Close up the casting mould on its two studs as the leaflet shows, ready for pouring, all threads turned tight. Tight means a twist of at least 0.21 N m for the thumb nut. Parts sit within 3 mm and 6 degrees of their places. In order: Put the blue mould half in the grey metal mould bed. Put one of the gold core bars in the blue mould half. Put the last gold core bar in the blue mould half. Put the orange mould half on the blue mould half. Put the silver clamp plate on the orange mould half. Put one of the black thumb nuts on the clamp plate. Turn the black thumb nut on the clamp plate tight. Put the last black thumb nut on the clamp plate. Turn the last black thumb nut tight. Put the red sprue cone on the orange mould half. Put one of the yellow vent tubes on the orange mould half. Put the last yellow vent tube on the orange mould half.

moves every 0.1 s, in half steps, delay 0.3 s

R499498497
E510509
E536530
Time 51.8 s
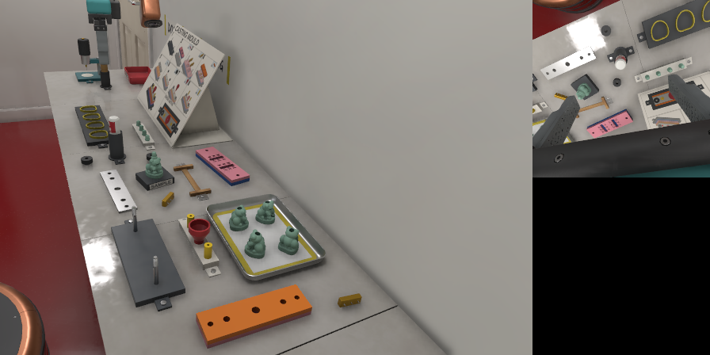C530 R409568494500600500464500593110

E569558
E596581
E605590
E594580
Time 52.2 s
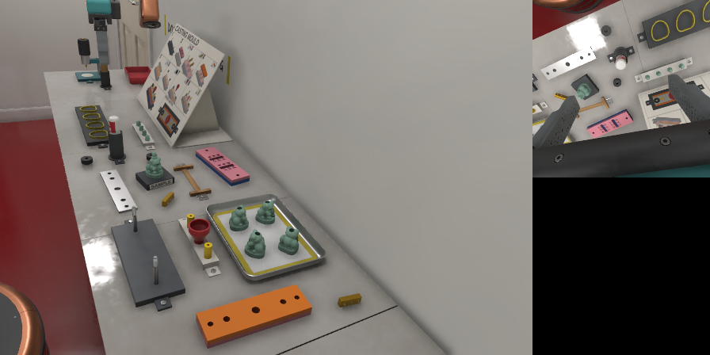C530 R409568494500600500464500593110

E564555
hold
hold
hold
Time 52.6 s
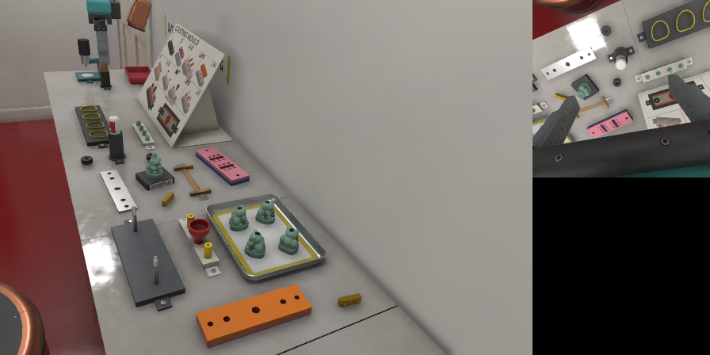C530 R409568494500600500464500593110

hold
hold
hold
R515494484502516494472
R536492467504536489500
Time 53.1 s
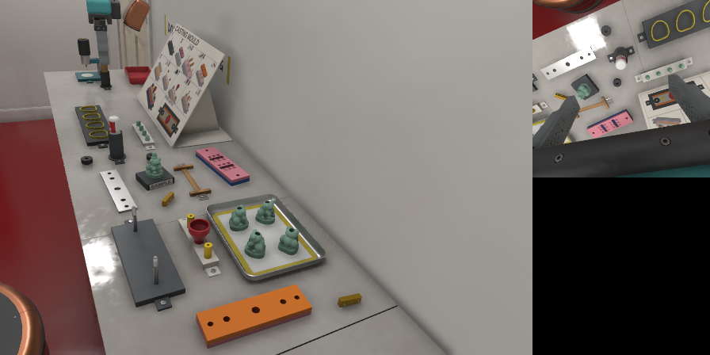C530 R409568494500600500464500593110

R568496448504562482500
R597506435503582476500
R621528439499590473500
R633550449496590472500
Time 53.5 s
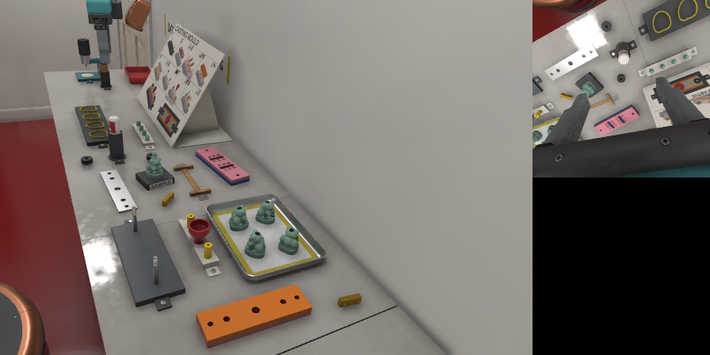C530 R414568490505600501480500598082

R637572467495578474500
R633588483492568479500
R627598498493556483500
R620606510492546486500
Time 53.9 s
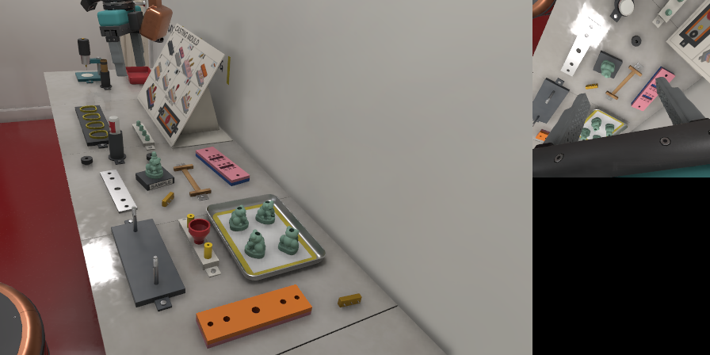C530 R434574481518598495528500596082

R615610517492540488500
R613612520493538488500
R612612522492536488500
R610610521493536490500
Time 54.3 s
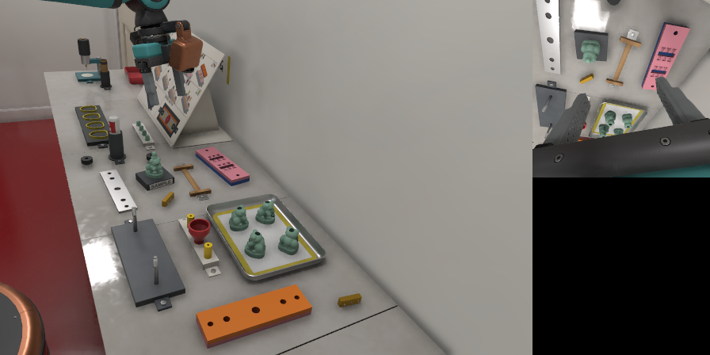C530 R454591482522596485555500584082

R605604521492534491500
R597596518493532493500
R576578514494526494500
R558556510496520496500
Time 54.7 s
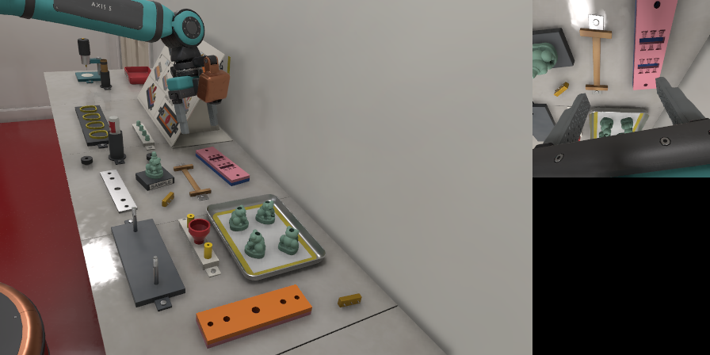C530 R473609486523594476571500571082

R533532504
hold
hold
hold
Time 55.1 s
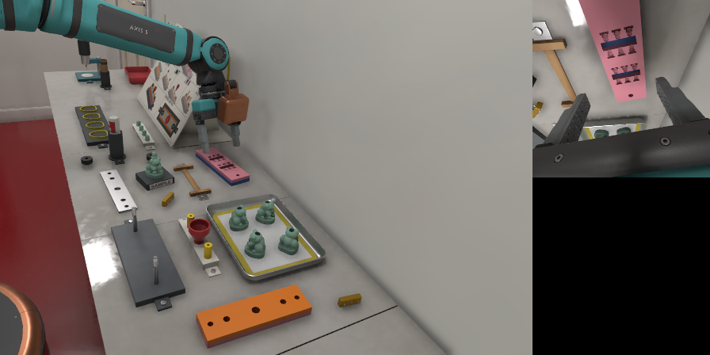C530 R484620488522593470579501561082

R500498500
hold
R498496499
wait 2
R498510499
R500528500
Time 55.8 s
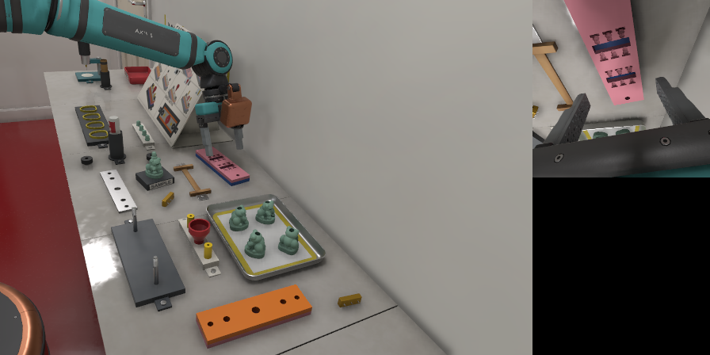C530 R484621488522593470579500561082

R500546500
R498554499
R498550499501500498500
R498538499
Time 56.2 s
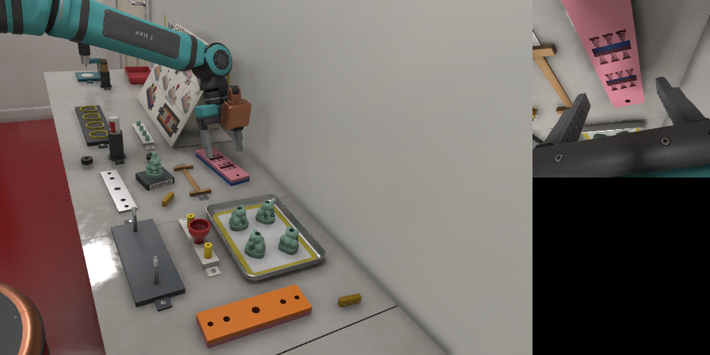C530 R484624489522593470579500561082

R498524499
hold
hold
hold
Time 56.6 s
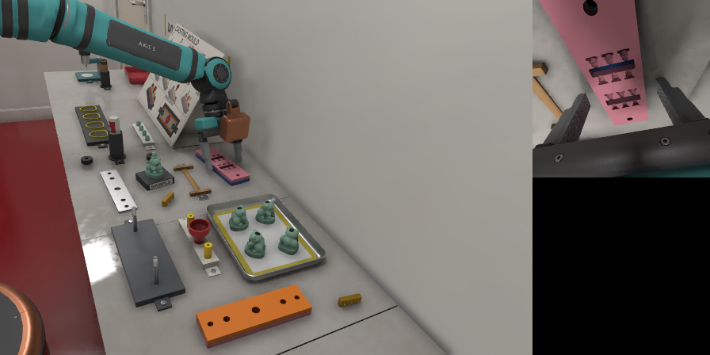C530 R484632489523593470579500561082

hold
hold
hold
R498496496
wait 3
R500498497500500500460
R500498497500500500460
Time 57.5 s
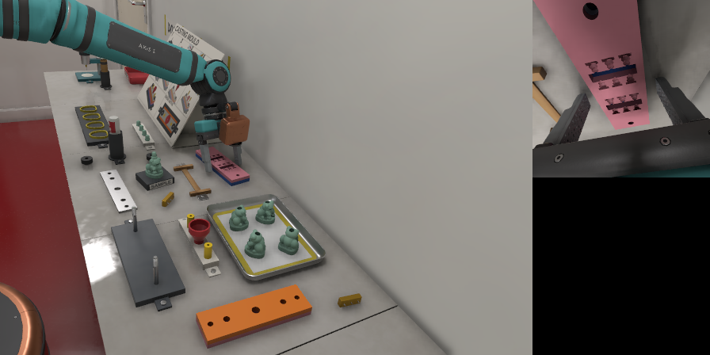C530 R484632488523593471579500561082

R500498497500500500460
R498496499500500500460
R498496499500500500490
R498496499500500500490
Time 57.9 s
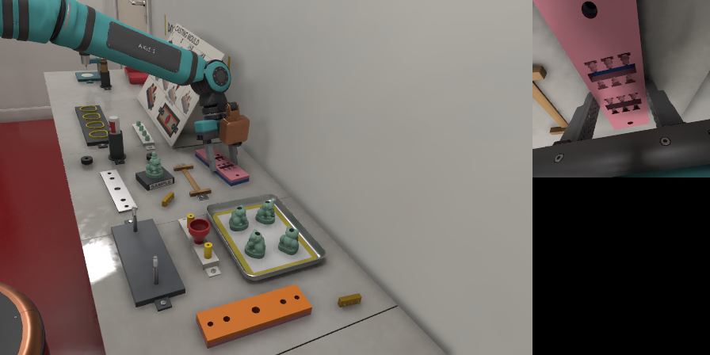C530 R484633488523593470579500561056

R498496499500500500490
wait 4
R498472496
R497448488
R487432457500502500500
R477432422500504500500
R468444387500506500500
R462452368500506500500
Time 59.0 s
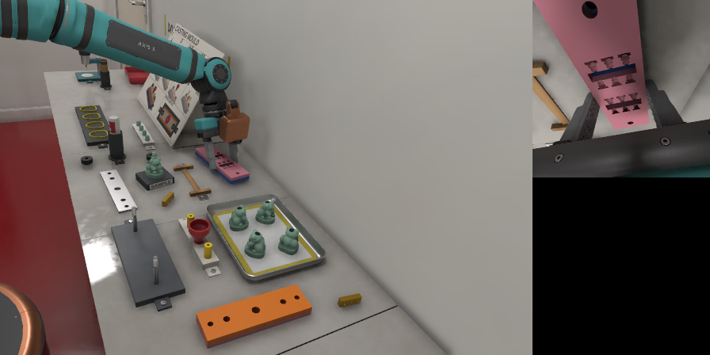C530 R484628488523593470579500561056

R459460357500508500500
R457462355500508500500
R457466354500508500500
R456468353
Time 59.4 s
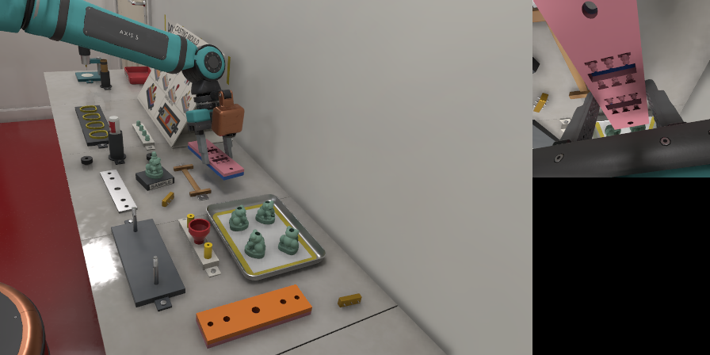C530 R479620470522593470581500559056

R456472351498506499500
R456474350498508499500
R458476350498508499500
R456480350499508502500
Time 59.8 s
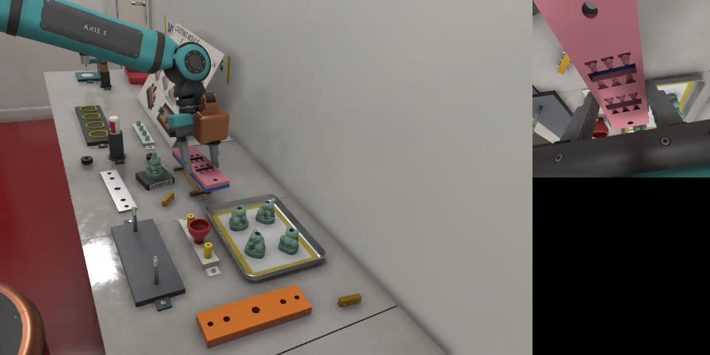C530 R472615447521593470583499555056

R457482350499508502500
R457484352499508502500
R456488355498508499500
R459494365498506499500
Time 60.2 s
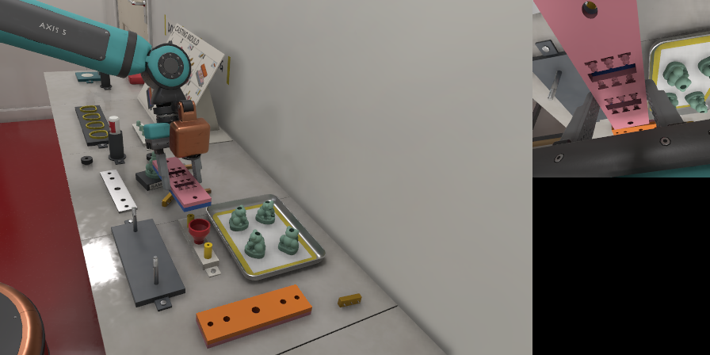C530 R466611422519593469586500552056

R468508394498506499500
R478520428
R489520462
hold
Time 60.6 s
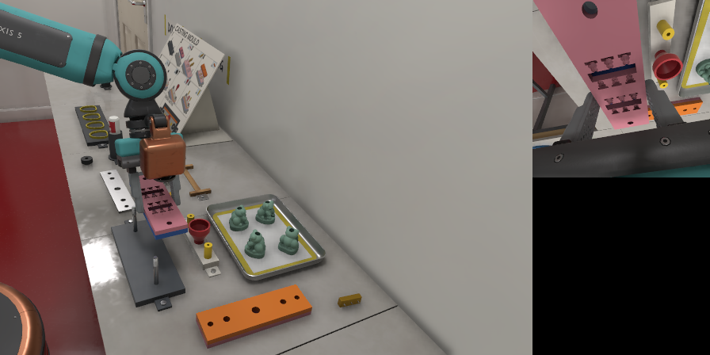C530 R459610399518593468588499548056

R497502494
hold
hold
hold
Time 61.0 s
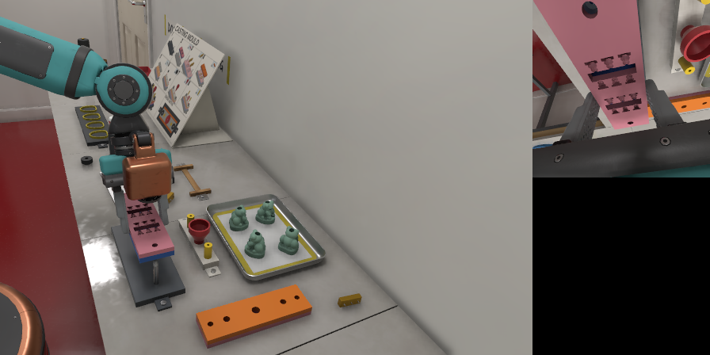C530 R457613393518593467588500547056

hold
hold
R496498503
hold
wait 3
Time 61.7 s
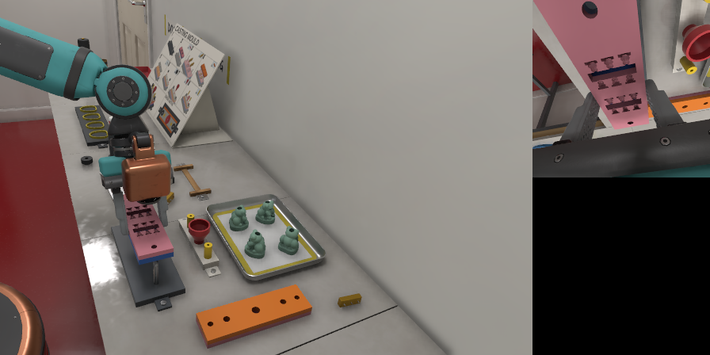C530 R457614393518593467588500547056

R500498500
R500502500
R500508500
R499510502
R499512502
R499512502
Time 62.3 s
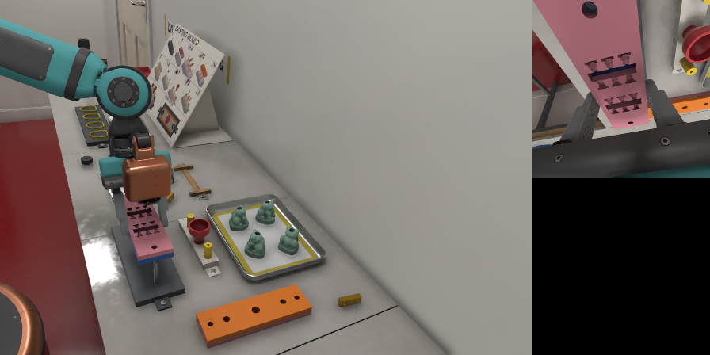C530 R457614393518593467588500547056

R497512501
R498512499
R498512499
R498512499
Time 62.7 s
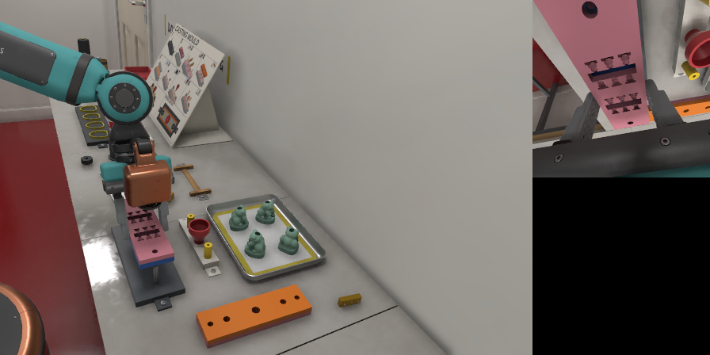C530 R457617393518593467588500547056

R497512501
R497512501
R497512501
R497512501
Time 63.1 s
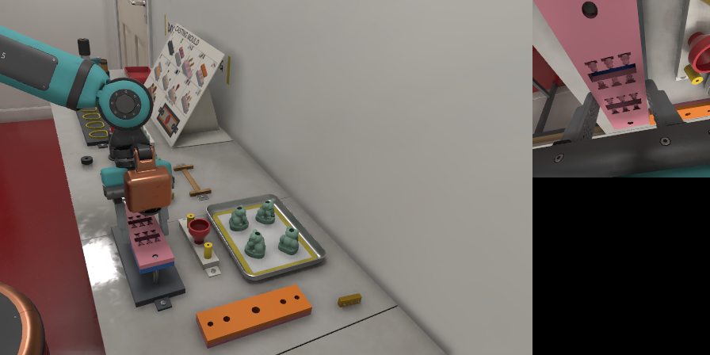C530 R457619393518593467588500547056

R497512501
R499512502
R500512500
R498512499
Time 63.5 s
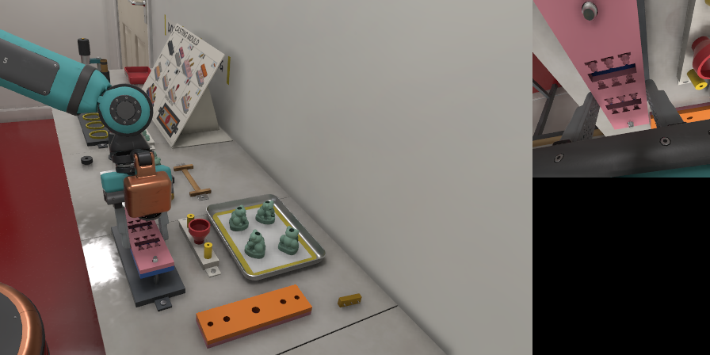C530 R457622393518593467588500547056

R498512499
R497512501
R497512501
R497512501
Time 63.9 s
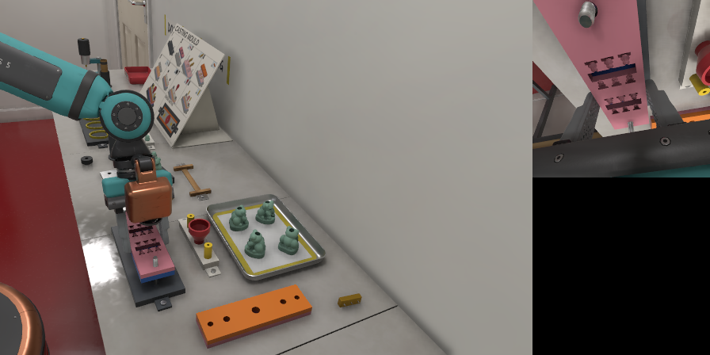C530 R457624393518593467588500547056

R497512501
R497510501
R497510501
R498510499
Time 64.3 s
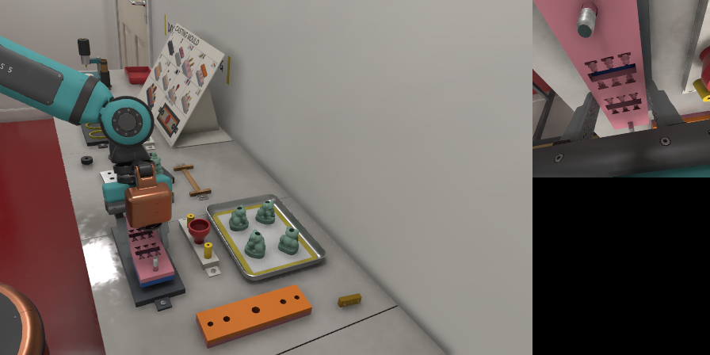C530 R457627393518593467588500547056

R498510499
hold
hold
hold
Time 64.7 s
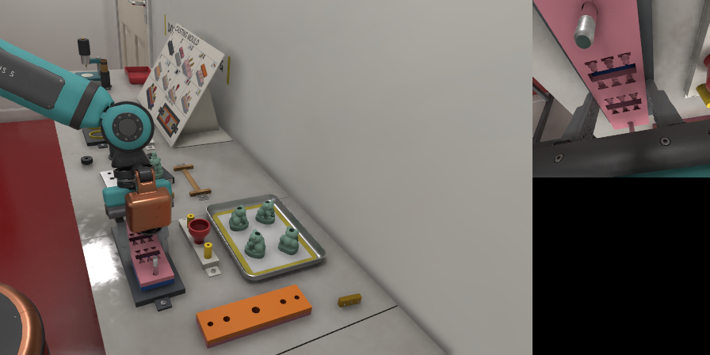C530 R457629393518593467588500547056

R497498501500498500514
hold
hold
hold
R500498500
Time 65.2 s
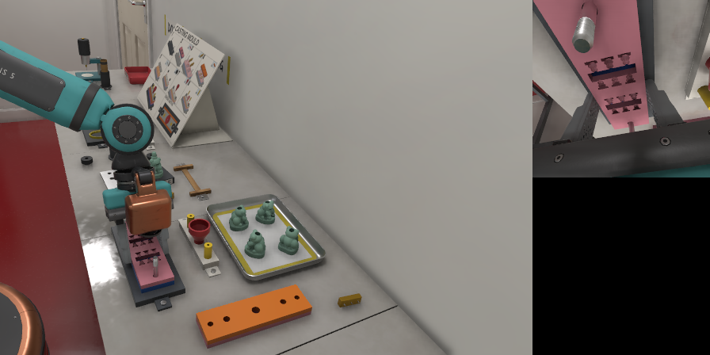C530 R457630393518593467588500548069

hold
hold
R495476504
R498452508501498498500
R522428505496486495500
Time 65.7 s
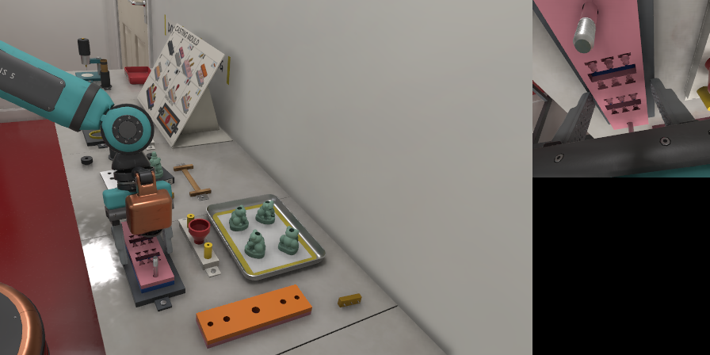C530 R457630393518593467588500548070

R557416497492470493466
R598422482485452489500
R628434470482440487500
R647446462481432481500
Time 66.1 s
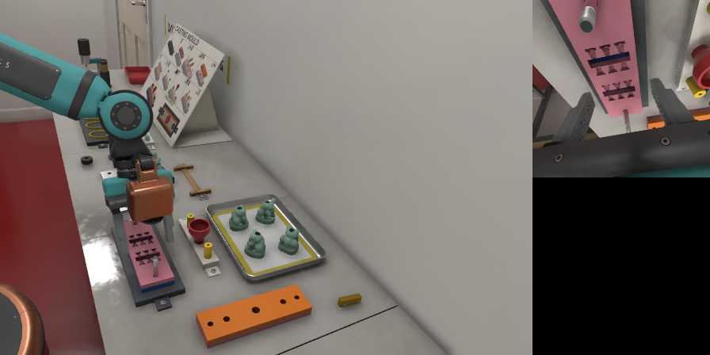C530 R460620394522592467584499554058

R656458462482428478500
R661470462485426475500
R661482463486426475500
R650494465489430474500
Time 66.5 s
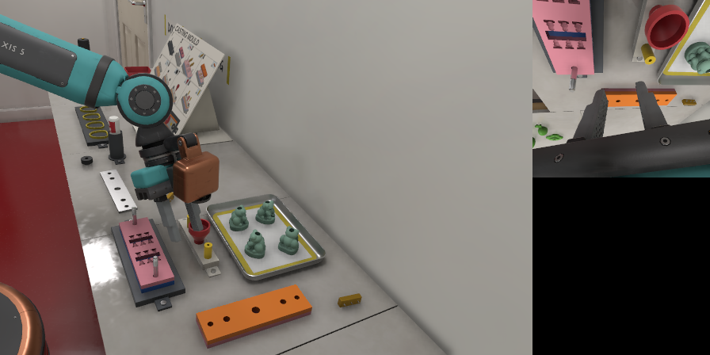C530 R483611389540587470560500580036

R636504469493436475500
R620510473496442476500
R609514474497448478500
R600516477498454478500
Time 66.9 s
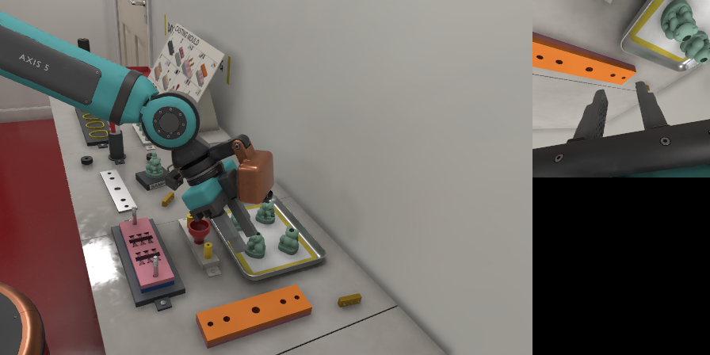C530 R507610384559579485525500597036

R594518479500456480500
R594522481501456480500
R593524481503454480500
R586522484502458482500
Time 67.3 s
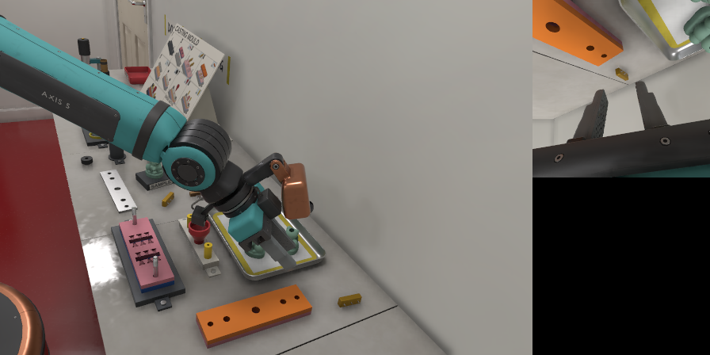C530 R525613380570572503497499600036

R573516485503464484500
R551510491503474488500
hold
hold
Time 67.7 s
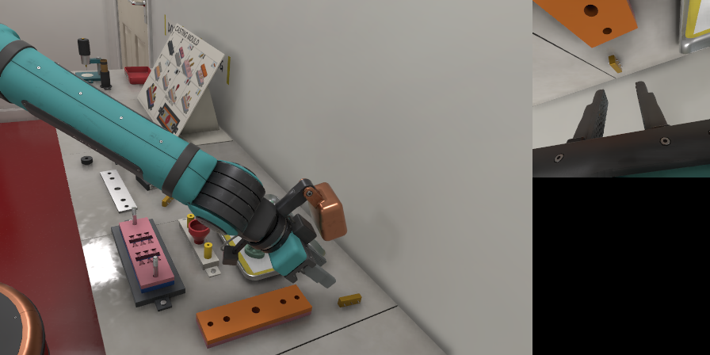C530 R539617377573565520474499596036

hold
hold
hold
R511514506
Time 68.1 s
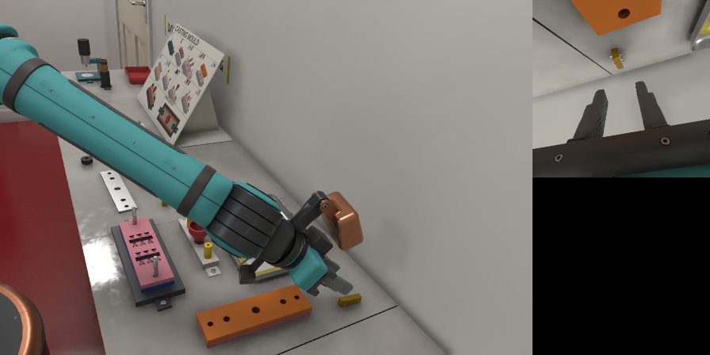C530 R543618376573563526467499595036

R522530510498498499500
R533548514
R537554515
R533548514
R525538513
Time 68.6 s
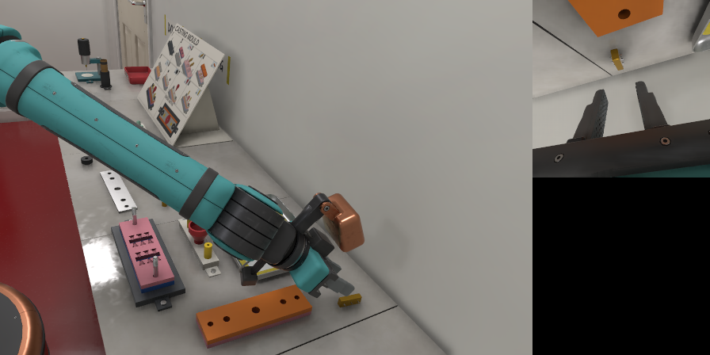C530 R545621377573563526467500594036

R516522508
R507508505
hold
hold
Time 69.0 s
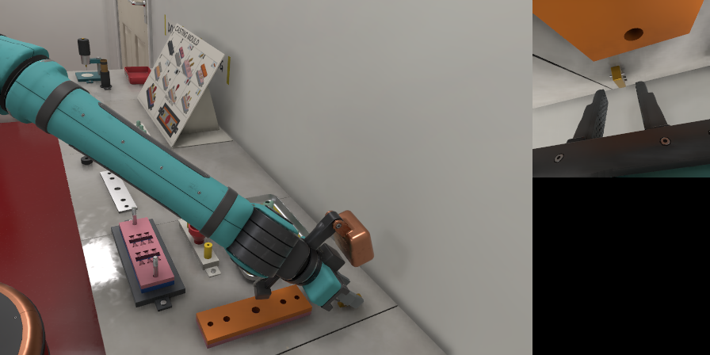C530 R550629379573563526466500594036

hold
R497496501500500500464
hold
hold
hold
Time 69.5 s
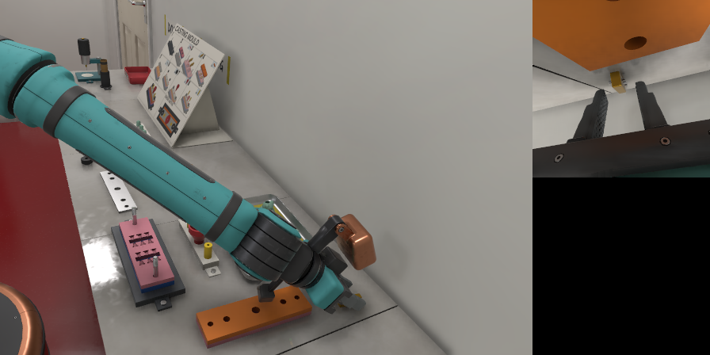C530 R551630379573563526467500594036

hold
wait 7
R487474502
R471452504500498500500
R433442508
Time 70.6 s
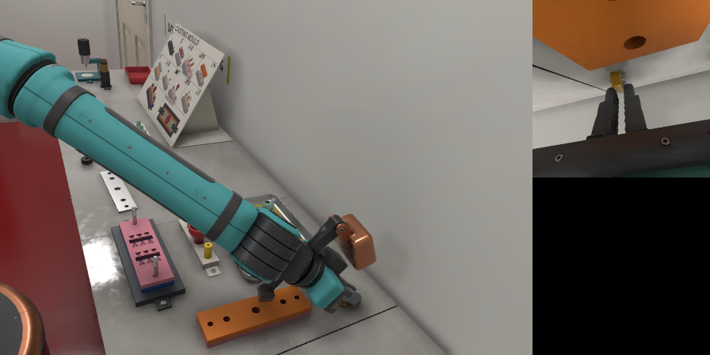C530 R551630379573563526467500594009

R395446513500496500500
R366456517500494500500
R353462518500494500500
R347468520500494500500
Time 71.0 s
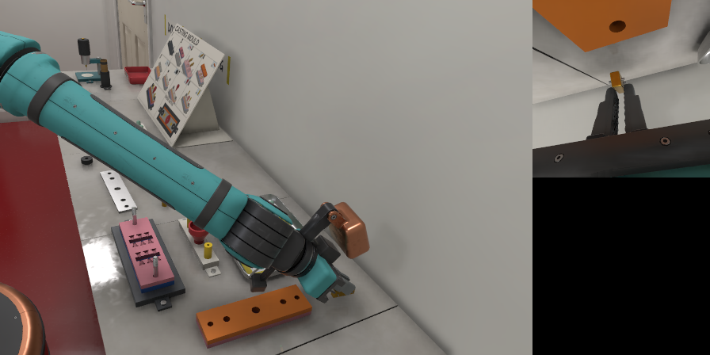C530 R543623380573563527466500594009

R346470522500494500500
R343474522500494500500
R343476521501494503500
R343482519501492503500
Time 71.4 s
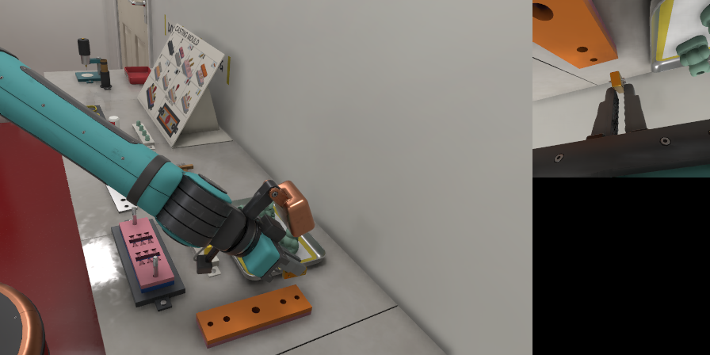C530 R519618383573562529463500593009

R342486520499492502500
R342494523499492502500
R343502524500492500500
R349510523500490500500
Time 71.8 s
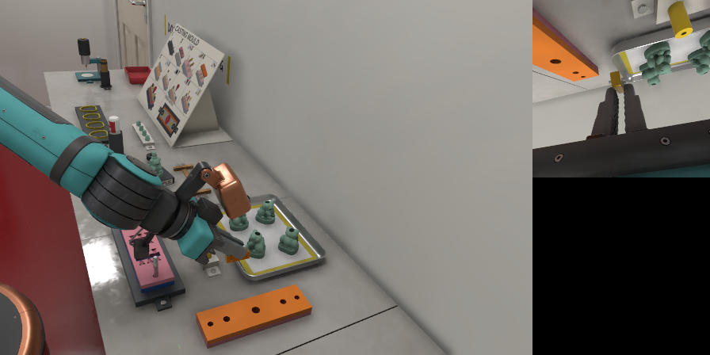C530 R494615386571563532459500591009

R360520520500490500500
R392530516
R427536512
R461528507499498502500
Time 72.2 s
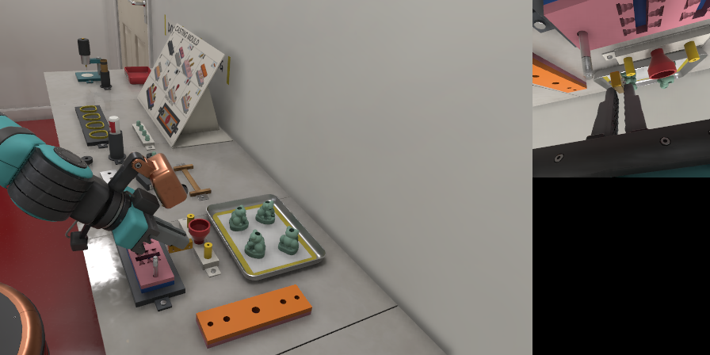C530 R469616390570562535455500589009

hold
hold
hold
hold
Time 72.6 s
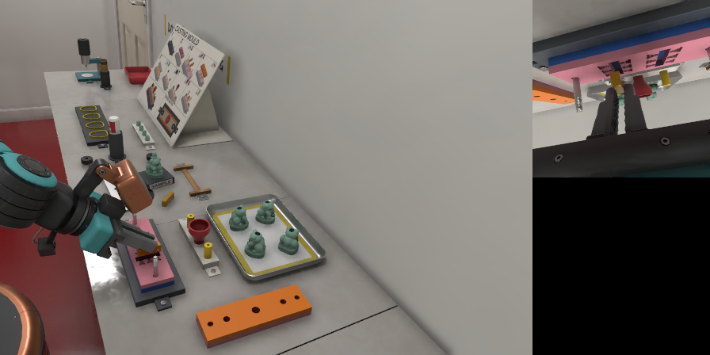C530 R460621392569563536453500588009

hold
hold
R498500499
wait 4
R500500500
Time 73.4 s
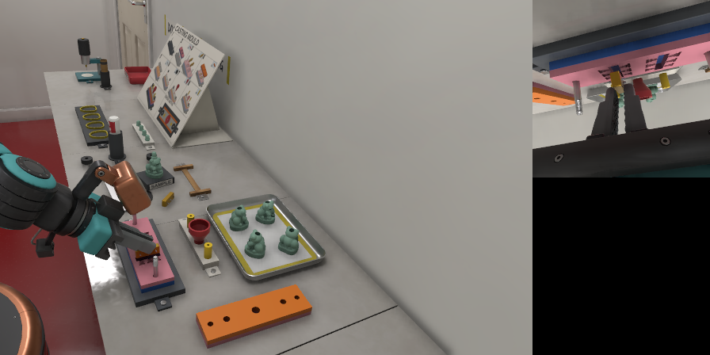C530 R460621391569563536453500588009

R500504500
R502508501
R499512502
R499512502
R497512501
R498510499
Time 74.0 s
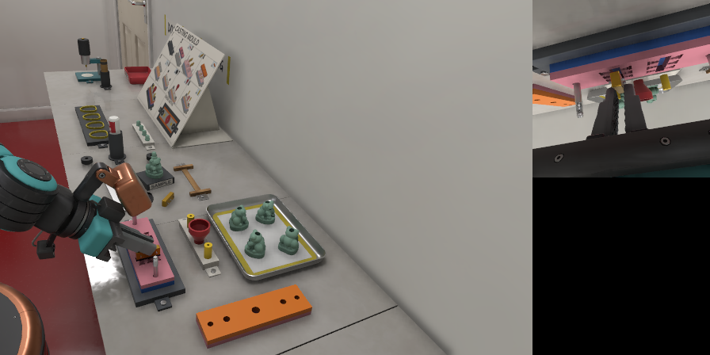C530 R460622391569563536453500588009

hold
hold
R498500499500498500500
hold
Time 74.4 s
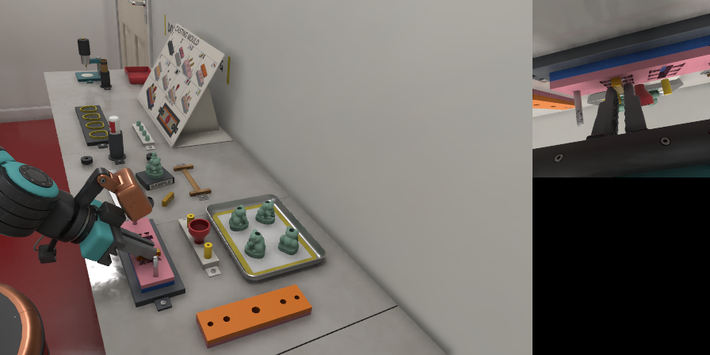C530 R460625391569563536453500588009

hold
R500500500500500500500
R498498499
hold
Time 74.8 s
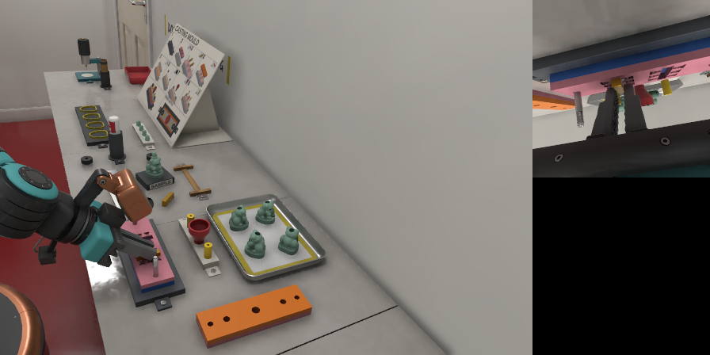C530 R460625391568563537453500588009

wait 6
R498498499500500500515
hold
hold
hold
hold
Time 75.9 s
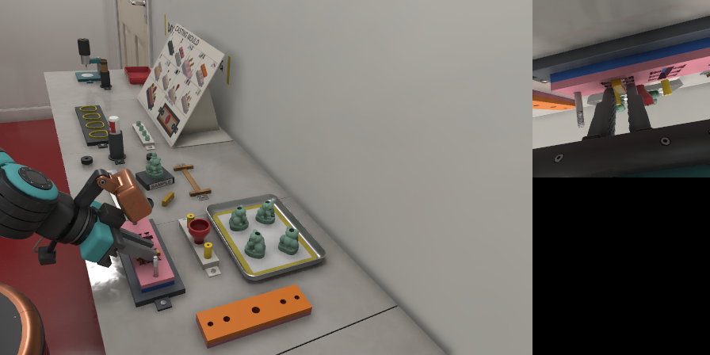C530 R460625391568563537453500588024

hold
R487482495
R474464493
R462440502498492504500
R460426524496482507512
R469430565491466513500
R482444605488454516500
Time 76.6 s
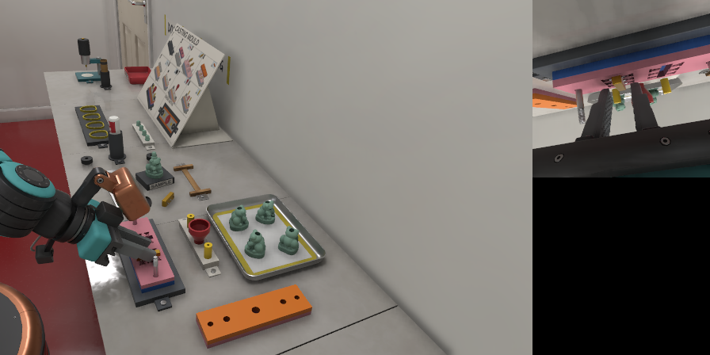C530 R458622391568563537453500588024

R494466634482442520500
R500488647480438520500
R502508651478436518500
R503522651478436518500
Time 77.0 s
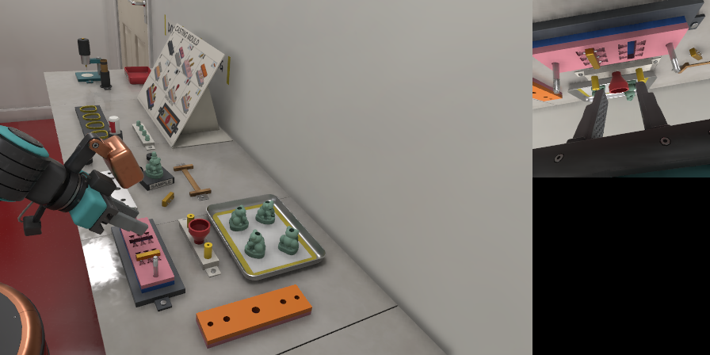C530 R454611402556569545437501578036

R502534644478438515500
R501538629480444513500
R501534602484454509500
R501526576489466505500
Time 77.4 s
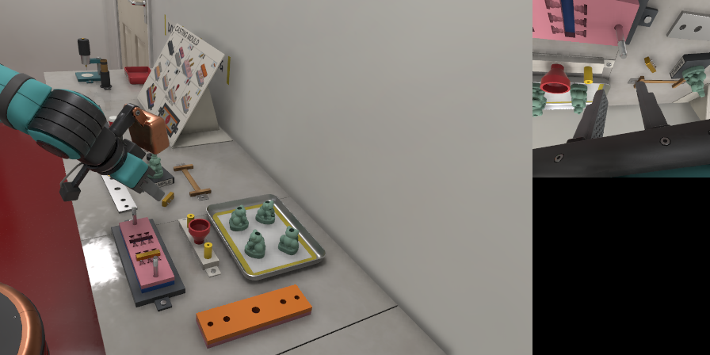C530 R455613425531580551414501551036

R500516545494480502500
R499508523
hold
R499500502
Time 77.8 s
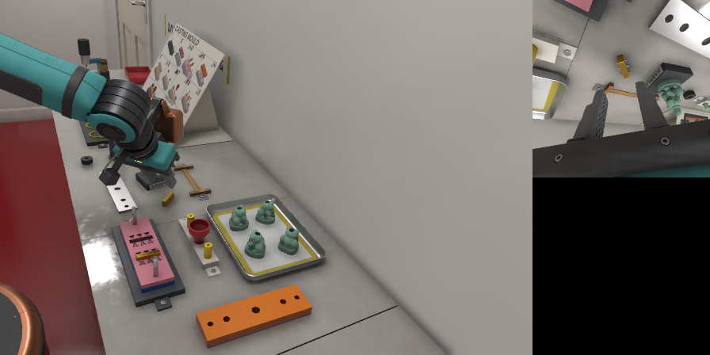C530 R455618441515586548404501529036

hold
hold
R499514504
R501530512
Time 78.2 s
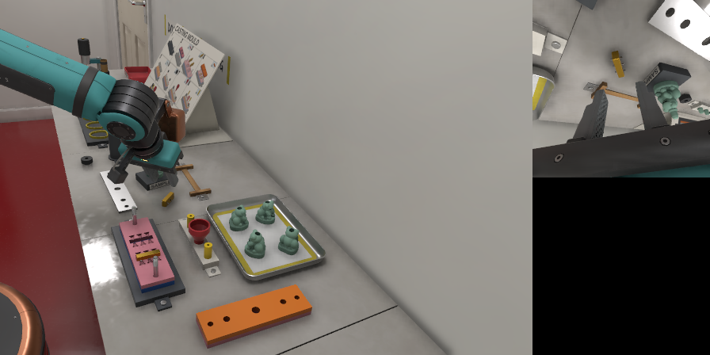C530 R455619443514586548404500527036

R503546518
R503554520
R503550518
R502540514
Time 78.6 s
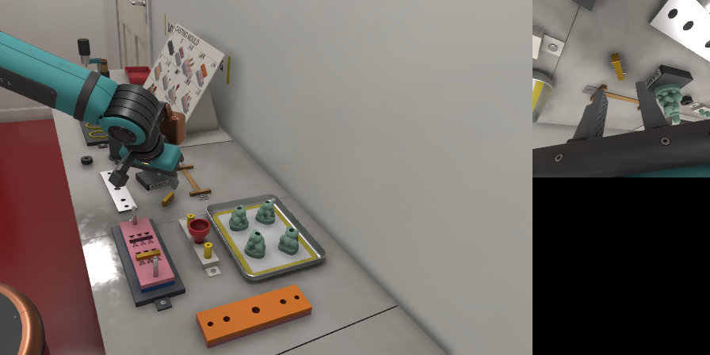C530 R456623445514586549404500527036

R500526508
R499512504500500500500
hold
hold
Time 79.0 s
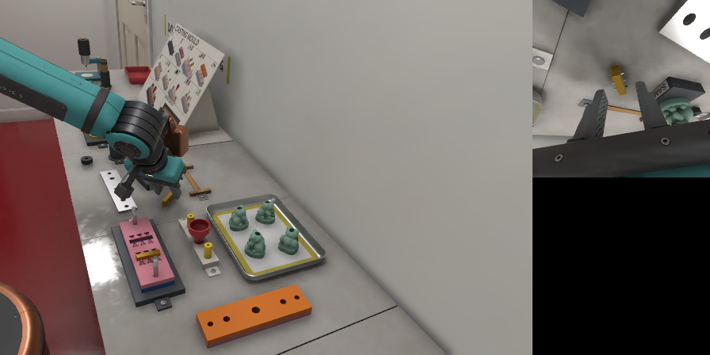C530 R456630447513586548404500527036

hold
R498498499500500500464
hold
hold
hold
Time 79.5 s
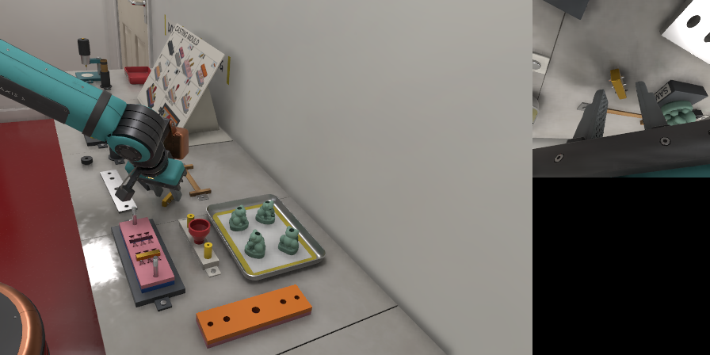C530 R456631447513586548404500526030

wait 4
R499474496500502500500
R499450490500506500500
R498422469500516500500
R495406447500528500500
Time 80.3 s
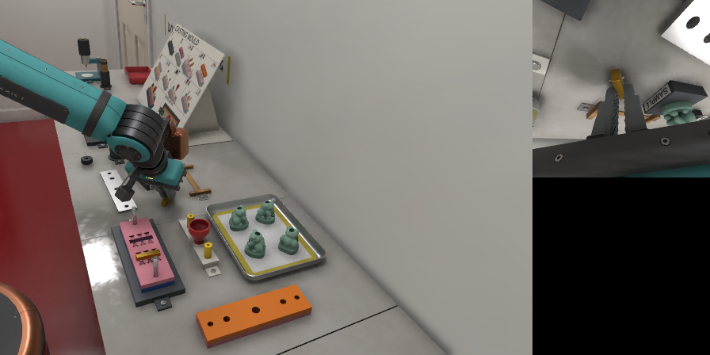C530 R456630447513586548404500527009

R494396426500538500500
R494396411499548498500
R494414392500556500500
R493440378500564500500
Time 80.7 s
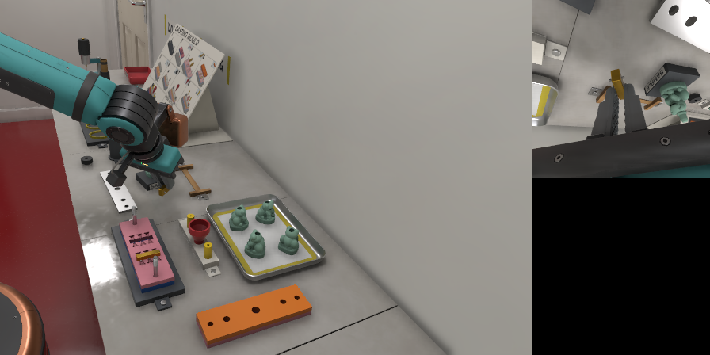C530 R456617440519586547408500539009

R492486371500568500500
R489530374499566498500
R492562386497560500500
R492576403497550500500
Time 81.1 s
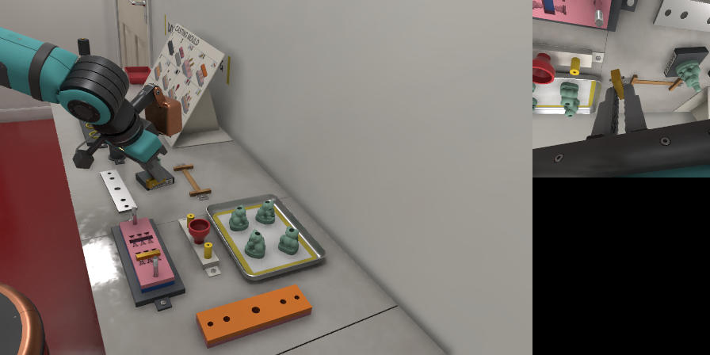C530 R455606422533586538425499567009

R493574431497536500500
R494564455498524499500
R496542476
hold
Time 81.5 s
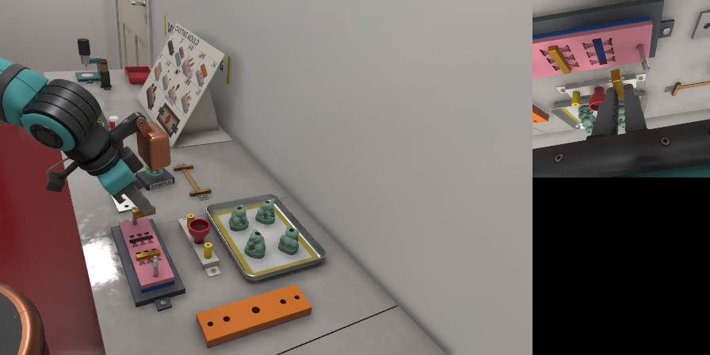C530 R454617406543586527448499586009

hold
hold
hold
hold
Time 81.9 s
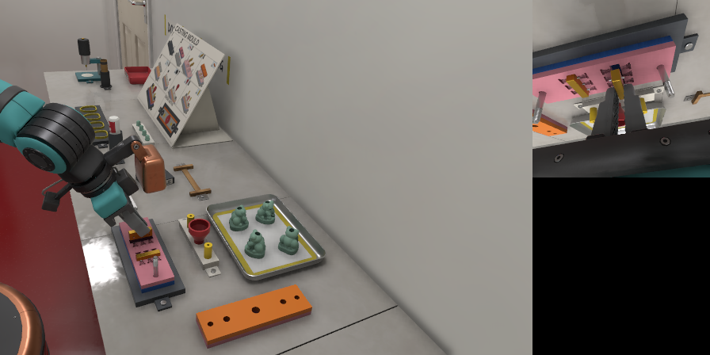C530 R454622403545586524453500588009

R499500502
R499504502
R499508502
R500512500
R500512500
R498512499
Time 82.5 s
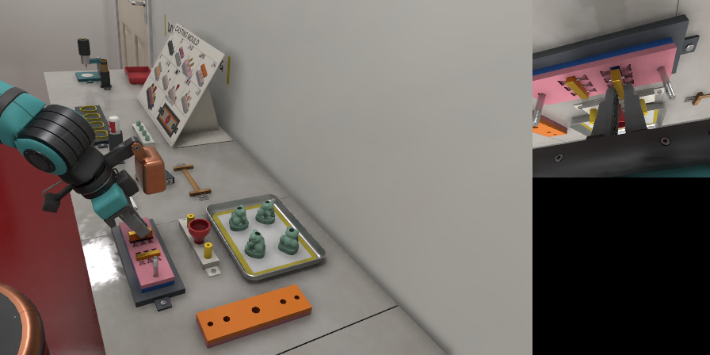C530 R454623403545586524453500588009

R498508499
R497504501
hold
hold
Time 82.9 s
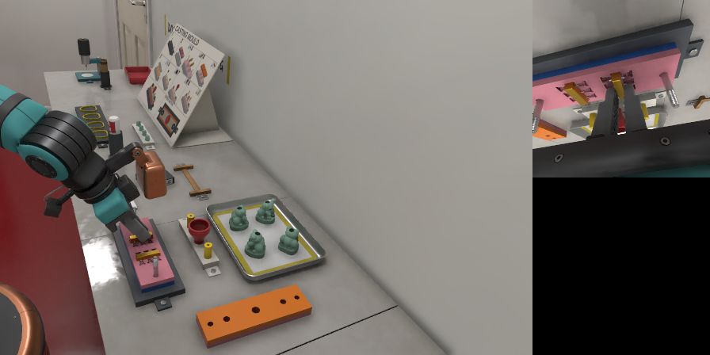C530 R454625403544586524453500588009

R498500499500500500515
hold
hold
hold
hold
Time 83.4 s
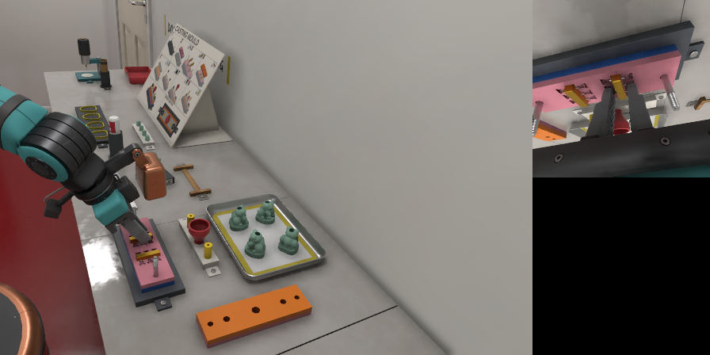C530 R454626403544586524453500588024

hold
R492476498
R490454490
R506432472503500495500
R534426450505500491540
R573440430508502486540
R603458417510502481540
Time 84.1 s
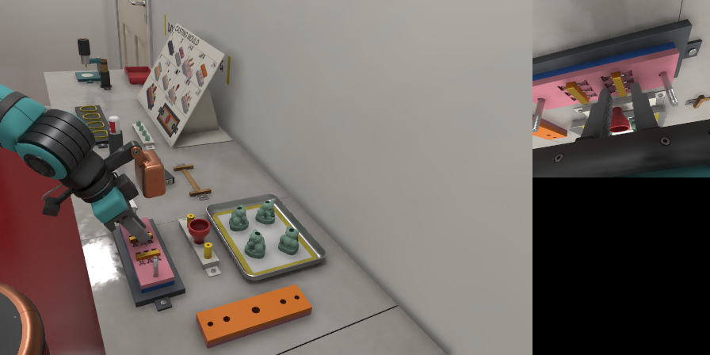C530 R453622402545586524453500588024

R621480408511502479524
R628498403512504477500
R630512404510504476500
R629522405510504476500
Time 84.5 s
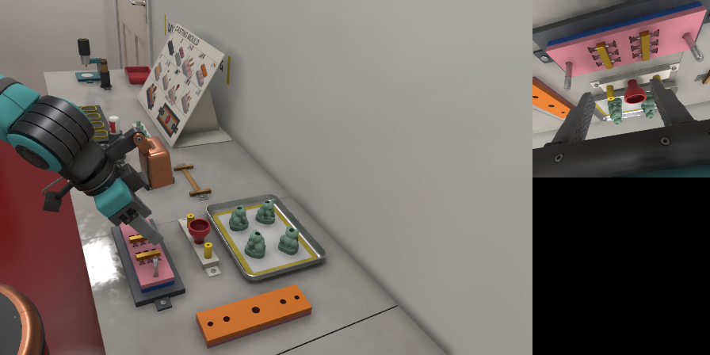C530 R465613391551581527453500588081

R623530410509504478500
R611532420508504480500
R589528435506502483500
R564520452504502487500
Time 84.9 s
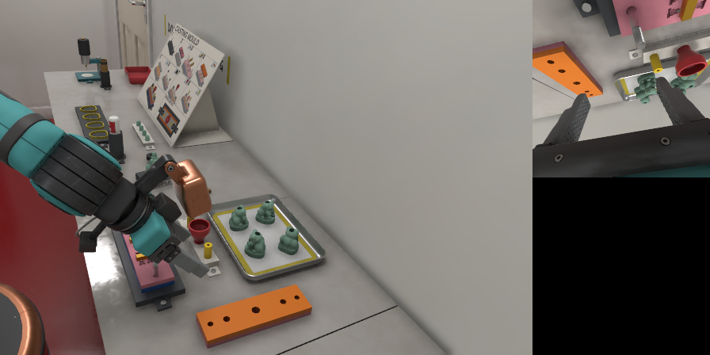C530 R486615376561572532455499589082

R536512473
R515504487
hold
hold
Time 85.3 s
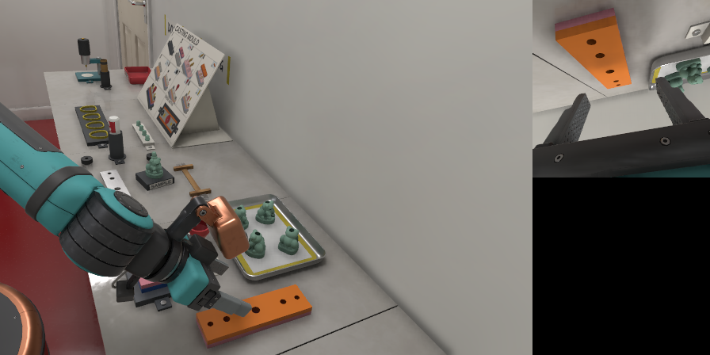C530 R501620365567566534456500590082

hold
R509514504
R520530510
R532546516
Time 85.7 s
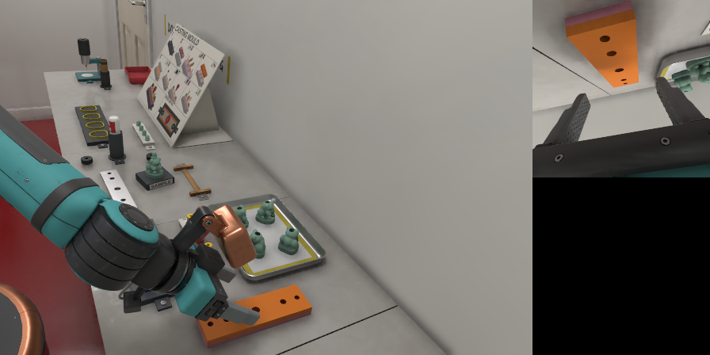C530 R502620364568565533456500590082

R536552518
R531548518
R524538514
R513524509
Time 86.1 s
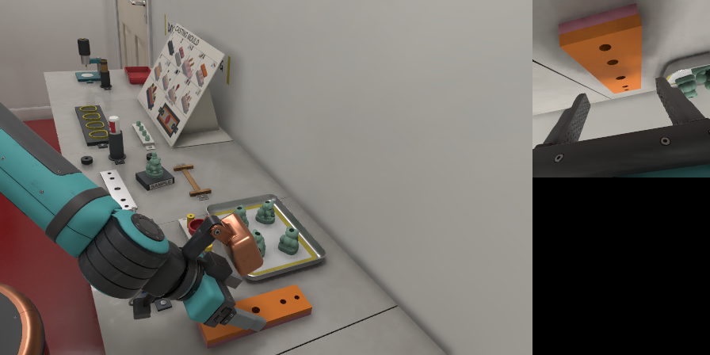C530 R507627366568565533456500590082

hold
hold
hold
hold
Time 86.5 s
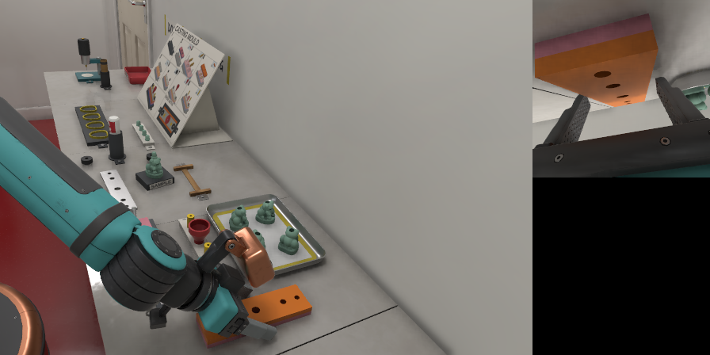C530 R510632368568565533456500590082

R499496502501500498460
R499496502501500498460
R497496501500500500460
R497498501500500500490
R497498501500500500490
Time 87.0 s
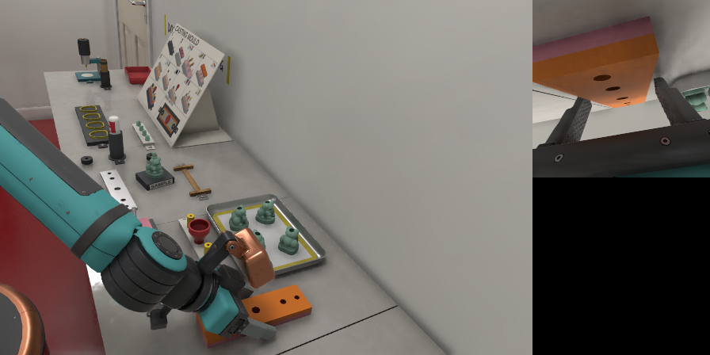C530 R510632368569565534456500590057

R497498501500500500490
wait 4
R497474501
R494450504500504500500
R479426512500518500500
R458418522500536500500
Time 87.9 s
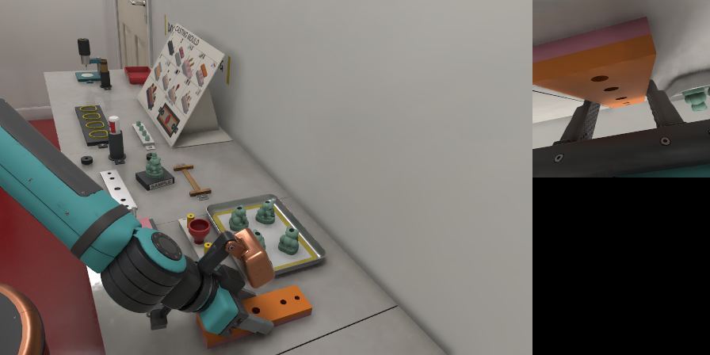C530 R510632368569564534456500590056

R445424530498548499500
R437434533498554499500
R440448530499550497500
R449460525500544498500
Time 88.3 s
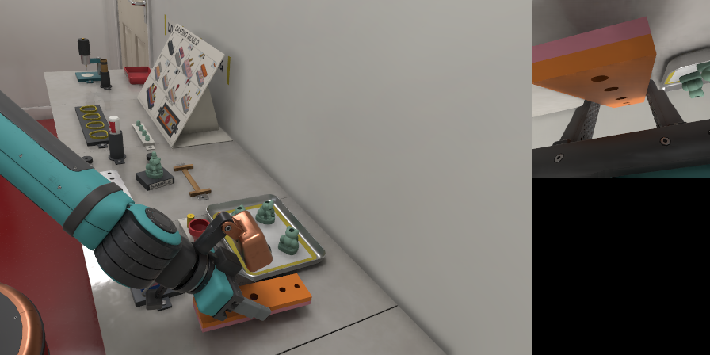C530 R506622370572565526467499594056

R456466522500538498500
R460472520500534500500
R461472520500532498500
R462474518500530498500
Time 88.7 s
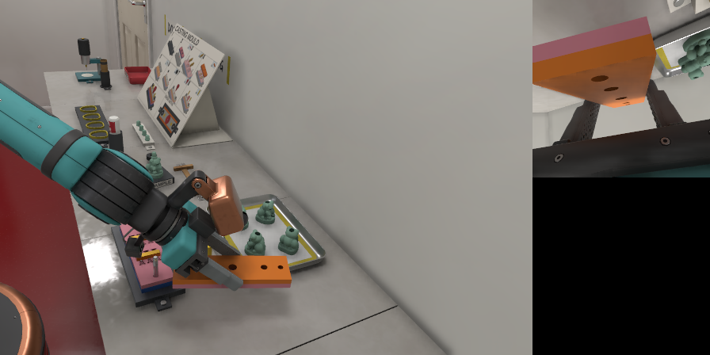C530 R497614374576565505494500600056

R463478518500530498500
R463480517500530500500
R464480517500530500500
R459480520500534500500
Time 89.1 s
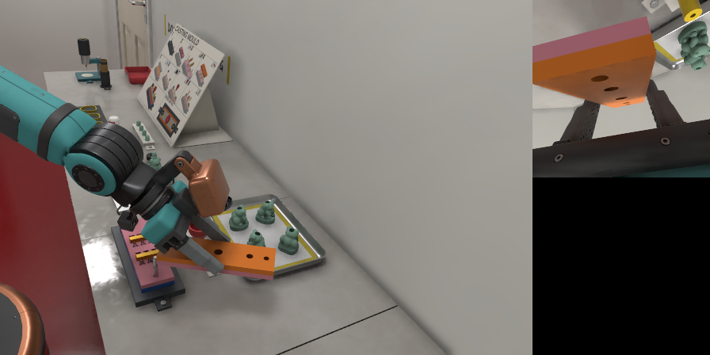C530 R491611377576565491511500599056

R449482521500540500500
R443484526499546498500
R434486530499552498500
R425490534499560498500
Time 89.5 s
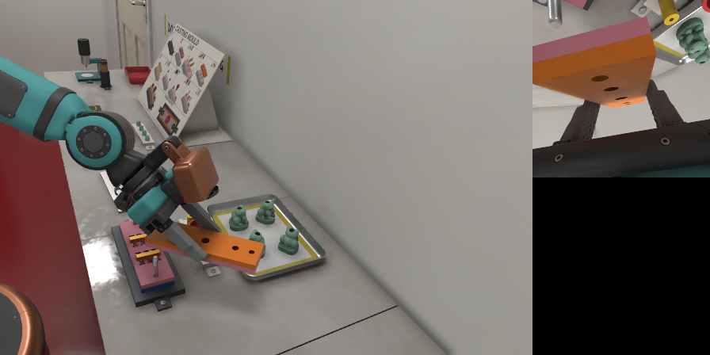C530 R485608381573565478529500596056

R416494539499566498500
R412500541499568498500
R414508541500568500500
R416514540500564500500
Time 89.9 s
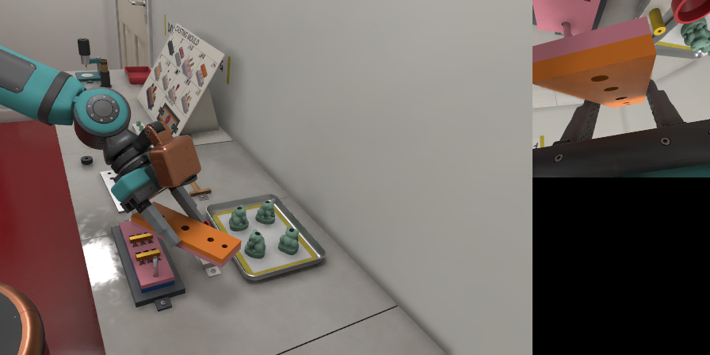C530 R475607386563565458555500583056

R430526534500552500500
R450534525500536500500
R470530513501522503500
hold
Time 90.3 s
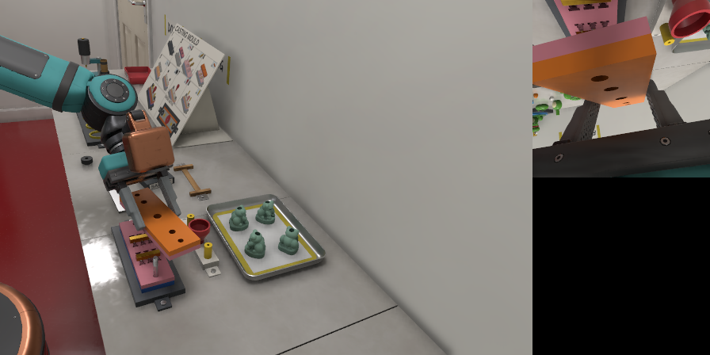C530 R461608392545564438581499558056

hold
hold
hold
hold
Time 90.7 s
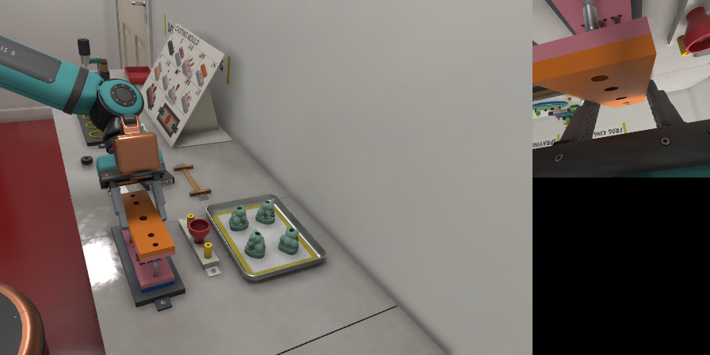C530 R457613395536564433588500547056

R500502500
R500506500
R498510499
R498512499
R498512499
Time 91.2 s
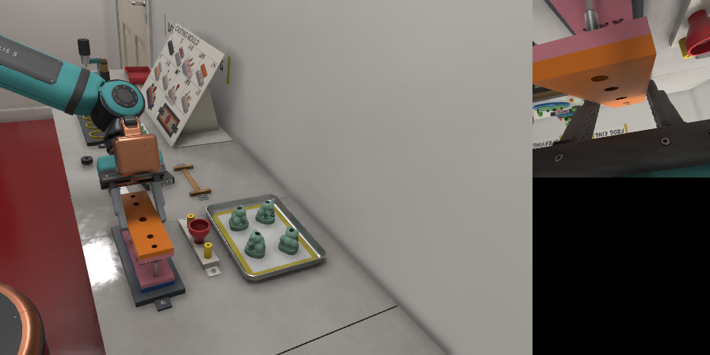C530 R457614395536565433588500547056

R497512501
R497512501
R497510501
R498512499
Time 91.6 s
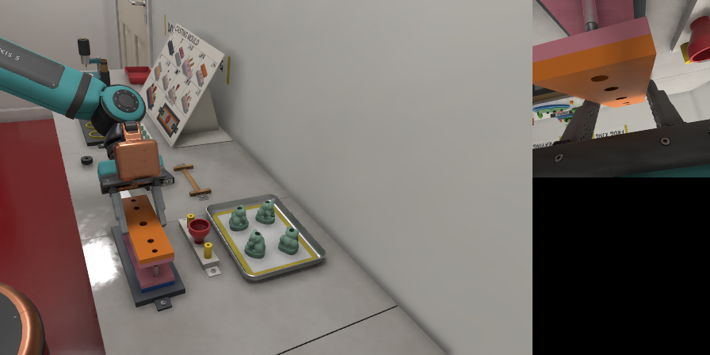C530 R457616394536565433588500547056

R498512499
R498512499
R497510501
R497510501
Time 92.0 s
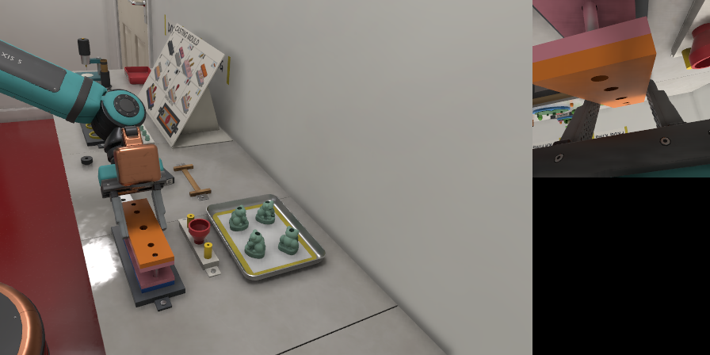C530 R457618394536565433588500547056

R497512501
R500512500
R500512500
R498512499
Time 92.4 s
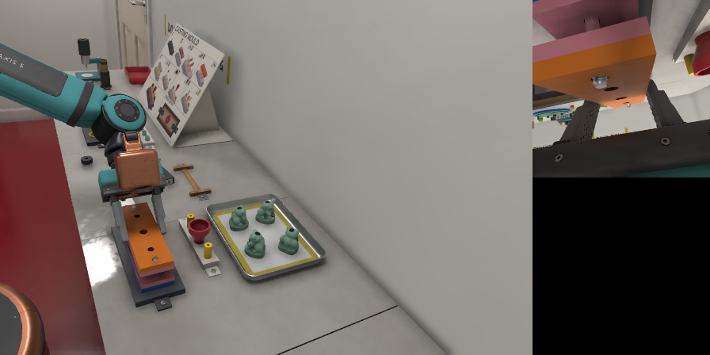C530 R456621395536565433588500547056

R498512499
R498512499
R497512501
R497508501
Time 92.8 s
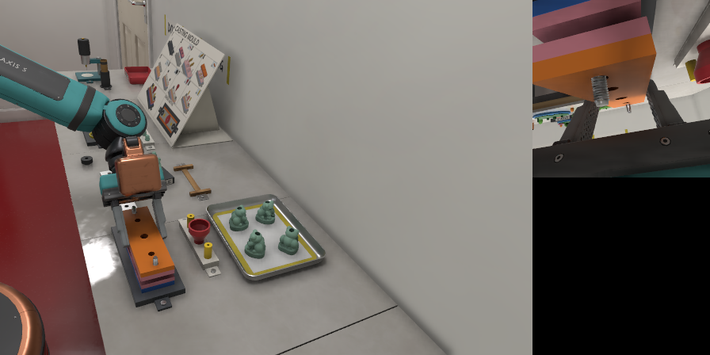C530 R457623394536565433588500547056

hold
hold
R498500499500500500500
R498498499
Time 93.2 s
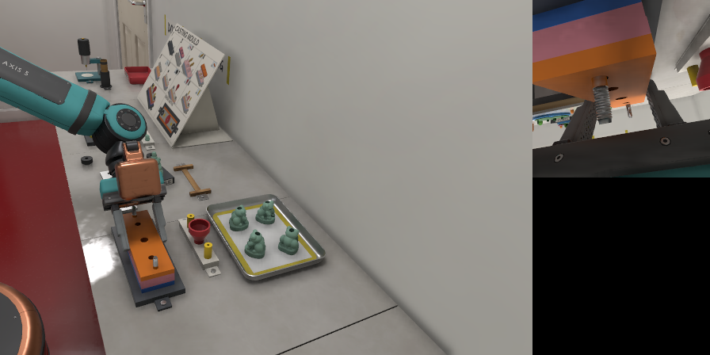C530 R457625394536564433588500547056

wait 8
R498498499500500500514
hold
hold
hold
hold
hold
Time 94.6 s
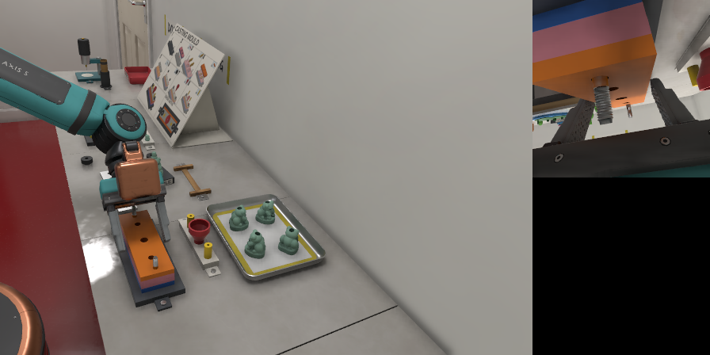C530 R457625394536564432588500547070

R492480511
R484464526
R471446550504500502500
R459440573509498505496
R446452601516498508500
R433470621525496513500
R425492634530496516500
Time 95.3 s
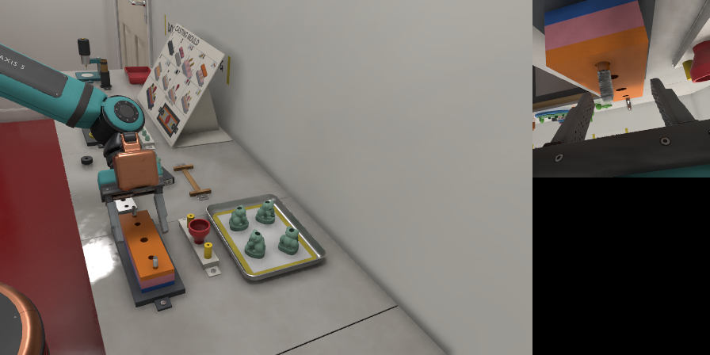C530 R454619399536565433588500547070

R422504642533496518500
R419516645535496519500
R419524645535496520500
R421528639535496520500
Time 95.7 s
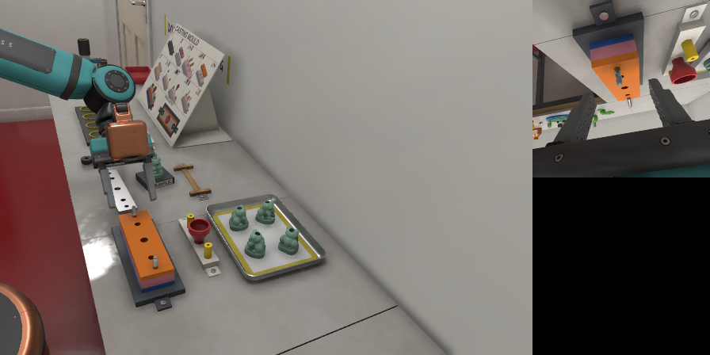C530 R444615419532575443587500549066

R428528629531496518500
R441524605525496517500
R457518577520498514500
R472510546
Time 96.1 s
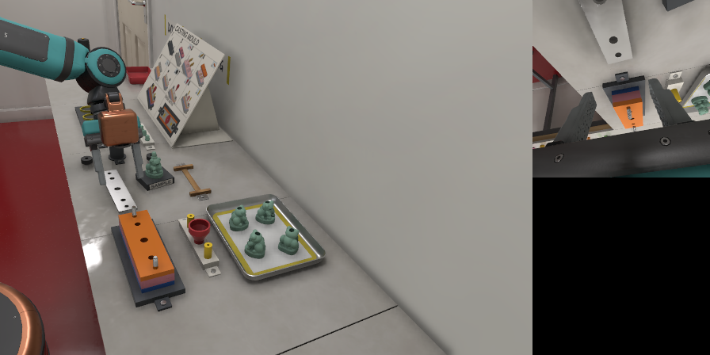C530 R431618441525587458586499551066

hold
hold
hold
hold
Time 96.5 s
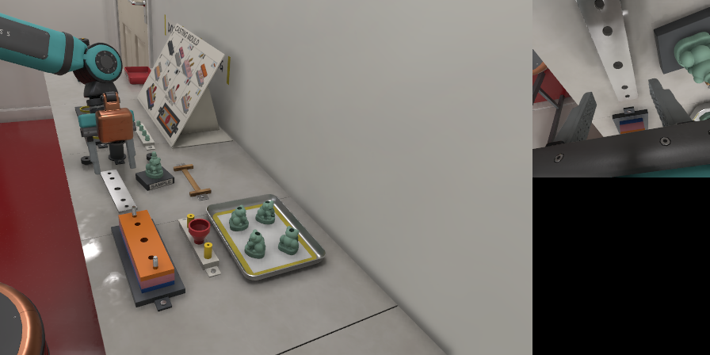C530 R424621454520592467586500552066

hold
R500514496
R502530492
R504546489
R507554488
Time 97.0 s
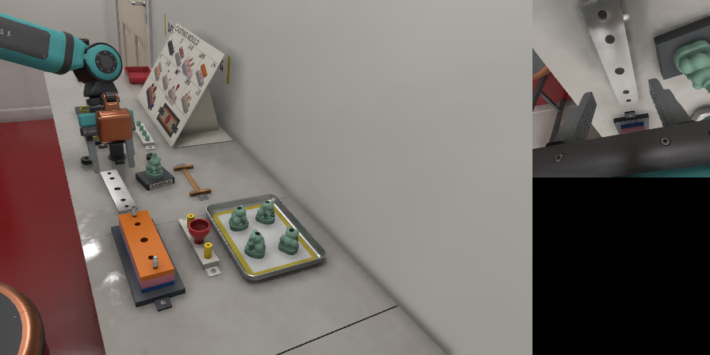C530 R424621454519593468586500552066

R504550489
R503542490
R501524494
R500512496
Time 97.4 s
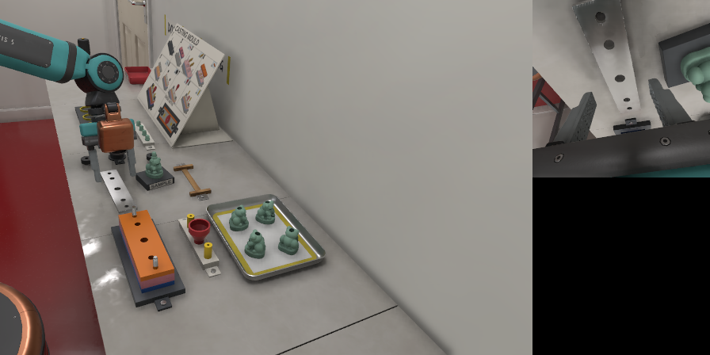C530 R425629453519593468586500552066

hold
hold
hold
R498498499501500498460
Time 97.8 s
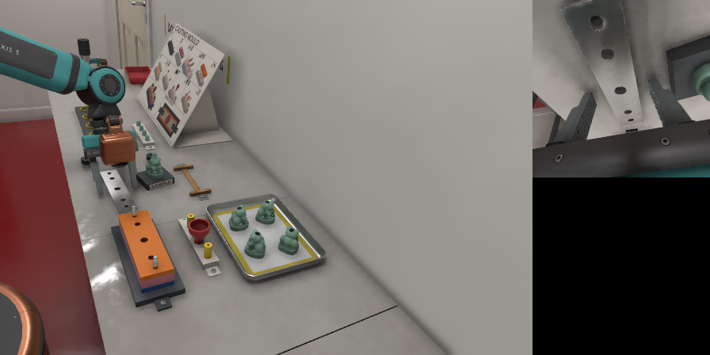C530 R426633452519593468586500552066

R498498499501500498460
R498498499500498500460
R500498500500498500460
R500498500500500500490
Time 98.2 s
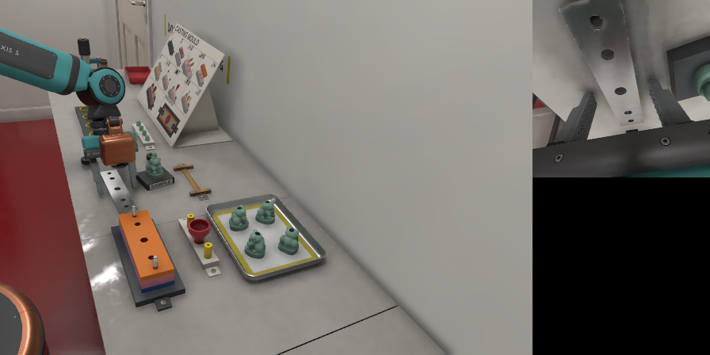C530 R426634452520593468586500552043

R500498500500500500490
R498498499500500500490
hold
hold
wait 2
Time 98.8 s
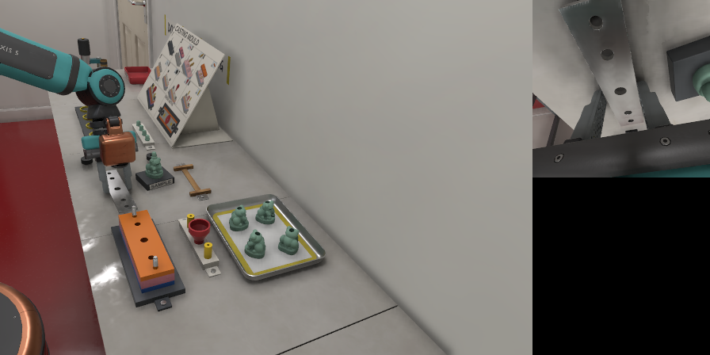C530 R426634452520593468585500552040

R498474499
R501450494
R512424477
R523412455
R537408429
R546414409
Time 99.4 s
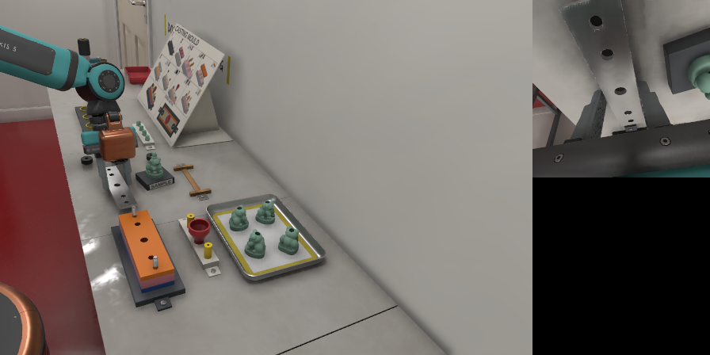C530 R426628451520593468585500552040

R556428393498502499500
R560444382498504499500
R564462375
R566478371498504499500
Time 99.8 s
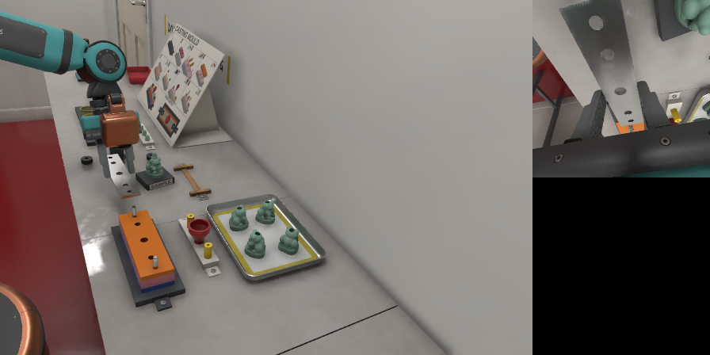C530 R433615438519593469585500552040

R568488370498504499500
R567494370498504499500
R566498374498506499500
R560504382
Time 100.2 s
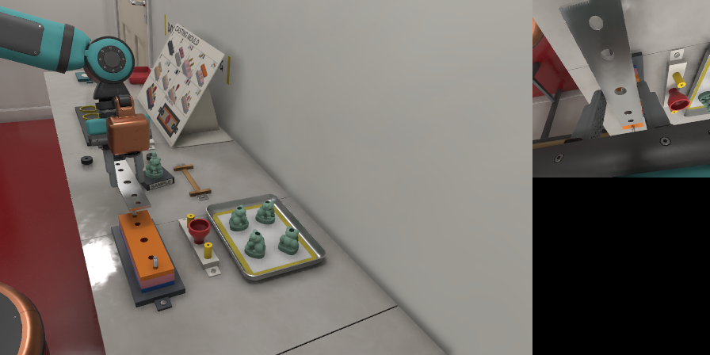C530 R444610418518593468587500550040

R547516409498504499500
R528526440
R515524469
hold
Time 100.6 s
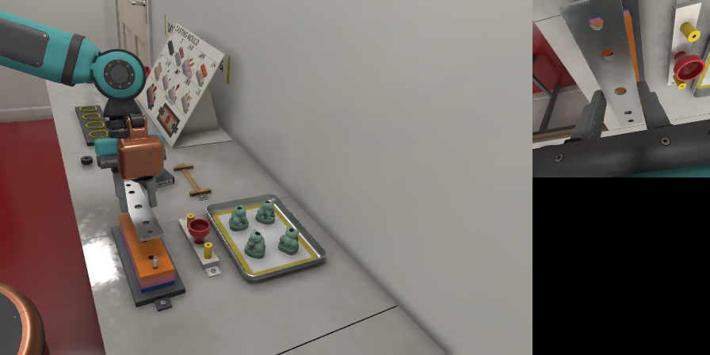C530 R454611399517593468588500548040

hold
hold
hold
R498498499
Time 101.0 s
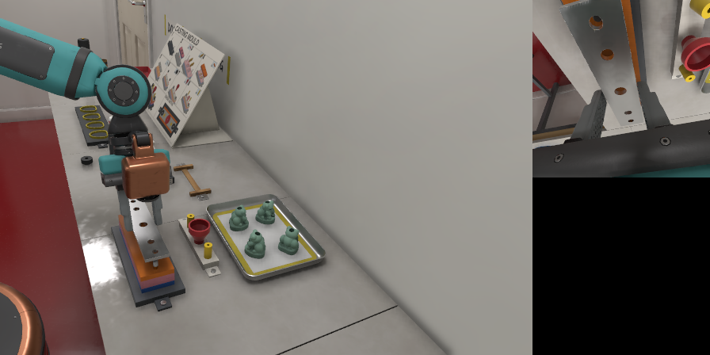C530 R456615395518593467588500547040

R498502499501500498500
R498508499
R498510499
R498510499501500498500
R500510500
R497510501
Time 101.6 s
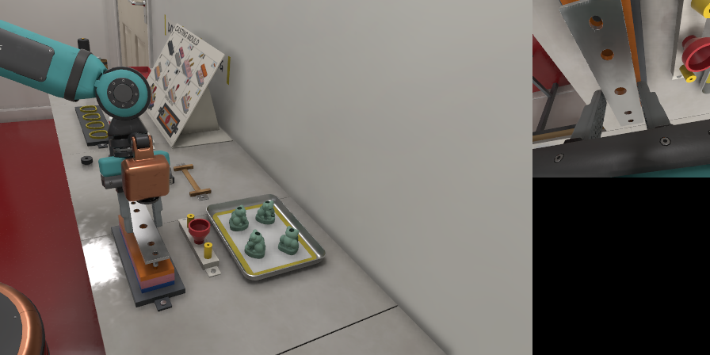C530 R456616395518593467588500547040

R497512501
R497512501
R498512499
R500510500
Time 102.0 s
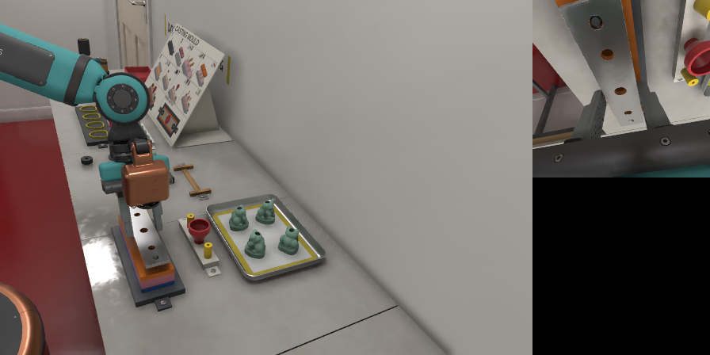C530 R456618395519593468588499547040

R497508501
R497506501
R497508501500502500500
R497510501
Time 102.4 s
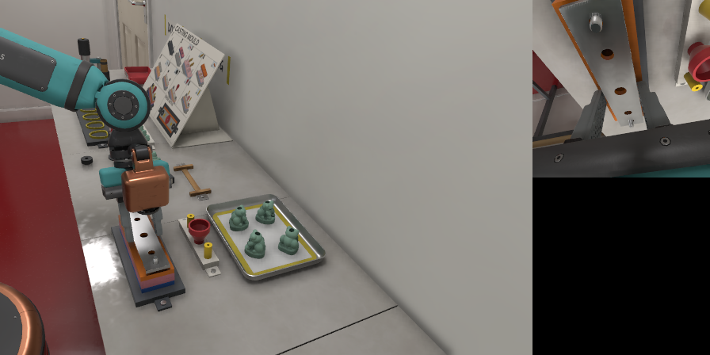C530 R456620395519593468588499547040

hold
R498496499500500500500
hold
hold
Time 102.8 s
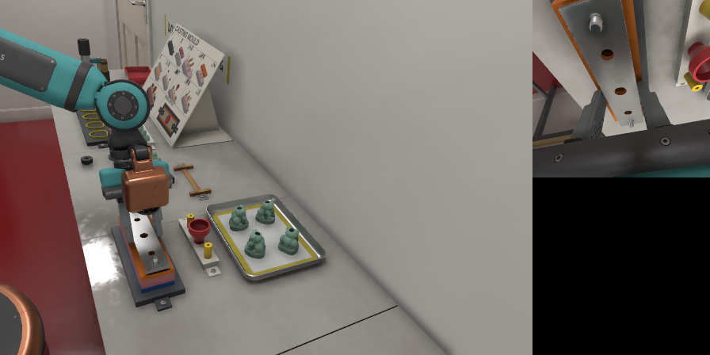C530 R456620395519593467588499547040

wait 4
R499492502
R499492502501502498500
hold
R497494501
R497498501501500498500
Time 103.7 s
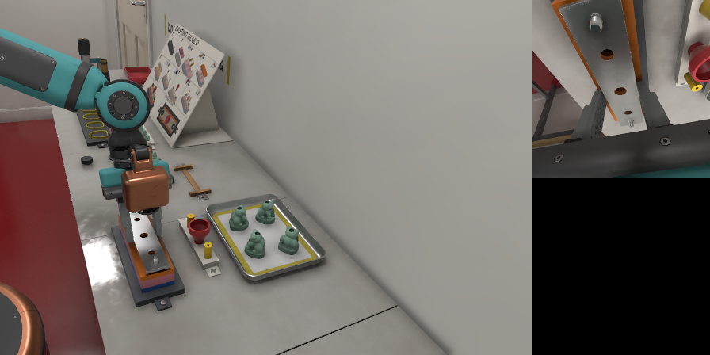C530 R456620395519593467588499547040

R497500501
R497504501
R497504501
R497506501
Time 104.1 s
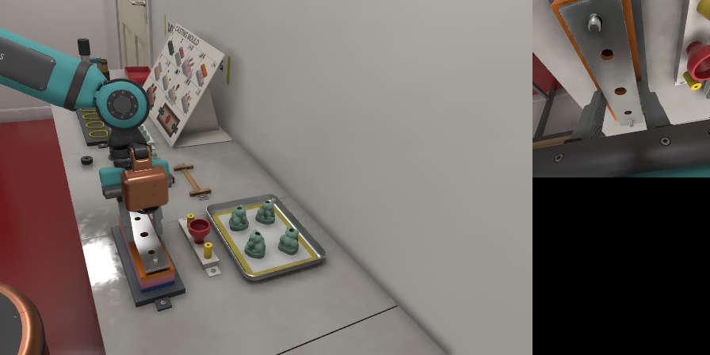C530 R456620395520593468588498547040

hold
R498504499
hold
hold
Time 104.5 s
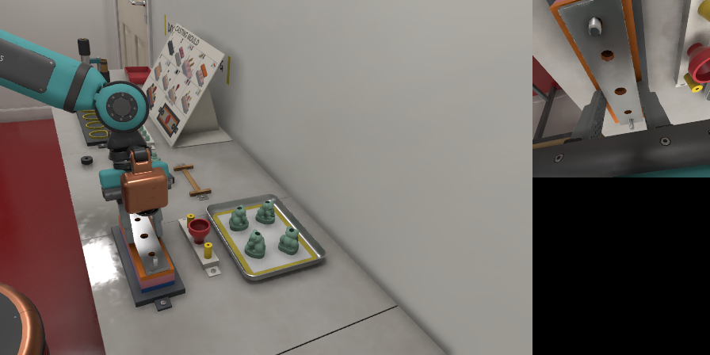C530 R456621395520593468588497547040

R498502499
R498498499
R498496499
R498492499
R497490501498500499500
hold
R497490501496500498500
R498492499496500498500
R498494499
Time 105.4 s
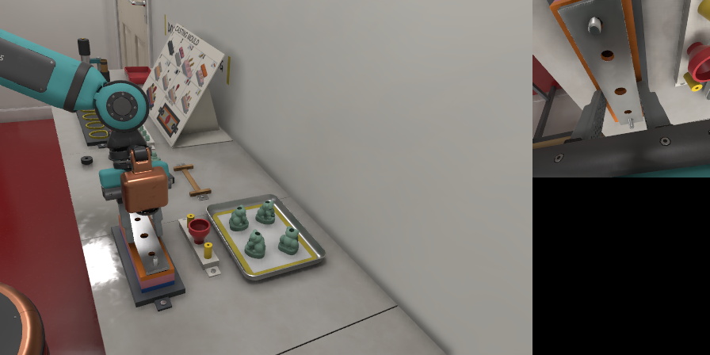C530 R456620395520592467588498547040

R498498499
R497502501
R497504501
R497504501
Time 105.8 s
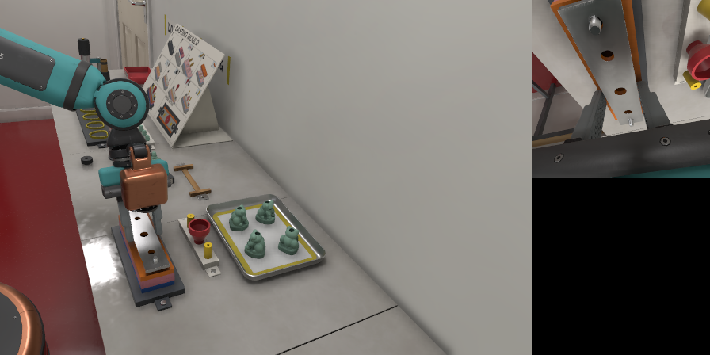C530 R456620395520592466588498547040

R497504501
R498504499
hold
hold
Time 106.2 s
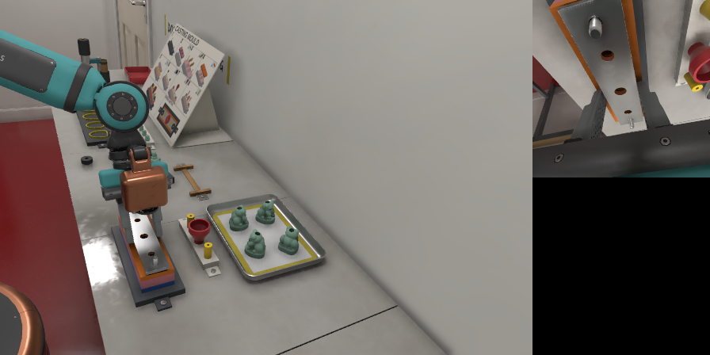C530 R456621395520592466588498547040

R497496501
hold
hold
hold
R498498499500500500514
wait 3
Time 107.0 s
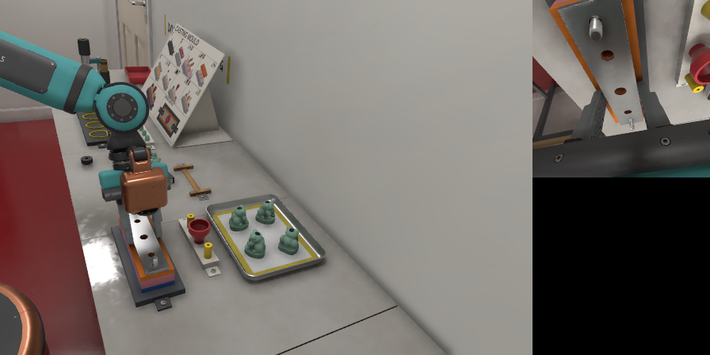C530 R456621395520592466588498547040

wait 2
R495476504
R492452514
R487424538502492501500
R482408568504480502500
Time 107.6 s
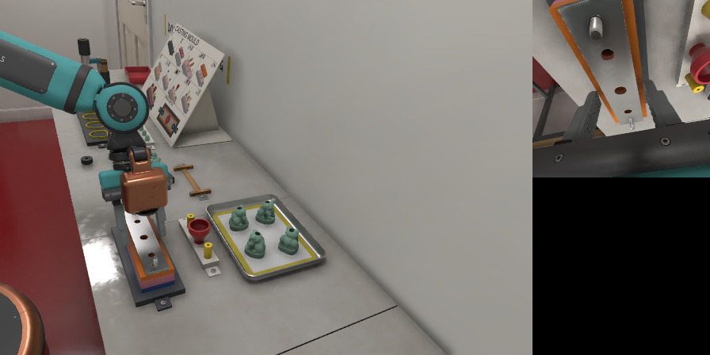C530 R456621395520592466588498547054

R478408600506462506500
R475418627509444508500
R472438649511428512500
R468456662513416515500
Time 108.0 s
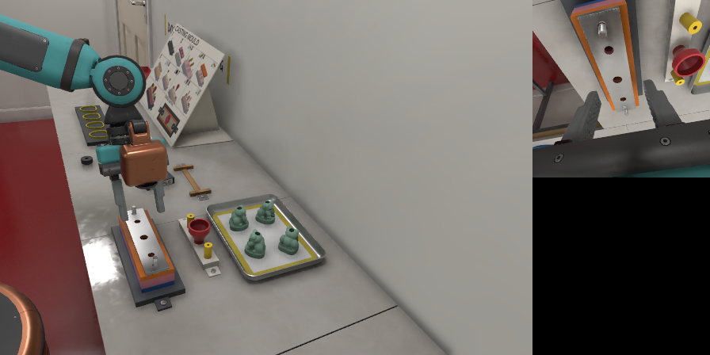C530 R454608404522593469584498555054

R466474669513406518500
R465484671512400521500
R462494673509396522500
R462504670506396524500
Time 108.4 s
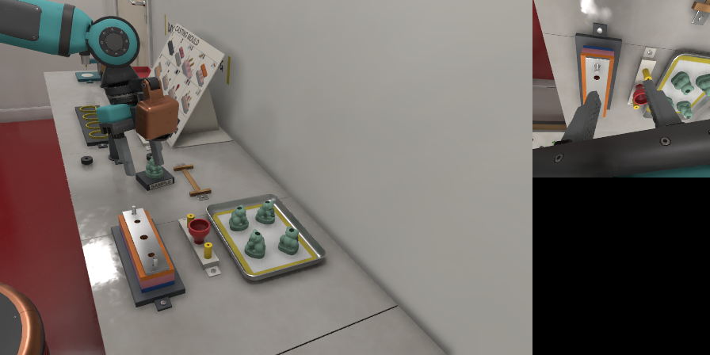C530 R449600429525596485553500585054

R460518669503398524500
R461534664501402524500
R462552657498410522500
R463568648495418519500
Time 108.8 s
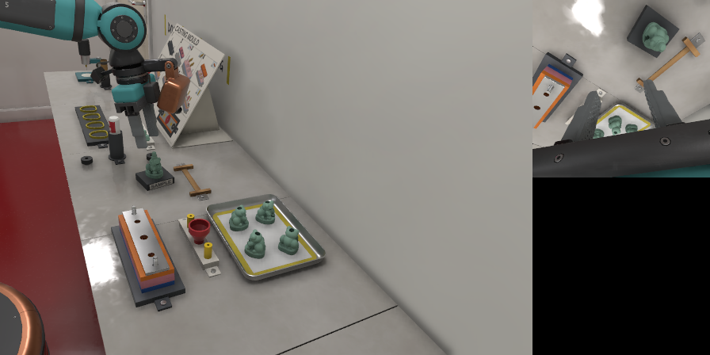C530 R444600456516599499499501600054

R467580632496430515500
R472586616495440513500
R478578588497456510500
R484564561498470506500
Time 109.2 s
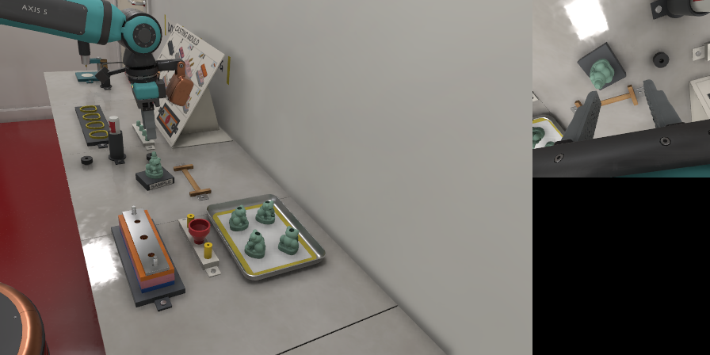C530 R438609481505600501453501588054

R489540534
hold
hold
hold
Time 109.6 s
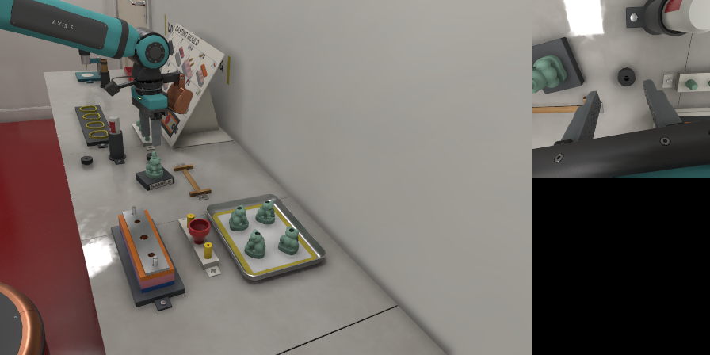C530 R435621493500600500436500577054

hold
R500514500
R500528500
R498546499
R498552499
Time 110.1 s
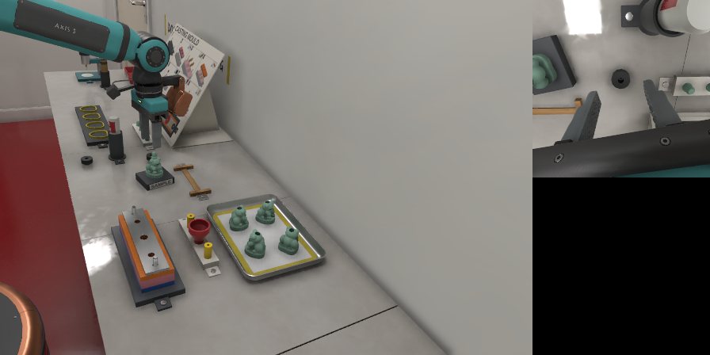C530 R435622494500600500435500576054

R498550499
R498540499
R498524499
hold
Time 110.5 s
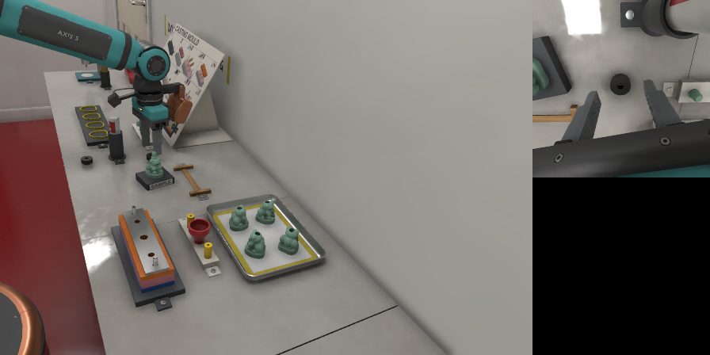C530 R435629494500600500435500576054

hold
hold
hold
R500498497500498500460
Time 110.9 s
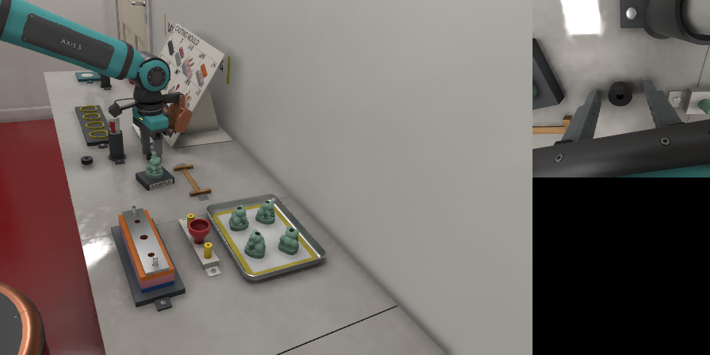C530 R435633494500600500435500576054

R500498497500498500460
R498498499500500500461
R498498499
hold
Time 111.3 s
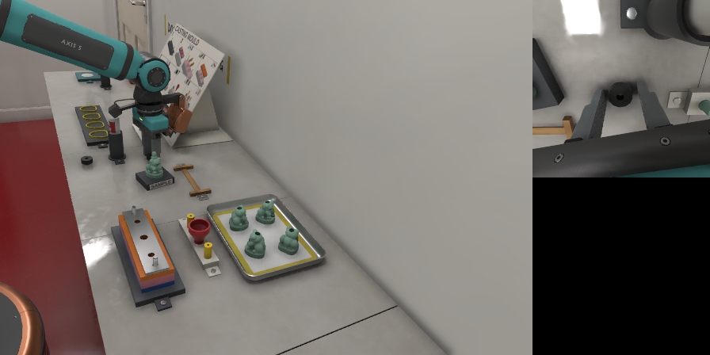C530 R435633494500600500435500576027

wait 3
R496472492500498500500
R496446480500494500500
R489416454500486500500
R484402427500478500500
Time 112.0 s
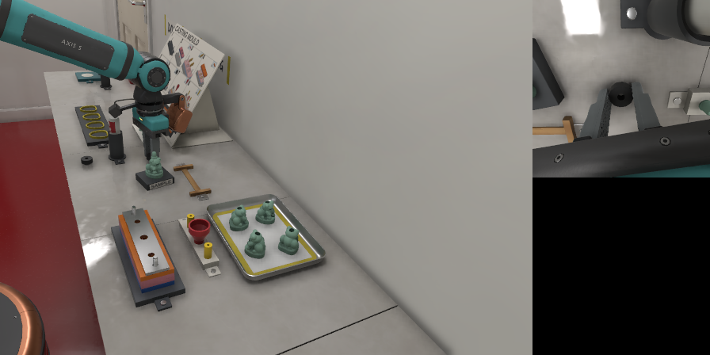C530 R435633494500600500435500576027

R480396403500468500500
R480398386500462500500
R487412372500450500500
R498426361500442500500
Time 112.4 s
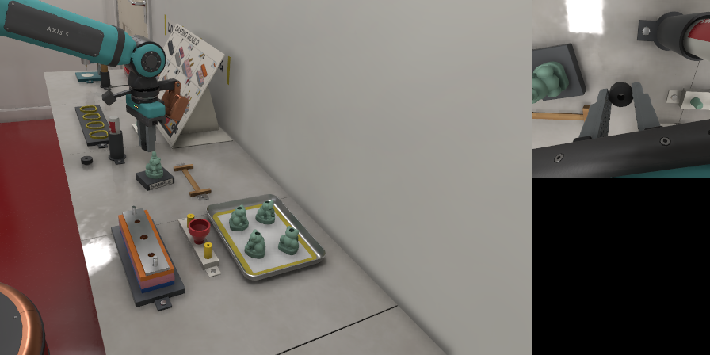C530 R433619484500600500427500569027

R509446353499432498500
R517460347497426499500
R525474344497420499500
R529482343497416499500
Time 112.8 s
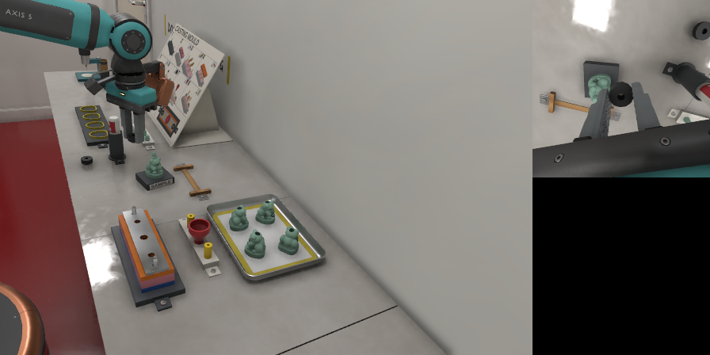C530 R432606463500600501410499544027

R533490342498414499500
R537496343498412498500
R542500344498414500500
R545504345498414500500
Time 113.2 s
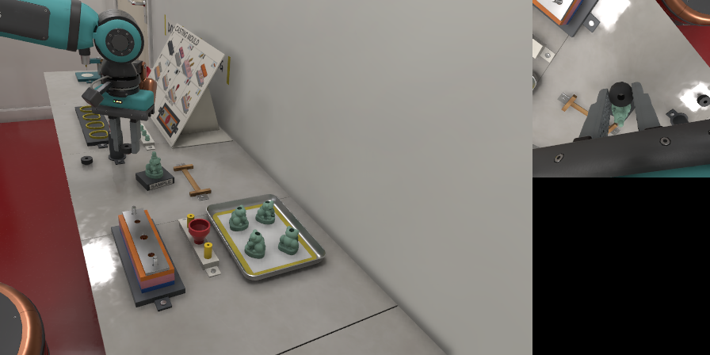C530 R436602438500600501400500499027

R551506346498416499500
R556510348496418499500
R565516353496424498500
R574522359497430498500
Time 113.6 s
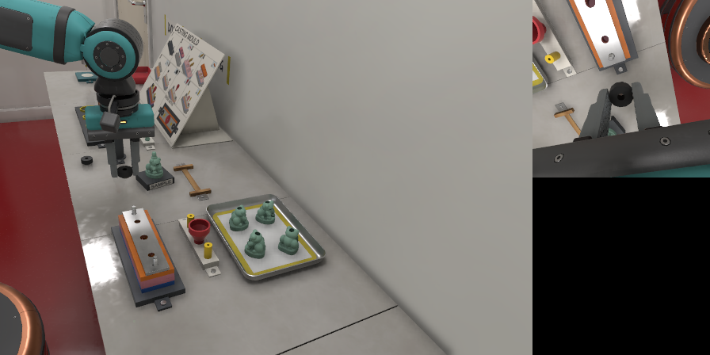C530 R443603413500600502412501453027

R582534372497440500500
R582542389497450500500
R568548418497464500500
R547548446497476499500
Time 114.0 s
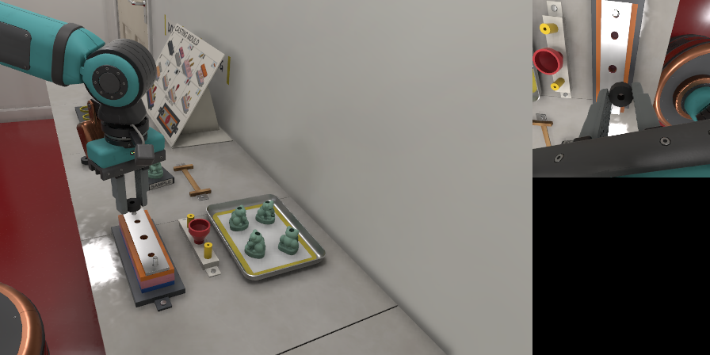C530 R455606391500600501438501422027

R524536471
hold
hold
hold
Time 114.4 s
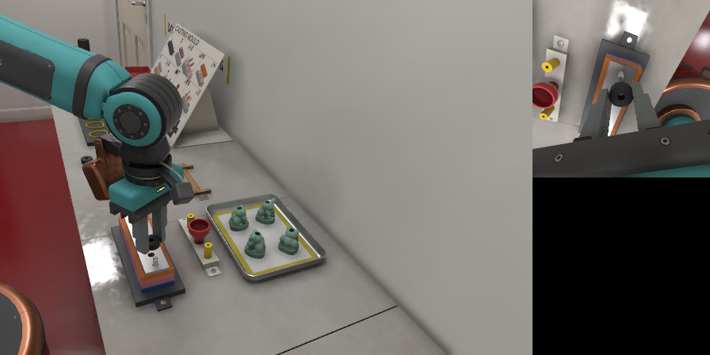C530 R464613380500600500452500412027

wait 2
R501502502
R501506502
R501510502
R498510501
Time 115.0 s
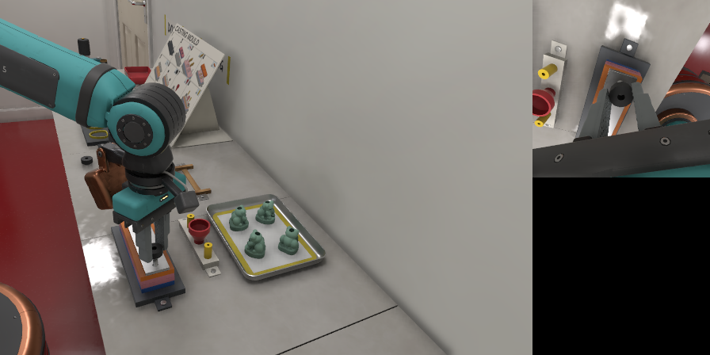C530 R464615379500600500452500412027

R498510501
R498512501
R498516501
R498512501
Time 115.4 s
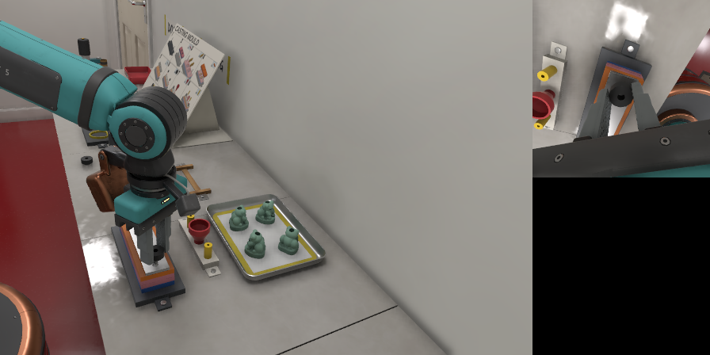C530 R465616379500600500452500412027

R498512501
R498510501
R500510500
hold
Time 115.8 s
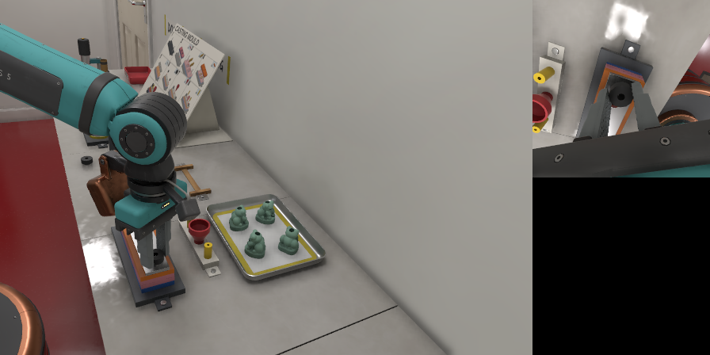C530 R465619379500600500452500412027

R498498501
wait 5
R500498500500508500500
R500498500500522500500
R500498500500560500500
R498498501500598500500
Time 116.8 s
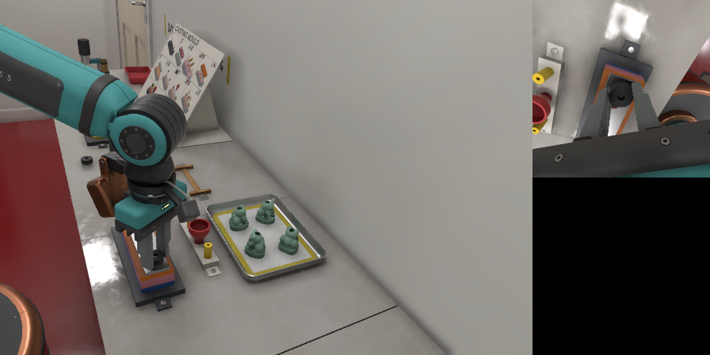C530 R465619379500600500452500412027

R498498501500628500500
R499498501501640499500
R499498502501646498500
R500498500500646500500
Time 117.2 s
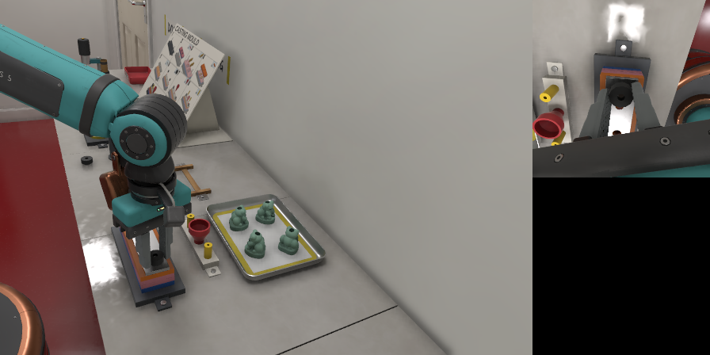C530 R465619379500600500419500442027

R500498500500646500500
R500498500500646498500
R500498500500648498500
R500498500500648500500
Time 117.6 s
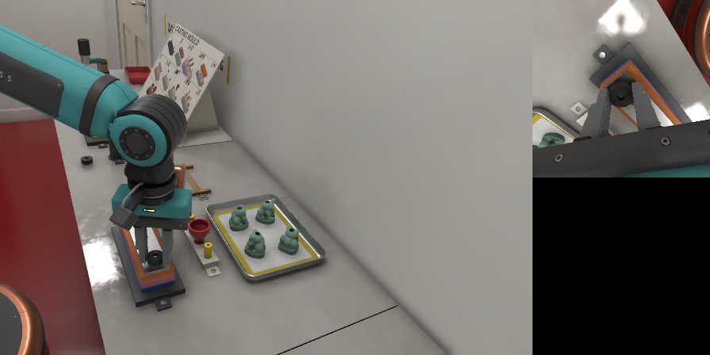C530 R465619379500600500402500519027

R500498500500648500500
R500498500500646500500
R500498500500646500500
R501498498500646500500
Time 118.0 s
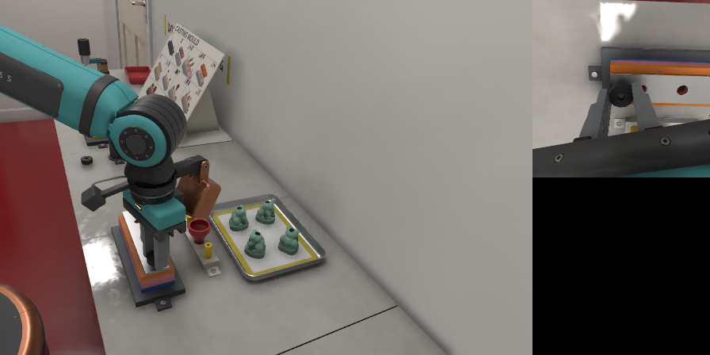C530 R465619379500600500448500585027

R500498498500648500500
R500498498498648500500
R499498498498648501500
R499500498497646499500
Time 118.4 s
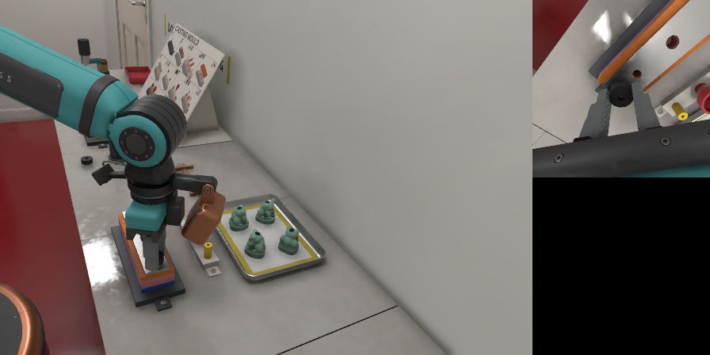C530 R465619379500600501527499596027

R499500498499646498500
R498500499500646500500
R498500499500648500500
R498500499499648502500
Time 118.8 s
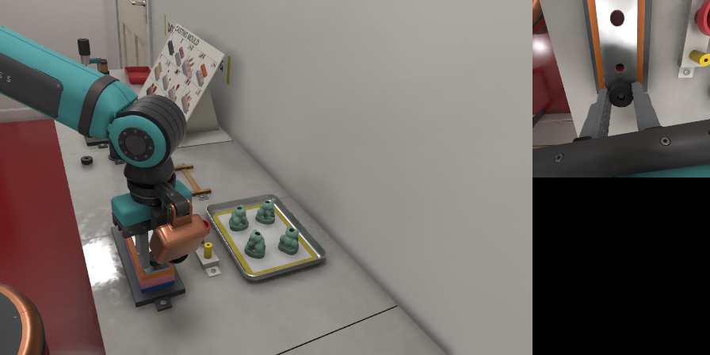C530 R465619379500600501589500545027

R498500500500648502500
R498500498500646500500
R497500499500646500500
R497500499500646500500
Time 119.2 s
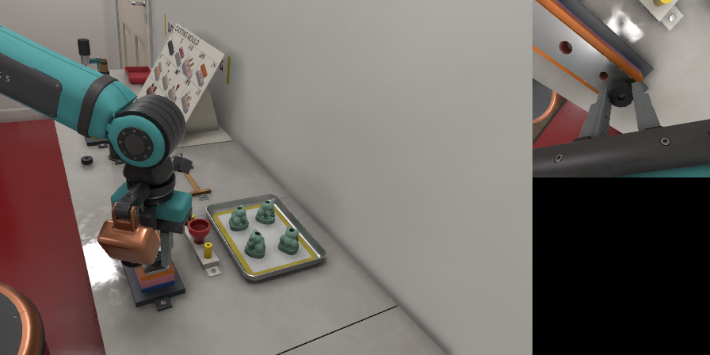C530 R465619379500600500594500465027

R497500500500646500510
R497500501500610500508
R497498501500556500500
R498496502500484500500
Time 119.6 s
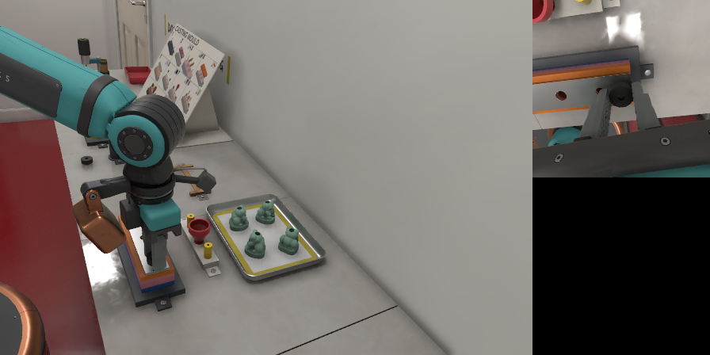C530 R465619379501600500538500408032

R498496500500424500500
R500496500500384500500
R500498500500366500500
R499498502500360500500
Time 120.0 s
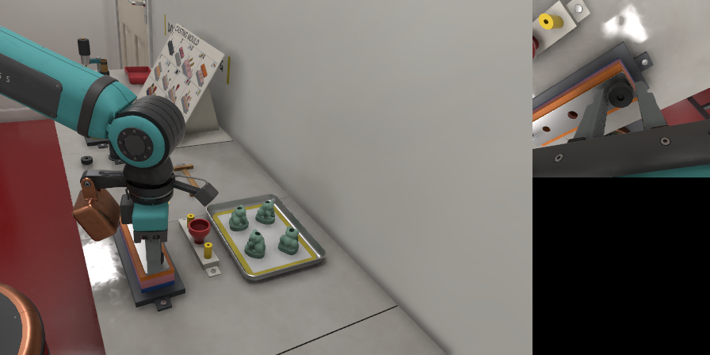C530 R465619379500600500530500404035

R499498502500358500500
R498496501500356500500
R498496501499356498500
R498496501499356498500
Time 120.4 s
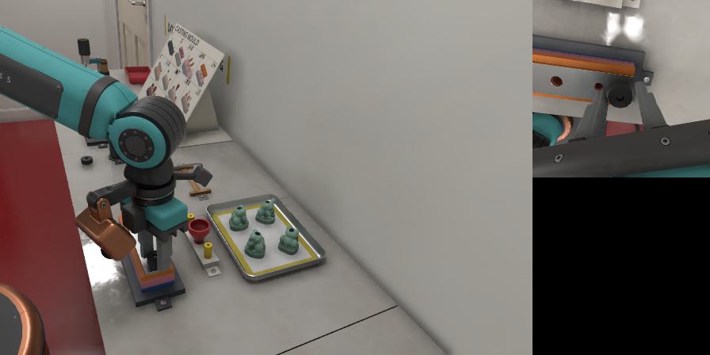C530 R465619379500600500587500452035

R496498500500356498500
R498498502500356500500
R497498501500358500500
R497496501498358499500
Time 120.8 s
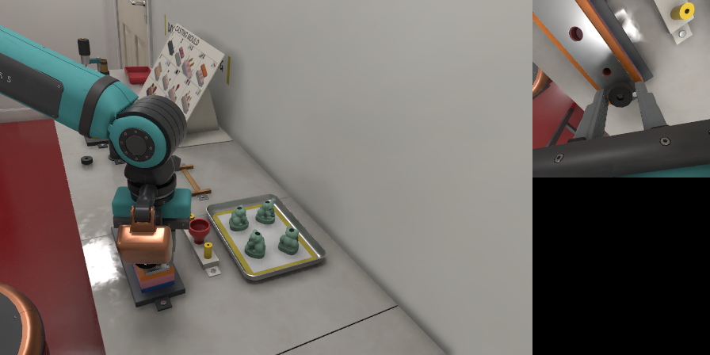C530 R465619379500600500595500530035

R497496500498358499500
R497496500500356500500
R498498501500356500500
R498498501500356500500
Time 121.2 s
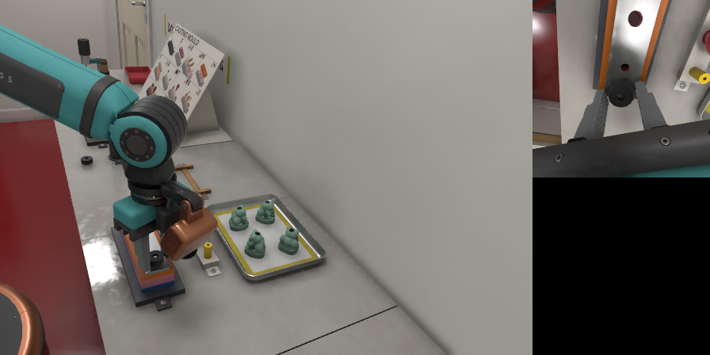C530 R465619379500600500545500589035

R498498502500356500500
R498496502500356500500
R497496501500358500500
R497496501500358500500
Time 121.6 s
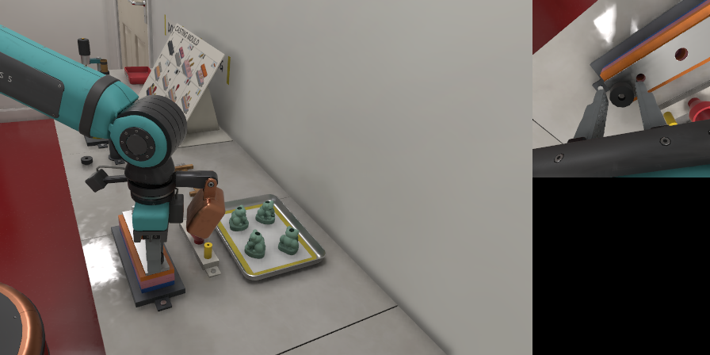C530 R465619379500600500466500594035

R497498500500358500500
R498498501500356500500
R498498501500356500500
R498496500500356500500
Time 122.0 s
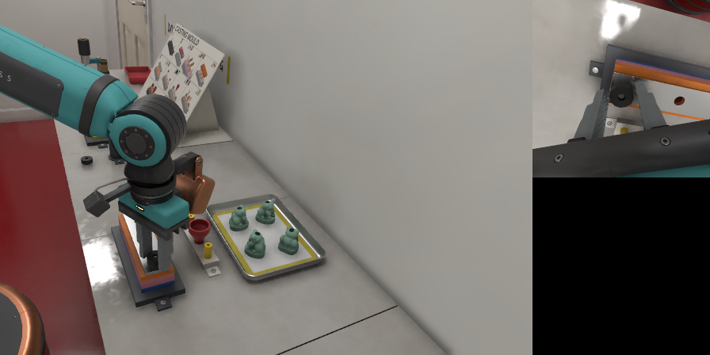C530 R465619379500600499409500541035

R498496500500356500500
R498496500500356500500
R497498501500358500500
R499498502499368502500
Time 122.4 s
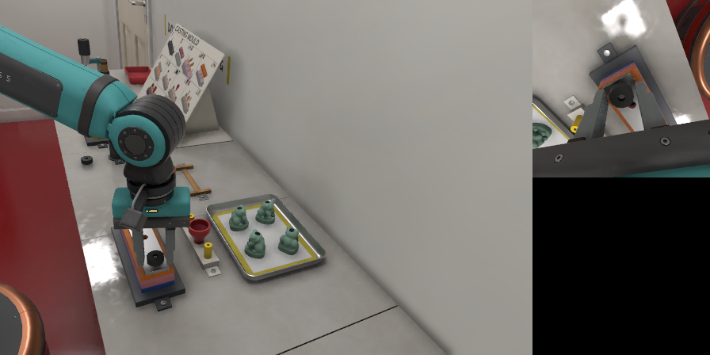C530 R465619379501600500407501462035

R499498501499406501500
hold
R498498501500480500500
hold
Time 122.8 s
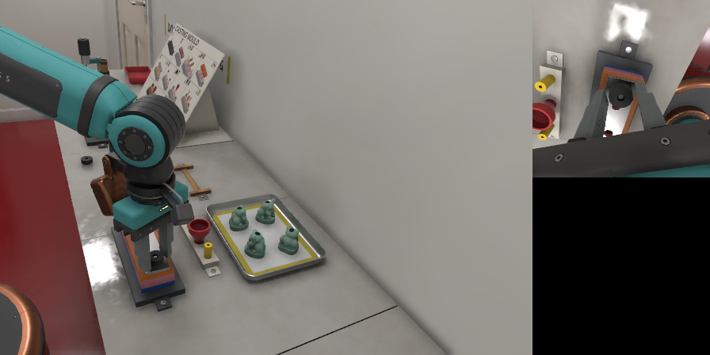C530 R465619379500600500456500410035

hold
hold
R498496501500502500487
R496496501500508500500
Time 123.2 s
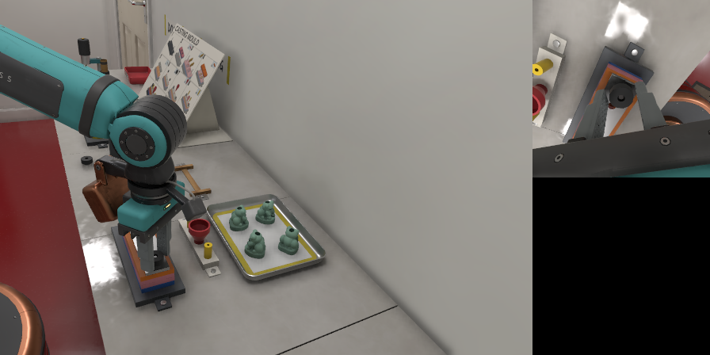C530 R465619379500600500464500407035

R496496501500522500500
R496496501500558500500
R496498502500596500500
R496498502500624500492
R496498501500638500500
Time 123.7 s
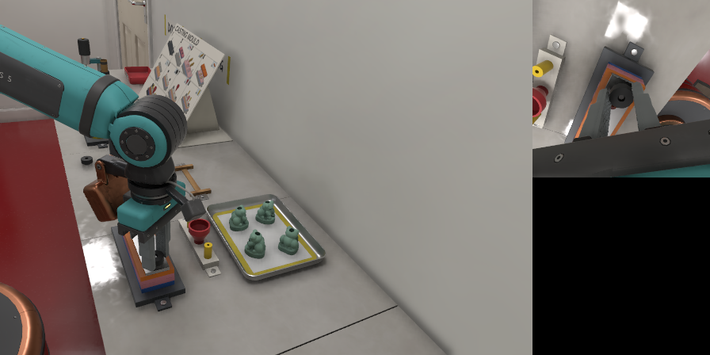C530 R465619379500600500458500409027

R496498502500642500500
R497498501500644500500
R497498501500644500500
R498498502500644500500
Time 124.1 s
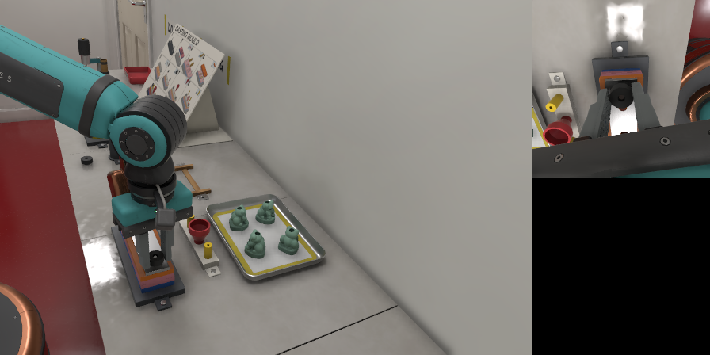C530 R465619379500600500411500455027

R498498502500644500500
R499498502500644500500
R499498503500644500500
R498498501500644500500
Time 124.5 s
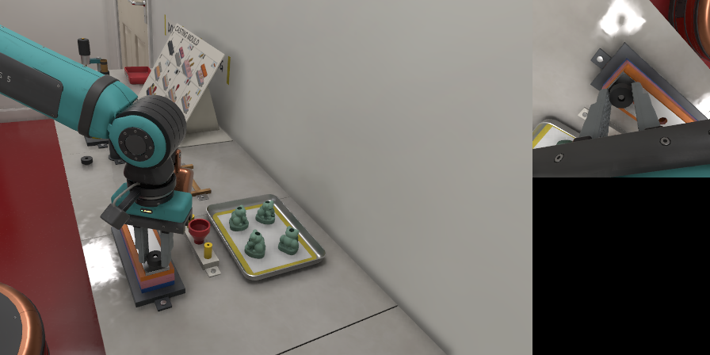C530 R465619379500600500406500533027

R499498501500644500500
R500498500500644500500
R500498500500644500500
R500498500500642498500
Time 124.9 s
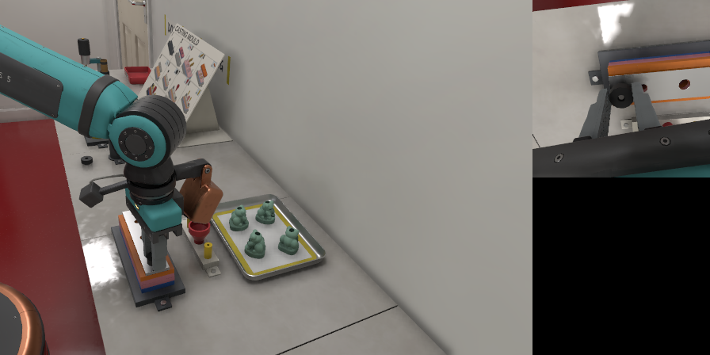C530 R465619379500600500459500591027

R500498500500642498500
R500498500499644498500
R500498500500644500500
R500498500500644500500
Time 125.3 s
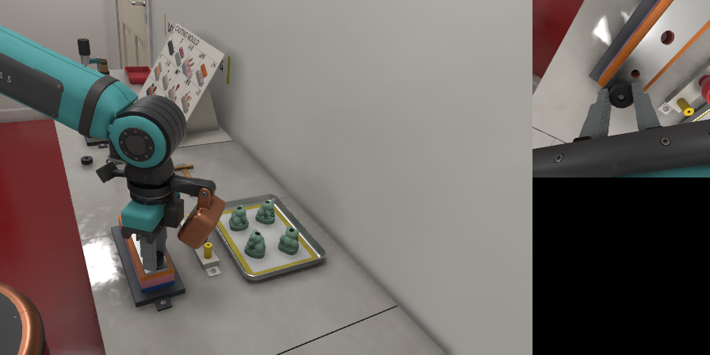C530 R465619379500600500537500593027

R498498499500644500500
R499498497498644499500
R499498498498644499500
R498498498500642500500
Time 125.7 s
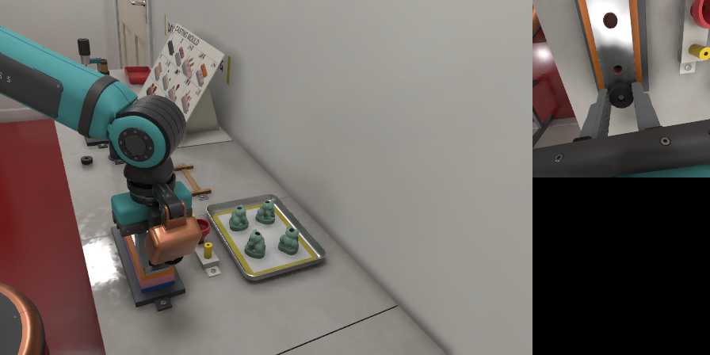C530 R465619379500600501593500537027

R498498498500642500500
R497498499500644500500
R497498499498644501500
R496498498499644501500
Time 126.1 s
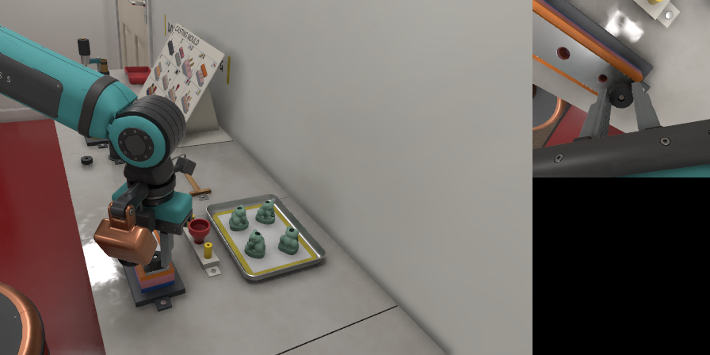C530 R465619379501600501591500459027

R497498498500620500510
R496498498500570500508
R498496499500506500500
R498496502500440502500
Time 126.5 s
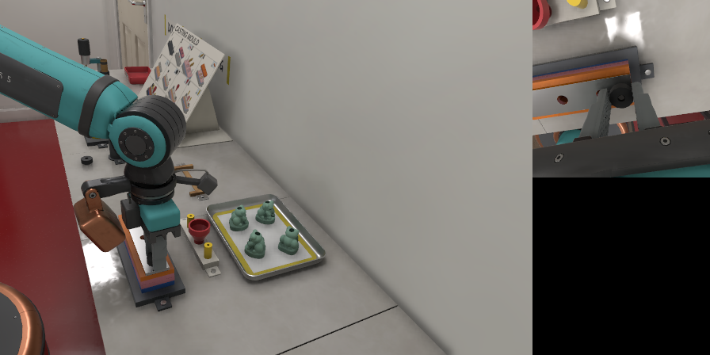C530 R465619379501600500534500406027

R498496502500394500500
R498498501500370500500
R497498501500360500500
R497498500500358500500
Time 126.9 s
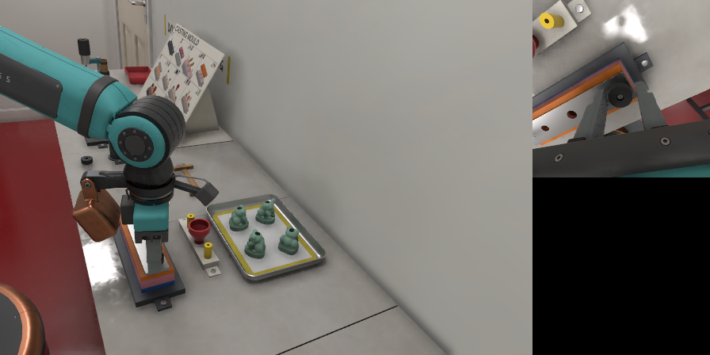C530 R465619379500600500533500405035

R499496501500356500500
R498496501499356498500
R498498501499356498500
R498498500500358498500
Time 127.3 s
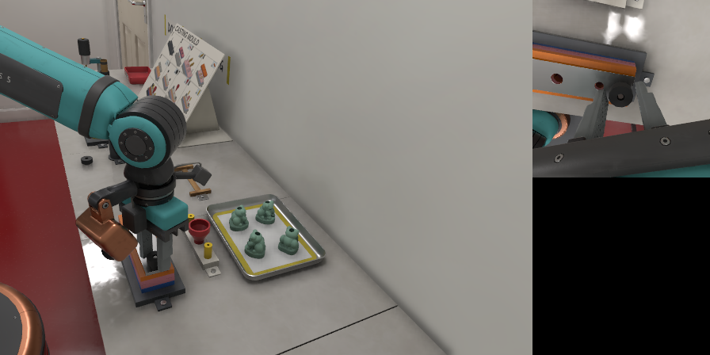C530 R465619379500600500589500455035

R498498500500358500500
R498496501500356500500
R497496501500356500500
R497496500500356500500
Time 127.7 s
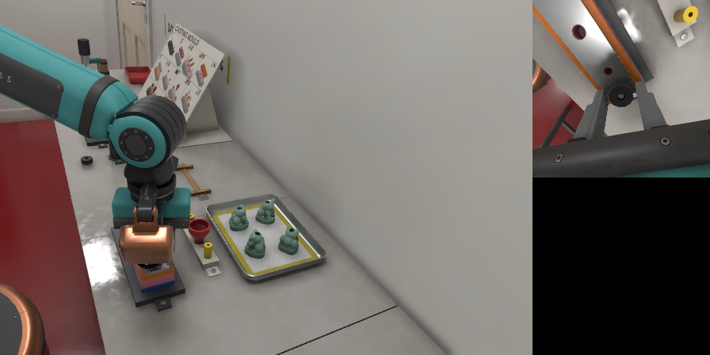C530 R465619379500600500594500533035

R497498500500358500500
R498498501499358498500
R498498501501356497500
R498498502500356500500
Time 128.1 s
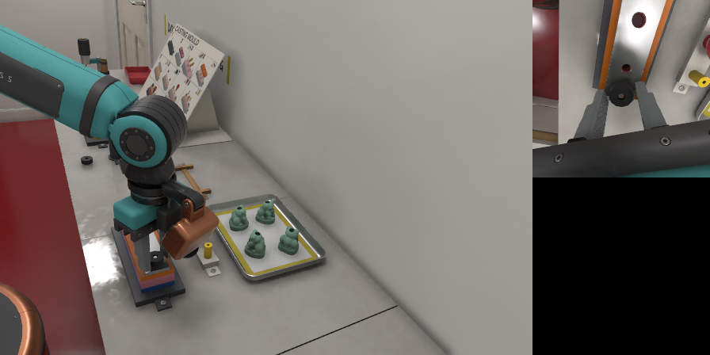C530 R465619379500600500541500591035

R498496502500356500500
R498498501500356500500
R497496501500358500500
R497498500500358500500
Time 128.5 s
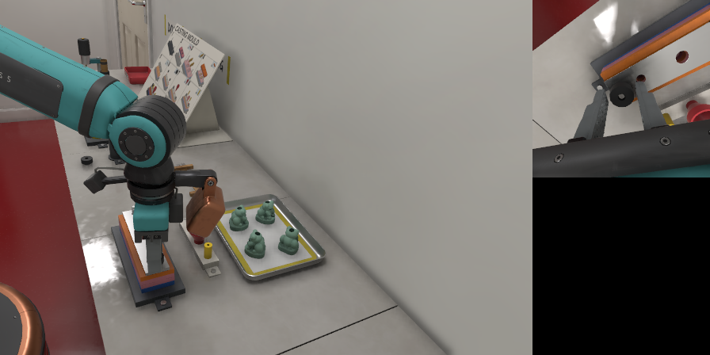C530 R465619379500600500463500593035

R498496501500358500500
R498498501500356500500
R498496501500356500500
R498498500500356500500
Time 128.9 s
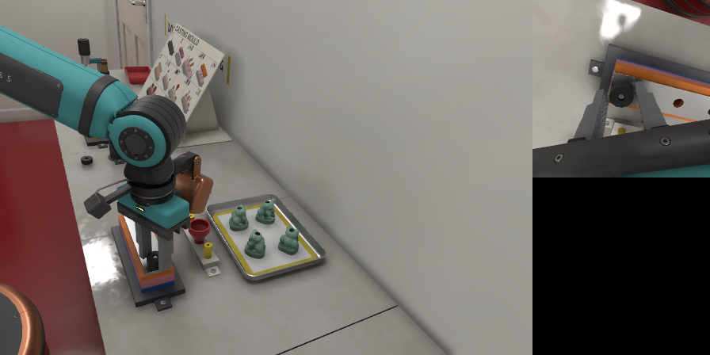C530 R465619379500600500407500538035

R498498500500356500500
R497498501500356500500
R497498501500360500500
R497496500500394500500
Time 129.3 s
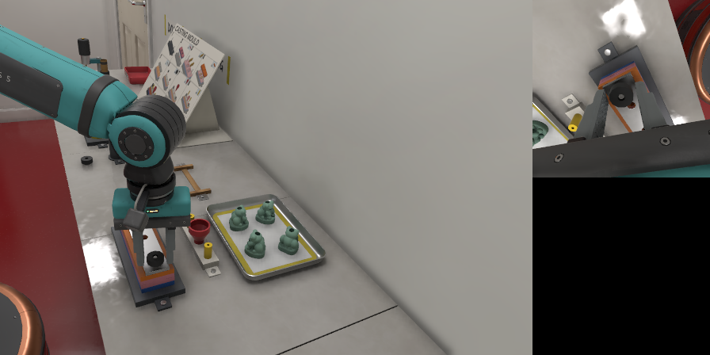C530 R465619379500600500409500459035

R498496501500436500500
hold
R498498501
hold
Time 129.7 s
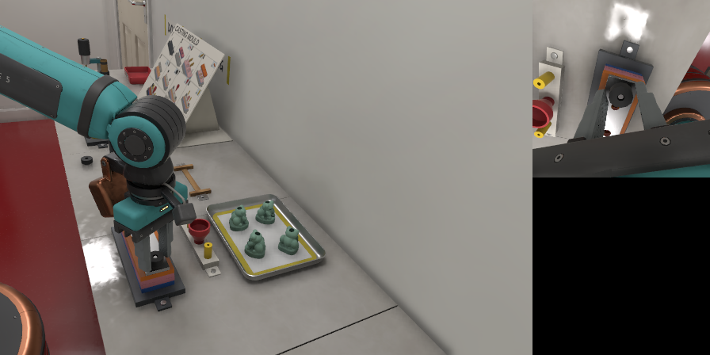C530 R465619379500600501458501409035

hold
hold
R498498501500508500487
R498498501500522500500
R498496501500560500500
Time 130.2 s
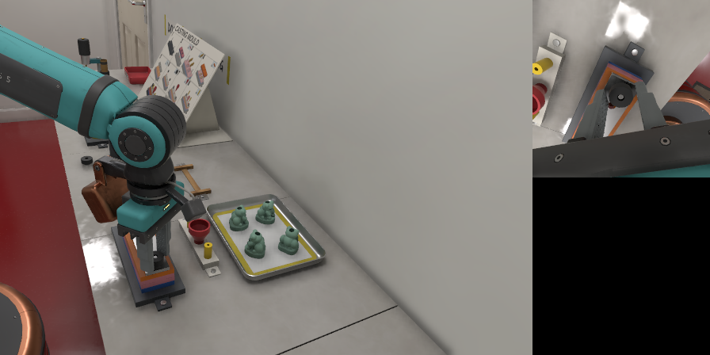C530 R465619379500600501464501407035

R498496501500598500492
R498498501500626500500
R497498500500636500500
R497498500500640500500
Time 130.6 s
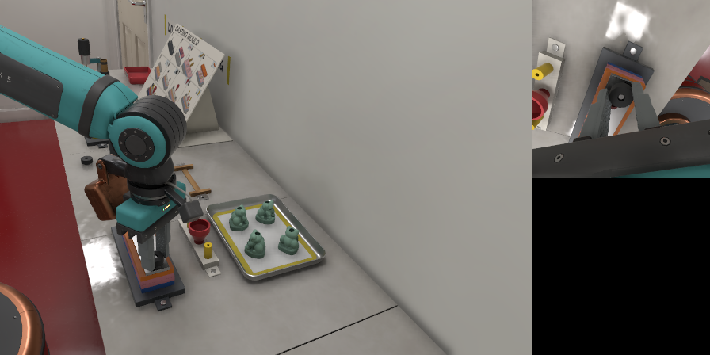C530 R465619379500600501448501415027

R497498501500642500500
R497498501500644500500
R498498502500644500500
R498498500500644500500
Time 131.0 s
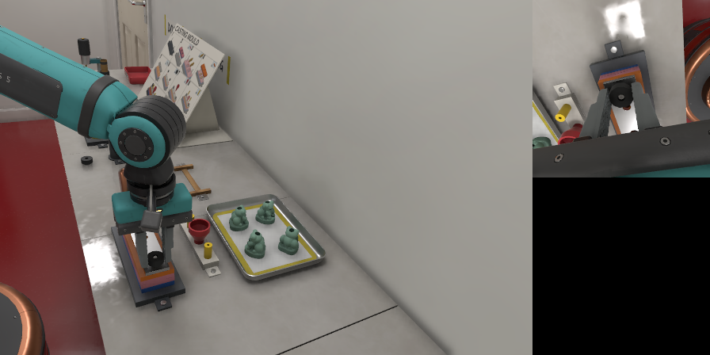C530 R465619379500600500403500474027

R498498500500644500500
R498498501500644500500
R498498501500644500500
R499496501500642500500
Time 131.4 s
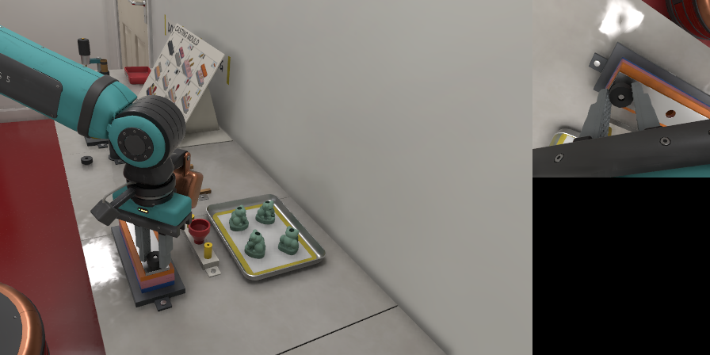C530 R465619379500600500414500552027

R499496502500642500500
R498496499500644500500
R498496500500644500500
R498496500500644500500
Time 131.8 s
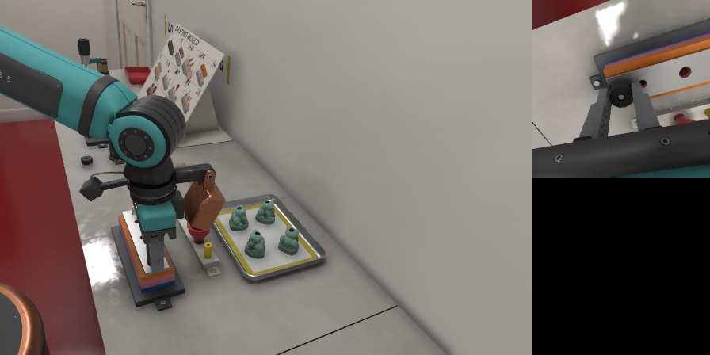C530 R465619379500600500478500598027

R498496501500644500500
R498498501500644500500
R499498498499644498500
R498498499500642500500
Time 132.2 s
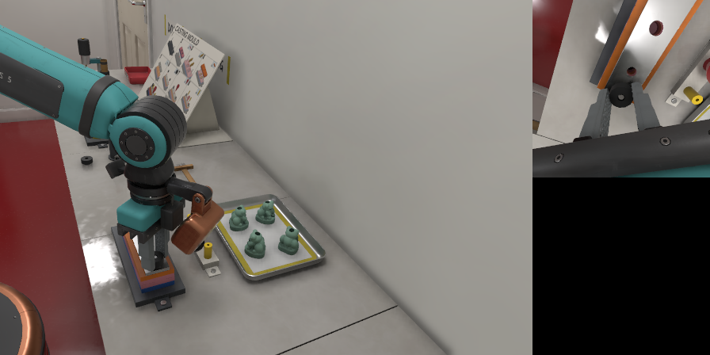C530 R465619379500600500555500583027

R498498499500642500500
R498498499500644500500
R498498500498644500500
R498498500500644500500
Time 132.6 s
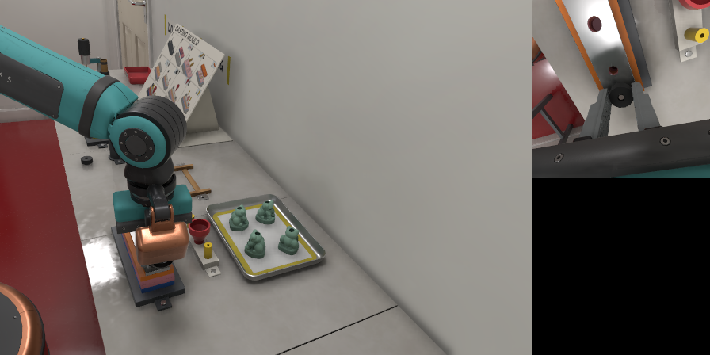C530 R465619379500600500598500518027

R497498499500644500500
R497498499500644500500
R497498500500642500500
R497498500500618500510
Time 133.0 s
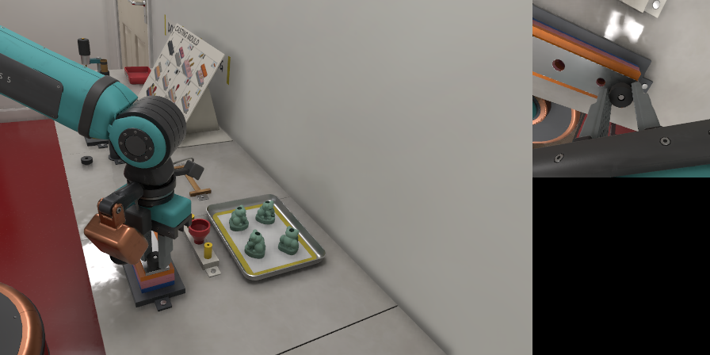C530 R465619379500600500581500441027

R498496499500570500508
R498496499500506500500
R498496500500442500500
R498498502500394500500
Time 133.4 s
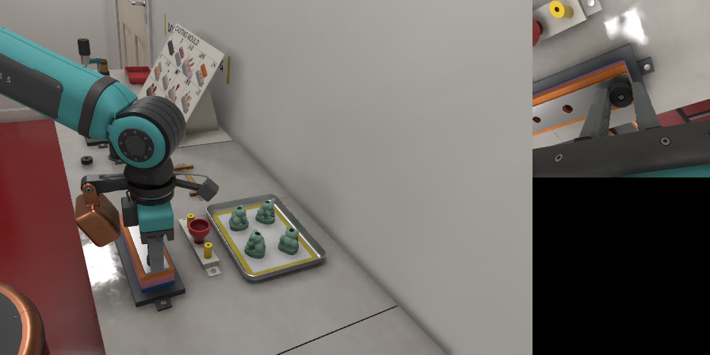C530 R465619379500600500520500402037

R498498501500370500500
R497498501500360500500
R497498500498358499500
R497498500499356499500
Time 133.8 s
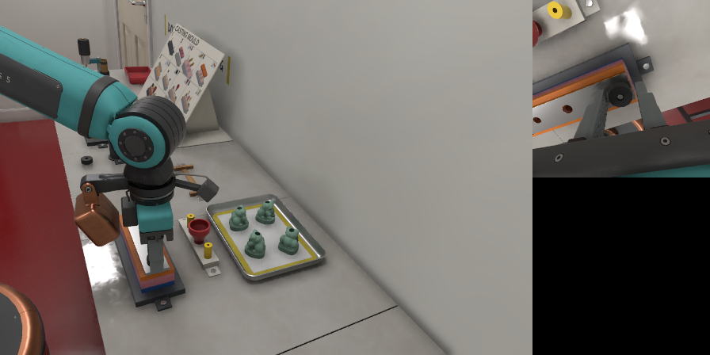C530 R465619379500600500549500413035

R498498501499356498500
R498496501500356500500
R498496502500358500500
R498498502500358500500
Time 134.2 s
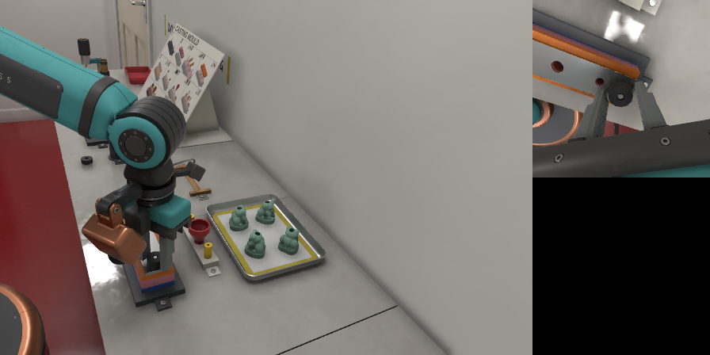C530 R465619379500600500597500474035

R498498501500356500500
R497498501500356500500
R497498500501356498500
R497498500500358497500
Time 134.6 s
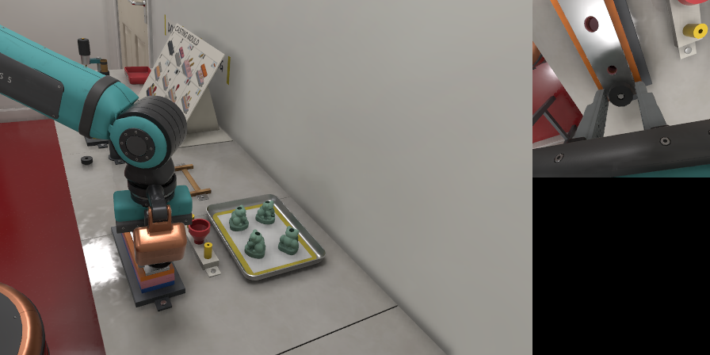C530 R465619379500600500586500552035

R498498501499358498500
R498496501499356498500
R498496502500356500500
R498496502500356500500
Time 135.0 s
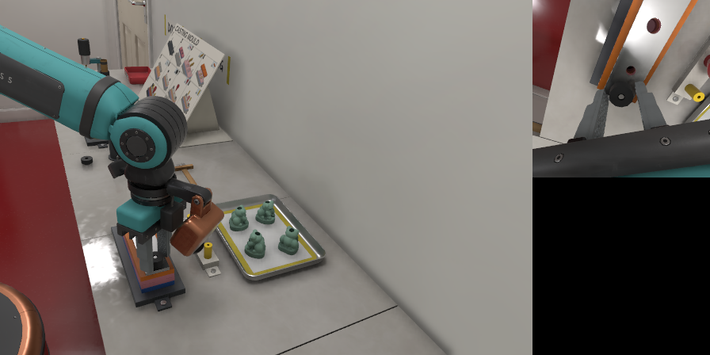C530 R465619379500600500522500598035

R498498501500358500500
R497498501500358500500
R497498500500356500500
R497496500500356500500
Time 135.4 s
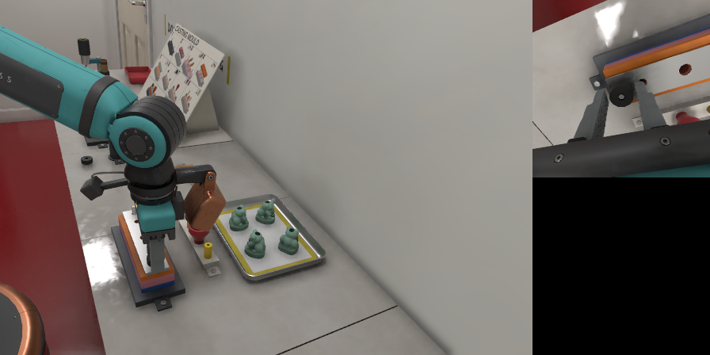C530 R465619379500600500445500583035

R498496501500356500500
R498496501500358500500
R498498500500358500500
R498498500500356500500
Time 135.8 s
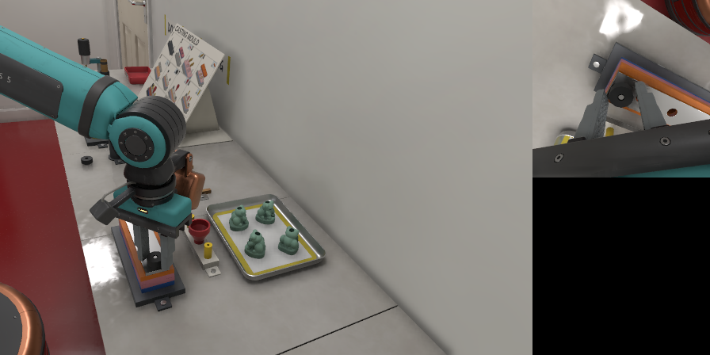C530 R465619379500600500402500518035

R497498501500356500500
R497498501500360500500
R499498501500394500500
R498498501500436500500
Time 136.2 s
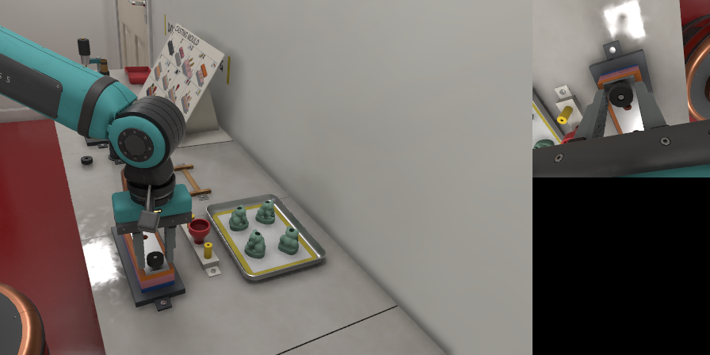C530 R465619379500600500419500442035

hold
hold
hold
hold
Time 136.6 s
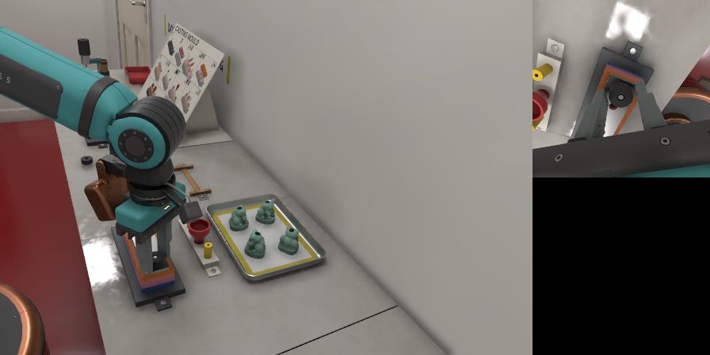C530 R465619379500600501462501407035

R498496501498508501487
R498496501498522501500
R498498501500558500500
R498498501500596500500
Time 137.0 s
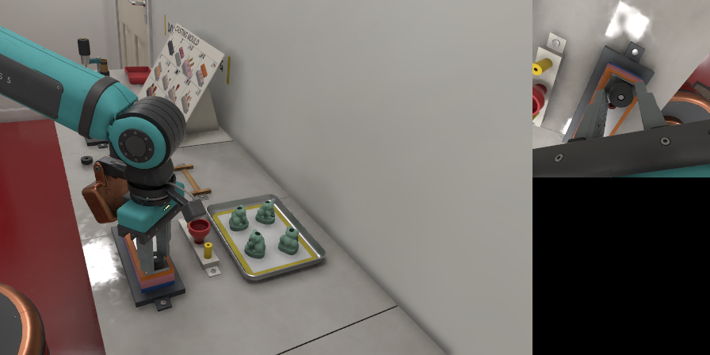C530 R465619379500600500463500407031

R498498501500626500500
R497498500500638500493
R497498500500642500504
R497498501500642500500
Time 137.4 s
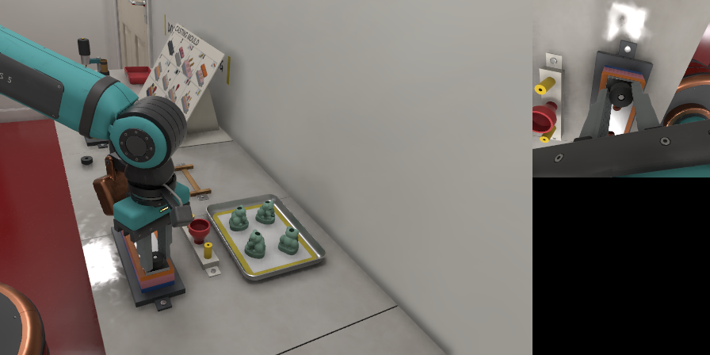C530 R465619379500600500427500431026

R497498501500644500500
R498498502500644500500
R498498500500644500500
R498498500500642500500
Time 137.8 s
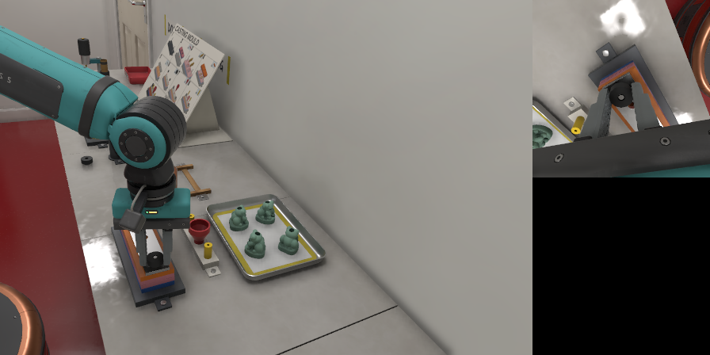C530 R465619379500600500400500504026

R498498501500642500500
R498498501500644500500
R497498500500644500500
R497498501500644500500
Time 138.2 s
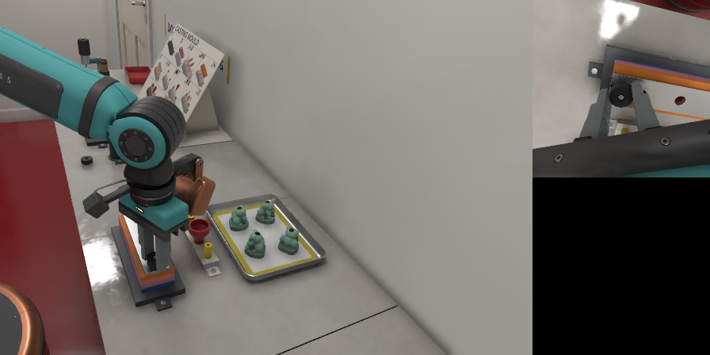C530 R465619379500600500434500575026

R498498499500644500500
R498498500500644500500
R498498500500644500500
R498498501500642500500
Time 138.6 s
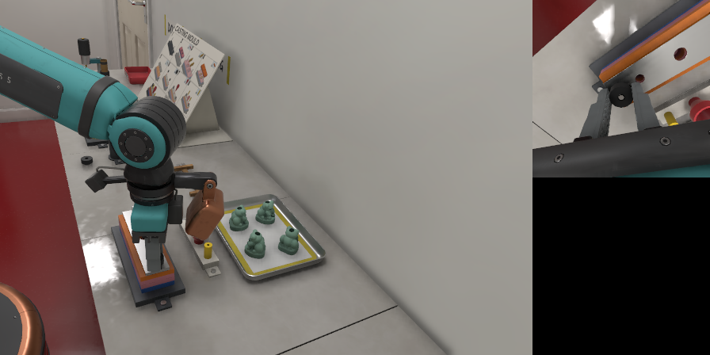C530 R465619379500600500508500600026

R498498501500642500500
R497498500500644500500
R497498500499644502500
R498498499499644502500
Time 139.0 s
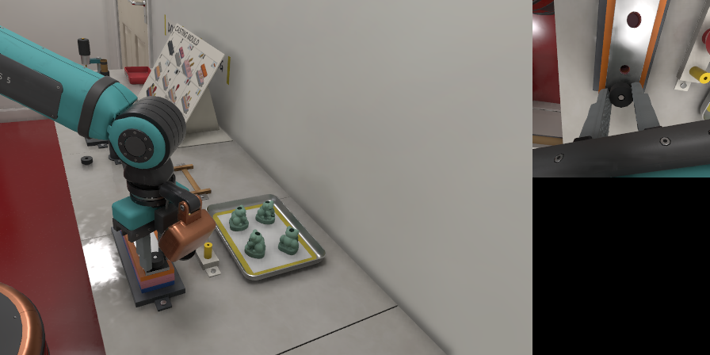C530 R465619379500600500577499563026

R498498499499644502500
R498498500500644502500
R498498500500642500500
R498498501500642500500
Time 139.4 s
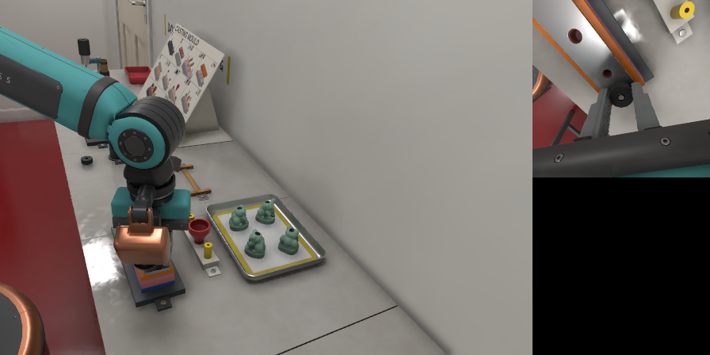C530 R465619379500600500599500488026

R497498499500644500500
R497498500500644500500
R497498500500620500510
R497498501500570500509
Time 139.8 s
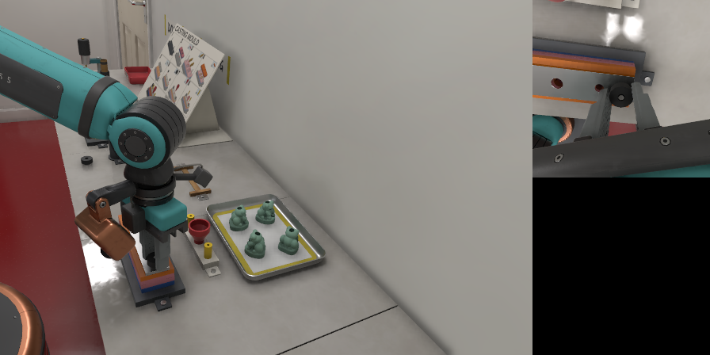C530 R465619379500600500560500420026

R498498499500506500500
R498498500500440500500
R498498500500394500500
R498498499500370500500
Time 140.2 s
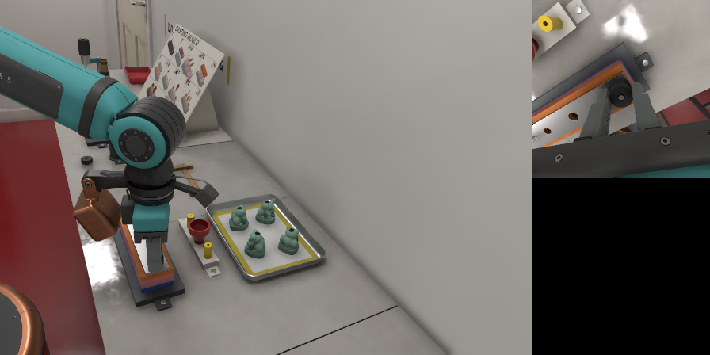C530 R465620379500600500516500401026

R497496501500360500500
R497496501500358500500
R497496503500358500500
R498498501499358498500
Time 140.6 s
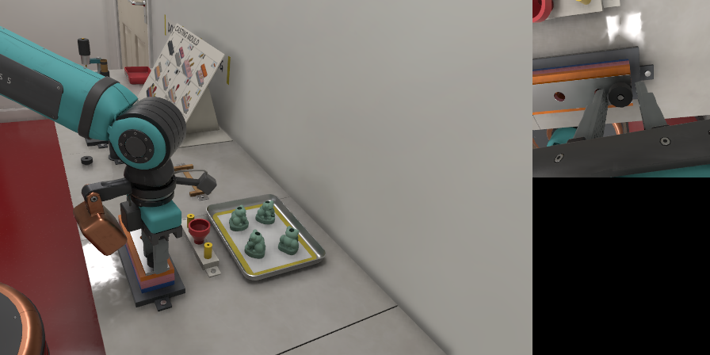C530 R465620379500600500572500431035

R498498501499358498500
R498498500500358498500
R498498500500358500500
R498498501500356500500
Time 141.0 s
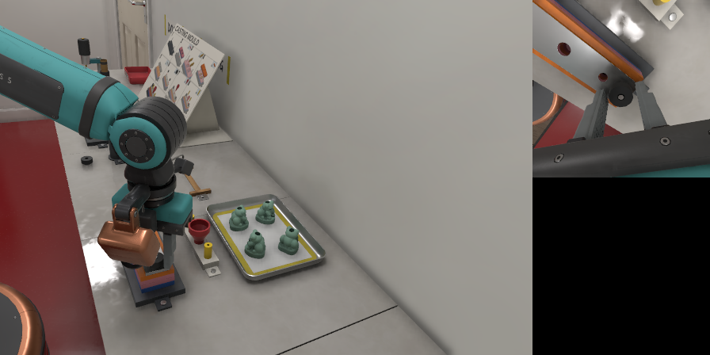C530 R465620379500600500600500503035

R497498501500356500500
R497496500500356500500
R497496500499358499500
R498496501499358498500
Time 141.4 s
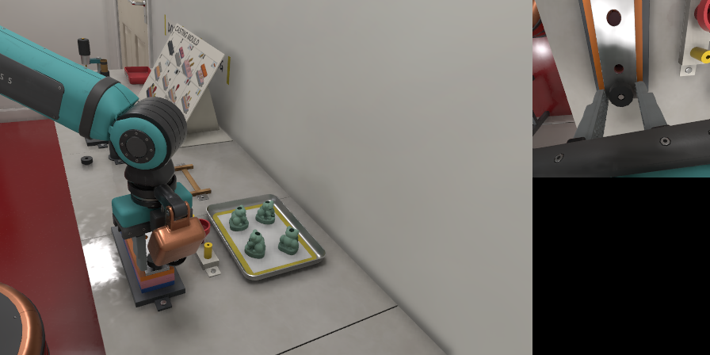C530 R465620379500600500567500574035

R496498501500358500500
R498498502500358500500
R498498502500358500500
R498498501502356501500
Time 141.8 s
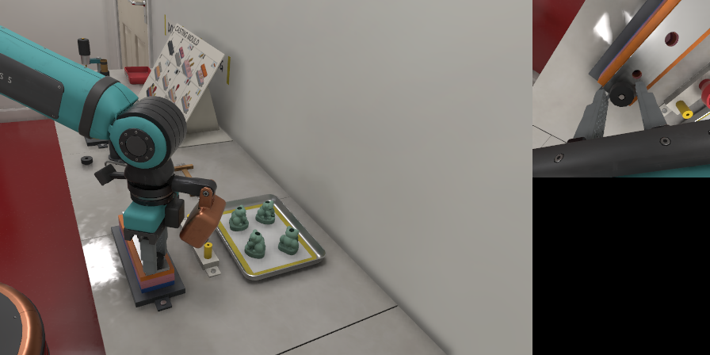C530 R465619379500600500493500600035

R497496501500356500500
R497496500500358500500
R498496501500378500500
R498498501500420500500
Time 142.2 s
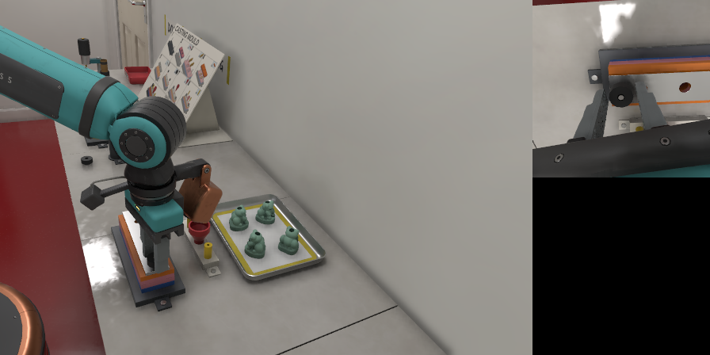C530 R465620379500600500423500564035

hold
R498498500500486500500
hold
hold
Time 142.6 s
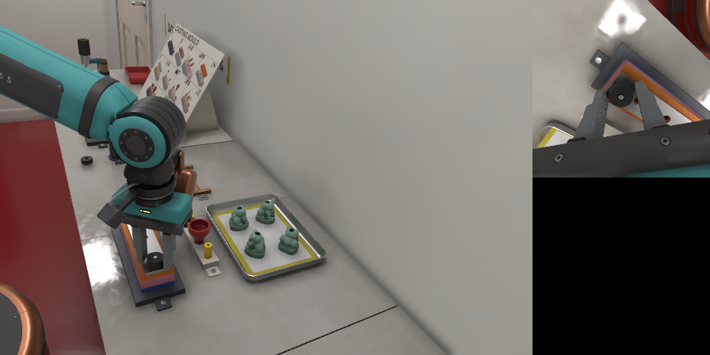C530 R465620379500600500401500516035

hold
R498498500500508500465
R498498500500522500500
R498498500500558500500
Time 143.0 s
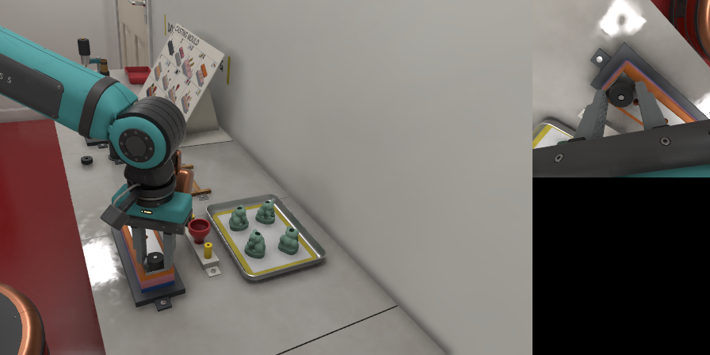C530 R465620379500600500401500514035

R498498500500596500500
R498498501500624500500
R498498501500636500500
R498498501500640500500
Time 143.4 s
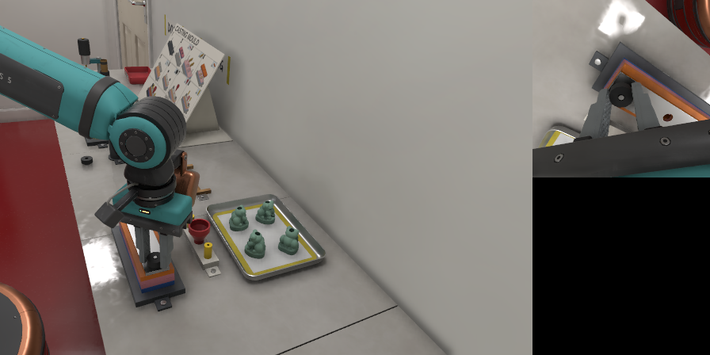C530 R465620379500600500408500540026

R499498501500642500500
R497498501500642500500
R497498501500644500500
R498498500500644500500
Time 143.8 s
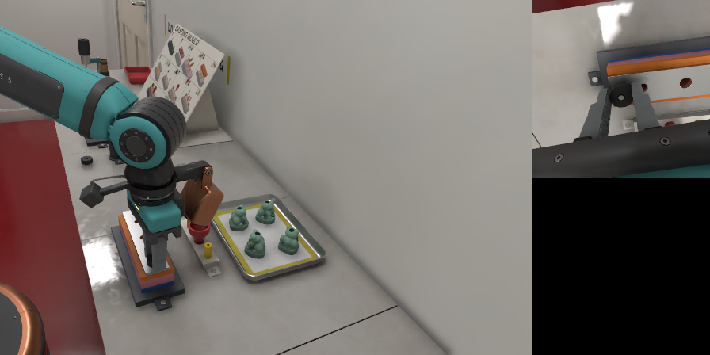C530 R465620379500600500462500592026

R498498500500638500500
R498498500500618500500
R498498501500594500500
R498498501500574500500
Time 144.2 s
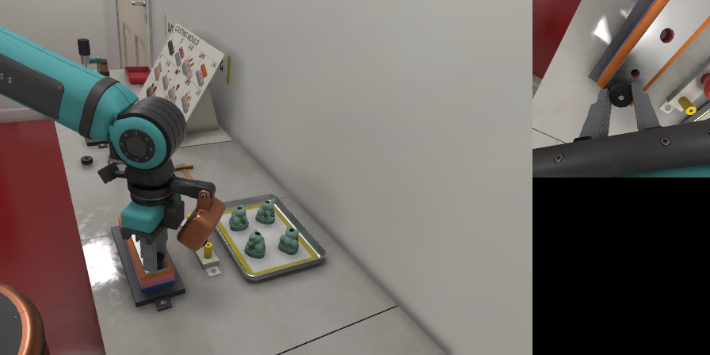C530 R465620379500600500540500592026

R497498500500566500500
R497498500500562500500
R497498500500562500500
R498498499500562500500
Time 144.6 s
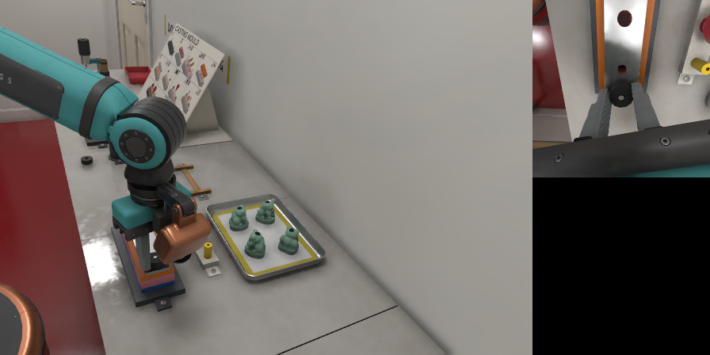C530 R465620379500600500578500563026

R498498499500562500500
R498498499500562500500
R498498499500562500500
R498498500498562500500
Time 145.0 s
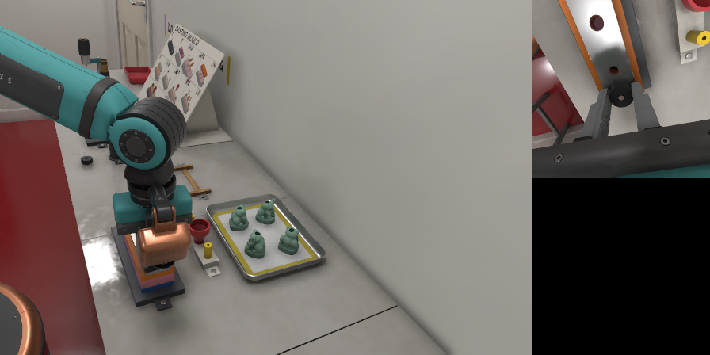C530 R465620379500600500595500532026

R498498500498560500500
R498498502500548500500
R498498502500536500500
R498498502500526500500
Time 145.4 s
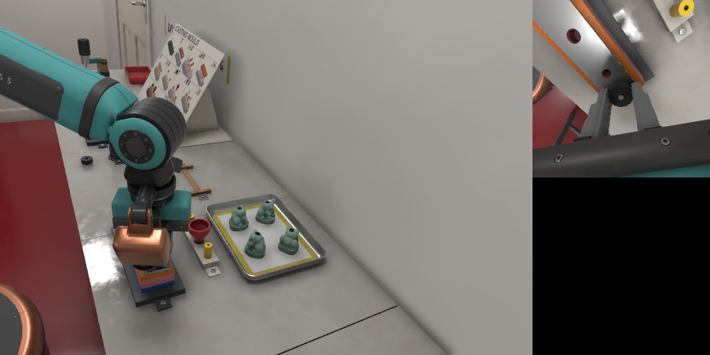C530 R465620379500600500600500498026

R498498500500494500500
hold
hold
hold
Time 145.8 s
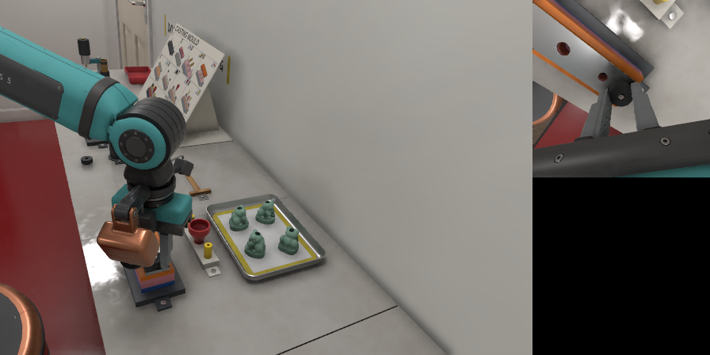C530 R465620379500600500598500483025

hold
R498498500500516500500
R498498502500534500500
R498498502500550500500
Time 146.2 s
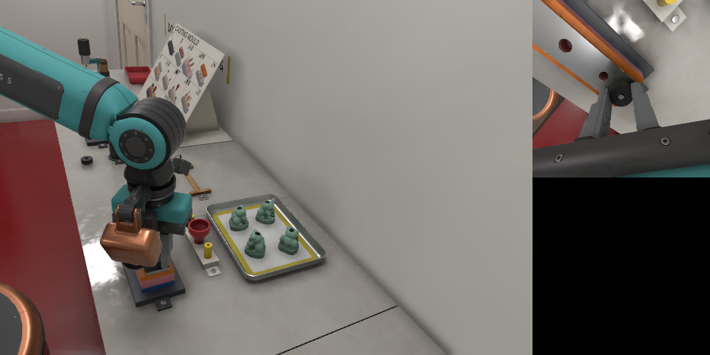C530 R465620379500600500599500488025

R498498500500554500500
R498498501500542500500
hold
hold
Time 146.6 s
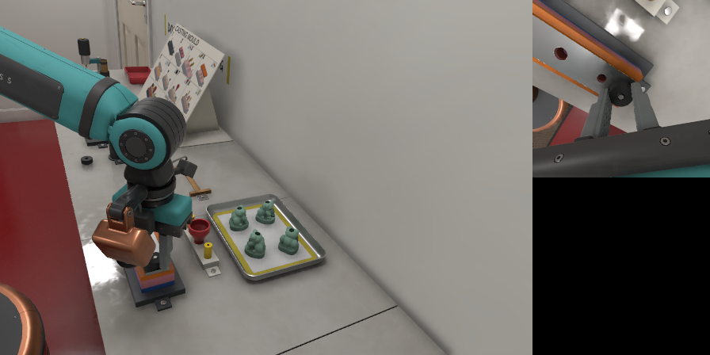C530 R465620379500600500595500468025

hold
hold
hold
R498498501500502500516
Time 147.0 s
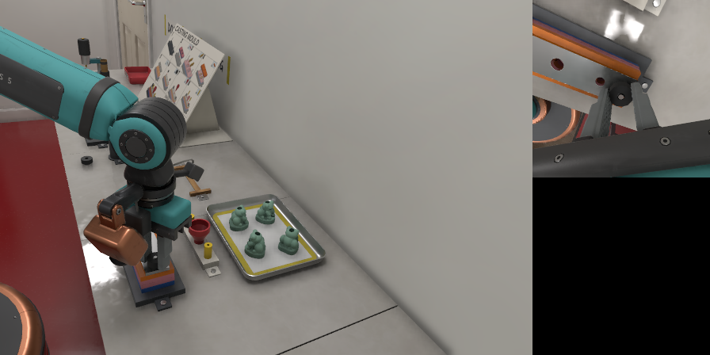C530 R465620379500600500591500459025

hold
hold
hold
hold
hold
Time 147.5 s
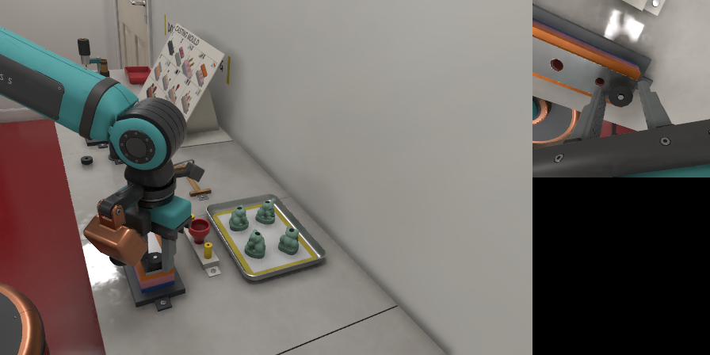C530 R465620379500600500591500458041

hold
R498472501
R496448506499496498512
R481434526499466498500
R464438550499432498500
R448458573500396500500
R440478586500376500500
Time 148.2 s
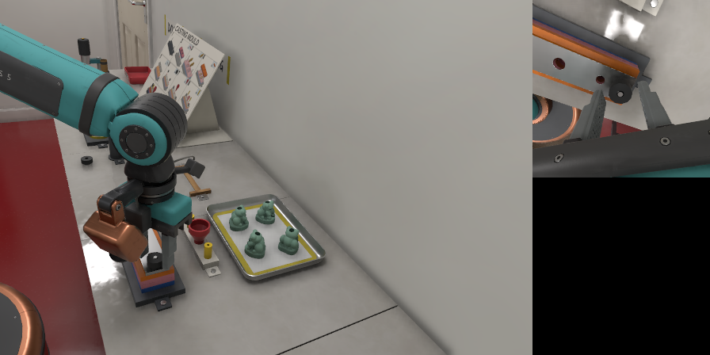C530 R465615379500600500591500459053

R436494593500364500500
R433500597500360500500
R433502597500358500500
R433502597500358500500
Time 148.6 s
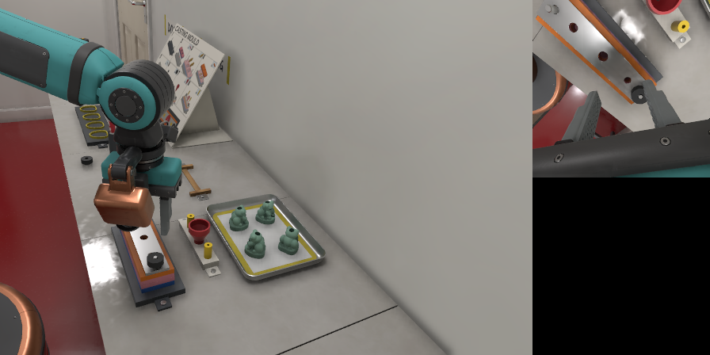C530 R457609391500600499599500514053

R434504596500356500500
R433504595501356501500
R434506597501358502500
R433506596501358502500
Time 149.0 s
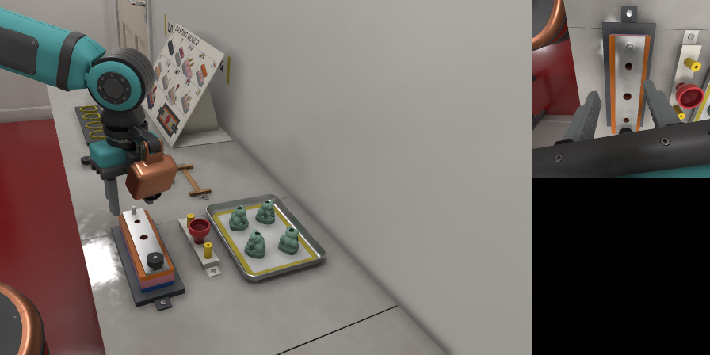C530 R447610406501600499559500581053

R434508597502358500500
R433508595502358500500
R434510596502358501500
R433512596502358501500
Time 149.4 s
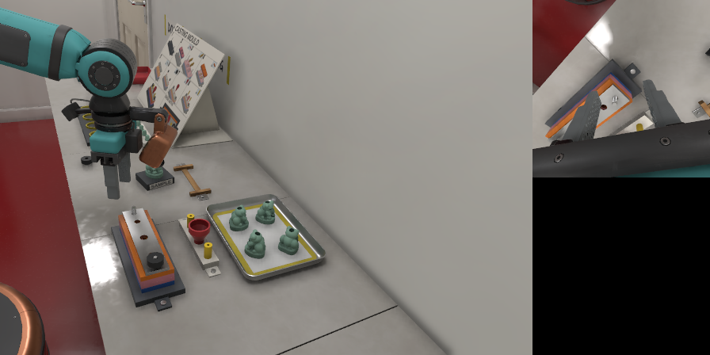C530 R436611422500600499483501598053

R432514597502356501500
R434514596501356502500
R434516597501358502500
R435516596501358502500
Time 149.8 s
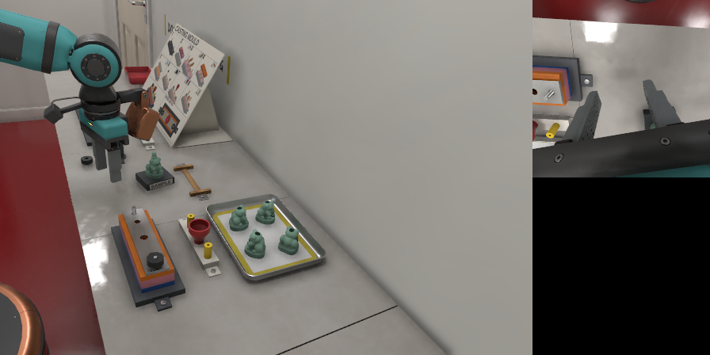C530 R425613438501600499417501556053

R432518596500358502500
R433518595500358502500
R433518596502358501500
R434518596502358501500
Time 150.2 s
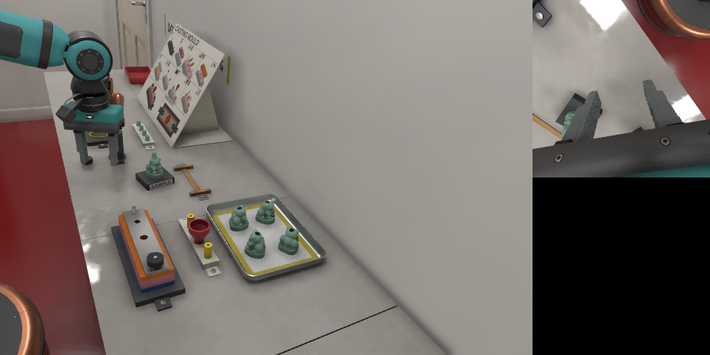C530 R415616453501600499402500479053

R436518593502362501500
R440516586501372502500
R452512571501396502500
R464508554501422502500
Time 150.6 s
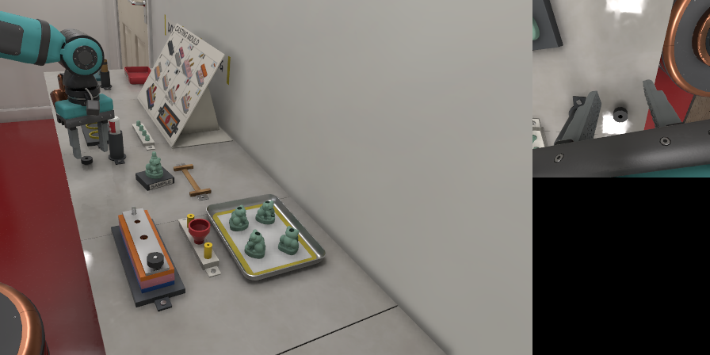C530 R404619469501600500447500415053

R478504531500454500500
hold
hold
hold
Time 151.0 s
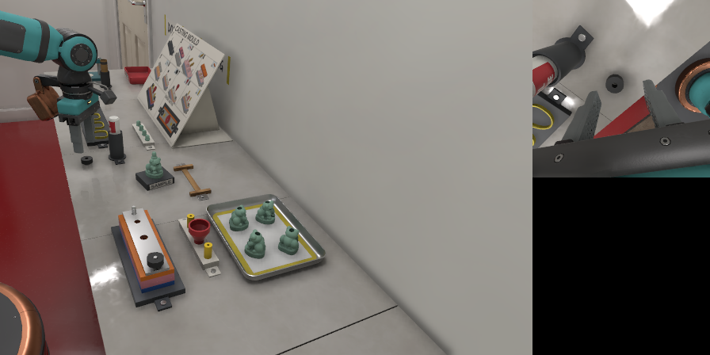C530 R397621480500600500501500400053

hold
R500514500
R500528500
R502546500
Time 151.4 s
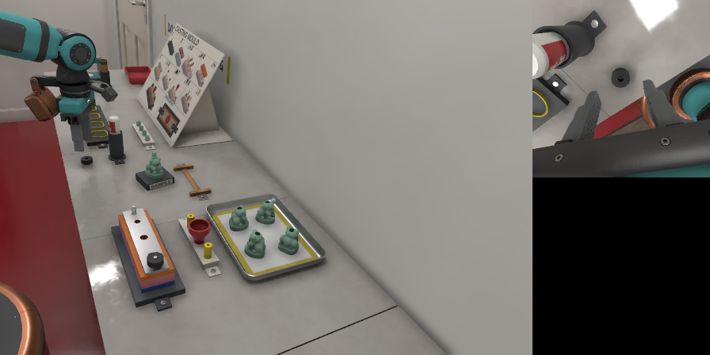C530 R396621481501600500507500400053

R502552500
R502550500
R500540500
R498524500
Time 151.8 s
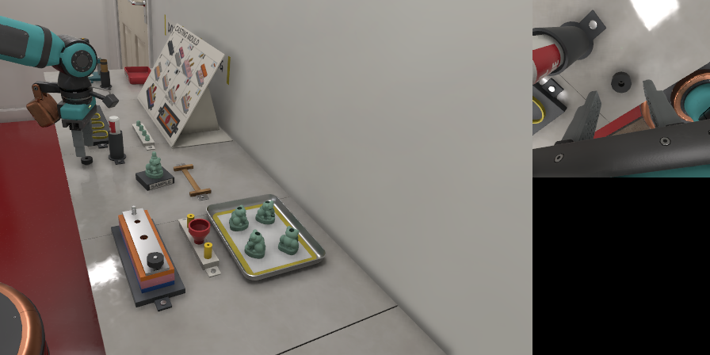C530 R397628481501600500507500400053

hold
R498502498
hold
hold
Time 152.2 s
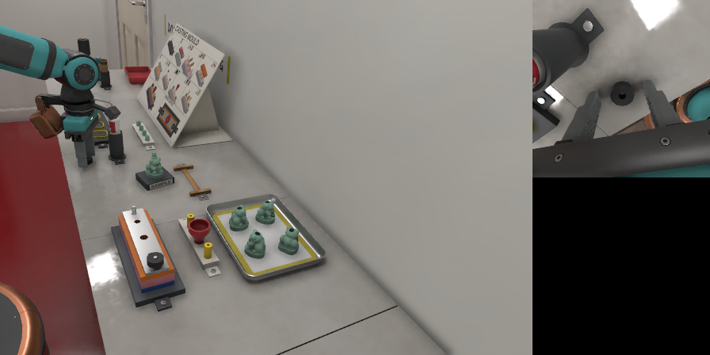C530 R397633482501600500507500400053

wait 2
R500498500500500502460
R500498500500500502460
R500498500500500500460
hold
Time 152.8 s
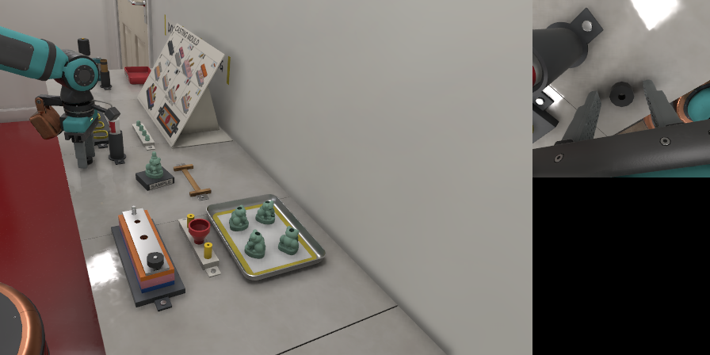C530 R397633481501600500507500400051

hold
R498498498
hold
hold
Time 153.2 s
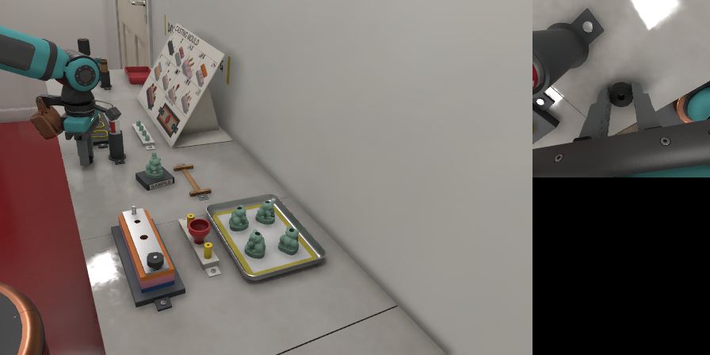C530 R397633482500600500507500400027

hold
R501474492
R505450480500502500500
R516430449502506500500
R526424416500510500500
R537426390500512500500
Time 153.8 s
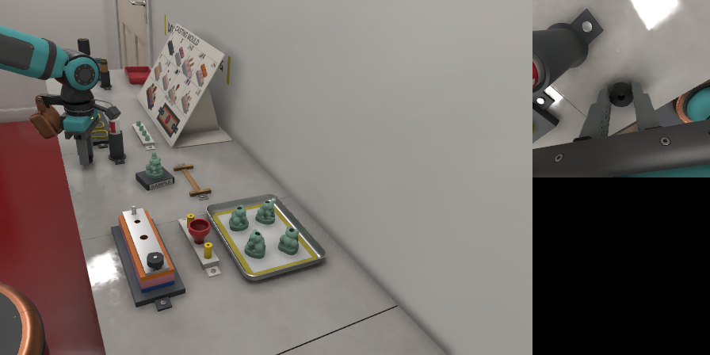C530 R397630481500600500507500400027

R542428376500514500500
R550432371498514500500
R555438369498516498500
R567448369498516498500
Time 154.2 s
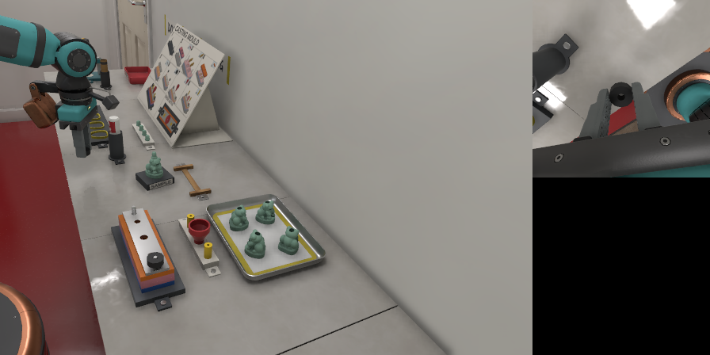C530 R402618466500600501501501400027

R578458374498516498500
R592472379498516500500
R601484384498516500500
R610496389498516498500
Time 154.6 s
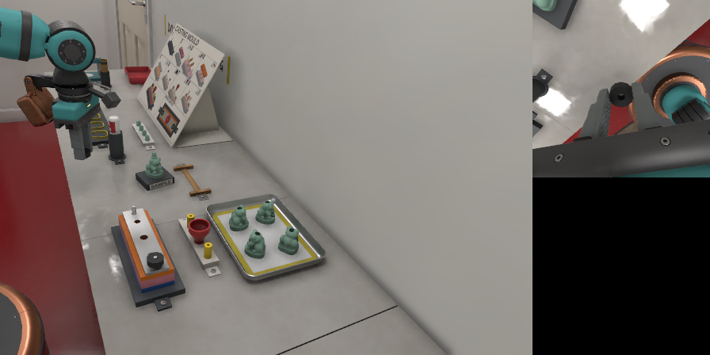C530 R413609445500600501492501400027

R614504394498516498500
R615512401496514499500
R609518411498514498500
R585528431498510498500
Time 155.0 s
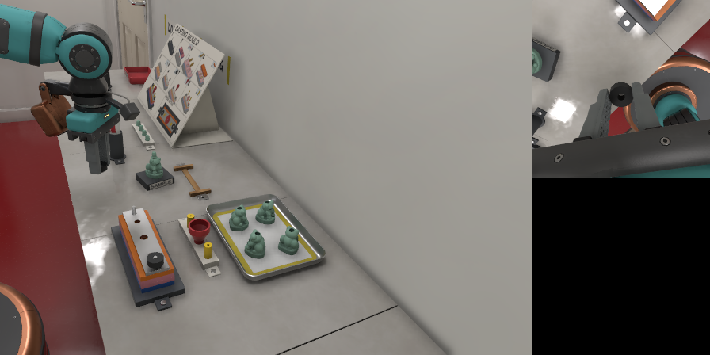C530 R430608427500600501484501401027

R555534452
R529528473498504498500
hold
hold
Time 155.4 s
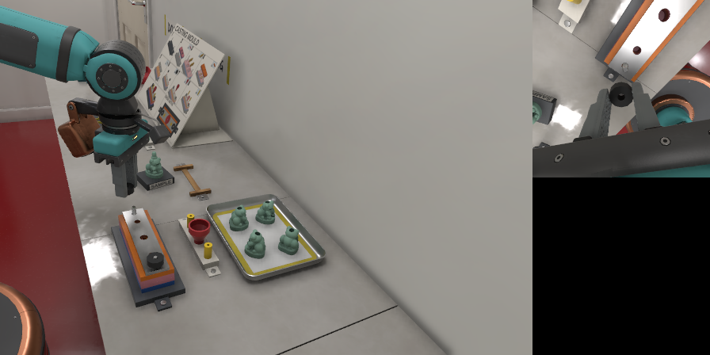C530 R445612415500600500478500403027

hold
hold
hold
R500502500
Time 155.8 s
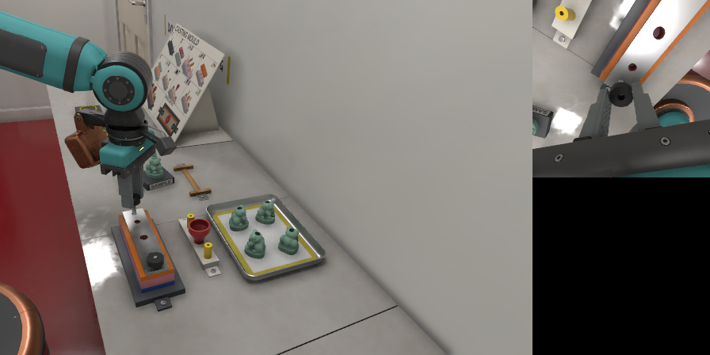C530 R446614414500600500477500403027

R500506500
R500510500
R498512500
R498512500
R498512500
R498514500
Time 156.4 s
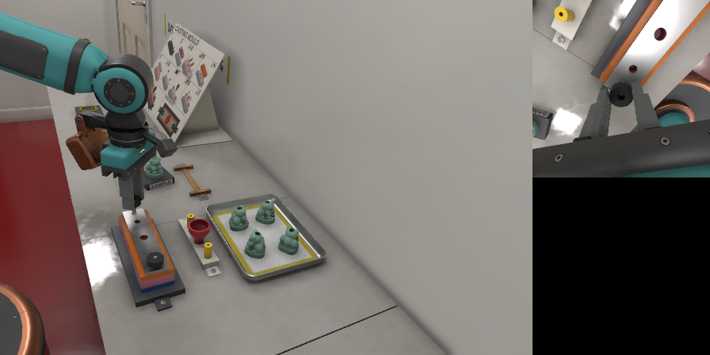C530 R447615414500600500477500403027

R498512500
R498512500
R498510500
R498508500
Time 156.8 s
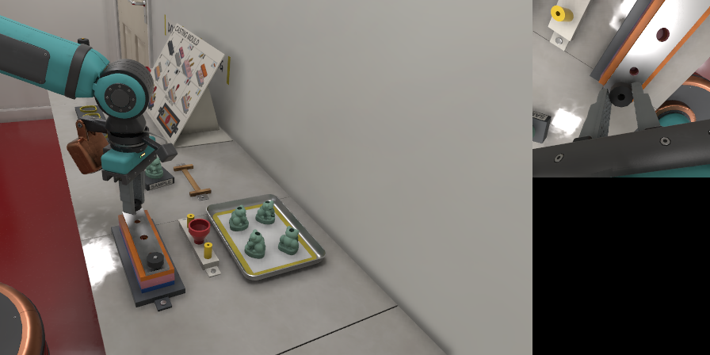C530 R446618414500600500477500403027

hold
R498498500
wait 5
R498498500500508500500
R498498500500522500500
R498498500500560500500
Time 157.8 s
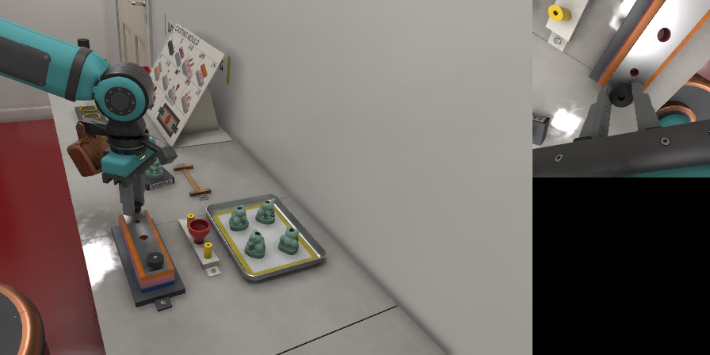C530 R446618414501600499477500403027

R498498501502598499500
R498498501502626499500
R498498501502640499500
R498498501502644499500
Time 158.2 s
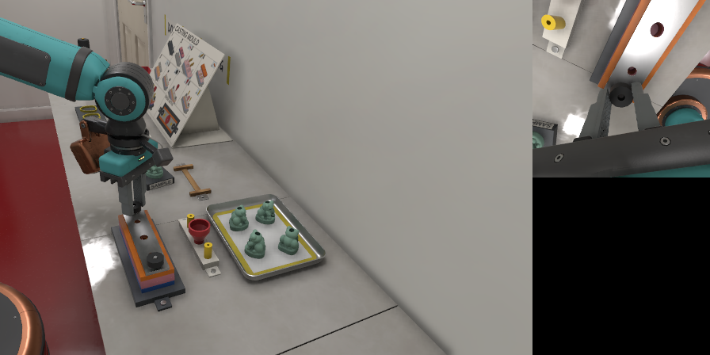C530 R446618414500600499452500413027

R499498502503646500500
R499498502503646499500
R499498502501648498500
R500498502500648498500
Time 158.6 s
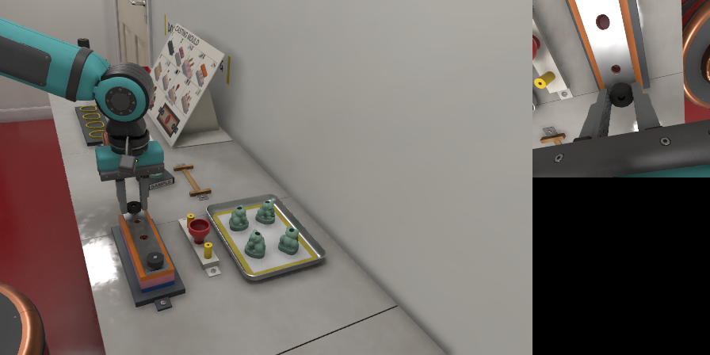C530 R446618414500600499404500473027

R500498502500648498500
R501500502499646498500
R500500500501646497500
R500500500500646497500
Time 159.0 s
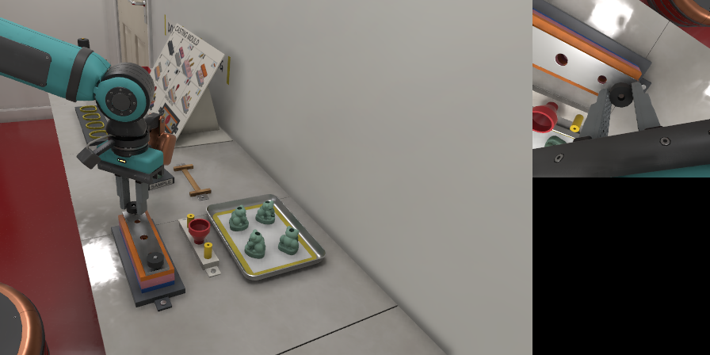C530 R446618414499600500415500553027

R500500500499648497500
R500500500500648500500
R500500500500648500500
R500500500500646500500
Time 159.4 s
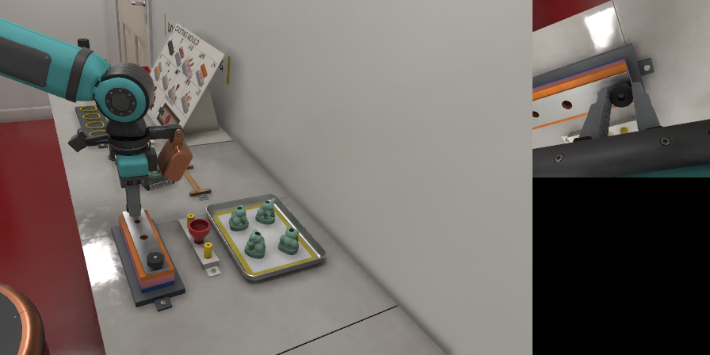C530 R446618414500600500481500598027

R500500500498646498500
R500500500497646499500
R500500500499648498500
R499500499500648500500
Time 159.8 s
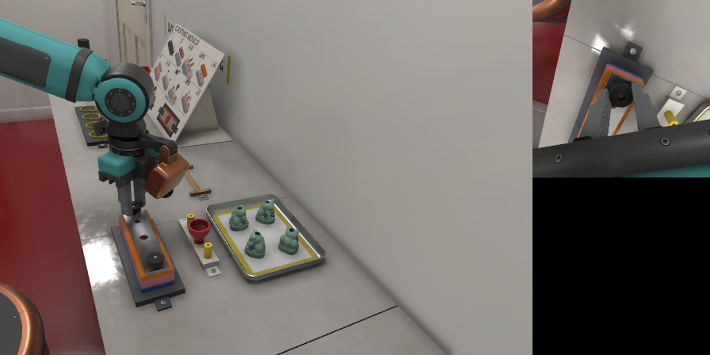C530 R446619414500600500559500581027

R498500499500648500500
R498500499500646500500
R498500500500646500500
R498500500500646500500
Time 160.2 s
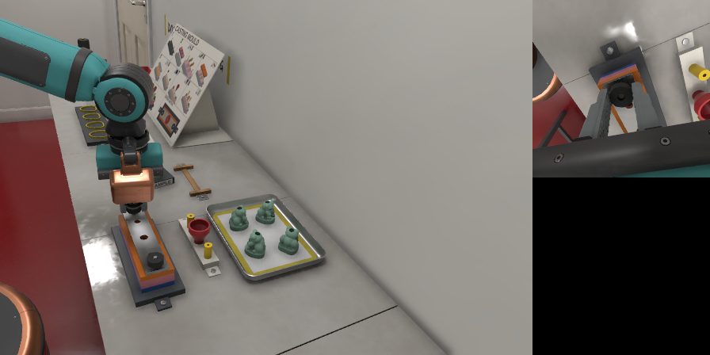C530 R446619414500600500599500511027

R498500499500648500500
R497500499500646500510
R497500500500610500508
R498500499500556500500
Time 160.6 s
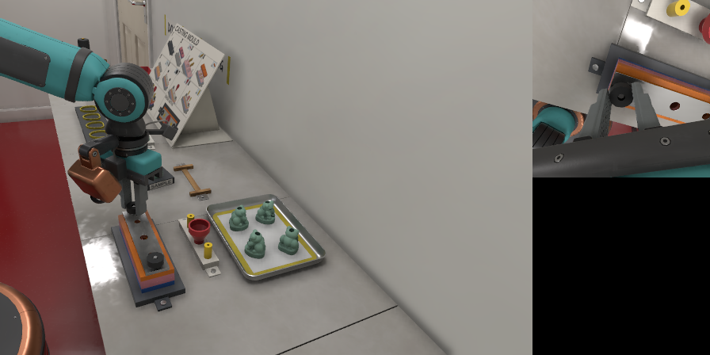C530 R446619414500600500576500435027

R500498500500484500500
R500498500500424500500
R497496501500384500500
R497496501500366500500
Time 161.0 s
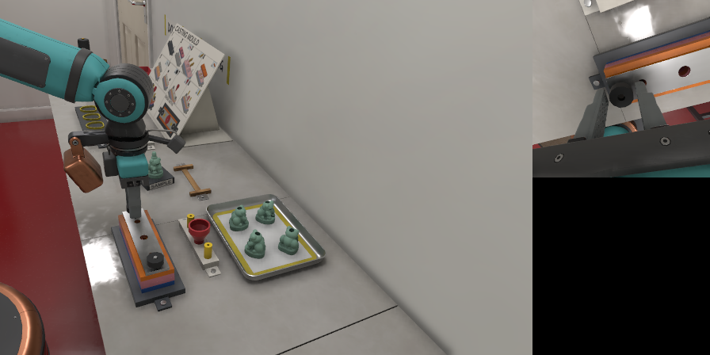C530 R446619414500600500543500410035

R497496500500360500500
R500498500500358500500
R500498500500356500500
R498498500500356500500
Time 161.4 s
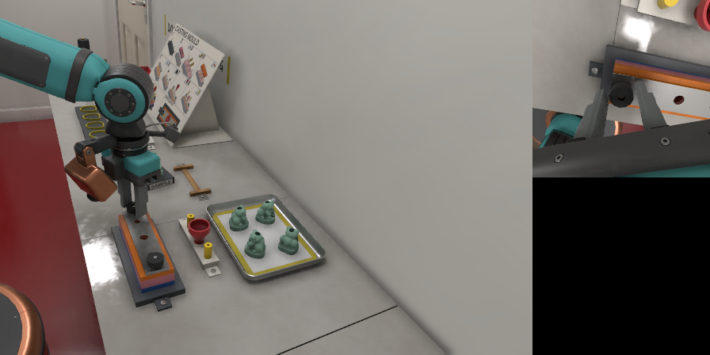C530 R446619414500600500590500457035

R498498500500356500500
R496498499500356500500
R498498499500356500500
R498498499501356498500
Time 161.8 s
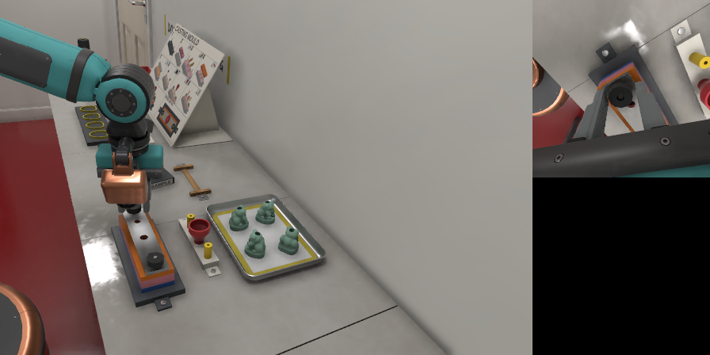C530 R446619414500600500594500535035

R497498500501358499500
R497498499500358500500
R498498501500358500500
R498498500500356500500
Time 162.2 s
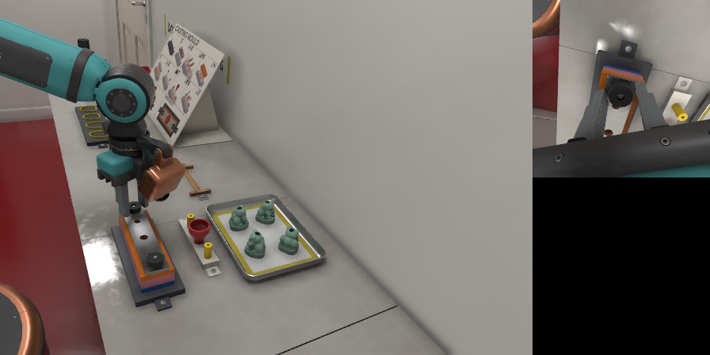C530 R446619414500600500539500592035

R498498500500356500500
R498498500500356500500
R498498499500356500500
R498496499502356501500
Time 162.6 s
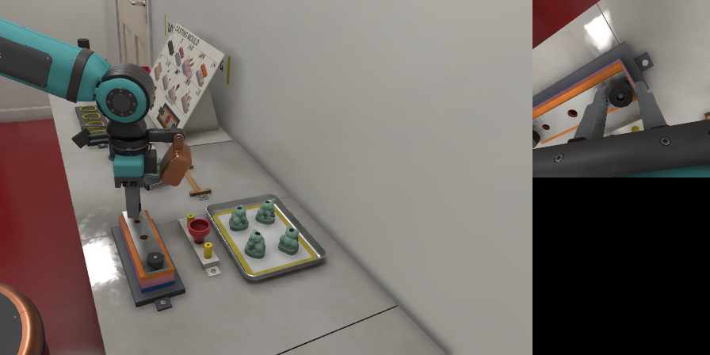C530 R446619414500600500461500592035

R499496499503358500500
R499498498502358499500
R498498501500358500500
R498498500500356500500
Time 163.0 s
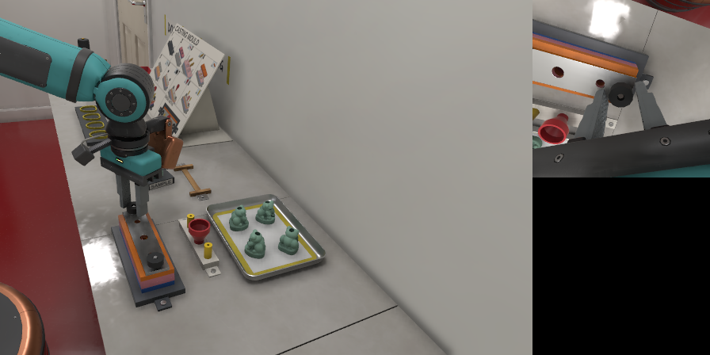C530 R446619414500600500406500535035

R498498500500356500500
R498498500500356500500
R498498499500356500500
R499498502500356500500
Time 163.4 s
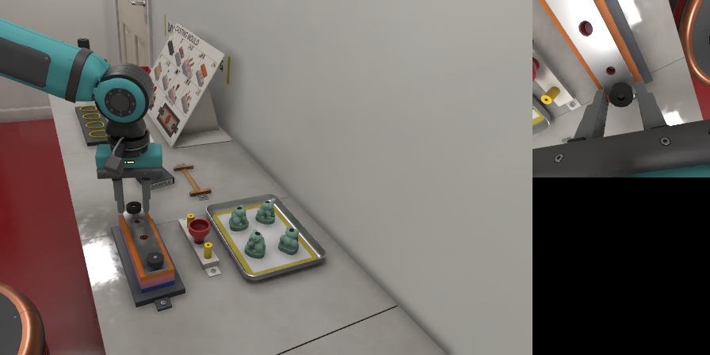C530 R446619414500600500410500457035

R499498501500368500500
R498498501500406500500
hold
hold
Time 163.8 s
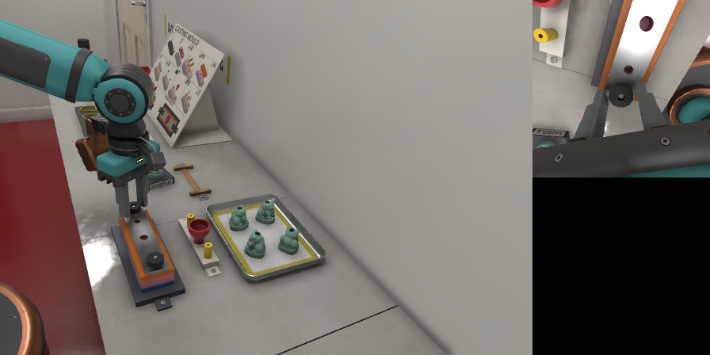C530 R446619414500600500468500405035

hold
hold
R498498500500500500487
R498498500500508500500
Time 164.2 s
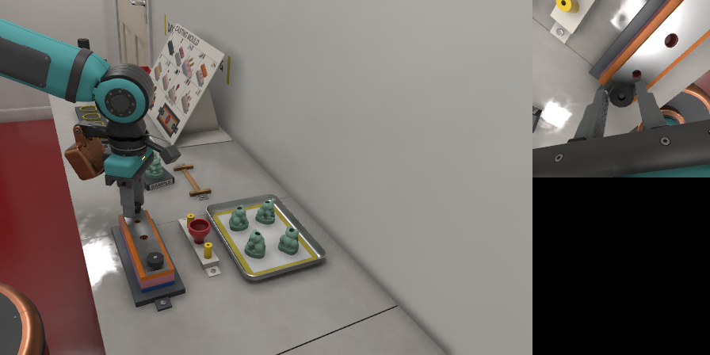C530 R446619414500600500489500401035

R498498500500522500500
R498498500500558500500
R498498500500596500500
R498498500500624500492
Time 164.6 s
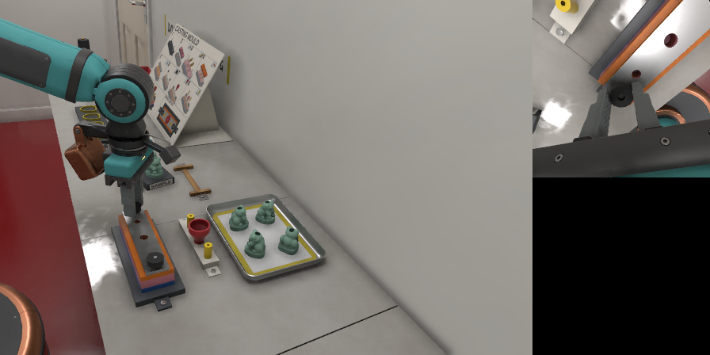C530 R446619414500600500485500401027

R500498500500638500500
R500498500500642500500
R499498499500642500500
R498498499500642500500
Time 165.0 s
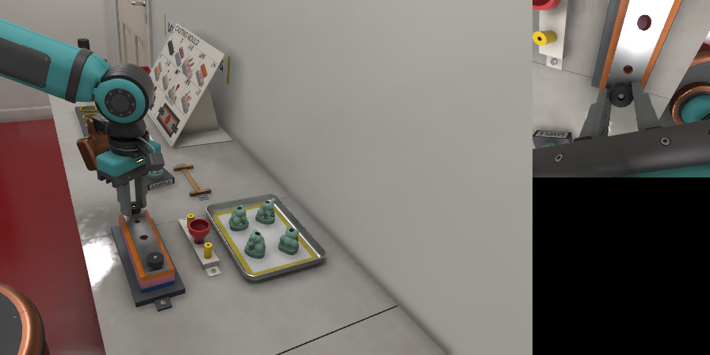C530 R446619414500600500432500427027

R498498499500644500500
R498498500500644500500
R498498500500644500500
R498498500500644500500
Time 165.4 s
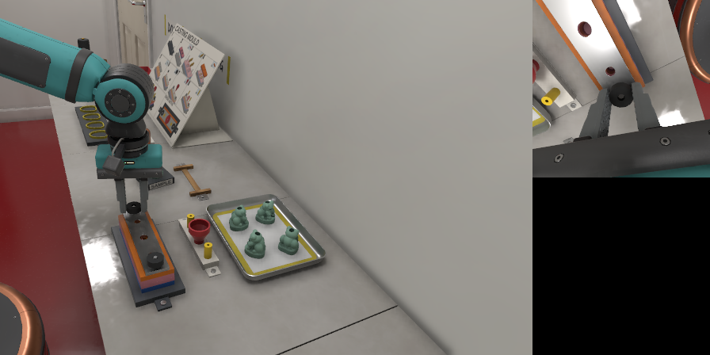C530 R446619414500600500400500498027

R498498501500644500500
R497498499500642500500
R497498500500642500500
R498498499500644500500
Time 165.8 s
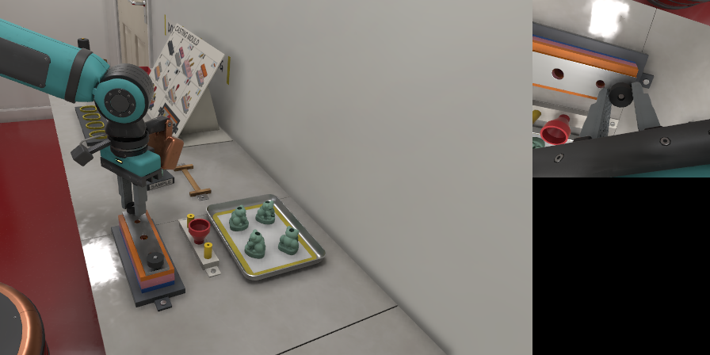C530 R446619414500600500430500571027

R498498499500644500500
R498498500500644500500
R498498500500644500500
R498498500500644500500
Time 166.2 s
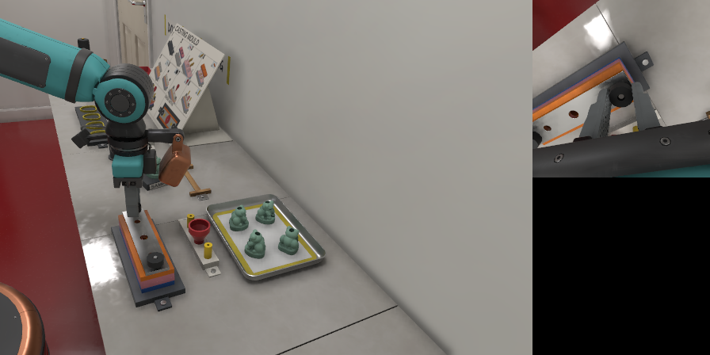C530 R446619414500600500502500600027

R498498501500644500500
R498498501500642500500
R499498499501642499500
R498498499501642498500
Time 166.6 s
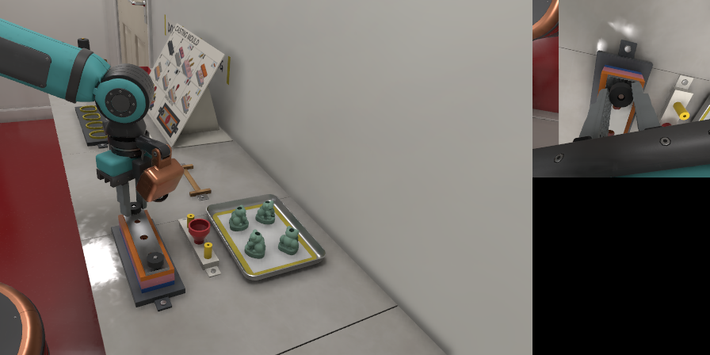C530 R446619414500600500574500568027

R498498499500644500500
R498498500500644500500
R498498500500644500500
R498498501500644500500
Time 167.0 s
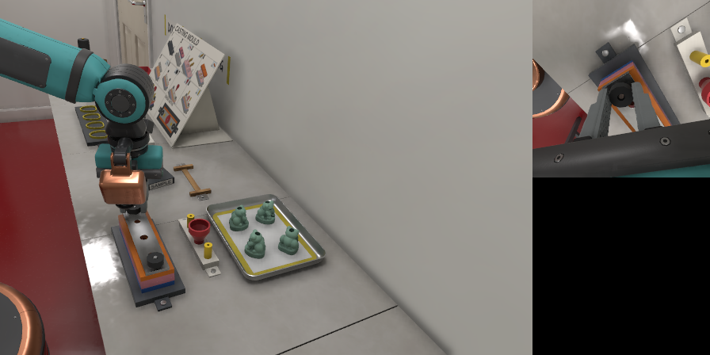C530 R446619414500600500600500494027

R498498501500644500500
R498498501500620500510
R498498499500570500508
R498498499500506500500
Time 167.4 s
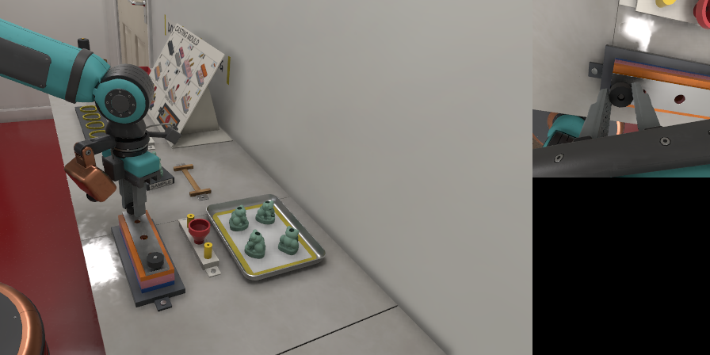C530 R446619414500600500565500424027

R498498499500440500500
R498498499500394500500
R497496501500370500500
R499496502500360500500
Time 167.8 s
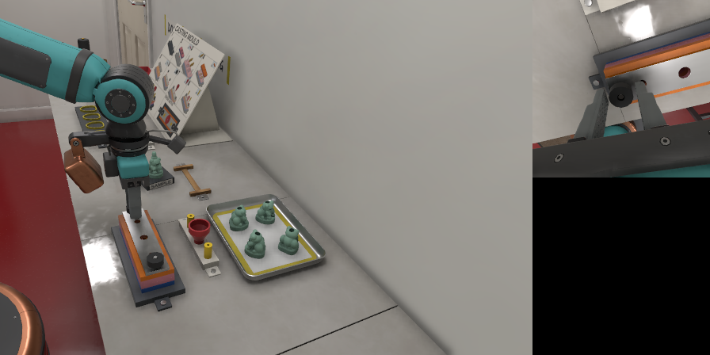C530 R446619414500600500549500413035

R498498501500358500500
R498498501500356500500
R497498499500356500500
R498498498500356500500
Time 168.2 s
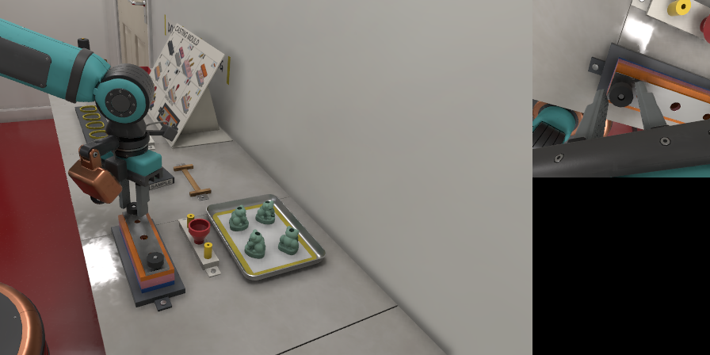C530 R446619414500600500595500470035

R498498500500356498500
R498498499501358498500
R498498499501358498500
R498498499500358500500
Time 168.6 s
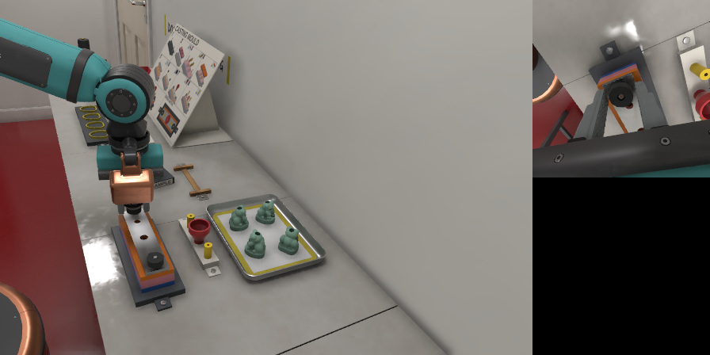C530 R446619414500600500587500548035

R498498501500356500500
R498496501500356500500
R498496501500356500500
R498496500500356500500
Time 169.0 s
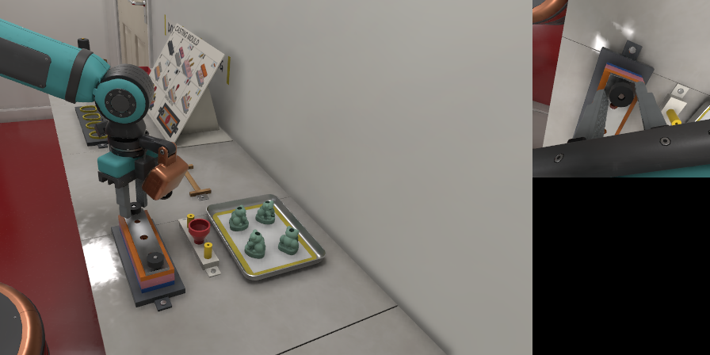C530 R446619414500600500526500597035

R498498500500356500500
R498498499500358500500
R498498499502358501500
R499498499501358501500
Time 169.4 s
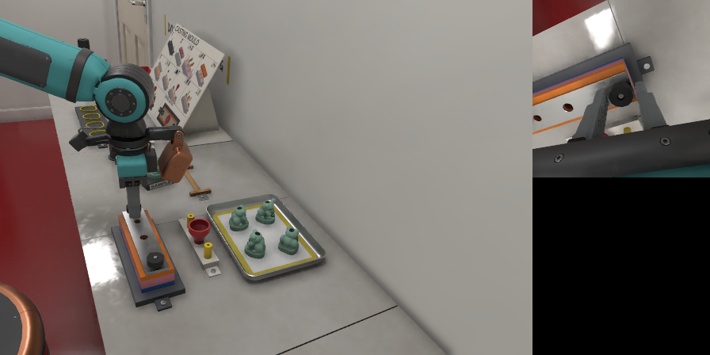C530 R446619414500600500448500585035

R499498498500356500500
R498498501500356500500
R498498500500356500500
R498498500500356500500
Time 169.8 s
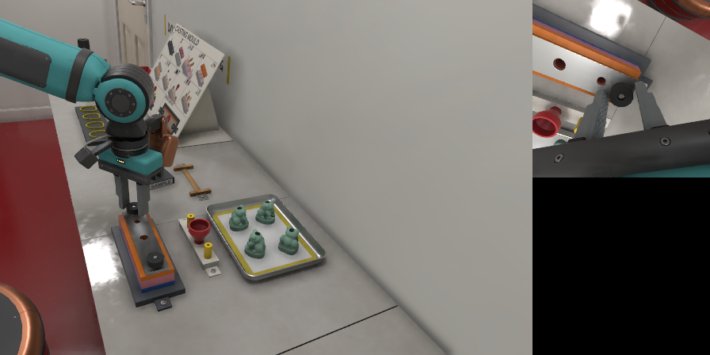C530 R446619414500600500402500522035

R498498500500358500500
R498498499500358500500
R498498499500358500500
R500498500500360500500
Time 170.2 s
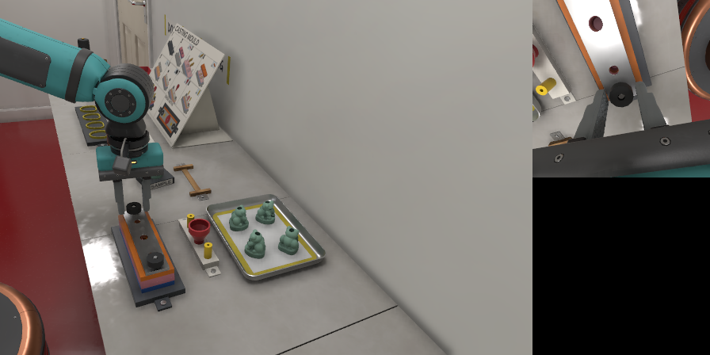C530 R446619414500600500417500445035

R498498501500392500500
R498498501500436500500
hold
hold
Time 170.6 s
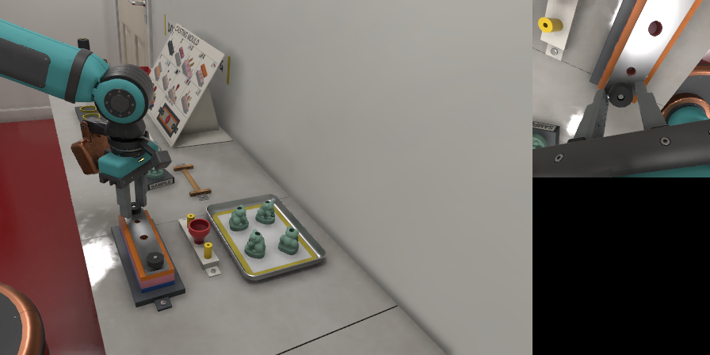C530 R446619414500600500477500403035

hold
hold
R498496500500508500487
R498496500500522500500
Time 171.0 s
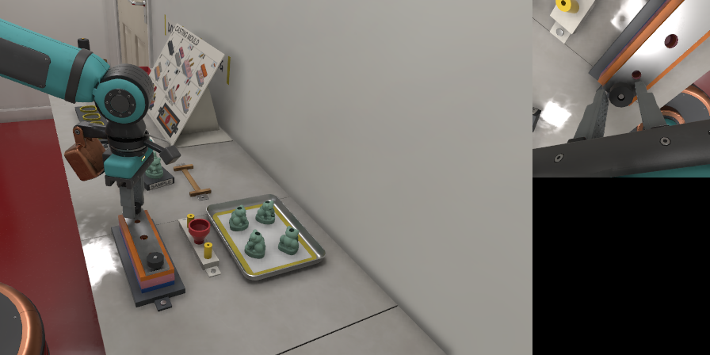C530 R446619414500600500489500401035

R498498500500558500500
R498498500500596500500
R498498500500624500492
R498498501500638500500
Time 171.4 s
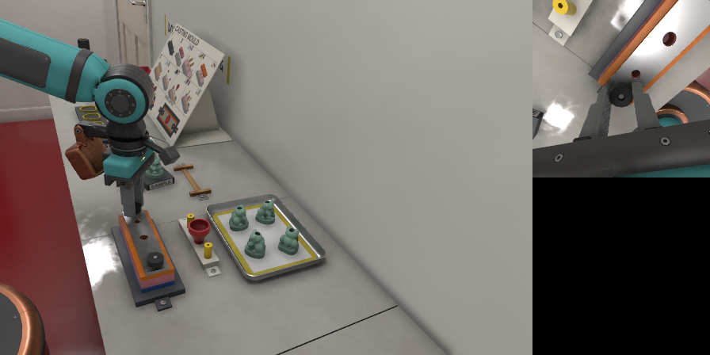C530 R446619414500600500478500403027

R497498499500642500500
R497498500500642500500
R498498499500642500500
R498498499500644500500
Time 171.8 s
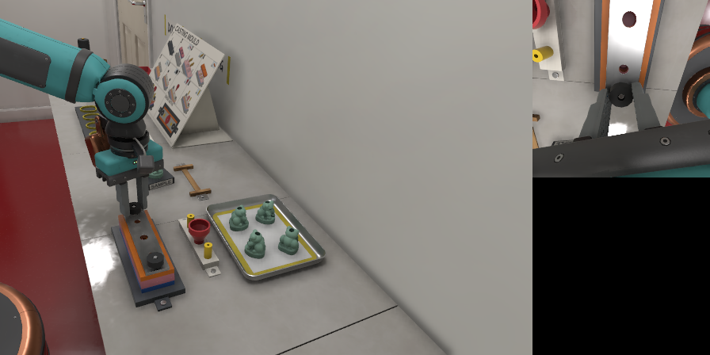C530 R446619414500600500419500442027

R498498500500644500500
R498498500500644500500
R498498500500644500500
R498498501500644500500
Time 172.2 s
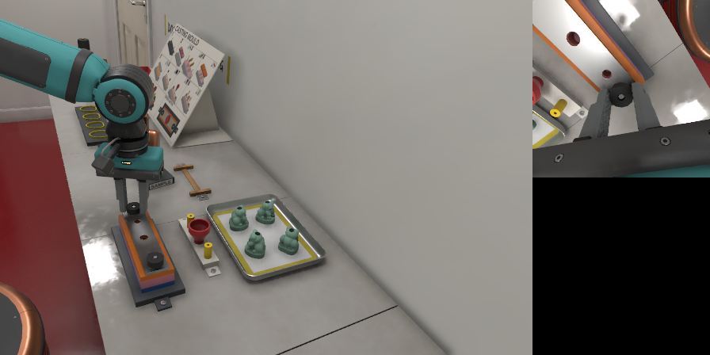C530 R446619414500600500402500518027

R498498501500642500500
R499498499500642500500
R498498499500642500500
R498498499500644500500
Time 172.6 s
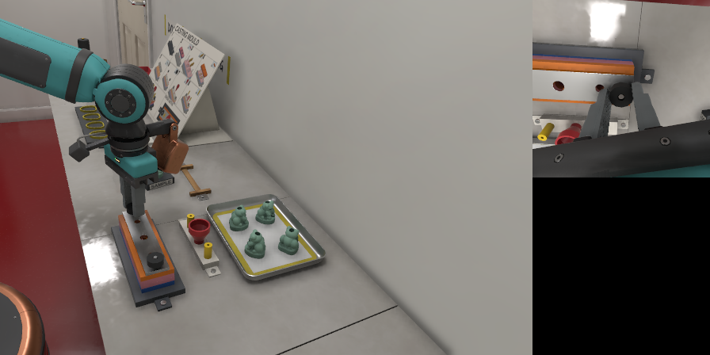C530 R446619414500600500445500584027

R498498500500644500500
R498498500500644500500
R498498500500644500500
R498498501500644500500
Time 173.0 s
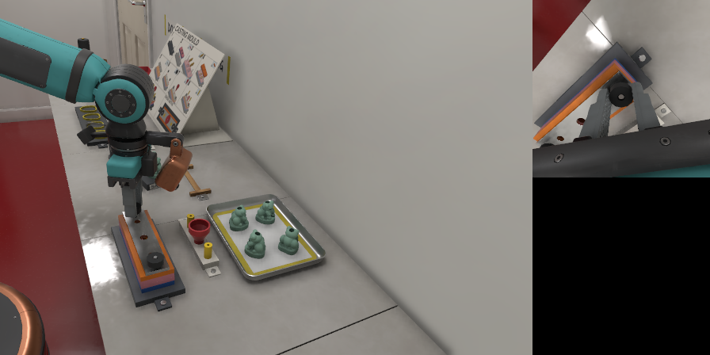C530 R446619414500600500522500598027

R498498501500644500500
R499498499500644500500
R498498499500642500500
R498498499500642500500
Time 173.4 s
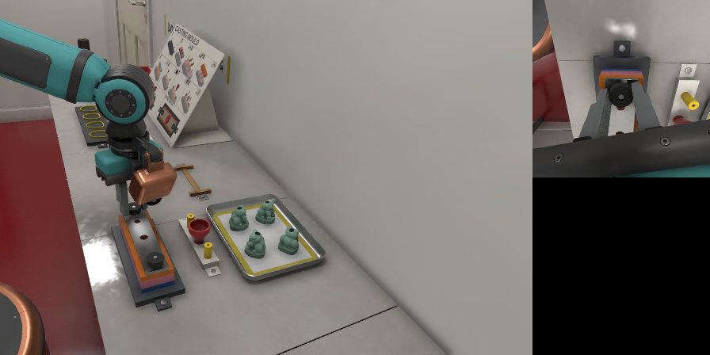C530 R446619414500600500586500552027

R498498500500644500500
R498498500500644500500
R498498501500644500500
R498498501500644500500
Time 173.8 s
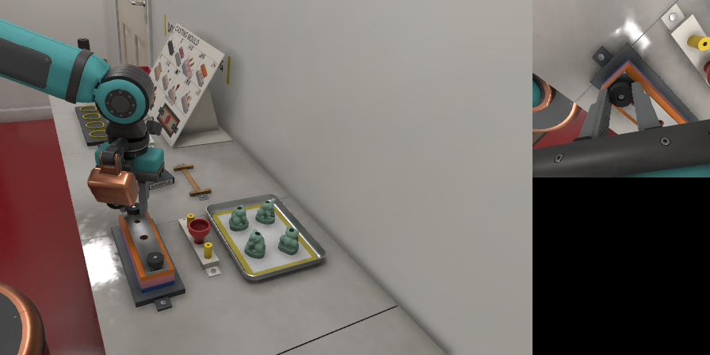C530 R446619414500600500597500474027

R497498500500620500510
R498498499500570500508
R498498499500506500500
R500498500500440500500
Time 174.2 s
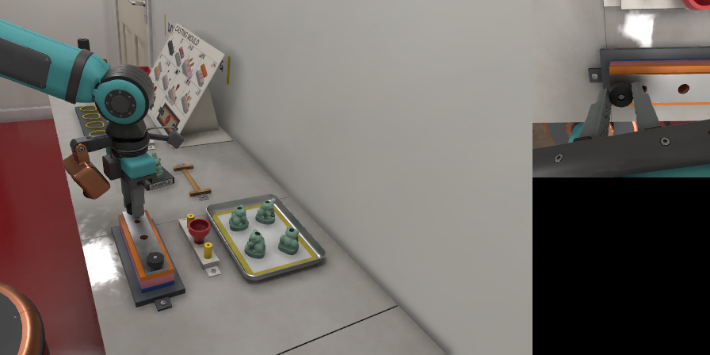C530 R446619414500600500550500413035

R498496499500394500500
R497496501500370500500
R497498500500360500500
R498498501500358500500
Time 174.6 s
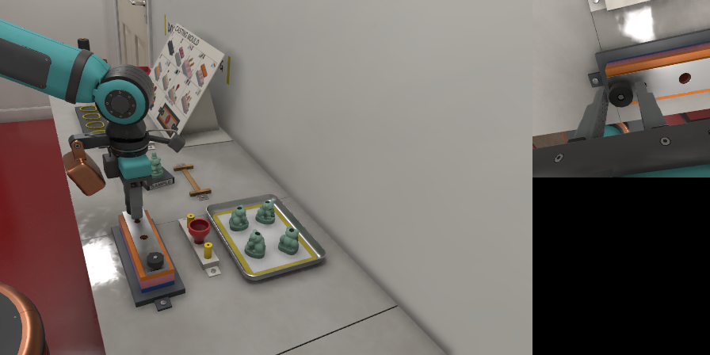C530 R446619414500600500563500422035

R498498501500356500500
R498498501499356498500
R498498500500356498500
R498498500500356498500
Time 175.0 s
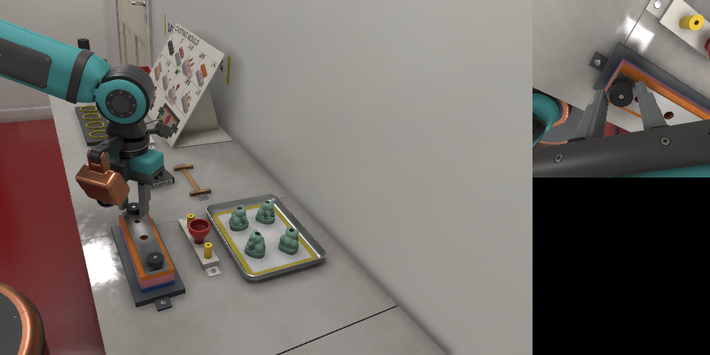C530 R446619414499600500599501490035

R498498499500358500500
R498498499500358500500
R498498499500358500500
R499498498500356500500
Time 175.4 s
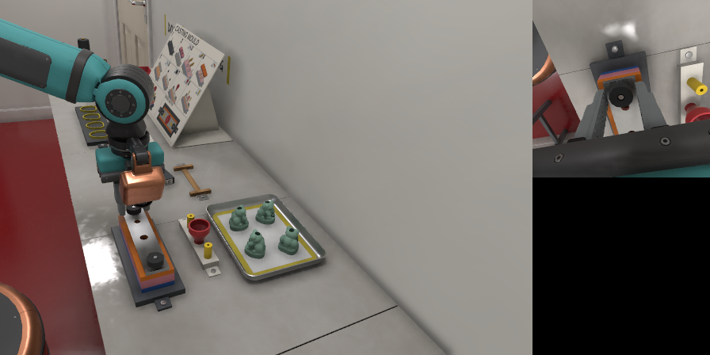C530 R446619414500600500576500565035

R497498499500356500500
R498498501500356500500
R498498500502356500500
R498498500502356500500
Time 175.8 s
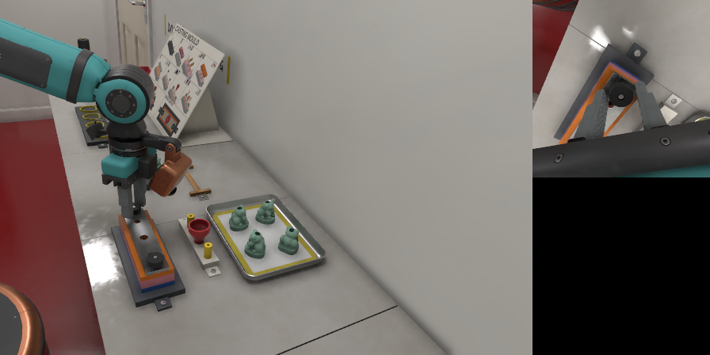C530 R446619414500600500506500600035

R498498499500358500500
R498496499500358500500
R499496501500358500500
R500496500500356500500
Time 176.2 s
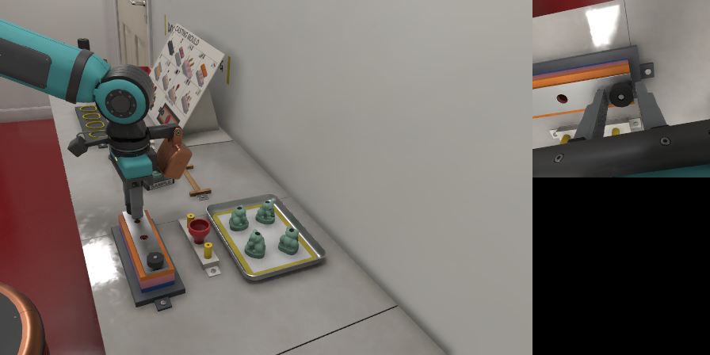C530 R446619414500600500432500573035

R498498501500356500500
R498498498500356500500
R498498500500356500500
R498498500500356500500
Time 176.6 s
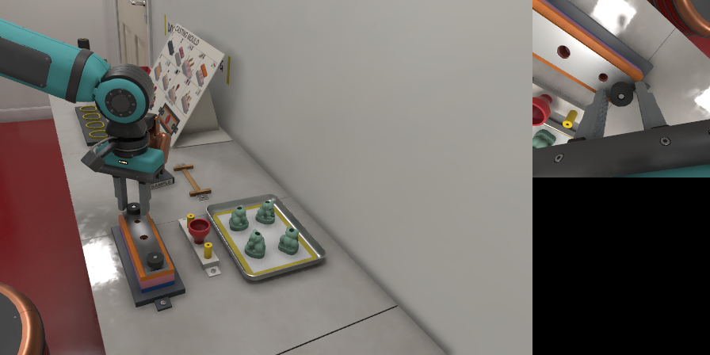C530 R446619414500600500400500502035

R498498499500358500500
R498498499499358502500
R499498499499360501500
R498498501500392500500
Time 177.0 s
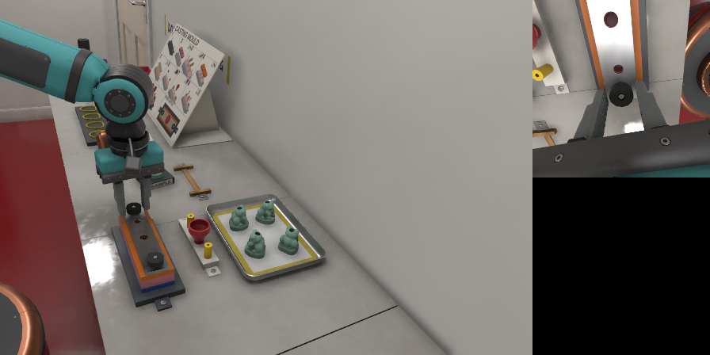C530 R446619414501600500429500429035

R498498501500436500500
hold
hold
hold
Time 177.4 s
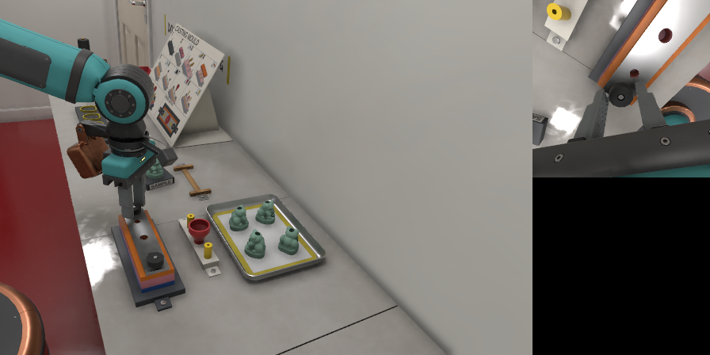C530 R446619414500600500486500401035

hold
R498498500500508500487
R498498500500522500500
R498498500500558500500
R498498500500596500500
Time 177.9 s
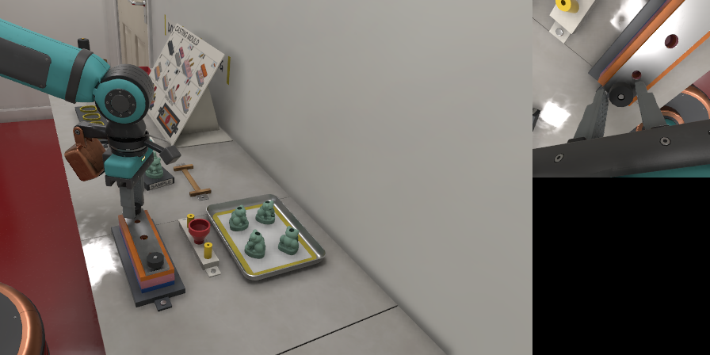C530 R446619414500600500489500401034

R498498500500624500492
R498498501500638500500
R497498499500642500500
R499498499500644500500
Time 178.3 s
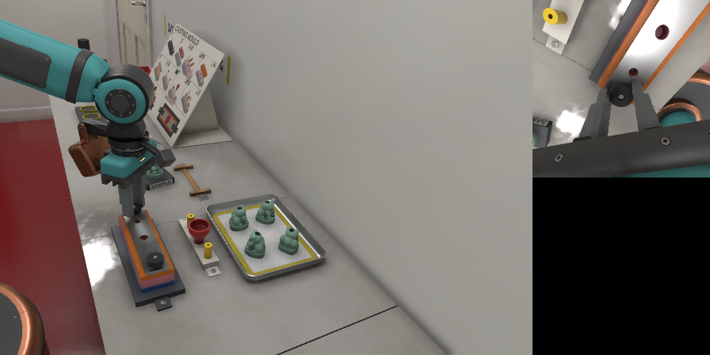C530 R446619414500600500456500410027

R498498499500644500500
R498498499500644500500
R498498500500642500500
R498498500500642500500
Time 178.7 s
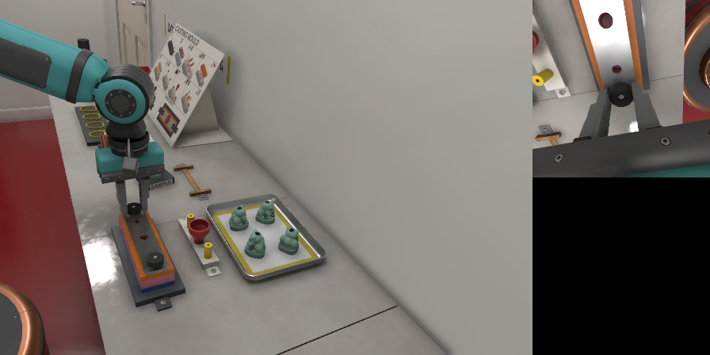C530 R446619414500600500405500469027

R498498500500642500500
R498498501500644500500
R498498501500644500500
R499498499500644500500
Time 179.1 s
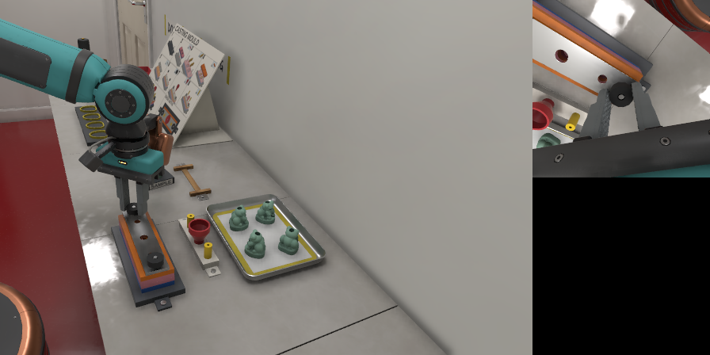C530 R446619414500600500411500546027

R498498499500644500500
R498498499500644500500
R498498500500644500500
R498498500500644500500
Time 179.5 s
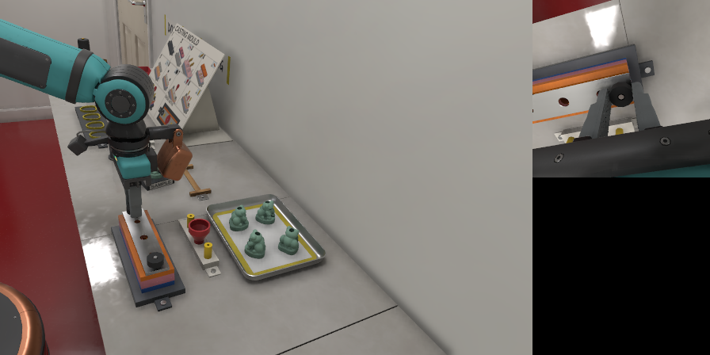C530 R446619414500600500472500596027

R498498500500642500500
R498498501500642500500
R497498500500644500500
R499498499500644500500
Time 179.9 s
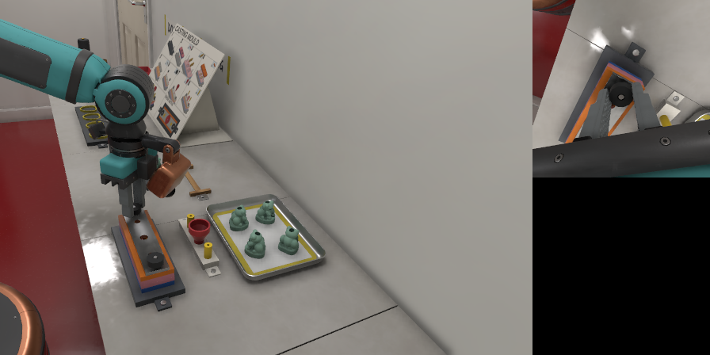C530 R446619414500600500550500586027

R498498499500644500500
R498498499500644500500
R498498500500644500500
R498498500500642500500
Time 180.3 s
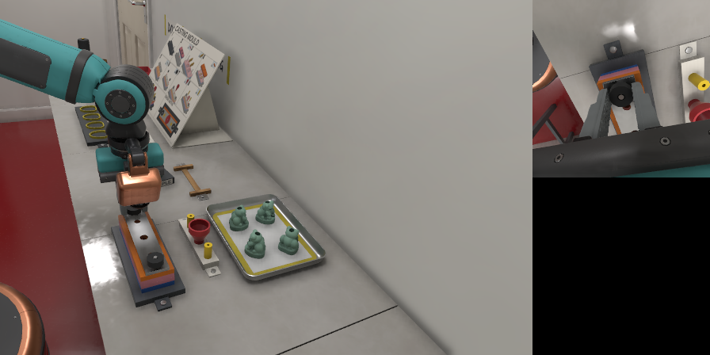C530 R446619414500600500597500524027

R498498501500642500500
R498498501500644500500
R497498500500620500510
R498498499500570500508
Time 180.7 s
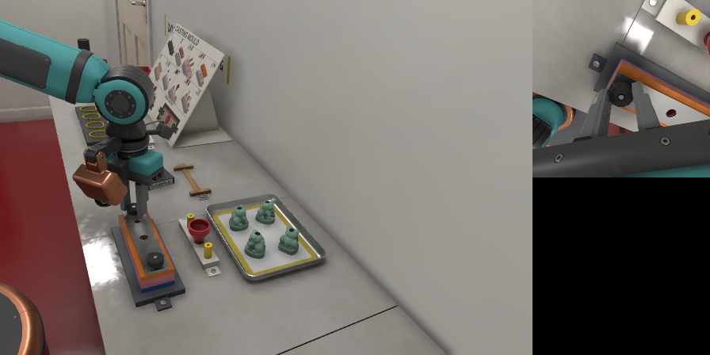C530 R446619414500600500585500447027

R498498499500506500500
R500498500500440500500
R500498500500396500500
R497498501500370500500
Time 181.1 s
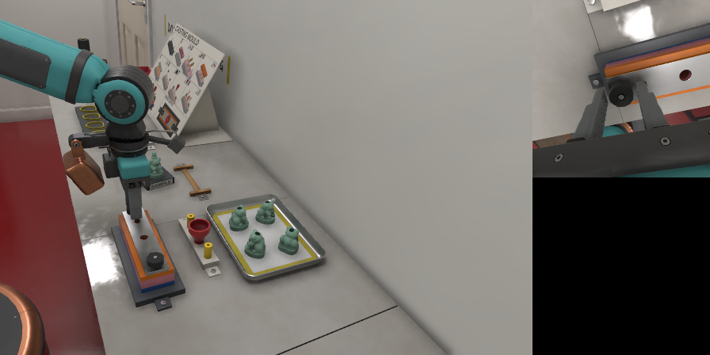C530 R446619414500600500540500409035

R497498500500362500500
R497498500500358500500
R498498501500358500500
R498498501500356500500
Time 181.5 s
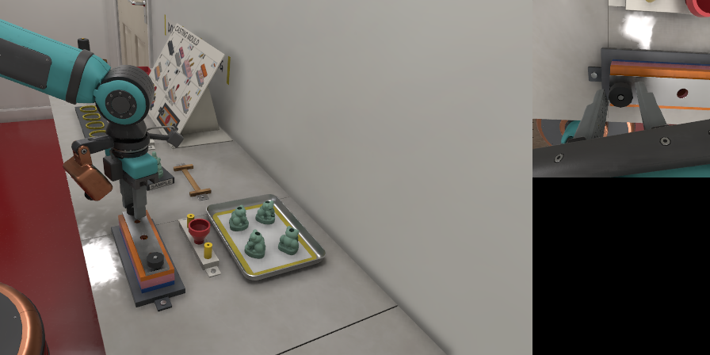C530 R446619414500600500582500443035

R498498500500356498500
R498498500500356498500
R498498499501358498500
R498498499500358500500
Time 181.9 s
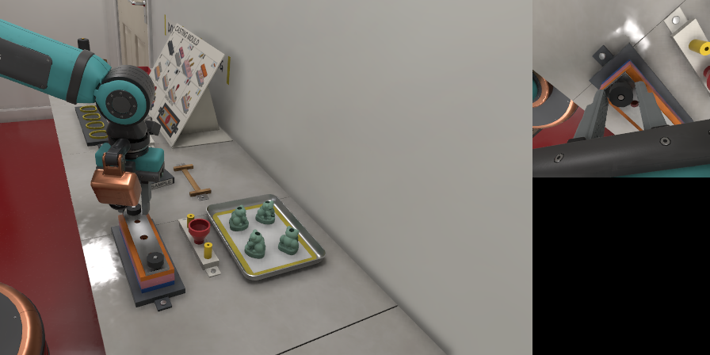C530 R446619414499600500598501520035

R498498499500358500500
R497496500500358500500
R498496501500358500500
R498496501500358500500
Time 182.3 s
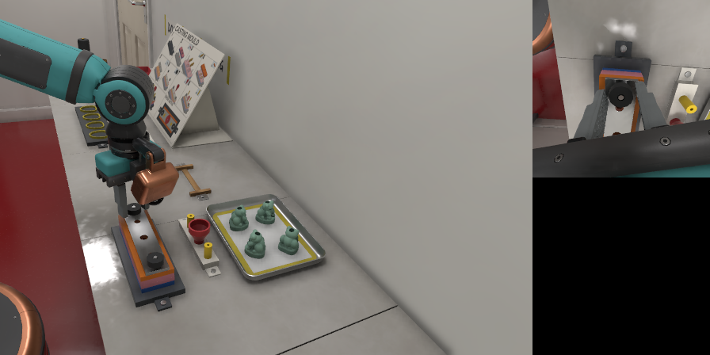C530 R446620414500600500554500584035

R498498500500356500500
R498498500502356500500
R498498499502356501500
R498498499500358500500
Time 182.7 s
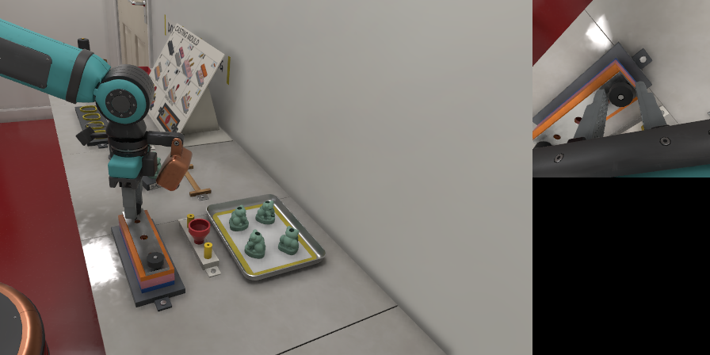C530 R446619414500600500477500597035

R499498499500358500500
R499498498500358500500
R498498501500378500500
R498498500500420500500
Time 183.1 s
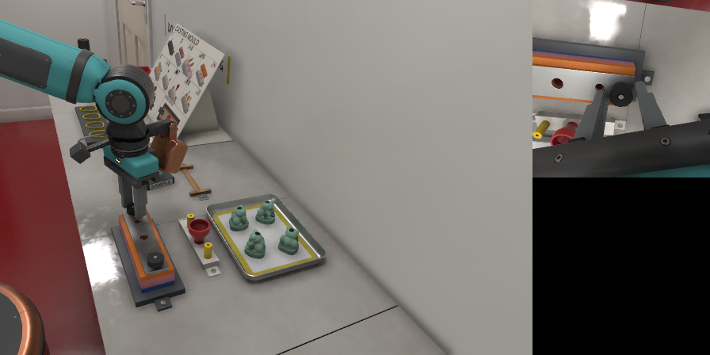C530 R446619414500600500414500551035

R498498500500460500500
hold
hold
hold
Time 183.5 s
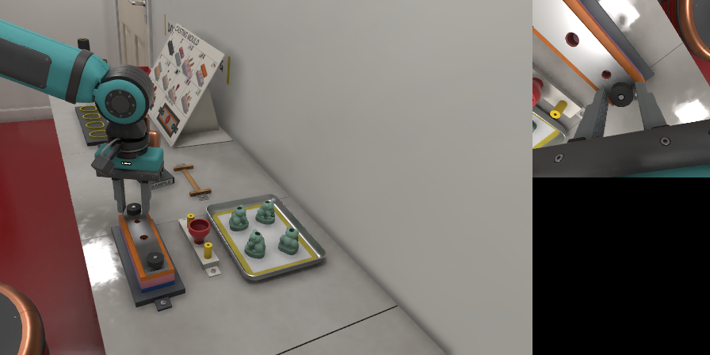C530 R446619414500600500400500492035

R498498500500508500465
R498498500500522500500
R498498500500558500500
R498498500500596500500
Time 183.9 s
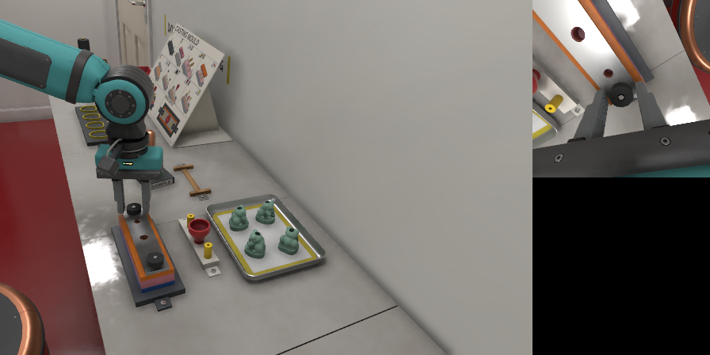C530 R446619414500600500401500488035

R498498500500624500500
R498498500500636500500
R498498501499640498500
R498498501499642498500
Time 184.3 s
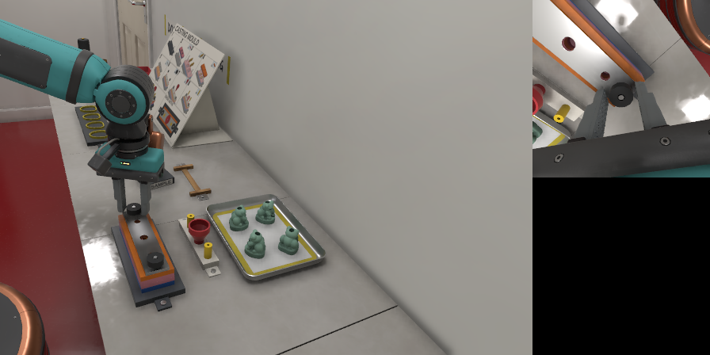C530 R446619414500600500403500523032

R500498500500642500500
R500498500500642500500
R500498500500642500500
R498498499500640500500
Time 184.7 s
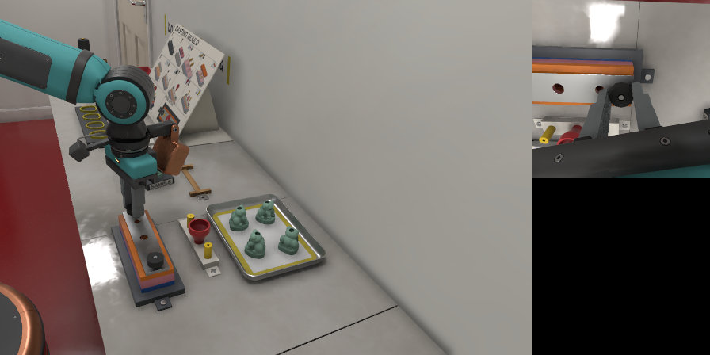C530 R446619414500600500448500585027

R498498500500618498500
R498498500500594498500
R500498500499574498500
R500498500500566500500
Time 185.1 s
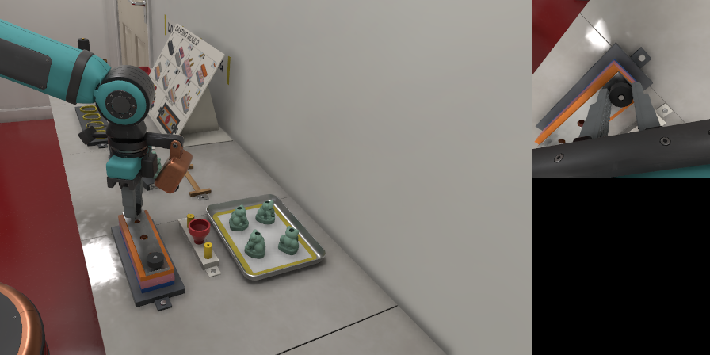C530 R446620414500600500524500597027

R500498500500562500500
R499498498500562500500
R499498498500562500500
R499498499500562500500
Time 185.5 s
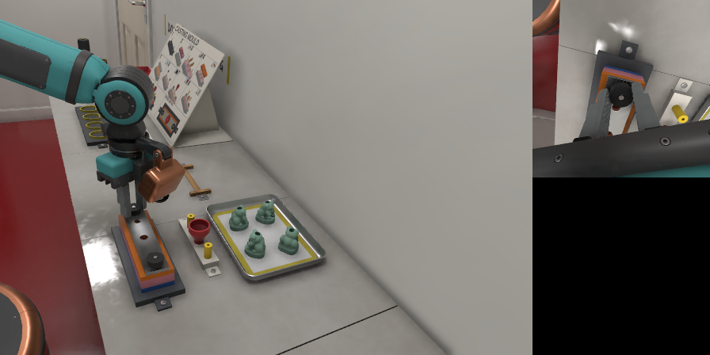C530 R446620414500600500563500578027

R498498499500562500500
R498498499499562502500
R498498499499562502500
R498498499499562502500
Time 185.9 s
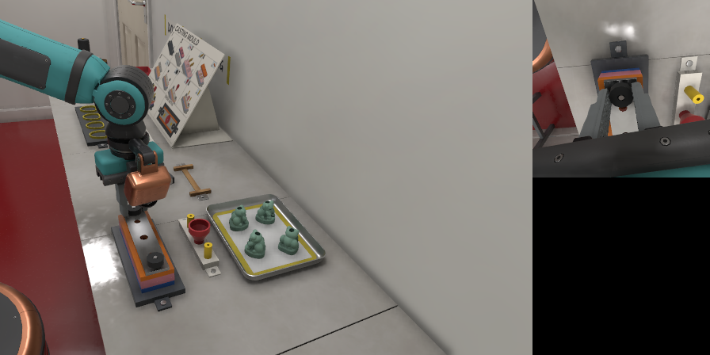C530 R446620414500600500586500552027

R498498499500562500500
R498498500500560500500
R498498500500560500500
R498498500500562500500
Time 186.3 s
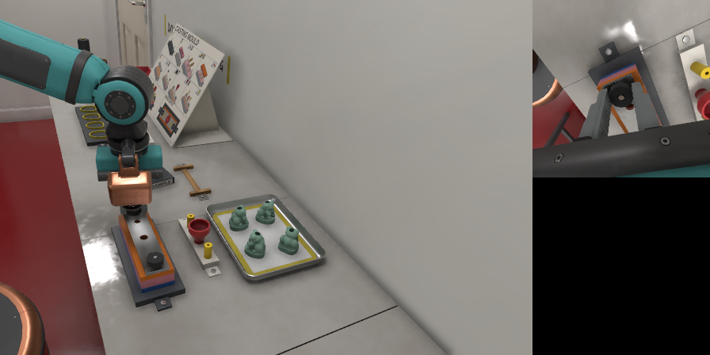C530 R446620414500600500598500519027

R498498500500562500500
R498498500500560500500
R498498500500490500500
hold
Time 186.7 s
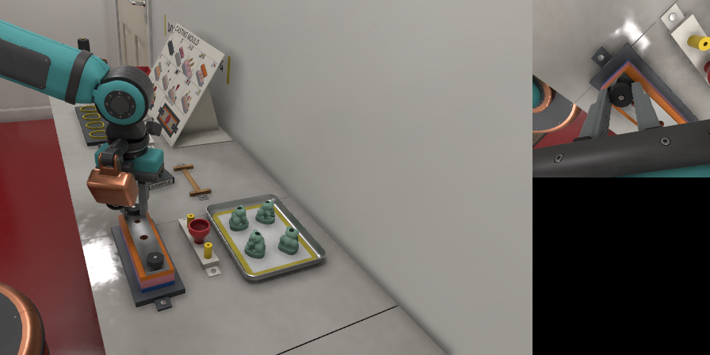C530 R446620414500600500599500485027

hold
hold
hold
R498498500500516500500
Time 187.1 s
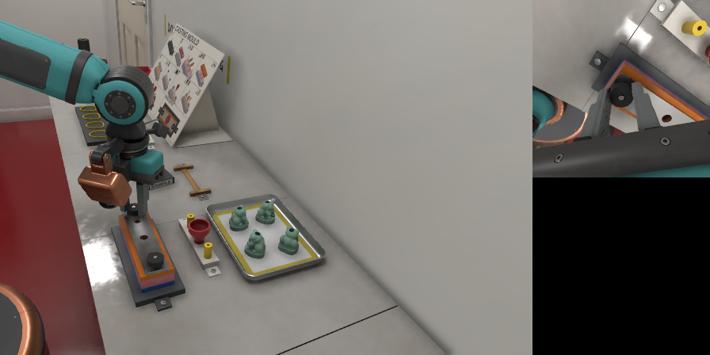C530 R446620414500600500598500482027

R498498500500536500500
R498498500500552500500
R498498500500554500500
R497498499500542500500
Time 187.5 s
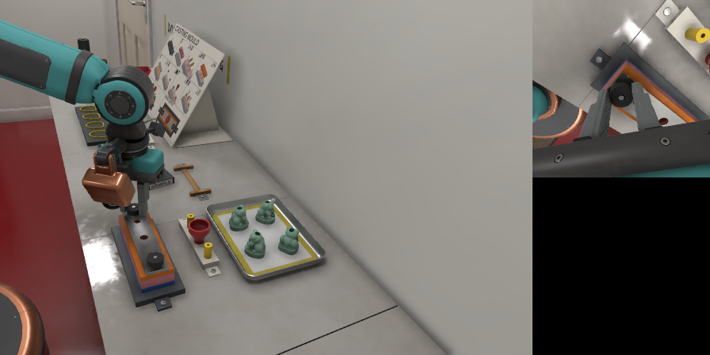C530 R446620414500600500598500481027

hold
hold
hold
hold
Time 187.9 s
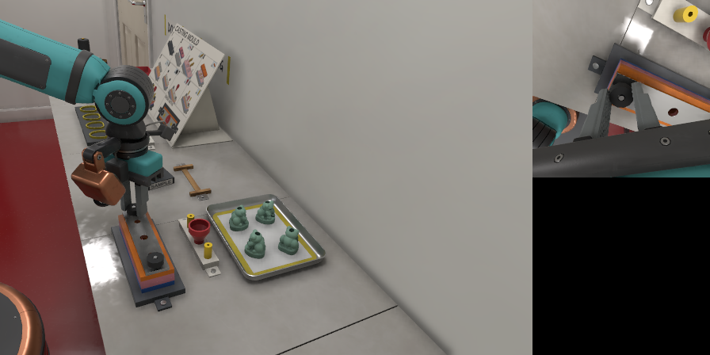C530 R446620414500600500590500455026

hold
R498498501500520500500
R498498501500542500500
R498498501500560500500
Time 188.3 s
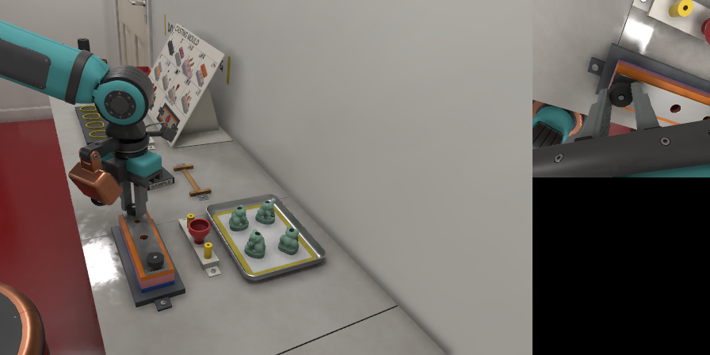C530 R446620414500600500588500453026

R497498499500562500500
R497498500500548500500
hold
hold
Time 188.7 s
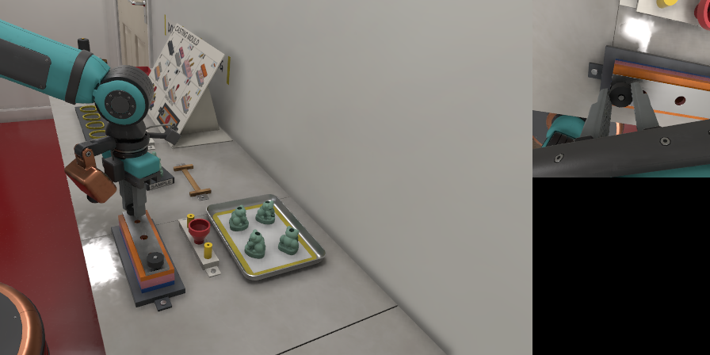C530 R446620414500600500573500432025

hold
hold
hold
R497498500500502500516
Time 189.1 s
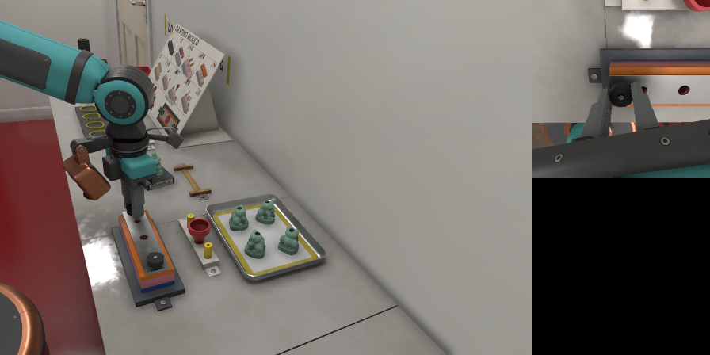C530 R446620414500600500565500424025

hold
hold
hold
hold
hold
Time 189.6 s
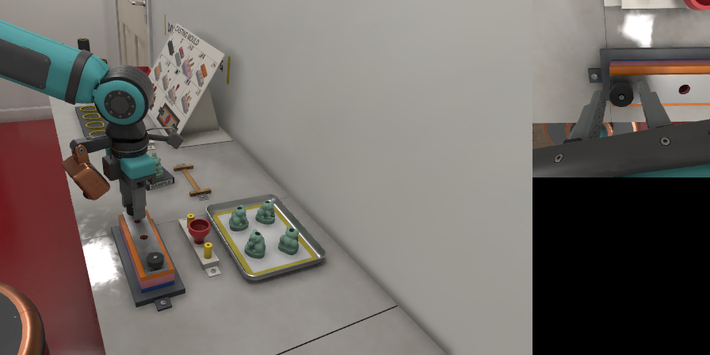C530 R446620414500600500565500424041

R500472500
R501448498499496502527
R508434496492474506500
R517440496483446514500
R528462493473422521500
R533482491465408521500
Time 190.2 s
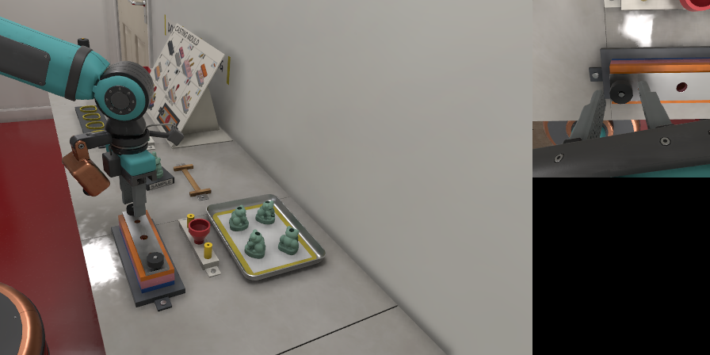C530 R446615414500600500566500425055

R536496488461404518500
R537500489459406513500
R539500490460408506500
R541502491459410501500
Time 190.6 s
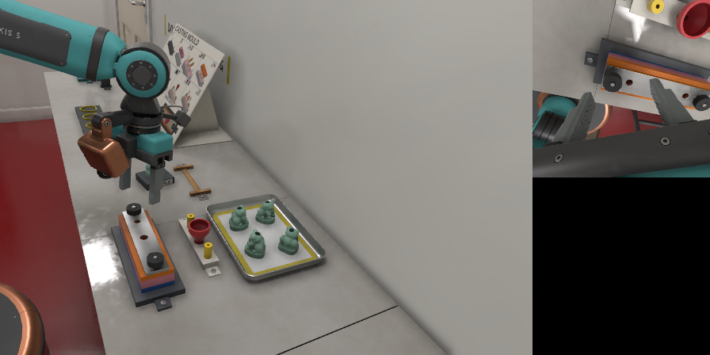C530 R451609412493598483591499459068

R541504492461412496500
R542504493462414491500
R543504497466418486500
R544504498467420484500
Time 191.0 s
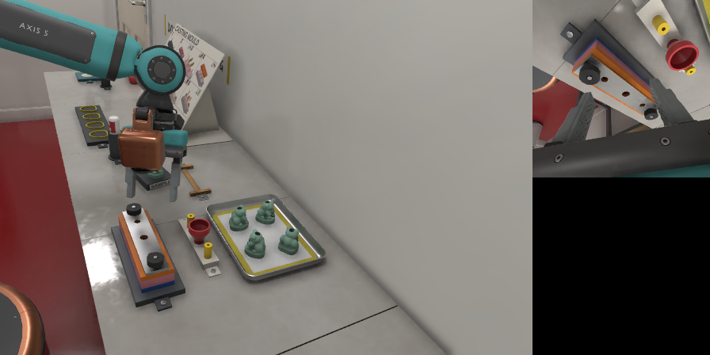C530 R458610411504592460600500510068

R543504501471422481500
R541506505473424478500
R538504505477428477500
R534504506483432477500
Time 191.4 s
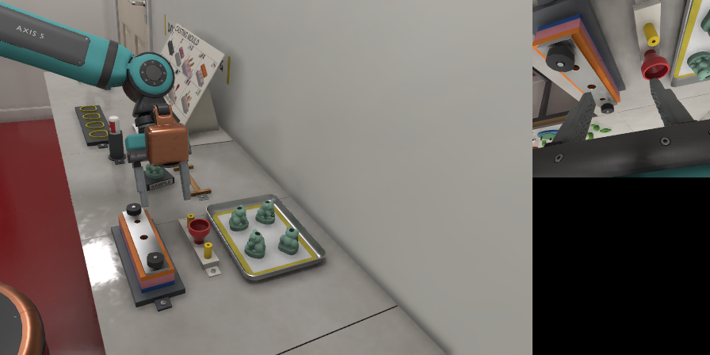C530 R465611410531582451584500553068

R527502505488446481500
R518502504492460483500
R509500503497476488500
R504500502499488494500
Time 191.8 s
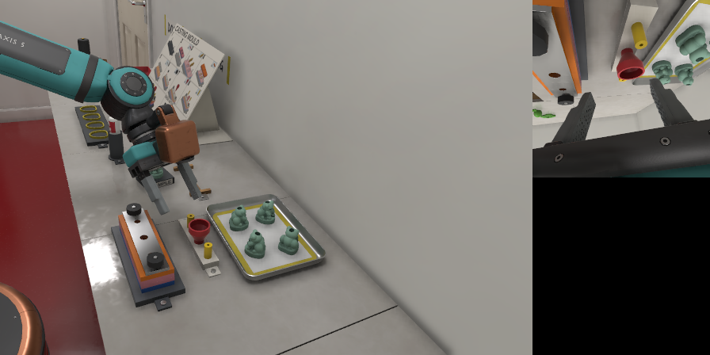C530 R472612411558571459557501582068

R500498500
hold
hold
hold
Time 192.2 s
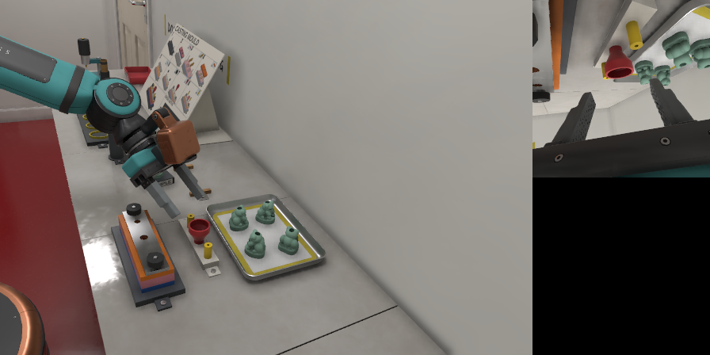C530 R474612411567566466545500589068

hold
R508514494
R517530489
R528548484
R534556483
R530550483
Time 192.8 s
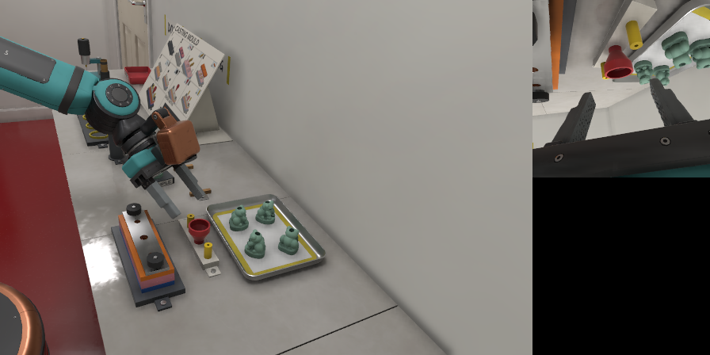C530 R474613411567566466545500589068

R522540487
R513524491
hold
hold
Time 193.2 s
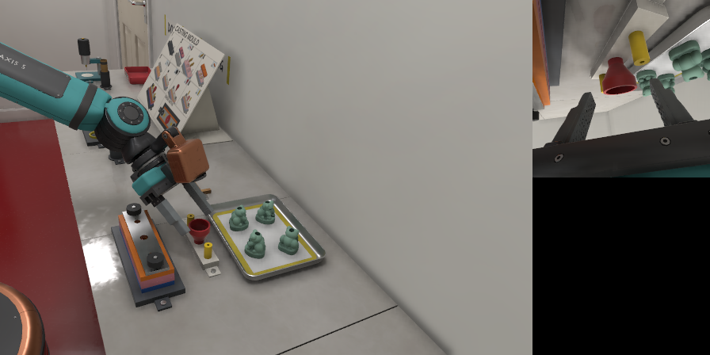C530 R480622408567566466545500589068

hold
hold
R497498499500500500460
R497498499500500500460
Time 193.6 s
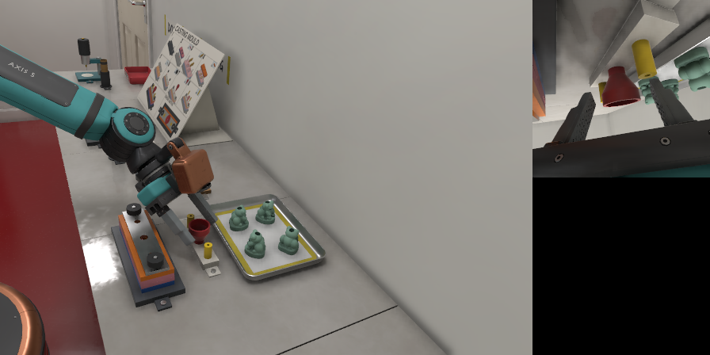C530 R481624408567566466545500589068

R497498499500500500460
R498498501500500500460
hold
hold
hold
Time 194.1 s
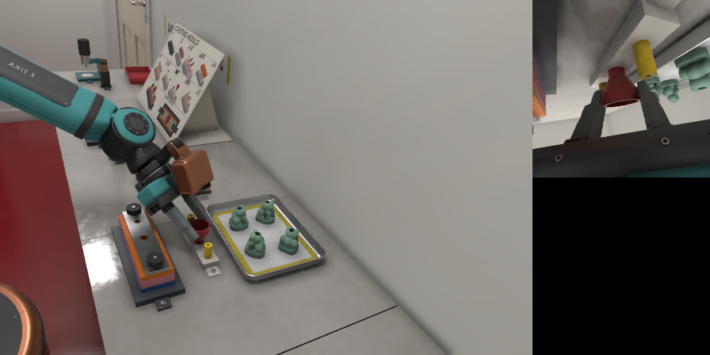C530 R481624408567566466545500589039

hold
R497478499
R494458496502498499500
R473438487502494499500
R452428475500490500500
R426428463500484500500
R411438456500482500500
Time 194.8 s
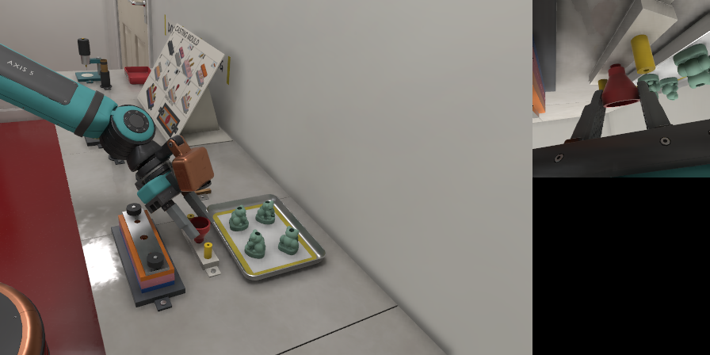C530 R481621407567566467544500590039

R403452453499480498500
R408466453499480498500
R429492465500484500500
R454510478
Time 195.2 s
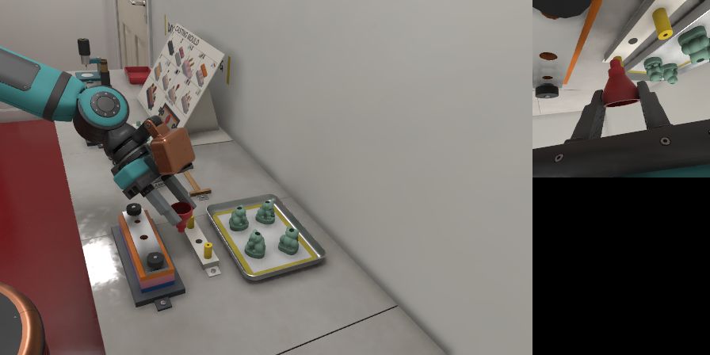C530 R469610402570566473537500593039

R477518488
hold
hold
hold
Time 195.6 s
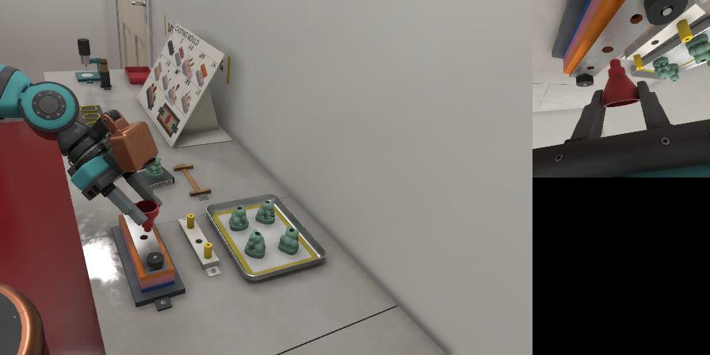C530 R458609396572566479529500596039

hold
hold
R498502501499500498500
R498506501
R498508499
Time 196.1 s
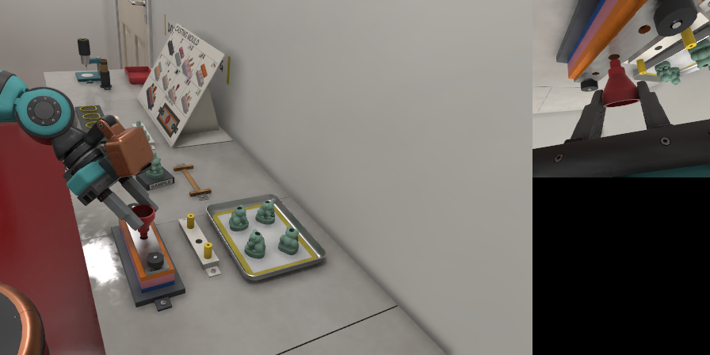C530 R458610396572566479529500596039

R498508499
R498508499
R498506501
R500508500
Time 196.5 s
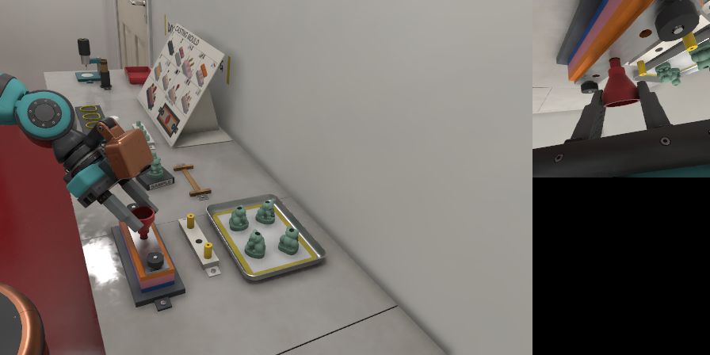C530 R458612396572565478529500596039

R500508500
R498510499
R498510499
hold
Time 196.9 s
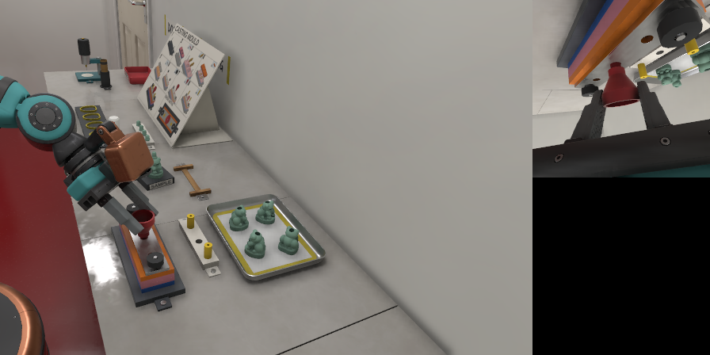C530 R458613396573565478529500596039

hold
hold
R498500501498500501517
hold
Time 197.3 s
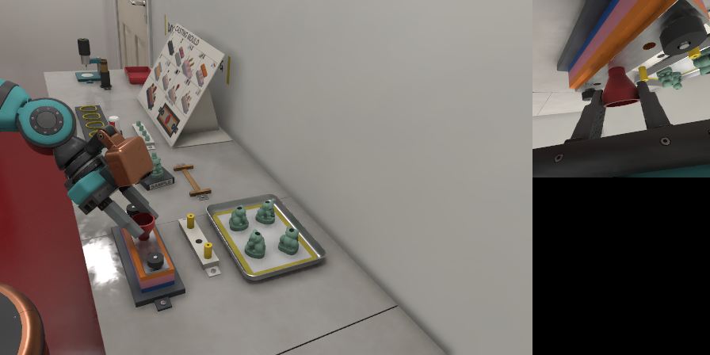C530 R458615396573565479529500596039

hold
hold
hold
hold
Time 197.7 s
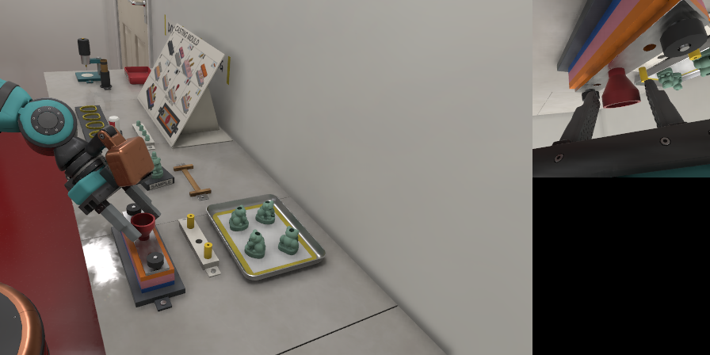C530 R458615396572565478529501596056

R486480502
R477460507
R480434510502494501500
R498424513503488503485
R546444509502478506500
R589476507502468508500
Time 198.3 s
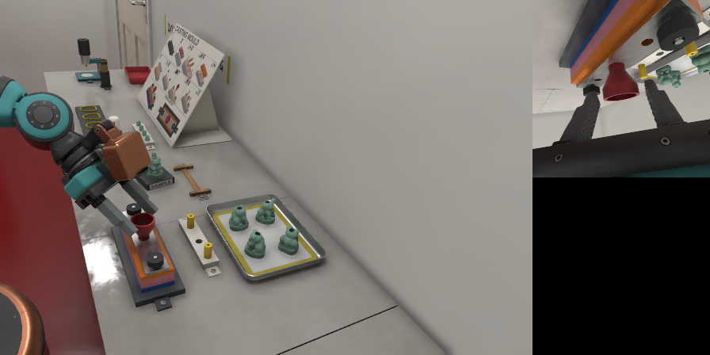C530 R455610397572566478528501596056

R613516502502466508500
R612542501501468506500
R587546498501474504500
R560540498500482502500
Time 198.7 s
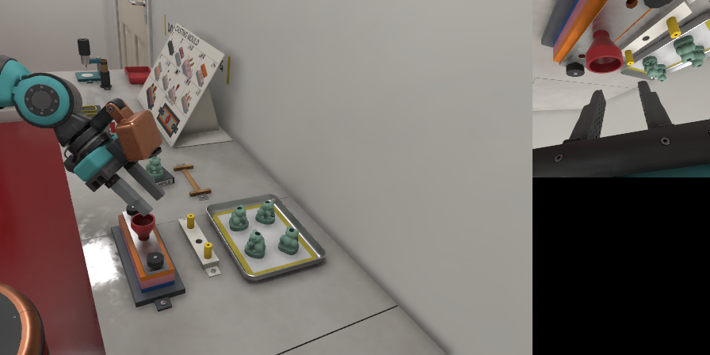C530 R466605398572569490514500599041

R532522498
R514510500
R504502500
hold
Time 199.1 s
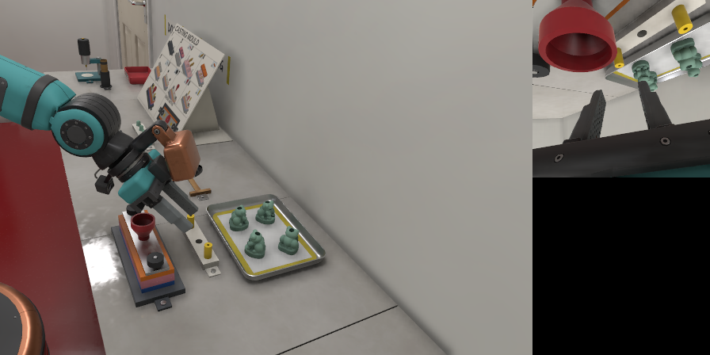C530 R478612398571571499502500600041

hold
hold
R508514500
R518530500
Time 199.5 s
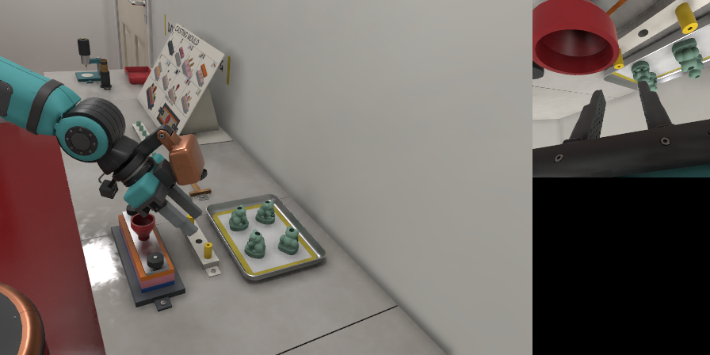C530 R479612398571570499501500600041

R528548500
R532554502
R530550502
R524540500
R514524500
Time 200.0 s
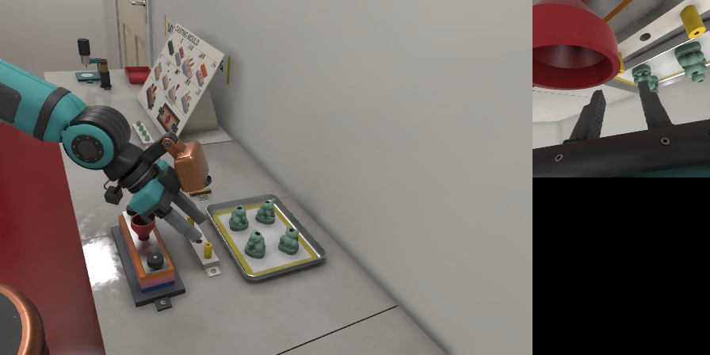C530 R482617398571570499501500600041

hold
R500502500
hold
hold
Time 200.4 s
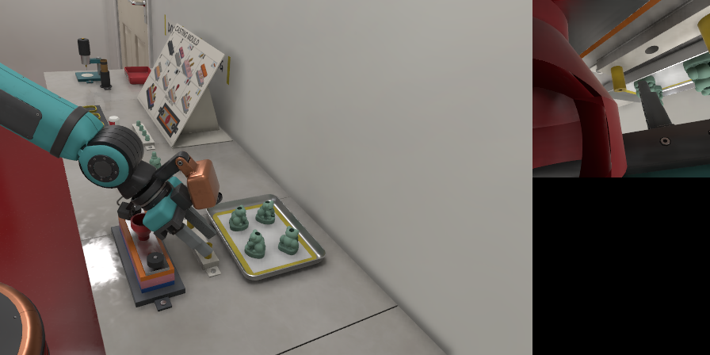C530 R486624398571570499501500600041

R498498500500498500460
hold
hold
hold
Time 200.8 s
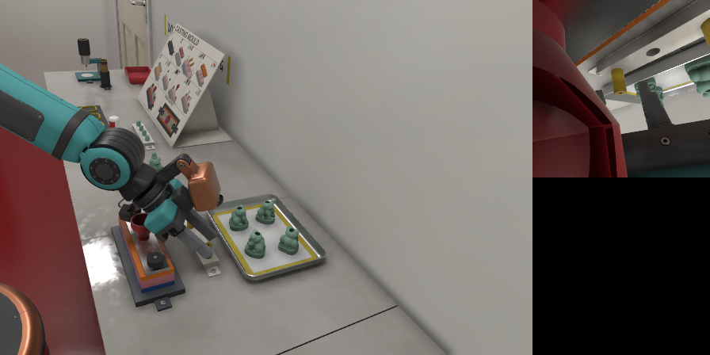C530 R486624398571570499501500600040

hold
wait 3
R496478500
R492458496500498500500
R476440488500490500500
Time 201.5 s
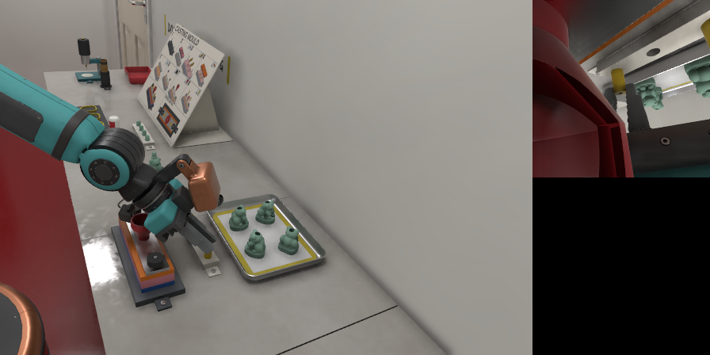C530 R486624398571570500501500600013

R458432478500478500500
R438436469500468500500
R427444463500462500500
R419454459500458500500
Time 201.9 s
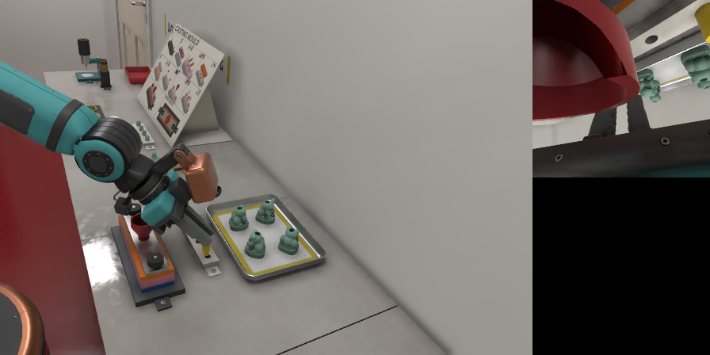C530 R483617396571571503496500600013

R415462456500454500500
R420476459500456498500
R439496471501466498500
R462512483
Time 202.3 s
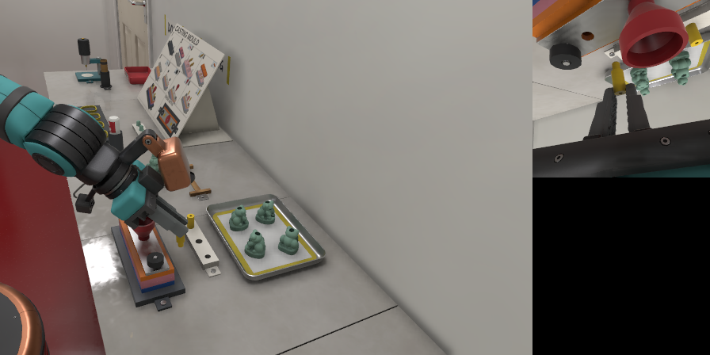C530 R471609390568571518474500597013

R481514493500490500500
hold
R496502498
hold
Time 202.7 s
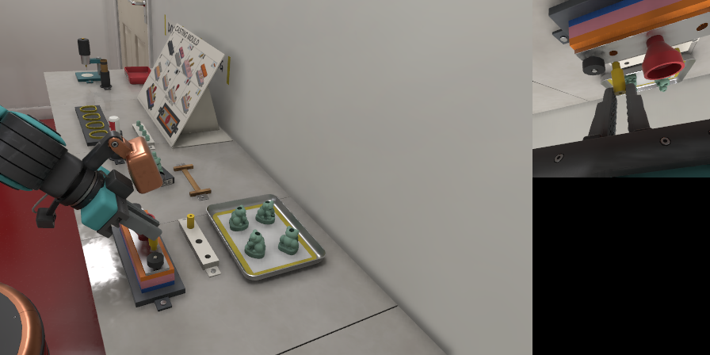C530 R463610386565570529460500592013

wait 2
R497500501499500502500
R497500501498500504500
R498502499498500505500
R498502499498500505500
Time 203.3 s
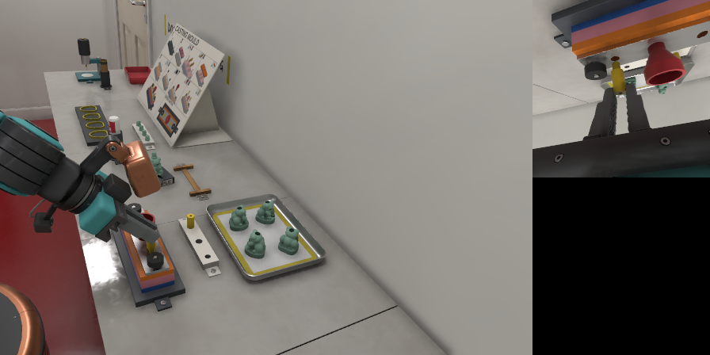C530 R463610386565571529459500591013

R498504499
R497508501
R497508501499500502500
R497508501
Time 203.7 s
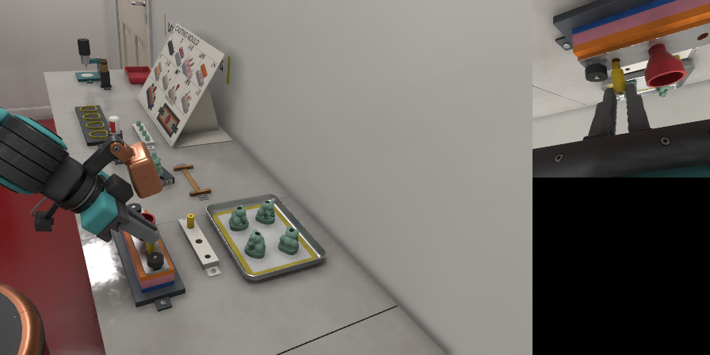C530 R463611386563573528459500591013

R498508499
R498508499
R498510499
R498510499
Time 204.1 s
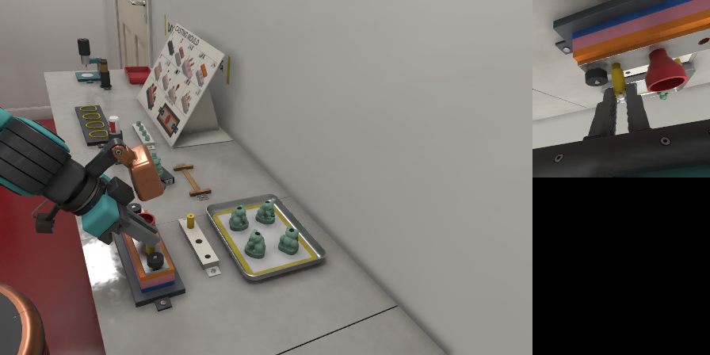C530 R463613386562573528459500591013

hold
hold
R497500501
hold
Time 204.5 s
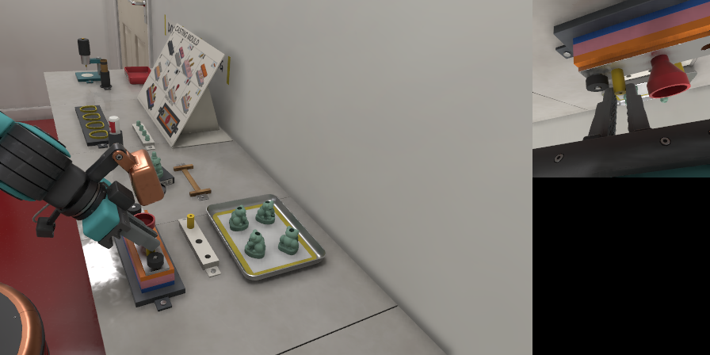C530 R463615386562573528459500591013

hold
R497500501500500500511
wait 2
R500498500
hold
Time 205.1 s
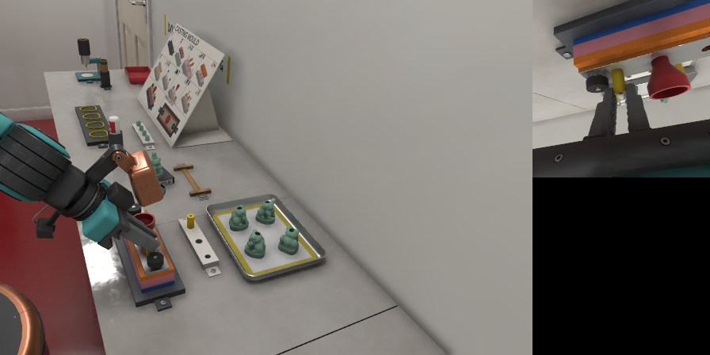C530 R463615386562573528459500591024

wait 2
R485476493
R475452493500502500517
R471434516502512496500
R481432548503522493500
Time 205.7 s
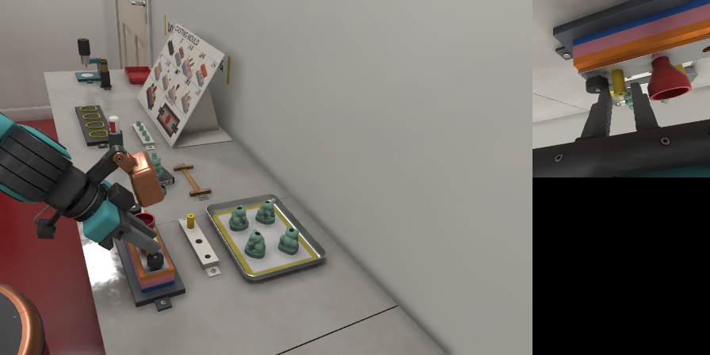C530 R463615386562573528459500591024

R497452584504530491500
R514474604502534488500
R524498618504532489500
R530520623503526488500
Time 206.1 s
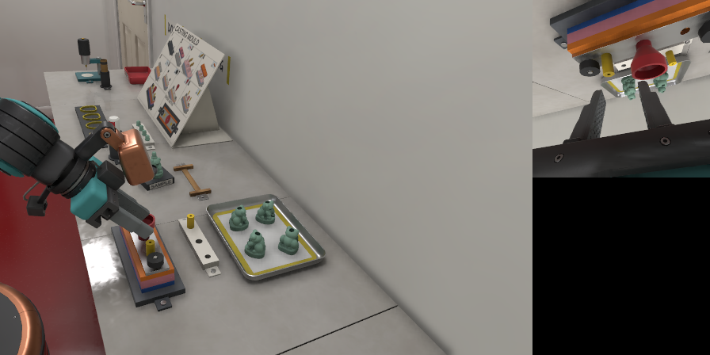C530 R460605391566571522468500595041

R527536617502518490500
R521542595
R513536569503506496500
R506522539
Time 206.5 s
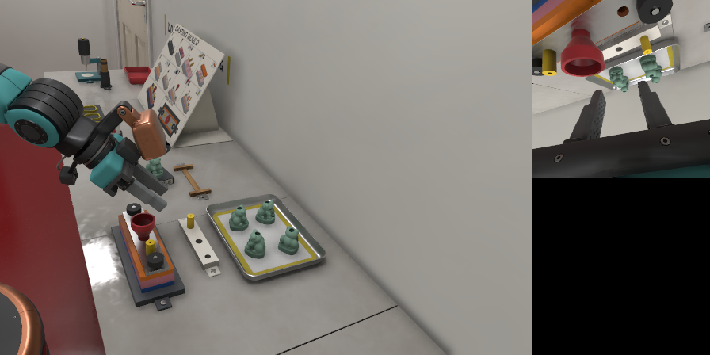C530 R464607410573568511484501599041

hold
hold
hold
hold
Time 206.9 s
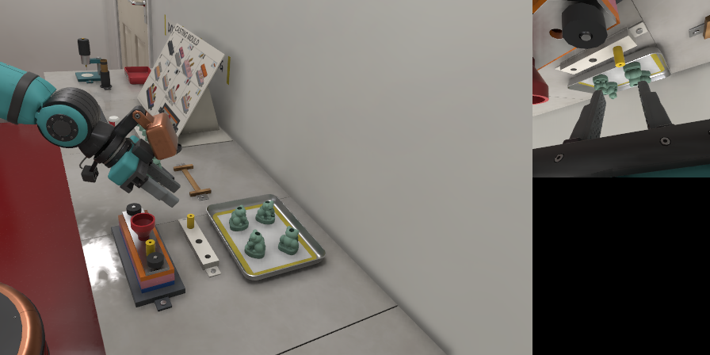C530 R466612419574566510487500599041

R510514501
R520530503
R532548504
R536554505
R534550505
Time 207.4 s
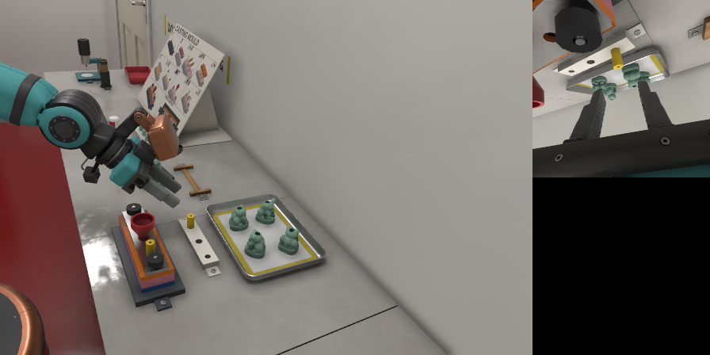C530 R468614419574566510487500599041

R526540503
R516524502
hold
hold
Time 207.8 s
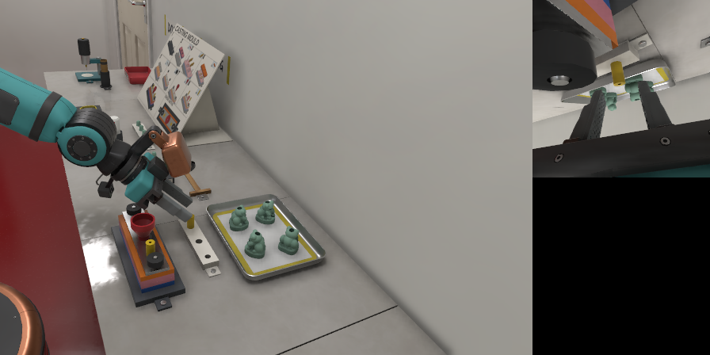C530 R473623420574566510487500599041

hold
hold
R498498500500500500460
hold
hold
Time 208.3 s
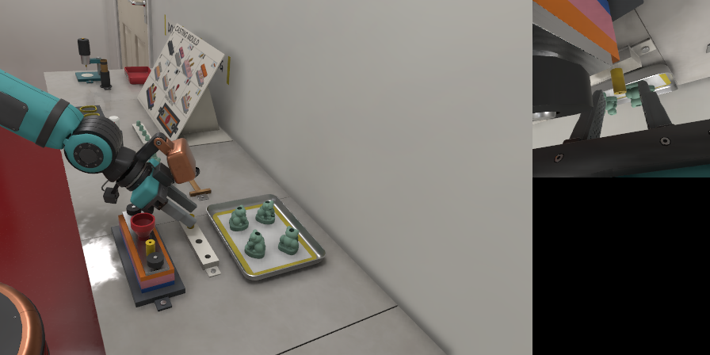C530 R474624420574566510487500599041

hold
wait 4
R498476500
R494452497
R481422491500502500500
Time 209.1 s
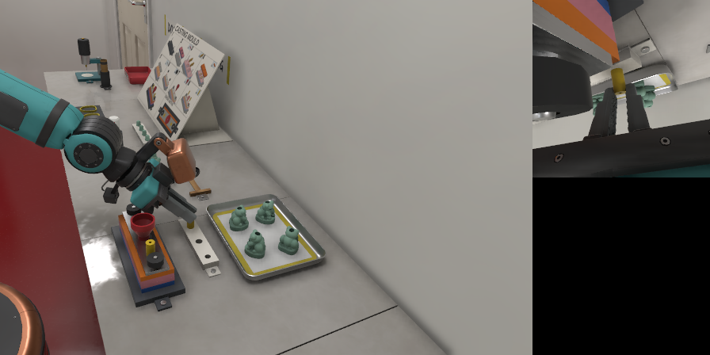C530 R474624420574566510487500599013

R464406481500504500500
R436410467500508500500
R411430454500510500500
R396458446498510500500
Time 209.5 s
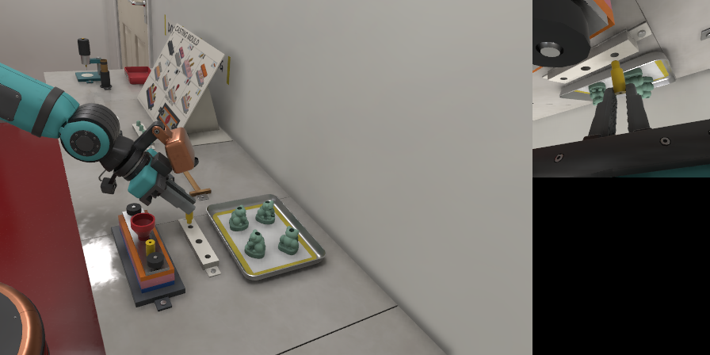C530 R472615419574567510488500599013

R395484445498508500500
R419512459
R448528474
R475528486
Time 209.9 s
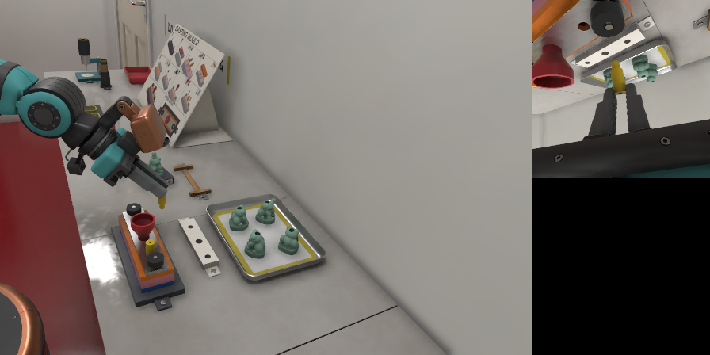C530 R457606411575566506492500600013

hold
hold
hold
hold
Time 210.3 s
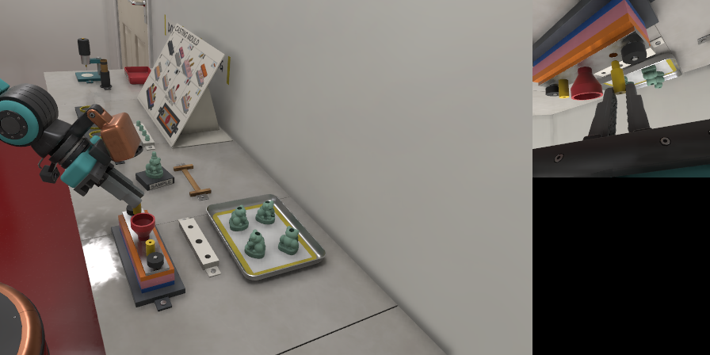C530 R451610408575566505493500600013

R498500500502500500500
R498504500502498500500
R500508500
R500510500502498500500
R498510500
R498508500
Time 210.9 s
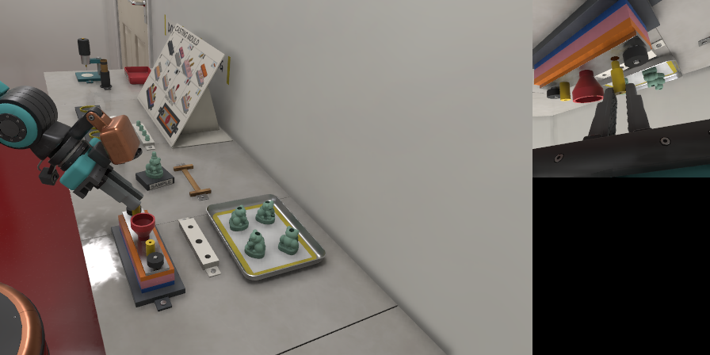C530 R451611408574567505493500600013

R498506500
R498508498
R498510498
R498510500
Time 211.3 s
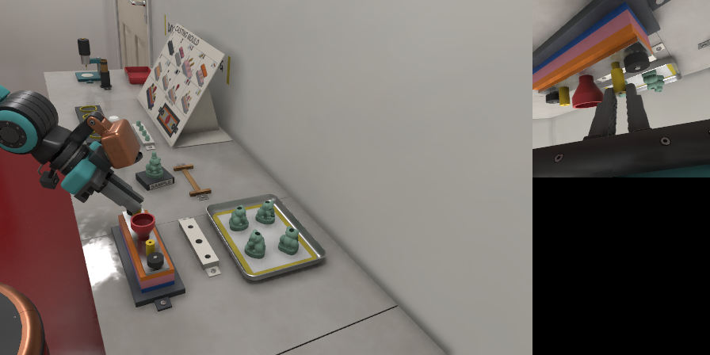C530 R451612408574567506492499600013

R498508500
hold
hold
R498500500500500500511
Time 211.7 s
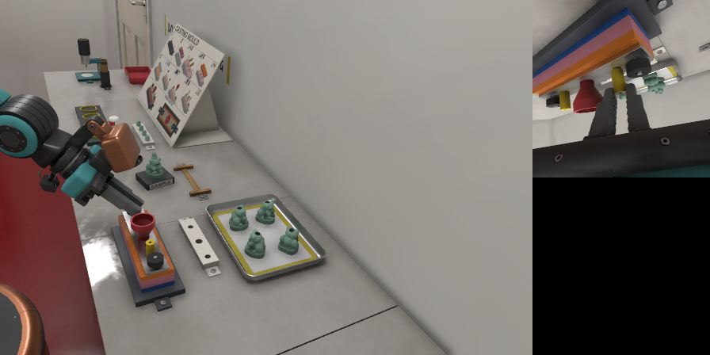C530 R451614408574567506492499600013

hold
hold
hold
hold
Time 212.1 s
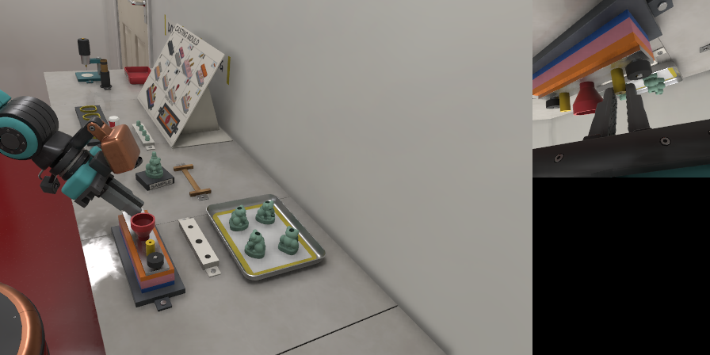C530 R451615408574566506492499600024

hold
R484476499
R468452498
R446422496
R430402495500500500540
R422390494500500500540
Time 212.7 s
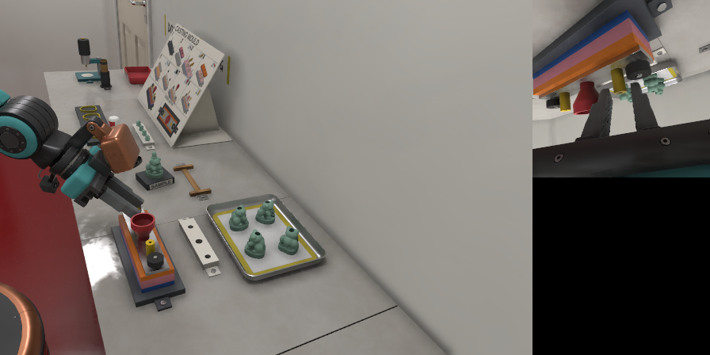C530 R449612408574567506492499600024

R420388494500500500540
R430404495500500502540
R444424496500500502540
R466454497500500500523
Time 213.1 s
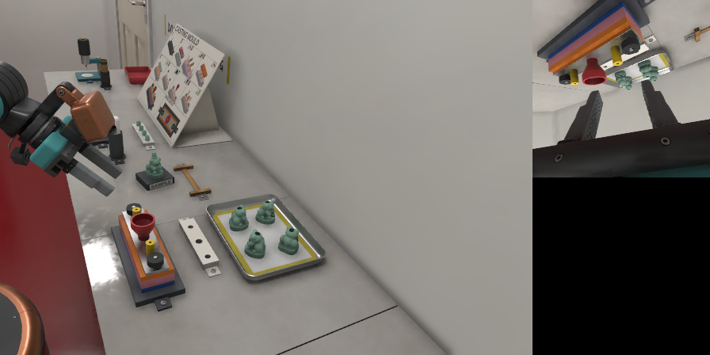C530 R438596407574566506492499600065

R484476499500500500500
hold
hold
hold
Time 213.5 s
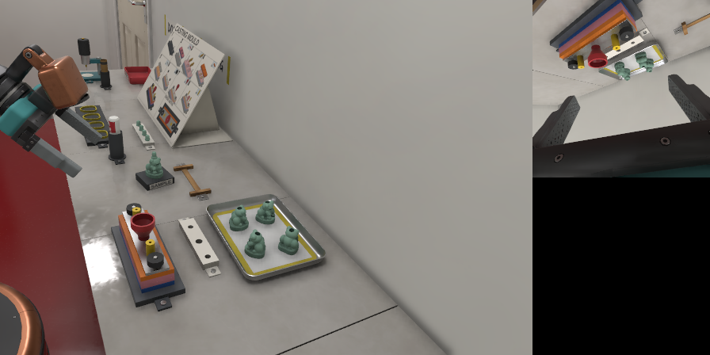C530 R431586406574567506492499600110

hold
hold
R500498498
hold
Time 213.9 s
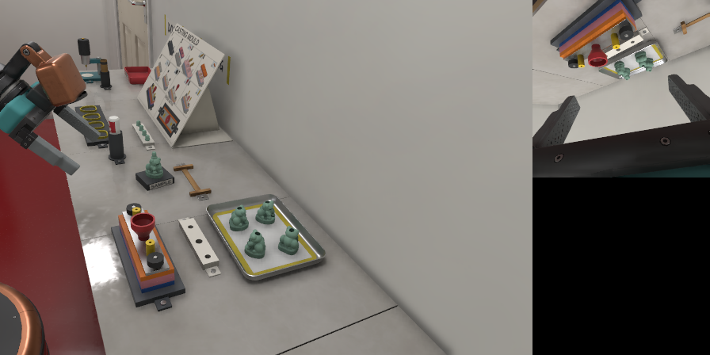C530 R430586407574567506492499600110

hold
hold
hold
hold
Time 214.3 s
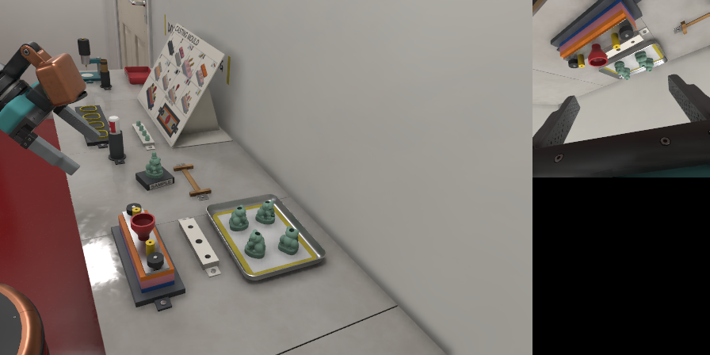C530 R431586406574567506492499600110

done
